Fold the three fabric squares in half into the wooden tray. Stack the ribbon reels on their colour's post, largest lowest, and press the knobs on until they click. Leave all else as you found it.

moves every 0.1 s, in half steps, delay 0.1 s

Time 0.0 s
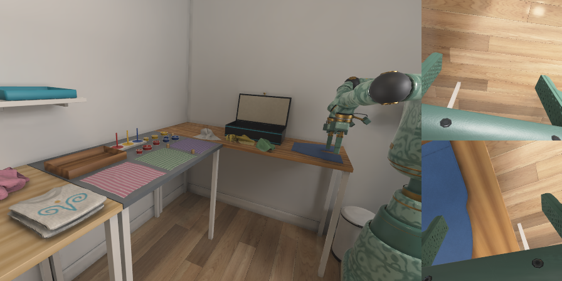C515 R671581531500600500445500416110e716493577 L642567471501600500446501416110e624498401

hold
B501503500
B503512500
B507524500
B510535499
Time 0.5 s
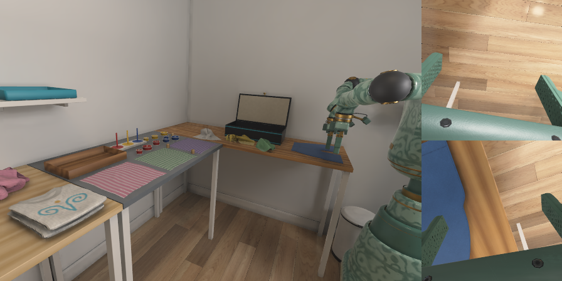C515 R669581529500600499445500416110e715493576 L641567469501600500446500416110e622498400

B513545499
L499500497 B515553499
B517560499
B518563499
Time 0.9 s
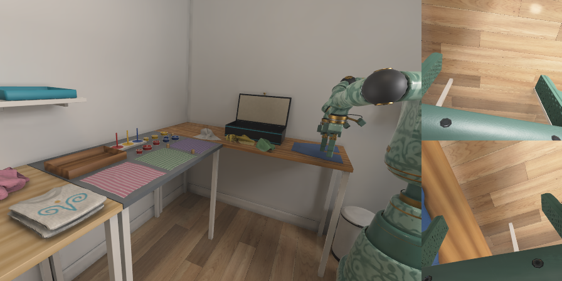C515 R653581516500600500445500416110e701493564 L625567456501600500446501416110e608498388

B519565499
L500500500 B519564499
R502498501 B518561499
B516554499
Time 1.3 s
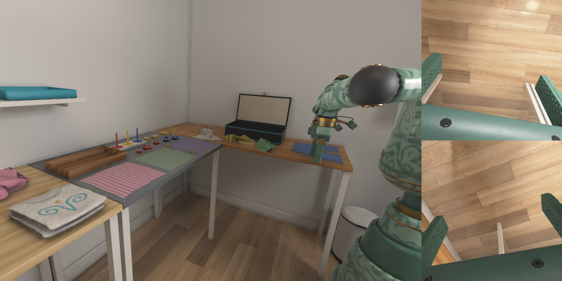C515 R632581497501600500445500417110e680493546 L603567438501600500445501416110e587498370

B513547499
B510537499
B507526500
B504514500
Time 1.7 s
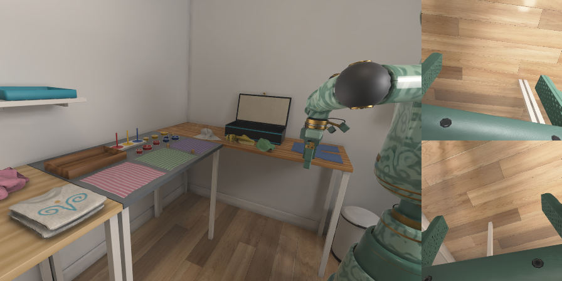C515 R618580485501600500445500417110e665493532 L589567425501600501445501416110e571498357

B502506500
B503502500
B505504501
B508507502
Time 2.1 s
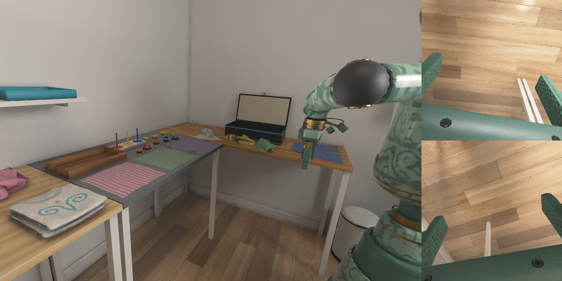C515 R616580484500600500445500417110e661493530 L587567424501600500445501416110e567498355

B510509502
B513511502
B515514503
B518516504
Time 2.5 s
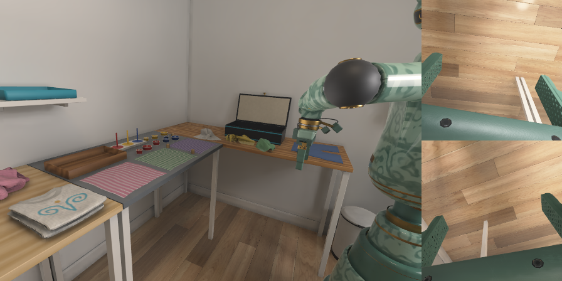C515 R609580482500600500445500416110e655493529 L580567422501600500446501416110e562498353

B520518504
B521520504
B523521504
B525522505
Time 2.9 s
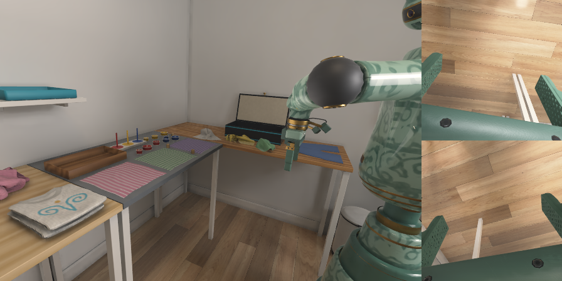C515 R595580479500600500446500416110e639493526 L567567419501600500447501415110e549498349

B526524505
B527525505
B528525505
B529526506
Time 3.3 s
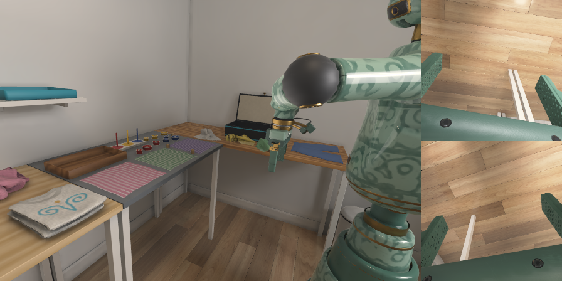C515 R579580475500600500448500415110e623493523 L552567415501600500448501415110e535498345

B529526506
B529526506
B528526505
B528526505
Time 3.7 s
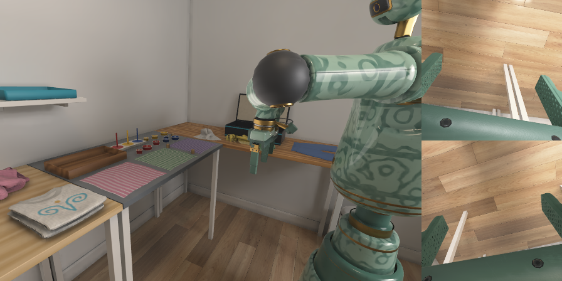C515 R563580471500600500449500414110e609493521 L538567411501600500449501414110e524498341

B528525505
B527524506
B525523505
B524522505
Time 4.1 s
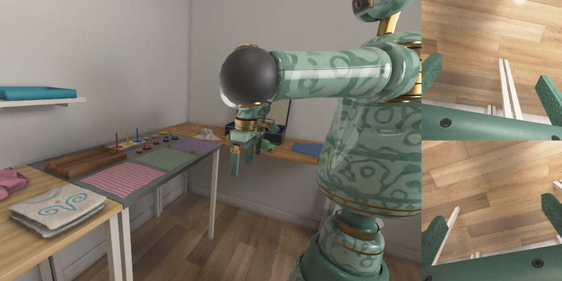C515 R547581467501600500450500413110e592493517 L522567406501600500451501413110e509498336

B522521504
B521519504
B519517504
B517515503
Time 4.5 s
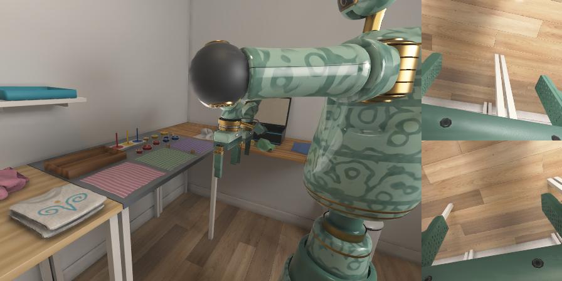C515 R533580463501600500451500413110e575493513 L509567401501600500452501412110e495498331

B514512503
B511510502
B509508502
B506506501
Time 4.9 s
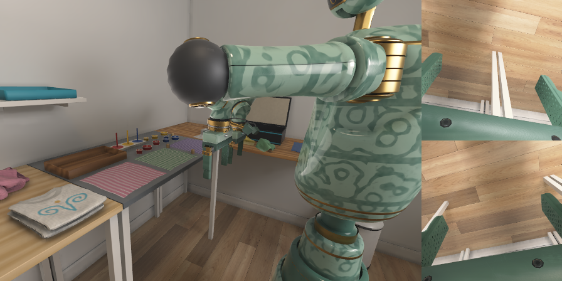C515 R526581461501600500452500412110e569493511 L503567399501600500452501412110e490498329

B504503501
hold
hold
hold
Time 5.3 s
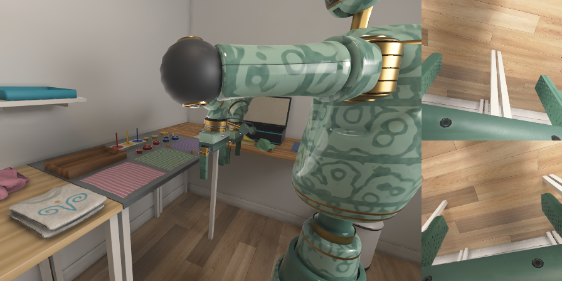C515 R525580461500600500452500412110e566493511 L501567399501600500453501412110e488498328

hold
hold
R500502500 L500502500
R502514501e496510500 L502512501e497510501
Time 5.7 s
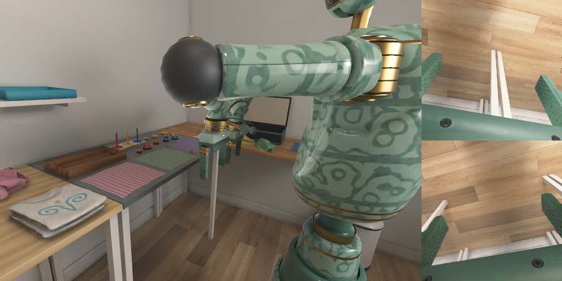C515 R525580461500600500452500412110e566493511 L501567399501600500453501412110e488498328

R502530501e491524501 L502530501e492524504
R500546500e488538504 L500546500e490538505
R498554499e486546503 L498554499e490546505
R501554498e486546503 L500554500e490548503
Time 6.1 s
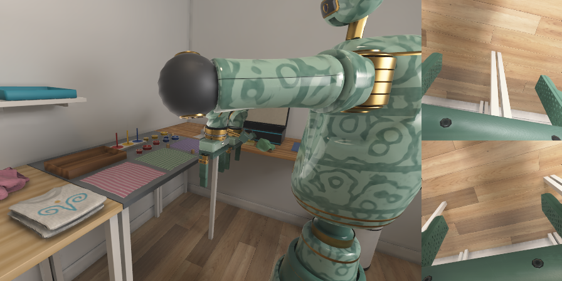C515 R525588461501600500452500412110e565498511 L501575399501600500453501412110e487503329

R503546499e488542504 L502546501e490544503
R502540501e489538507 L502540501e490540503
R500538500e489538507 L501538498e489538502
R500538500e488538508 L501538498e489540502
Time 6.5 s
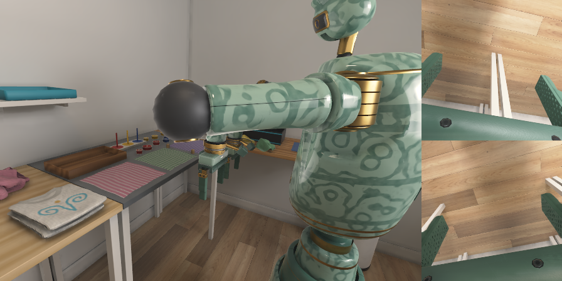C515 R525599461501600500452500412110e561509513 L501586399501600500453501412110e484514330

R500528500e488532508 L501528498e489538500
Re493514506 L502512501e494520500
hold
L502498501
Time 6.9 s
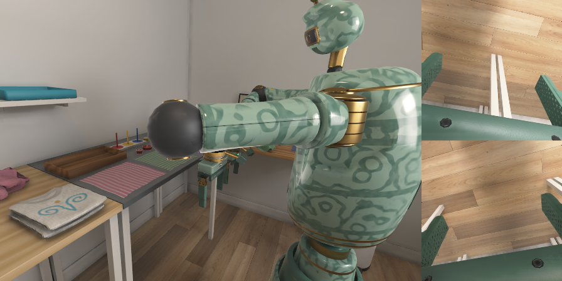C515 R524603461500600500452500412110e560513514 L501589399501600500453501412110e482519330

hold
hold
R500502500
hold
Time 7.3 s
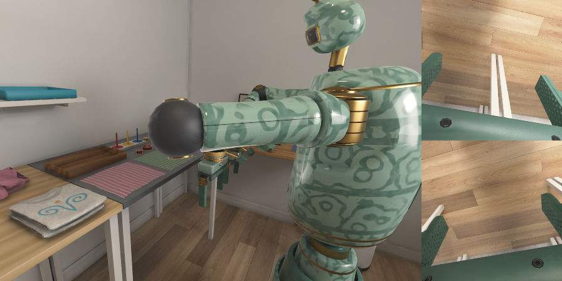C515 R525603461501600500452500412110e560513514 L501590399501600500453501412110e482519330

L506500502501498496500
L512500507505496493500
L518498509508494490500e502500494
L527496514510490485500e501496496
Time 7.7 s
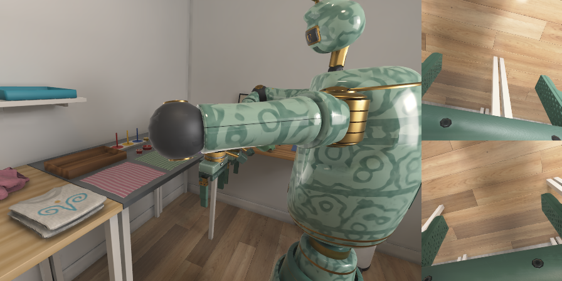C515 R525603461500600500452500412110e560513514 L503590400504600502454504411110e483520329

L532494518511488481500e502500494
L538490525513484475500e503504492
L543486529517480470500e505504487
L547480534519476466500e506504485
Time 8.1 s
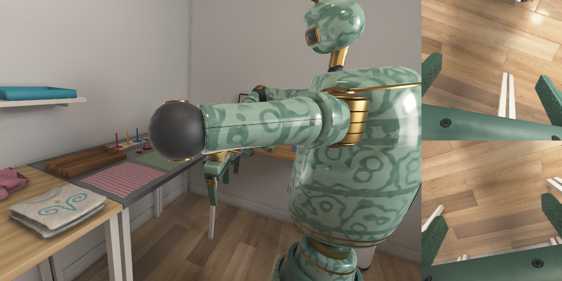C515 R525603461500600500452500412110e560513514 L511588405521597514468521408110e483520328

L549472540520472463500e506504485
L549462546522466457500e506504483
L544452553524462453500e507506481
L538440559523456449500e508506479
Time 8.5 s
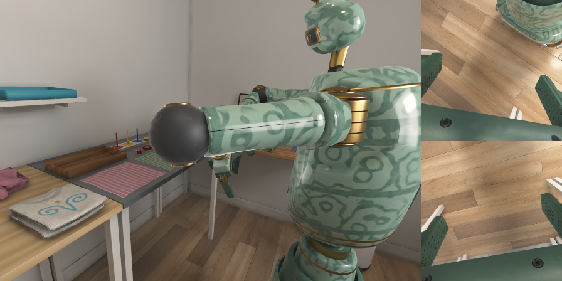C515 R525603461500600500452500412110e560513514 L519582413540586532494537407110e484520325

L528428564523450443500e509506482
L514418567525444439500e510506478
L494410568524440436500e511506476
L474406565521436431500e511506476
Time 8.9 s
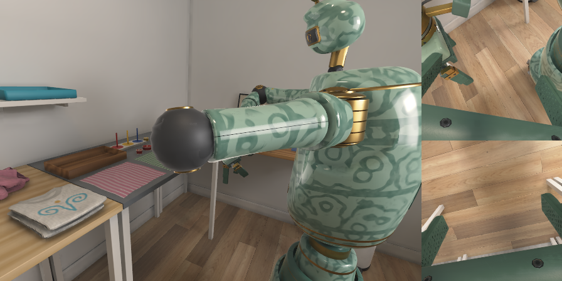C515 R525603461500600500452500412110e560513514 L524566426552559562544544421110e485521322

L452404561520432429500e510506478
L430408555519430426500e510506480
L412414547516430423500e508506484
L398426535513430419500e507506488
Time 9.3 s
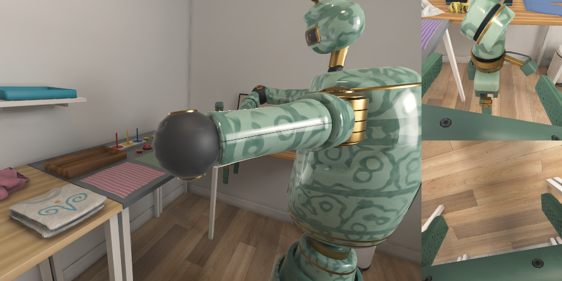C515 R525603461500600500452500412110e560513514 L512547439536525590590515459110e487521318

L388440525511430419500e505506491
L384458515508432420500e503504492
L386478503505434419500e501502498
L389496493503434418500e499504504
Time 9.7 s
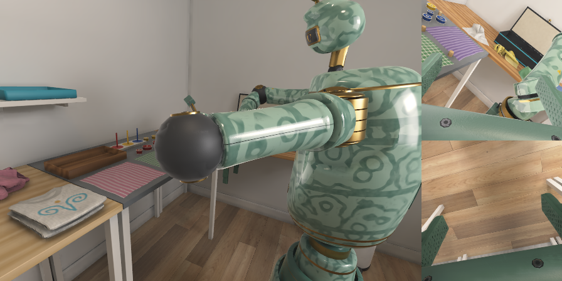C515 R525603461500600500452500412110e560513514 L489536443499510600592461505110e488522316

L397512485499436421500
L409530475497438422500
L423544465494440425500
L439558456491442426500e497500508
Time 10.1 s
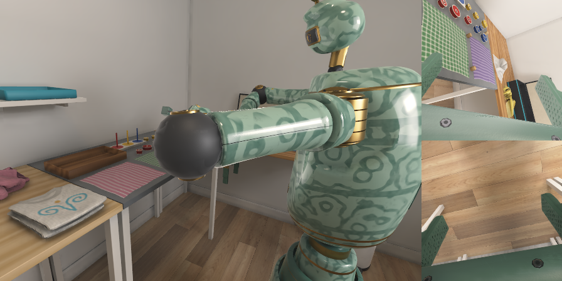C515 R525603461500600500452500412110e560513514 L468540439464522590545419538110e488521317

L459566451486444429500e497504509
L475568446483446432500e495500507
L494568442481450437500e495494507
L507564441477454442500e495496509
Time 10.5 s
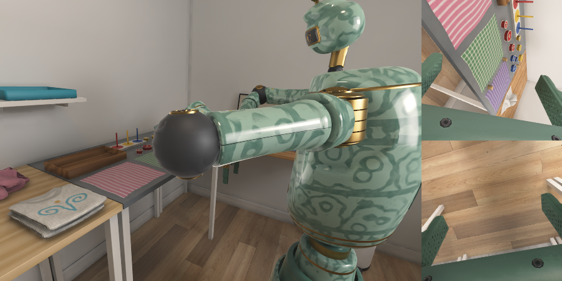C515 R525603461500600500452500412110e560513514 L461556428451557566477419553110e487521318

L520560439475458446500e496500511
L531552439474462448500e497498509
L539544440473466452500e496494505
L544536444473472458500e496496511
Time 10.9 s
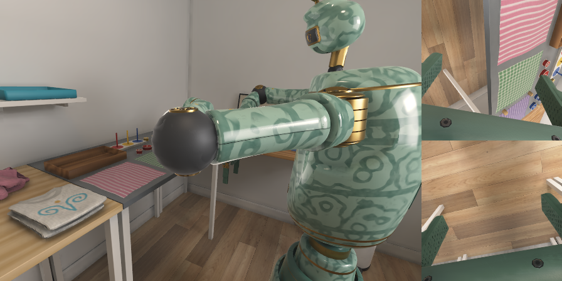C515 R525603461500600500452500412110e560513514 L466567415463583541436445554110e486520320

L547528447473476462500e497498509
L548520452475480465500e497500509
L546512455475484469500e495496507
L542508460478488473500e497496508
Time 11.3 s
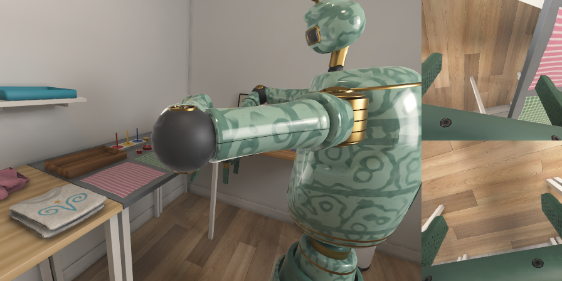C515 R525603461500600500452500412110e560513514 L475571406478595522419470551110e486520320

L539502463479490477500e497498508
L533498468482492480500e498498506
L529498472485494484500e498498506
L523498479488496487500e499498504
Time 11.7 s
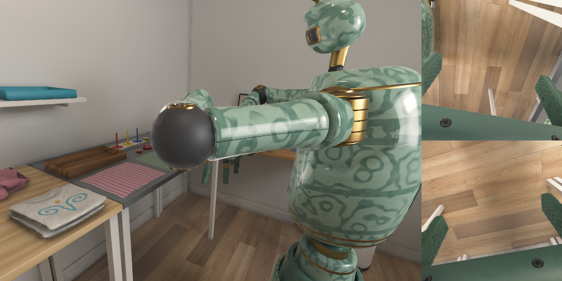C515 R525603461501600500452500412110e560513514 L483571398494600507413491548110e486520321

L520496482489496490500e498498506
L516496487492498493500e499500504
L510498491496500494500
L506498496497500497500
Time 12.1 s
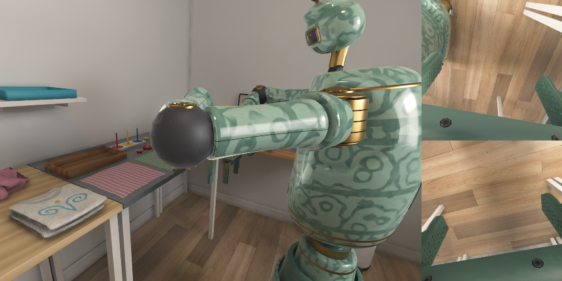C515 R525603461500600500452500412110e560513514 L486571395499600501412499547110e485520322

hold
hold
L500500500
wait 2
R501498496498502499500
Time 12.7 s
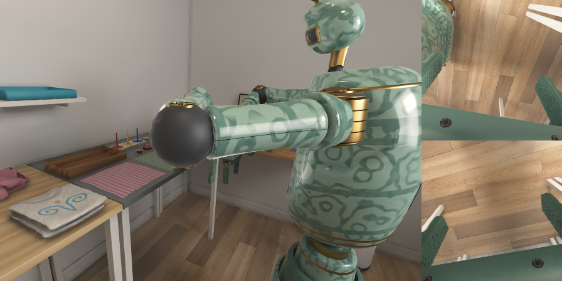C515 R525603461500600500452500412110e560513514 L486571395500600500412500547110e485519322

R498496493494506500500e500498500
R496496488490512498500
R494492481485518499500e503498503
R492490476480524497500e505496504
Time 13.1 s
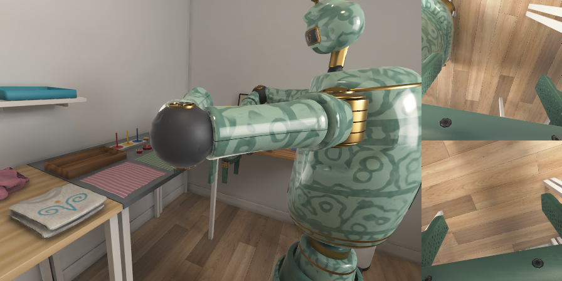C515 R524602459501600495447496415110e560513514 L486571395500600500412500547110e485520322

R487484472475530497500e508496507
R483480466472534496500e508500507
R475474463467540496500e511500510
R466466460461548496500e513500511
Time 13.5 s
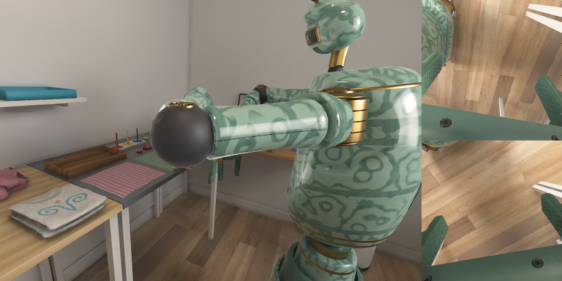C515 R521599452500597476429484431110e561513515 L486571395500600500412500547110e485519322

R456456458457554495500e514500514
R444446462453558493500e516500514
R435436461450562492500e513500511
R433426450445562488500e505500504
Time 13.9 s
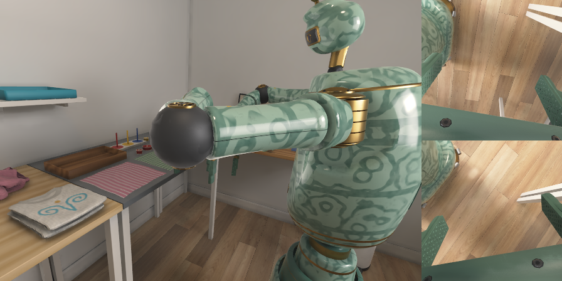C515 R510589444489586449408472472110e564512517 L486571395500600500412500547110e485520322

R441420434442560483500e495502496
R446416422438558477500e487504489
R444412420436558470500e484504486
R441410429434558465500e481506482
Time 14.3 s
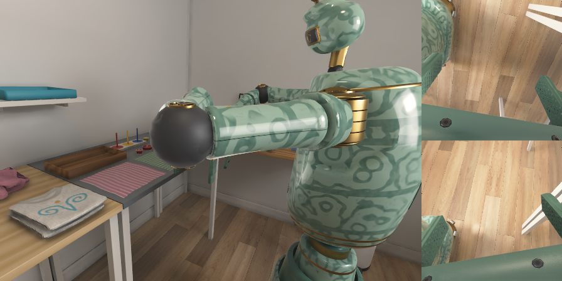C515 R498573430472562427404485524110e563512517 L486571395500600500412500547110e485519322

R437410440434560461500e481504482
R432414453433562456500e480506480
R430422465433564452500e480506480
R429434478432564447500e480506478
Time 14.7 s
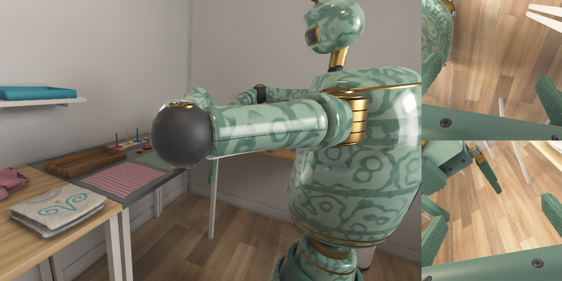C515 R482553419449534421432540561110e558512512 L486571395500600500412500547110e485519322

R433448490433564443500e480506478
R437464502435562440500e480506478
R446484508438562437500e480506478
R455498511441562435500
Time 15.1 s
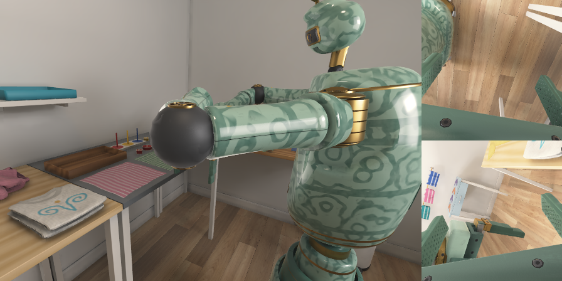C515 R469545418431526433479582553110e555512508 L486571395500600500412500547110e485520322

R468514512445560435500
R480530518451560435500e486508480
R495544532462562435500e489510483
R513554541472562436500e490508486
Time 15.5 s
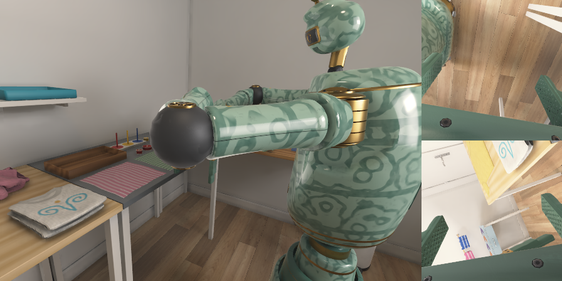C515 R463549422421541454538591515110e551513503 L486571395500600500412500547110e485519322

R532560542481558437500e492508488
R546562536486552439500e495508492
R560556529492544440500e493506489
R571550522496538443500e493504489
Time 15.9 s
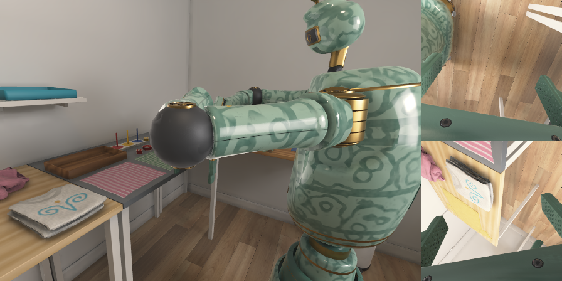C515 R470562430432570477573565480110e550515501 L486571395500600500412500547110e485519322

R579542518499534444500e495504492
R580532515502528448500e495506492
R579524510505522453500e493506489
R574516508507516458500e495504492
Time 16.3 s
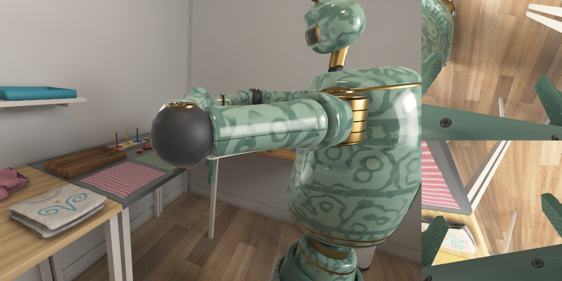C515 R486570434460591489586533461110e549517500 L486571395500600500412500547110e485519322

R570508507508512462500e495504492
R564504506506508466500e495504492
R556500506507506470500e496502492
R548498503505504474500e498502495
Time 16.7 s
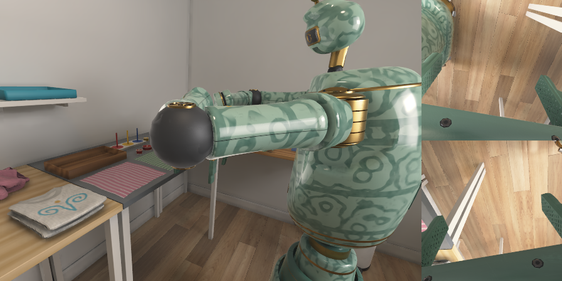C515 R500572436484599496588512454110e548518499 L486571395500600500412500547110e485520322

R540496502505502481500e498502495
R531496503504500484500e497502497
R523496502502500488500e497500497
R515496501503500492500e499500497
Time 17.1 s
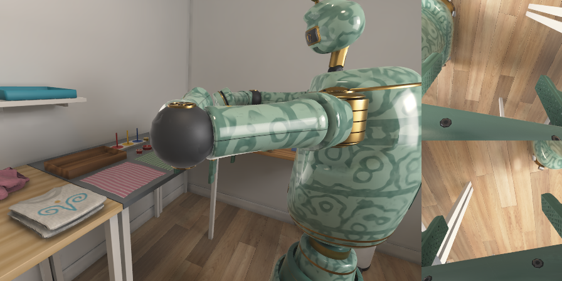C515 R507571436497600499588502453110e548519498 L486571395500600500412500547110e485519322

hold
hold
hold
hold
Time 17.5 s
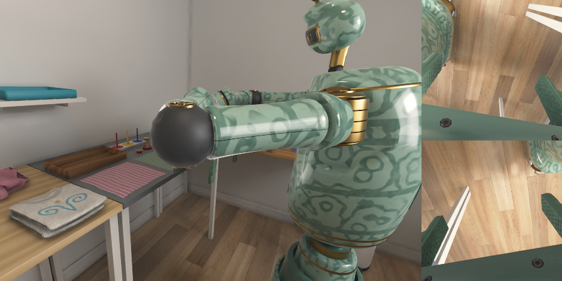C515 R509571436500600500588500453110e547519497 L486571395500600500412500547110e485519322

hold
B501500500
B503500500
B505500500
B506500500
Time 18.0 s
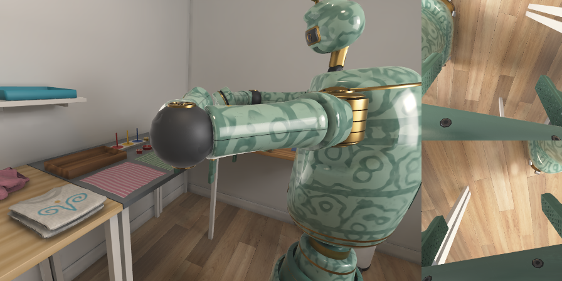C515 R508571437500600500588500453110e547519498 L486571395500600500412500547110e485519322

B508500500
B509500501
B511501501
B512501501
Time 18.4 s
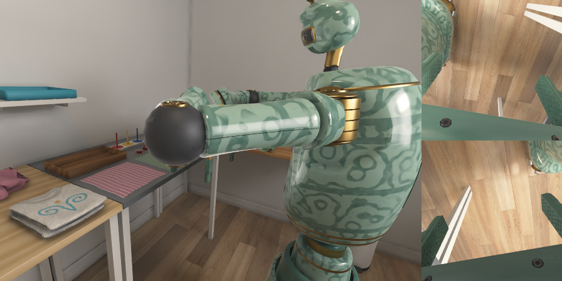C515 R505571438500600500589500453110e544519499 L483571396500600500411500547110e482519323

B514500500
R502500501 B515500500
B517500500
B518501501
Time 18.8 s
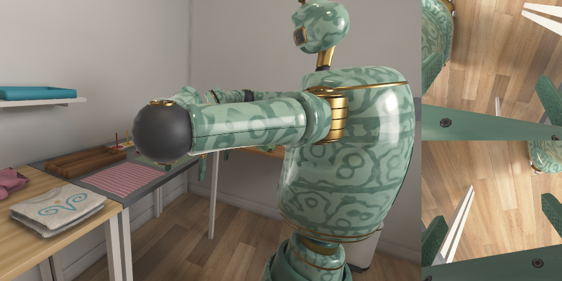C515 R500571440500600500589500454110e539519502 L478571399500600500411500546110e477519326

B519501501
B520501501
B522500501
B523500501
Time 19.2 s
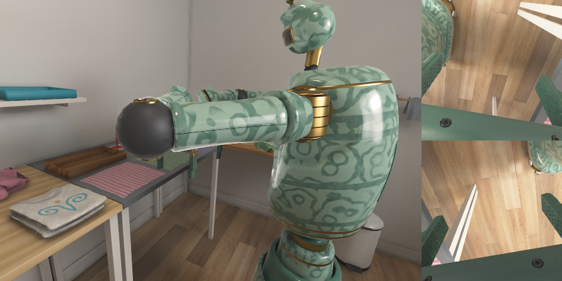C515 R492571444500600500589500454110e530519506 L470571402500600500411500546110e468519330

B523501501
B524501501
B525501501
B526501501
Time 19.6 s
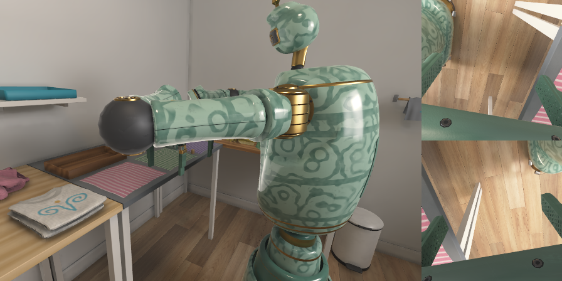C515 R484571448500600500589500454110e523519509 L462571406500600500411500546110e462519333

B527501501
B527500501
B527500501
B528501501
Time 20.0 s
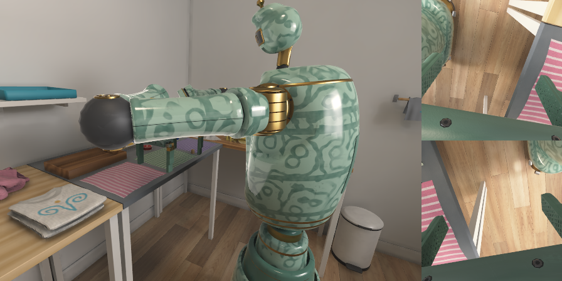C515 R474571452500600500589500454110e512519514 L452571410500600500411500546110e452519338

B528501501
B528501501
B528501501
B529501501
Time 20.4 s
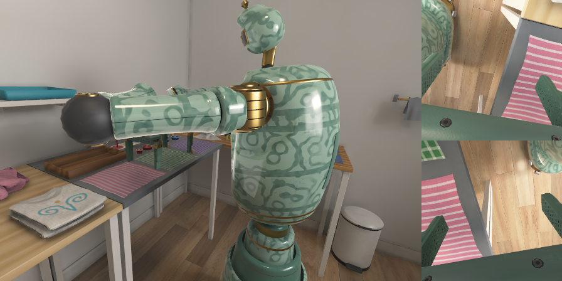C515 R462571458500600500589500455110e499519520 L440571416500600500411500545110e439519344

B528501501
B528501502
B528501502
B527500501
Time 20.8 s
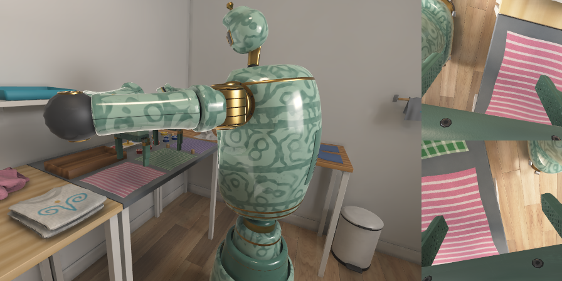C515 R451571463500600500589500455110e488519525 L429571421500600500411500545110e429519348

B526500501
B526501501
B526501501
B525501501
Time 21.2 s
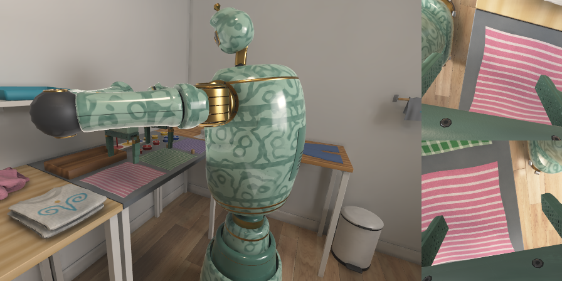C515 R441571467500600500589500455110e478519530 L420571425500600500411500545110e419519353

B524500501
B523500501
B522501501
B521501501
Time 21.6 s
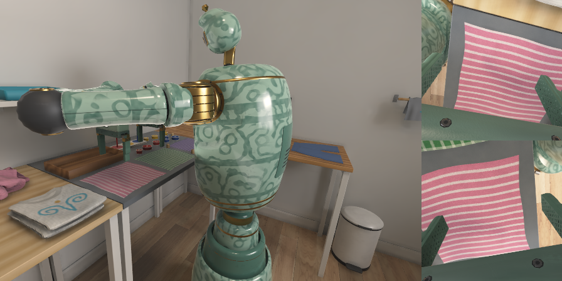C515 R433571471500600500590500456110e471519533 L412571429500600500410500544110e413519356

B519501500
B518500500
B517500501
B516500501
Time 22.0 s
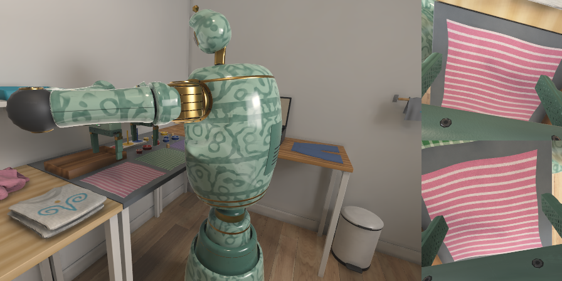C515 R425571475500600500590500456110e461519537 L403571433500600500410500544110e404519360

B515501501
B513501500
B511500500
B510500500
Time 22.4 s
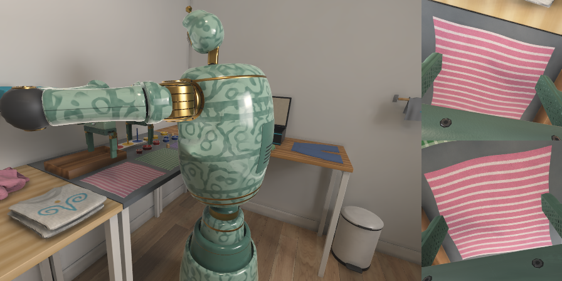C515 R420571477500600500590500456110e457519539 L398571435500600500410500544110e400519362

B509500501
B507500501
B505500500
B503500500
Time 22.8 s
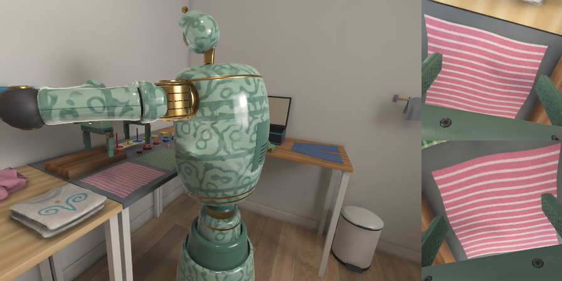C515 R416571479500600500590500456110e454519541 L395571436500600500410500544110e397519363

hold
hold
hold
R504510501500500500494 L504510501500500500494
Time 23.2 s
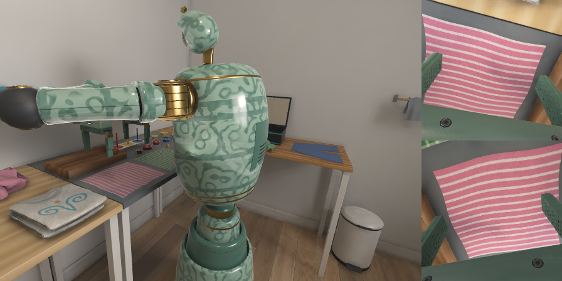C515 R416571479500600500590500456110e453519541 L394571436500600500410500544110e396519364

R508522503500500500482 L508522503500500500482
R511534506 L511534506
R512546507500500500482 L512544507500500500482
R512560507 L514560507500502500500
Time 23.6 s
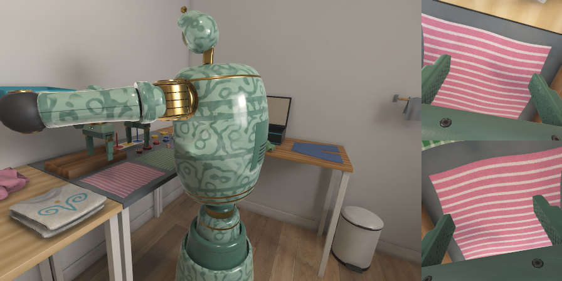C515 R417576480500600500590500456078e454521542 L396576437500600500410500544078e396522364

R512570507500502500486 L512570507500502500486
R509574505 L509574503
R506574502 L506574502
R504566501e513554494 L504566501
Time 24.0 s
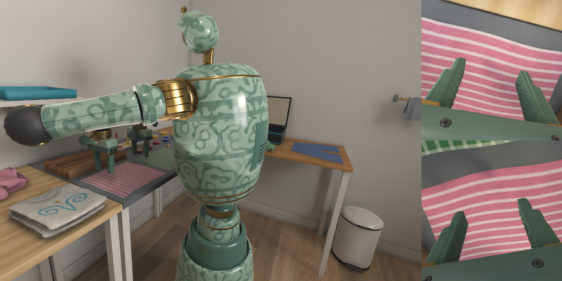C515 R419591481500600500589500455060e456531543 L398591438500600499411501545060e396530366

R502556501 L502554501
R502540501 L503538499
R501528498 L501528498
R501514498 L501514498
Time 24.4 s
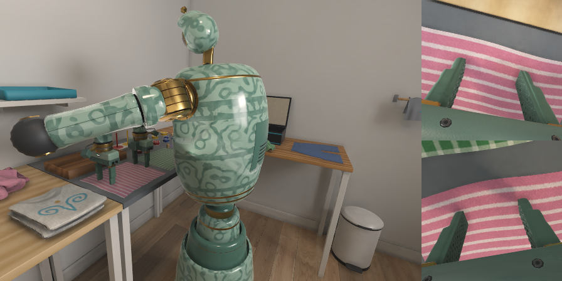C515 R420602481500600500589500455060e458540542 L398602438500600500410501545060e398536367

R500504500 L500504500
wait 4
R502500501 L502500501
R502504501 L502502501
L502504501
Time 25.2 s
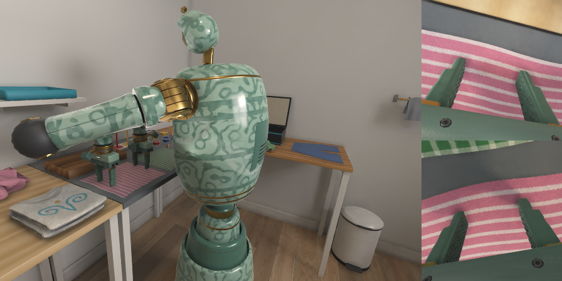C515 R420603481500600500589500455060e459542542 L398603439500600500410500545060e398537367

R500504500 L501506498
R501504498 L501504498
R501506498 L500504500
R500506500 L500504500
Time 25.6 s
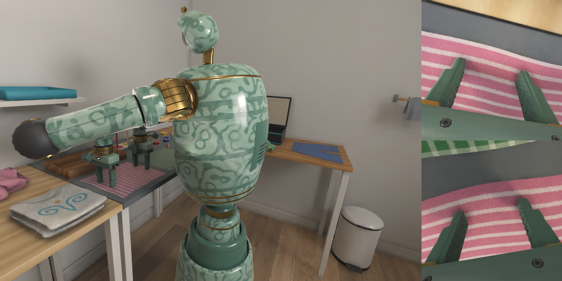C515 R420605481500600500589500455060e459543541 L398605438500600500410500545060e398538367

R500506500 L500504500
R500504500 L500504500
R502504501 L502504501
L502504501
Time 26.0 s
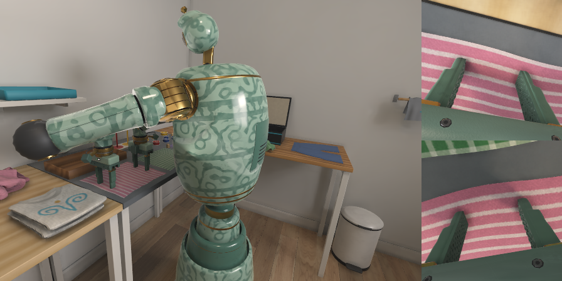C515 R419606481500600500589500455060e459543541 L398605439500600500410500545060e398538367

R500506500
hold
hold
R500504500500500500493 L503504499502500501493
hold
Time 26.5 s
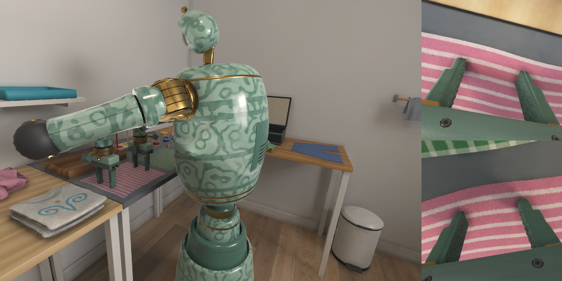C515 R419606481500600500589500455060e459543541 L398605439500600499410500545060e398538367

L500504500
R502504501500500500504
hold
hold
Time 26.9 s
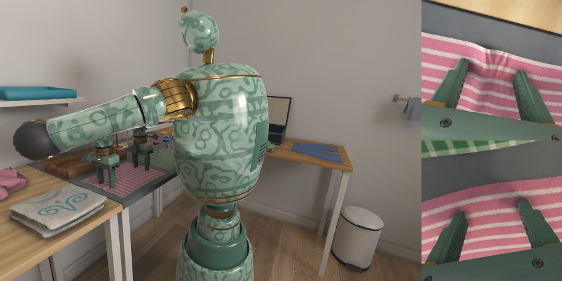C515 R420606481500600500589500455058e459543541 L398605438500600500411500545053e398539367

R500504500 L500504500500500500503
hold
R500506500500500500505 L500506500499500502497
L500504500
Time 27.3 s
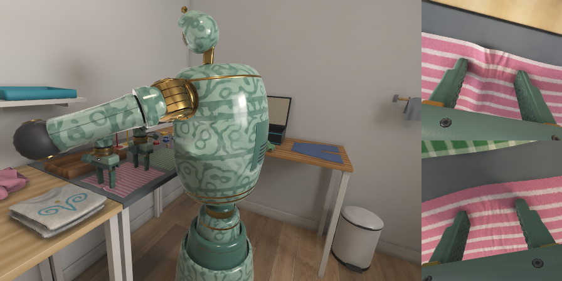C515 R420606481500600500589500455053e459543541 L398605439500600500411500545055e398539367

R500504500
L498504499502500501500
R500504500500500500506 L498506499502500501495
L498504499
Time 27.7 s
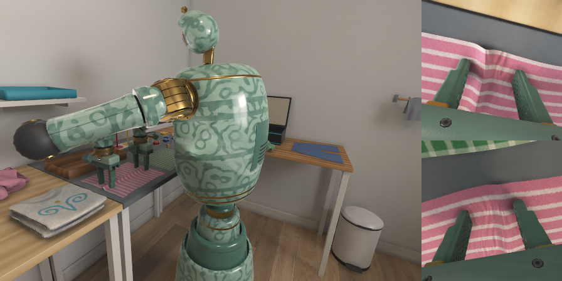C515 R420606481500600500589500455046e459543541 L399605438500600500411500545047e399539366

hold
R499506502
R500506500502500501505 L498504499499500502495
hold
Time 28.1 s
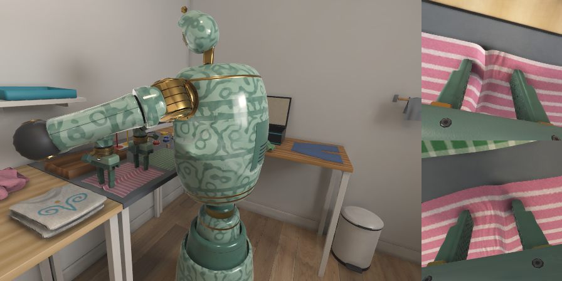C515 R420606481500600500589500455042e459543541 L399605438500600500411500545042e398539366

R499504502
L497506501
R499504502499500502496 L497506501502500501495
L498504499
R497506501
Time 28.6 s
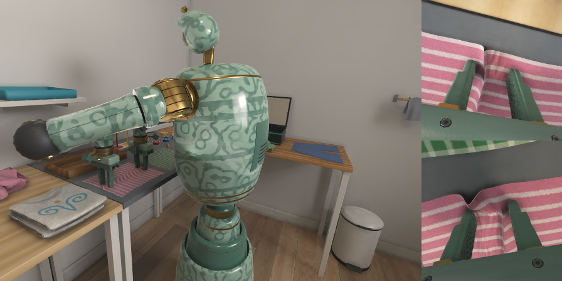C515 R420606481500600500589500455038e459543541 L398605438500600500411500545038e398539367

hold
R499504502502500501494 L500504500499500502496
L498506499
L497506501500500500500
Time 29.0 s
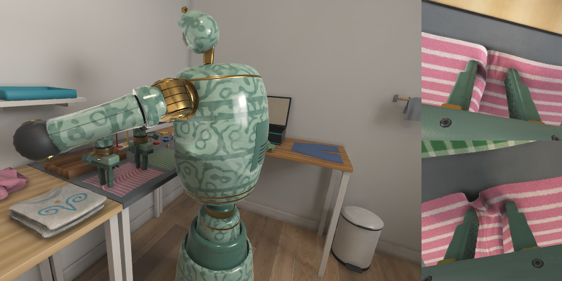C515 R420606481500600500589500455033e459543541 L399605438500600500411500545034e398539366

R499506502
R497506501500500500496 L498504499500500500495
hold
hold
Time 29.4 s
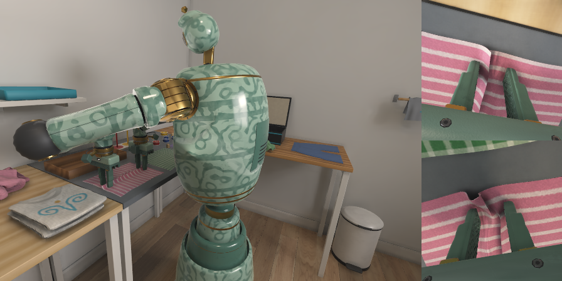C515 R420606481500600500590500455029e459543541 L398605438501600500411501545029e398539367

R499504502
R499504502500500500496 L500506500500500500495
hold
R499506502
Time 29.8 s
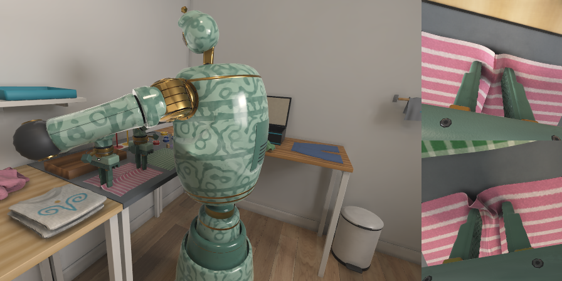C515 R420606481500600500590500455025e459543541 L398605438500600500411500545025e398539367

L500504500
R499506502502500501495 L500504500500500500495
R499504502
hold
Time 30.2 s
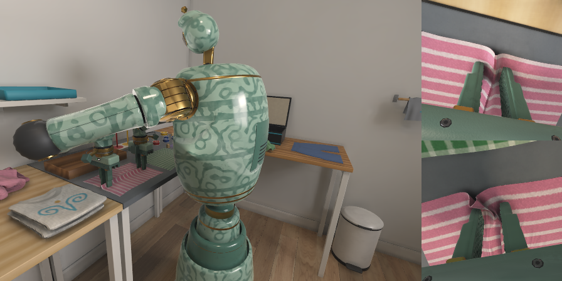C515 R420606481500600500590500455021e459543541 L398605439500600500411500545020e398539367

L500506500
R499506502499500502495 L500506500500500500496
hold
L500504500
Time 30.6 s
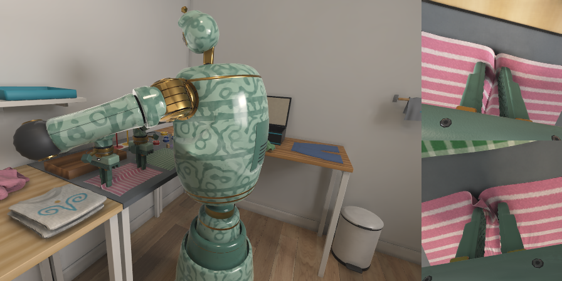C515 R420606481500600500590500455016e459543541 L398605439500600500411500545017e398539367

hold
R499504502500500500495 L500506500500500500494
hold
hold
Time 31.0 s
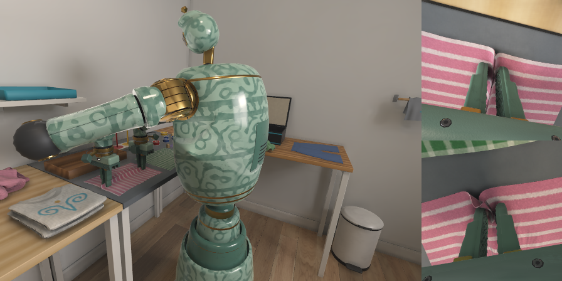C515 R420606481500600499590500456012e459543541 L398605439500600500411500545011e398539367

L501504498
R497506501502500501497 L501504498500500500497
hold
L500506500
R499504502
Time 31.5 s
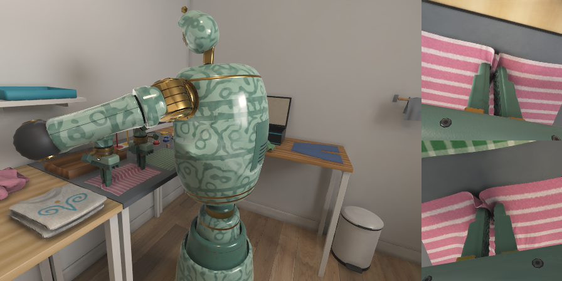C515 R420606481500600500590500456008e459543541 L398605439500600500411500545007e398539367

R499504502500502500497 L500506500500500500497
hold
R499506502500500500504 L501504498500500500505
hold
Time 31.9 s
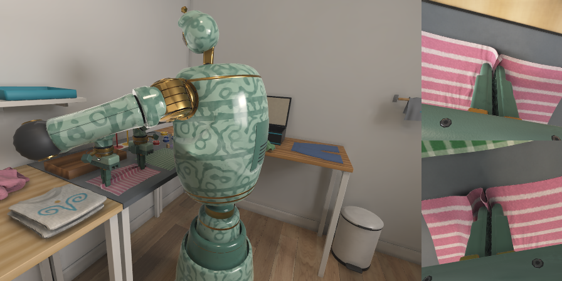C515 R420606481500600500589500455004e459543541 L398605439500600500411500545003e398539367

R499506502500500500495 L501504498500498500495
R499504502 L501506498
L500506500500500500500
hold
R499506502
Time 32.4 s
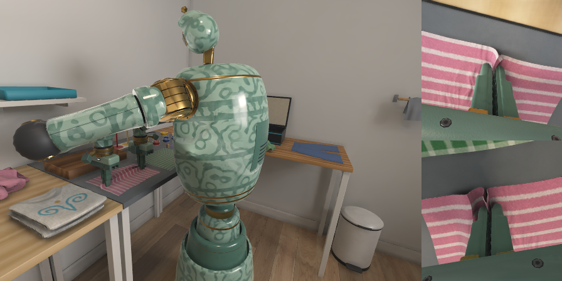C515 R420606481500600500590500455002e459543541 L398605439500600500411500545002e398539367

L501504498
hold
hold
L500506500
R499504502
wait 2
R499498502 L501500498
R501492503 L501494498
R501486503 L500486500
R502482501500502500500 L500480500
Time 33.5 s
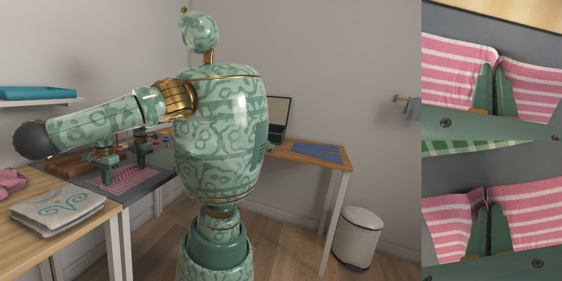C515 R420605481500600500589500455002e459543541 L398605439500600500411500545002e398538366

R502480501 L501480498
R502478501 L501478498
R502474501 L500476500500502500500
R502472501502502501500 L498472499
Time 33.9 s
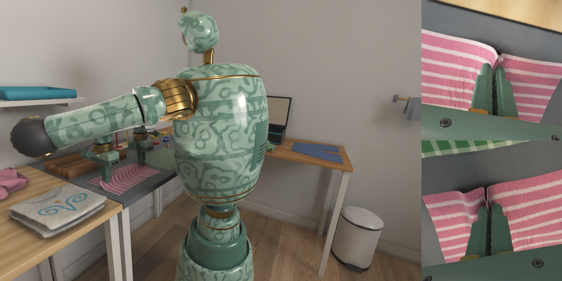C515 R420601481500600500589500455002e458540542 L398601439500600500411500545002e398536366

R502470501 L498470499
R500466500 L498466499
R499460502502502501500 L497460501499502502500
R499454502503502503500 L497454501500502504500
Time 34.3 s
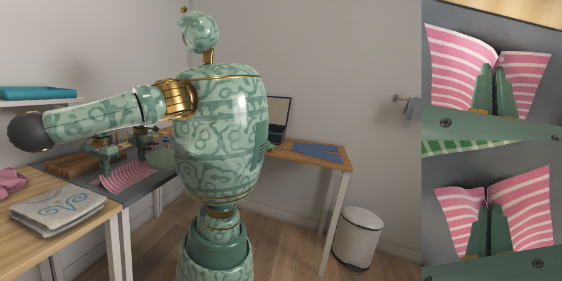C515 R420594481499600500589501454002e457534543 L398594439500600501411500546002e397532366

R497448503502500505500 L497448501502500507500
R494446504502500505500 L495446502502500507500
R494450504504500506500 L492450504502500505500
R492458505504500506500 L492458505504500506500
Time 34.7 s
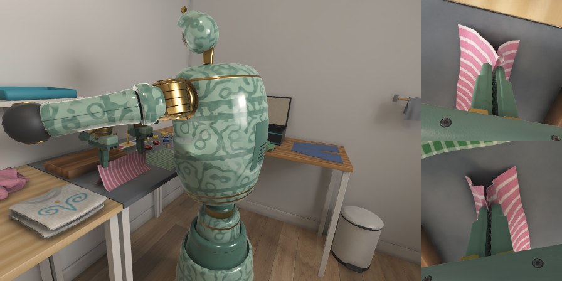C515 R419584481496600502588504453002e456527544 L397584439496600502411495546002e396527365

R489468507507500511500 L489468507507500511500
R486474510509500516500e499486502 L485476507507500515500
R483480511510500519500 L482480508508500518500
R479480511510500519500 L479480511508500520500
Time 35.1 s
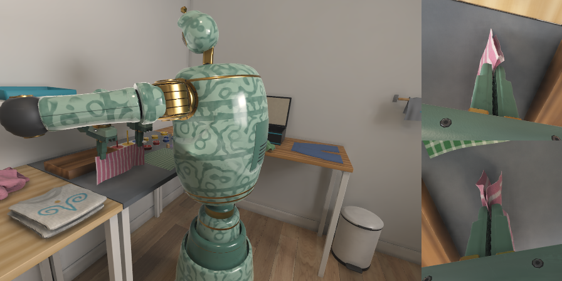C515 R416576483486599507587515454002e455521544 L394577441487599507412485546002e396524364

R476482513511500517500 L476480513509500521500
R475482514509500516500 L475482514510500519500
R475484516508500518500 L473484516509500516500
R472484517508500518500 L472486517509500516500
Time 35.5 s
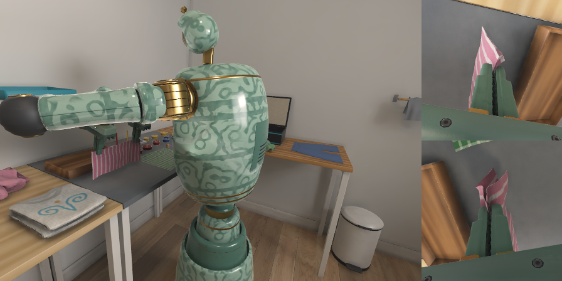C515 R411573485476596513585527455002e455519544 L390573443475596513415472545002e396524364

R472486519509500516500 L472486517508500518500
R472488519509500516500 L471488515508500518500
R472490517509500516500 L471490515507500515500
R473492516508500514500 L473492516506500513500
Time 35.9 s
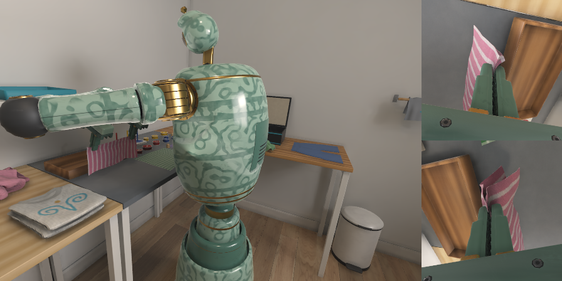C515 R405570489464592518581540457002e455518545 L384571447464592518419460543002e396525364

R475494516507500511500 L473492516506500513500
R477494517507500511500 L474494514506500513500
R477494515507500511500 L478494513507500511500
R481496512505500510500 L479496511505500508500
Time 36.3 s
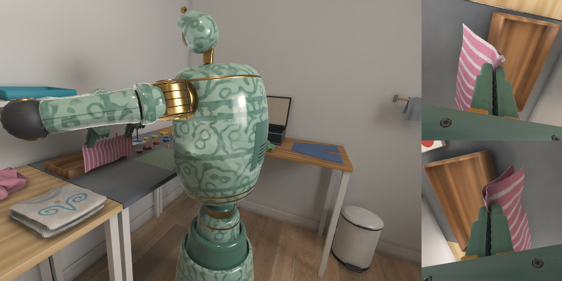C515 R400569492457587523577549460002e455518545 L378569450456587522423451541002e396526365

R483498511504500508500 L481496510504500508500
R483498511504500508500 L484496509504500508500
R484496509504502506500 L486496508504500508500
R486496508504502506500 L485498507504500508500
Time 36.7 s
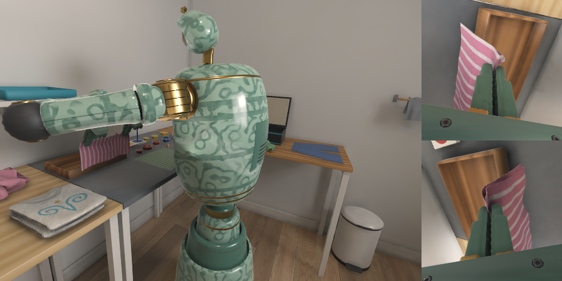C515 R395569495451584525574555461002e456519545 L374569453452584525426445539002e396527366

R488496508504500506500 L487498506
R491498507502500505500 L489498507502500505500
R494500504
R499500502
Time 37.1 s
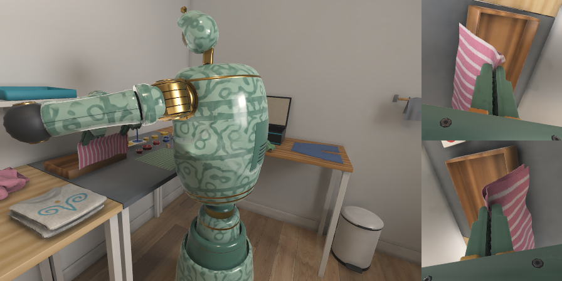C515 R392568497448581527572559462002e455520545 L371568455448581527428441538002e396529367

hold
hold
hold
hold
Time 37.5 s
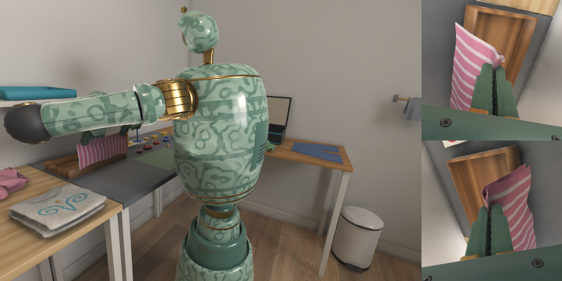C515 R392568497448581527572559462002e456520545 L371568455448581527429441538002e396529367

hold
hold
hold
hold
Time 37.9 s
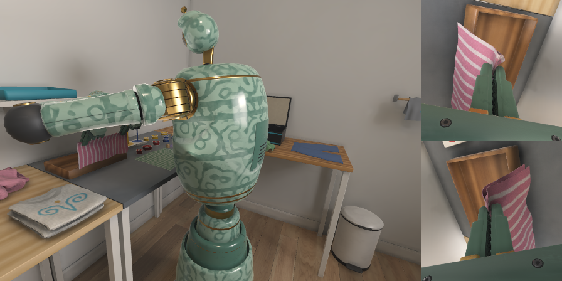C515 R392568497448581527572559462002e456520545 L371568454448581527428441538002e396529367

hold
R492498504501500503500 L492498504501500503500
R484498509502500505500 L484498509502500505500
R478498513504500506500 L476498513502500505500
R475498516504500508500 L473498516504500508500
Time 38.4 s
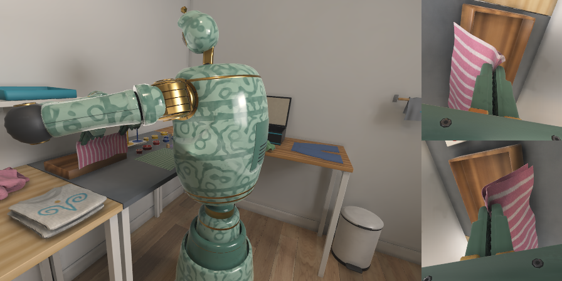C515 R391568497447580528571560463002e456520545 L369568455447580528429440537002e396529367

R467498520505500510500 L466498517505500510500
R459496523506500513500 L460498521506500513500
R450496526508500514500 L450496526507500515500
R444496530509500516500 L444496530507500515500
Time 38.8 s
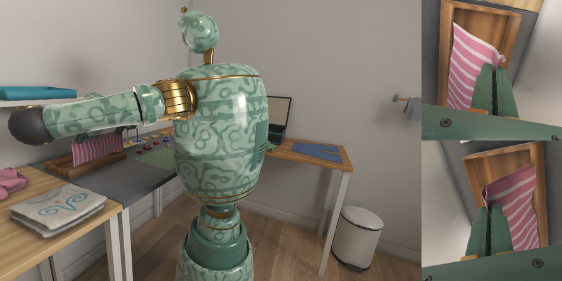C515 R384568501442575530567566465002e456522545 L362568459442575530433434535002e395531370

R438498535509500516500 L439498533507500515500
R436500536508498514500 L434498535508500514500
R433502537505498510500 L432502534507500511500
R434504535504500508500 L432506534504500508500
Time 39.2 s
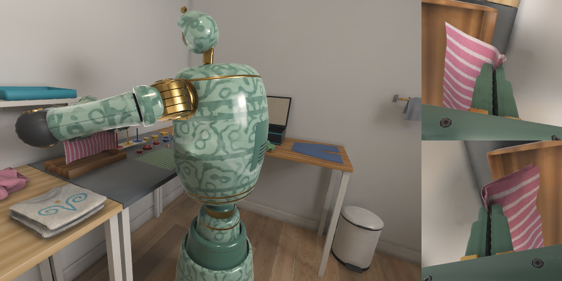C515 R371568508435568534560574469002e455524543 L349568466435568534440427532002e394534375

R437508532504500508500 L437510532502500507500
R444512530 L443510528502500505500
R454516526500500504500 L454514521502500505500
R463516520 L463518518
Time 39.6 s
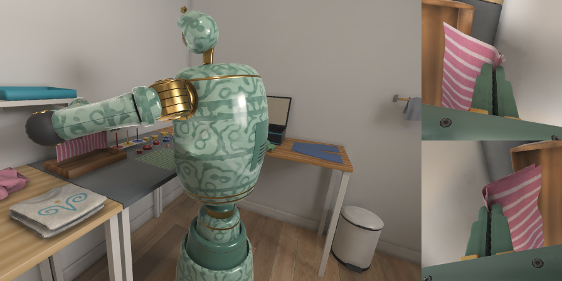C515 R358570515432564536557577471002e453526539 L336570473432565535443424530002e393535383

R473518516501500503500 L474522514
R481520512 L479522509
R486520510 L485520507
R489518507 L487516506
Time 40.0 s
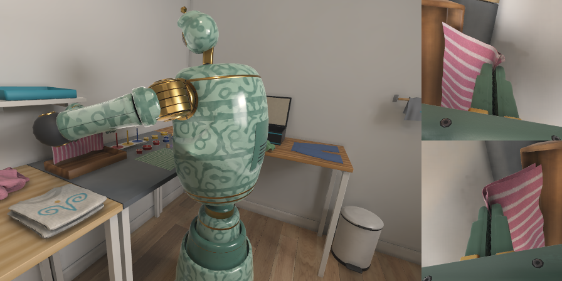C515 R351574518431563536556578471002e451528535 L329575476431563536444423530002e392537388

R494510504 L493510502
hold
hold
hold
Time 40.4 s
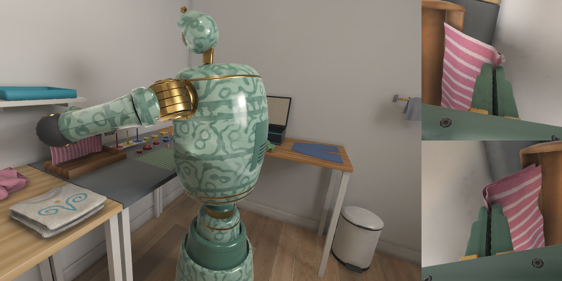C515 R349577519431563535556578471002e451530533 L328577477431563536444423529002e393538390

hold
R504504500 L503504499
R507510498 L505508498e499498497
R509514499501502498500 L510510497
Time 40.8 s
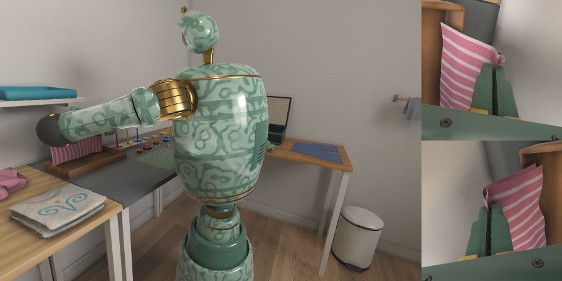C515 R350577519431563535556578471002e451530533 L328577477431563536444423529002e393538390

R510514497 L510510495501500498500
R510514495499502497500 L511512493499500497500
R510516495 L511514493499500497500
R513516494499500497500 L513516494499498497500
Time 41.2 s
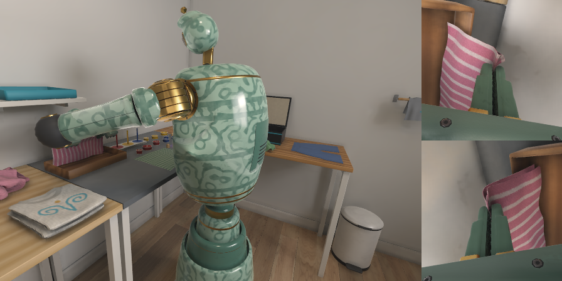C515 R351580518432564536557577470002e451532533 L330580476432564536443423529002e393539389

R515516493499500497500 L515516493499498497500
R518518492498500495500 L518518492497500497500
R521520491 L519520490498500495500
R521520491498500495500e503502503 L521522489498500495500
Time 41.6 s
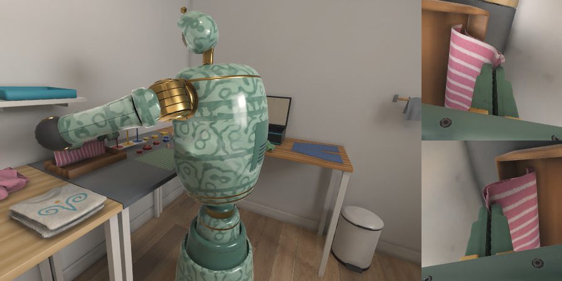C515 R354584517433566535558575469002e452533534 L332584475433566535442425530002e393540388

R521522489498500495500 L521522489498500495500
R523520489498500495500 L522520487497500497500
R525524490498502495500 L524522487498500495500
R523522489498502495500 L523524489496500494500
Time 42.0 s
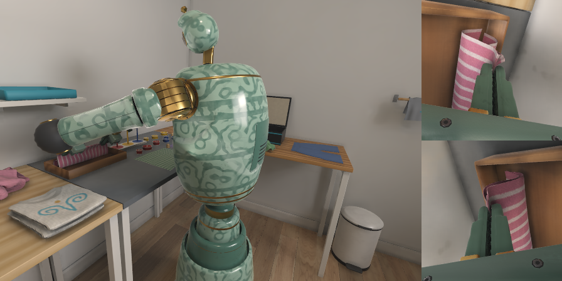C515 R359589515436569534561573468002e453535535 L337588473436569533439427531002e394542385

R521524489496500492500 L521524489496500494500
R521522489496500492500 L519522488496500494500
R521520491496500494500 L521520489496500492500
R521518491498500495500 L521518491496500492500
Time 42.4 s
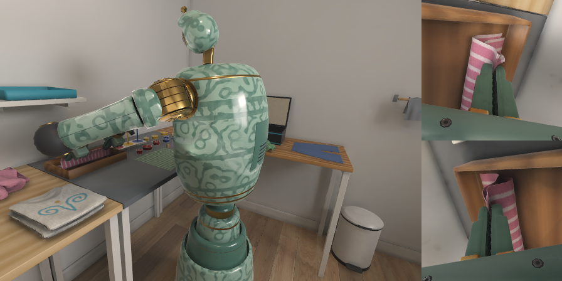C515 R364594512440573532565568466002e454538536 L342594470439573531435431534002e395543383

R518518492498500495500 L519516490498500495500
R518516492498500495500 L516514491498500495500
R515512493498500495500 L516512491498500495500
R515510495498500495500 L515510493498500495500
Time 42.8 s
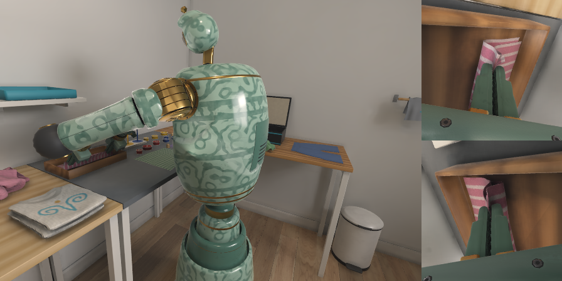C515 R367598510442575531567566465002e455539536 L345597468442576530433435535002e396544382

R514510492498500495500 L514510492497500497500
R514508492498502495500 L513510494497500497500
R513508494 L511508493
R508504496499500497500 L508504495499498497500
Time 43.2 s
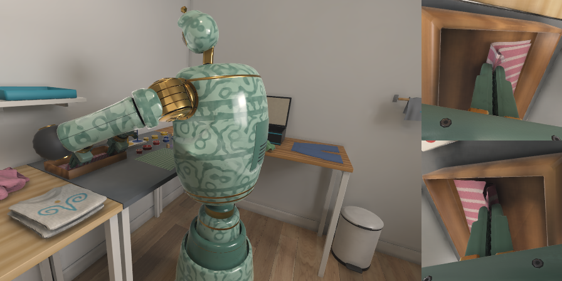C515 R370600509445578529569563464002e455540536 L348600467444578529431437536002e396545381

hold
L500498500
hold
hold
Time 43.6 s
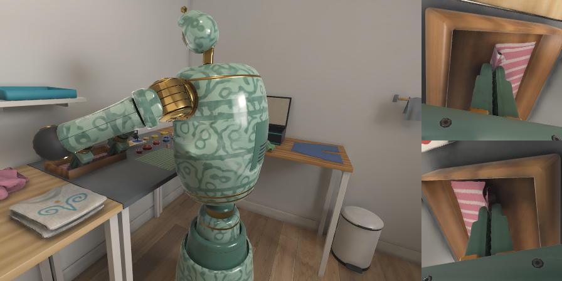C515 R370600508446579529570562463002e455540537 L349600467445579528430438536002e396545381

R504498500 L503498499500502500500
R507500498 L505500498
R508500496 L508500496
R508500496 L506500496
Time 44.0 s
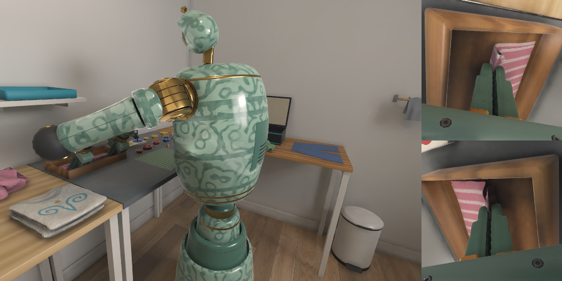C515 R371600508445579529570562463002e456540537 L349600467446579529430438537002e396545381

R505498498 L503498497
hold
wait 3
R502498501
L503498499
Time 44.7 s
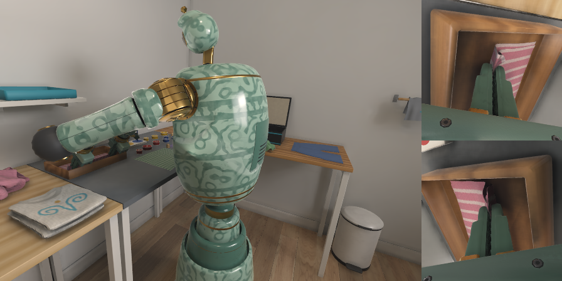C515 R372600508446579529570562463002e456540537 L350600466446579529430438537002e396545380

R502498501
L501498498
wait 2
R502498501500500500518 L500498500500500500518
hold
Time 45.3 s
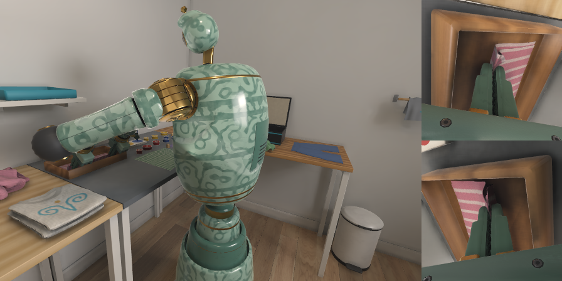C515 R372600508446579529570562463002e456540537 L350600466446579529430438537002e397545380

hold
hold
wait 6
R503496497 L505496498
R506492496 L508492496
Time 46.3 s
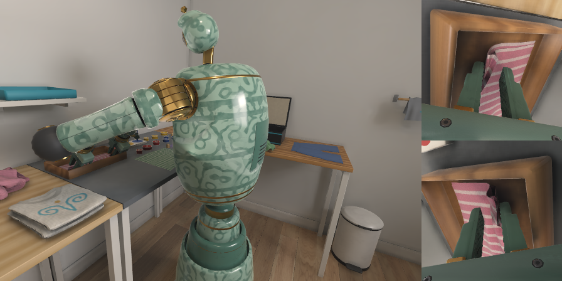C515 R372600508446579529570562463020e456540538 L350600466446579529430438537020e396545380

R508490496 L508490495
R508490496 L508488495
R510488495e498488506 L510488495
R511486493 L510488495
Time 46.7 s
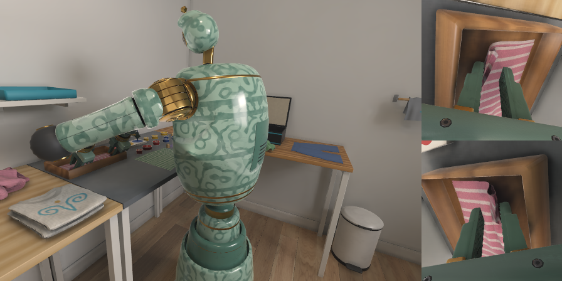C515 R373598507446579529570562463020e456539539 L351598465446579529430438537020e397544378

R510484495 L513486494
R511484493 L514484492
R514482492 L514480492
R514480490 L514480492
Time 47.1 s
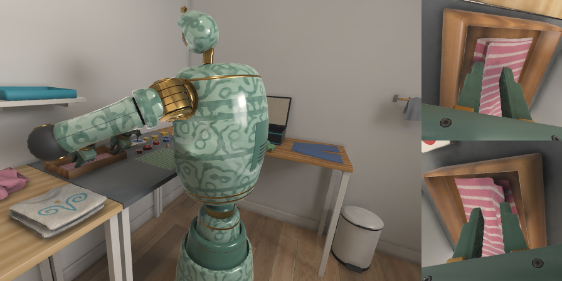C515 R375596506446579529570562463020e456538540 L354596464446579529430438537020e397543377

R514476492 L515478493
R515476493499500497503 L517476494499500497503
R515474493 L516472491
R515472493498500495503 L516472491497500497503
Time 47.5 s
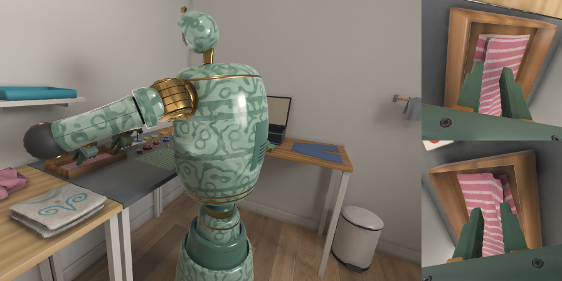C515 R378591504446579528570561463023e456536541 L357591462446579529430439537023e396541375

R516472491498500495500 L516474491496500494500
R518474492496500492505 L515474493496500492505
R517476494496500492500 L517474495496500492500
R517476495495500492505 L516478497495500492505
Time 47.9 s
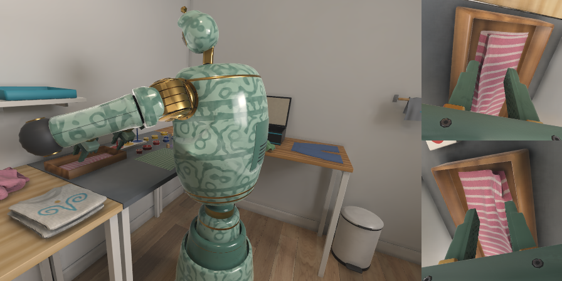C515 R382586503449582527572558462031e456533543 L360586461449582527428442538031e396538373

R516478497495500490500 L518478498495500492500
R517480500495500490504 L517480500495500490504
R517482500495500492500 L515482499495500490500
R515484501496500492503 L515484501495500492503
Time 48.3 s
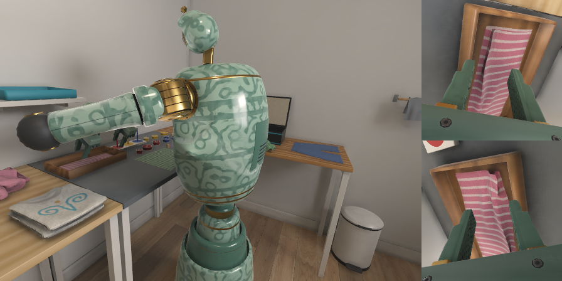C515 R385581502454586524576551460040e456529544 L363581460454586524424448540040e395535374

R512486502496500492500 L514486503496500494500
R512486502496500492503 L512488502498500495503
R512488502498500495500 L510488502498498493500
R512490502498500495500 L510488502498498495500
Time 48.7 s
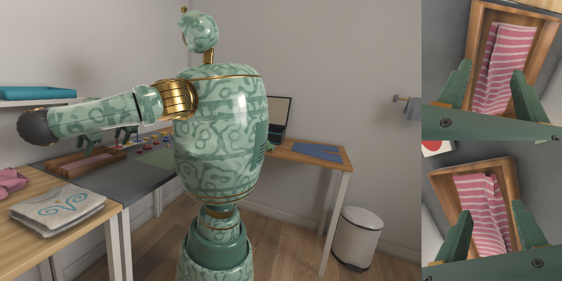C515 R388578503460589521579546459046e457527546 L366578461459589522422454542046e393532376

R509492503498500495500 L510492502498500495500
R508492503498500495504 L509494503498500495504
R508492503 L508492503497500497500
R508494501499500497500 L508494503497500497500
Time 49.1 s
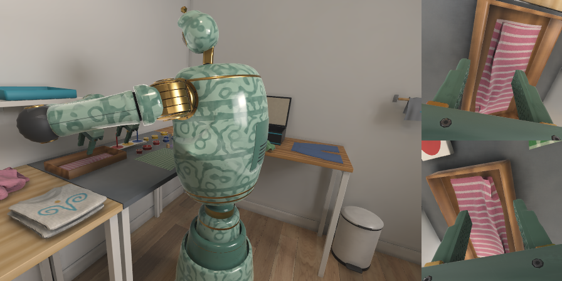C515 R389577503462591520580543458050e458526547 L368577461462590520420457542050e393531377

R506496502499500497500 L506496502
R502498501
hold
hold
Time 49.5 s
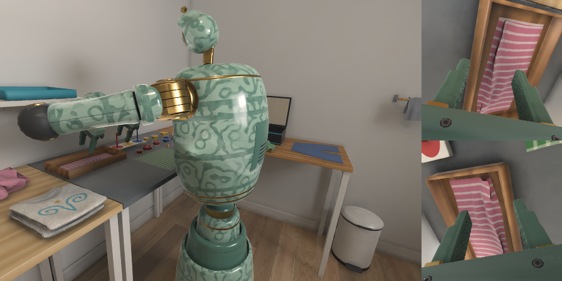C515 R390576503464591519581541458050e458525548 L369576461464591519419459542050e392530378

R513498505499500497500 L513496505499500497500e496490505
R526496510498500495503 L526496510498500495503
R539494516496500492500 L538494514496500492500
R547494517495500492503 L544494519496500492500
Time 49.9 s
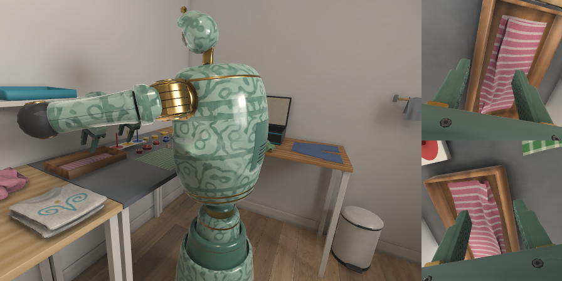C515 R393576504465592518582539458051e459524549 L371576462465592518418461543053e392529380

R556496523493500489500 L553494524495500490500
R564496528494500487500 L564496528492500486504
R576496537493502485500 L576496537491500484500
R586496545490502481506 L585496542492500482503
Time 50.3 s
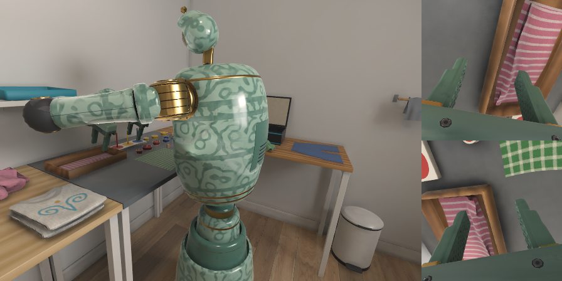C515 R404575509472595514584531456054e465523557 L382575467472595514416469544057e390526387

R592500551489500479500 L590498550491500479500
R594500556489500479500 L592502556491500479500
R593504560492500482500 L590504561491500484500
R590510563493500485500 L588510562492500486500
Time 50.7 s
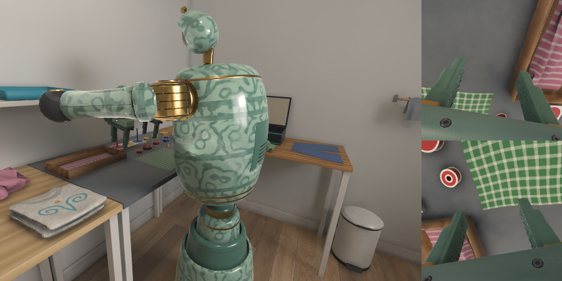C515 R425575521486599506587515454060e484520572 L403575479487599507412485546060e390522407

R583518563494500487500 L582516562496500488500
R576522560496500488500 L574522559497500490500
R565524556497500490500 L563524553496502492500
R556524551496500492500 L555524548496500492500
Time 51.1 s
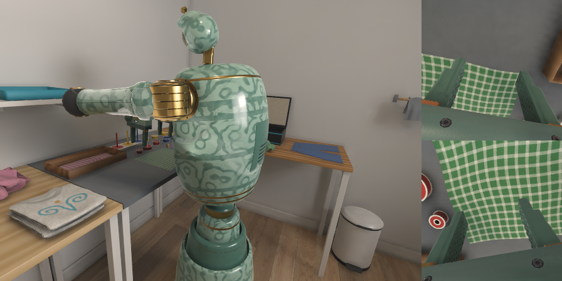C515 R440578532494600503588507454060e498522578 L418578490494600503412493546060e393522421

R547524541496500492500 L545522540498500493500e525524548
R537520533 L536518535500500496500
R526516527500500496500 L528516527500500496500
R522512521500500496500 L522512521
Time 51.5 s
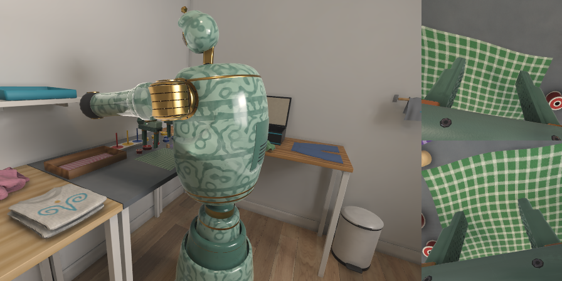C515 R450583541498600501589502454060e511523581 L428583499498600500411498546060e399526432

R512506513 L513506511
L505502504
hold
hold
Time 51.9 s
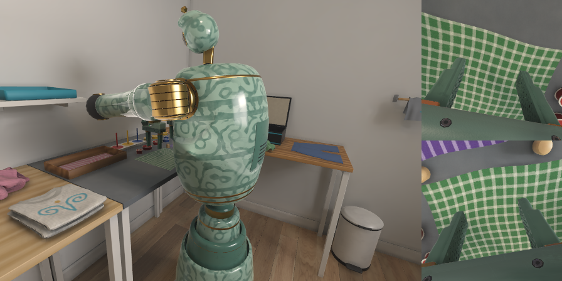C515 R452585544500600500589500454060e514524581 L431584502500600500411500546060e401528435

R502508501 L500506500
R504516501 L501516503
R506528502 L503530503498502499500
R508538503500502500500 L503538503
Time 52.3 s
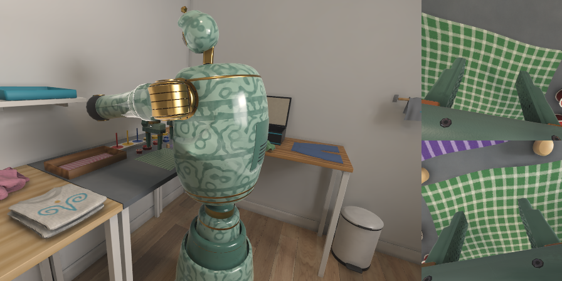C515 R453587544500600500589500454060e515525581 L431587502500600500411500546060e401530436

R508548503 L503548503
R506552502 L503552503
R503550499499500502500 L502550501
R501544498 L500544500
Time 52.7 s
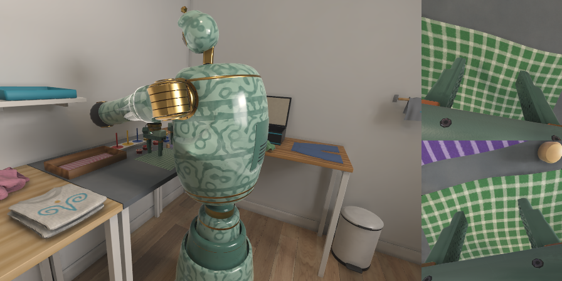C515 R454597545500600500588500453060e516530580 L431597503500600499412500547060e404537436

R500532500 L500534500
R502522501 L502522501
R500510500 L503510499
R501504498
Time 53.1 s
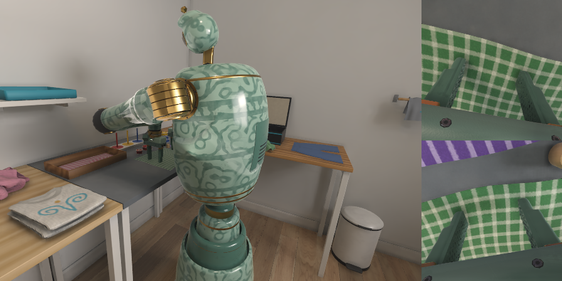C515 R454603545500600500588500453060e516532580 L431603503500600499412500547060e405540436

hold
L500498500501500498500
hold
hold
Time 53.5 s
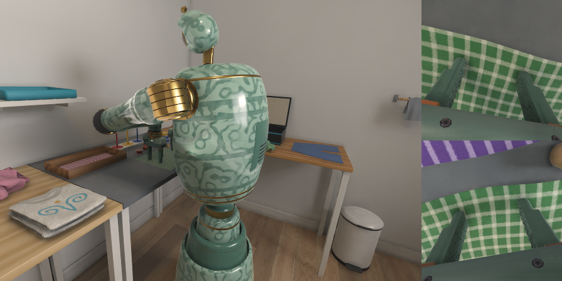C515 R454604545500600500588500453060e515532580 L431604503500600500412501547060e405540436

L501500498
R502500501 L501502498
R500502500 L500504500
R501504498 L500504500
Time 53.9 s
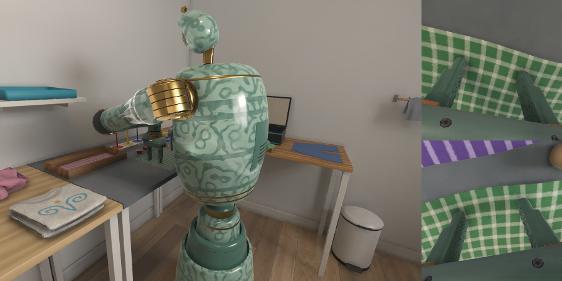C515 R454604545500600500588500453060e516532580 L431604503501600500412501547060e405541435

R501506498 L500504500
R501506498 L501506498
R500504500 L503506499
R500504500 L503506499
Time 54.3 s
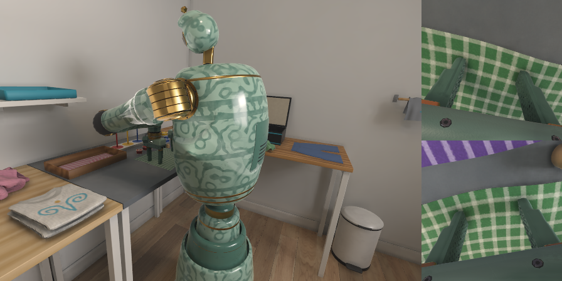C515 R454605545500600500588500453060e515533580 L431605503501600500412501547060e405541435

R500504500
R500506500
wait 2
R502506501500500500493 L500506500500500500493
R502504501
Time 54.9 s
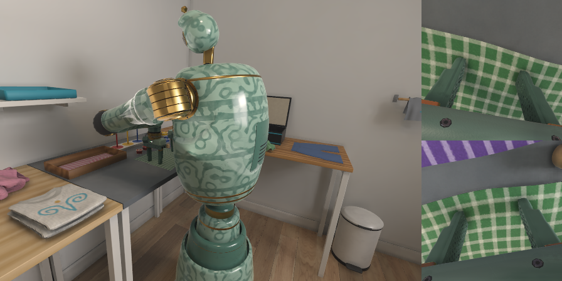C515 R454606545500600500588500453060e515533579 L431605503501600500412501547060e405542435

L500504500
hold
R500504500500500500496 L500504500500500500497
hold
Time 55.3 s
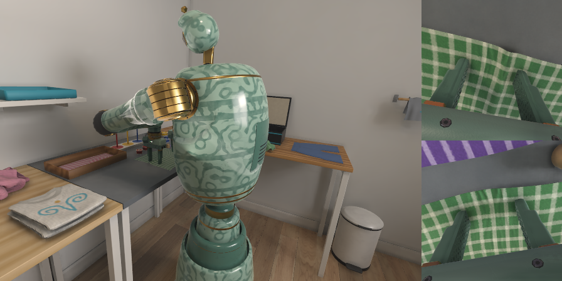C515 R454606545500600500588500453051e515533579 L431605503501600500412501547051e405542435

hold
hold
R500504500500500500495 L501506498500500500494
hold
L500504500
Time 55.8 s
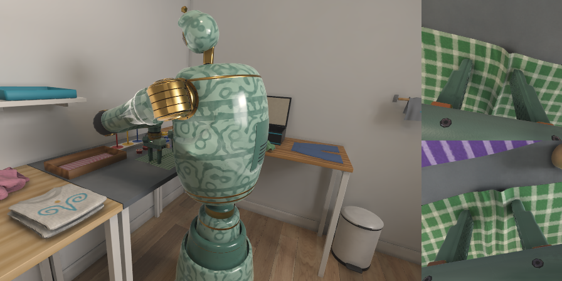C515 R454606545500600500588500453046e515533579 L431605503501600500412501547046e405542435

hold
R500506500500500500495 L500504500500500500496
hold
R502504501 L501506498
hold
R500504500500502500496 L500506500500500500495
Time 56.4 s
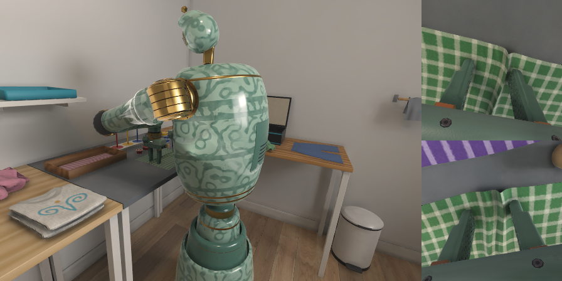C515 R454606545500600500588500453041e515533579 L431605503501600500412501547042e405542435

hold
L500504500
R500506500
R500506500500500500495 L500506500500502500495
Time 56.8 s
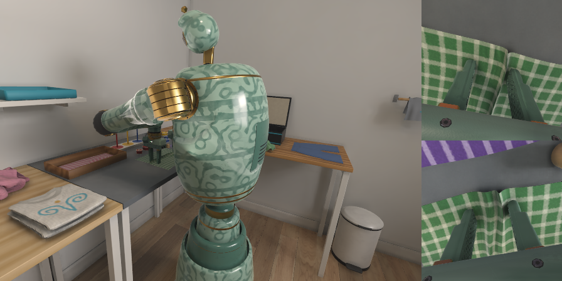C515 R454606545500600500588500452038e515533579 L431605503501600500412501547038e405542435

R502504501
hold
L500504500
R499506502500500500495 L501504498500500500496
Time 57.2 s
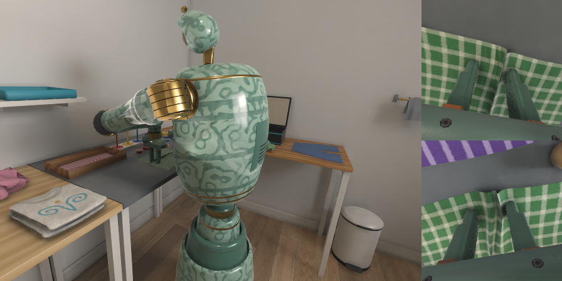C515 R454606545500600500588500453033e515533579 L431605503501600500412501547033e405542436

hold
L500506500
R502504501
R502504501500500500496 L500506500500500500495
hold
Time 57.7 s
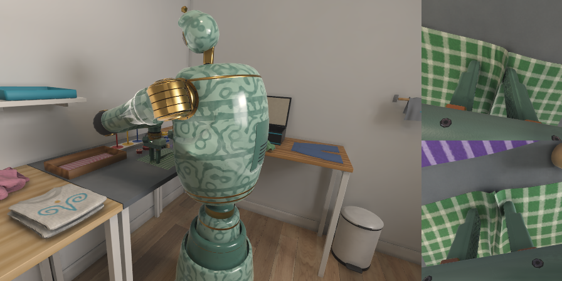C515 R454606545500600500588500453025e515533579 L431605503501600500412501547025e405542435

hold
R499506502 L500504500
R499506502500500500495 L500504500500500500495
hold
R502504501 L500506500
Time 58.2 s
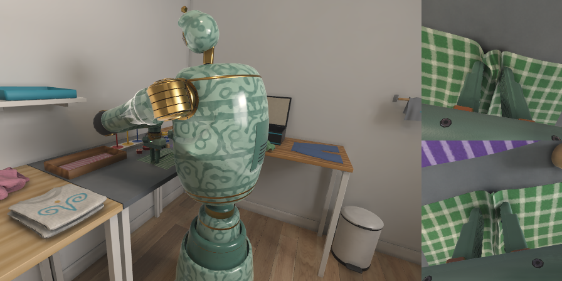C515 R454606545500600500588500453021e515533579 L431605503501600500412501547021e405542435

hold
R500504500500500500495 L501506498500500500495
hold
R500506500 L500504500
hold
R502504501500500500495 L500506500500500500495
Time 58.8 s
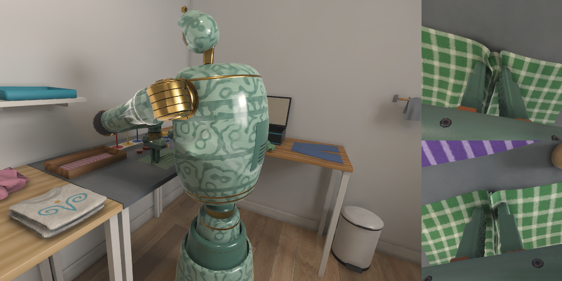C515 R454606545500600500588500453016e515533579 L431605503501600500412501547016e405542435

hold
hold
R499506502
R499506502500500500497 L498504499500500500497
L498504499500500500497
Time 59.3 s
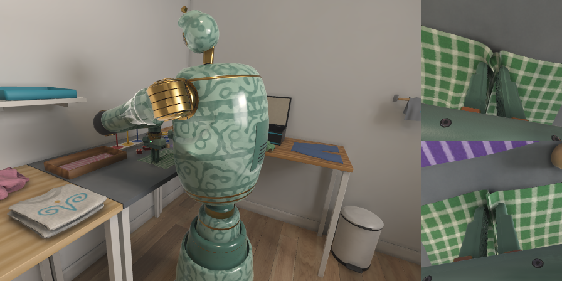C515 R454606545500600500588500453008e515533579 L431605503501600500412501547008e405542435

R500504500
L500506500
R500504500500500500497 L500506500499500502497
hold
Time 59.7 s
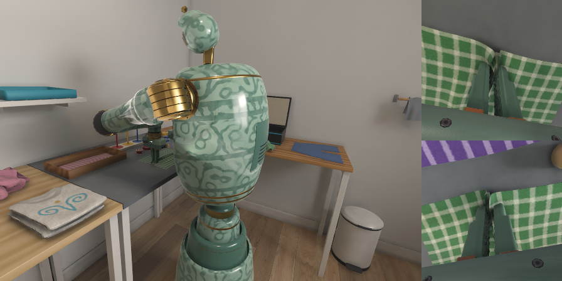C515 R454606545500600500588500453007e515533579 L431605503501600500412501547008e405542435

R499506502500500500505 L501506498500500500504
L501504498
R500504500500500500495 L501504498500500500495
R502504501
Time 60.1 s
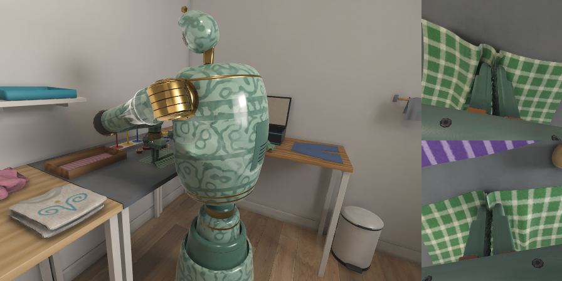C515 R454606545500600500588500453005e515533579 L431605503500600500412500547004e405542436

L501506498
hold
hold
R502506501
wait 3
R502504501
hold
hold
R500496500 L501496498
R500486500 L501486498
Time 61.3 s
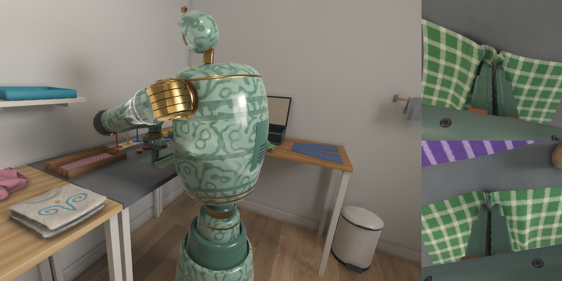C515 R454606545500600500588500453002e515533579 L431605503500600500412500547003e405542436

R499476502 L500476500
R502470501 L503472499
R500468500 L503470499
R500466500 L501466498498498499500
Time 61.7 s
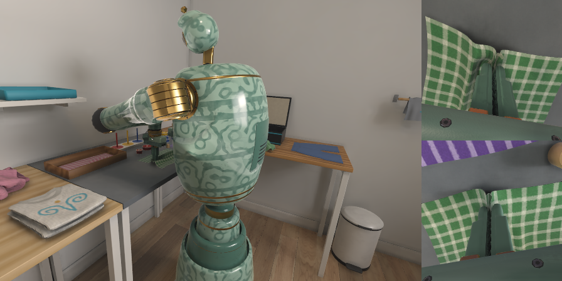C515 R454601545500600500588500453002e516531580 L431601503500600500412500547003e404539436

R500460500 L500460500
R500454500 L501456498
R498446499500498500500 L501446498
R498440499 L498440499
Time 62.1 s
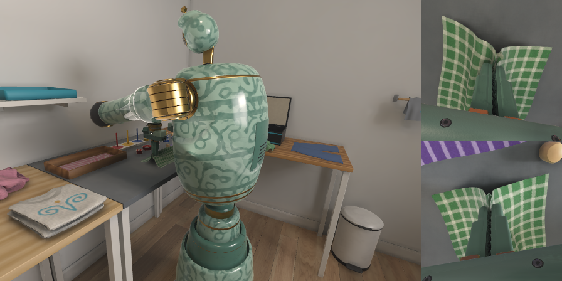C515 R454593545500600500588500453002e516528581 L432593503500600500411501547003e403533436

R498438499 L498436499
R497440497 L495440496
R487448489502500505500 L486450486502500505500
R475458476505500510500 L475460476507500511500
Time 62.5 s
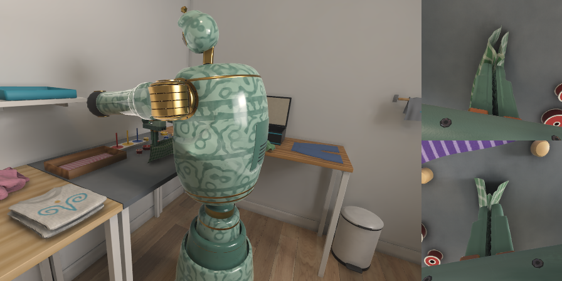C515 R453581545500600500589500454002e516522581 L431581503500600500412500547003e401524436

R460466453508500514500 L461466456507500515500
R447470436509500516500 L447468436507500515500e466480430
R437476421509500516500 L437474421507500515500e463488410
R431478417508500518500 L433480416506500517500e468490403
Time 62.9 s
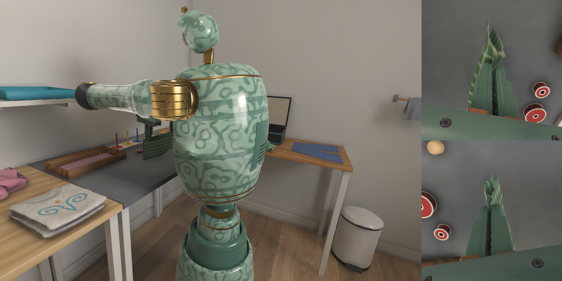C515 R445573536491599505588510454002e506520580 L423573494491599505412489546003e395518426

R433484422508500518500 L434486420508500518500
R435488429509500521500 L436490430508500518500
R435492433509500521500 L437492434508500520500
R434492437509500521500 L436492436508500520500
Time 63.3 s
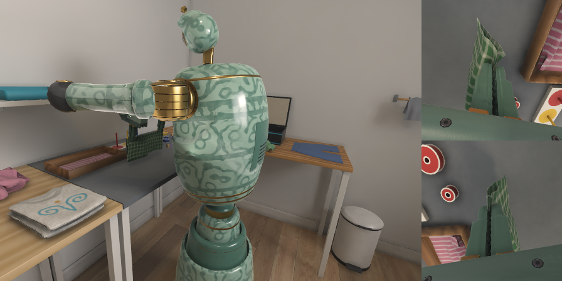C515 R429569518476596512585527455002e481517570 L407569477477597513415474545003e389517401

R434494442508500518500 L437494440508500518500
R435494446508500518500 L437494445508500518500
R438494454508500518500 L439494452508500518500
R444496460509500516500 L442496460507500515500
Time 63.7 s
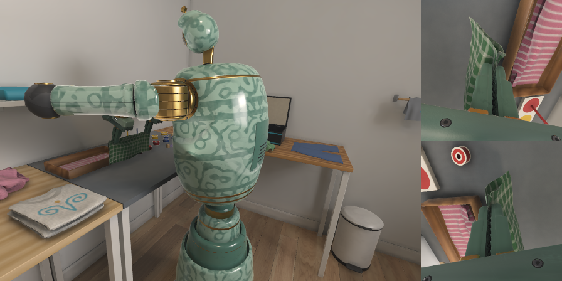C515 R417568508466592518582538457002e470516562 L395568466466592518418462543003e389519387

R449496466507500515500 L449496466508498514500
R452498474506500513500 L453496472506498513500
R456498481506500513500 L456496480506500513500
R457498488506500513500 L458498487506500513500
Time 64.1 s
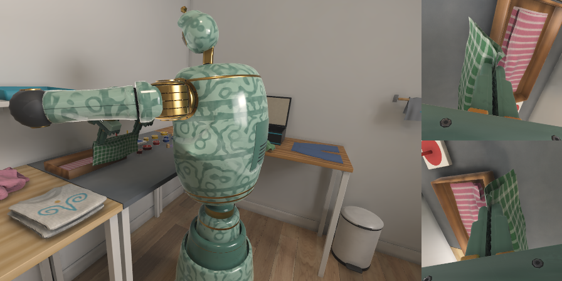C515 R406568500457587523577549459002e461517553 L384568458457587522423451541003e392522375

R460498494507500511500 L460498492507500511500
R463498497505500510500 L463498495505500510500
R467498498503498510500 L467498498503500510500
R470498500504498508500 L468498499504500508500
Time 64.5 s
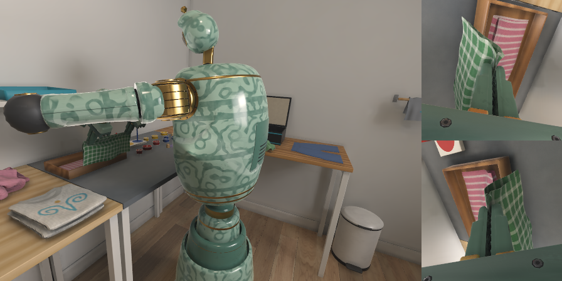C515 R397567498450583526573556461002e458518548 L375568456450583526427444539003e394524370

R472498500504500506500 L470498500504500506500
R475500499504500506500e493514489 L477498500504500506500
R485500501 L485498499
R497500501501500503500
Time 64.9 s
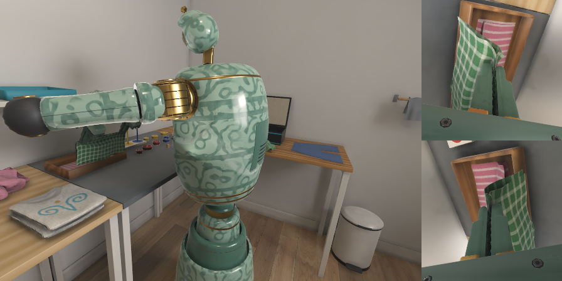C515 R391567498446580528571560463002e456520546 L369567456447580528429440537003e395525368

L502498501499500502500
L503500499
hold
hold
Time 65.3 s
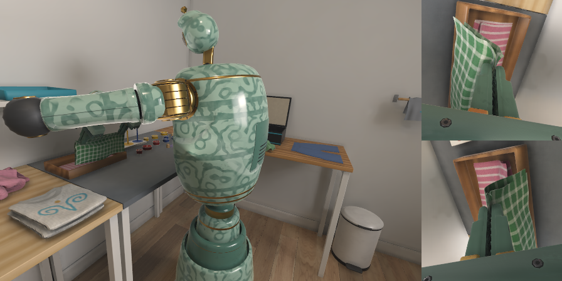C515 R390567498446579528570561463002e456521546 L368567456446579528430439537003e395525368

hold
hold
R500498500
hold
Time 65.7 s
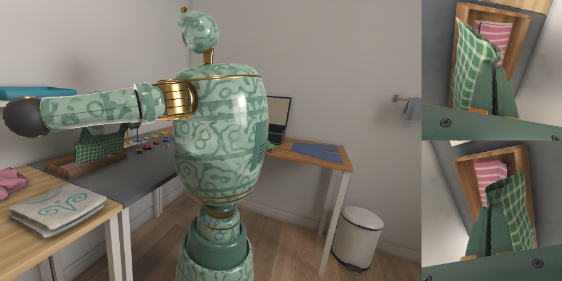C515 R390567498446579528570561463002e456521546 L368567456446579528430439537003e395525368

hold
hold
hold
hold
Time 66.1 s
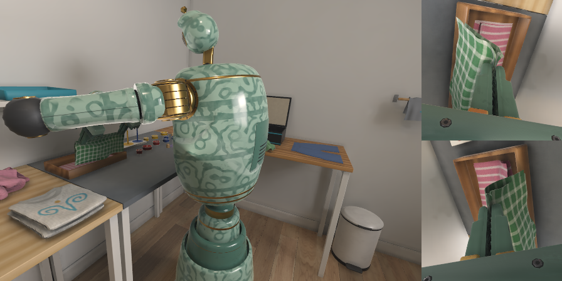C515 R390567498446579528570561463002e456521546 L368567456446579528430439537003e395525368

hold
hold
hold
hold
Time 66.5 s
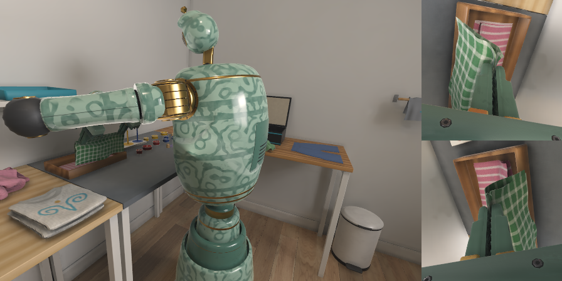C515 R390567498446579528570561463002e456521546 L368567456446579528430439537003e395525368

hold
R494498504501500503500 L494498504501500503500
R486498508502500505500 L486498508503500503500
R479498511502500505500 L479498511504500506500
R474498514504500508500 L474498514504500508500
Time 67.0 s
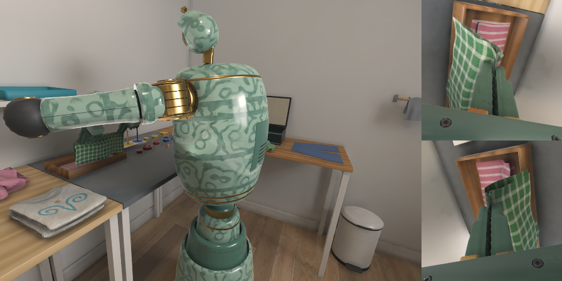C515 R389567499444578529569563464002e456521546 L367567457445578529431438536003e395526368

R467498515505500508500 L468498516505500510500
R461498520507500511500 L463496520507500511500
R453496523506500513500 L453496523508500514500
R447496527507500515500 L447496527508500514500
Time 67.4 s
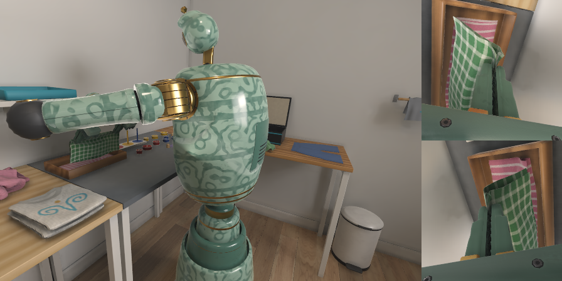C515 R382567503440574532565568466002e456523545 L360567461440574531435432534003e394527371

R442498530506500513500 L442498530506500513500
R439500533505500510500 L440500531507500511500
R436502534504498508500 L437502532505500508500
R437506532504498508500 L437506532504500508500
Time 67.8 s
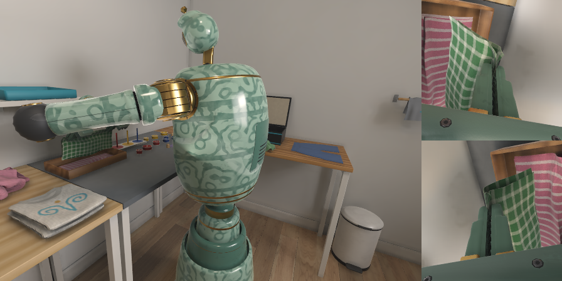C515 R370567509435567535559574469002e455525543 L348567467434567534440426531003e393530375

R444508530504500508500 L440508529
R449510528 L447512527502500505500
R457514523 L457512523
R466516517501500503500 L468516518
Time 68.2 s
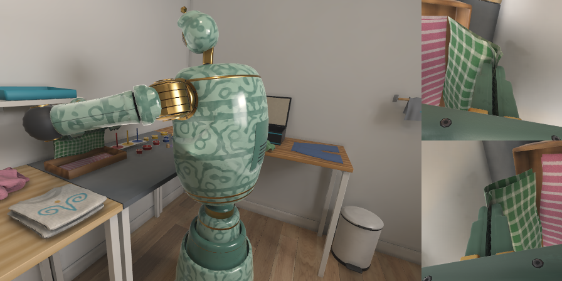C515 R356569516432564536556577470002e452527537 L334570474432564536443423529003e392532385

R476520513 L476518513
R482522508 L482522508
R486520508 L486520508
R492516505 L490516505
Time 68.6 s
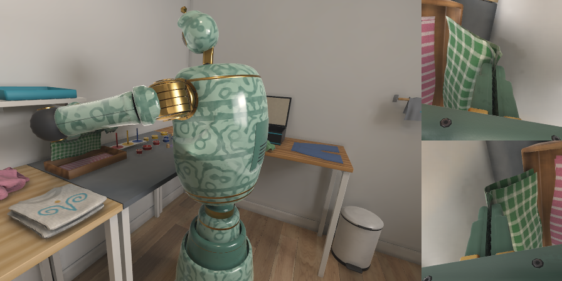C515 R351573518431563537556578471002e451529534 L330573477431563536444423529003e392534388

R495508502 L495508502
hold
R502498501
hold
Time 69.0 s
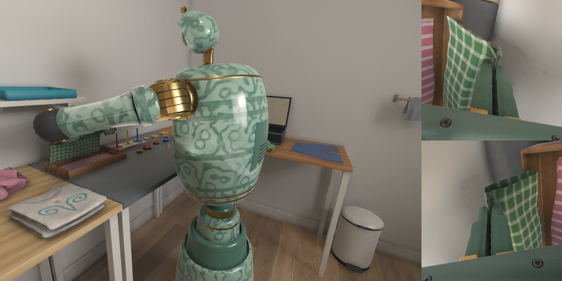C515 R350576519431563536556578471002e451530533 L328576477431563536444423529003e392535390

hold
R503502499 L503502499
R505506498498500499500 L505508498
R508510496 L508512496
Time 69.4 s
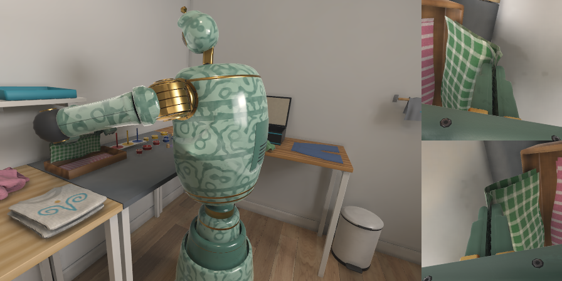C515 R350576519431563536556578471002e451530533 L328576477431563536444423529003e392535390

R510512497 L508512496
R510512495501498498500e502500505 L508510495498502499500
R510514495499498497500e502498505 L510512495
R513514494 L513514494499500497500
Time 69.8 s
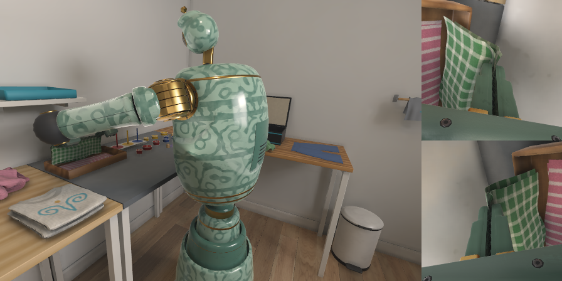C515 R351579518432564535557577471002e451531534 L329579477432564536444423529003e392536389

R515516493499500497500 L514516492
R515516493500500496500 L514516492497500497500
R515516493498500495500 L516518491497500497500
R518518492 L519518490497500497500
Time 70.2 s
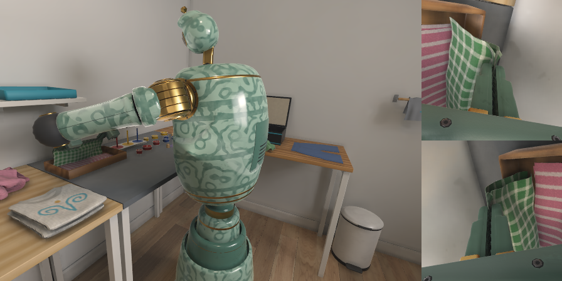C515 R354582517433566534558575470002e452532535 L332582475433565535442424530003e393538387

R521520489497500497500 L521518489498500495500
R521520489498500495500 L521520489
R521520489498500495500 L521522489498500495500
R521522489498502495500 L521522489498500495500
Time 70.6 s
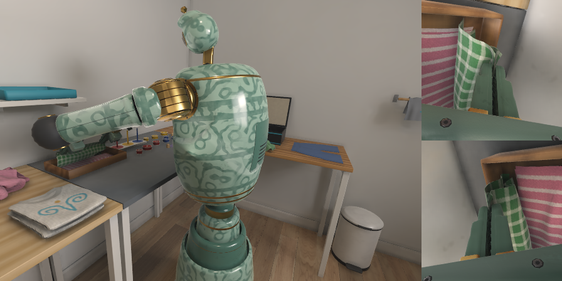C515 R358587515435569533561573468002e453534536 L337587473435568534440427532003e394539385

R523522489498502495500 L521520489498500495500
R523522489498500495500 L521522489498500495500
R521520489498500495500 L521520489498500495500
R521518491498500495500 L521518491498500495500
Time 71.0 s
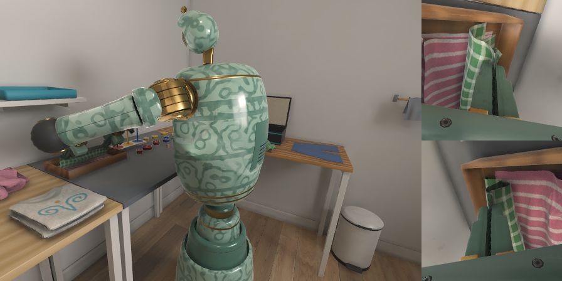C515 R362591513438571532563570467002e454536537 L340591471438571533437429533003e394541383

R520516492498500495500 L521518491498500495500
R518516492498500495500 L519516490497500497500
R519514490 L519514490497500497500
R517512489499500497500 L516512491497498497500
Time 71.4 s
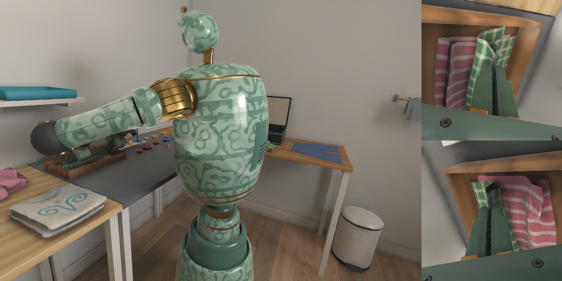C515 R366595511440574531566567466002e455538537 L344595469440573532435432534003e395542382

R516510491499500497500 L515510493
R515508493499500497500 L515508493499500497500
R515506495499500497500 L514506492
R513506494499500497500 L514506492499500497500
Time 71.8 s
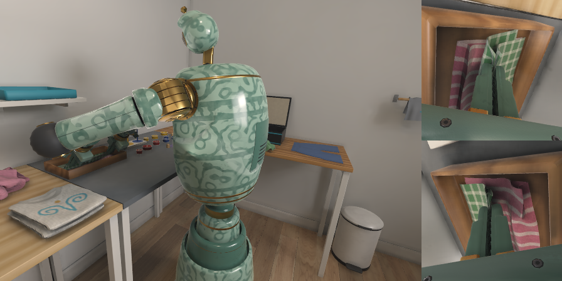C515 R370597509442575530567566465002e456539538 L347598467441575530433434535003e396543380

R513506494499500497500 L513506494499500497500
R510504497 L508504495e499494497
L503500497
hold
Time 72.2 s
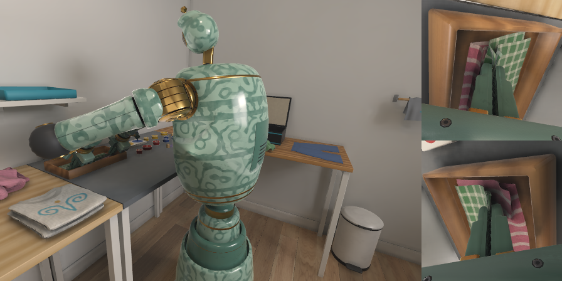C515 R372599508443577529568564465002e456540538 L350599466443576530432435535003e396543379

hold
R503498499499500497500 L503498499498500499500
R505498498 L505498498497500497500
R508496496500500496500 L508496496498500495500
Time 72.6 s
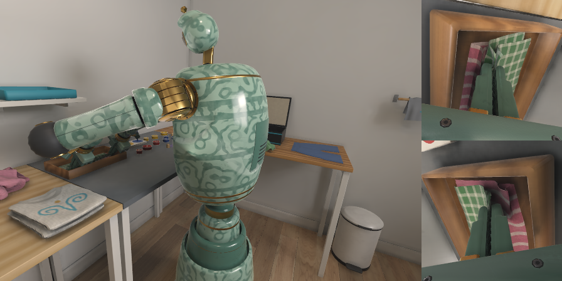C515 R372599508444577529569563464002e456540538 L350599466443577530432436536003e396542379

R510496495498500495500e497490503 L510496497498500495500
R508496495498500495500 L510496495498500495500
R510498497498502495500 L510496497496500494500
R508496496498502495500 L508496496
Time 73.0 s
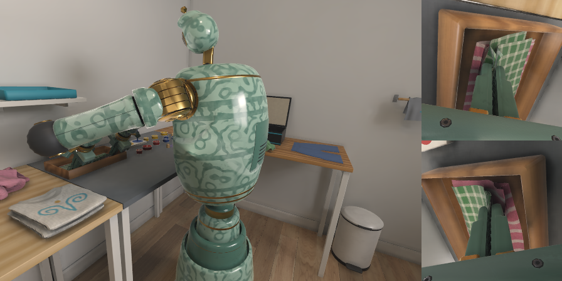C515 R374598507446580528571561464002e456539539 L352598465446579528430439537003e395541379

R505496498 L507498498497500497500
R503498497499500497500 L505498498
hold
hold
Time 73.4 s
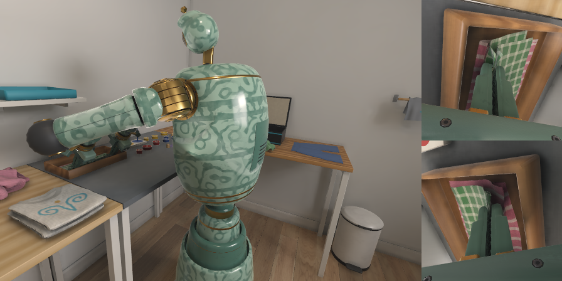C515 R375598506448581527572558462002e456538539 L353598465448581527429441538003e395540379

hold
R502500501500500500516 L500500500500500500516
hold
hold
L502498501
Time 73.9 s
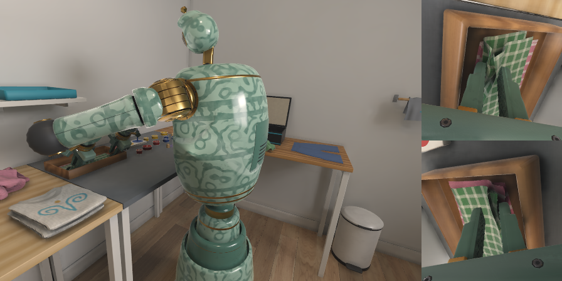C515 R375598506448581527572558462018e456538539 L353598465448581527428441538019e395540379

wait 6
R503494499 L503494497
R506490496 L506490496
R508488496 L508488495
R508488495 L510488497
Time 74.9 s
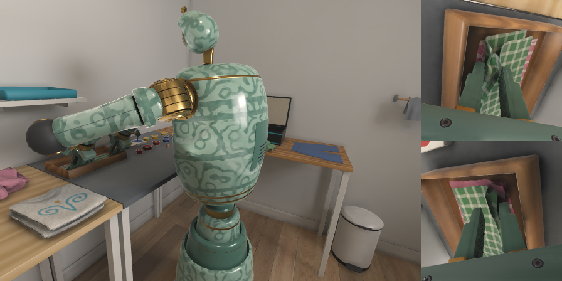C515 R375597506448581527572558462018e456538539 L353597464448581527428441538019e395540379

R510486495502500501500 L510486497502498501500
R510484495 L510484495
R510482495 L511482493
R511480493 L511480493
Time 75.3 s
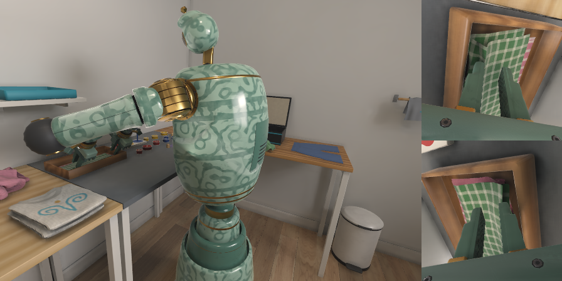C515 R377595505448581528572559463018e456537540 L355595463448581527428441537019e395539377

R514478492 L513478494
R515476493500500500503 L515476493501500498503
R515474493498500499500 L516474491499500497500
R516472491497500497503 L516472491497500497504
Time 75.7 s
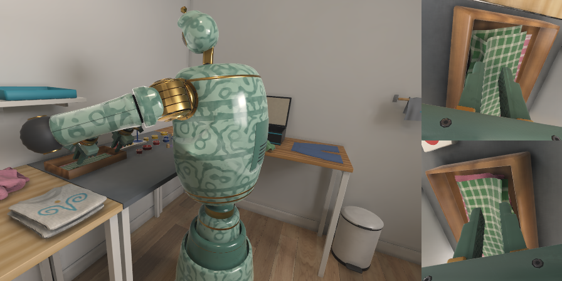C515 R380590504448581528572559463021e456535542 L358590462448581527428441537021e395537375

R516472491498500495500 L515472493497500497500
R516472491498500495508 L517472494498500495508
R518474492496500492500 L518474492496500492500
R517476494495500490507 L518476492495500490507
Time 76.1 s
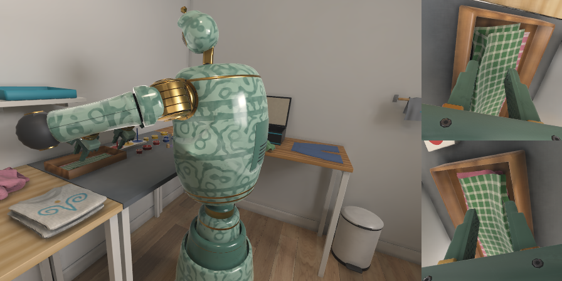C515 R383585502450583526573556462032e456532543 L361585460450583526427444538033e395534374

R517478494495500490500 L515478493495500490500
R517480494495500490506 L515480495495500490506
R515480495495500492500 L517482495495500492500
R514482497495500492505 L516482497495500492505
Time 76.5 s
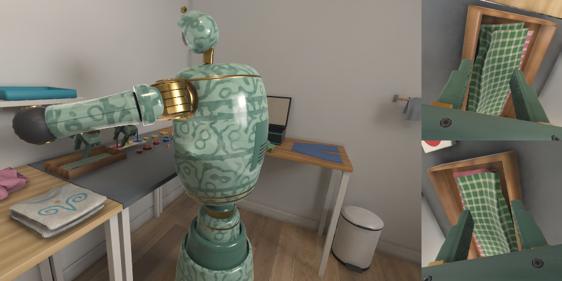C515 R386580501456587523577550460045e456528544 L364580459456587523423450540046e394531373

R513484499496500492500 L513484499495500492500
R513486499496500492504 L511486498496500492504
R511488498496500492500 L511488498496500492500
R510490497498500495503 L510490497496500494503
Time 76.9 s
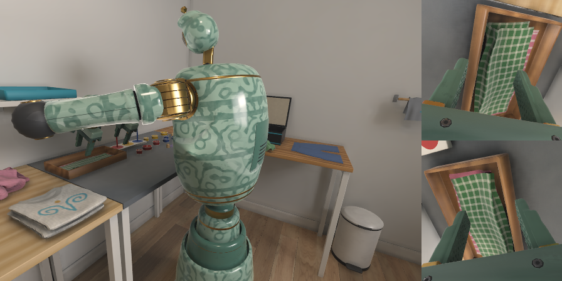C515 R389577500461590520580544459054e456526545 L367577458461590520420456542055e393528374

R507492498498500495500 L509492499498500495500
R509494499498500495503 L509494499498500495500
R507494498498500495500 L506494500
R507494498 L506494500499500497500
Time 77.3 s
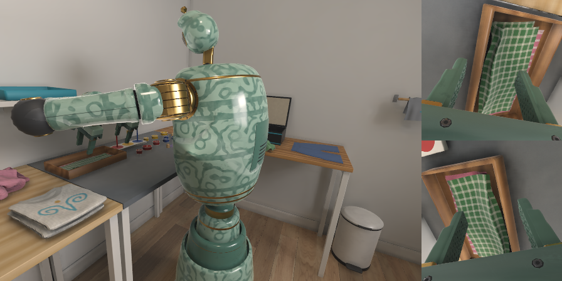C515 R391575500465592518582540458060e456524546 L369575458465592518419461543058e392526375

R504496500499500497500 L504496500499500497500
R502498501 L503498499499500497503
hold
L500498500
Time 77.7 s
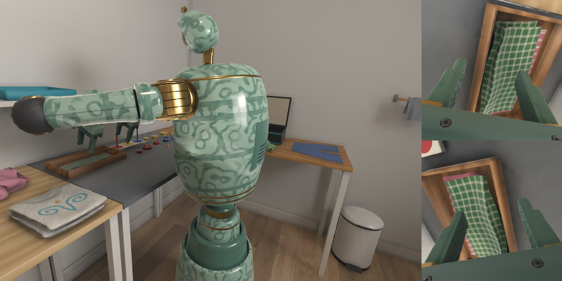C515 R391575500467593518582538457060e456524546 L370575458467593517418463543059e392526376

hold
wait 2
B500497500
B500489500
B500478500
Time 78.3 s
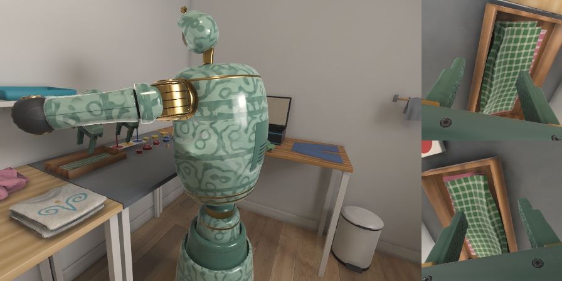C515 R391575500467593518582538457060e456524546 L370575458467593517418463543061e392526376

B501466499
B501455498
B500447499
B500441499
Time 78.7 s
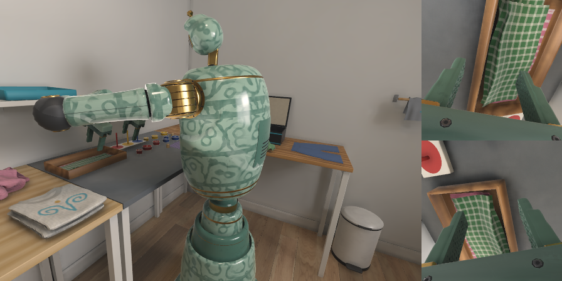C515 R397575512467593518582538457060e462523558 L375575470467593518418463543061e398526388

B501437499
R502498501 B501435498
B500436498
B500439498
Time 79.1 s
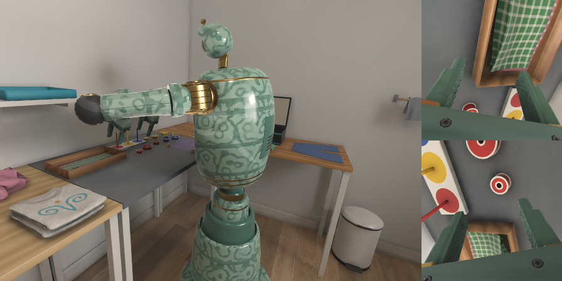C515 R409575536467593518582538457060e474523581 L387575494467593518418463543061e409526411

B500445499
B501453499
B501462499
B500473499
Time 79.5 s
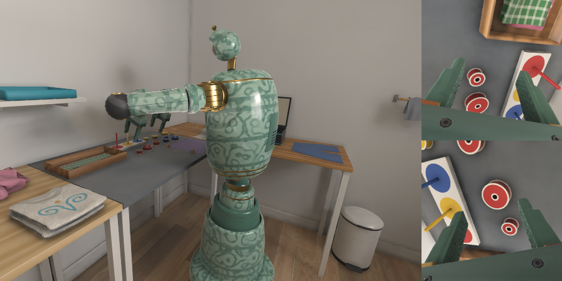C515 R420574557467593518582538457060e485523602 L398574516467593518418463544061e420526433

B500485500
hold
hold
hold
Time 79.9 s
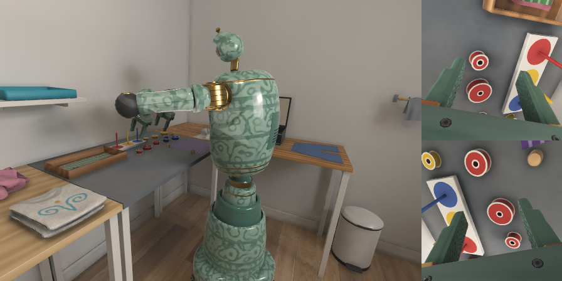C515 R424574564467593518582538456060e489523609 L402574523467593518418463544061e423526440

hold
hold
R511498504499500497500 L511498504499500497500
R524498511 L524500511
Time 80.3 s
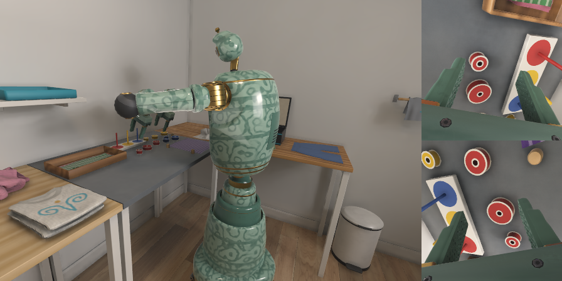C515 R424574564467593518582538456060e489523609 L401574522467593518418463544061e423526440

R534498519498500495500 L534498517498500495500
R538500523496500494500 L539498521496500494500
R544500525495500492500 L546498526496500492500
R553500530495500490500 L554500528495498492500
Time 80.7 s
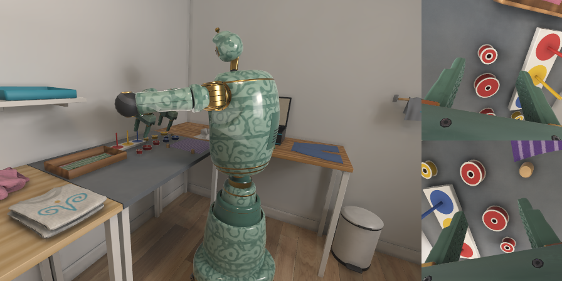C515 R431574568470594516583534456060e494523616 L408574526471594516417467545061e421524446

R563498536495500490500 L564500534493498489500
R574500542494500487500 L572500542494500487500
R580500549493498485500 L580498549495500485500
R584500555491498484500 L585500553493500485500
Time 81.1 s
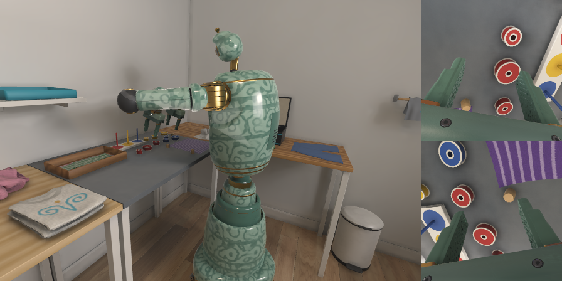C515 R442574574477596512585526455060e501521624 L420574533477597512415474545061e420522454

R587500560491500484500 L587500558492500486500
R588504562491500484500 L587502560492500486500
R586508562492500486500 L584508561494500487500
R580514560496500488500 L580514560494500487500
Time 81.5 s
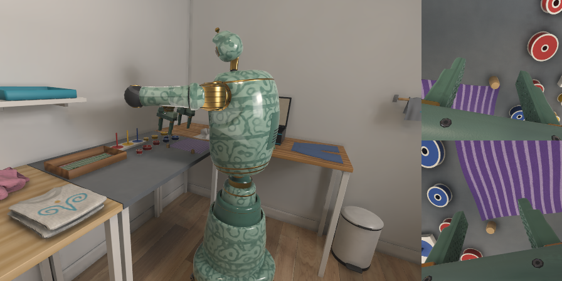C515 R460575587487599506588514454060e517521635 L438575544487599506412485546061e421519472

R573520557495500490500 L573520557495500490500
R567524555495500490500 L565522554496500492500
R559524549497500490500 L557524547498500493500
R549522541498500493500 L549522541498500493500e524524550
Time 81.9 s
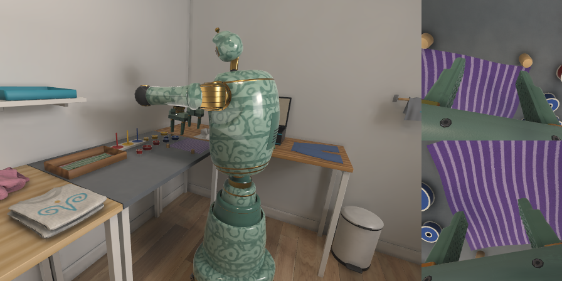C515 R475579599494600502589506454060e536522642 L454579556494600502412494546061e426520489

R539520532498500495500 L537520533498500495500e523524541
R533516527498500495500 L530516528500500496500
R528512523 L525512524500500496500
R521510518499500497500 L521510518
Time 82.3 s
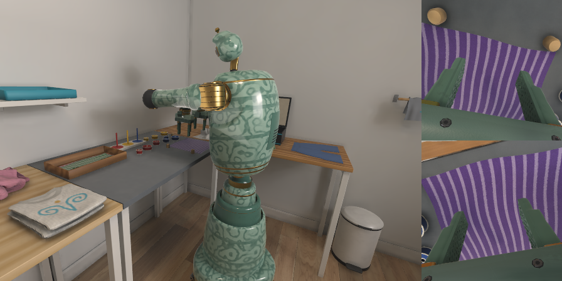C515 R484583606498600500589502454060e547523644 L462583564498600500411498546061e431524498

R513506511 L513506511
R505502504501500498500 L505502504
hold
hold
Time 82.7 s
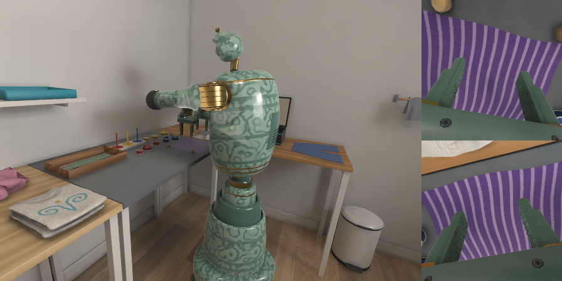C515 R487585609500600500589500454060e550523644 L465585567500600500411500546061e433526501

R500500500
hold
R500504500 L501504498
R501510498 L501510498
R499522497 L499522497
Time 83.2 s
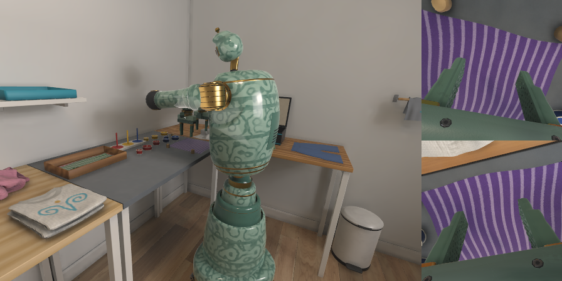C515 R487585609500600500589500454060e550524644 L465585566500600500411500546061e433526501

R496532499 L498532499
R496544499 L499544497
R498550499 L499550497500498500500
R500552500 L499552497
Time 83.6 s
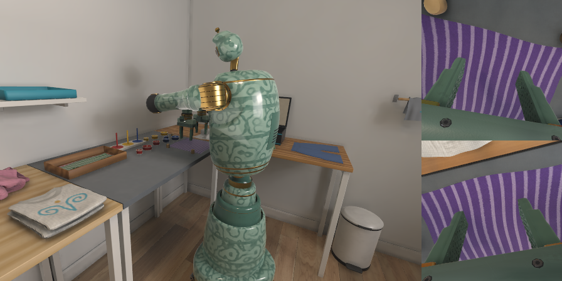C515 R486592609500600500589500454060e549527643 L465591566500600500411500546061e434530501

R500548500 L500546500
R500538500 L502538501
R500526500 L503528499
R500516500 L501516498
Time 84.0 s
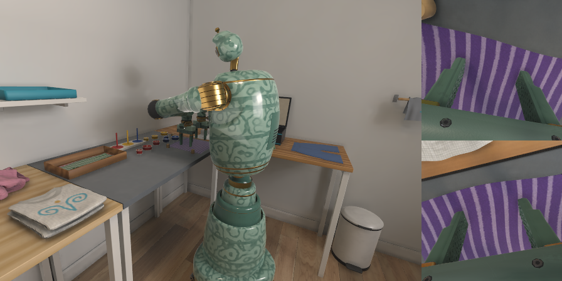C515 R486602609500600500589500454060e548532643 L465601566500600500411500545061e435537500

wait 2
L500500500
hold
R501500498
R501502498 L500502500
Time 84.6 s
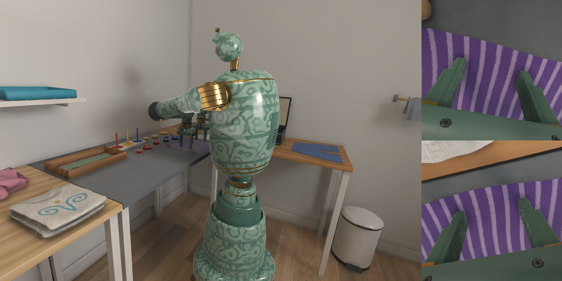C515 R486604609500600500589500454060e548533642 L465604566500600500411500545061e436539500

R503504499 L500504500
R502506501 L501504498
R500506500 L501504498
R500504500 L501506498
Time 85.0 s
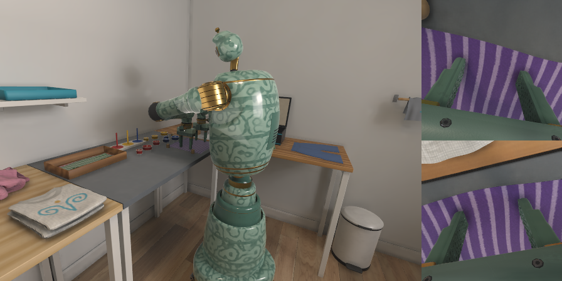C515 R486605609500600500589500454060e548533642 L465605566500600500411500545061e436539500

R500504500 L500506500
R500504500 L502506501
R501506498
L500504500500500500497
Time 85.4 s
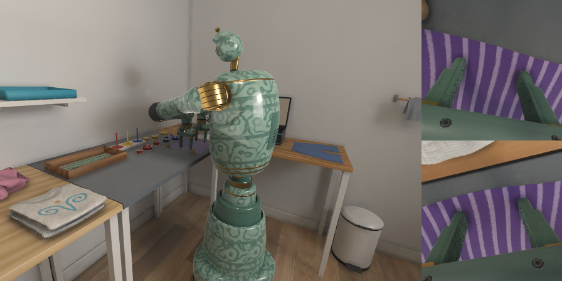C515 R486606609500600500589500454060e548533642 L465605566500600500411500545061e436540500

L500504500500500500490
L500504500502500501497
L500504500501500503509
hold
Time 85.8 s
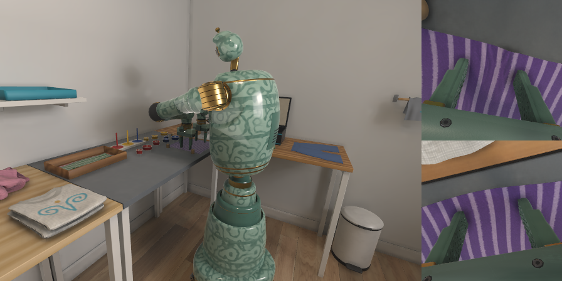C515 R486606609500600500589500454060e548533642 L464605566500600500411500546057e436540500

L503504499500500500500
hold
hold
R500504500500500500494 L503504499500500500495
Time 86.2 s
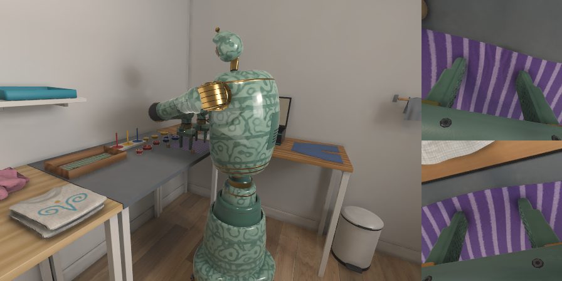C515 R486606609500600500589500454060e548533642 L464605566500600500411500546060e436540500

hold
L501506498
hold
R501504498499500502497 L501504498499500502497
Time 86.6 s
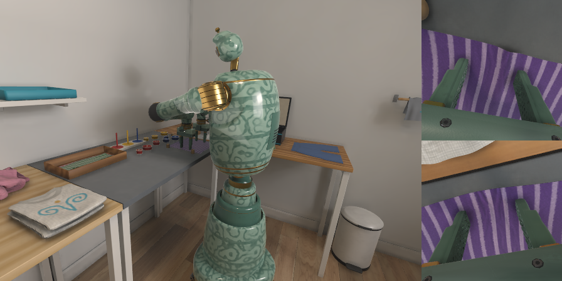C515 R486606609500600500589500454055e548533642 L465605566501600500411501546055e436540500

hold
hold
L498506499
R500504500500500500496 L498506499502500501497
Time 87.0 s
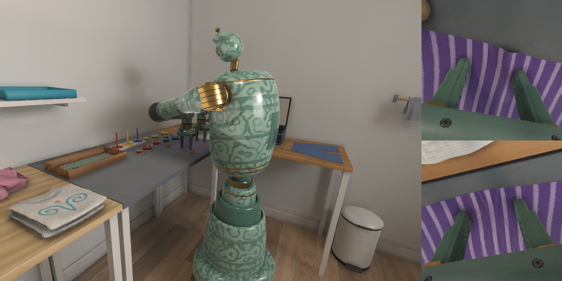C515 R486606609500600500589500454052e548533642 L465605566500600500411501546052e436540500

L498504499502500501506
hold
R500506500
R500506500500500500497 L497506501499500502506
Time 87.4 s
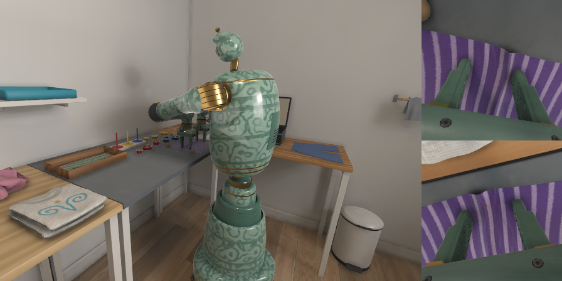C515 R486606609500600500589500454048e548533642 L465605566501600500411501546048e436540500

R500504500
hold
hold
R499504502500500500495 L498504499501498503506
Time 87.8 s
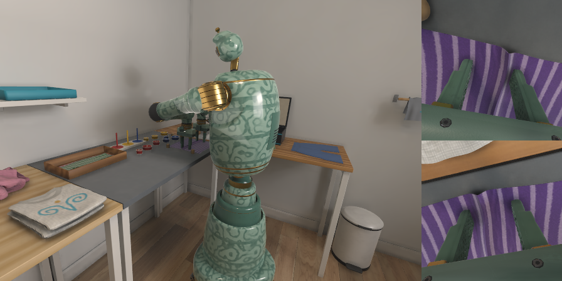C515 R486606608500600500589500454046e548533642 L465605566501600500411501546045e436540500

R499506502
hold
R500504500 L497506501500500500500
R500504500500500500497 L497506501500500500497
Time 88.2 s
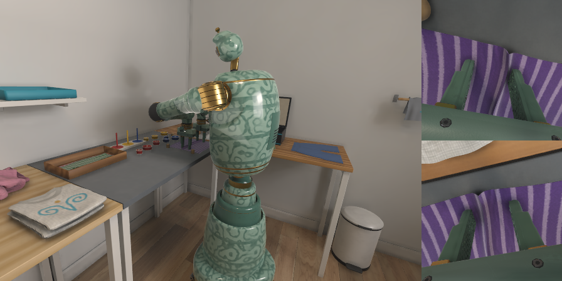C515 R486606609500600500589500454041e548533642 L465605566500600500411500545042e436540500

L498506499499500502506
hold
R500506500 L498504499
R500506500500502500495 L498504499500500500497
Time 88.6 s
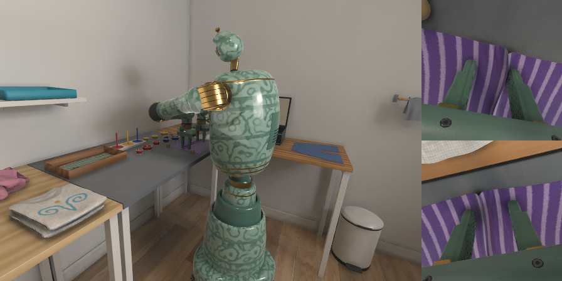C515 R486606609500600500589500455038e548533642 L465605566500600500411500545038e436540500

L498506499502500501497
R499504502
hold
R500504500500500500497 L498506499499500502495
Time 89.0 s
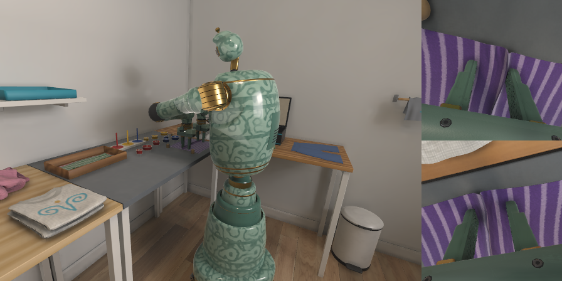C515 R486606609500600500589500454034e548533642 L465605566501600500411500545035e436540500

hold
R502506501
L496504500
R500504500500500500496 L497504501500500500497
hold
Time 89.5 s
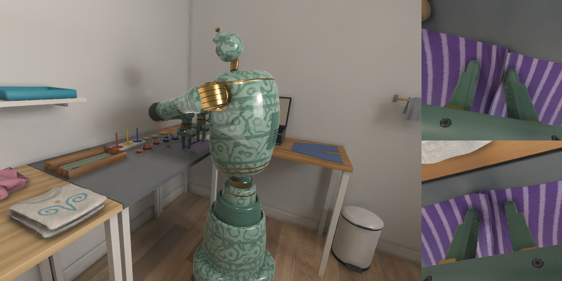C515 R486606609500600500589500454031e548533642 L465605566500600500411500545031e436540500

L498506499
R500506500
R500506500500500500496 L498504499499500502495
hold
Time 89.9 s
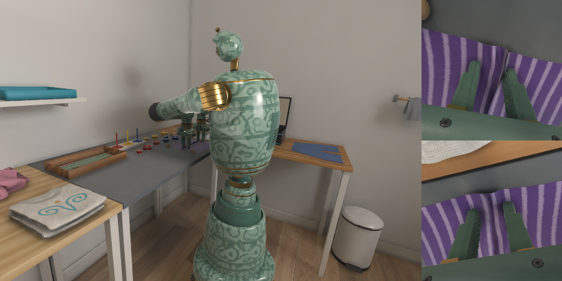C515 R486606608500600500589500454024e548533642 L465605566501600500411501546024e436540500

R499504502 L498506499
hold
R502504501500500500496 L498506499502500501497
R502506501
hold
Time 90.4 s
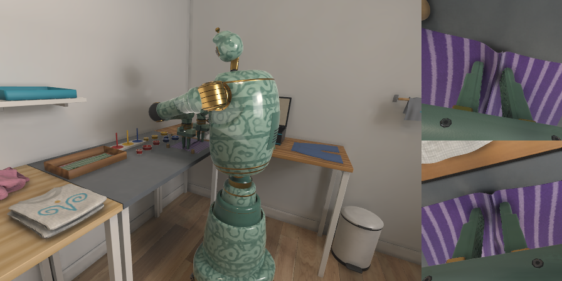C515 R486606609500600500589500454020e548533642 L465605566500600500411500546021e436540500

L498504499
R500504500500500500496 L498504499499500502495
L498506499
hold
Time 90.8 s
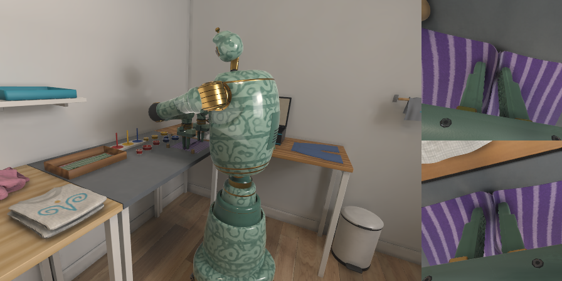C515 R486606608500600500589500454017e548533642 L465605566500600500411500546017e436540500

R499506502
R499506502500500500496 L498504499500500500496
hold
R502504501 L497506501
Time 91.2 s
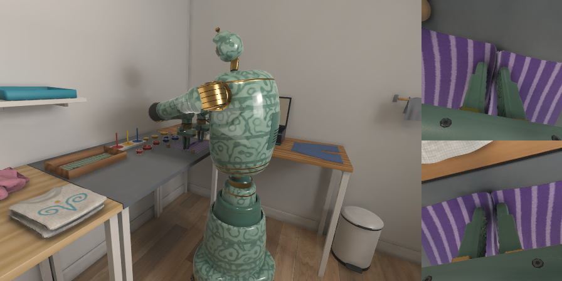C515 R486606609500600500589500454013e548534642 L465605566500600500411500546013e436540500

hold
R500506500500500500497 L498506499499500502497
R500506500500500500497 L498504499499500502497
hold
R499504502 L498506499
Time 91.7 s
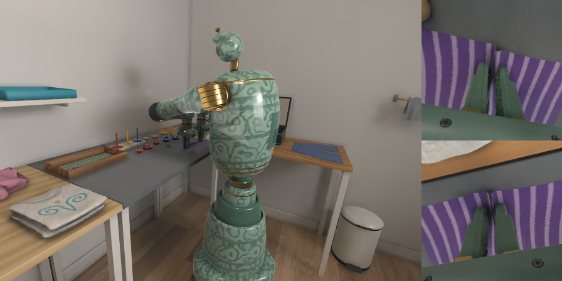C515 R486606608500600500589500454011e548534642 L465605566500600500411500546010e436539500

R499504502500500500497 L498506499500500500497
hold
R500506500 L498506499500500500503
hold
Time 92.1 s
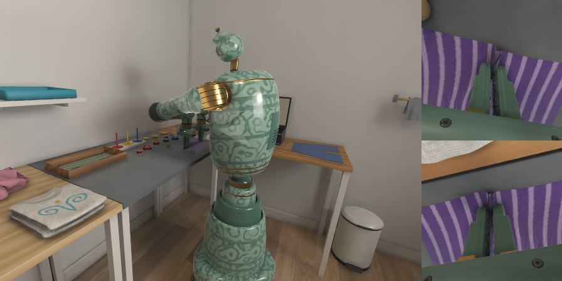C515 R486606609500600500589500454006e548534642 L465605566500600500411500546007e436540500

R500504500500500500497 L498506499500500500497
hold
R499506502500500500504 L498504499500500500504
R500500500 L500500500
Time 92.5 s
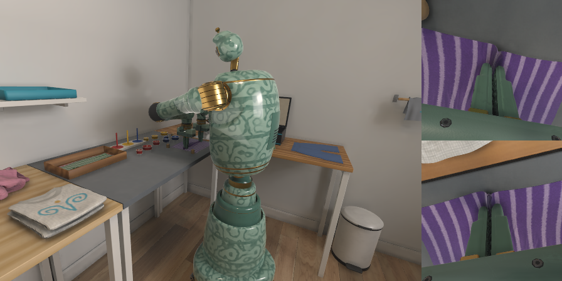C515 R486606608500600500589500454003e548534642 L465605566500600500411500546003e436540500

hold
hold
hold
hold
R500500500500500500495 L500500500500500500495
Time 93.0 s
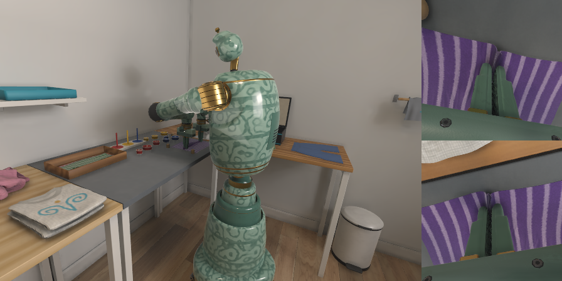C515 R486606608500600500589500454003e548533642 L465605566500600500411500546003e436540500

hold
hold
hold
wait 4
R500490500 L500492500
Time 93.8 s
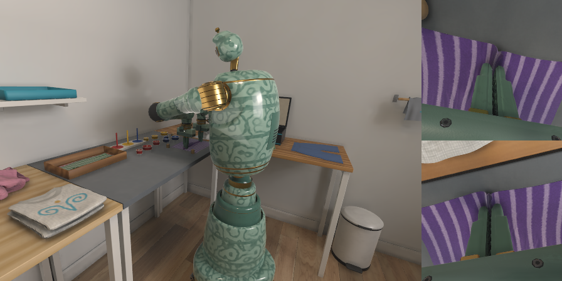C515 R486606609500600500589500454002e548533642 L465605566500600500411500546002e436540500

R502482501 L500482500
R502476501 L500476500
R503474499 L500474500
R501470498 L502470501
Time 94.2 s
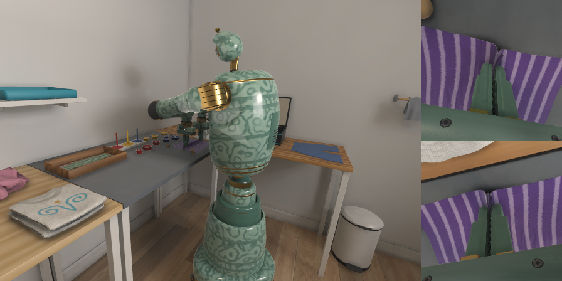C515 R486602609500600500589500454002e548532642 L465602566500600500411500546002e435538500

R500466500 L501468503
R502462501 L501464503
R502460501500502500500 L500460500
R502454501 L500452500
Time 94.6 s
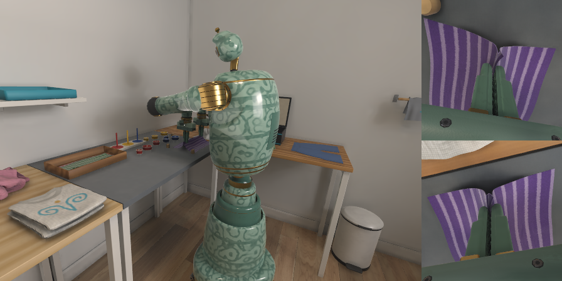C515 R486595609500600500589500454002e549529643 L465595567500600500411500546002e434533501

R502448501 L502448501
R502442501 L502442501
R502438501 L502438501
R497430497501500503500 L497430497501500503500
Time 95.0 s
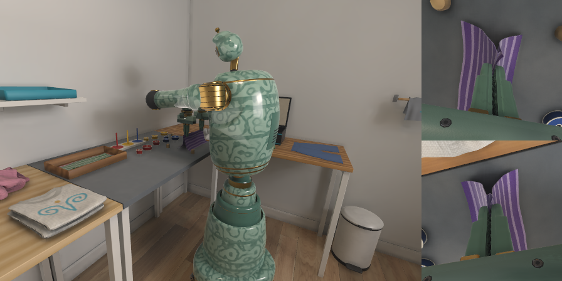C515 R487582609500600500589500454002e550523644 L465582567500600500411500546002e433523501

R491428490502500505500 L491426490502500507500
R480436478504500508500 L480436480505500510500
R472452466507500511500 L471452468507500511500
R459468455508500514500 L459470455508500514500e474480450
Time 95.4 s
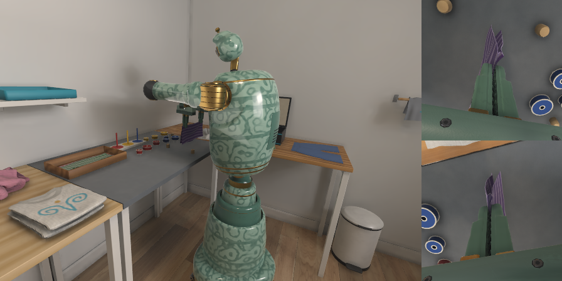C515 R484570606495600502589506454002e548518644 L462570564495600503411494546002e431514499

R449480443509500516500 L451482443507500515500e470488436
R440488433508500518500 L442488432508500518500e469492422
R435492427509500521500 L435490427508500518500e470494414
R435494427509500521500 L435494427508500518500e475500412
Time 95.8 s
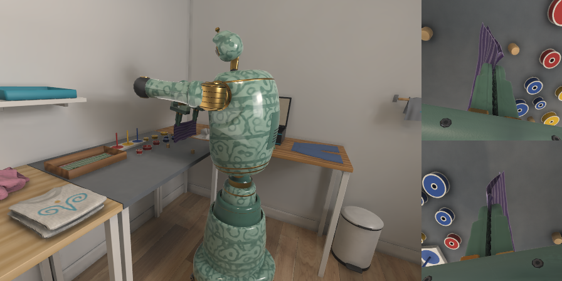C515 R473566594484598509587519454002e534516642 L451566552483598510413481545002e425511486

R436496431508498518500 L438496432506500517500e481506414
R437496438508498518500 L440498437506500517500
R441498442508500518500 L441500442506500517500
R441498446507500515500 L441498446507500515500
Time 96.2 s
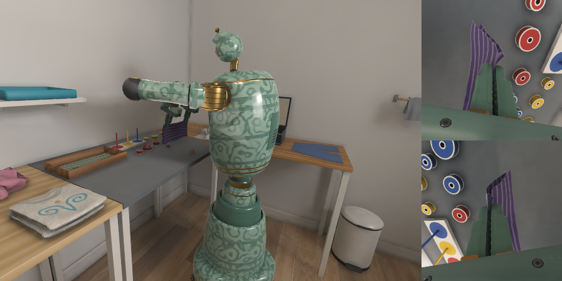C515 R457565579470594516583534457002e511515632 L436565537470594516417466544002e420513463

R443500451507500515500 L443498451507500515500
R446500456507500515500 L448500455507498515500
R449498460506500513500 L451500459508498514500
R454498462506500513500 L454500462506500513500
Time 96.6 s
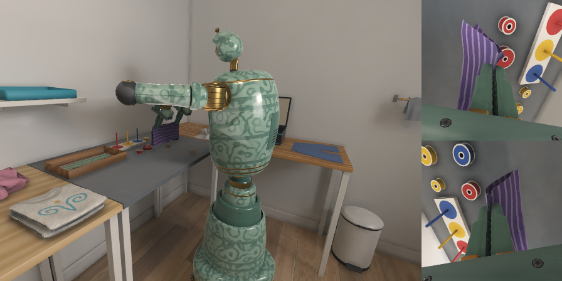C515 R447565570462590520580543458002e502515625 L425565528461590520420457541002e420515451

R459500466504498512500 L457500465505500510500
R464500470505498510500 L462498469505500510500
R467500473504500508500 L467498473504500508500
R471498474504500508500 L471500474504500508500
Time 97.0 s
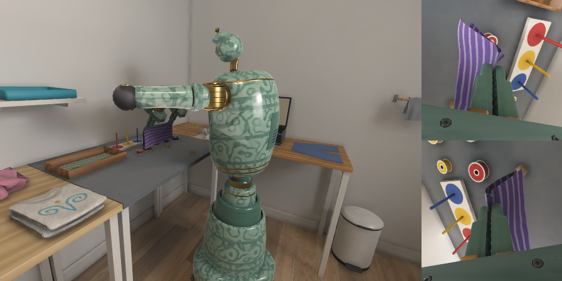C515 R438566563455586523577551460002e494516617 L416565522455586524424449540002e422518439

R474500478502500505500 L474500478
R477500481502500505500 L477498481502500505500
R478500483502500505500 L480498484502500505500
R482498485 L482500485502500505500
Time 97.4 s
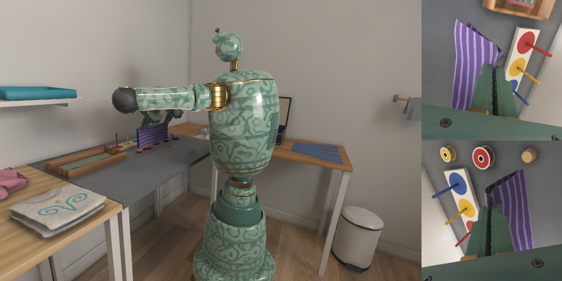C515 R433566559452584525575554461002e490516611 L411566517452584525425446539002e425520432

R484498486501500503500 L484500486
R490498492501500503500 L490500492
R497500497 L497500497
hold
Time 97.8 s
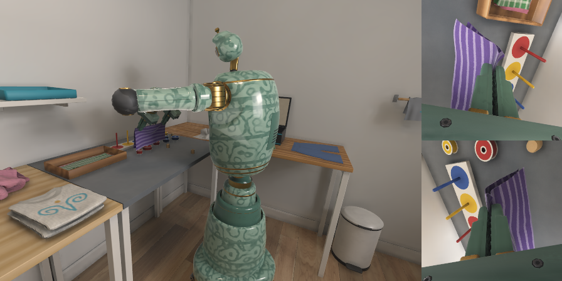C515 R430566557451583526574556462002e488517608 L408566515451583526426444538002e426521428

hold
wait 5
L502500501 B500502500
B500508500
B500517500
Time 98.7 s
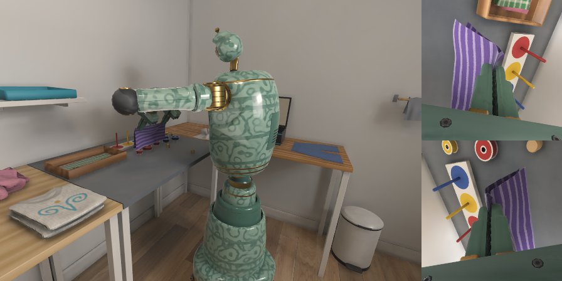C515 R429566556451583526574556462002e487517607 L408566514450583525426444538002e425521427

B500526500
B499535500
B499542501
B499548501
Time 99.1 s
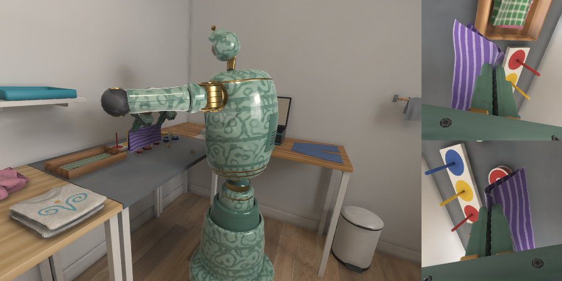C515 R424566546451583526574556462002e483517599 L402566504451583525426444538002e421521419

L501498498 B500552500
B500555500
B499557501
B499557501
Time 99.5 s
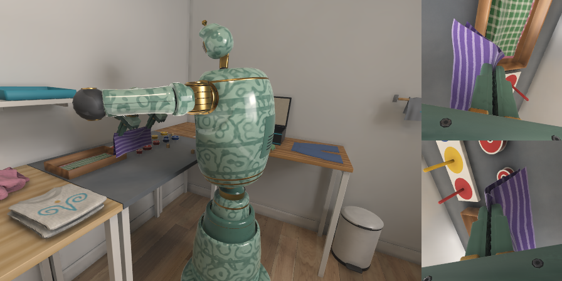C515 R414566526451583526574556462002e473517580 L392566484451583525426444538002e412521400

B499555500
B499551500
B499546500
B500540501
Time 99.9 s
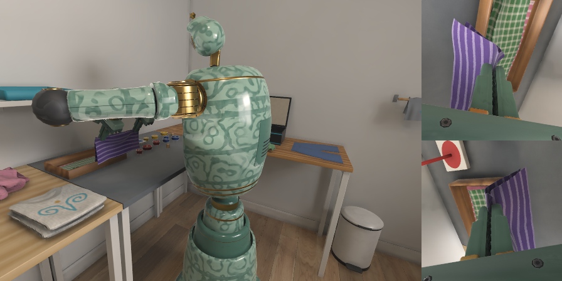C515 R404566505451583526574556462002e463517559 L382566463451583526426444538002e402521379

B500533501
B500525500
B499516500
hold
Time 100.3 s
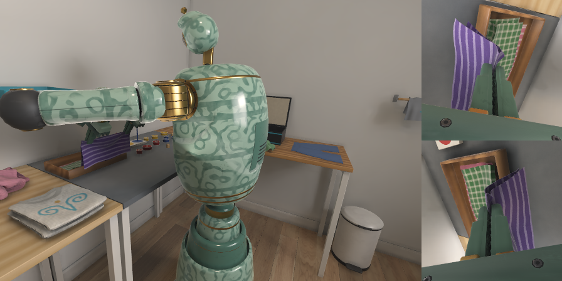C515 R398566493451583526574556462002e455517545 L376566451451583526426444538002e395521365

hold
hold
hold
hold
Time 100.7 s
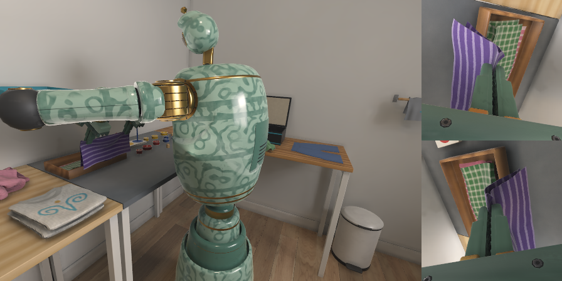C515 R398566493451583526574556462002e456517545 L377566451450583525426444538002e395521365

hold
hold
hold
hold
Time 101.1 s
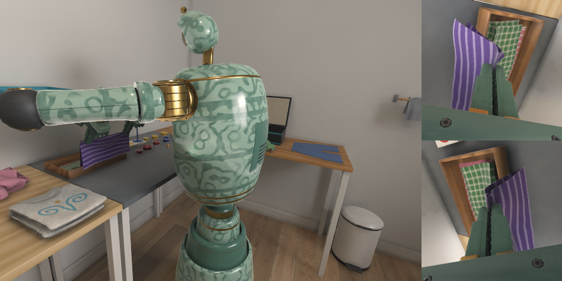C515 R398566493451583526574556462002e455517545 L376566451450583525426444538002e395521365

hold
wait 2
R494498504501500503500 L494498504501500503500
R486498508 L486498508502500505500
R481500512502500505500 L479498511502500505500
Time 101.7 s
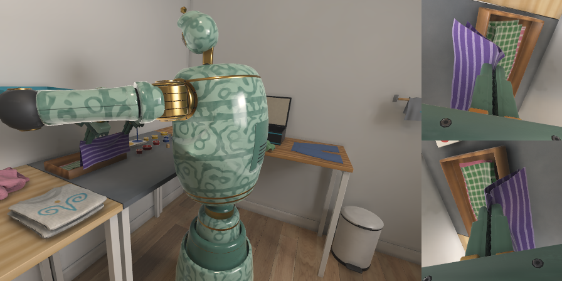C515 R397566493450583526574556462002e456517545 L376566451450583526426444538002e395521365

R476498513504500508500 L476498513502500505500
R473498516505500508500 L471498515504500508500
R468498518505500508500 L466498517505500510500
R460500521505500510500 L460498521507500511500
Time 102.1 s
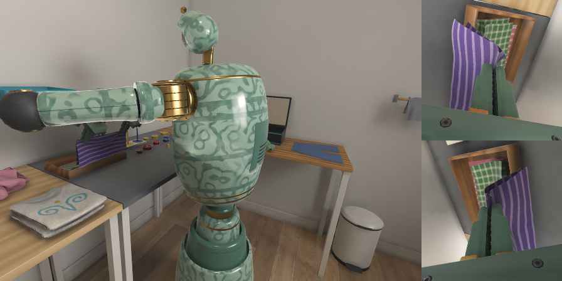C515 R393565496447580528571560464002e456518545 L371566454447580527429440537002e394522367

R455500524504500512500 L455498524506502513500
R449498528505500515500 L447498527508502514500
R444498530507500515500 L442498530509500516500
R440500531509500516500 L440500531509500516500
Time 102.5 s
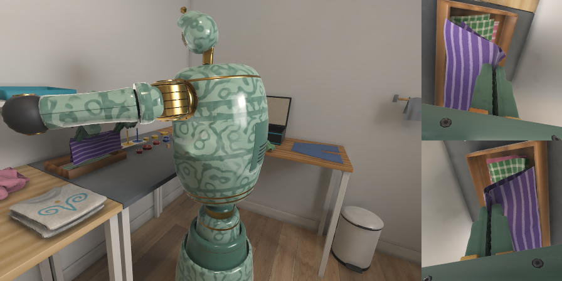C515 R383566501441575531566567466002e456521545 L361566459441574531434433535002e393524369

R437502532509500516500 L437500532507500515500
R436502534506500513500 L434500533506500513500
R436504534503500510500 L434502533505500510500
R437504532504498508500 L437504532504500508500
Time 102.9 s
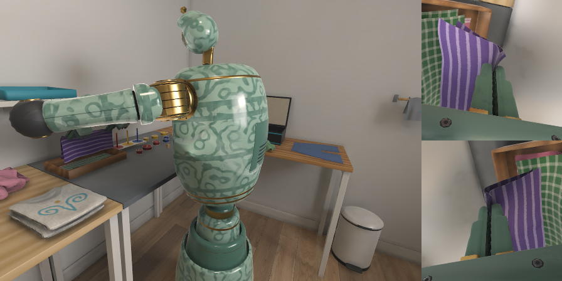C515 R370566508434567535559574469002e455524542 L348566466434567534441425531002e392528375

R440506531504498508500 L441506532504500506500
R448508526502500507500 L449508528504500506500e495502532
R457510523502500505500 L456510522502502505500
R466512517 L464512517
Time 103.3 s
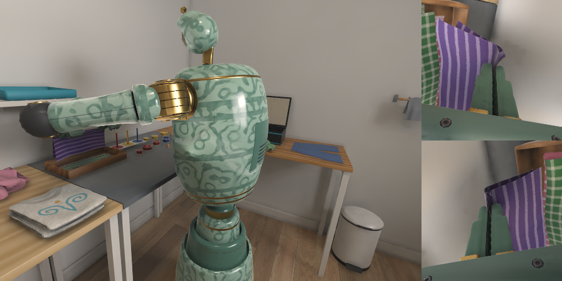C515 R357568515431563536556578471002e453526538 L335568473431563536444422529002e391529382

R472516513 L474516514501500503500
R479518509 L479518511
R484518509 L484518509
R487518506 L488518508
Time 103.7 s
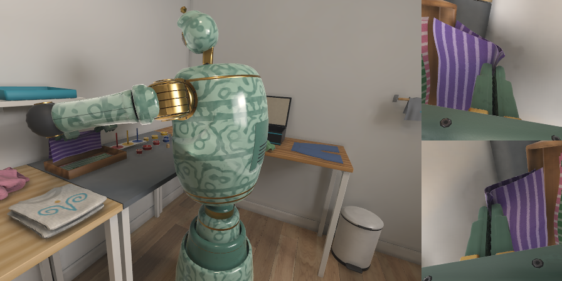C515 R351572518430562536555578472002e451527534 L329571476430561536446421528003e390531387

R490516505 L492516505
L493508502
R500502500
hold
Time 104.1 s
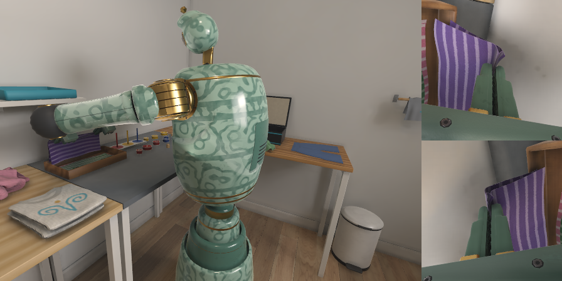C515 R348575519430562536555579472002e450529532 L326575477430561536446421528003e390532390

hold
hold
hold
hold
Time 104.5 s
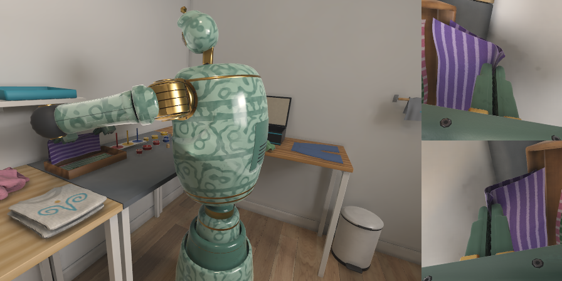C515 R348575519430562536555579472002e450529532 L326575477430561536446421528003e390532390

hold
hold
R503502499 L503502497
R505506498 L508508496501500498500
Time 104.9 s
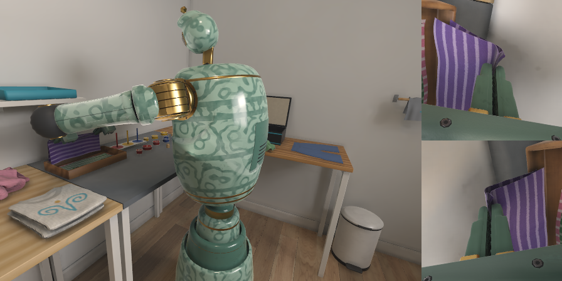C515 R348575519430562536555579472002e450529532 L326575477430561536446421528003e390532389

R508510496 L510512497499500497500
R510510497498500499500 L510512497
R510512497 L510512495
R512512496 L511514493499500497500
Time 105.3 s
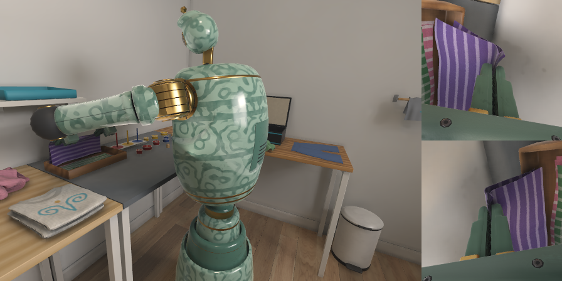C515 R350577519430562536555578471002e451530532 L328577477431562536445422529003e391533389

R513514494499500497500 L513514494
R513514494 L514514492499500497500
R515516493500500496500e501500503 L516516491499500497500
R518518492500500496500 L518518492498500495500
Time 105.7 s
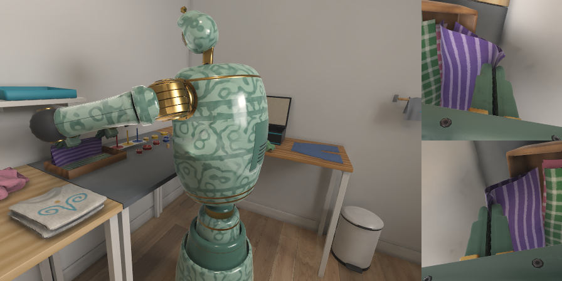C515 R352581518431564535556577470002e452532533 L330580475432564535443423529002e391534388

R519518490498500495500 L521518491498500495500
R521520489 L521518491498500495500
R521518489497500497500 L521520489
R522520487498500495500 L521520489497500497500
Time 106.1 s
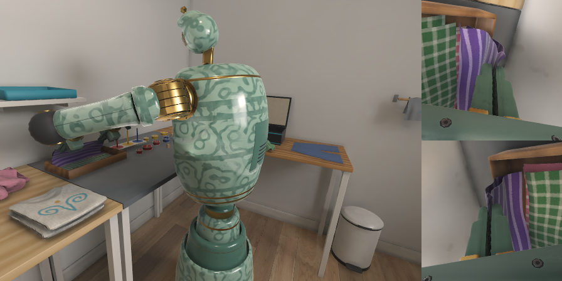C515 R356585515433566534559575470002e452533534 L334585473434567535441426531002e392536386

R523520489498502495500 L523520489498500495500
R523520489498502495500 L523520489498500495500
R521520489 L521520489498500495500
R521520489497500497500 L521518489
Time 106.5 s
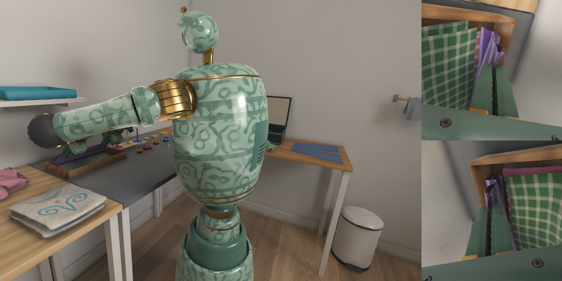C515 R361589513436569534561572468002e453535535 L339589471436569533438428532002e393537384

R521518491497498497500 L521518489499500497500
R519516490500500496500 L521518491499500497500
R519514490500500496500 L518514492497500497500
R519512490 L518512492
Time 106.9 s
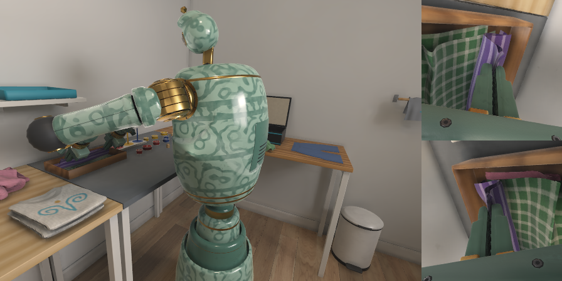C515 R365593511438571533563570467002e455537536 L343593469438571532437430533002e393539382

R517510494498500499500 L518510492499500497500
R515510493 L516508491
R514508492499500497500 L514506492
R514506492 L513506494501500498500
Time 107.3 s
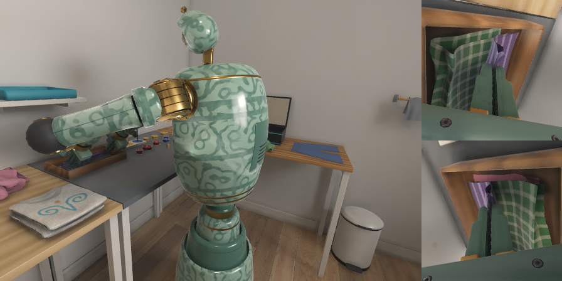C515 R368595509439572532564569466002e456539537 L346595467439572532436431533002e394540380

R514504492 L513506494
R511504493e499498504 L513504494e498494495
R508502496 L508502496498500499500e497494497
hold
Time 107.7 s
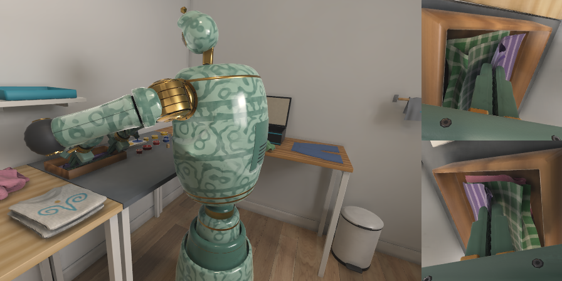C515 R370597508439573532564569466002e456539538 L349597466439573532435431533002e394540378

hold
hold
R500498500500500500517 L503498499500500500517
hold
L500498500
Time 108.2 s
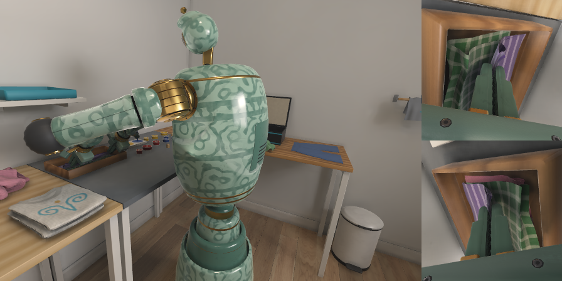C515 R370597508439573532565568466008e456539538 L349597466440573531435432534011e394540379

hold
hold
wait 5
R505496498 L505496498
R508494496 L508494496
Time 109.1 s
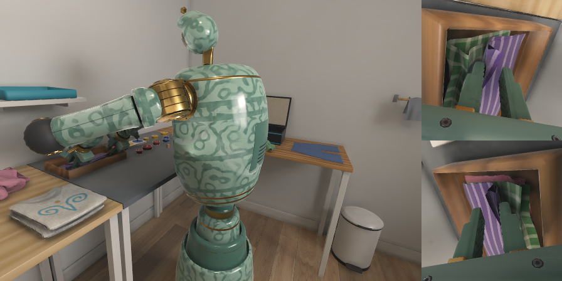C515 R370597508439573532565568466019e456539538 L349597466440573531435432534019e394540379

R510492495 L510492495
R510490495 L510490495
R510488495 L511490493
R513488494 L513488494
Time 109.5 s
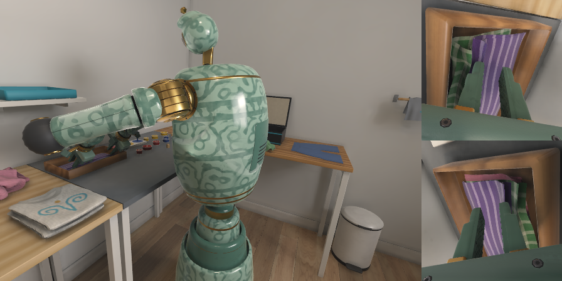C515 R372595507439573532565569466019e456538539 L350595465440573531435432534019e394539377

R514488492 L515486495
R514486492 L515484493
R515484493 L516484491
R516482491 L516482491
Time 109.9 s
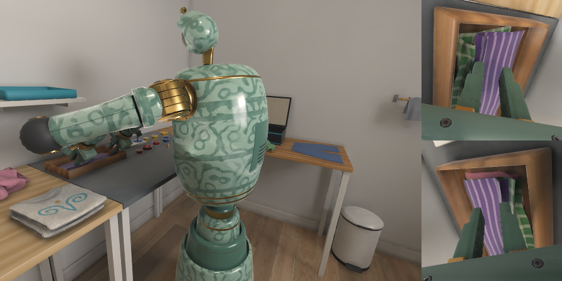C515 R375593506439573532565568466019e457538540 L353593464440573531435432534019e394538375

R518478492500500496500 L516480491
R519476490498500493504 L518478492497500497504
R521476491496500492500 L521476491496500492500
R521476491496500492506 L521474491496500492504
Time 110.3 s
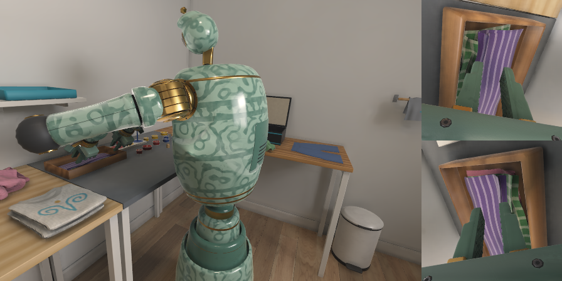C515 R378588504441575531566567466022e457536542 L356589462440574531434433534023e395536373

R519476490495500492500 L519476490496500492500
R517476489495500492506 L518478492495500492506
R518480492495500490500 L518480492493500489500
R517480494495500490505 L517480494493500489506
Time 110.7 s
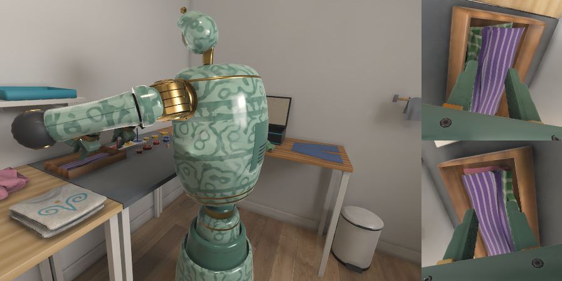C515 R382584502445579528570561464034e457533543 L360584460445578529431438536033e394533372

R515480493493500489500 L515480493495500490500
R515482493495500490505 L515482493495500490505
R513484494495502490500 L513484494495500490500
R512484496495502490505 L512484496495500490505
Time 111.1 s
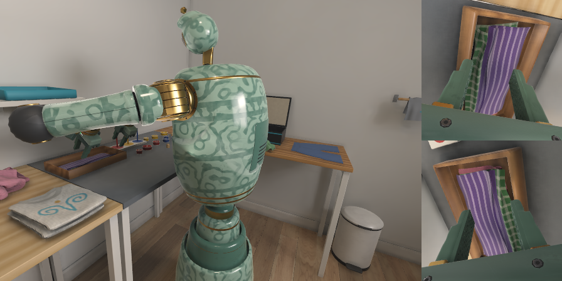C515 R385580500451584525574555462044e456530544 L364580458451583526426445539044e393530371

R512486496495500492500 L510486495495500492500
R511488498496500492503 L510488495495500492503
R510490497496500492500 L510490497496500492500
R506490496496500494503 L507490498496500492503
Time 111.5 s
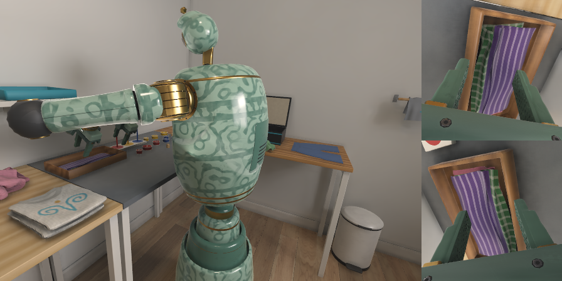C515 R388577500457588522578548460052e456527544 L366577457457587523423451541052e393527372

R505492498498500495500 L505492498498500495500
R506492500498500495503 L504492500498500495503
R506494500498500495500 L505494498498500495500
R504494500498500495500 L504494500497500497500
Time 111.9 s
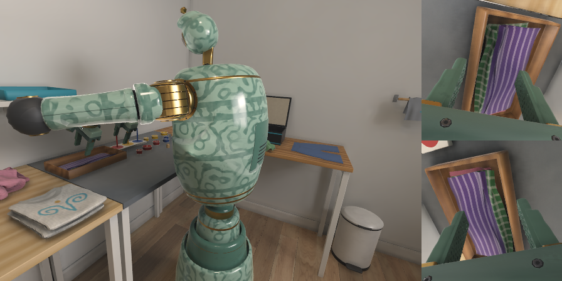C515 R389575499461590520580544458058e456526544 L367575457461590521420456542058e392525373

R503496499 L504496500497500497500
R503496499499500497500 L504496500
R503496499499500497500 L503496499499500497500
hold
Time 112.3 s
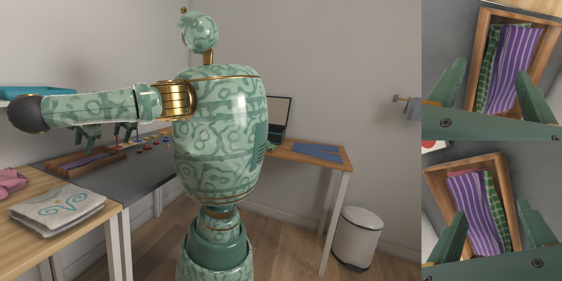C515 R389575499463591519581541458058e456525544 L368575457463591519420459542058e392524374

hold
R502500501 L502500501
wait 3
L502500501
hold
hold
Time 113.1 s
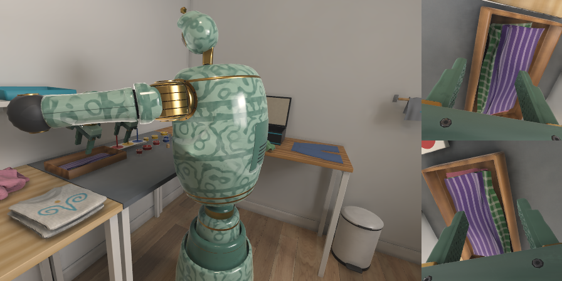C515 R390575499464591519581541458058e456525544 L368575457464591519419459543058e392524374

L501500498
hold
B501497500
B505487500
L501498503 B510472500
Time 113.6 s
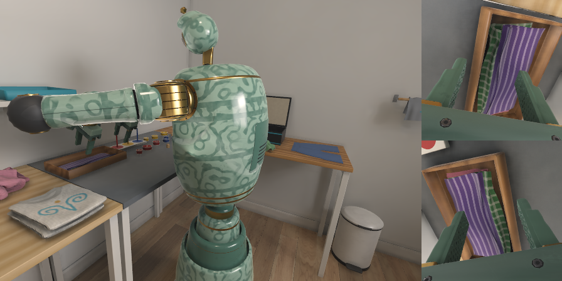C515 R390575500464591519581541458058e456525545 L368575457464591519419459543058e392524374

B514459500
B518450500
B520445501
B520444501
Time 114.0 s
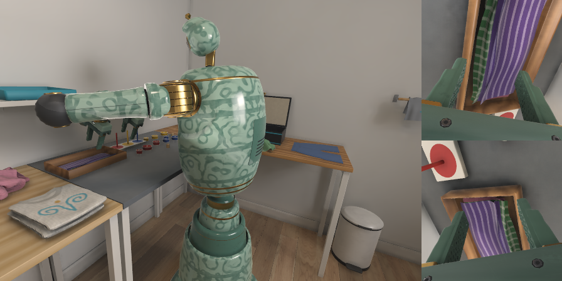C515 R393575522464591519581541458058e459525567 L371575480464591519419459543058e395524396

B518448500
B515457500
B511469500
B506483500
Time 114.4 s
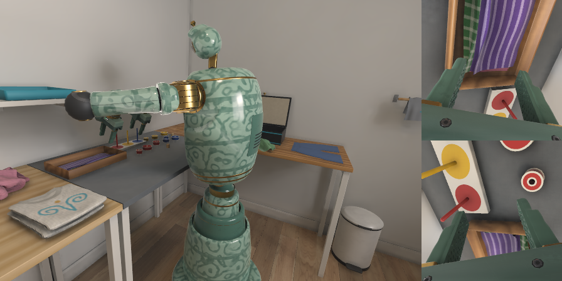C515 R395575540464591519581541458058e461525583 L374575498464591519419459543058e397524413

hold
hold
hold
hold
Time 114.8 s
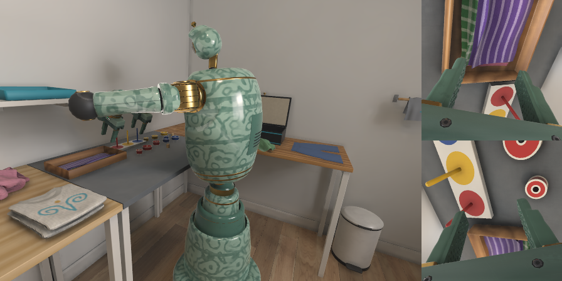C515 R395575542464591519581541458058e462525588 L374575500464591519419459542058e398524417

hold
hold
hold
R505498508503496499503
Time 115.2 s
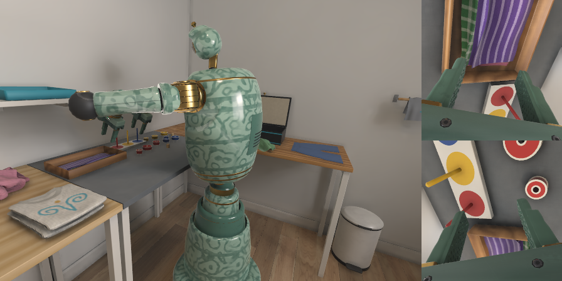C515 R395575542464591519581541458058e462525588 L374575500464591519419459542058e398524417

R510500519503492499500
R513500524504490500500
R514500525505490498500
R515498529505490498500
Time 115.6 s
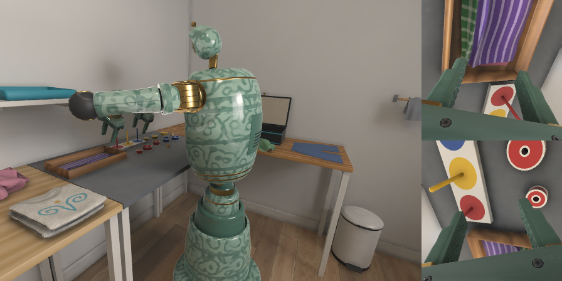C515 R397575546464591519584541463061e464525591 L374575500464591519419459543058e398524417

R515498533505488498500
R516500538508486496503
R519500541510484497500
R521500546510482497500
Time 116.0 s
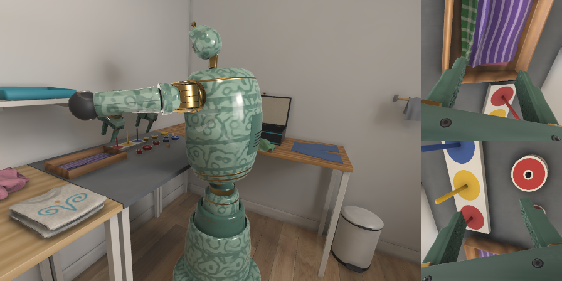C515 R400575553464591520587541473064e468525596 L374575500464591519419459543058e398524417

R521502553510480497500
R523502560510476495500
R523502564513474494504
R523502570513474494500
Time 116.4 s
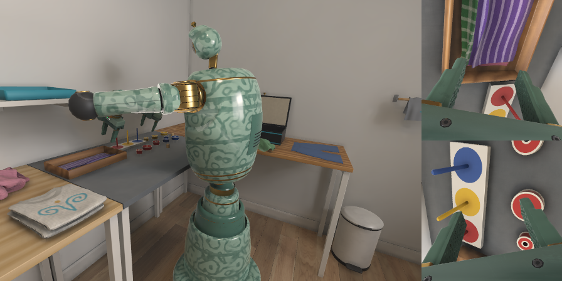C515 R405575565463590521591540491068e475526604 L374575500464591519419459543058e398524417

R522504572513472494500
R523504577515470495500
R521504580517468495504
R521504582517468494500
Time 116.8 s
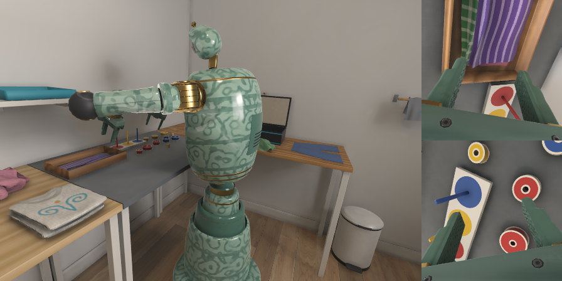C515 R409576581462590522592536514072e486527612 L374575500464591519419459543058e398524417

R520506584515468493500
R520506584515466493500
R518508583517466494500
R514510582517466494500
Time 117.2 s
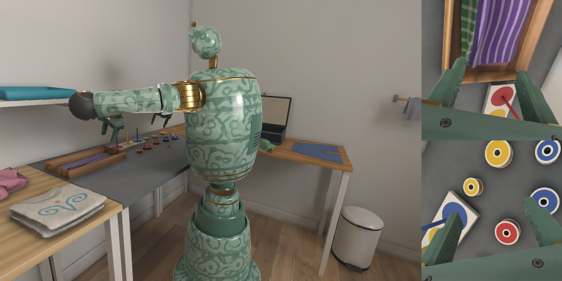C515 R413577598460589523587528540072e498528618 L374575500464591519419459542058e398524417

R509510580517468495503
R508514577515470495500
R506516575515470495500
R501516571515472495500
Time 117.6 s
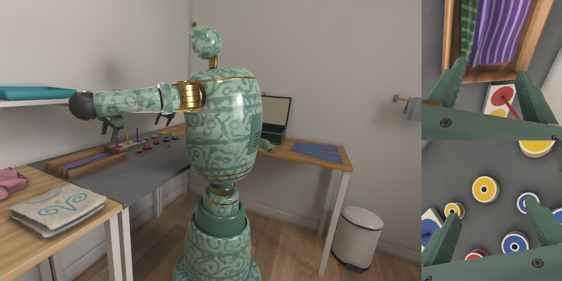C515 R415580615459588523576519561075e507529621 L374575500464591519419459542058e398524417

R499518566512474496500
R499518561512476496500
R498516557512478496500
R499514549510480497500
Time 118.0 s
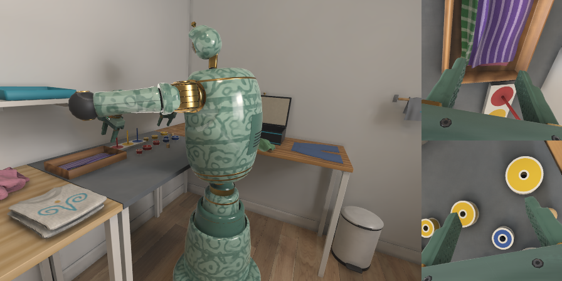C515 R415584629457587523564511576075e510530622 L374575500464591519419459543058e398524417

R497514544510482497500
R496512539507484498500
R496510533507486498500
R498510529507488498500
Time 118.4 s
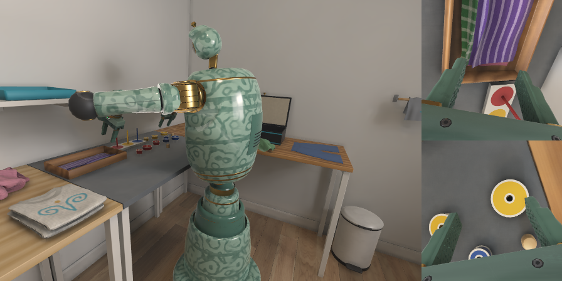C515 R414588639456587523553504585075e510531621 L374575500464591519419459543058e398524417

R498508527507490498500
R499508525504492500500
R499506521503492499500
R500504513503494499500
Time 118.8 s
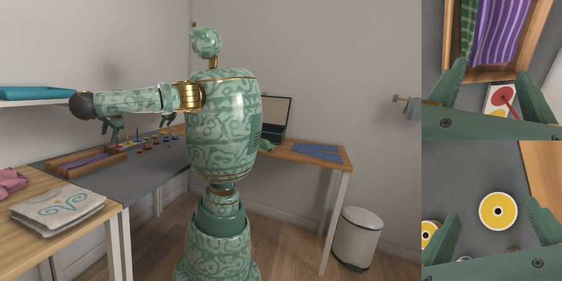C515 R414590643456587523548501588075e509532621 L374575500464591519419459543058e398524417

hold
hold
hold
R498504499
R496512499
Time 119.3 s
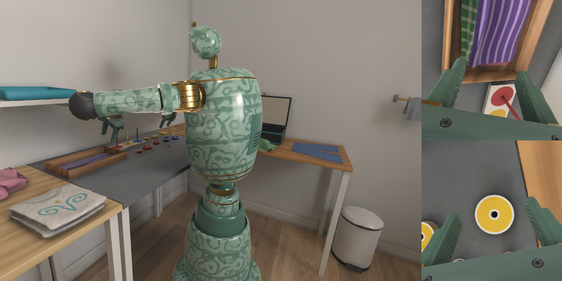C515 R414590645456587523546500589075e509533621 L374575500464591519419459543058e398524417

R494520498
R492526497
R494532500
R496536499
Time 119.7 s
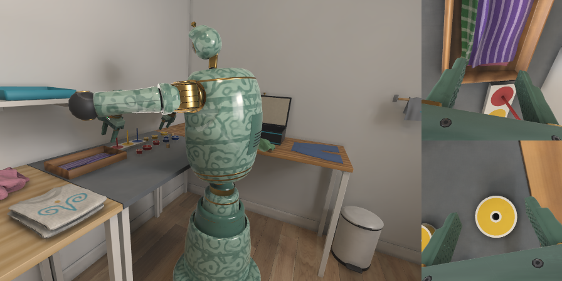C515 R412594644456587523546500589075e507534620 L374575500464591519419459543058e398524417

R498534499
R500530500
R501524498
R501516498
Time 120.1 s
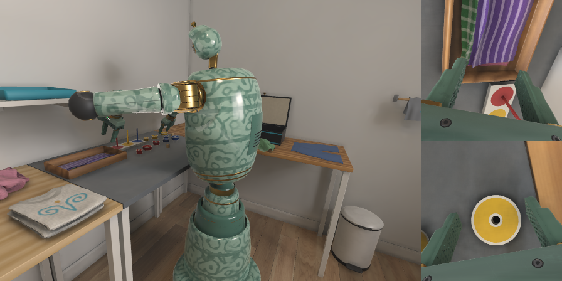C515 R412601644456587523546500589075e505538618 L374575500464591519419459543058e398524417

hold
hold
hold
R502500501500500500496
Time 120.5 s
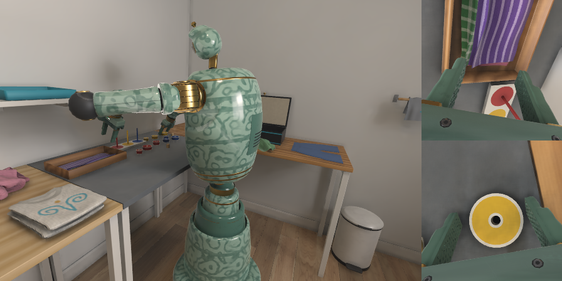C515 R411603644456587523546500589075e505539618 L374575500464591519419459542058e398524417

hold
R500500500500500500496
hold
R500498500500500500496
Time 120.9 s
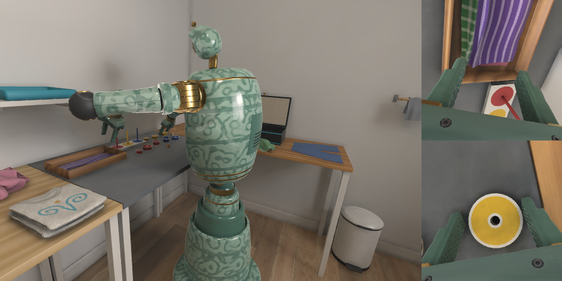C515 R411604644456587523546500589068e505539618 L374575500464591519419459543058e398524417

hold
R503498499500500500496
hold
R502498501500500500496
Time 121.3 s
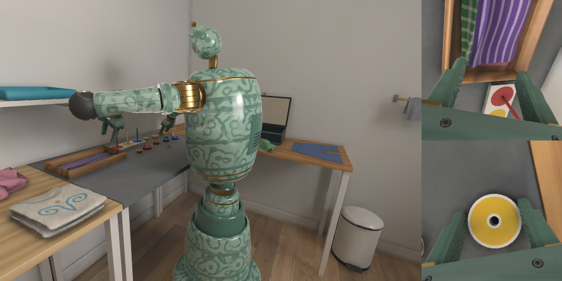C515 R412604644456587523546500589060e505539618 L374575500464591519419459543058e398524417

R500498500
R500498500500500500496
hold
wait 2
R501488498
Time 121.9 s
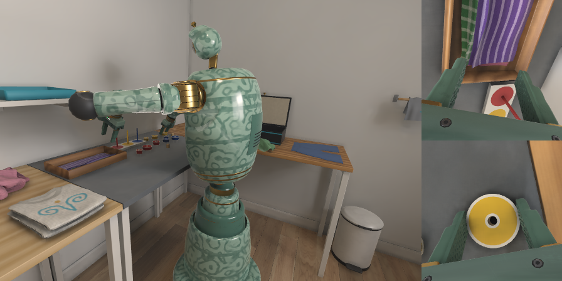C515 R412603644456587523546500589056e505539618 L374575500464591519419459543058e398524417

R501474498
R500466500
R500464500500502500500
R501462498
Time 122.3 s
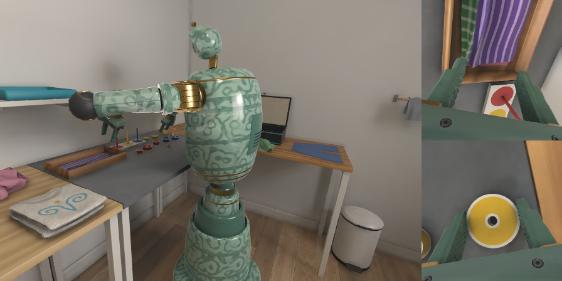C515 R411598644456587523546500589056e506536619 L374575500464591519419459543058e398524417

R500462494
R498460482
R495458466e502478505
R490454447e500476504
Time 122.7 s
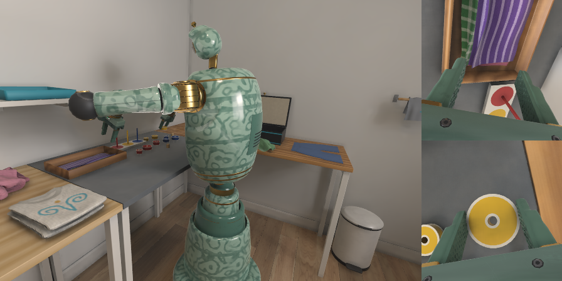C515 R411591642456587523547500588056e507534620 L374575500464591519419459543058e398524417

R485454431
R482460417500500500500
R478464409
R478470404
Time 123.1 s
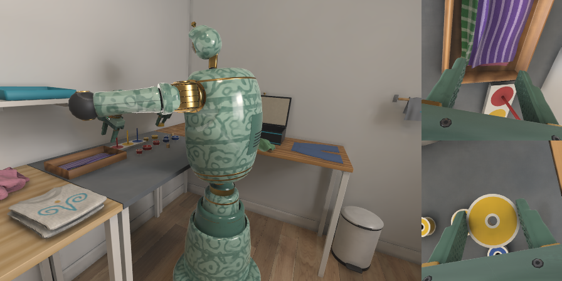C515 R407581624456586524547500588056e504530620 L374575500464591519419459543058e398524417

R476474404
R472478402
R471480400
R469484399
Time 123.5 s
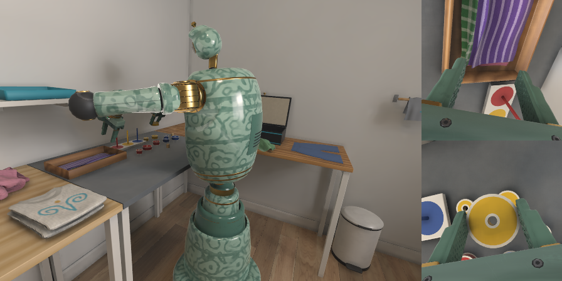C515 R401576604456586524547500588056e494528616 L374575500464591519419459543058e398524417

R468488403
R464492408
R461496415
R463498422
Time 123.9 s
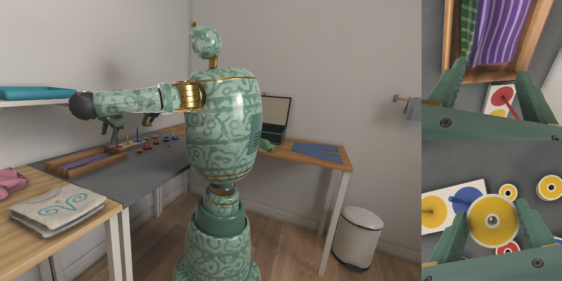C515 R395575587456587524547500588056e484528611 L374575500464591519419459543058e398524417

R466498430
R469498435
R470498442e458492459
R474498450
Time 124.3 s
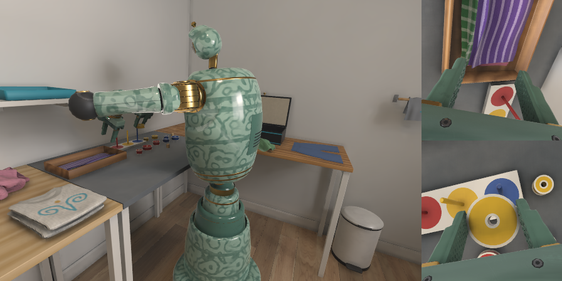C515 R388575572456587523547500588056e473528601 L374575500464591519419459543058e398524417

R477498457
R481500465
R481498470
R485498471
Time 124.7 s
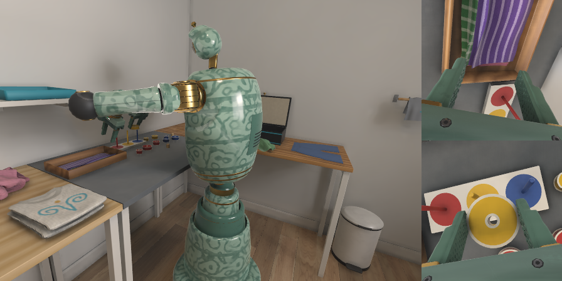C515 R382575563456587523547500588056e465527592 L374575500464591519419459543058e398524417

R487498476
R492500486
hold
hold
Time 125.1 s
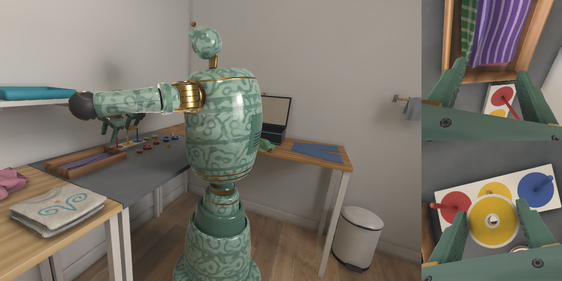C515 R380575560456587523547500588056e463527590 L374575500464591519419459542058e398524417

R502498501
hold
R495498502
R490498505
R482498508
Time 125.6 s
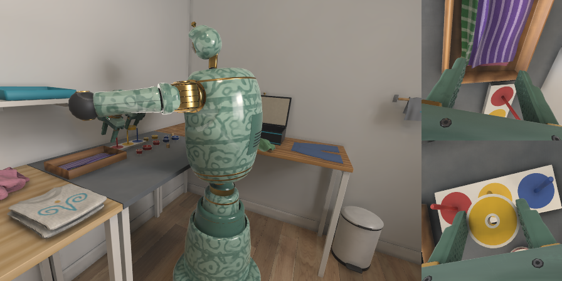C515 R379575560456587523547500588056e463527589 L374575500464591519419459542058e398524417

R477500511502498501500
R474502512
R474504512
R481506510
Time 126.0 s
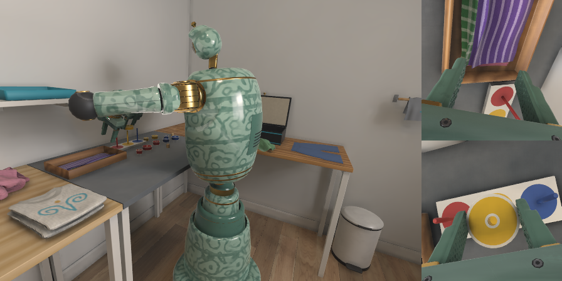C515 R374575563456587524546499589056e461527586 L374575500464591519419459542058e398524417

R487506506
hold
hold
hold
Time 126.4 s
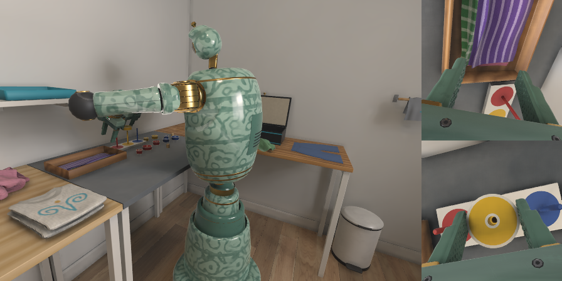C515 R372576564456586524546499589056e460528585 L374575500464591519419459543058e398524417

hold
R502500501
R500504500497500501500
R500508500
R500510500
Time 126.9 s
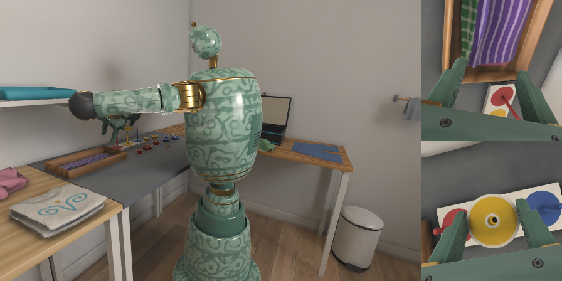C515 R372577564455586523546501589056e461528585 L374575500464591519419459543058e398524417

R500510500
R501510498
R502510501
R502512501
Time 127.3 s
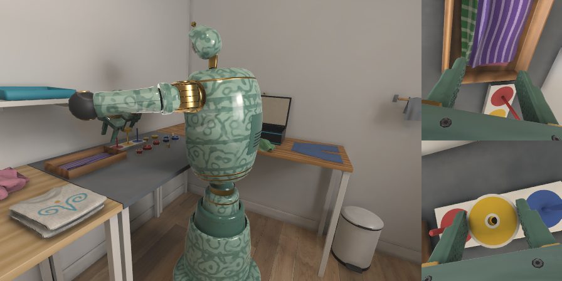C515 R372579564455586523546501589056e461529585 L374575500464591519419459543058e398524417

R502512501
R501510498
R501510498
R500510500
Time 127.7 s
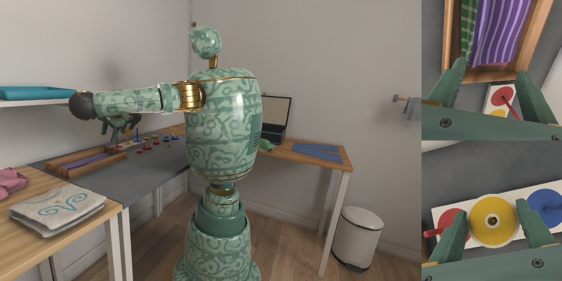C515 R372582564455586523546501589056e461531584 L374575500464591519419459542058e398524417

R500510500
R502510501
R503512499
R501512498
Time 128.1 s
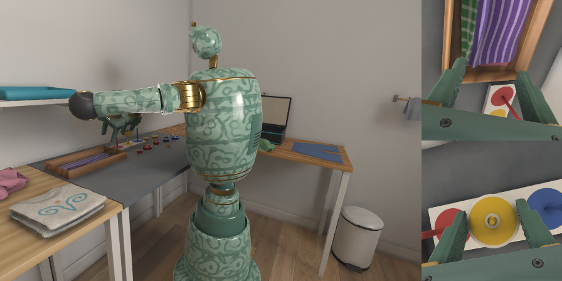C515 R372585564455586523546501589056e461532584 L374575500464591519419459542058e398524417

R501510498
R501510498
R502510501
R502510501
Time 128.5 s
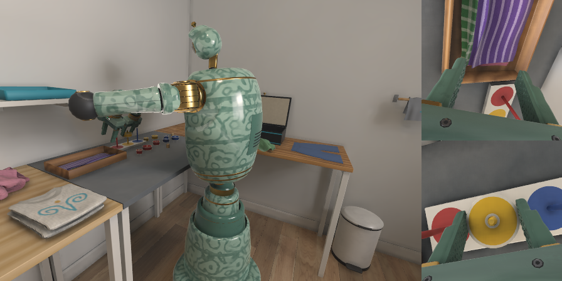C515 R372587564455586523546501589056e461533584 L374575500464591519419459542058e398524417

R500510500
R500510500
R500510500
R502510501
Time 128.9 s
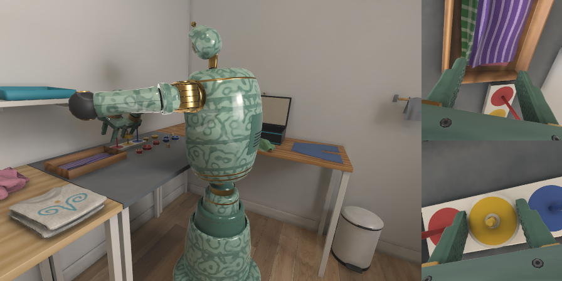C515 R372589564455586523546501589056e461535583 L374575500464591519419459542058e398524417

R503510499
R503510499
R501510498
R500510500
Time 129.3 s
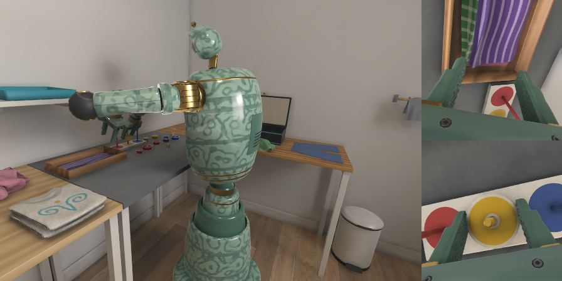C515 R372592564455586523546501589056e461536583 L374575500464591519419459542058e398524417

R500510500
R500512500
R502512501
R502510501
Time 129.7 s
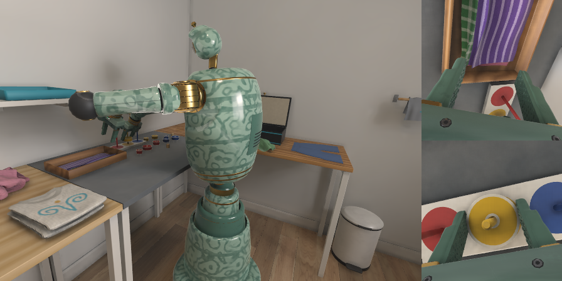C515 R372594564455586523546501589056e461537582 L374575500464591519419459543058e398524417

R500510500
R501510498
R501510498
R502510501
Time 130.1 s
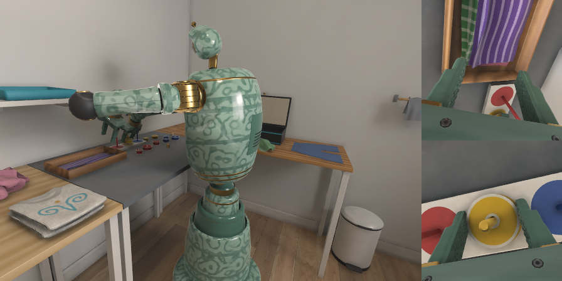C515 R372597564455586523546501589056e461538581 L374575500464591519419459542058e398524417

R500510500
R500510500
R501510498
R501510498
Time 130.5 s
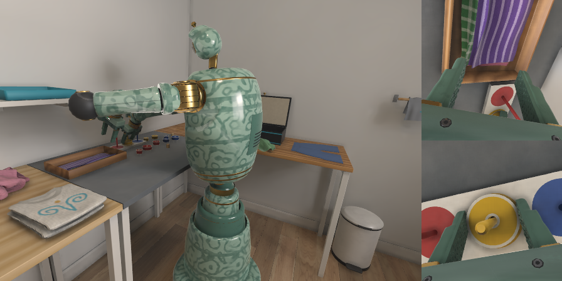C515 R372600564455586523546501589056e461540581 L374575500464591519419459542058e398524417

hold
R502498501
hold
hold
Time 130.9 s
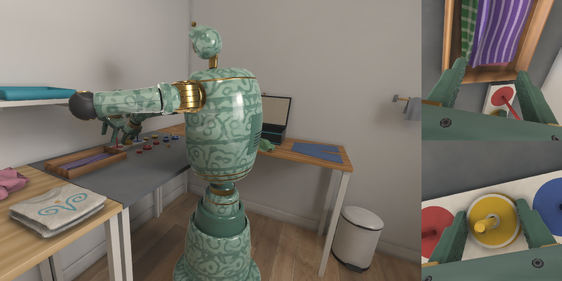C515 R372600564455586523546500589056e461540581 L374575500464591519419459542058e398524417

R501498498
hold
hold
R502500501500500500510
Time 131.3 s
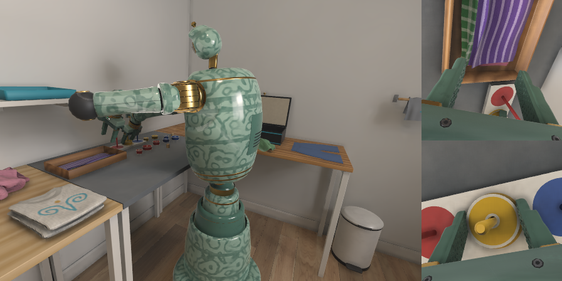C515 R372599564455586523546501589056e461540581 L374575500464591519419459542058e398524417

hold
hold
R501498498
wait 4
R505488498
R511478493
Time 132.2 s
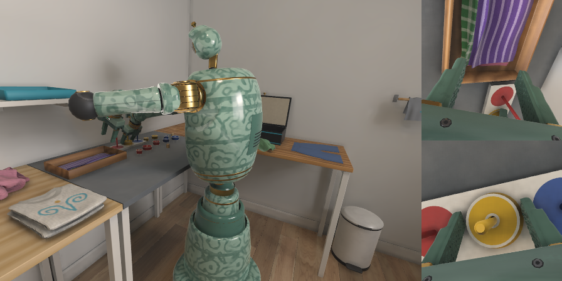C515 R372599564455587523546501589066e462539581 L374575500464591519419459542058e398524417

R514472492
R515470493
R515468493
R516466491
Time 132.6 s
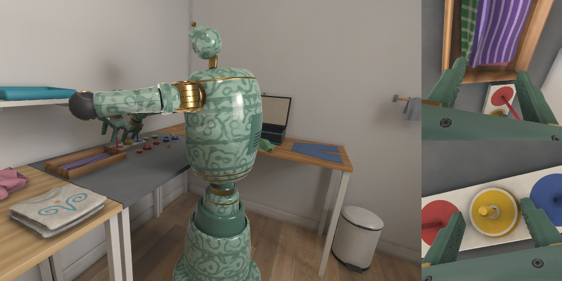C515 R374594562455586523546501589066e462538584 L374575500464591519419459543058e398524417

R518468492
R517470494
R516478497
R515488506
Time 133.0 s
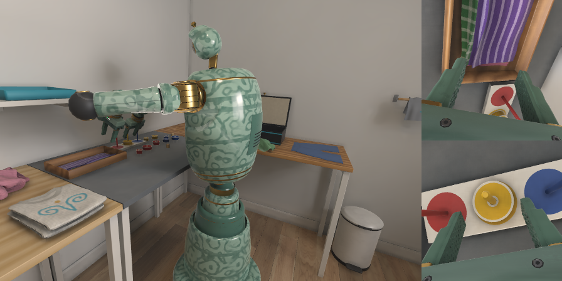C515 R377588561455586523546501589066e463535587 L374575500464591519419459542058e398524417

R522494521
R531496537
R541498556501500498500
R549500569
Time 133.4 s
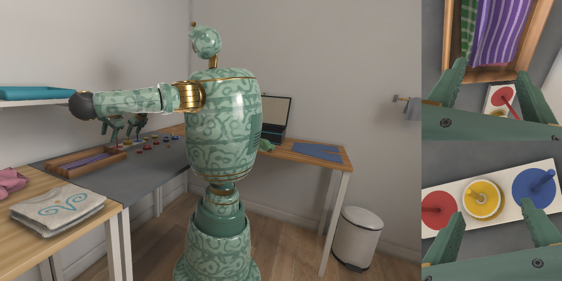C515 R382586565455586523546501589066e467534592 L374575500464591519419459542058e398524417

R549500574
R548500573500500500497
R539500572
R530500575
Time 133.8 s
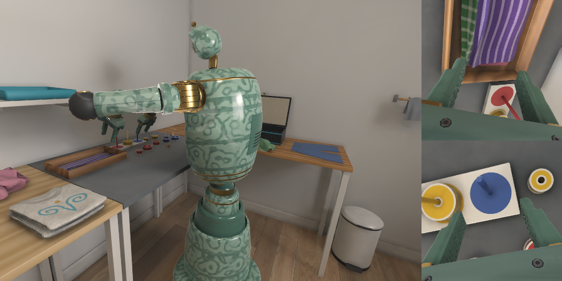C515 R392586579455587523546500589063e478534604 L374575500464591519419459543058e398524417

R521502576
R516504576
R515506576
R513506573
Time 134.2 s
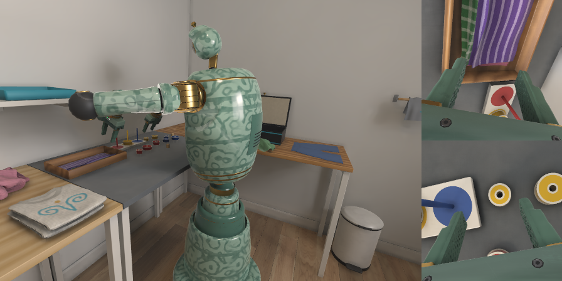C515 R397587595455587523546500589063e488534611 L374575500464591519419459542058e398524417

R512508571
R514512567
R512516560
R508520548
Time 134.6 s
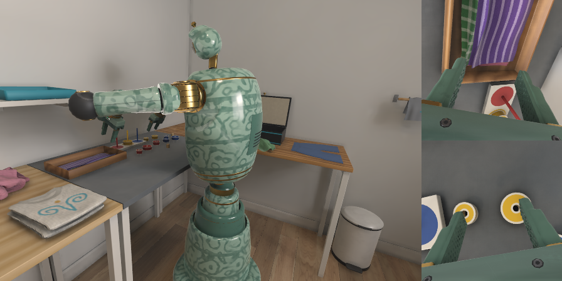C515 R399589610456587523546500589063e494534615 L374575500464591519419459542058e398524417

R505524527
R502526511
R502528501
R501530498
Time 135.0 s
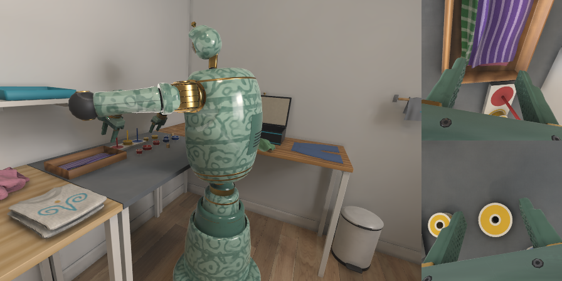C515 R401594617456587523546500589063e496536615 L374575500464591519419459542058e398524417

R501528498
R501528498
R501526498
R500524500
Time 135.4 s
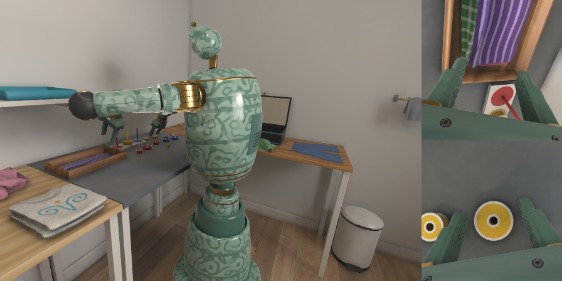C515 R401600617456587523546500589063e496539614 L374575500464591519419459543058e398524417

R502514501
hold
hold
R500498500500500500496
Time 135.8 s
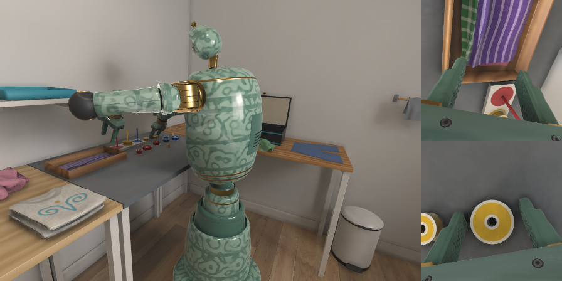C515 R401604617456587523546500589063e495541613 L374575500464591519419459543058e398524417

hold
R501498498500500500496
hold
R502500501500500500496
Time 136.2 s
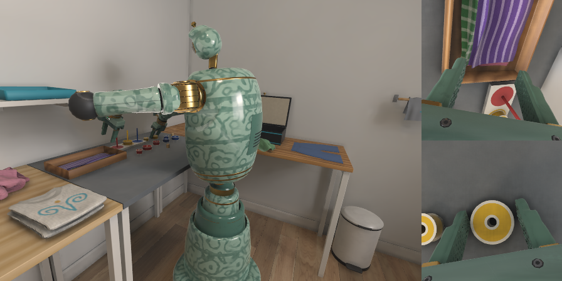C515 R400604617456587523546500589055e495541613 L374575500464591519419459543058e398524417

R502500501
R500500500500500500496
R501498498
R501498498500500500496
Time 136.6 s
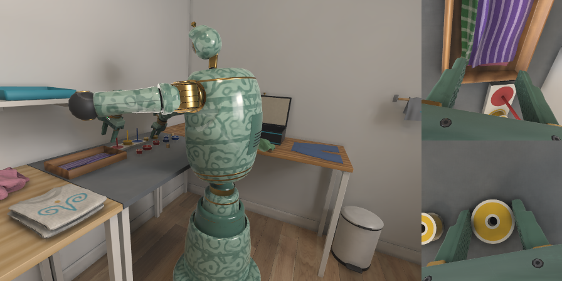C515 R401604617456587523546500589047e495541613 L374575500464591519419459543058e398524417

hold
R500498500500500500496
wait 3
R502490501
R502480501
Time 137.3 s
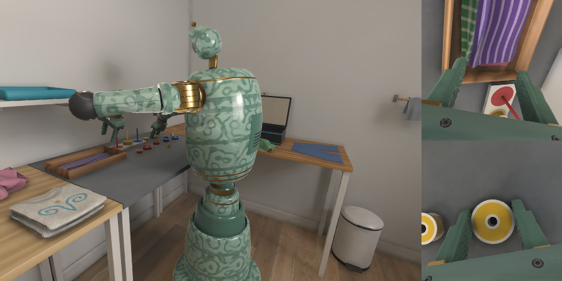C515 R400604617456587523546500589046e495540613 L374575500464591519419459543058e398524417

R500472500e500480506
R500470500
R500464500
R501464496
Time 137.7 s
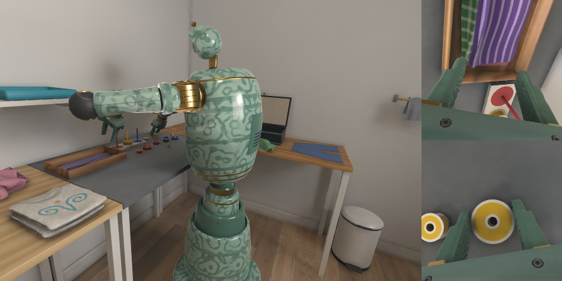C515 R400598617456587523546500589046e496537615 L374575500464591519419459542058e398524417

R499458491
R497454480
R492450465
R488450451
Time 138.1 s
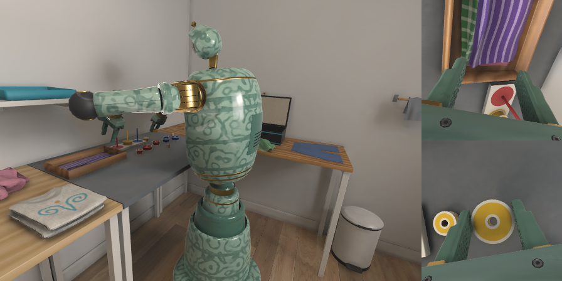C515 R400590615456587523546500589046e495534616 L374575500464591519419459543058e398524417

R485454441
R484460434
R482464427
R481468425
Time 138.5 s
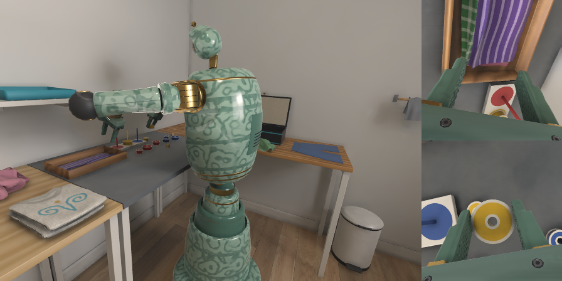C515 R397581603456587523546500589046e490530614 L374575500464591519419459543058e398524417

R478472421
R474476420
R468484424
R464492429
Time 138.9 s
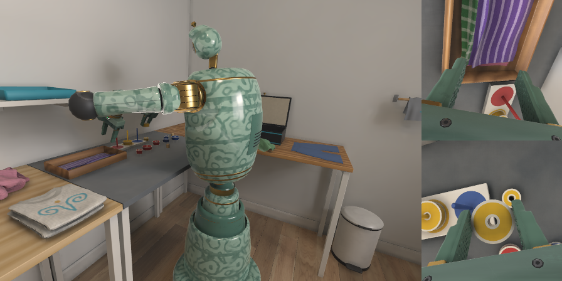C515 R391575585456587523546500589046e478528606 L374575500464591519419459543058e398524417

R460498436
R459498444
R460498451
R463498456
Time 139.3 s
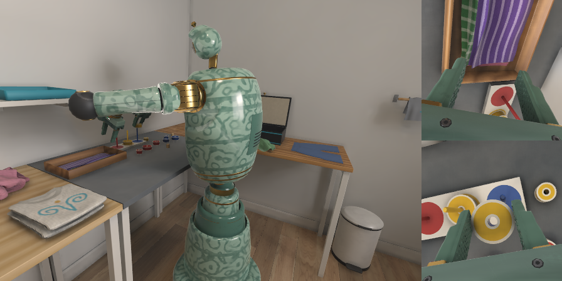C515 R383574573456587523546500589046e468527596 L374575500464591519419459542058e398524417

R468500465
R472500473
R475502480
R478504483
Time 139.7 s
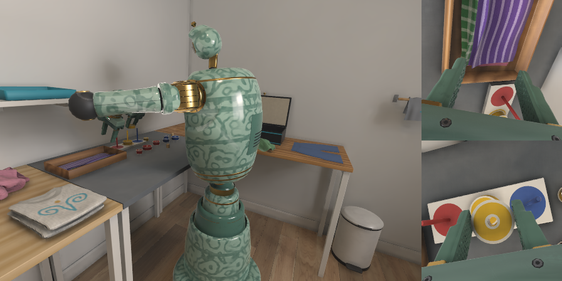C515 R377575566456587523546500589046e464527590 L374575500464591519419459542058e398524417

R481506489
R483506494
R490504498
hold
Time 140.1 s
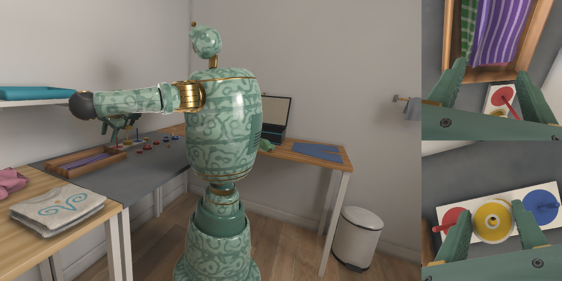C515 R372576564456587523546500589046e461528585 L374575500464591519419459542058e398524417

R500500500
hold
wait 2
R503502499
R503508499502500501500
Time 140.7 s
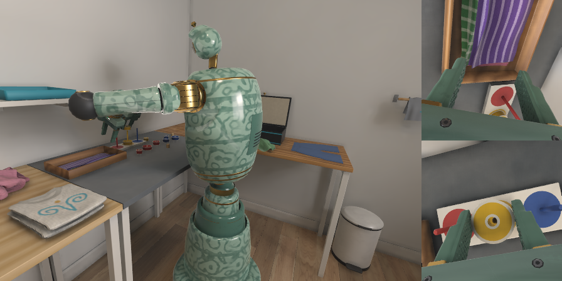C515 R372576564456587523546500589046e460528585 L374575500464591519419459542058e398524417

R501510498
R501510498
R500510500
R502512501
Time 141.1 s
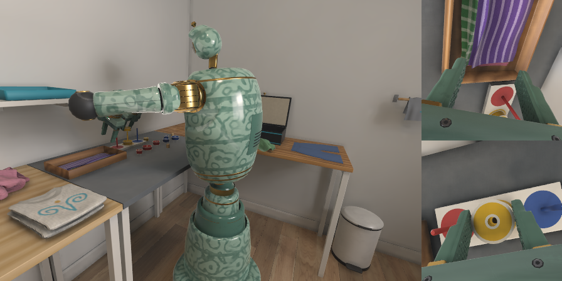C515 R372579564456586524546499589046e460529584 L374575500464591519419459542058e398524417

R502512501
R503510499
R501510498
R500510500
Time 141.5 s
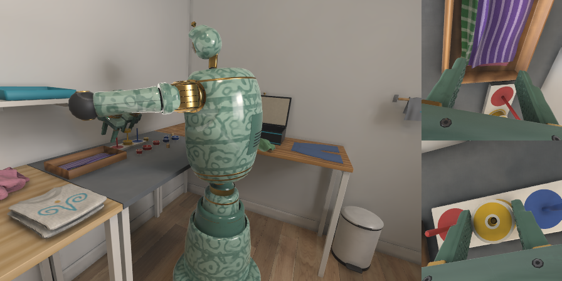C515 R372581564456586523546500589046e461531584 L374575500464591519419459542058e398524417

R500510500
R502510501
R503510499
R503512499
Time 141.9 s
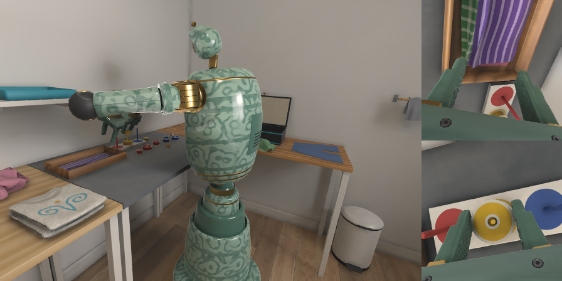C515 R372583564456586524546499589046e461532584 L374575500464591519419459542058e398524417

R501512498
R500510500
R500510500
R502510501
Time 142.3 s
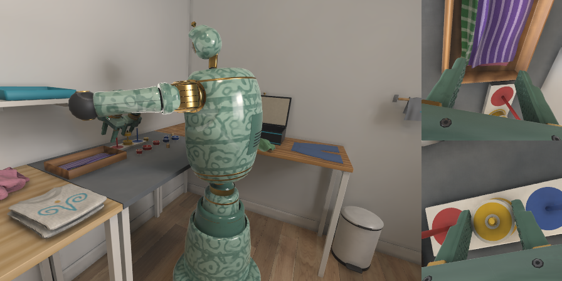C515 R372586564456586524546499589046e461533583 L374575500464591519419459543058e398524417

R502510501
R500510500
R500510500
R502510501
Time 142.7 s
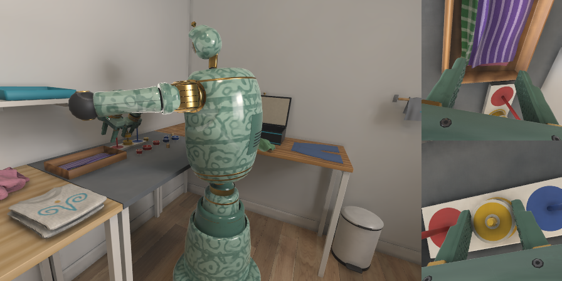C515 R372588564456586523546500589046e461534583 L374575500464591519419459543058e398524417

R502512501
R500512500
R501510498
R501508498
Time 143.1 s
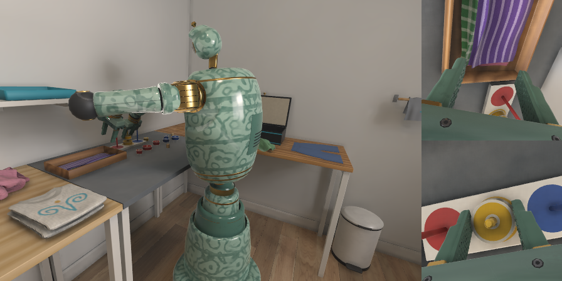C515 R372591564456586523546500589046e461536582 L374575500464591519419459543058e398524417

R502510501
R502510501
R500512500
R501508498
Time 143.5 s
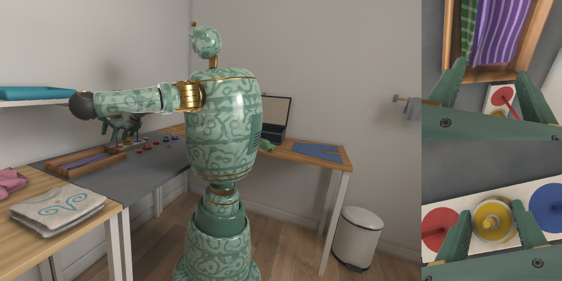C515 R372593564456586524546499589046e461537582 L374575500464591519419459542058e398524417

R501504498
hold
hold
R502498501500502500510
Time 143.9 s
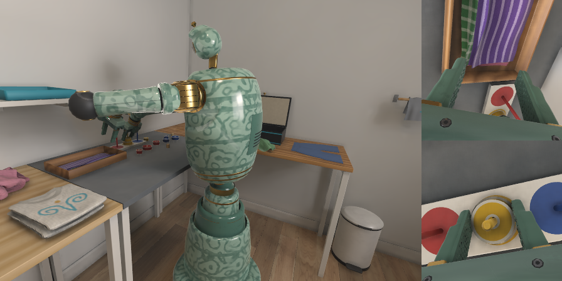C515 R371595564456586523546500589046e461537581 L374575500464591519419459542058e398524417

R502498501500502500508
R501498498500500500500
R501500498
hold
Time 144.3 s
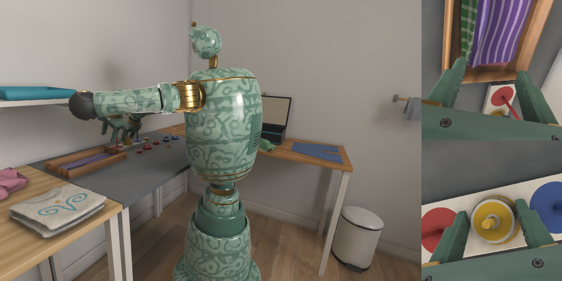C515 R372595564456587524546500589054e461537581 L374575500464591519419459542058e398524417

hold
R502498501
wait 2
R505488498
R511476493e501484513
R514468492
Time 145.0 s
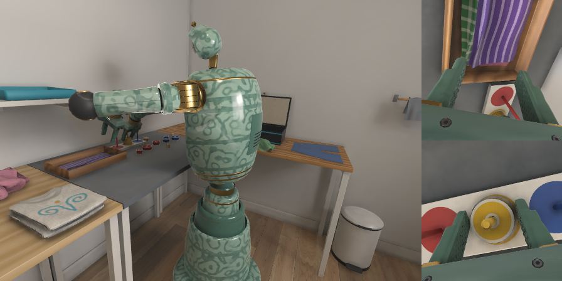C515 R372594564456587524546499589054e461537582 L374575500464591519419459542058e398524417

R515466493
R516464491
R519466490
R519476494
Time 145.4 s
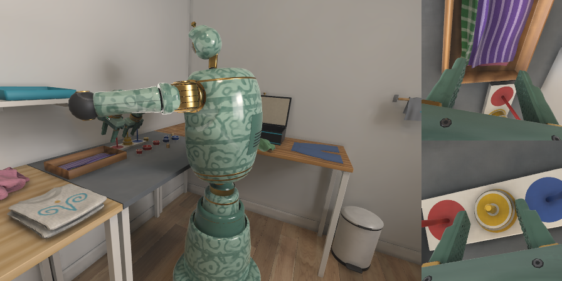C515 R375587562456586524546500589054e462533585 L374575500464591519419459543058e398524417

R521488501
R530496522
R544500544
R552504562
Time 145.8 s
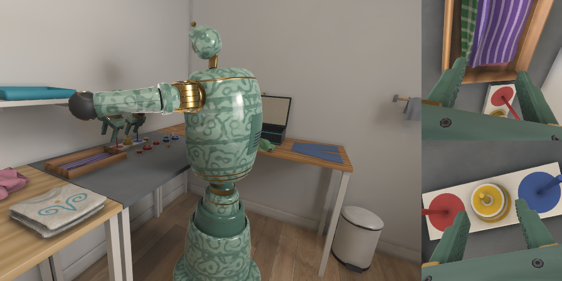C515 R380584563456586524546499589054e464532590 L374575500464591519419459542058e398524417

R555506571498500499497
R546506577
R537506580500500500497
R524510579
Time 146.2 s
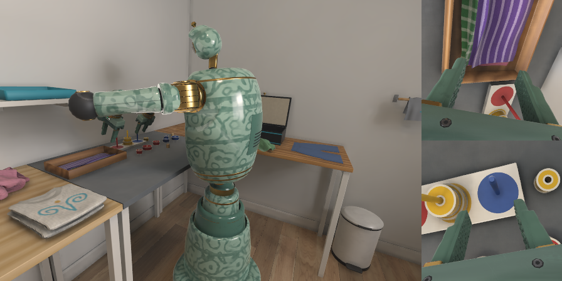C515 R391585579455587523546500589048e479533605 L374575500464591519419459543058e398524417

R514514578
R499518572
R488520562
R483526545
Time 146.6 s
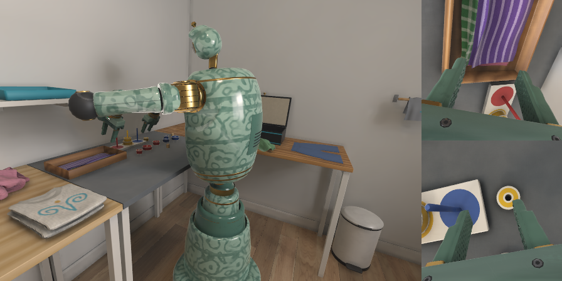C515 R393588593455586523546500589048e484534609 L374575500464591519419459542058e398524417

R486532527
R491534512
R496534505
R500534500
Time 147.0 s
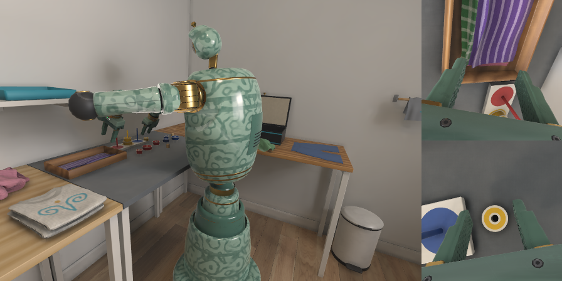C515 R390595600456587523546500589048e483537608 L374575500464591519419459542058e398524417

R501532498
R501528498
R503524499
R502514501
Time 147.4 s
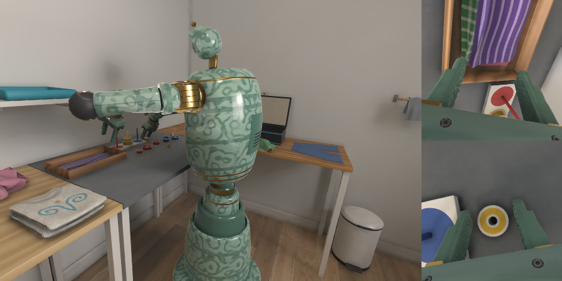C515 R390602600456587523546500589048e483540606 L374575500464591519419459543058e398524417

hold
hold
hold
R501500498500500500496
hold
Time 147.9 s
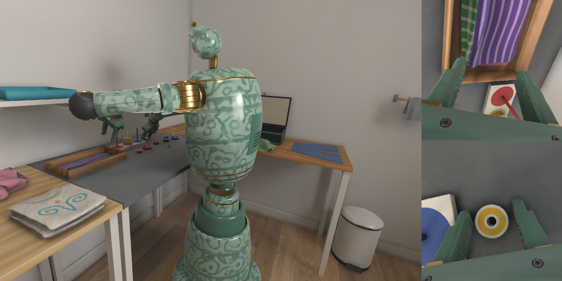C515 R390604600456586523546500589048e483541606 L374575500464591519419459543058e398524417

hold
R502498501500500500496
hold
R500498500500500500496
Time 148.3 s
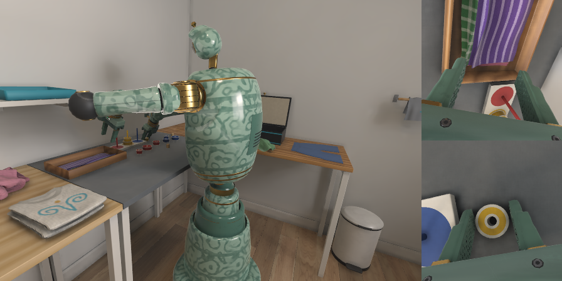C515 R390604600456587523546500589040e483541605 L374575500464591519419459543058e398524417

hold
R501498498500500500496
hold
R502498501500500500496
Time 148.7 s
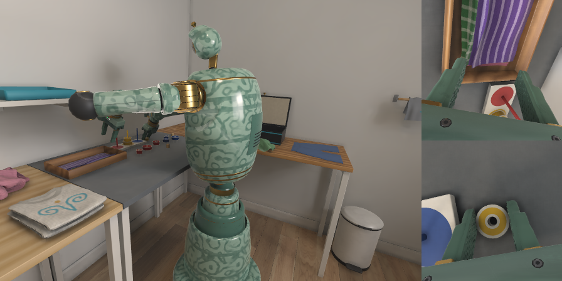C515 R390604600456587523546500589035e483541605 L374575500464591519419459542058e398524417

hold
hold
hold
R501490498
R501478498
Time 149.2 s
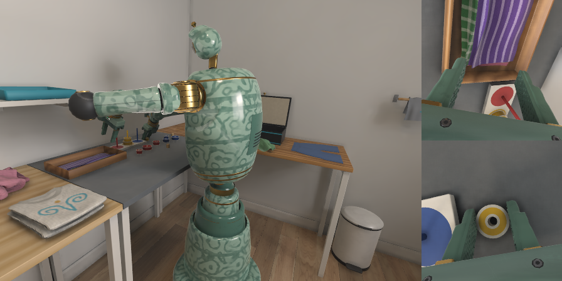C515 R390604600456587523546500589035e483541606 L374575500464591519419459542058e398524417

R500470500
R502464501
R503456499
R503448497e502470511
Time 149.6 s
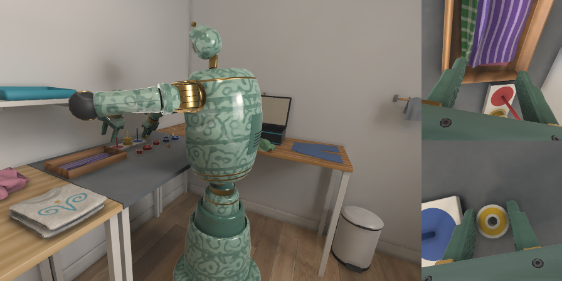C515 R390598600456587523546500589035e483539607 L374575500464591519419459542058e398524417

R503438491e501464513
R508430484
R509434476
R505440463
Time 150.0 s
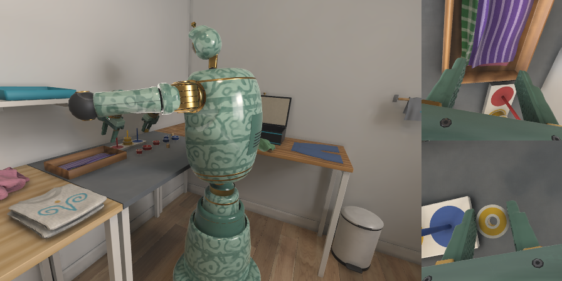C515 R391586598455586523546500589035e484532609 L374575500464591519419459543058e398524417

R494452440
R482462421
R472476415
R463486420
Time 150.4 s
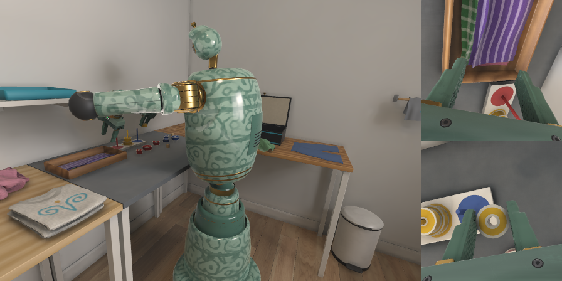C515 R390576587456587523546500589035e479527607 L374575500464591519419459543058e398524417

R458496429
R456498439
R459500451499498502500
R463500461
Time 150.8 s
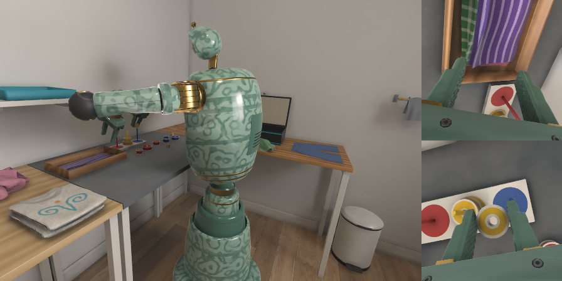C515 R381574572456587523547500589035e468526596 L374575500464591519419459543058e398524417

R471502470
R476502478
R478506483
R481508487
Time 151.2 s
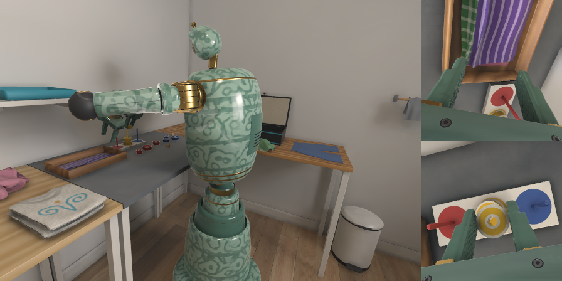C515 R374575565456587523546500589035e462527588 L374575500464591519419459543058e398524417

R489506494
R498502499
hold
hold
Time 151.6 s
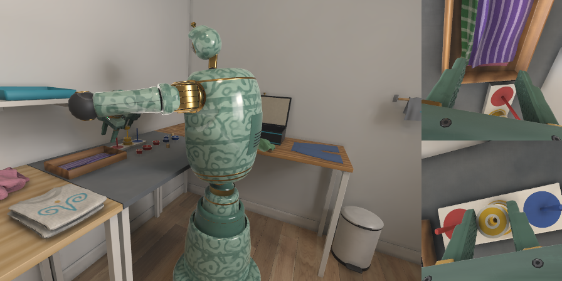C515 R372576564455587523546500589035e460527585 L374575500464591519419459543058e398524417

hold
R500504500
R500508500500502500500
R500510500
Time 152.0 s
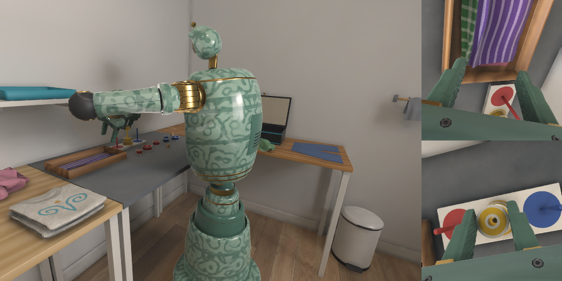C515 R372577564455587523546500589035e460528585 L374575500464591519419459542058e398524417

R500510500
R503512499
R503512499
R500512500
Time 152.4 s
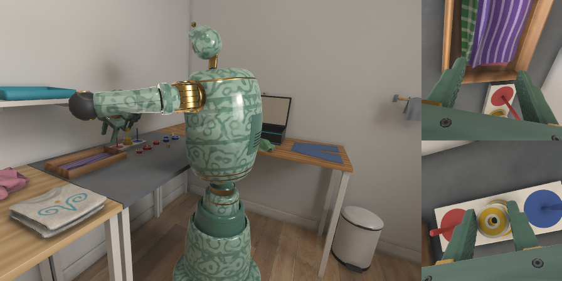C515 R372579564456587523546500589035e460529585 L374575500464591519419459542058e398524417

R500510500
R502510501
R502510501
R500510500
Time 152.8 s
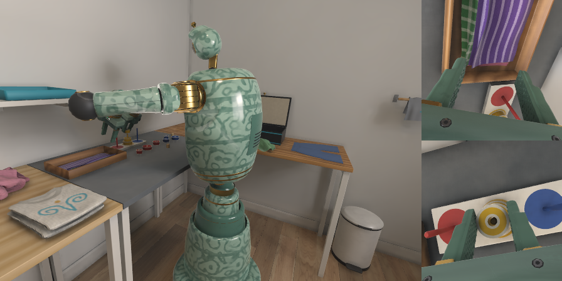C515 R372582564456587523547500589035e460530584 L374575500464591519419459542058e398524417

R501510498
R501510498
R503510499
R502510501
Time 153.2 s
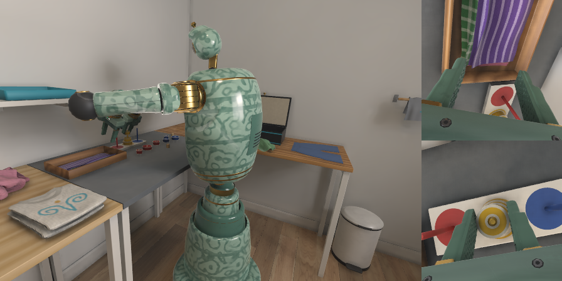C515 R371584564456587523547500589035e460531584 L374575500464591519419459542058e398524417

R500510500
R500510500
R501512498
R502512501
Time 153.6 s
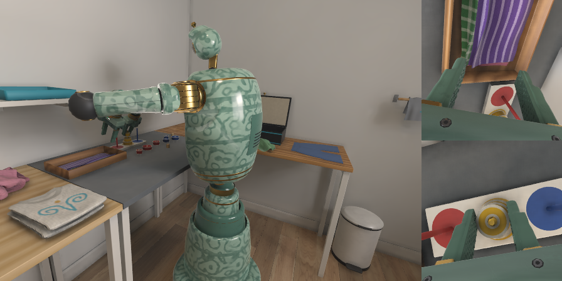C515 R371587564456587523546500589035e461533583 L374575500464591519419459543058e398524417

R502510501
R502510501
R500510500
R500506500
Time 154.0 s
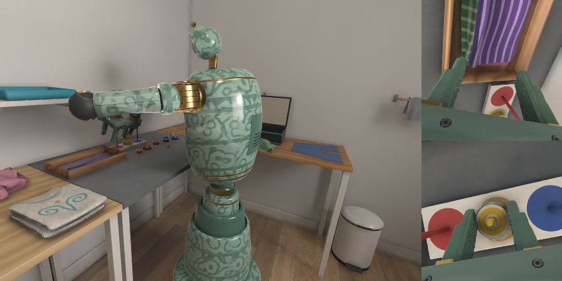C515 R372589564456587523547500589035e461534583 L374575500464591519419459542058e398524417

hold
hold
R503500499500500500510
R503500499500500500509
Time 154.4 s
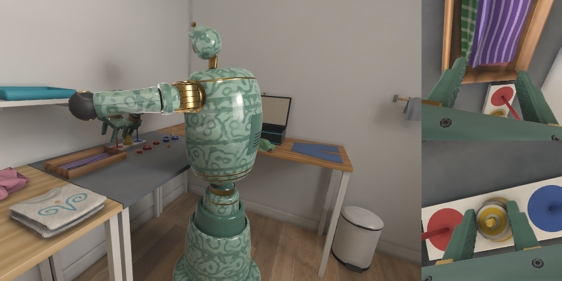C515 R371590564455586523547500589036e461534583 L374575500464591519419459542058e398524417

hold
R500498500
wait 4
R505488498
R510478495
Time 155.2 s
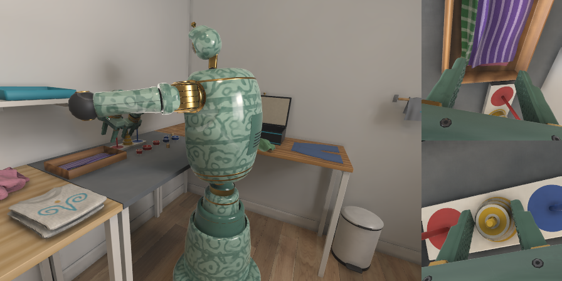C515 R372590564456587523547500589044e461534583 L374575500464591519419459542058e398524417

R511472493
R512472492
R514470492
R515472493e502478511
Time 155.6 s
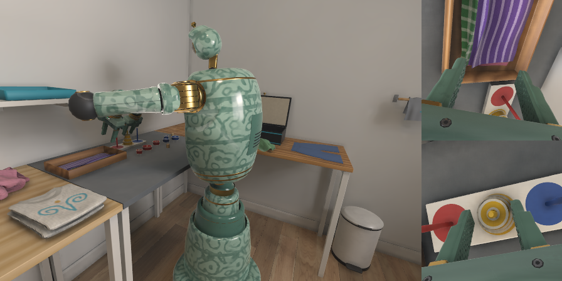C515 R373585563455586523546500589044e461532585 L374575500464591519419459543058e398524417

R515478495
R517486495
R523494502
R527498512501498498500
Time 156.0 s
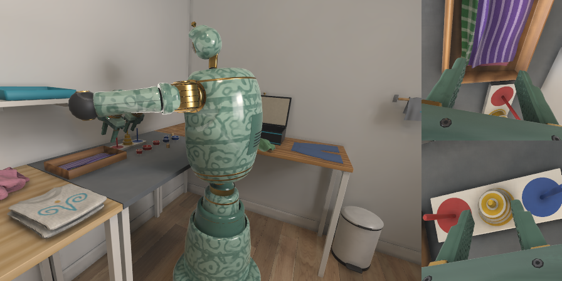C515 R377581561455586523546500589044e462529587 L374575500464591519419459542058e398524417

R537502527
R545504540500498500500
R553506552500496500500
R559508558500496500503
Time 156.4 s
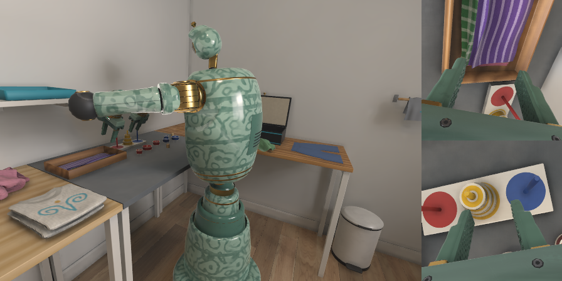C515 R384581566455586523545500589044e468529595 L374575500464591519419459542058e398524417

R561508559
R560508556501498498504
R560506556501496498500
R560506556500496500506
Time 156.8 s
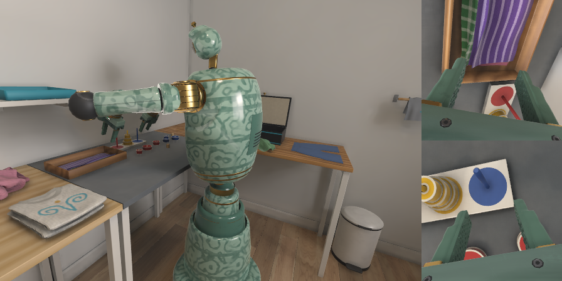C515 R396582578455586522543500590051e481530607 L374575500464591519419459543058e398524417

R561504554
R561504554501498498505
R559504554
R557506553500498500504
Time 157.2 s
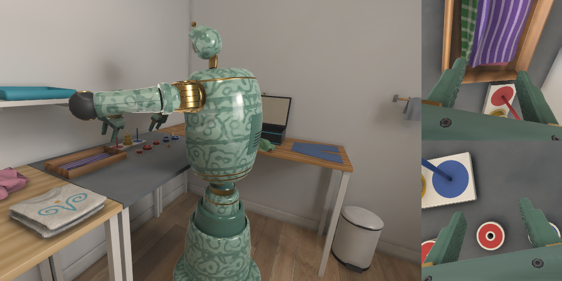C515 R409583590454586521541500591062e496530617 L374575500464591519419459543058e398524417

R554508550498498499500
R552508549500498500504
R547506545500498500500
R544506542501498498500
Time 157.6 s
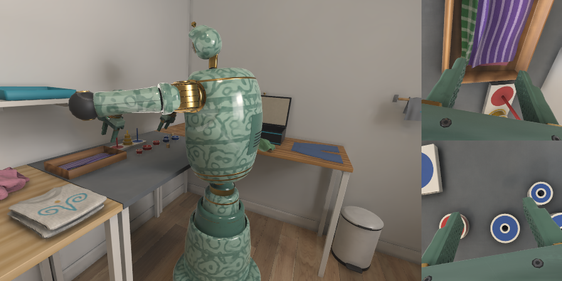C515 R420585601454586520540500592070e510530622 L374575500464591519419459543058e398524417

R540508536
R536510535500498500500
R531510531
R528512527
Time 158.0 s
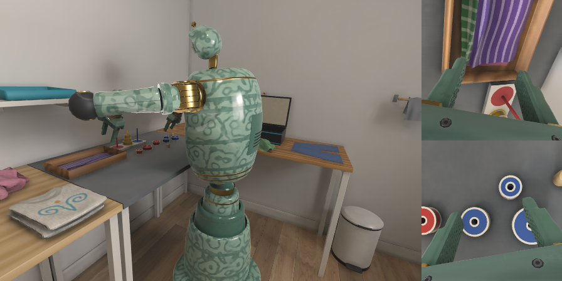C515 R429587609454587520538500592070e521529624 L374575500464591519419459542058e398524417

R525512524
R522514521
R519512518
R518510515
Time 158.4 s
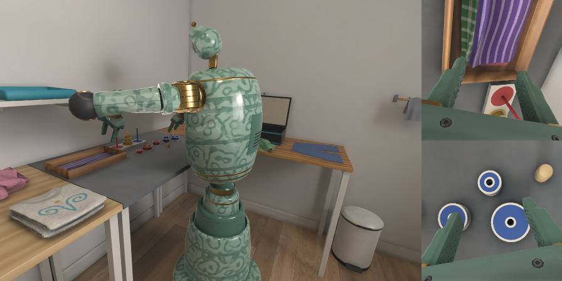C515 R435590615454587519538500592070e529528624 L374575500464591519419459542058e398524417

R516508514
R514508514
R508506507
hold
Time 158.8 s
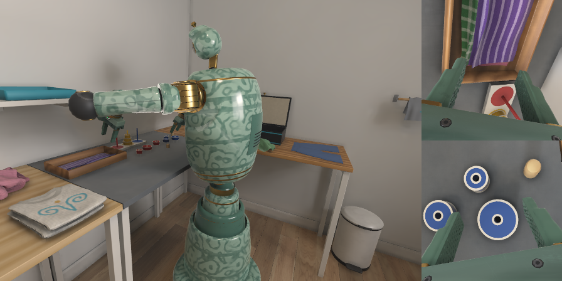C515 R437592617454587519538500592070e531528624 L374575500464591519419459543058e398524417

hold
hold
R500504500
R501514498
R501524498
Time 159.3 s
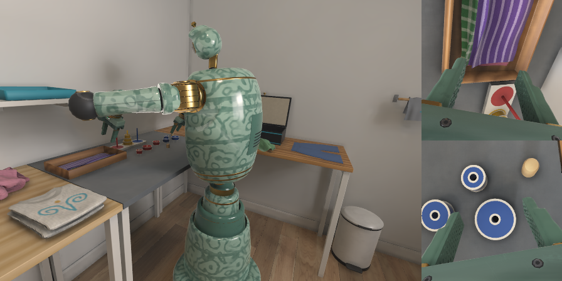C515 R437592618454587519538500592070e531528624 L374575500464591519419459543058e398524417

R501532498
R501536498
R501534498
R501528498
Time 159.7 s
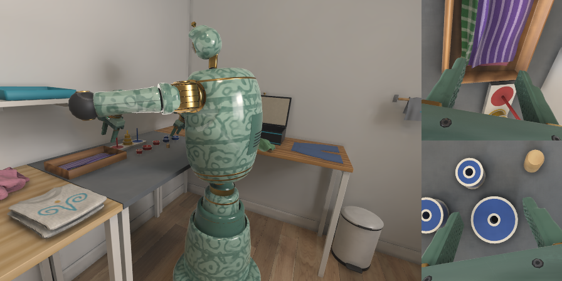C515 R437599617454587519538500592070e530531623 L374575500464591519419459543058e398524417

R501520498
R502510501
R502502501
hold
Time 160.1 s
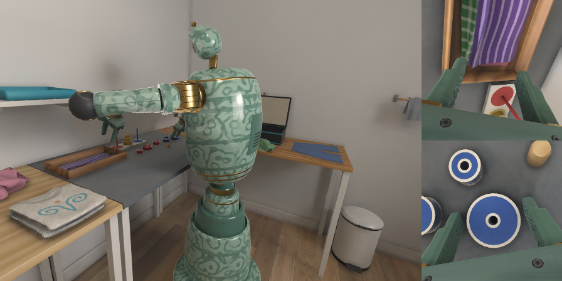C515 R437604617454587519538500592070e530533623 L374575500464591519419459543058e398524417

hold
R500498500500500500496
hold
R500500500500500500496
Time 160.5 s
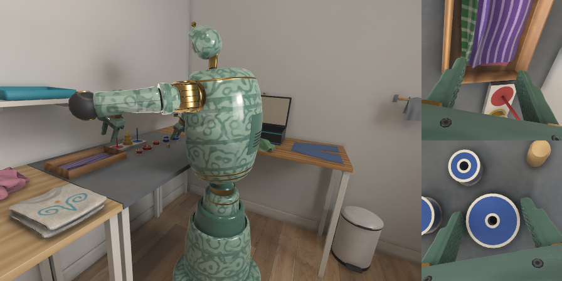C515 R437603617454587519538500592066e530532623 L374575500464591519419459542058e398524417

R501500498
R501500498500500500496
hold
R502498501500500500496
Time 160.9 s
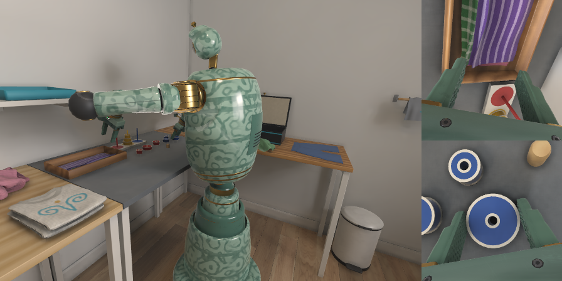C515 R437604617454587519538500592058e529533623 L374575500464591519419459543058e398524417

hold
R500498500500500500496
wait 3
R501488498
R501478498
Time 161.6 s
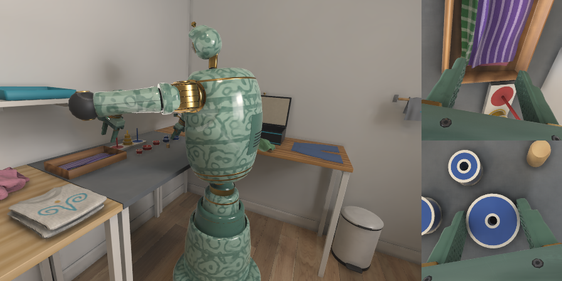C515 R437603617454587519538500592057e529532623 L374575500464591519419459543058e398524417

R502472501
R502470501
R500466500
R499462497
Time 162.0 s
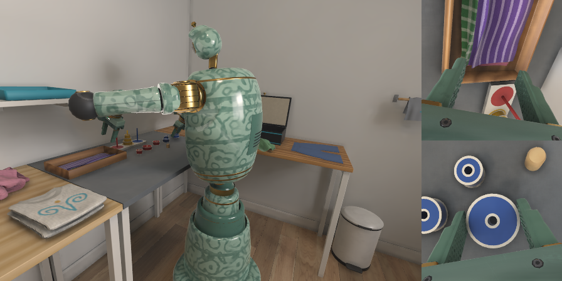C515 R438598617454587519538500592057e531531623 L374575500464591519419459543058e398524417

R492460493
R481458487499498502500
R466456477499496502500e467484503
R452454467500494500500e451488501
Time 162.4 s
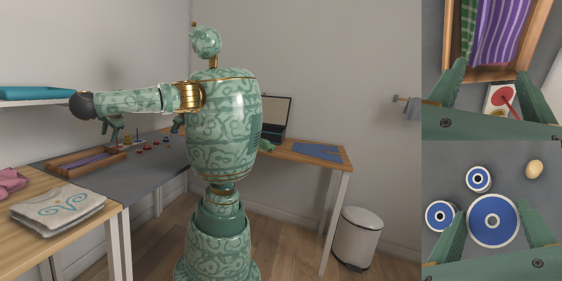C515 R435589616453586519537500593057e528527624 L374575500464591519419459543058e398524417

R442456461500494500500
R437462457500494500500
R434468454500494500500
R432474453500494500500
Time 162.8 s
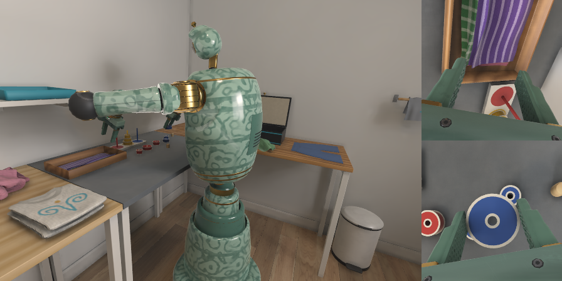C515 R422581607453587517533500594057e514527623 L374575500464591519419459543058e398524417

R431476451500494500500
R431478451499494502500
R431482451499494502500
R432484453502494501500
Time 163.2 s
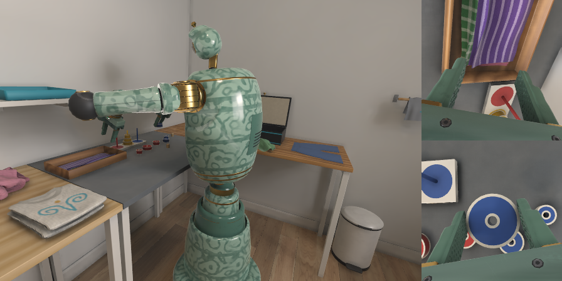C515 R410577599452587514530500596057e502526620 L374575500464591519419459543058e398524417

R435486457502494501500
R441490459499494502500
R447494465499494502500
R453496472
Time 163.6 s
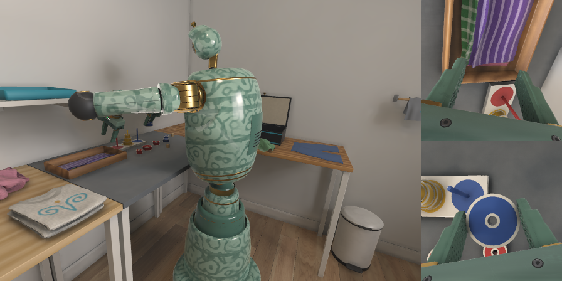C515 R394574589452587512525500597057e485526612 L374575500464591519419459542058e398524417

R458500476
R463502480500498500500
R469504484
R475504487
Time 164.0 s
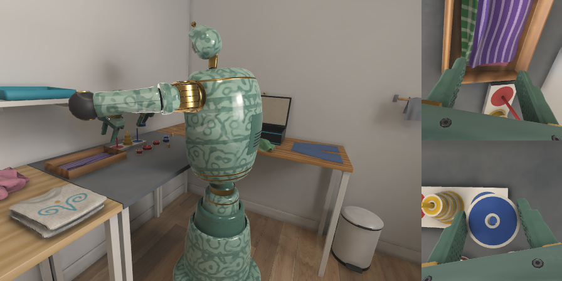C515 R385575584452587511523500597057e478527606 L374575500464591519419459542058e398524417

R479504488501498503500
R481504489
hold
hold
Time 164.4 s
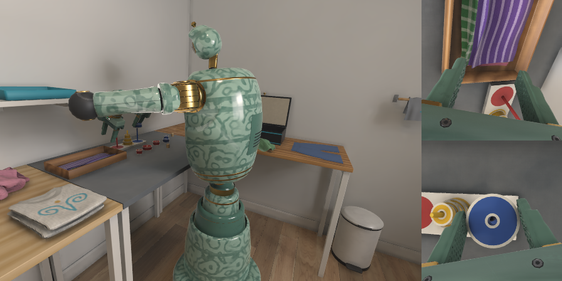C515 R381576582451586511522500598057e475528603 L374575500464591519419459543058e398524417

R502498501
hold
hold
R501504498499500497500
R501508496
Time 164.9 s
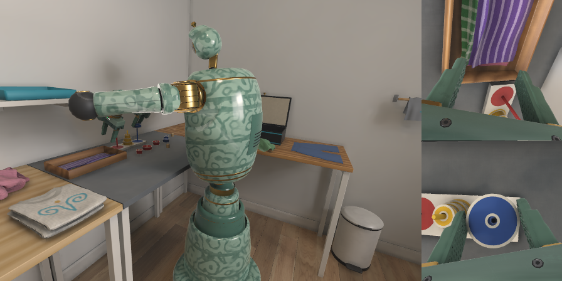C515 R381576582451586511522500598057e475528603 L374575500464591519419459543058e398524417

R501510496
R501510498500498500500
R503510499
R502512501
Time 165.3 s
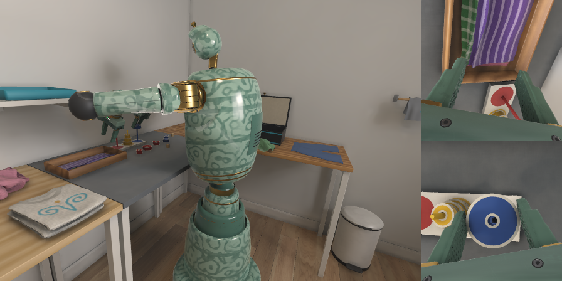C515 R381578581452587510521500598057e474529603 L374575500464591519419459542058e398524417

R502512501
R500510500
R501510498
R501510498
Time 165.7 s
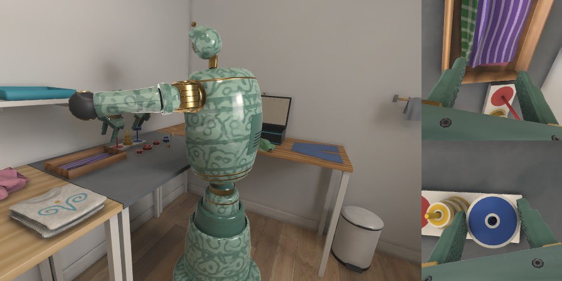C515 R381581581452587510521500598057e475530602 L374575500464591519419459542058e398524417

R503510499
R502510501
R502510501
R500510500
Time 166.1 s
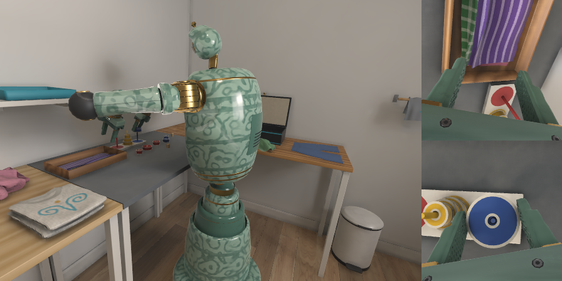C515 R381583581452587510521500598057e475532602 L374575500464591519419459542058e398524417

R501510498
R501510498
R502510501
R502510501
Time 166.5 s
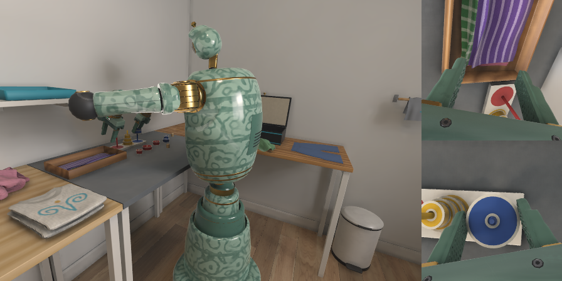C515 R381586581452587510521500598057e475533602 L374575500464591519419459542058e398524417

R502512501
R501512498
R501510498
R501510498
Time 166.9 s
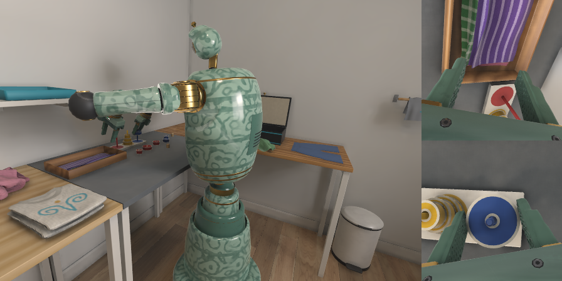C515 R381588581452587510521500598057e475534601 L374575500464591519419459543058e398524417

R500510500
R500510500
R502510501
R503510499
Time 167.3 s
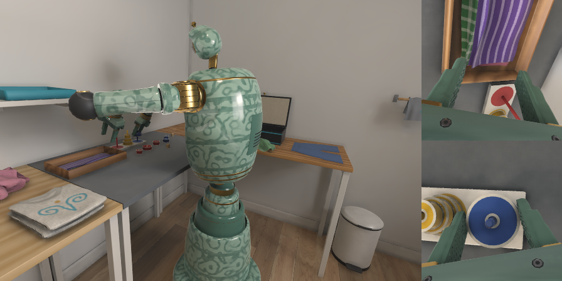C515 R381590581452587510521500598057e475535601 L374575500464591519419459543058e398524417

R502510501
R500512500
R501512498
R503510499
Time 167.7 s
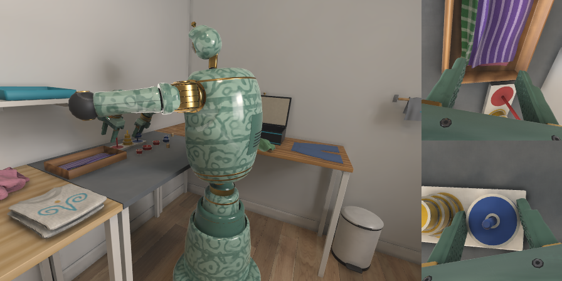C515 R381593581452587510521500598057e475537600 L374575500464591519419459543058e398524417

R502510501
R502510501
R500510500
R500510500e498498499
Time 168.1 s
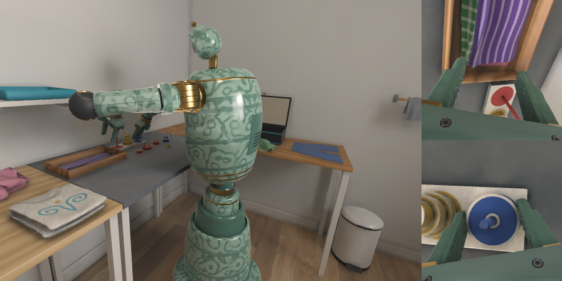C515 R381596581452587510521500598057e475538600 L374575500464591519419459543058e398524417

R501512498
R503510499
R502510501
R502510501
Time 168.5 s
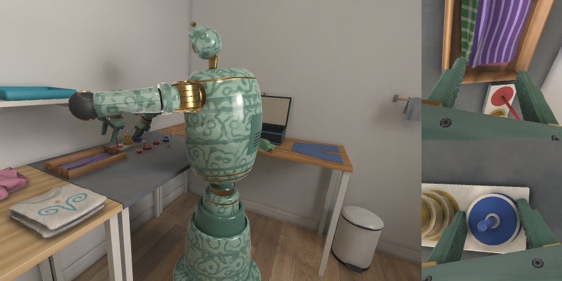C515 R381598581452587510521500598057e475538600 L374575500464591519419459543058e398524417

R500508500
hold
hold
R503500499500500500510
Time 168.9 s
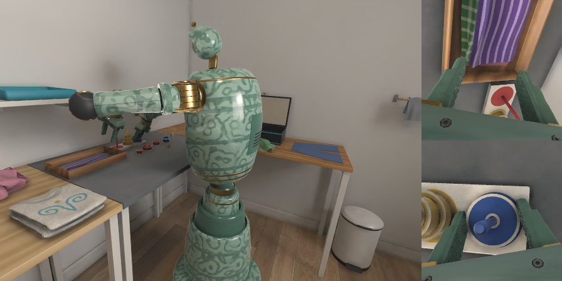C515 R381600581452587510521500598057e475539599 L374575500464591519419459542058e398524417

R503500499500500500507
hold
R500498500
hold
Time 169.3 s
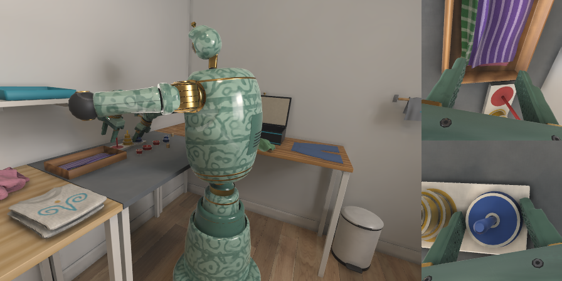C515 R381600581452587510521500598064e475539599 L374575500464591519419459542058e398524417

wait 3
R505488498
R508478495
R510470495
R512468496
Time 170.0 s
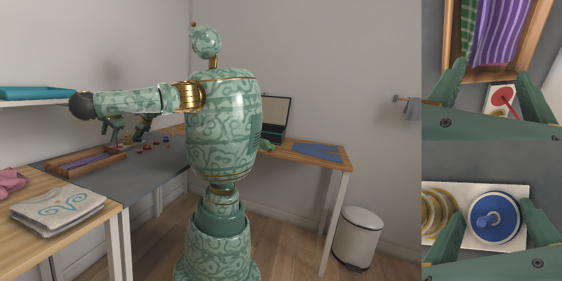C515 R382597580452587510521500598064e476537601 L374575500464591519419459543058e398524417

R517462495
R521462495
R525466496
R528472500
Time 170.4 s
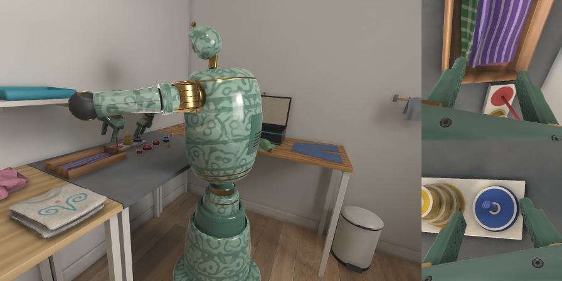C515 R385590580451587510521500598064e477535604 L374575500464591519419459543058e398524417

R534482506500502500500
R544492514500504500497
R558496528500504500500
R568498540500504500500
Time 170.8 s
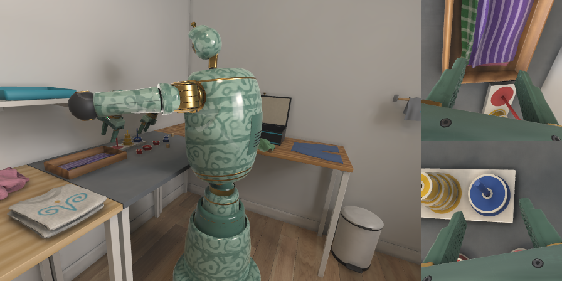C515 R392586581451587511523500597061e483533608 L374575500464591519419459542058e398524417

R573498546500506500500
R576500549500506500500
R576504547500506500500
R578510544500506500500
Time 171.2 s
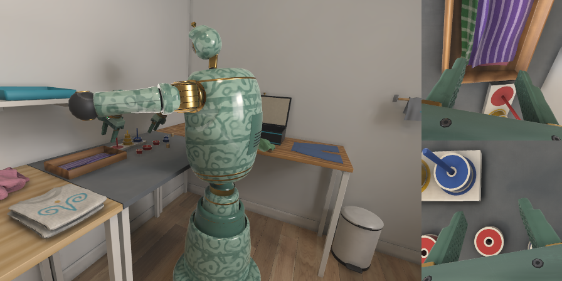C515 R409586591451586514527500596061e501531619 L374575500464591519419459542058e398524417

R572520537501508498500
R563526532501508498500
R541530522500506500500
R521530512500504500500
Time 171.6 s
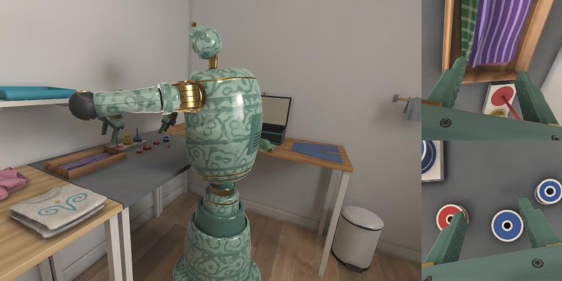C515 R423591599452586516532500595061e514532622 L374575500464591519419459543058e398524417

R508532503
R502534501
R500534500
R500532500
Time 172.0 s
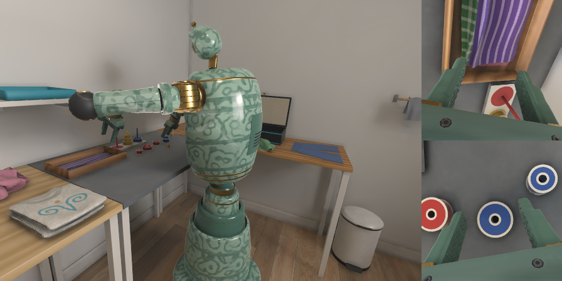C515 R424597600453586517533500594061e514534621 L374575500464591519419459542058e398524417

R503528499
R503524499
R500514500
hold
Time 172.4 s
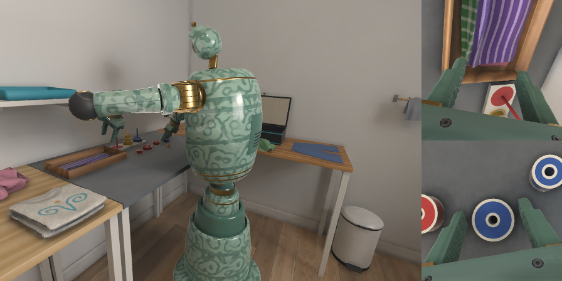C515 R424603599453586517533500594061e514537621 L374575500464591519419459543058e398524417

hold
hold
R503498499500500500496
hold
R500500500500500500496
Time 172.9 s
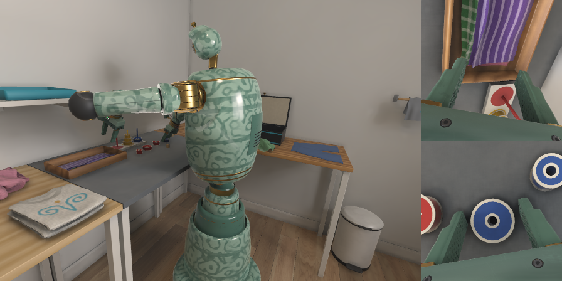C515 R424604600453586517533500594058e514538620 L374575500464591519419459543058e398524417

R500500500
R500500500500500500496
hold
R501498498500500500496
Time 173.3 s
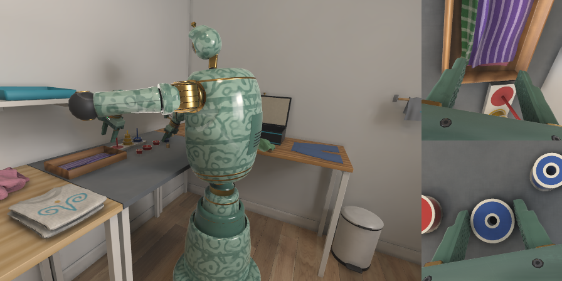C515 R424604600453586517533500594050e513538620 L374575500464591519419459543058e398524417

hold
R500498500500500500496
hold
hold
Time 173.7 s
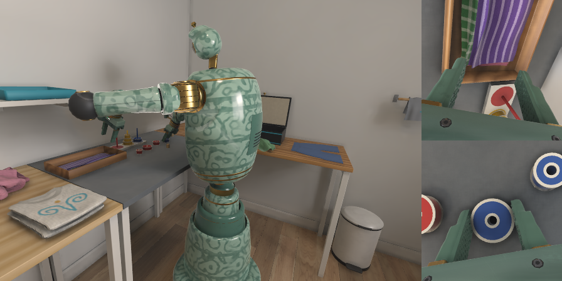C515 R424604600453586517533500594045e513538620 L374575500464591519419459543058e398524417

hold
R503498499500500500496
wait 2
R500500500
hold
R500494500
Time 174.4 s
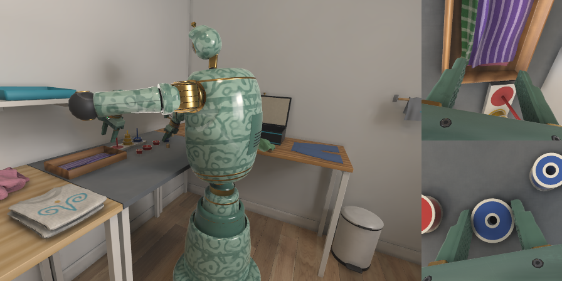C515 R424604600453587517533500594045e513538620 L374575500464591519419459543058e398524417

R500484500
R500474500
R502468501
R500462500
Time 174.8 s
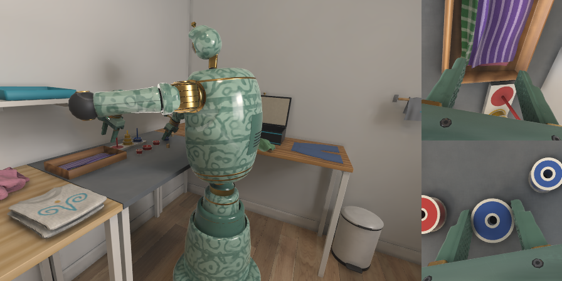C515 R424600600453587517533500594045e514536621 L374575500464591519419459543058e398524417

R499458497
R491452495
R476446491500498500500
R459442485500496500500e459472496
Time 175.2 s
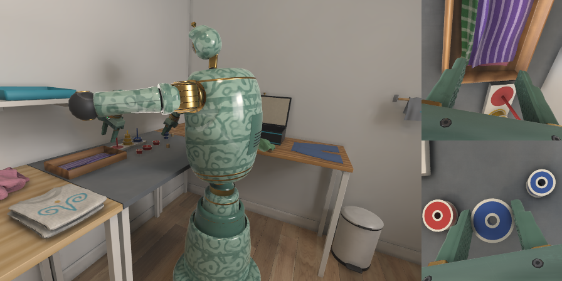C515 R423591599453586517533500594045e514533622 L374575500464591519419459543058e398524417

R444444479500496500500
R437450475500496500500
R432460471500494500500
R431466468500494500500
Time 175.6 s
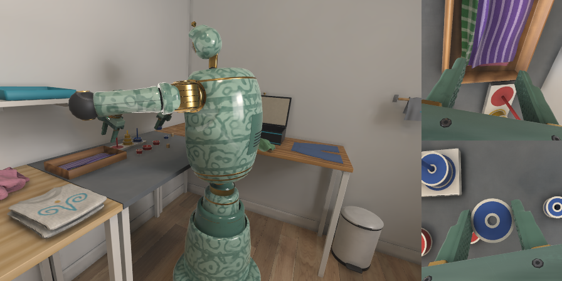C515 R411580595453587515530500595045e503528620 L374575500464591519419459542058e398524417

R428472465500494500500
R430478465499494502500
R433486469499494502500
R440490471
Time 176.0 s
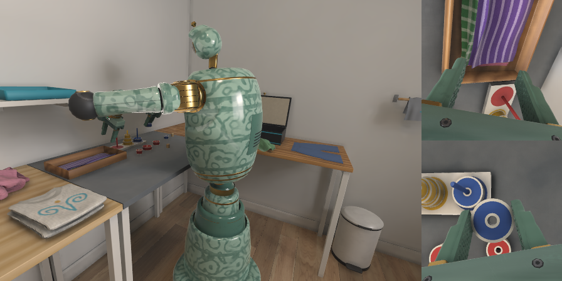C515 R394575587452587512525500597045e486526612 L374575500464591519419459542058e398524417

R449496477501496503500
R458500480501496503500
R465504485
R473506488500498500500
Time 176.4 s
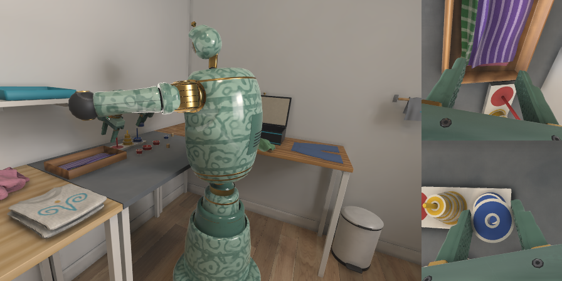C515 R385575583451587511523500597045e479527607 L374575500464591519419459542058e398524417

R476506489
R484504492
hold
hold
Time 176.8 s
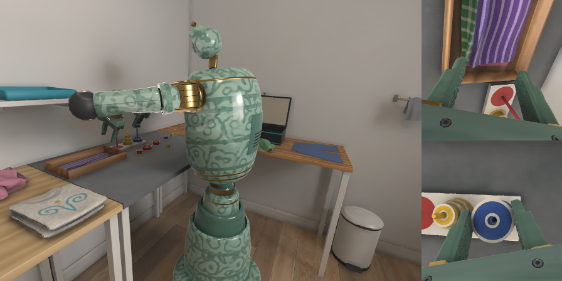C515 R381576581451587511522500598045e475527603 L374575500464591519419459542058e398524417

hold
hold
hold
R501504498500498500500
R501508498
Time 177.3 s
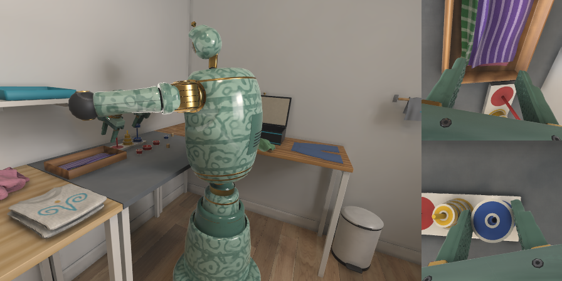C515 R381576581451587511522500598045e475527603 L374575500464591519419459542058e398524417

R503510499
R502510501
R502510501
R501512498
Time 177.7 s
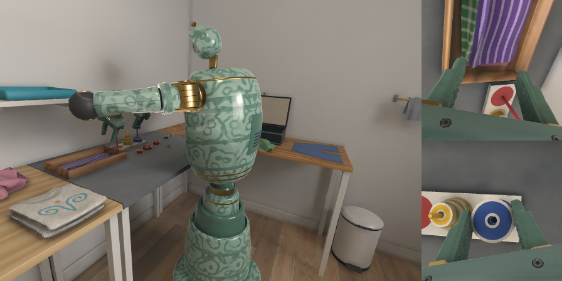C515 R381579581451587511521500598045e475529603 L374575500464591519419459542058e398524417

R501512498
R501510498
R502510501
R502510501
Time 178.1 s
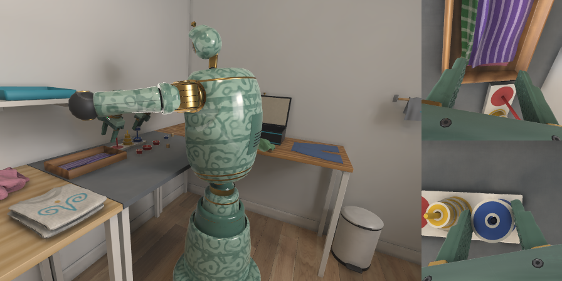C515 R381581581451587511521500598045e475530602 L374575500464591519419459542058e398524417

R502510501
R501510498
R501512498
R500512500
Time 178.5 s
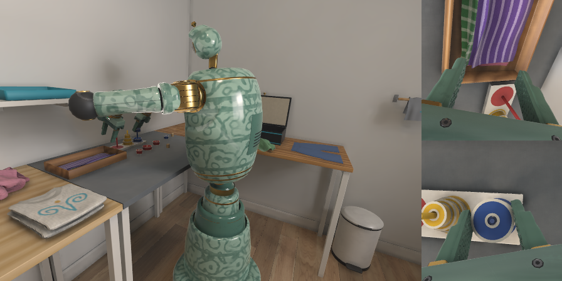C515 R381584581451587511521500598045e475531602 L374575500464591519419459542058e398524417

R502510501
R502510501
R500510500
R500510500
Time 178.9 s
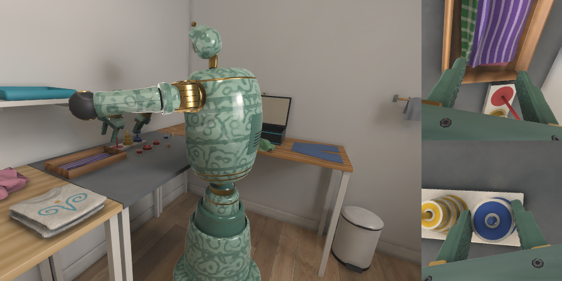C515 R381586581451587511521500598045e475533602 L374575500464591519419459543058e398524417

R501510498
R503512499
R503512499
R500510500
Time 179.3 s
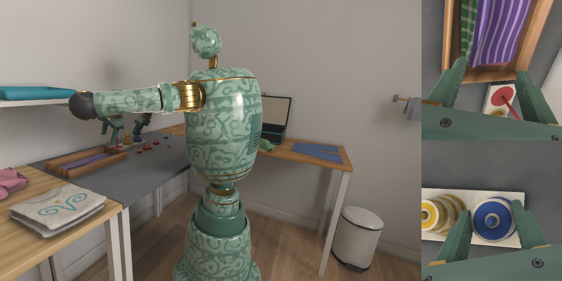C515 R381589581451587511521500598045e475534601 L374575500464591519419459542058e398524417

R500510500
R501510498
R503510499
R502510501
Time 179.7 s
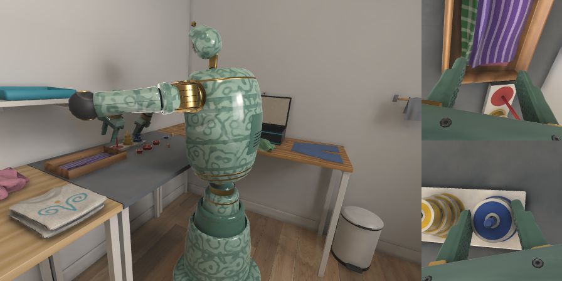C515 R381591581451587511521500598045e475535601 L374575500464591519419459543058e398524417

R502510501
R500510500
R500510500
R501508498
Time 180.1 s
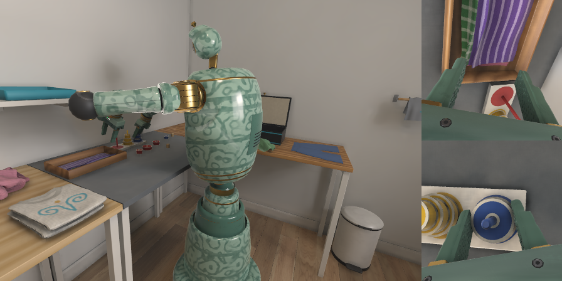C515 R381594581451587511521500598045e475536601 L374575500464591519419459542058e398524417

R501504498
hold
hold
R502498501500500500510
R502498501500500500509
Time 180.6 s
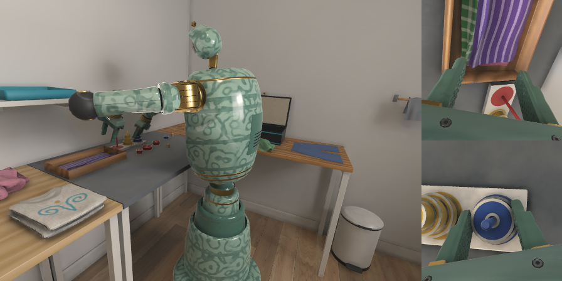C515 R381595581451587511521500598045e475537600 L374575500464591519419459542058e398524417

hold
hold
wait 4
R505488498
R510478495
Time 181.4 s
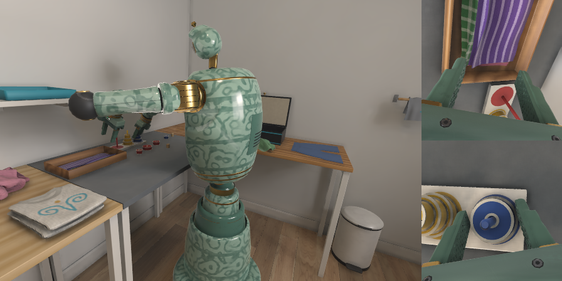C515 R381595581451587511521500598054e475537600 L374575500464591519419459542058e398524417

R513470494
R515468495
R517466495
R520468497
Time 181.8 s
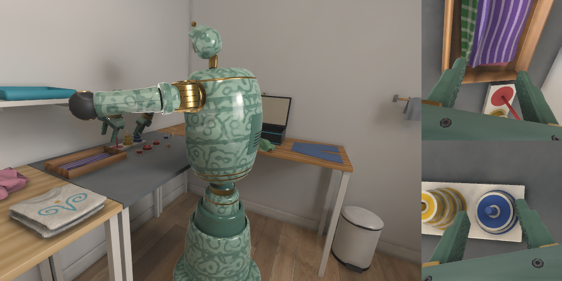C515 R384588580451587511521500598054e476535603 L374575500464591519419459542058e398524417

R522474499
R524484505500502500500
R529494515500504500500
R535498528500504500497
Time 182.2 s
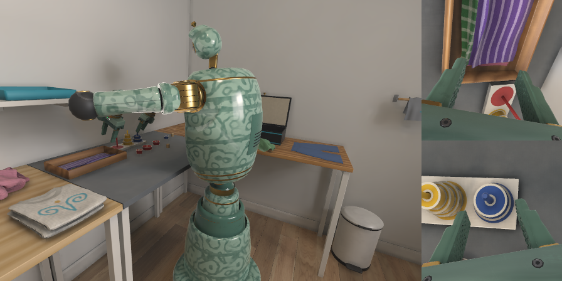C515 R388584580451586511522500598054e479532606 L374575500464591519419459542058e398524417

R544502544501504498500
R553502558499506497500
R560504569498508499500
R562504574500508500500e571490539
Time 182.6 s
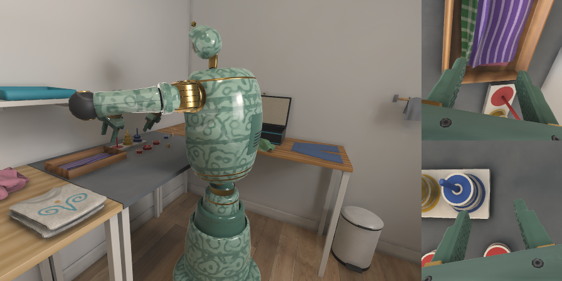C515 R398584591452587513526500597051e488532612 L374575500464591519419459542058e398524417

R560504573500506500500
R559506571500506500500
R559514571500508500500
R557518570500510500500
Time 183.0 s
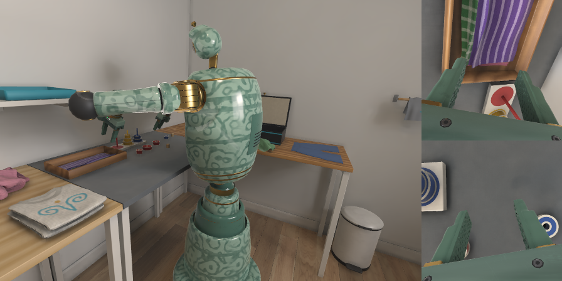C515 R410586606452587515531500595051e503530619 L374575500464591519419459542058e398524417

R550522561501508498500
R541524549501508498500
R527526531500506500500
R513528516500506500500
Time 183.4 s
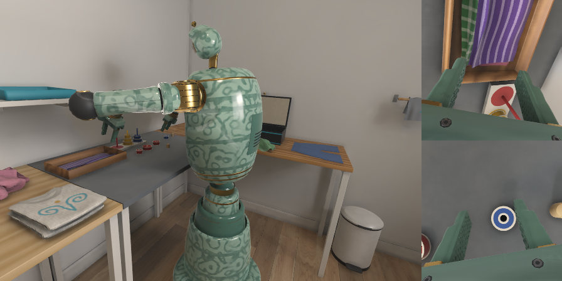C515 R420591618454587518537500593051e515530622 L374575500464591519419459542058e398524417

R504530506
R500532500
R501534498
R501532498
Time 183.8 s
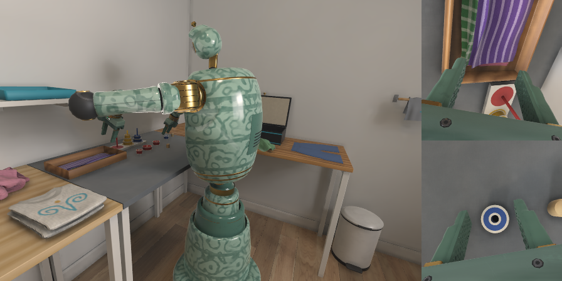C515 R421597619454587519538500592051e515533622 L374575500464591519419459542058e398524417

R500528500
R503526499
R503514499
R501504498
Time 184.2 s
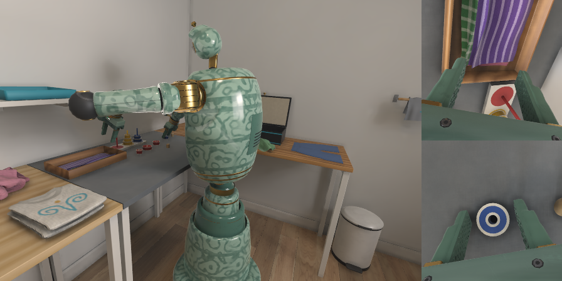C515 R421604619454587519538500592051e515536621 L374575500464591519419459543058e398524417

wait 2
R502498501500500500496
hold
R500498500
hold
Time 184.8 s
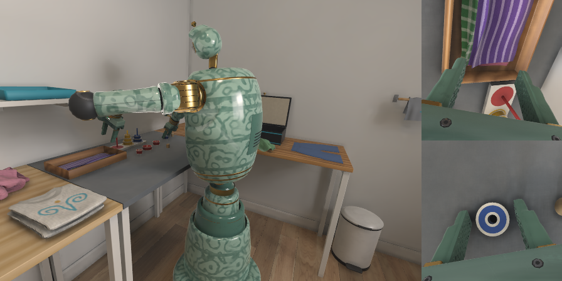C515 R421604619454587519538500592051e515536621 L374575500464591519419459543058e398524417

R500500500500500500496
hold
R503498499500500500496
R501498498
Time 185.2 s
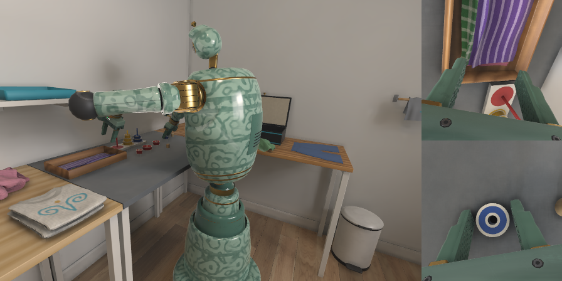C515 R421604619454587519538500592040e515536621 L374575500464591519419459543058e398524417

R500498500500500500496
hold
R500500500500500500496
hold
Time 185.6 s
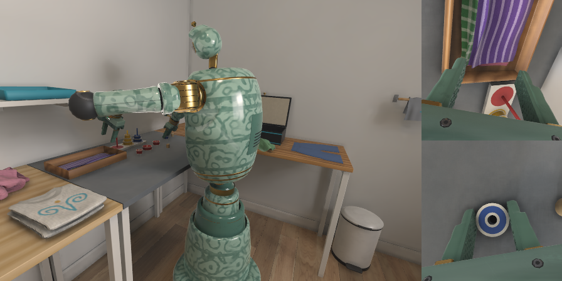C515 R421604619454587519538500592035e515536621 L374575500464591519419459543058e398524417

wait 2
R503500499500500500496
R503498499
R503488499
R500478500
R500470500501500503500
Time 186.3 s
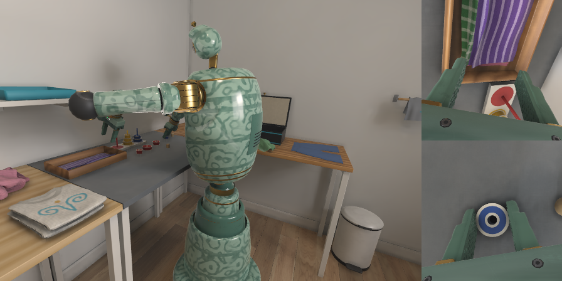C515 R421603619454587519538500592035e515536621 L374575500464591519419459543058e398524417

R500466500
R500462500
R497458497500498500500
R488450487500496500500
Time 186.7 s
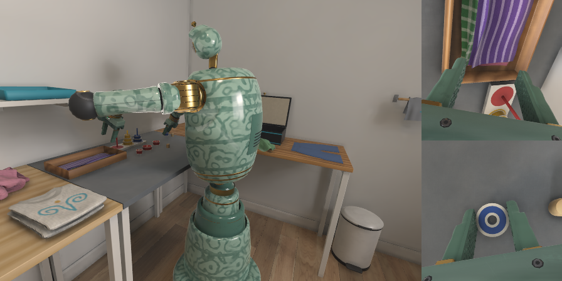C515 R421596619453586520538500592035e516533622 L374575500464591519419459543058e398524417

R479444475500494500500
R466444464500494500500
R457448454500494500500e453476495
R451456448500494500500e444482490
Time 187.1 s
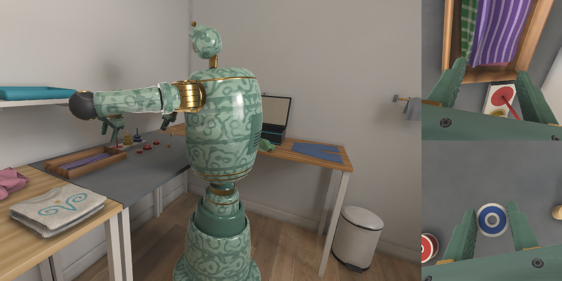C515 R417585614453586518535500594035e513530622 L374575500464591519419459542058e398524417

R448464445500494500500
R445472441500492500500
R441476440500492500500
R439480439500492500500
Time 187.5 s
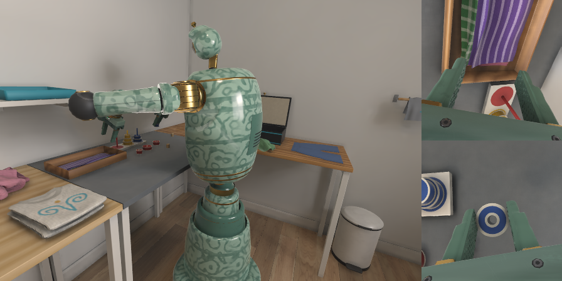C515 R406578603452586515530500595035e500527619 L374575500464591519419459542058e398524417

R441484442500492500500
R445490446499492502500
R452492452501494503500
R460496459501496503500
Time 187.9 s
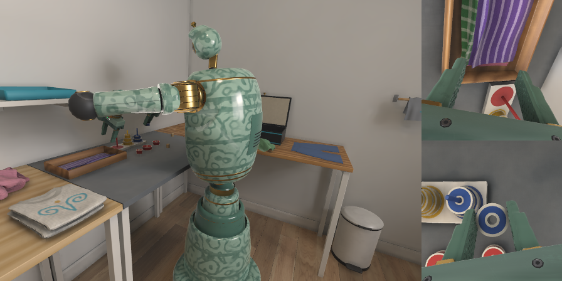C515 R393575591452587512525500597035e487526612 L374575500464591519419459542058e398524417

R463500467500496500500
R469504474
R474504478
R480504480
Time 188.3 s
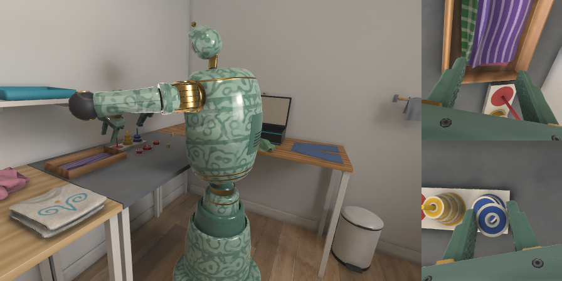C515 R385575584451587511522500597035e478527606 L374575500464591519419459542058e398524417

R484504486499498502500
R491504490
hold
hold
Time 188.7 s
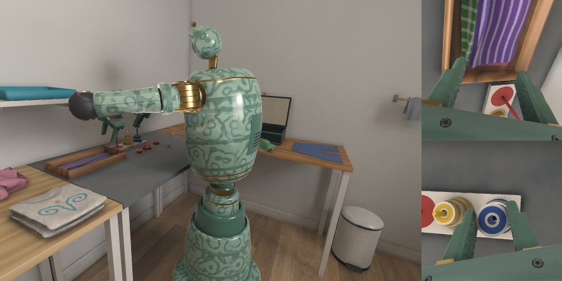C515 R381576581451586511521500598035e475528603 L374575500464591519419459543058e398524417

hold
R502500501
R501506503501500498500
R501510503
R499510502
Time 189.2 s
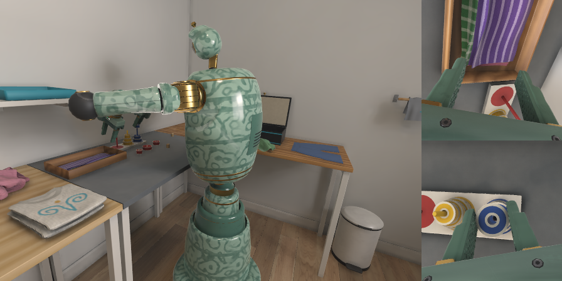C515 R381577581451586511521500598035e475528603 L374575500464591519419459542058e398524417

R500510500
R500510500
R502512501
R502512501
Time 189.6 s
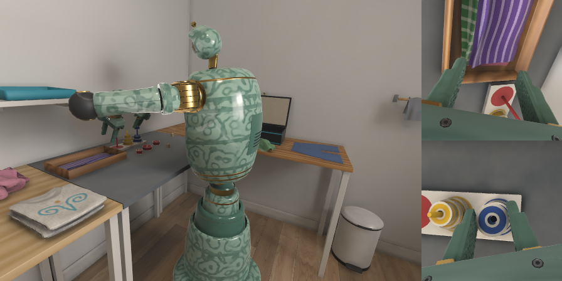C515 R381579581451587511521500598035e475530603 L374575500464591519419459542058e398524417

R503510499
R501510498
R500510500
R500510500
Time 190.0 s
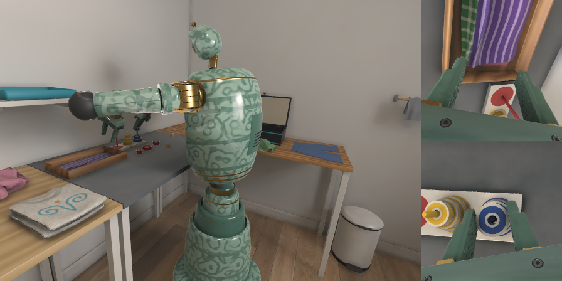C515 R381582581451587511521500598035e475531603 L374575500464591519419459542058e398524417

R502510501
R503512499
R502512501
R500510500
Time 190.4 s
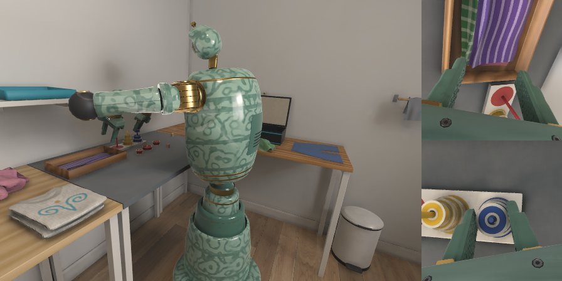C515 R381584581451587511521500598035e475532602 L374575500464591519419459543058e398524417

R500510500
R501510498
R503510499
R502510501
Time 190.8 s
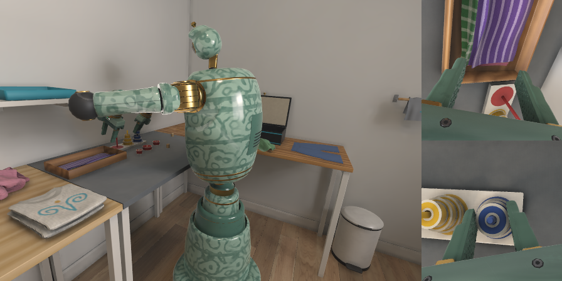C515 R381587581451587511521500598035e475533602 L374575500464591519419459543058e398524417

R502510501
R500510500
R501508498
hold
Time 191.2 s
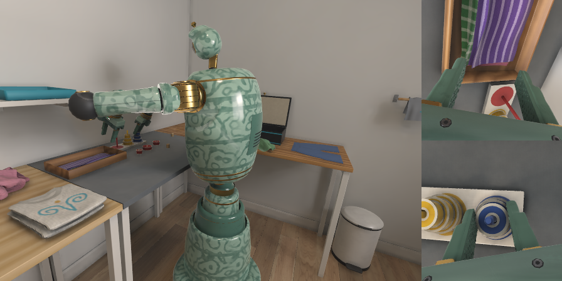C515 R381589581451587511521500598035e475534602 L374575500464591519419459543058e398524417

hold
hold
R500500500500500500510
R500500500500500500509
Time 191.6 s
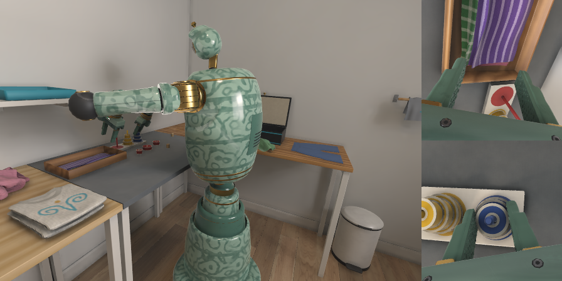C515 R381590581451587511521500598035e475535602 L374575500464591519419459543058e398524417

hold
hold
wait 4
R505492498 L503498503499504502500
R508484496 L504498506497508503500
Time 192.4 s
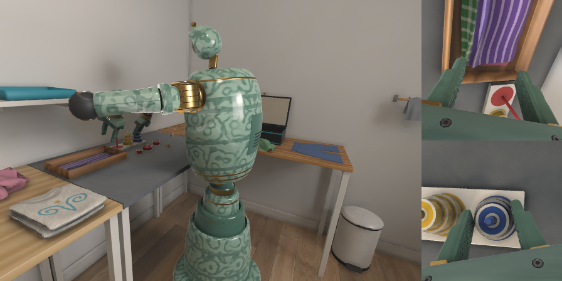C515 R381590581451587511521500598044e475535601 L374575500464591519419459543058e398524417

R510480497 L506500507497508503500
R510482497 L505500508497508503500
R510480497 L507500509497510503500
R510478495 L507498511497512503500
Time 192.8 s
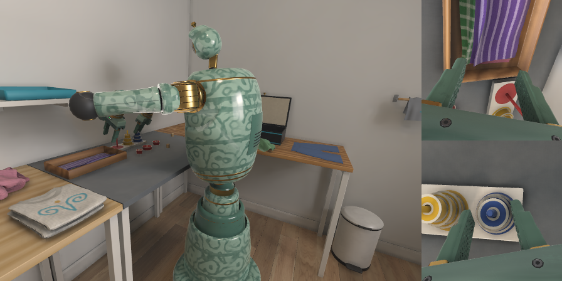C515 R383586580451587511521500598044e476533603 L375575502463591519424459550058e397525419

R512476496 L508498512497514503500
R513478499 L510498514494516504500
R513480500 L512500515493516506500
R513484499 L513500517493518506503
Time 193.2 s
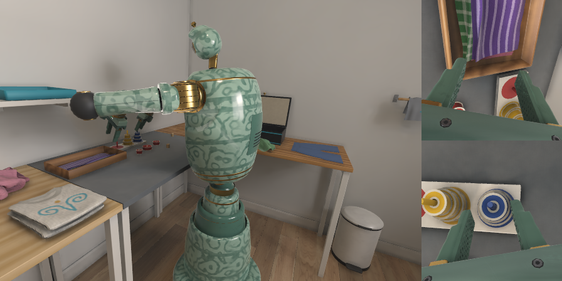C515 R385582580451587511521500598044e477531605 L377575505463591520430458558058e397525420

R515490501500502500500 L514500520493520506500
R515496506 L515500523493522506500
R517498513500504500500 L516502525491524507500
R522500517500504500500e516490514 L517502528491526507503
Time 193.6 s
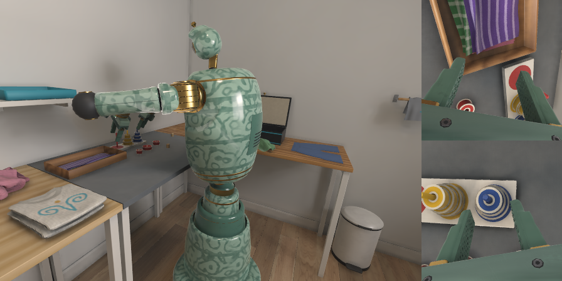C515 R388580581451587511522500597044e479530607 L379575509462590521441458570061e396525424

R526500522500504500500e521490518 L519502530491526507500
R530500528500504500500 L522504534491528507500
R534502536500506500500 L520506537490530509500
R538502542500506500497 L521506540490532511503
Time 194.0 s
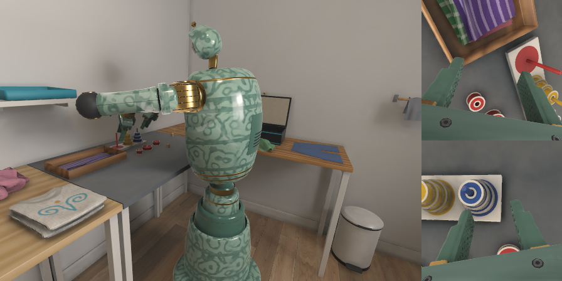C515 R394580587452586514526500596044e486529612 L384576517461589523462462584064e395526432

R540502547 L523506541490532511500
R541502551501504498500 L525508541490534509500
R542504554501506498500 L525510543488534510500
R544504555500506500500 L523510543488534510504
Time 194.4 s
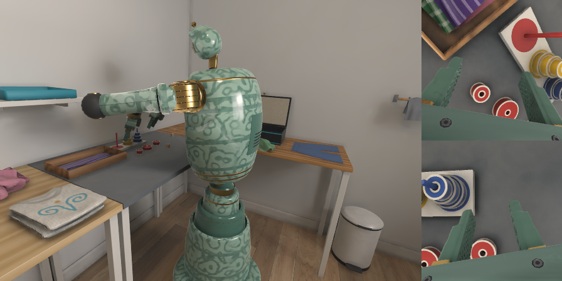C515 R402581596452587515529499596041e493528616 L388578525460588525483466592067e395527438

R543504556500506500500 L525510543490534511500
R539504555500506500500 L523510543490534509500
R536504552500506500500 L523510541490532509500
R533506549500506500500 L522512538490532509500
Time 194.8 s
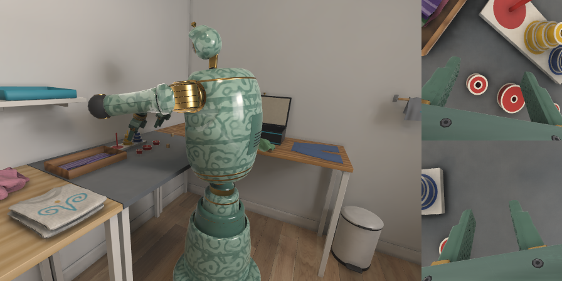C515 R411582609453587517534500594041e506528621 L393581535460587528512475596071e396529449

R532506546500506500500 L520512537490530509500
R530508545500506500500 L519512535490530509500
R531508543500506500500 L518512532490528509500
R529510543500506500500 L516514532490526509500
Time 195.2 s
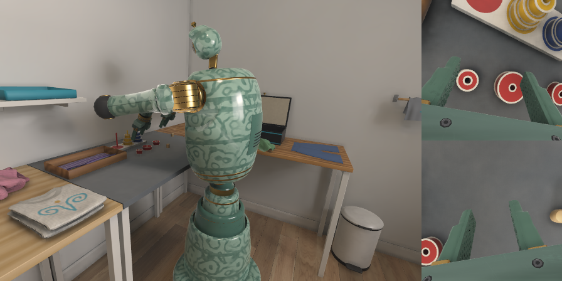C515 R417584618454587519537500593041e512528622 L397583542461587530532482593071e397530455

R527510538500506500500 L515514529493524508500
R524510534500506500500 L514512526493522506500
R522508534500506500500 L513512524493522506500
R521508531500506500500 L513512522493520506500
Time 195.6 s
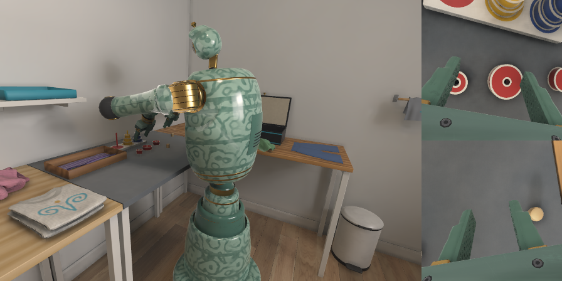C515 R422586625454587521541500591041e518528623 L400586548461587532548490587071e399532460

R519508528 L512510519494516504500
R518508526500504500500 L508508518496514505500
R517508523 L507508515496514505500
R514506520 L508508514497514503500
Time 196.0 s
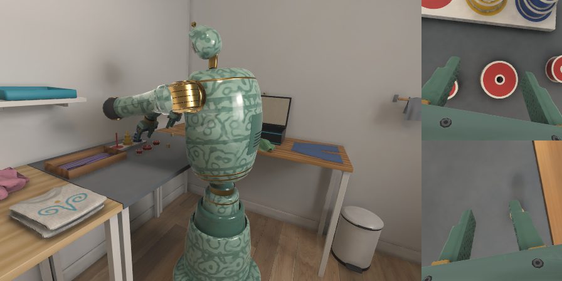C515 R426588632455587522544500590041e522528624 L402589552462586533559495581071e400533464

R513504517500502500500 L508508514497512503500
R512504515500504500500 L507508511497510503500
R512504515 L507506511497508503500
R510504514502502501500 L505504508497508503500
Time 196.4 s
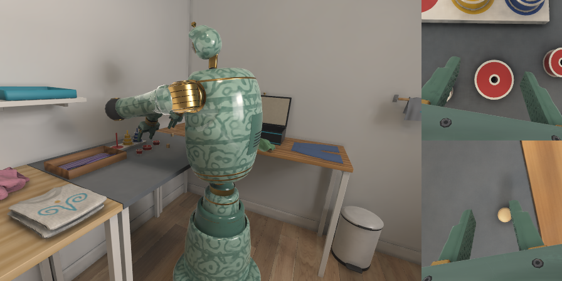C515 R428589635456587523546500589041e524528624 L403591555463587533565499576071e401534467

L504502506
L502500501500502500500
R501498498
hold
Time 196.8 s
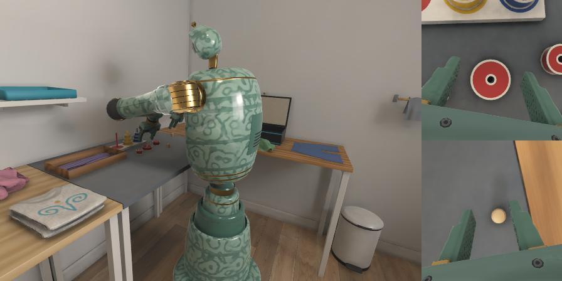C515 R429590637455586524546500589041e525528624 L404591556463587534568500574071e402534468

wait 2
L502506501
L504514501
L508526501
L510536502
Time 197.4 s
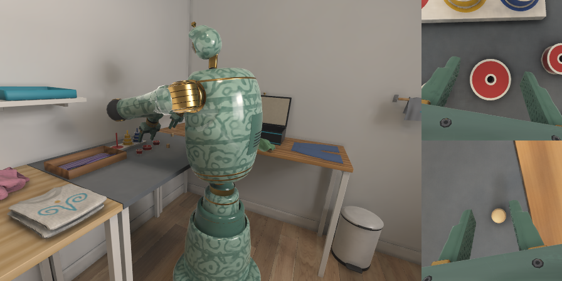C515 R429590637455586524546500589041e525528624 L404593556463587534568500574071e402535468

L508540503
L504538501
L501530498
L501522498
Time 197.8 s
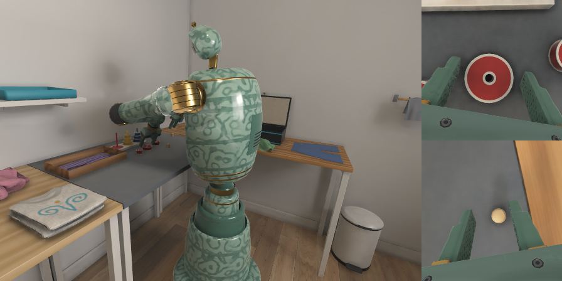C515 R429590637455586524546500589041e525528624 L405601556463587534568500574071e404539469

hold
hold
hold
hold
hold
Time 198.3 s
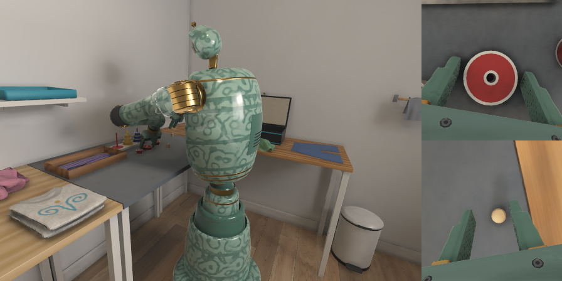C515 R429590637455586524546500589041e525528624 L405603556463587534568500574071e405541469

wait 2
L498498499500500500496
hold
L501498498500500500496
hold
L502500501500500500496
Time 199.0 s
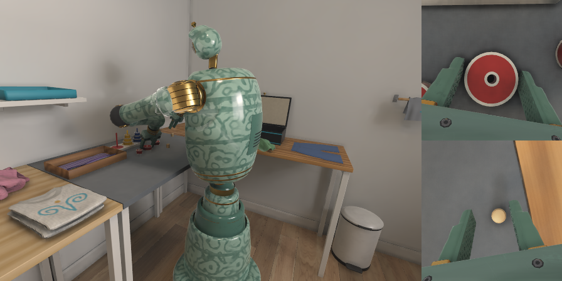C515 R429590637455586524546500589041e525528624 L405603556463587534568500574064e405541469

L500500500
L500500500500500500496
L501498498
L501498498500500500496
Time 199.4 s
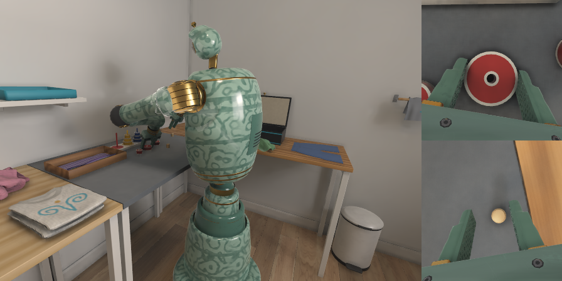C515 R429590637455586524546500589041e525528624 L405603556463587534568500574057e405541469

hold
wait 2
L502490501
L502480501
L500470500
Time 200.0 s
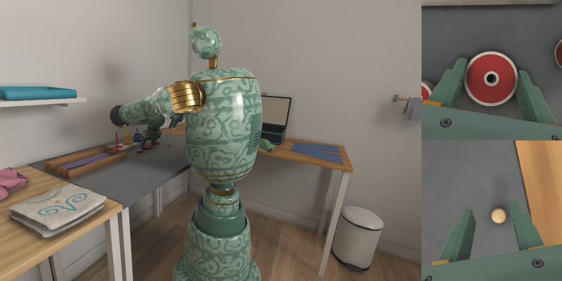C515 R429590637455586524546500589041e525528624 L405602556463587534568500574056e405541469

L499466497
L501460498501500503500
L499456497
L486450493
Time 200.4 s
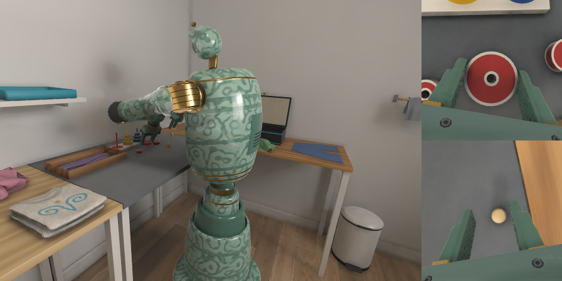C515 R429590637455586524546500589041e525528624 L405595556463586534568500574056e403537469

L472446483
L457446473
L446448467
L442456468
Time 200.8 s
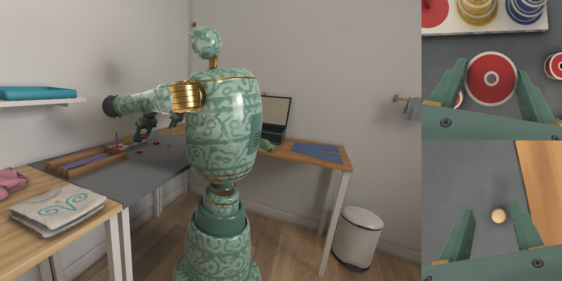C515 R429590637455586524546500589041e525528624 L398584552462586534568500574056e400531464

L441464470
L443472470
L444476473
L449482477
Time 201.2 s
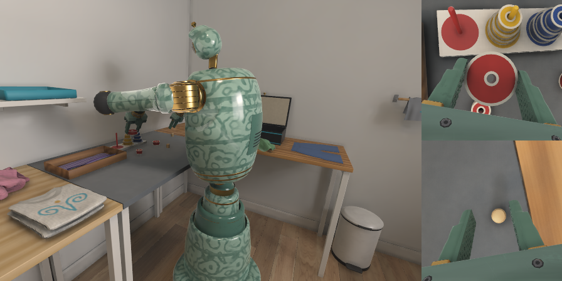C515 R429590637455586524546500589041e525528624 L386577546463586534568500574056e397526456

L452488480
L459492483
L465494485
L473496488
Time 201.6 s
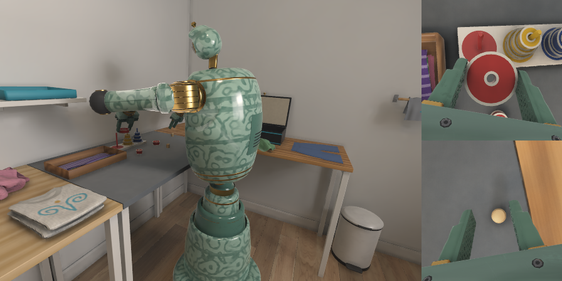C515 R429590637455586524546500589041e525528624 L376575542463586534568500574056e396525451

L478498490
L488498493
hold
hold
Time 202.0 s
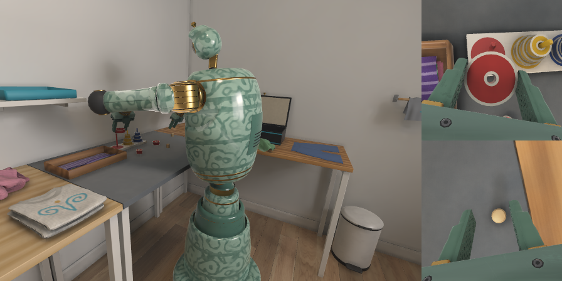C515 R429590637455586524546500589041e525528624 L372574540463586534568500574056e395525449

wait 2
L497500503
L493500506
L488500510
L483498513498500499500
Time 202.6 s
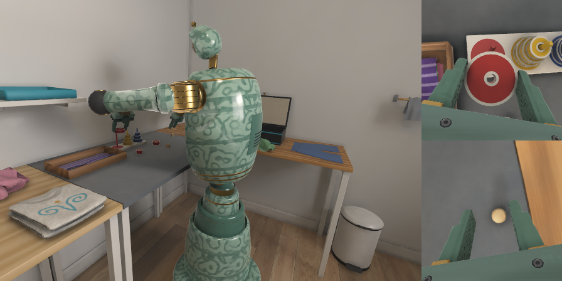C515 R429590637455586524546500589041e525528624 L372575541463586534568500574056e395525449

L479498516
L478498520
L479502518
L482504515
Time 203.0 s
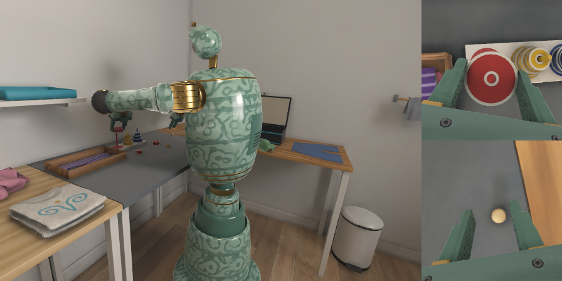C515 R429590637455586524546500589041e525528624 L367575545463587533568500574056e396525454

L486506510
L491504507
L496502505
hold
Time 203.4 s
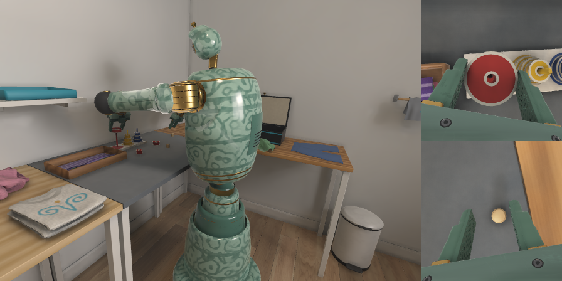C515 R429590637455586524546500589041e525528624 L364576547463587534568500573056e397526457

hold
L501498498
hold
L501502498500498500500
L501508498
L500512500
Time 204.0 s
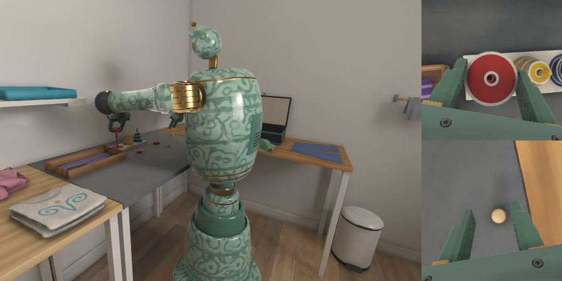C515 R429590637455586524546500589041e525528624 L364576547463587533567500574056e397526457

L500512500
L503510499
L503510499
L501510498
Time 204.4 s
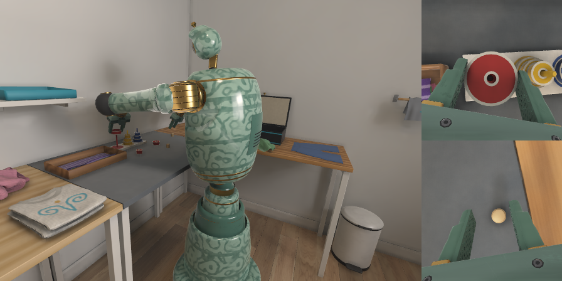C515 R429590637455586524546500589041e525528624 L364579547463587533567500574056e397528457

L500510500
L500510500
L500510500
L503510499
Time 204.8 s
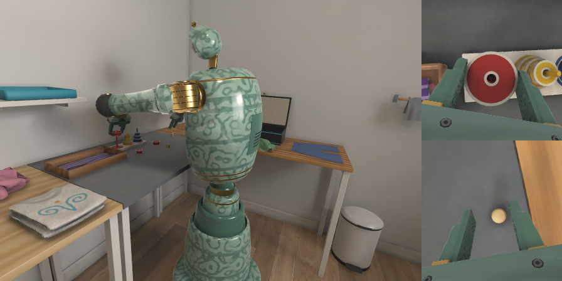C515 R429590637455586524546500589041e525528624 L364582547463587533567500574056e398529458

L503510499
L503512499
L500512500
L500510500
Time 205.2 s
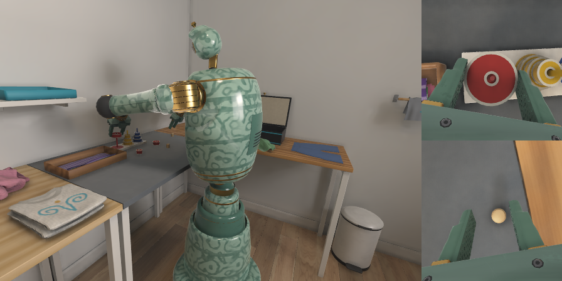C515 R429590637455586524546500589041e525528624 L364584547463587533567500574056e398531458

L500508500
L503510499
L503510499
L500510500
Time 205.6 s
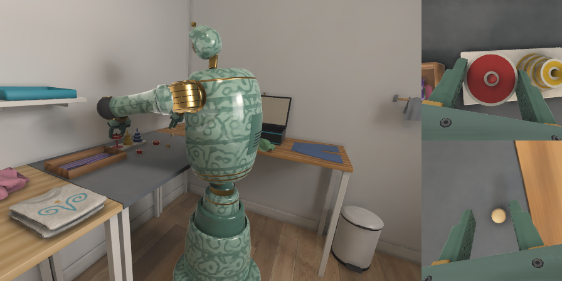C515 R429590637455586524546500589041e525528624 L364586547463587533567500574056e398532458

L500510500
L501512498
L501512498
L501510498
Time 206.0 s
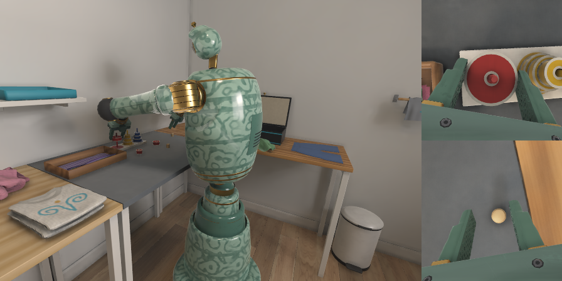C515 R429590637455586524546500589041e525528624 L364589547463587533567500574056e398533458

L502510501
L502510501
L502510501
L501510498
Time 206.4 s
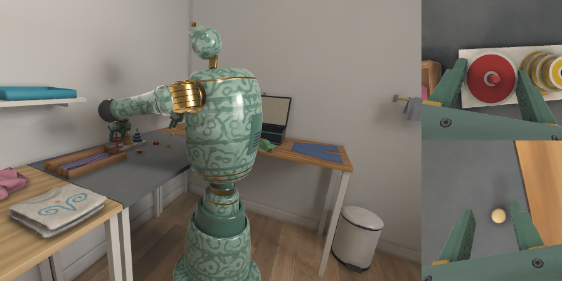C515 R429590637455586524546500589041e525528624 L364591548463587533567500574056e399534458

L501510498
L501510498
L500510500
L500512500
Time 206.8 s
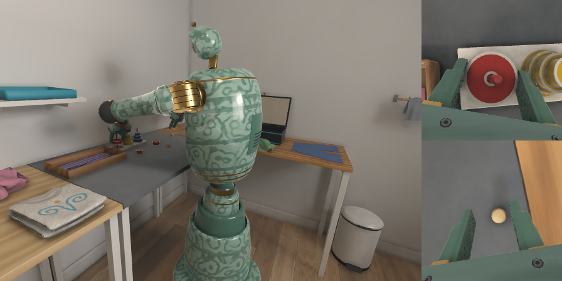C515 R429590637455586524546500589041e525528624 L364594547463587533567500574056e399536458

L501512498
L501510498
L501510498
L502510501
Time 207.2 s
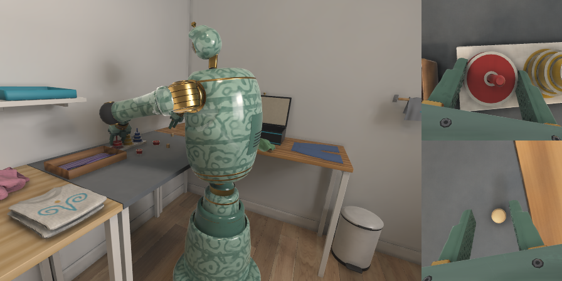C515 R429590637455586524546500589041e525528624 L364596547463587533567500574056e400537459

L502510501
L500510500
L501510498
hold
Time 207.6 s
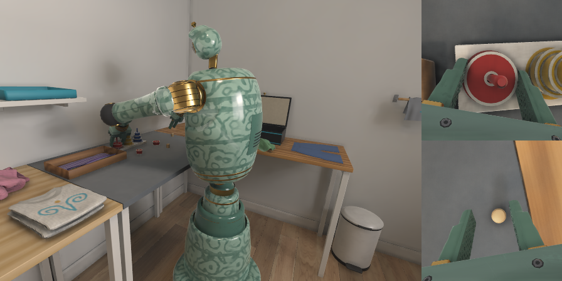C515 R429590637455586524546500589041e525528624 L364599547463587533567500574056e400538459

hold
L500500500
hold
L500500500500500500510
L500500500500500500508
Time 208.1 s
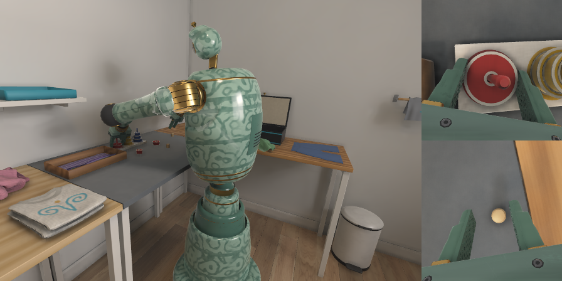C515 R429589637455586524546500589041e525528624 L364599547463587533567500574056e400539459

hold
L503498499
hold
hold
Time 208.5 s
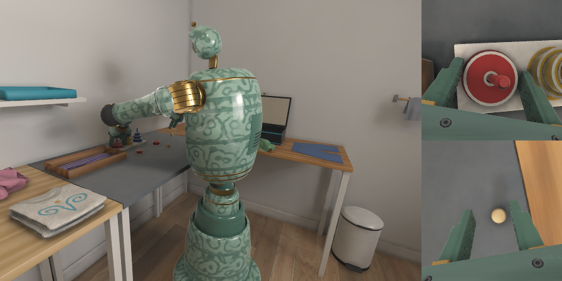C515 R429590637455586524546500589041e525528624 L364600547463587533567500574064e400539459

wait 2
L504488495
L507478492
L508470490
L509470488
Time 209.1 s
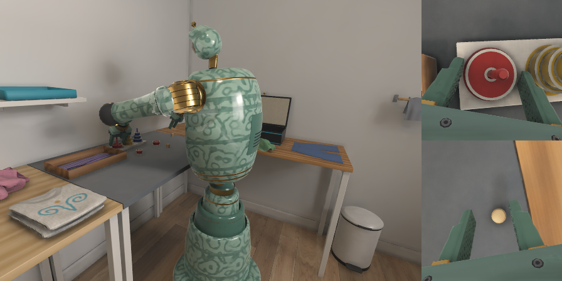C515 R429590637455586524546500589041e525528624 L365597546463587533567500574064e400538458

L513466488
L513466488
L515466488
L519470488
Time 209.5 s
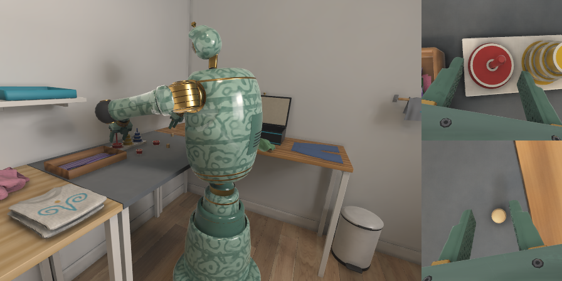C515 R429590637455586524546500589041e525528624 L367590544463587533567500574064e398534454

L522478491501502498500
L526488499501504498500
L538494514500506500500
L551494529500506500497
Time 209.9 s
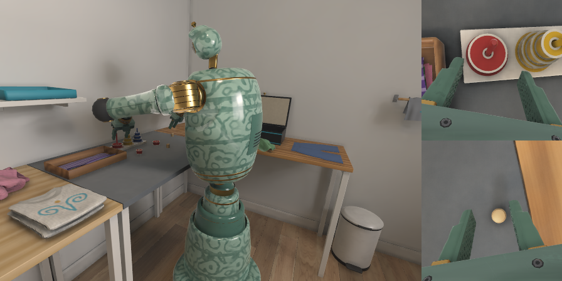C515 R429590637455586524546500589041e525528624 L372586543464587534568500573064e397532451

L562494546500506500500
L570496560500508500500e513492558
L571498567500508500500
L569496568500508500500
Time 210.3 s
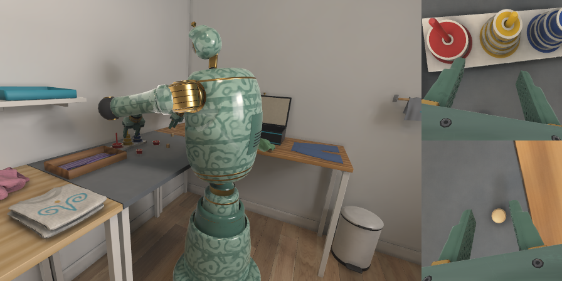C515 R429589637455586524546500589041e525528624 L385585553465587536572500569061e399532459

L566500565500508500500
L563502562500508500500
L557504559500508500500
L553506558502508501500
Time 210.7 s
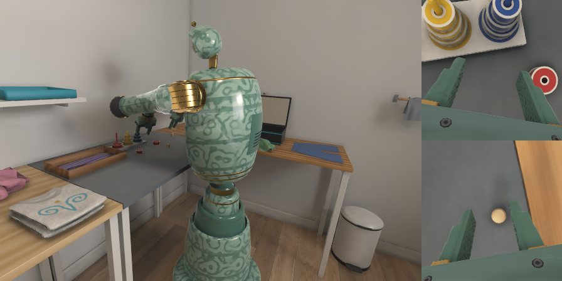C515 R429590637456586524546500589041e525528624 L399586567468587538576500565061e404532473

L550508555502508501500
L547510552500506500500
L540516547500504500500
L535522543
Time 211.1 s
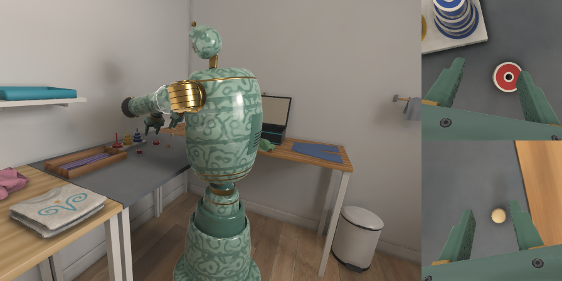C515 R429590637456586524546500589041e525528624 L409588578470587539579500562061e411533484

L524528528
L512532513
L503532503
L500532500
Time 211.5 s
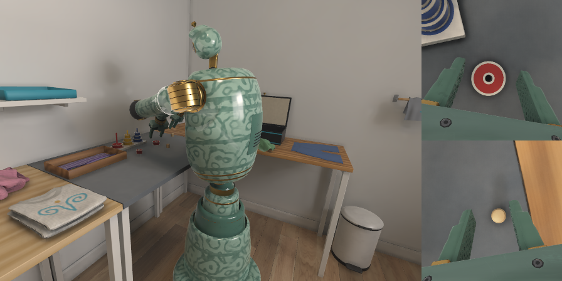C515 R429590637455586524546500589041e525528624 L413594583470587539579500561061e417537490

L501530498
L503528499
L503526499
L500522500
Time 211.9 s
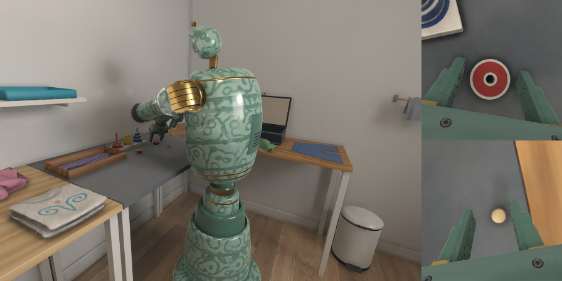C515 R429590637455586524546500589041e525528624 L413602583470587539579500561061e419541491

L500514500
hold
hold
hold
L501498498500502500496
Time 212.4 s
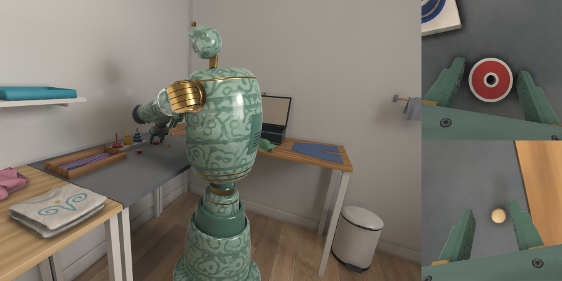C515 R429590637455586524546500589041e525528624 L413603584470587539579500561061e420542491

hold
L500498500500500500496
hold
L502498501500500500496
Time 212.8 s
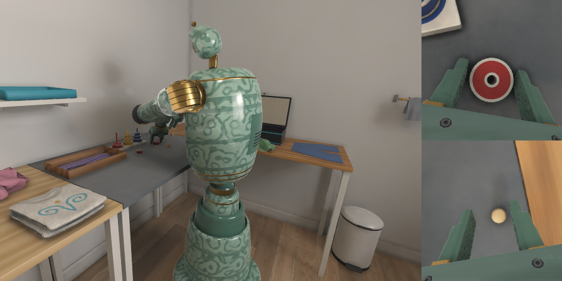C515 R429590637455586524546500589041e525528624 L413603583470587540579500561054e420542491

L501500498
L501500498500500500496
hold
L500498500500500500496
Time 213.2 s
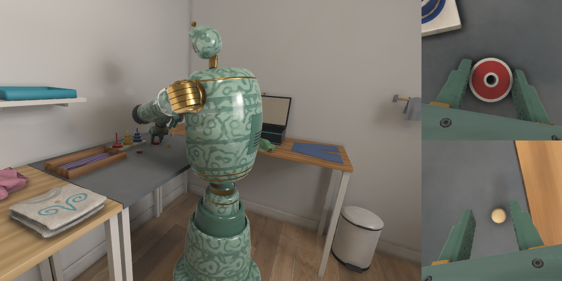C515 R429590637455586524546500589041e525528624 L413603584470587540580500561047e420542491

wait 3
L501488498
L501478498
L501470498502500501506
L500468500
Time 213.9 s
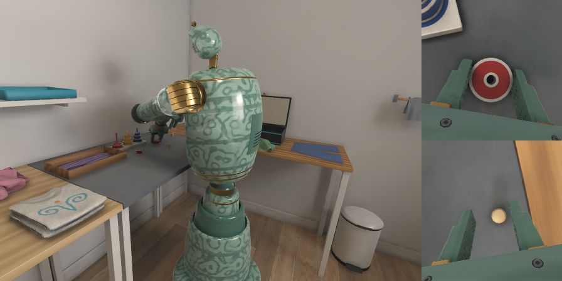C515 R429590637455586524546500589041e525528624 L413601583470587540580500561047e419541491

L500464500500498500500
L497460497
L492452488500496500500
L481448476500496500500
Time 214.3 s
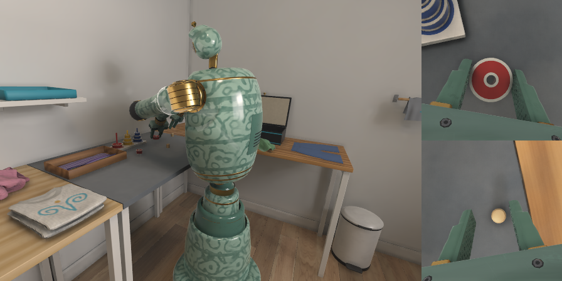C515 R429590637455586524546500589041e525528624 L412591583469586540579500562047e416536489

L469446463500494500500
L459448455500494500500
L453456448500494500500
L448464445498494499500e461474449
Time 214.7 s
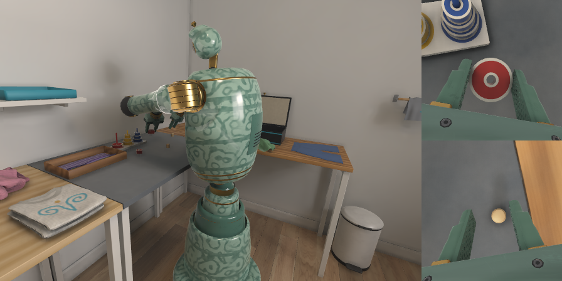C515 R429590637455586524546500589041e525528624 L406582575468586539576500564047e410532484

L443470441498492499500e463476446
L438476437500492500500e466482443
L434480437500492500500
L433484439500492500500
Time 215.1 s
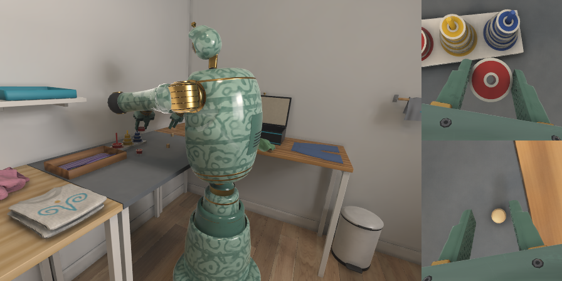C515 R429590637455586524546500589041e525528624 L393576563466586537573499568047e402527472

L435488444500492500500
L437492451500492500500
L441494459
L444498467497496501500
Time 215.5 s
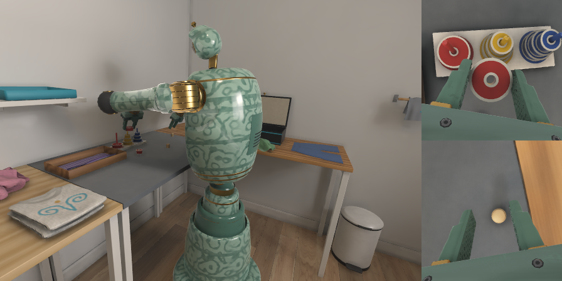C515 R429590637455586524546500589041e525528624 L379574552464586535569499572047e398526461

L450500475
L456500481500496500500
L464500489
L470502495
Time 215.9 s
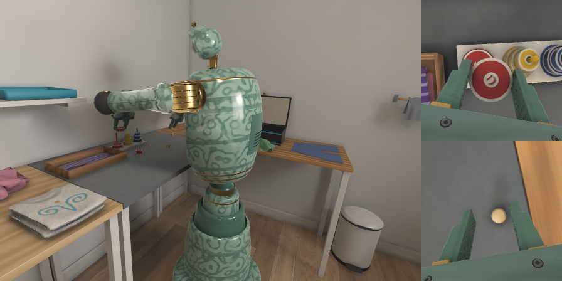C515 R429590637455586524546500589041e525528624 L368574547463587534567499574047e397526456

L477506500
L482510504
L490508503
hold
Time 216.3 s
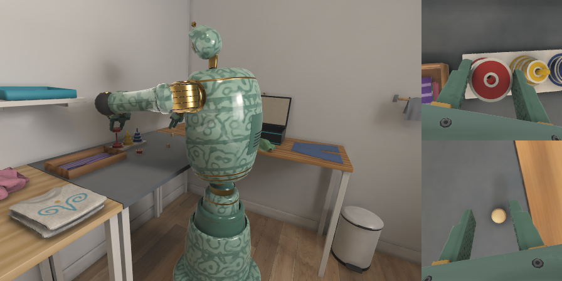C515 R429590637455586524546500589041e525528624 L364576548463587534567500574047e397527457

hold
hold
L500504500
L500508500499500502500
L500510500
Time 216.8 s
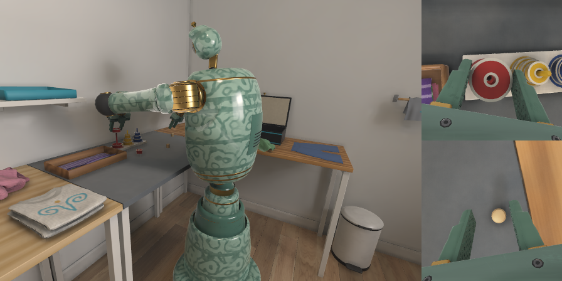C515 R429590637455586524546500589041e525528624 L364576548463587534567500574047e397528457

L500510500
L500510500
L501510498
L503510499
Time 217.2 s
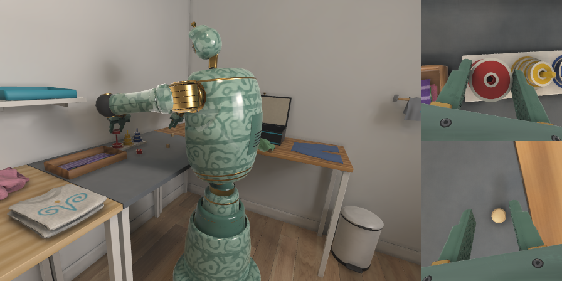C515 R429590637455586524546500589041e525528624 L364579548463586534567500574047e397529457

L503512499
L500512500
L500510500
L500510500
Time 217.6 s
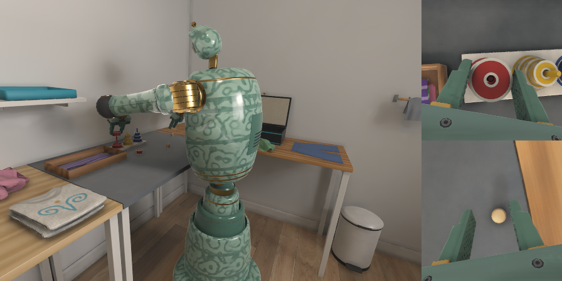C515 R429590637455586524546500589041e525528624 L364581548463586534567500574047e398530458

L503510499
L503510499
L500510500
L500512500
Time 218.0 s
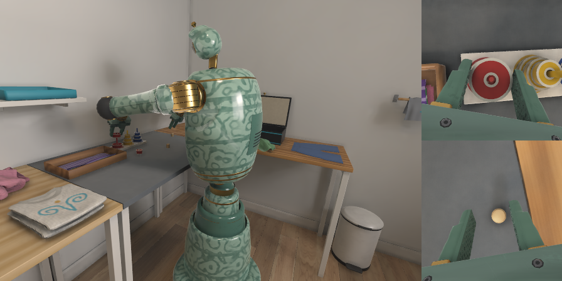C515 R429590637455586524546500589041e525528624 L364584548462586534567500574047e398532458

L502512501
L503510499
L501508498
L501510498
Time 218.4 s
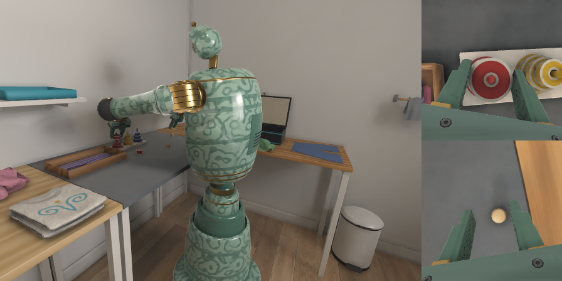C515 R429590637455586524546500589041e525528624 L364586548463586534567500574047e398533458

L500512500
L500512500
L500510500
L501510498
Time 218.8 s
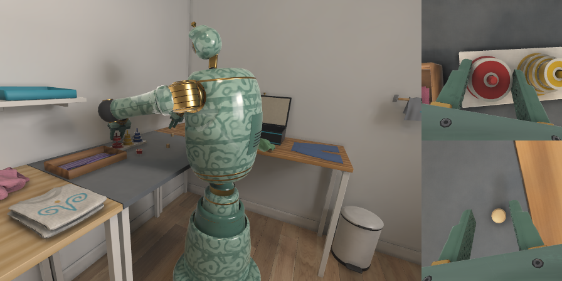C515 R429590637455586524546500589041e525528624 L364589548463586534567500574047e399534458

L501510498
L501510498
L502510501
L502510501
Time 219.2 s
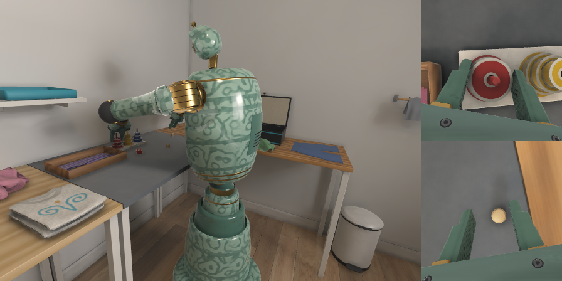C515 R429590637455586524546500589041e525528624 L364591548463586534567500574047e399536458

L501510498
L501512498
hold
L500504500
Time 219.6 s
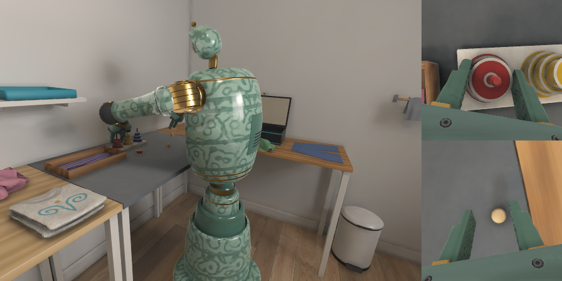C515 R429590637455586524546500589041e525528624 L364594548463586534567500574047e400537459

hold
hold
hold
L501498498500502500510
L501498498500502500508
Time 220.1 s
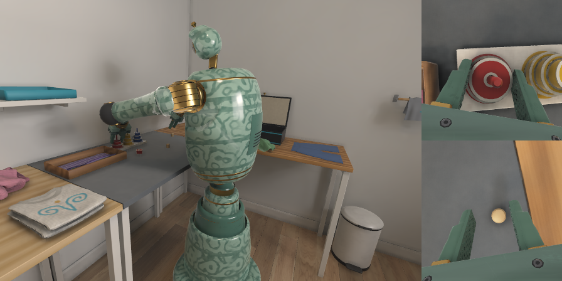C515 R429590637455586524546500589041e525528624 L364594548463586534567500574047e400537459

L500498500500500500500
hold
hold
hold
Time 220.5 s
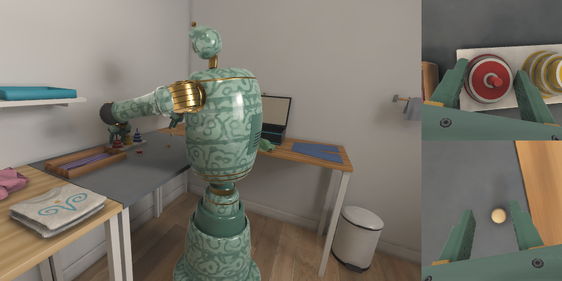C515 R429590637455586524546500589041e525528624 L364594548463586534568500574055e400537459

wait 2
L504488495
L505476491
L509466488
L512462490
L517462487
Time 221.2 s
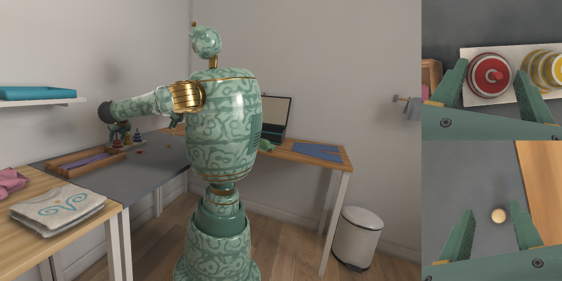C515 R429590637455586524546500589041e525528624 L365590546463586534568500574055e399535456

L523466483
L537478480
L553492479
L569502481
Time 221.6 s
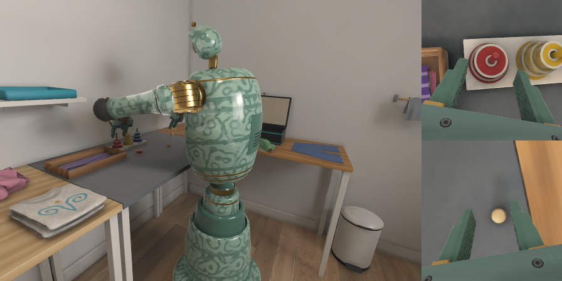C515 R429590637455586524546500589041e525528624 L370584543463586534568500574055e397532452

L580504485
L580506487499500497500
L575508487e500498500
L564516489
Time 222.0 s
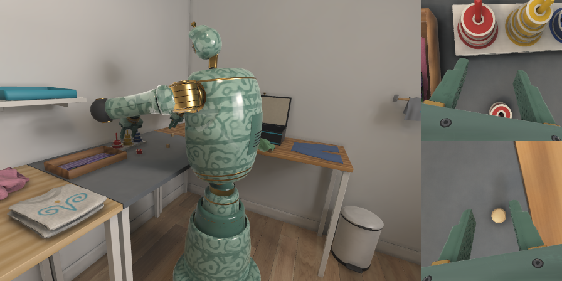C515 R429590637455586524546500589041e525528624 L385584540463586534568500574055e397533449

L552522492
L541528494
L532526495
L523522496
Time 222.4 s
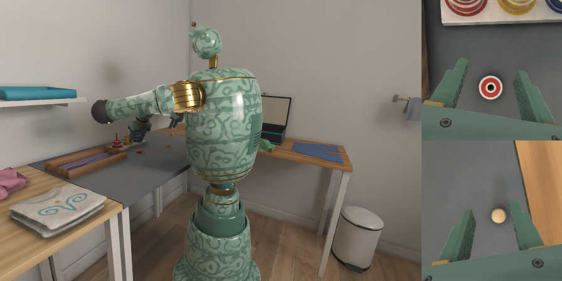C515 R429590637455586524546500589041e525528624 L396589538463587533568500574055e397534449

L518516496
L511508498
hold
hold
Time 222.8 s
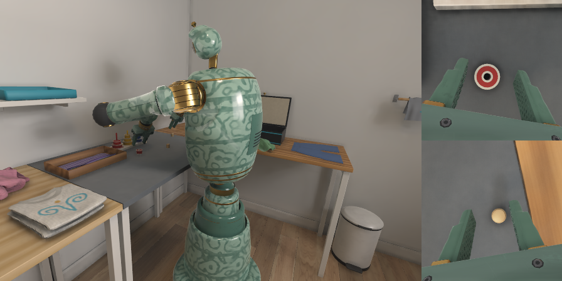C515 R429590637455586524546500589041e525528624 L400592537463587533568500574055e398537449

L500506500
L500514500
L500524500502500501500
L500532500
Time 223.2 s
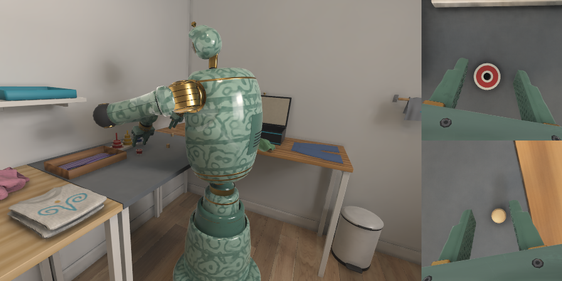C515 R429590637455586524546500589041e525528624 L400595537463587534568500574055e398539449

L501536498
L500534500
L500528500
L502520501
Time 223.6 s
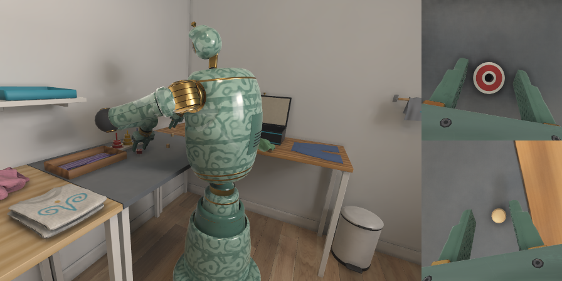C515 R429590637455586524546500589041e525528624 L399602537463587534567500574055e400542449

hold
hold
L501500498
hold
L501500498500500500496
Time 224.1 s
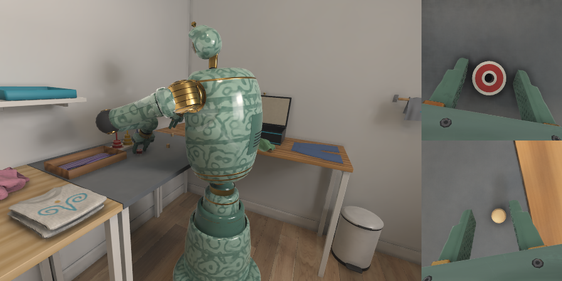C515 R429590637455586524546500589041e525528624 L400604537463586534567500574055e400543449

hold
L500498500500500500496
hold
L500498500500500500496
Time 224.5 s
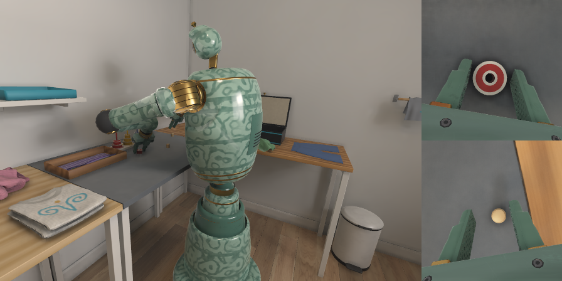C515 R429590637455586524546500589041e525528624 L399604537463586534567500574047e400543449

hold
L503498499500500500496
hold
L500500500500500500496
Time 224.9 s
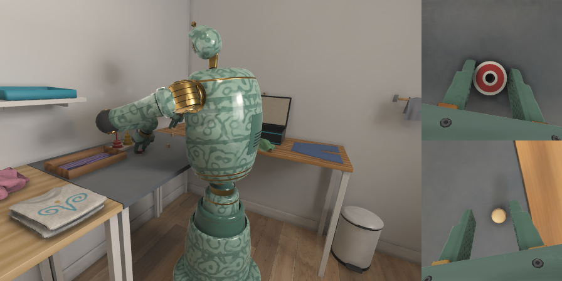C515 R429590637455586524546500589041e525528624 L400604537463587534567500574039e400543449

L500500500
L500500500500500500496
hold
L501500498500500500496
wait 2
L500490500
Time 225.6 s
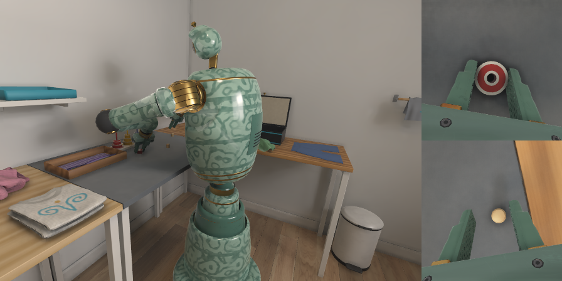C515 R429590637455586524546500589041e525528624 L400604537463587534568500574035e400543449

L500480500
L500470500
L501464498
L500458500
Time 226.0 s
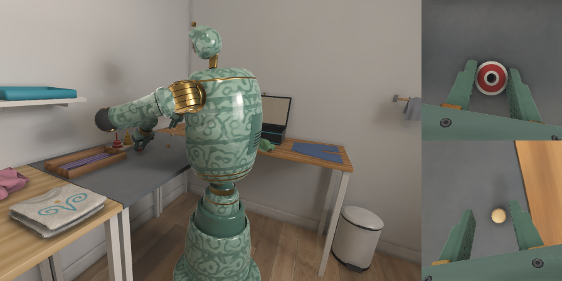C515 R429590637455586524546500589041e525528624 L400598537463587534567500574035e399540449

L496454500
L482446504
L468440505
L454440509
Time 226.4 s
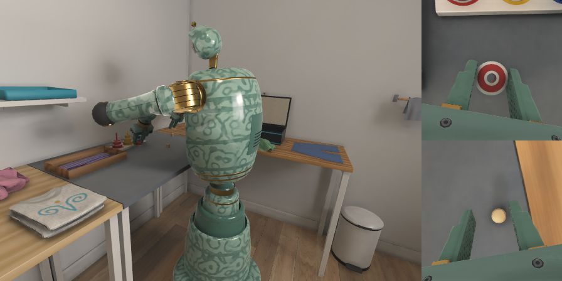C515 R429590637455586524546500589041e525528624 L397589538463587534568500574035e398536449

L442446513
L434454516
L434462518
L434470518
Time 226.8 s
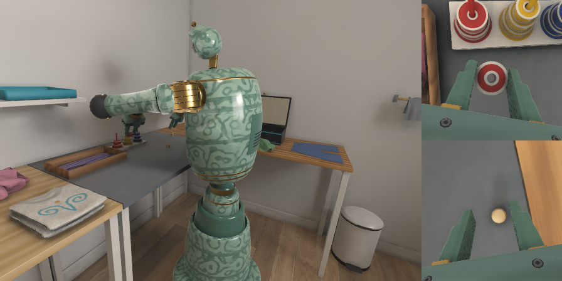C515 R429590637455586524546500589041e525528624 L385579541464587534568500574035e396529449

L434478518
L440484518
L450492515
L459498513
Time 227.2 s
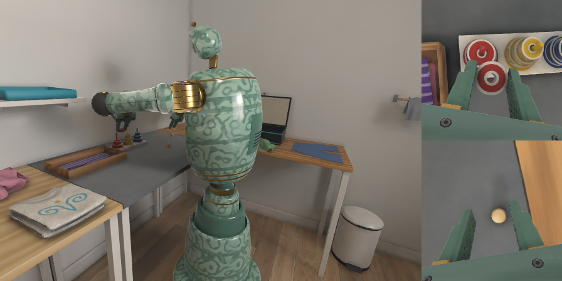C515 R429590637456586524546500589041e525528624 L372575545464587534568499574035e396527453

L469504510
L474506507
L478508507
hold
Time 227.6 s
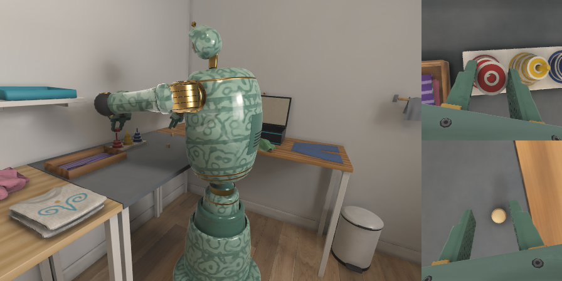C515 R429590637455586524546500589041e525528624 L364576547464587534568499574035e397528457

hold
hold
hold
hold
L500504500
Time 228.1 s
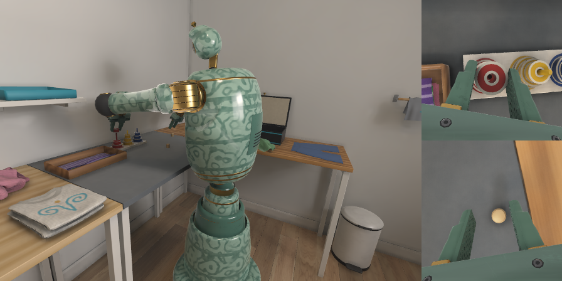C515 R429590637455586524546500589041e525528624 L364576547463587534568500574035e397528457

L500508500
L502510501
L502510501
L502512501
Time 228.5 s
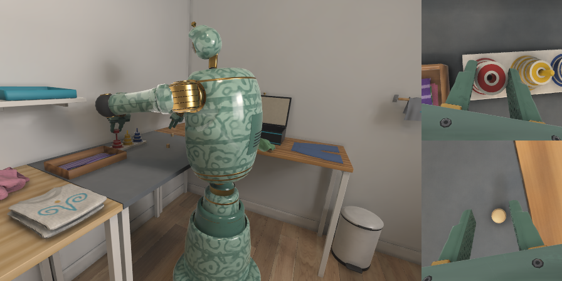C515 R429590637455586524546500589041e525528624 L364578548463587534568500574035e397529457

L501512498
L501512498
L501510498
L500510500
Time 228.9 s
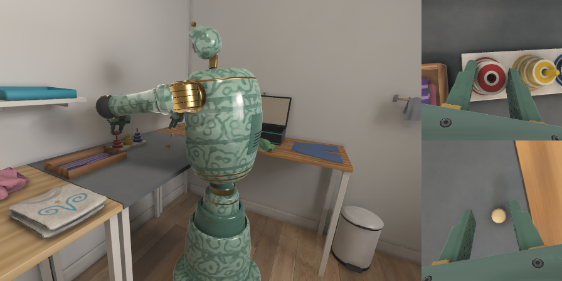C515 R429590637455586524546500589041e525528624 L364581547463587534568500574035e398530457

L500510500
L503510499
L503510499
L501512498
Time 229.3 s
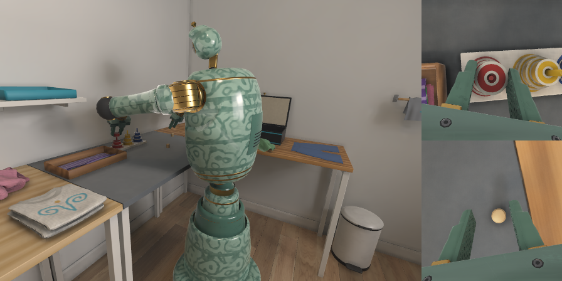C515 R429590637455586524546500589041e525528624 L364583548463587534568499574035e398531457

L500512500
L500510500
L502510501
L503510499
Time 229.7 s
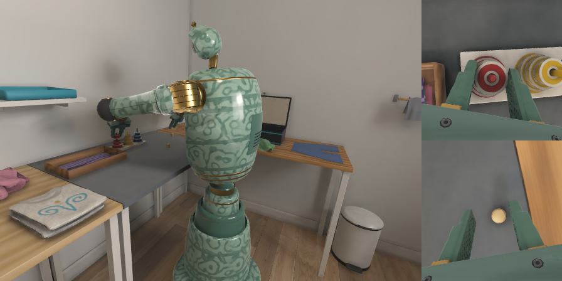C515 R429590637455586524546500589041e525528624 L364586547463587534568500574035e398533457

L501510498
L500510500
L500510500
L503510499
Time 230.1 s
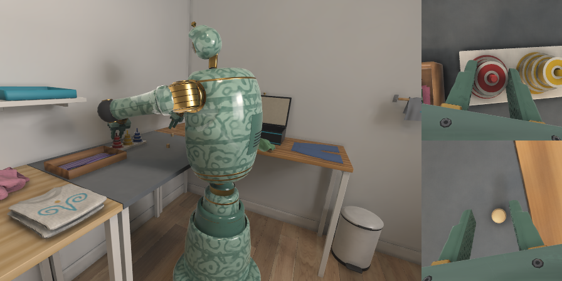C515 R429590637455586524546500589041e525528624 L364588548463587534568500574035e399534457

L501510498
hold
L500500500
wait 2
L500500500500500500510
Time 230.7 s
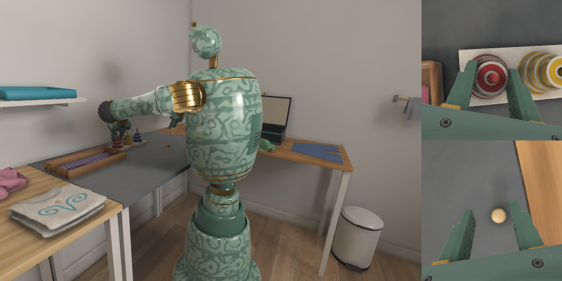C515 R429590637455586524546500589041e525528624 L364590547463587534568500574035e399535458

hold
hold
hold
hold
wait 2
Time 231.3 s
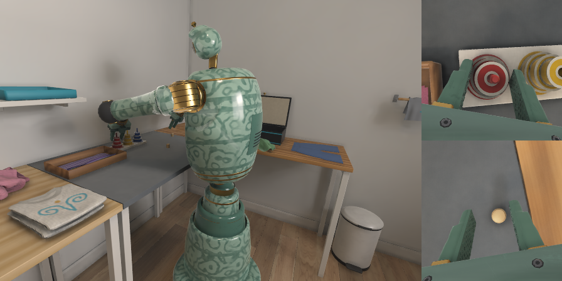C515 R429590637455586524546500589041e525528624 L364590547463587534568500574045e399535458

hold
L506486496
L510472491
L511464487
L512464485
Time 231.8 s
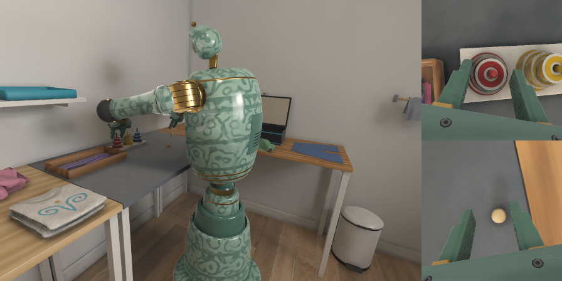C515 R429590637455586524546500589041e525528624 L365586546463586534568500574045e398534456

L513466488
L516468487
L522480487498504499500
L526490486500510500500
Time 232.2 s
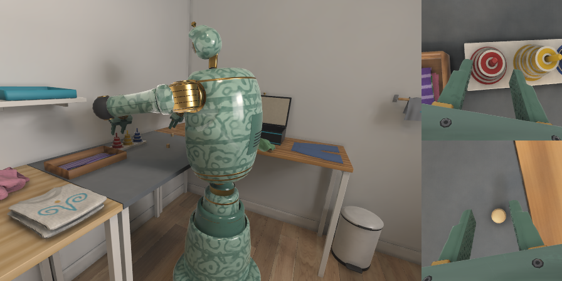C515 R429590637455586524546500589041e525528624 L369579543464587534568500573045e397530452

L532498488500516500500
L540500491500522500500
L548500497498524499500
L556502499498526499500
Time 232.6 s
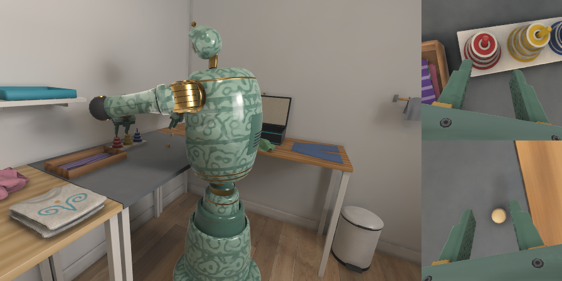C515 R429590637455586524546500589041e525528624 L375579542468586538577500564045e396530448

L565504503500530500500
L572504507500532500500
L581502511500534500500
L588504516500534500500
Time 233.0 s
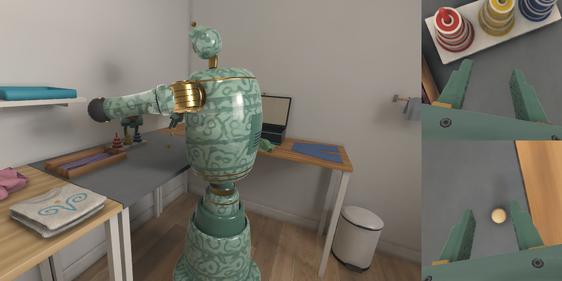C515 R429589637455586524546500589041e525528624 L389580543476587544589501546045e396532445

L594506516499536497500
L597506515499538497500
L598504511500538500500
L597506508500538500500
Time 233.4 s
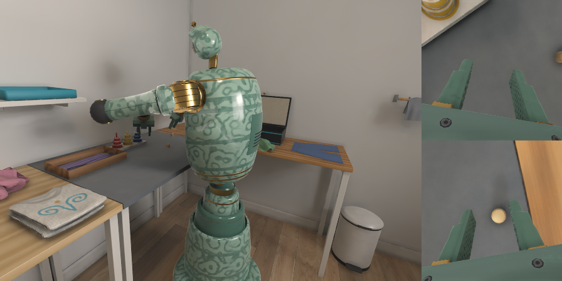C515 R429590637455586524546500589041e525528624 L409581545489587548598500521045e397534448

L598506506500538500500
L596506506501538498500
L597506504501538498500
L595508503498536499500
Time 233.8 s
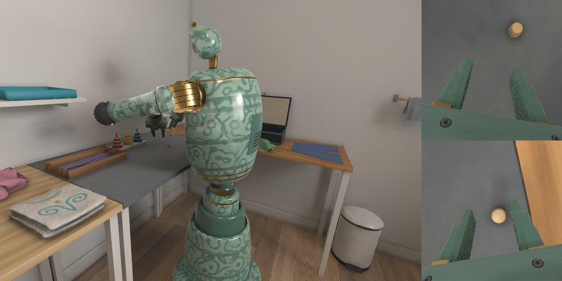C515 R429590637455586524546500589041e525528624 L429582547503587550600500494045e398536452

L593508502498534499500
L588508503500532500500
L583508501501530498500
L578508501501528498500
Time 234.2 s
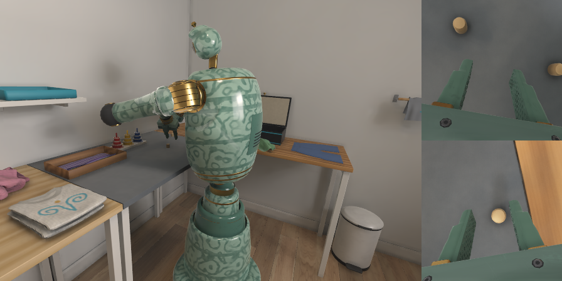C515 R429590637455586524546500589041e525528624 L448584547514587548595501470045e400538459

L572508501500526500500
L566508501500524500500
L559510501500520500500
L553510500500516500500
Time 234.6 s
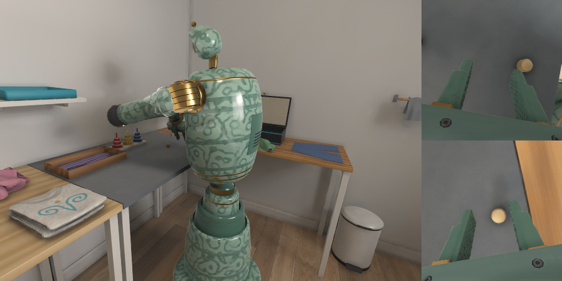C515 R429590637455586524546500589041e525528624 L462586548523587544588500453045e403540466

L547512500500514500500
L541512498500512500500
L537514499500510500500
L534512500501510498500
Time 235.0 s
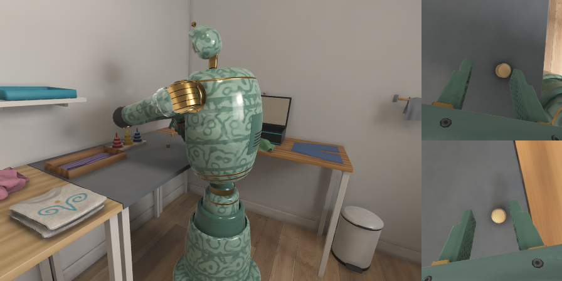C515 R429590637455586524546500589041e525528624 L472589548527587542583501445045e407543471

L532512499501510498500
L529510498500508500500
L518506498
hold
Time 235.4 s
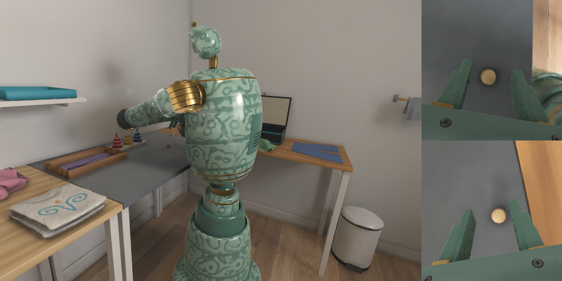C515 R429590637455586524546500589041e525528624 L479591547530587540580500439045e409545475

hold
hold
L498506499
L499516497
L497526497
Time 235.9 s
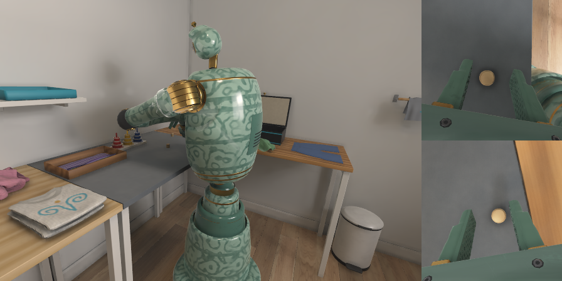C515 R429590637455586524546500589041e525528624 L478592547530587540580500440045e410545475

L497534497
L499540497500502500500e509532486
L501538498
L501530498
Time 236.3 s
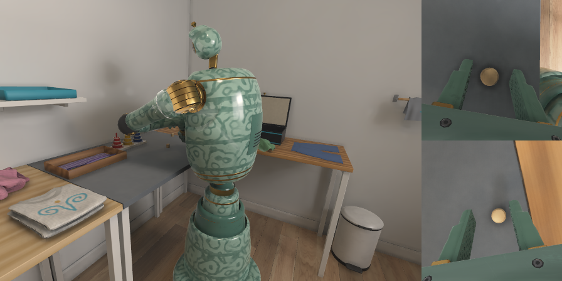C515 R429590637455586524546500589041e525528624 L478600547531587539579500439045e411550472

L501522498
hold
hold
hold
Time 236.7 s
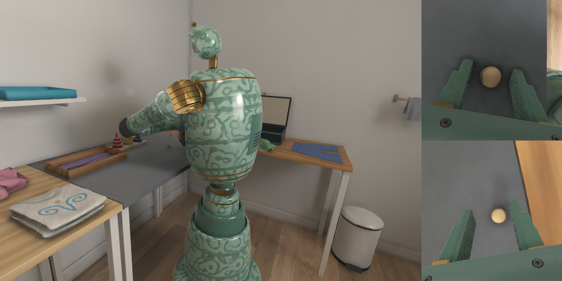C515 R429589637455586524546500589041e525528624 L478604547530587540579500439045e412554471

L500500500500500500496
hold
L501500498500500500496
hold
L500498500500500500496
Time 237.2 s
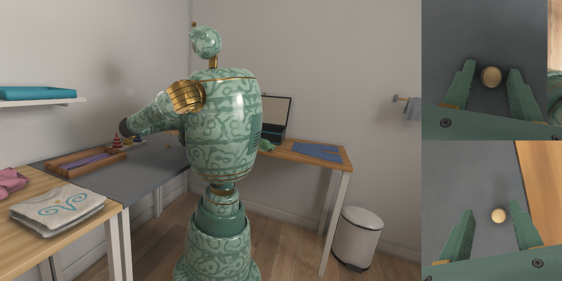C515 R429590637455586524546500589041e525528624 L478604547530587540579500439038e412554471

hold
L500498500500500500496
hold
L501500498500500500496
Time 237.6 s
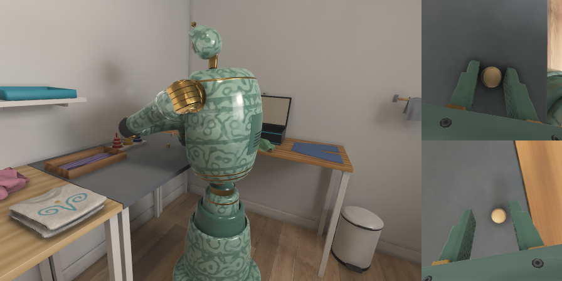C515 R429590637455586524546500589041e525528624 L478604547531587539579500439030e412553471

hold
L503500499500500500496
hold
L500498500500500500496
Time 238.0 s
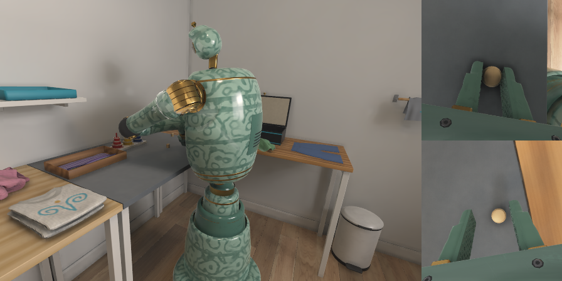C515 R429590637455586524546500589041e525528624 L478604547531587539579500439022e412554471

hold
L500500500
hold
hold
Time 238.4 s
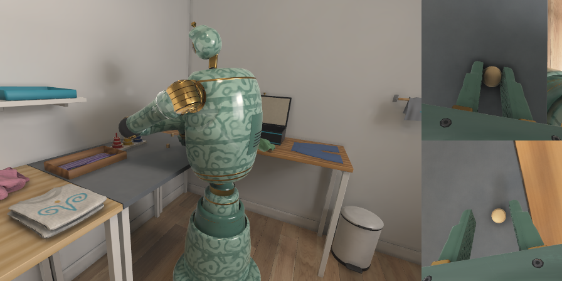C515 R429590637455586524546500589041e525528624 L478604547531587539579500439022e412553471

hold
L500498500500500500490
hold
hold
L501500498
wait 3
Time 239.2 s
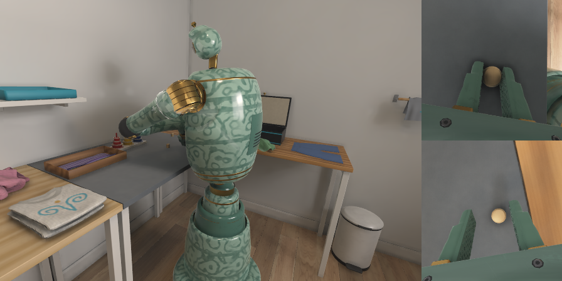C515 R429590637455586524546500589041e525528624 L478604547531587539579500439021e412553471

hold
L500486500
L500472500
L502466501
L502466501
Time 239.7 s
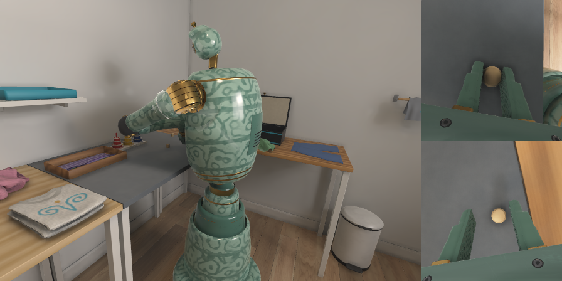C515 R429590637455586524546500589041e525528624 L478600547531587539579500439021e411552472

L500466500500498500500
L496466500500494500500
L485466501500490500500
L471464502500488500500
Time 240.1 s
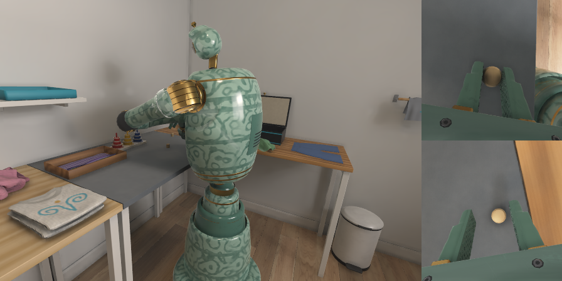C515 R429590637455586524546500589041e525528624 L477593547529587540581500441021e409547473

L452464503500484500500
L435464504500482500500e477478470
L424468504500480500500e475480463
L420472502500476500500
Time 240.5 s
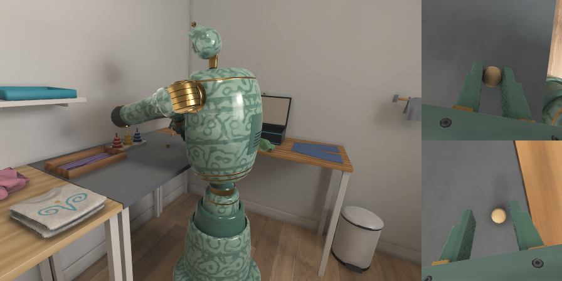C515 R429590637455586524546500589041e525528624 L466586548525587543587500451021e405542470

L419476500500472500500
L418478497500470500500
L417480495500468500500
L414482491499466502500
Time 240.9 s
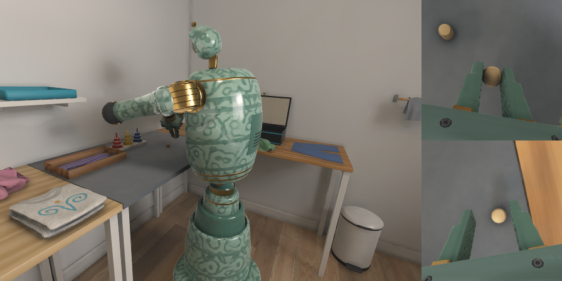C515 R429590637455586524546500589041e525528624 L449581548516587547595499470021e401537462

L410484490501464503500
L406486489502462501500
L404486488500460500500
L404488490499460502500
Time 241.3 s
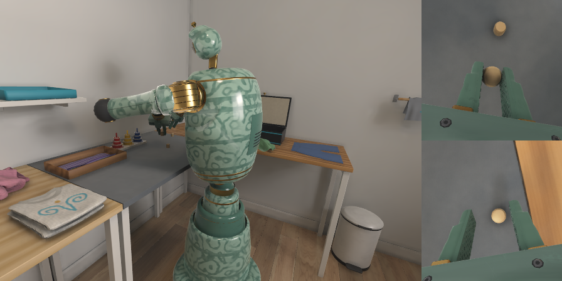C515 R429590637455586524546500589041e525528624 L429578546503586550600499496021e397533453

L405490492499462502500
L408492494500462500500
L410490495500464500500
L414492496499464502500
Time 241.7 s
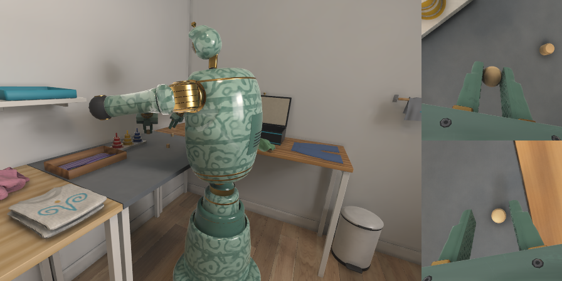C515 R429590637455586524546500589041e525528624 L409576545489587548597499524021e396530448

L418494497499466502500
L422496497502468501500
L428494499502470501500
L432494500499470502500
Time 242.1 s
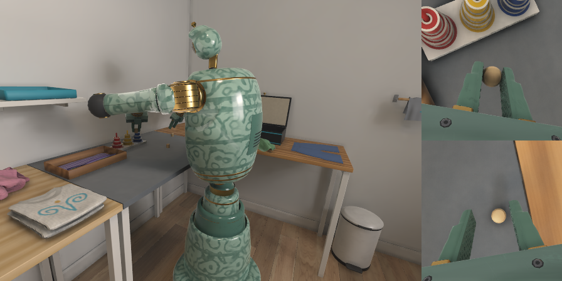C515 R429590637455586524546500589041e525528624 L392575544478587544589499546021e396528447

L437494502499474502500
L444496503499476502500
L448498502502478501500
L452498502502482501500
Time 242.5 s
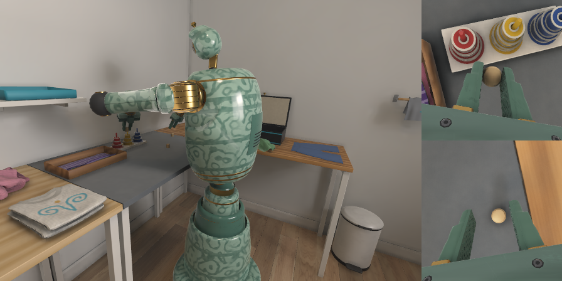C515 R429590637455586524546500589041e525528624 L379574545469587539578500562021e396526450

L458498504500484500500
L464498506500486500500
L466502506499490502500
L468504505499492502500
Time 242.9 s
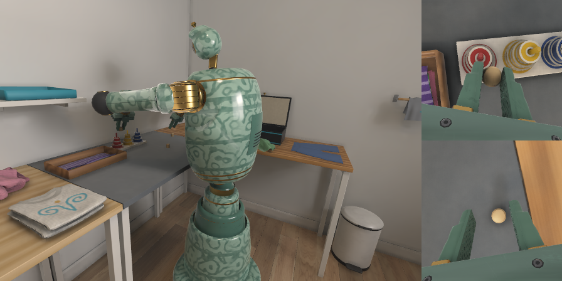C515 R429590637455586524546500589041e525528624 L370574546465587535571500571021e396526453

L470506506500494500500
L475506505502494501500
L486504503
hold
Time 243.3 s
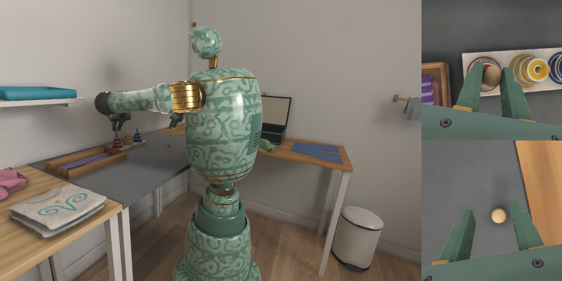C515 R429590637455586524546500589041e525528624 L364576547463587534568500574021e397527457

hold
hold
L500500500
L500502500
L501504498
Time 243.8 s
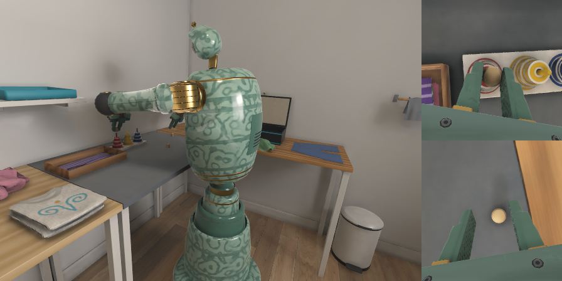C515 R429590637455586524546500589041e525528624 L364576548463587534568500574021e397527457

L501506498
L501506498
L502504501
L502504501
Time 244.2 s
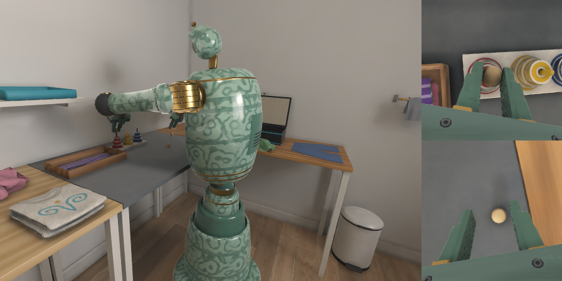C515 R429590637455586524546500589041e525528624 L364578547463587534568500574021e397528457

L502504501
L501504498
L501504498
L500506500
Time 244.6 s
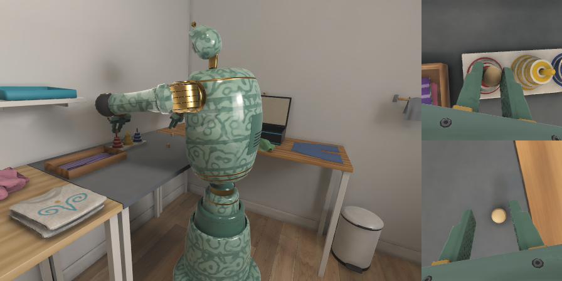C515 R429589637455586524546500589041e525528624 L364579547463587534568500574021e397528457

L500506500
L500498500
hold
hold
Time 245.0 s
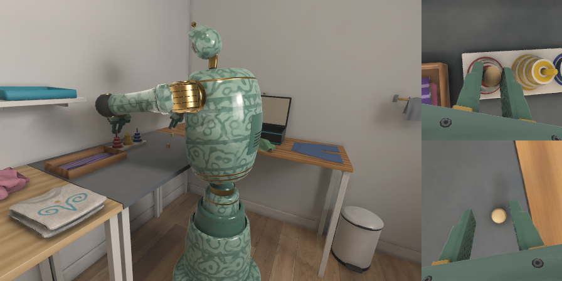C515 R429590637455586524546500589041e525528624 L364579547463587534568500574021e397529457

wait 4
L502500501
L502502501
hold
L499504502
L499504502
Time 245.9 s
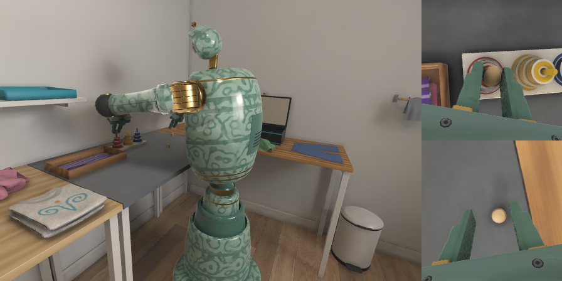C515 R429589637455586524546500589041e525528624 L364579547463587534567500574021e397529457

L499504502
L499504502
L499504502
hold
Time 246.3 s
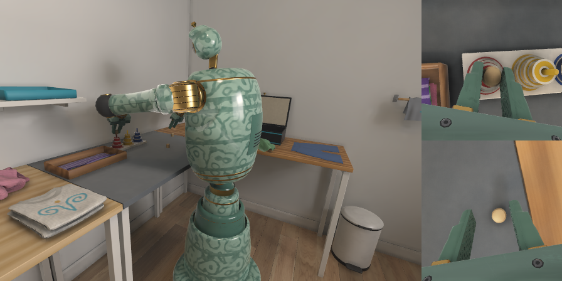C515 R429589637455586524546500589041e525528624 L364580547463587534568500574021e397529457

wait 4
L499504502
hold
L499506502
hold
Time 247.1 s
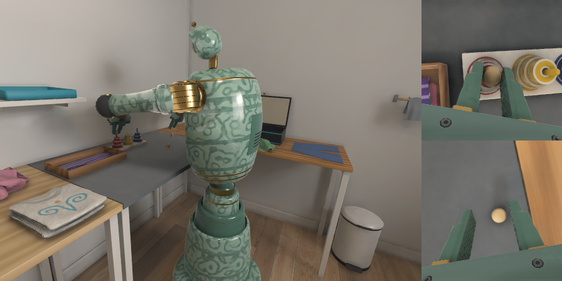C515 R429589637455586524546500589041e525528624 L364580547463587534568500574021e397529457

L500504500
L500506500
hold
L500508500
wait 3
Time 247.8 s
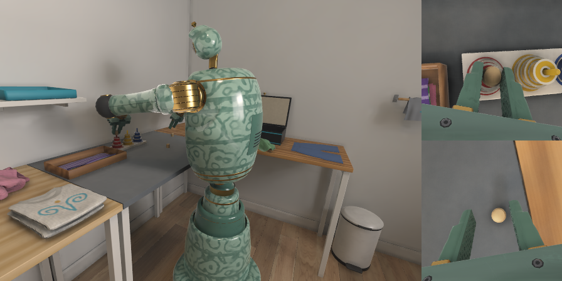C515 R430589637455586524546500589041e525528624 L364581547463586534568500574021e397530457

hold
hold
L500510500
L500512500
hold
L500514500
L500516500
L500518500
L500520500
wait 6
L500522500
L500524500
L500526500
hold
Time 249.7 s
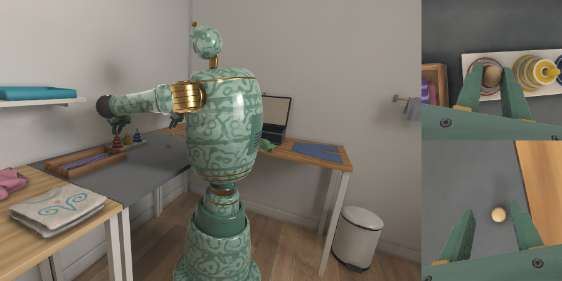C515 R430589636455586524546500589041e525528624 L364581547462586535567500574021e398530457

L500526500
L500526500
L500526500
L500526500
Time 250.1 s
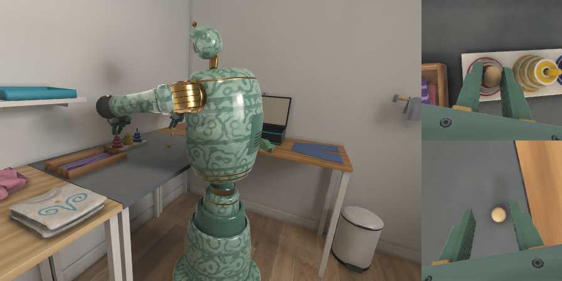C515 R430589636455586524546500589041e525528624 L364582547462586535567500574022e398531457

L500526500
hold
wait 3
L500520500
L500518500
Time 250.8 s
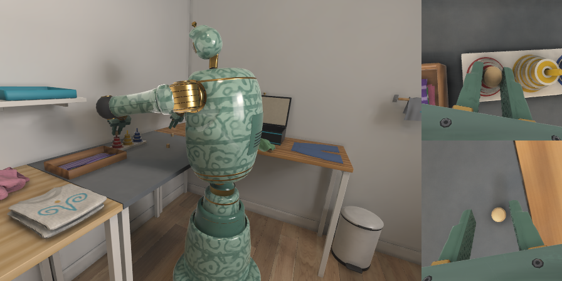C515 R430589637455586524546500589041e525528624 L364582547462586535567500574021e398531457

L500514500
L500512500
L500508500
L500506500
L500502500
L500500500
L500498500
L500494500
hold
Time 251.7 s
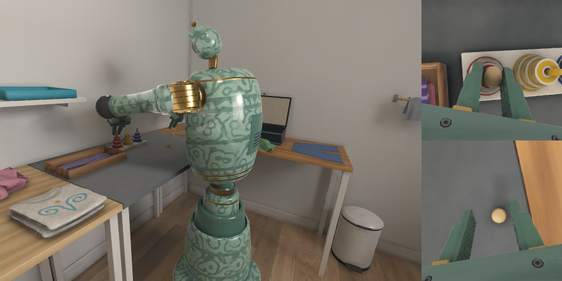C515 R429589637455586524546500589041e525528624 L364582547463586534567500574021e398530457

hold
hold
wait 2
L501498498
L501500498500500500517
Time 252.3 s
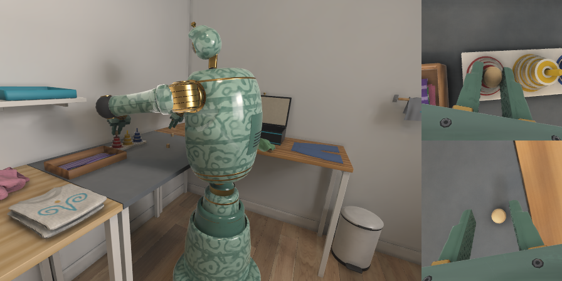C515 R429589637455586524546500589041e525528624 L364582547463587534568500574021e398530457

L503500499
L503500499
hold
hold
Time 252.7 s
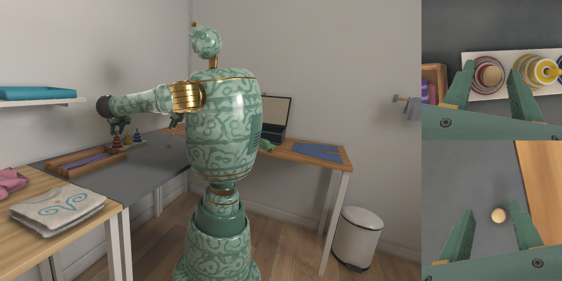C515 R429589637455586524546500589041e525528624 L364582547463586534568500574038e398530457

hold
hold
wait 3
L506486496
L509472493
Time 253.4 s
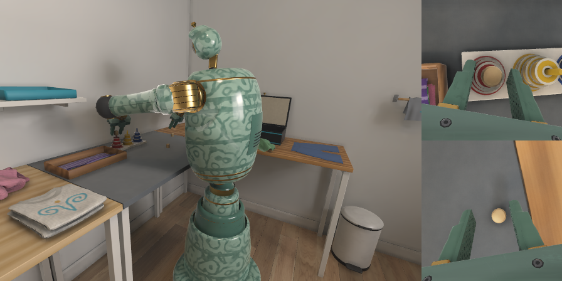C515 R429590637455586524546500589041e525528624 L364582547463587534568500574038e398530457

L513458488
L520454482
L526458476
L534466466
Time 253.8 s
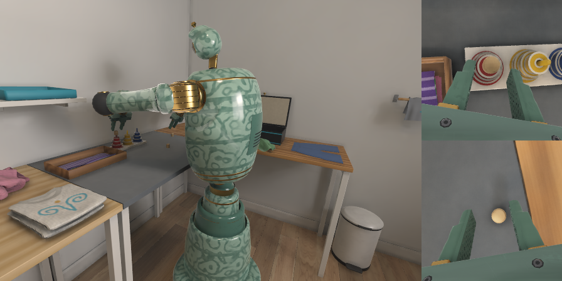C515 R429590637455586524546500589041e525528624 L368572544463586534568500574038e396526452

L541474453
L546480440
L550484427
L551486419499500497500
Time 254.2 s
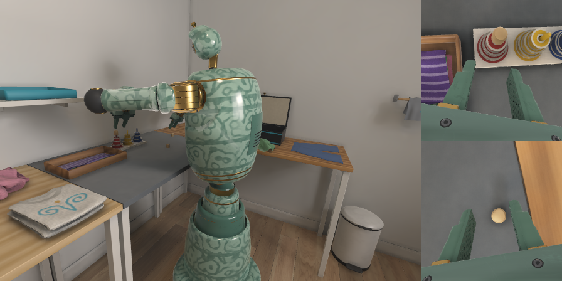C515 R429590637455586524546500589041e525528624 L376568534463586534568500574038e395523444

L550490416
L546494417
L540496425
L534498436
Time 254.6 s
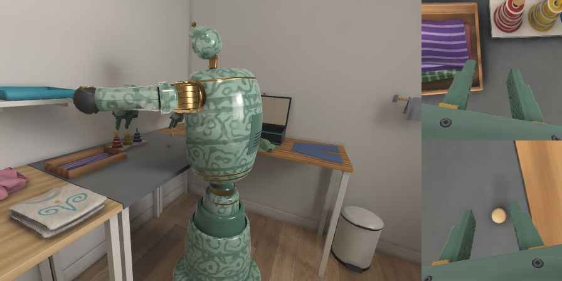C515 R429590637455586524546500589041e525528624 L385566517463586534568500574038e395521428

L527500450
L521502461
L513502477
hold
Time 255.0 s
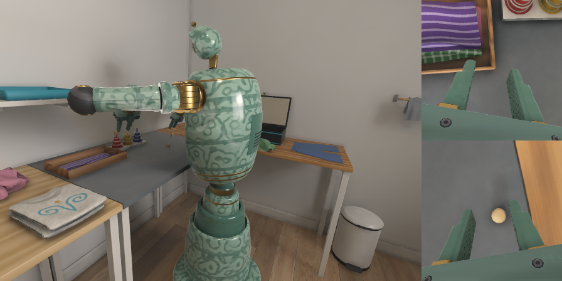C515 R429590637455586524546500589041e525528624 L390566507463587534568500574038e397520417

hold
hold
hold
R500504500
R499512502
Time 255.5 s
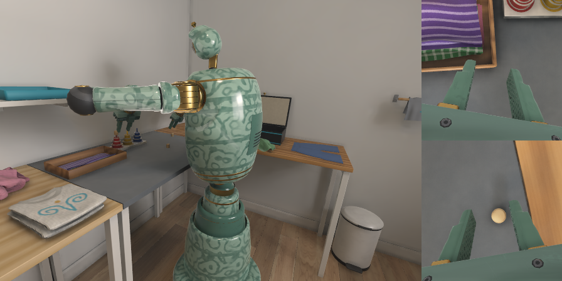C515 R429590637455586524546500589041e525528624 L390566507463587534568500574038e398520416

R500522504
R500528506
R500534504
R499538502
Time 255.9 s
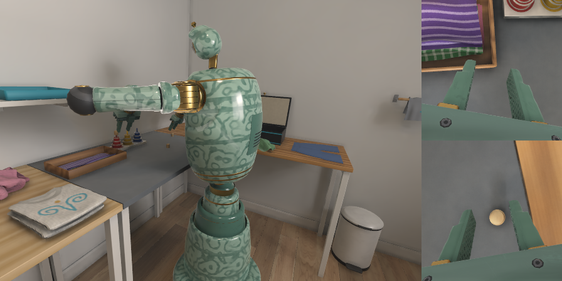C515 R429594638456586524546500589041e524530624 L390566507463587533568500574038e398520416

R499536502
R500532500
R502524501500500500500
R502516501
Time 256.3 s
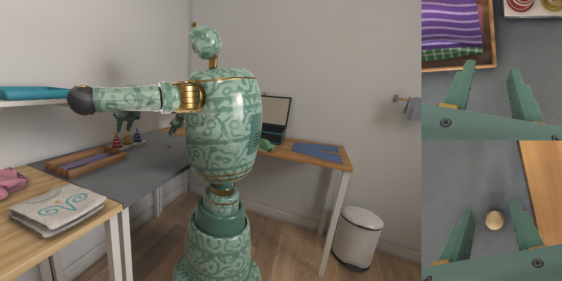C515 R429601638456586524546500589041e523533623 L390566507463587534568500574038e398520416

R503508499
hold
hold
R500498500
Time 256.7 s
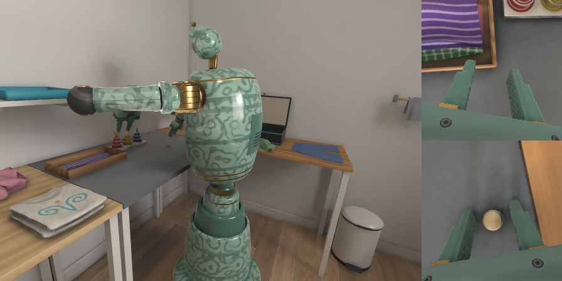C515 R429604638456586523546500589041e523534623 L390566507463587534568500574038e398520416

R500498500500500500496
hold
hold
R500498500500500500496
hold
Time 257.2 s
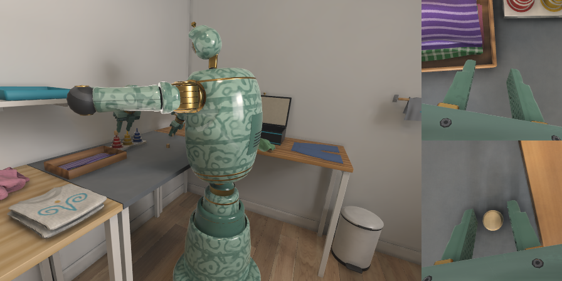C515 R429604638456587523546500589033e523534623 L390566507463587534568500574038e398520416

R500498500500500500496
hold
R501500498500500500496
hold
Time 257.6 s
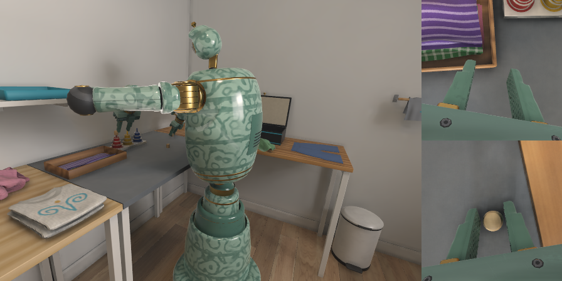C515 R429604638456587523546500589025e522534623 L390566507463587534568500574038e398520416

R501500498500500500496
hold
R502498501500500500496
hold
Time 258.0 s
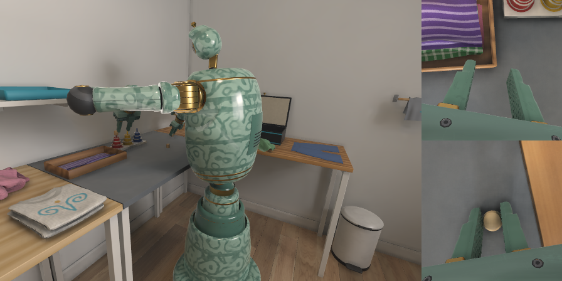C515 R429604638456587523546500589021e522534623 L390566507463587534568500574038e398520416

R500498500
hold
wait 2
R502500501500500500490
hold
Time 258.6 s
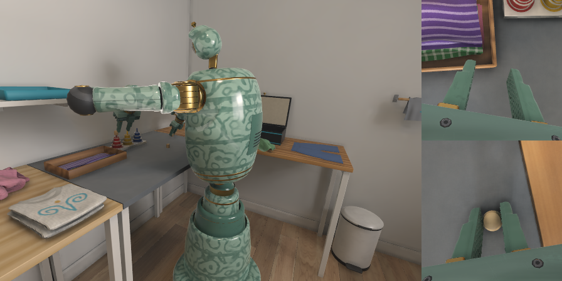C515 R429604638456587523546500589021e522534623 L390566507463587534568500574038e398520416

hold
R501498498
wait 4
R500488500
R500474500
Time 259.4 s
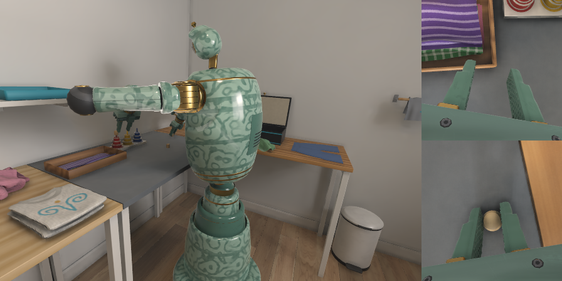C515 R429604638456587523546500589021e522534623 L390566507463587534568500574038e398520416

R500466500 L501498498
R503466499
R501464498
R498460495500498500500
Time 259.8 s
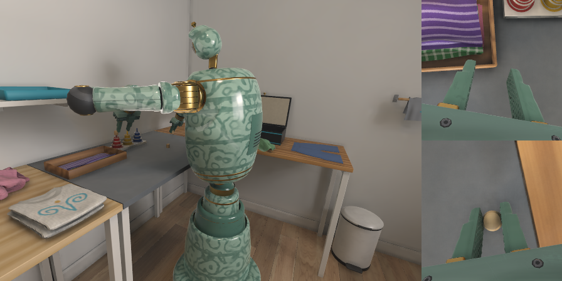C515 R429597638456587524546500589021e523532623 L390566507463587534568500574038e398520416

R491458484499496502500
R483456470499494502500
R472456449498492499500
R461456432501492498500
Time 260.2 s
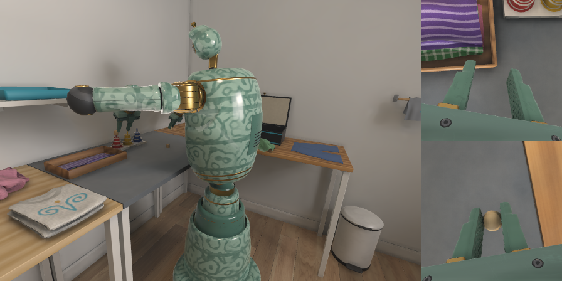C515 R427588634454586522544500590021e524529624 L390566507463587533568500574038e398520416

R453460421500492500500
R450464417500490500500
R450470417500490500500e441490491
R449474419500490500500
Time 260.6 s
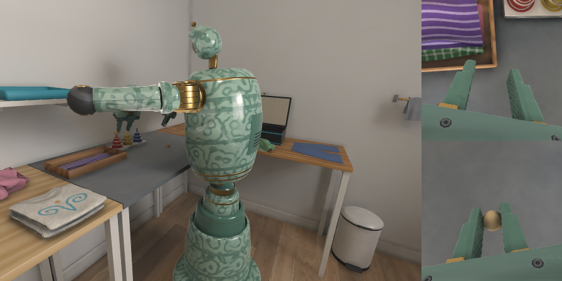C515 R417580617454587519537500593021e514528623 L390566507463587533568500574038e398520416

R451478420500488500500
R451480420500488500500
R452484423499490502500
R454488428499490502500
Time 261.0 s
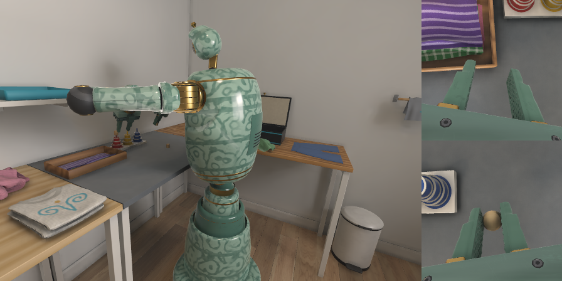C515 R406576601452587515530500595021e501527620 L390566507463587533568500574038e398520416

R460494436500492500500
R464496442500494500500
R467498451500494500500
R468498458
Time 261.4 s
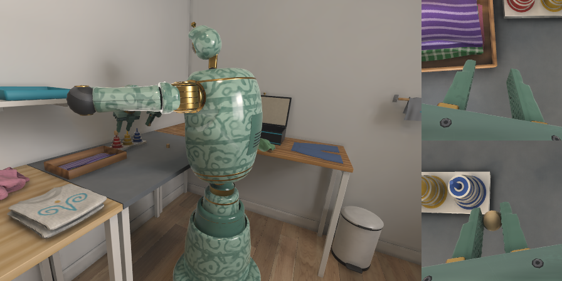C515 R397575588451587512525500597021e490527614 L390566507463587533568500574038e398520416

R472498466499496502500
R476498472
R480500478500498500500
R484500481500498500500
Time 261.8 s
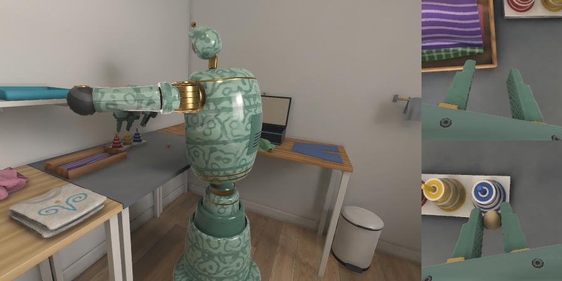C515 R392575581451586511523500597021e483528610 L390566507463587533568500574038e398520416

hold
R498498495
hold
hold
R496500500
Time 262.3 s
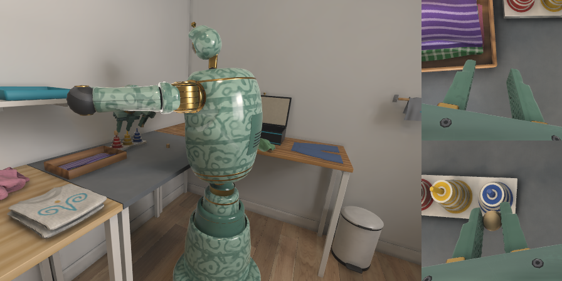C515 R390575579451586511522500598021e480528608 L390566507463587534568500574038e398520416

R489500502
R482502504
R476502506
R472502507
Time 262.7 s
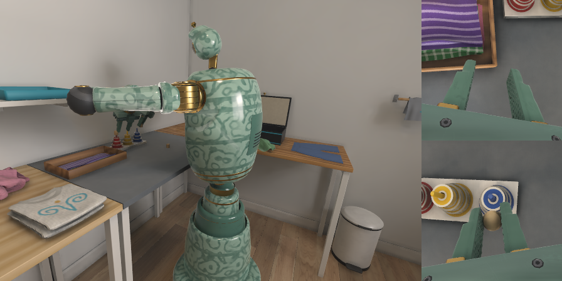C515 R387575580451587511522500598021e479528607 L390566507463587533568500574038e398520416

R472502507
R478502502
R486502503
R493500502
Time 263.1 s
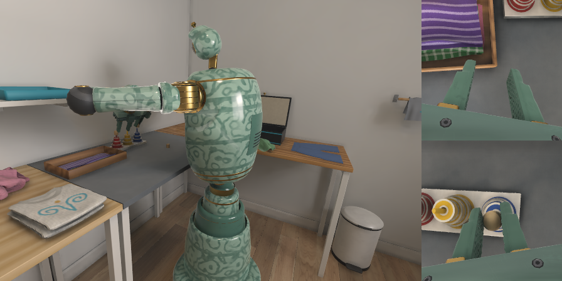C515 R382576581451587511522500598021e475528604 L390566507463587533568500574038e398520416

R498498499500500500500
hold
hold
R502500501
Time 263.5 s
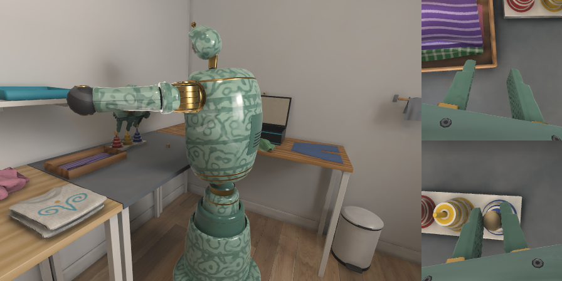C515 R381576581451587511522500598021e475528603 L390566507463587534568500574038e398520416

R502502501
R502504501
R502504501
R502504501
R503504499
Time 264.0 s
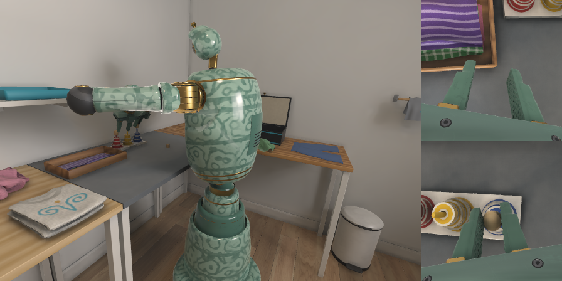C515 R381577581451587511522500598021e475529603 L390566507463587534568500574038e398520416

R501504498
R500504500
R500504500501500498500
R502504501
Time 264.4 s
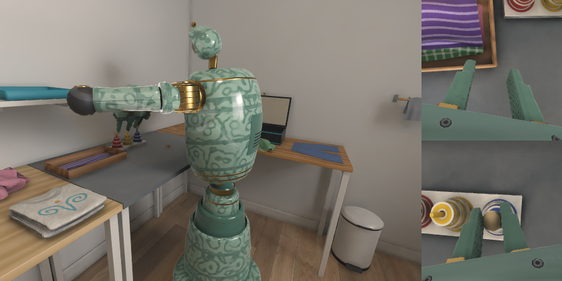C515 R381578581451587511522500598021e475529603 L390566507463587534568500574038e398520416

R501504498
R501504498
R501504498
R503504499
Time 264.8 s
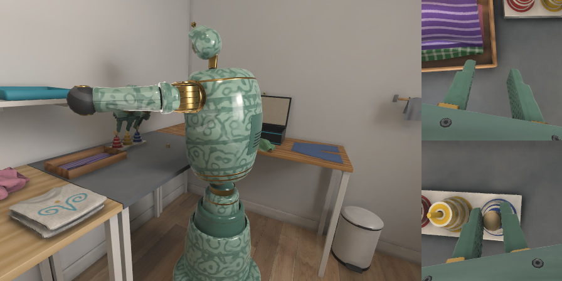C515 R381579581452587511522500598021e474530602 L390566507463587534568500574038e398520416

R502504501
R500504500
R501504498
R501502498
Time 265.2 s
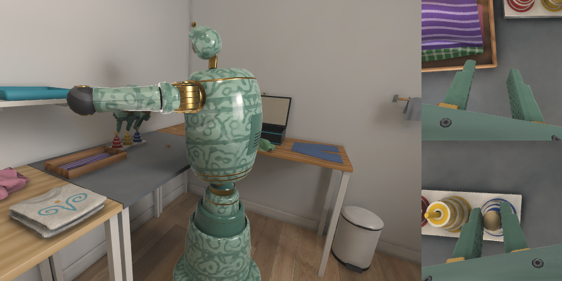C515 R381580581452587511522500598021e474530602 L390566507463587534568500574038e398520416

hold
R503502499500500500500
hold
hold
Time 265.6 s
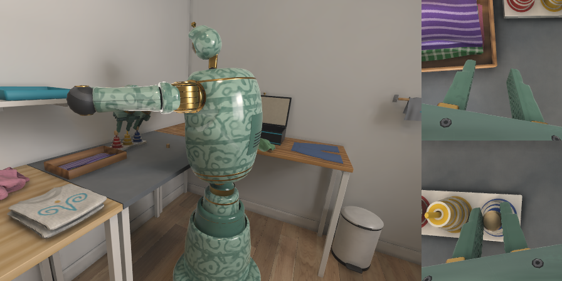C515 R381580581451587511522500598021e475531602 L390566507463587534568500574038e398520416

R500504500
R500506500
R500508500
R500510500
R500512500
R502514501
R502516501
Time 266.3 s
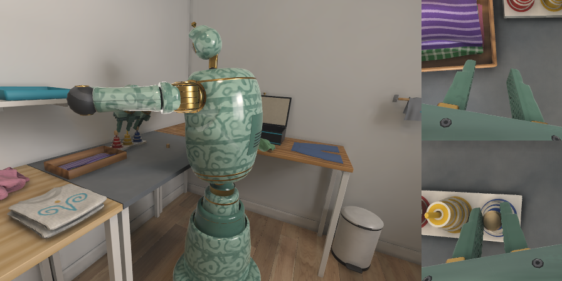C515 R381580581451586511522500598021e475531602 L391566506463587534568500574038e398520416

hold
R500518500
R501520498
hold
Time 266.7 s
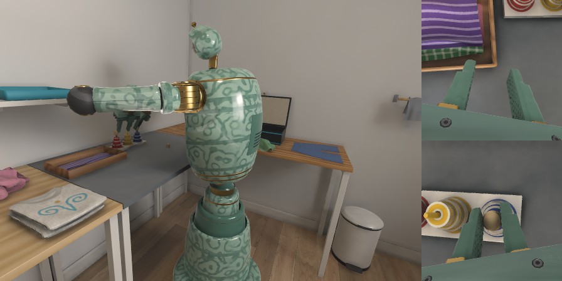C515 R381581581451586511522500598021e475531602 L391566506463587534568500574038e398520416

R501522498
R500524500
R500526500
hold
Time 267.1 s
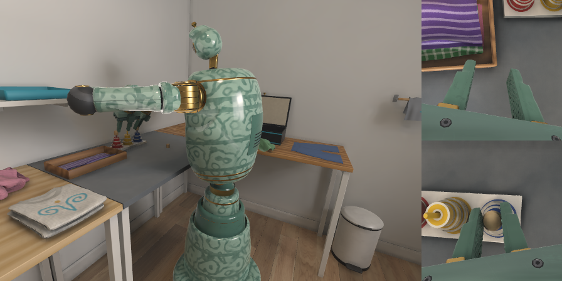C515 R381581581450586512522499598021e475531602 L391566506463587534568500574038e398520416

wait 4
R501520498
R501518498
R501514498
R501512498
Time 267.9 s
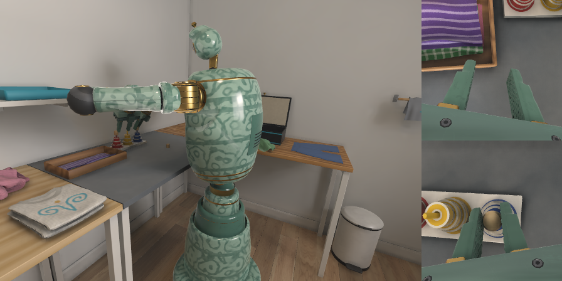C515 R381581581451586512522500598021e475531602 L391566506463587534568500574038e398520416

R501510498
R501506498
R501504498
R501500498
R501498498
R501496498
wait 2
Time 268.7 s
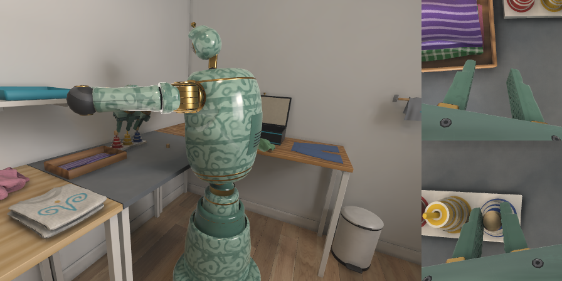C515 R381581581452587511522500598021e474531602 L390566507463587533568500574038e398520416

hold
R501494498
hold
hold
R501496498
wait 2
R501498498
R501500498500500500517
hold
R503502499
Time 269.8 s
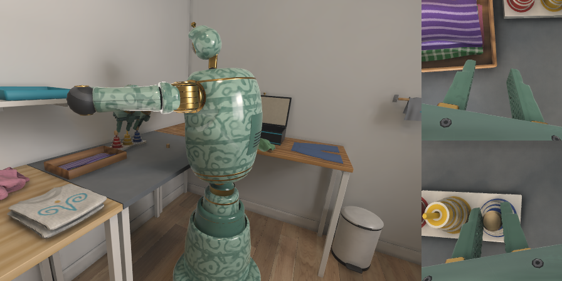C515 R380581581452587511522499598035e474531602 L390566507463587533568500574038e398520416

hold
hold
hold
hold
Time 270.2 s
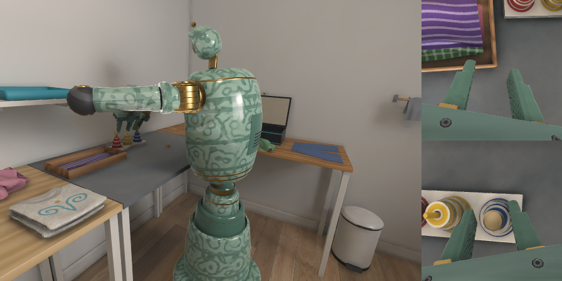C515 R380581581452587511522499598038e474531602 L390566506463587534568500574038e398520416

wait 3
R505484498
R511470498
R516460497
R518458496
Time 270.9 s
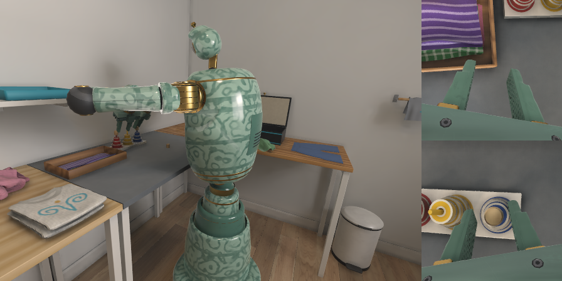C515 R382577581452587511522499598038e475529604 L390566507463587534568500574038e398520416

R526462493
R535472492
R551488489500498500500e531486526
R566502484498496499503
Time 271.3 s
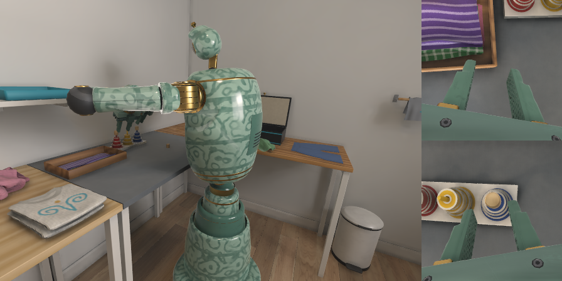C515 R388571579451587511522499598038e478526606 L390566506463587534568500574038e398520416

R582514479498496499500
R594524475498496499500
R600528473500496500500
R600532473500496500500
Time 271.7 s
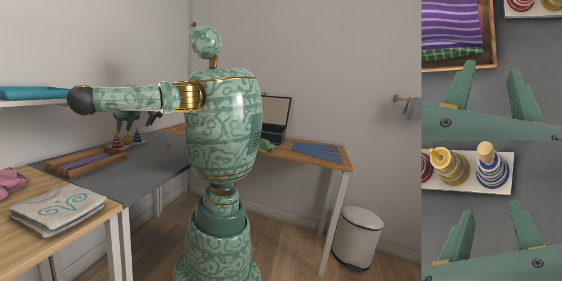C515 R405574575451586509519500598041e488526613 L390566507463587534568500574038e398520416

R589534478500496500500
R576538479498494499500
R562540482
R550540485501496498500
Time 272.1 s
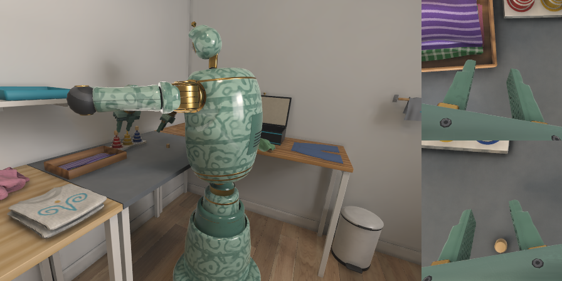C515 R423581570450586507515501599041e499530618 L390566507463587534568500574038e398520416

R541538487
R534534489500498500500
R526528493
R520522492500498500500
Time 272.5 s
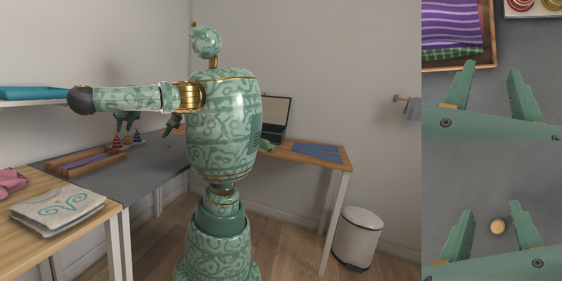C515 R431589568450586507514500599041e504534619 L390566507463587534568500574038e398520416

R512512496
hold
hold
hold
R500506500
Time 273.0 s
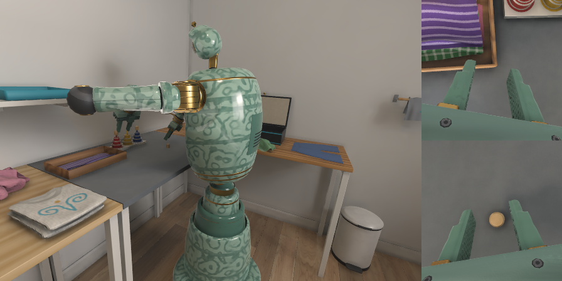C515 R433591567450586507513500599041e506536619 L390566507463587534568500574038e398520416

R502516501
R502528501
R502536501501500498500
R503540499
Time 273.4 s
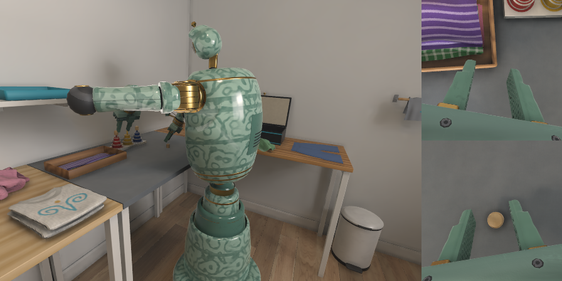C515 R433595567450586507513500599041e507538619 L390566507463587534568500574038e398520416

R503540499
R502530501
R503520499
R501510498
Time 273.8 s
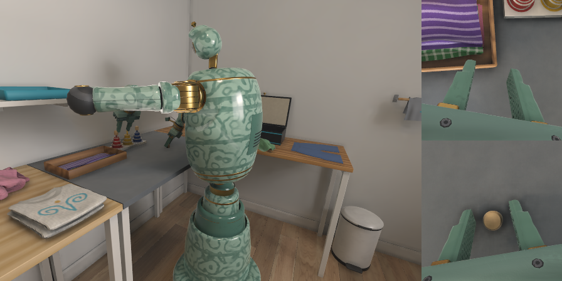C515 R433603567451587507513500599041e507542617 L390566507463587534568500574038e398520416

hold
hold
hold
R502498501500500500496
hold
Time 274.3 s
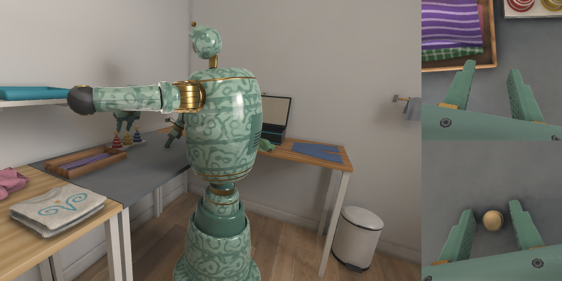C515 R433604567451587507513500599041e507542617 L390566507463587534568500574038e398520416

R500500500500500500496
hold
R501500498500500500496
hold
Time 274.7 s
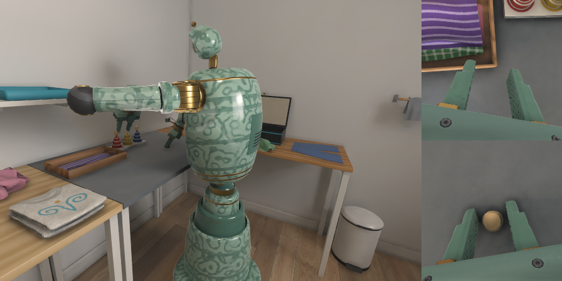C515 R433604567451587507513500599030e507542617 L390566507463587534568500574038e398520416

R502498501500500500496
hold
R500498500500500500496
hold
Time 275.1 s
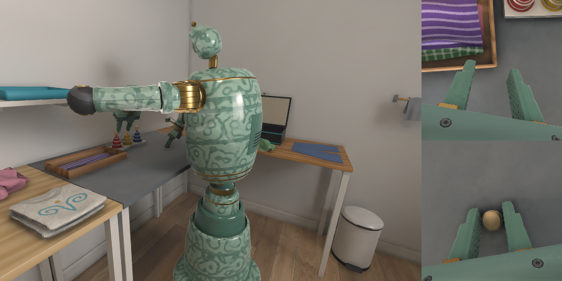C515 R433604567451587507513500599022e507542617 L390566507463587534568500574038e398520416

R500500500500500500496
hold
R502500501500500500496
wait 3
R501500498500500500490
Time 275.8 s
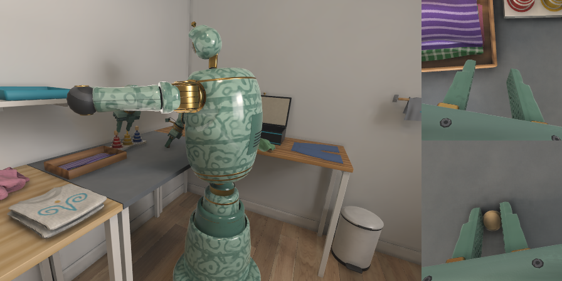C515 R433604567451587507513500599021e507542617 L390566507463587534568500574038e398520416

hold
hold
R500490500
R500478500
R500470500
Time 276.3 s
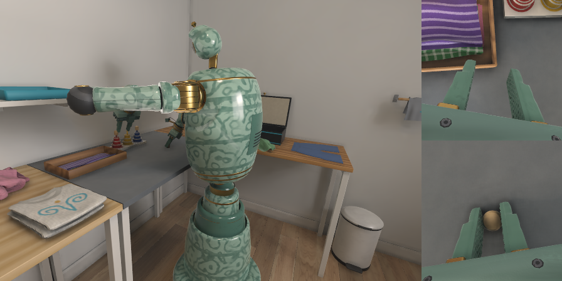C515 R433603567451587507513500599021e507542617 L390566507463587534568500574038e398520416

R501466498
R500462500
R496460500
R485458499
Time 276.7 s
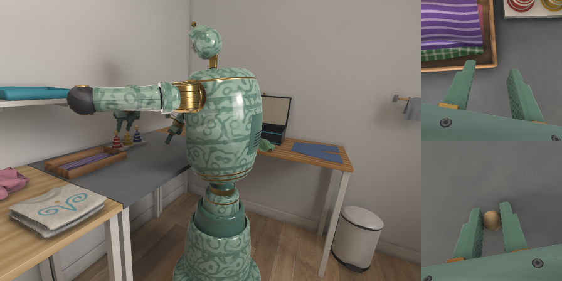C515 R433596567451587507513500599021e507539618 L390566507463587534568500574038e398520416

R473454498500502500500
R452452497500504500500
R434452495
R423458495499504502500
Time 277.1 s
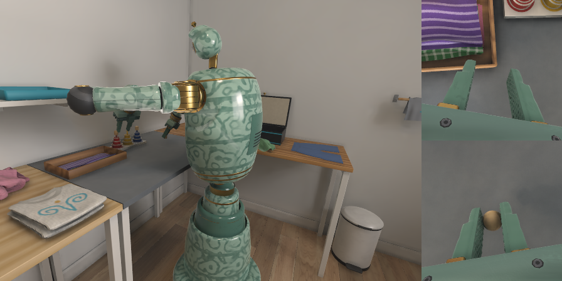C515 R428587567451587507515500599021e501534618 L390566507463587533568500574038e398520416

R421464494499504502500
R424472493
R424476491500504500500
R424480491
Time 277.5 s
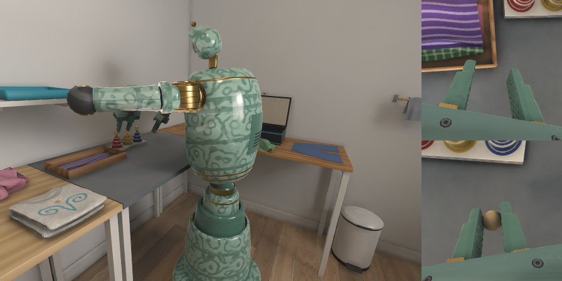C515 R409579566451587508517500599021e486530611 L390566507463587533568500574038e398520416

R427484490499504502500
R433486490
R440488490501502503500
R446492491502502501500
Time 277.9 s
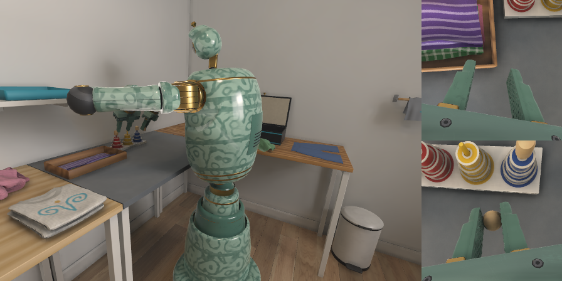C515 R396577564451587509519501598021e478529606 L390566507463587533568500574038e398520416

R452494493
R460496494499502502500
R465496496
R472498496
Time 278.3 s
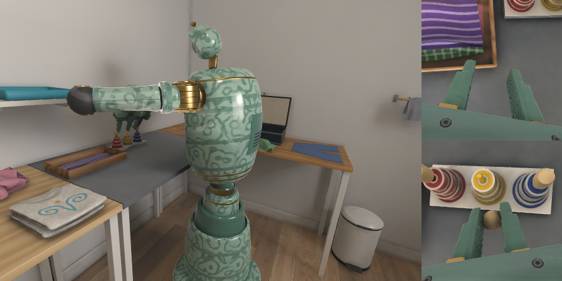C515 R385575562452587510521500598021e471528599 L390566506463587533568500574038e398520416

R476498495
R486498497
hold
hold
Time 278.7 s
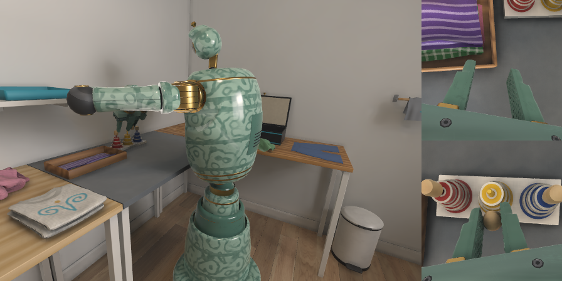C515 R380575561451587510521501598021e468528595 L390566507463587533568500574038e398520416

R503500499500502500500
hold
hold
R495498502
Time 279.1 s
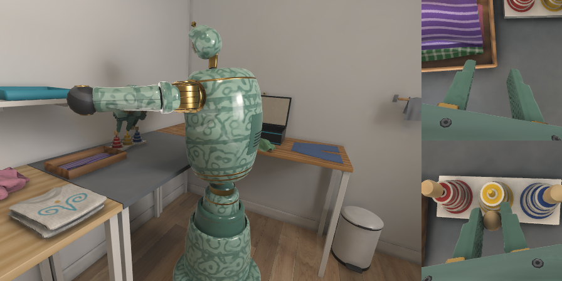C515 R380575561451587510522501598021e468528595 L390566506463587534568500574038e398520416

R490498503
R482500504
R475502505502500501500
R472502507
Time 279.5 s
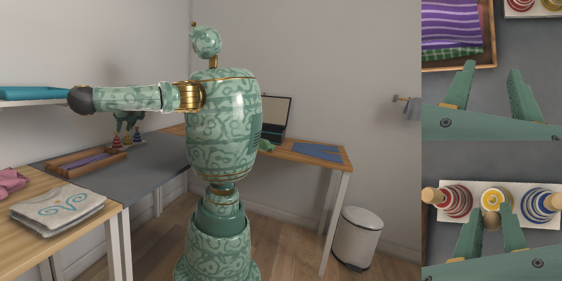C515 R377576562451587510522501598021e467528594 L390566507463587533568500574038e398520416

R474500507
R479500505
R486500503
R494500500
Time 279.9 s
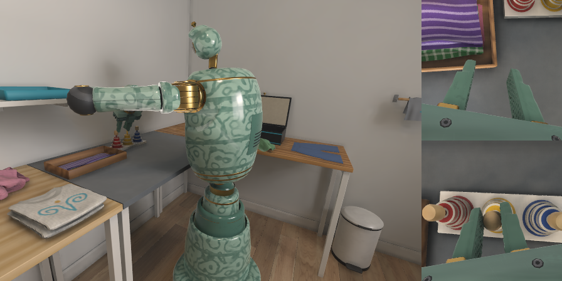C515 R372576563451587511522500598021e464528590 L390566507463587533568500574038e398520416

hold
hold
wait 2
R500502500
R500504500
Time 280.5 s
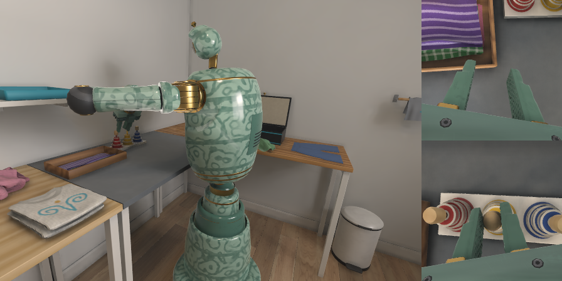C515 R371576563451587511522500598021e463528589 L390566507463587534568500574038e398520416

R500504500
R502504501
R503504499
R503504499
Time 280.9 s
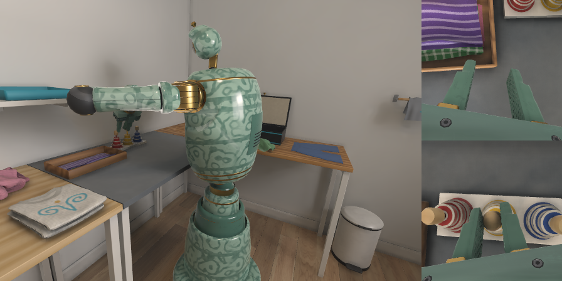C515 R371577564451587511522500598021e463529589 L390566507463587534568500574038e398520416

R501504498
R500506500
R502506501
R502506501
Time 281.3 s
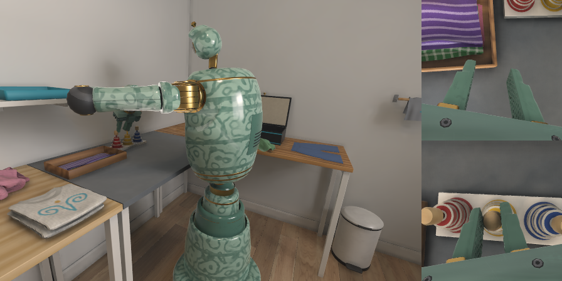C515 R371579563451587511522500598021e463530589 L390566506463587534568500574038e398520416

hold
R501504498
R501504498
R502504501
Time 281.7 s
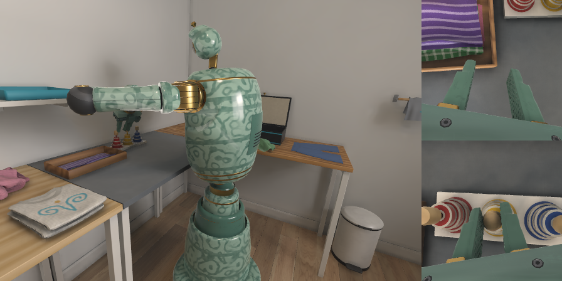C515 R371580563451587511522500598021e463531589 L390566507463587534568500574038e398520416

R502504501
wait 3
R500502500
R500504500
R500506500
R501508498
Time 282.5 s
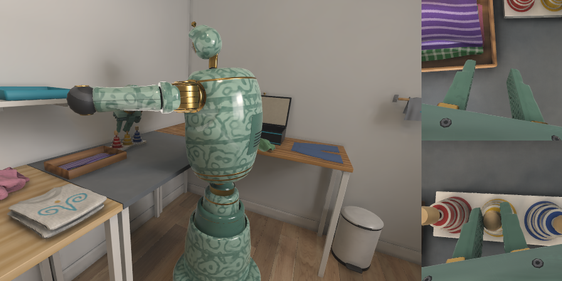C515 R371580564451586511522500598021e464531589 L390566506463587534568500574038e398520416

R501510498
R500512500
R500514500499498497500
R502516501
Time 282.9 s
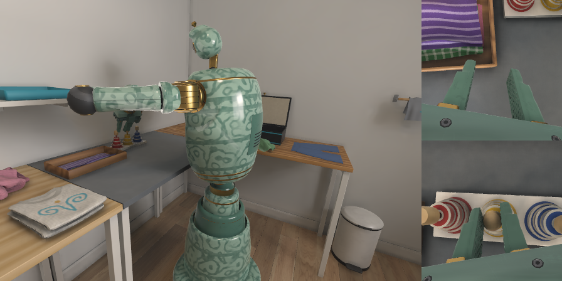C515 R371580563450586511522500598021e464531589 L391566506463587534568500574038e398520416

R502518501
R502518501
R502520501
hold
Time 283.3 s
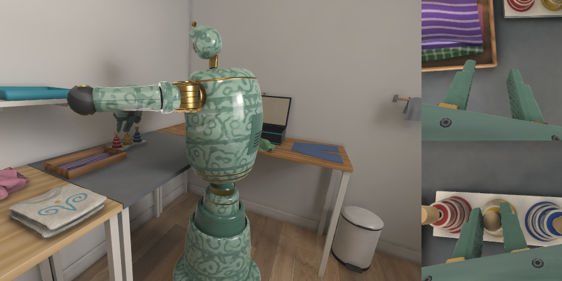C515 R371581563450586511521500598021e464531589 L391566506463587534568500574038e398520416

R502520501
R502522501
hold
hold
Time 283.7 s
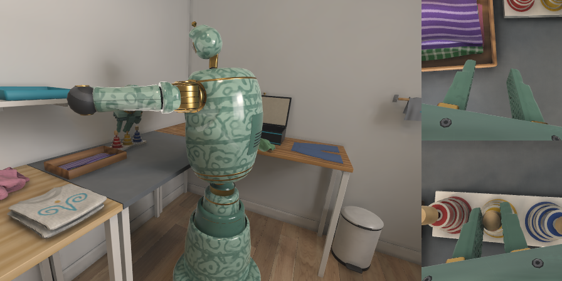C515 R371582563450586510521500598021e464532589 L391566506463587534568500574038e398520416

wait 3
R502516501
R502514501
R502512501
R502510501
R500506500
R500504500
R500502500
R500500500
R500496500
R500494500
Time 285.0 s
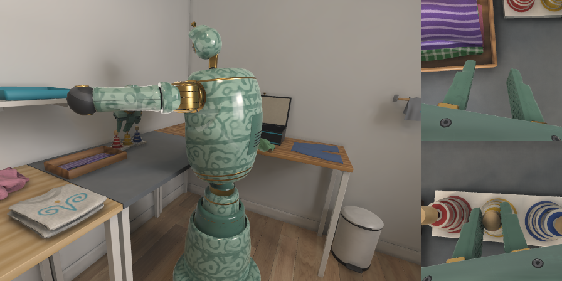C515 R371582563451587510521500598021e464532589 L390566507463587534568500574038e398520416

hold
hold
hold
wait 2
R503498499
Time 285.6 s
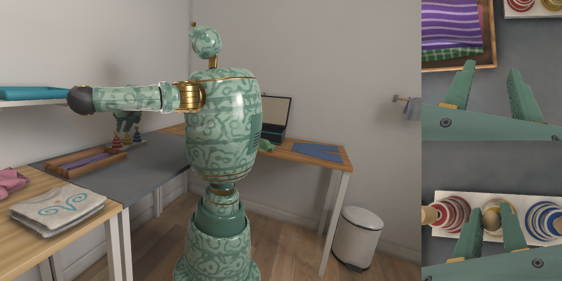C515 R371582564452587510521500598021e463531589 L390566507463587534568500574038e398520416

R503500499502500501517
hold
hold
hold
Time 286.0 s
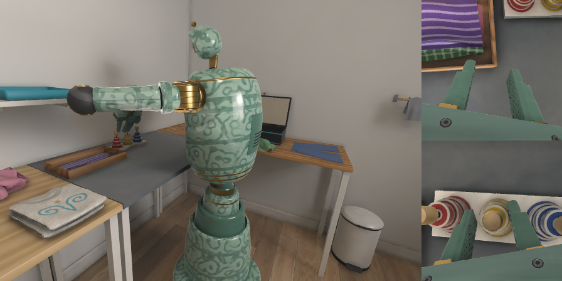C515 R371581563451587511521499598038e463531589 L390566506463587534568500574038e398520416

hold
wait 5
R504492500
R510482497500500500504
R516472497
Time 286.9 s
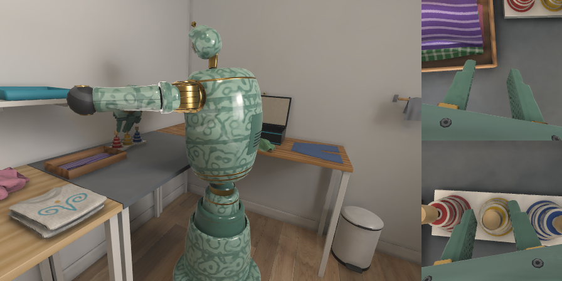C515 R372581563452587511521499598038e464531589 L390566507463587534568500574038e398520416

R520464497
R523460496
R522462493500500500503e508474518
R517468495
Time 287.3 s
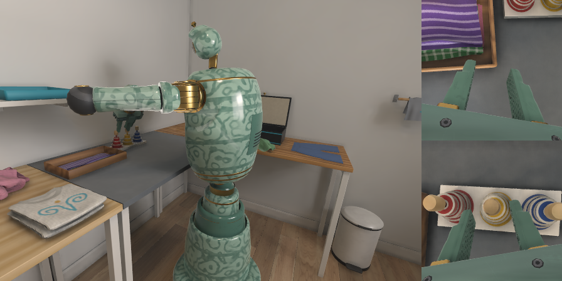C515 R376574563451587511521499598045e465528592 L390566507463587534568500574038e398520416

R512478496
R507488498
hold
hold
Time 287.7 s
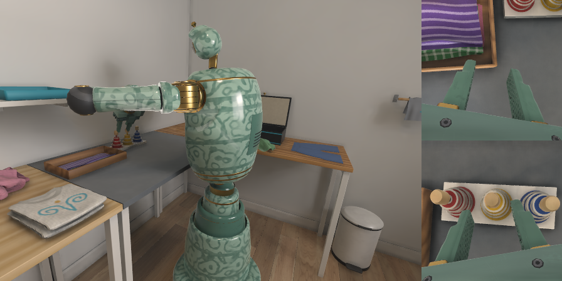C515 R378570562451587511521499598045e466525594 L390566507463587534568500574038e398520416

R514494503500502500505 L501498498500500500506
R528488506500502500514 L501496496500500500516
R539482510498504499500 L504494495
R548478514498504499513 L505492493500500500516
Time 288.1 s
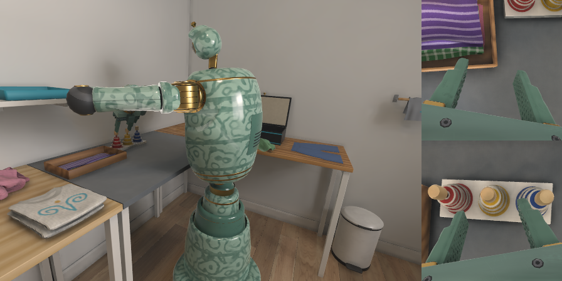C515 R382568563451587511522499598059e468524596 L390566506463587534568500574054e398520416

R561474518500504500500 L504492489
R575474521500506500513 L505490487500500500515
R590480529500508500500 L507490488
R598486534500508500510 L507490488500500500509
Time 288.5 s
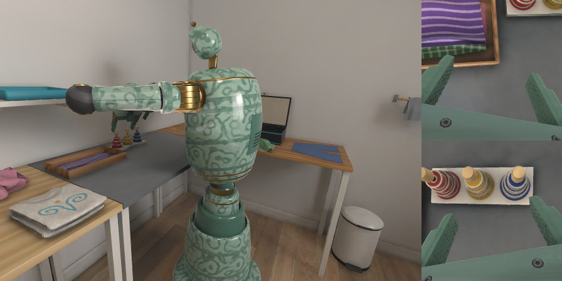C515 R398563568451586513527500596085e479520608 L391564504464587534568500574085e399519413

R601490537500506500500 L509490486
R601494539499506497507 L509490486500500500508
R594496539499506497500 L511492487
R584498538501506498505 L509494488500500500505
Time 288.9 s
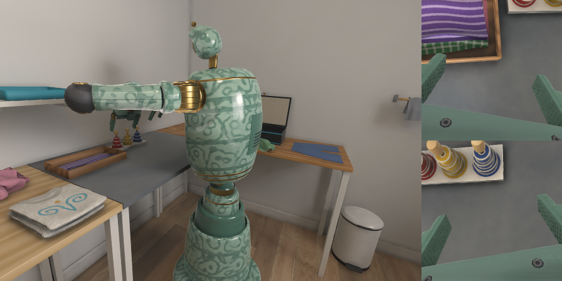C515 R416561575452586515530501595102e492518616 L393562501464587534568500574102e399518411

R570498530501504498500 L508494490
R557500525501504498503 L507496492500500500503
R543500522 L507496494
R534500517 L504498495
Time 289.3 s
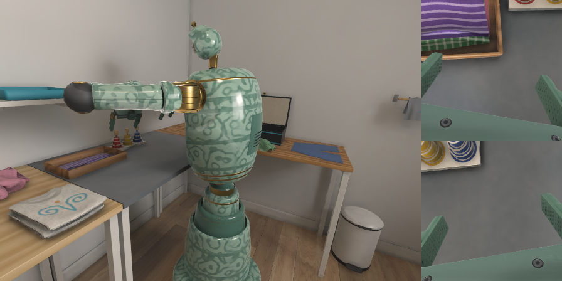C515 R429561581452586517533500594110e506518622 L394561499464587534568500574110e400517409

R520498510 L503498497
hold
R500500500
hold
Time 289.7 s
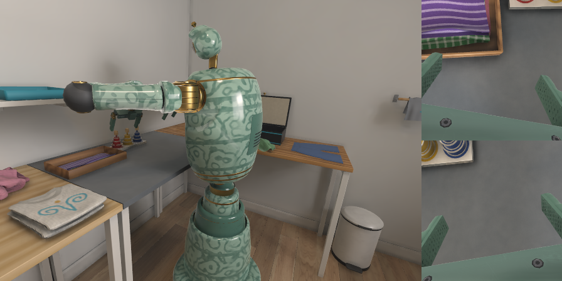C515 R433561582453587517533500594110e511517623 L395561499464587534568500574110e400517409

hold
hold
hold
hold
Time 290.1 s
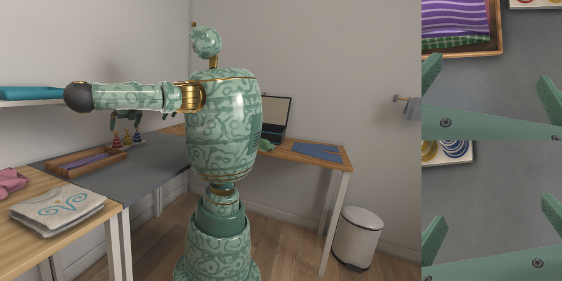C515 R433561582453587517533500594110e511518623 L395561499464587534568500574110e400517409

hold
hold
hold
hold
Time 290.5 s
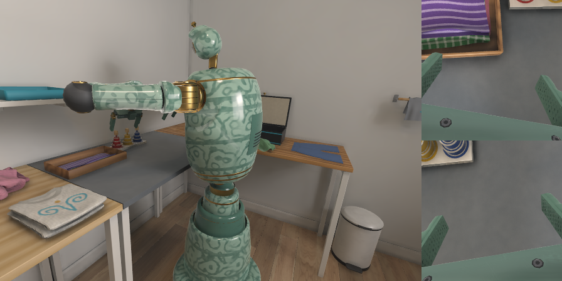C515 R433561582453587517533500594110e511518623 L395561499464587534568500574110e400517409

done
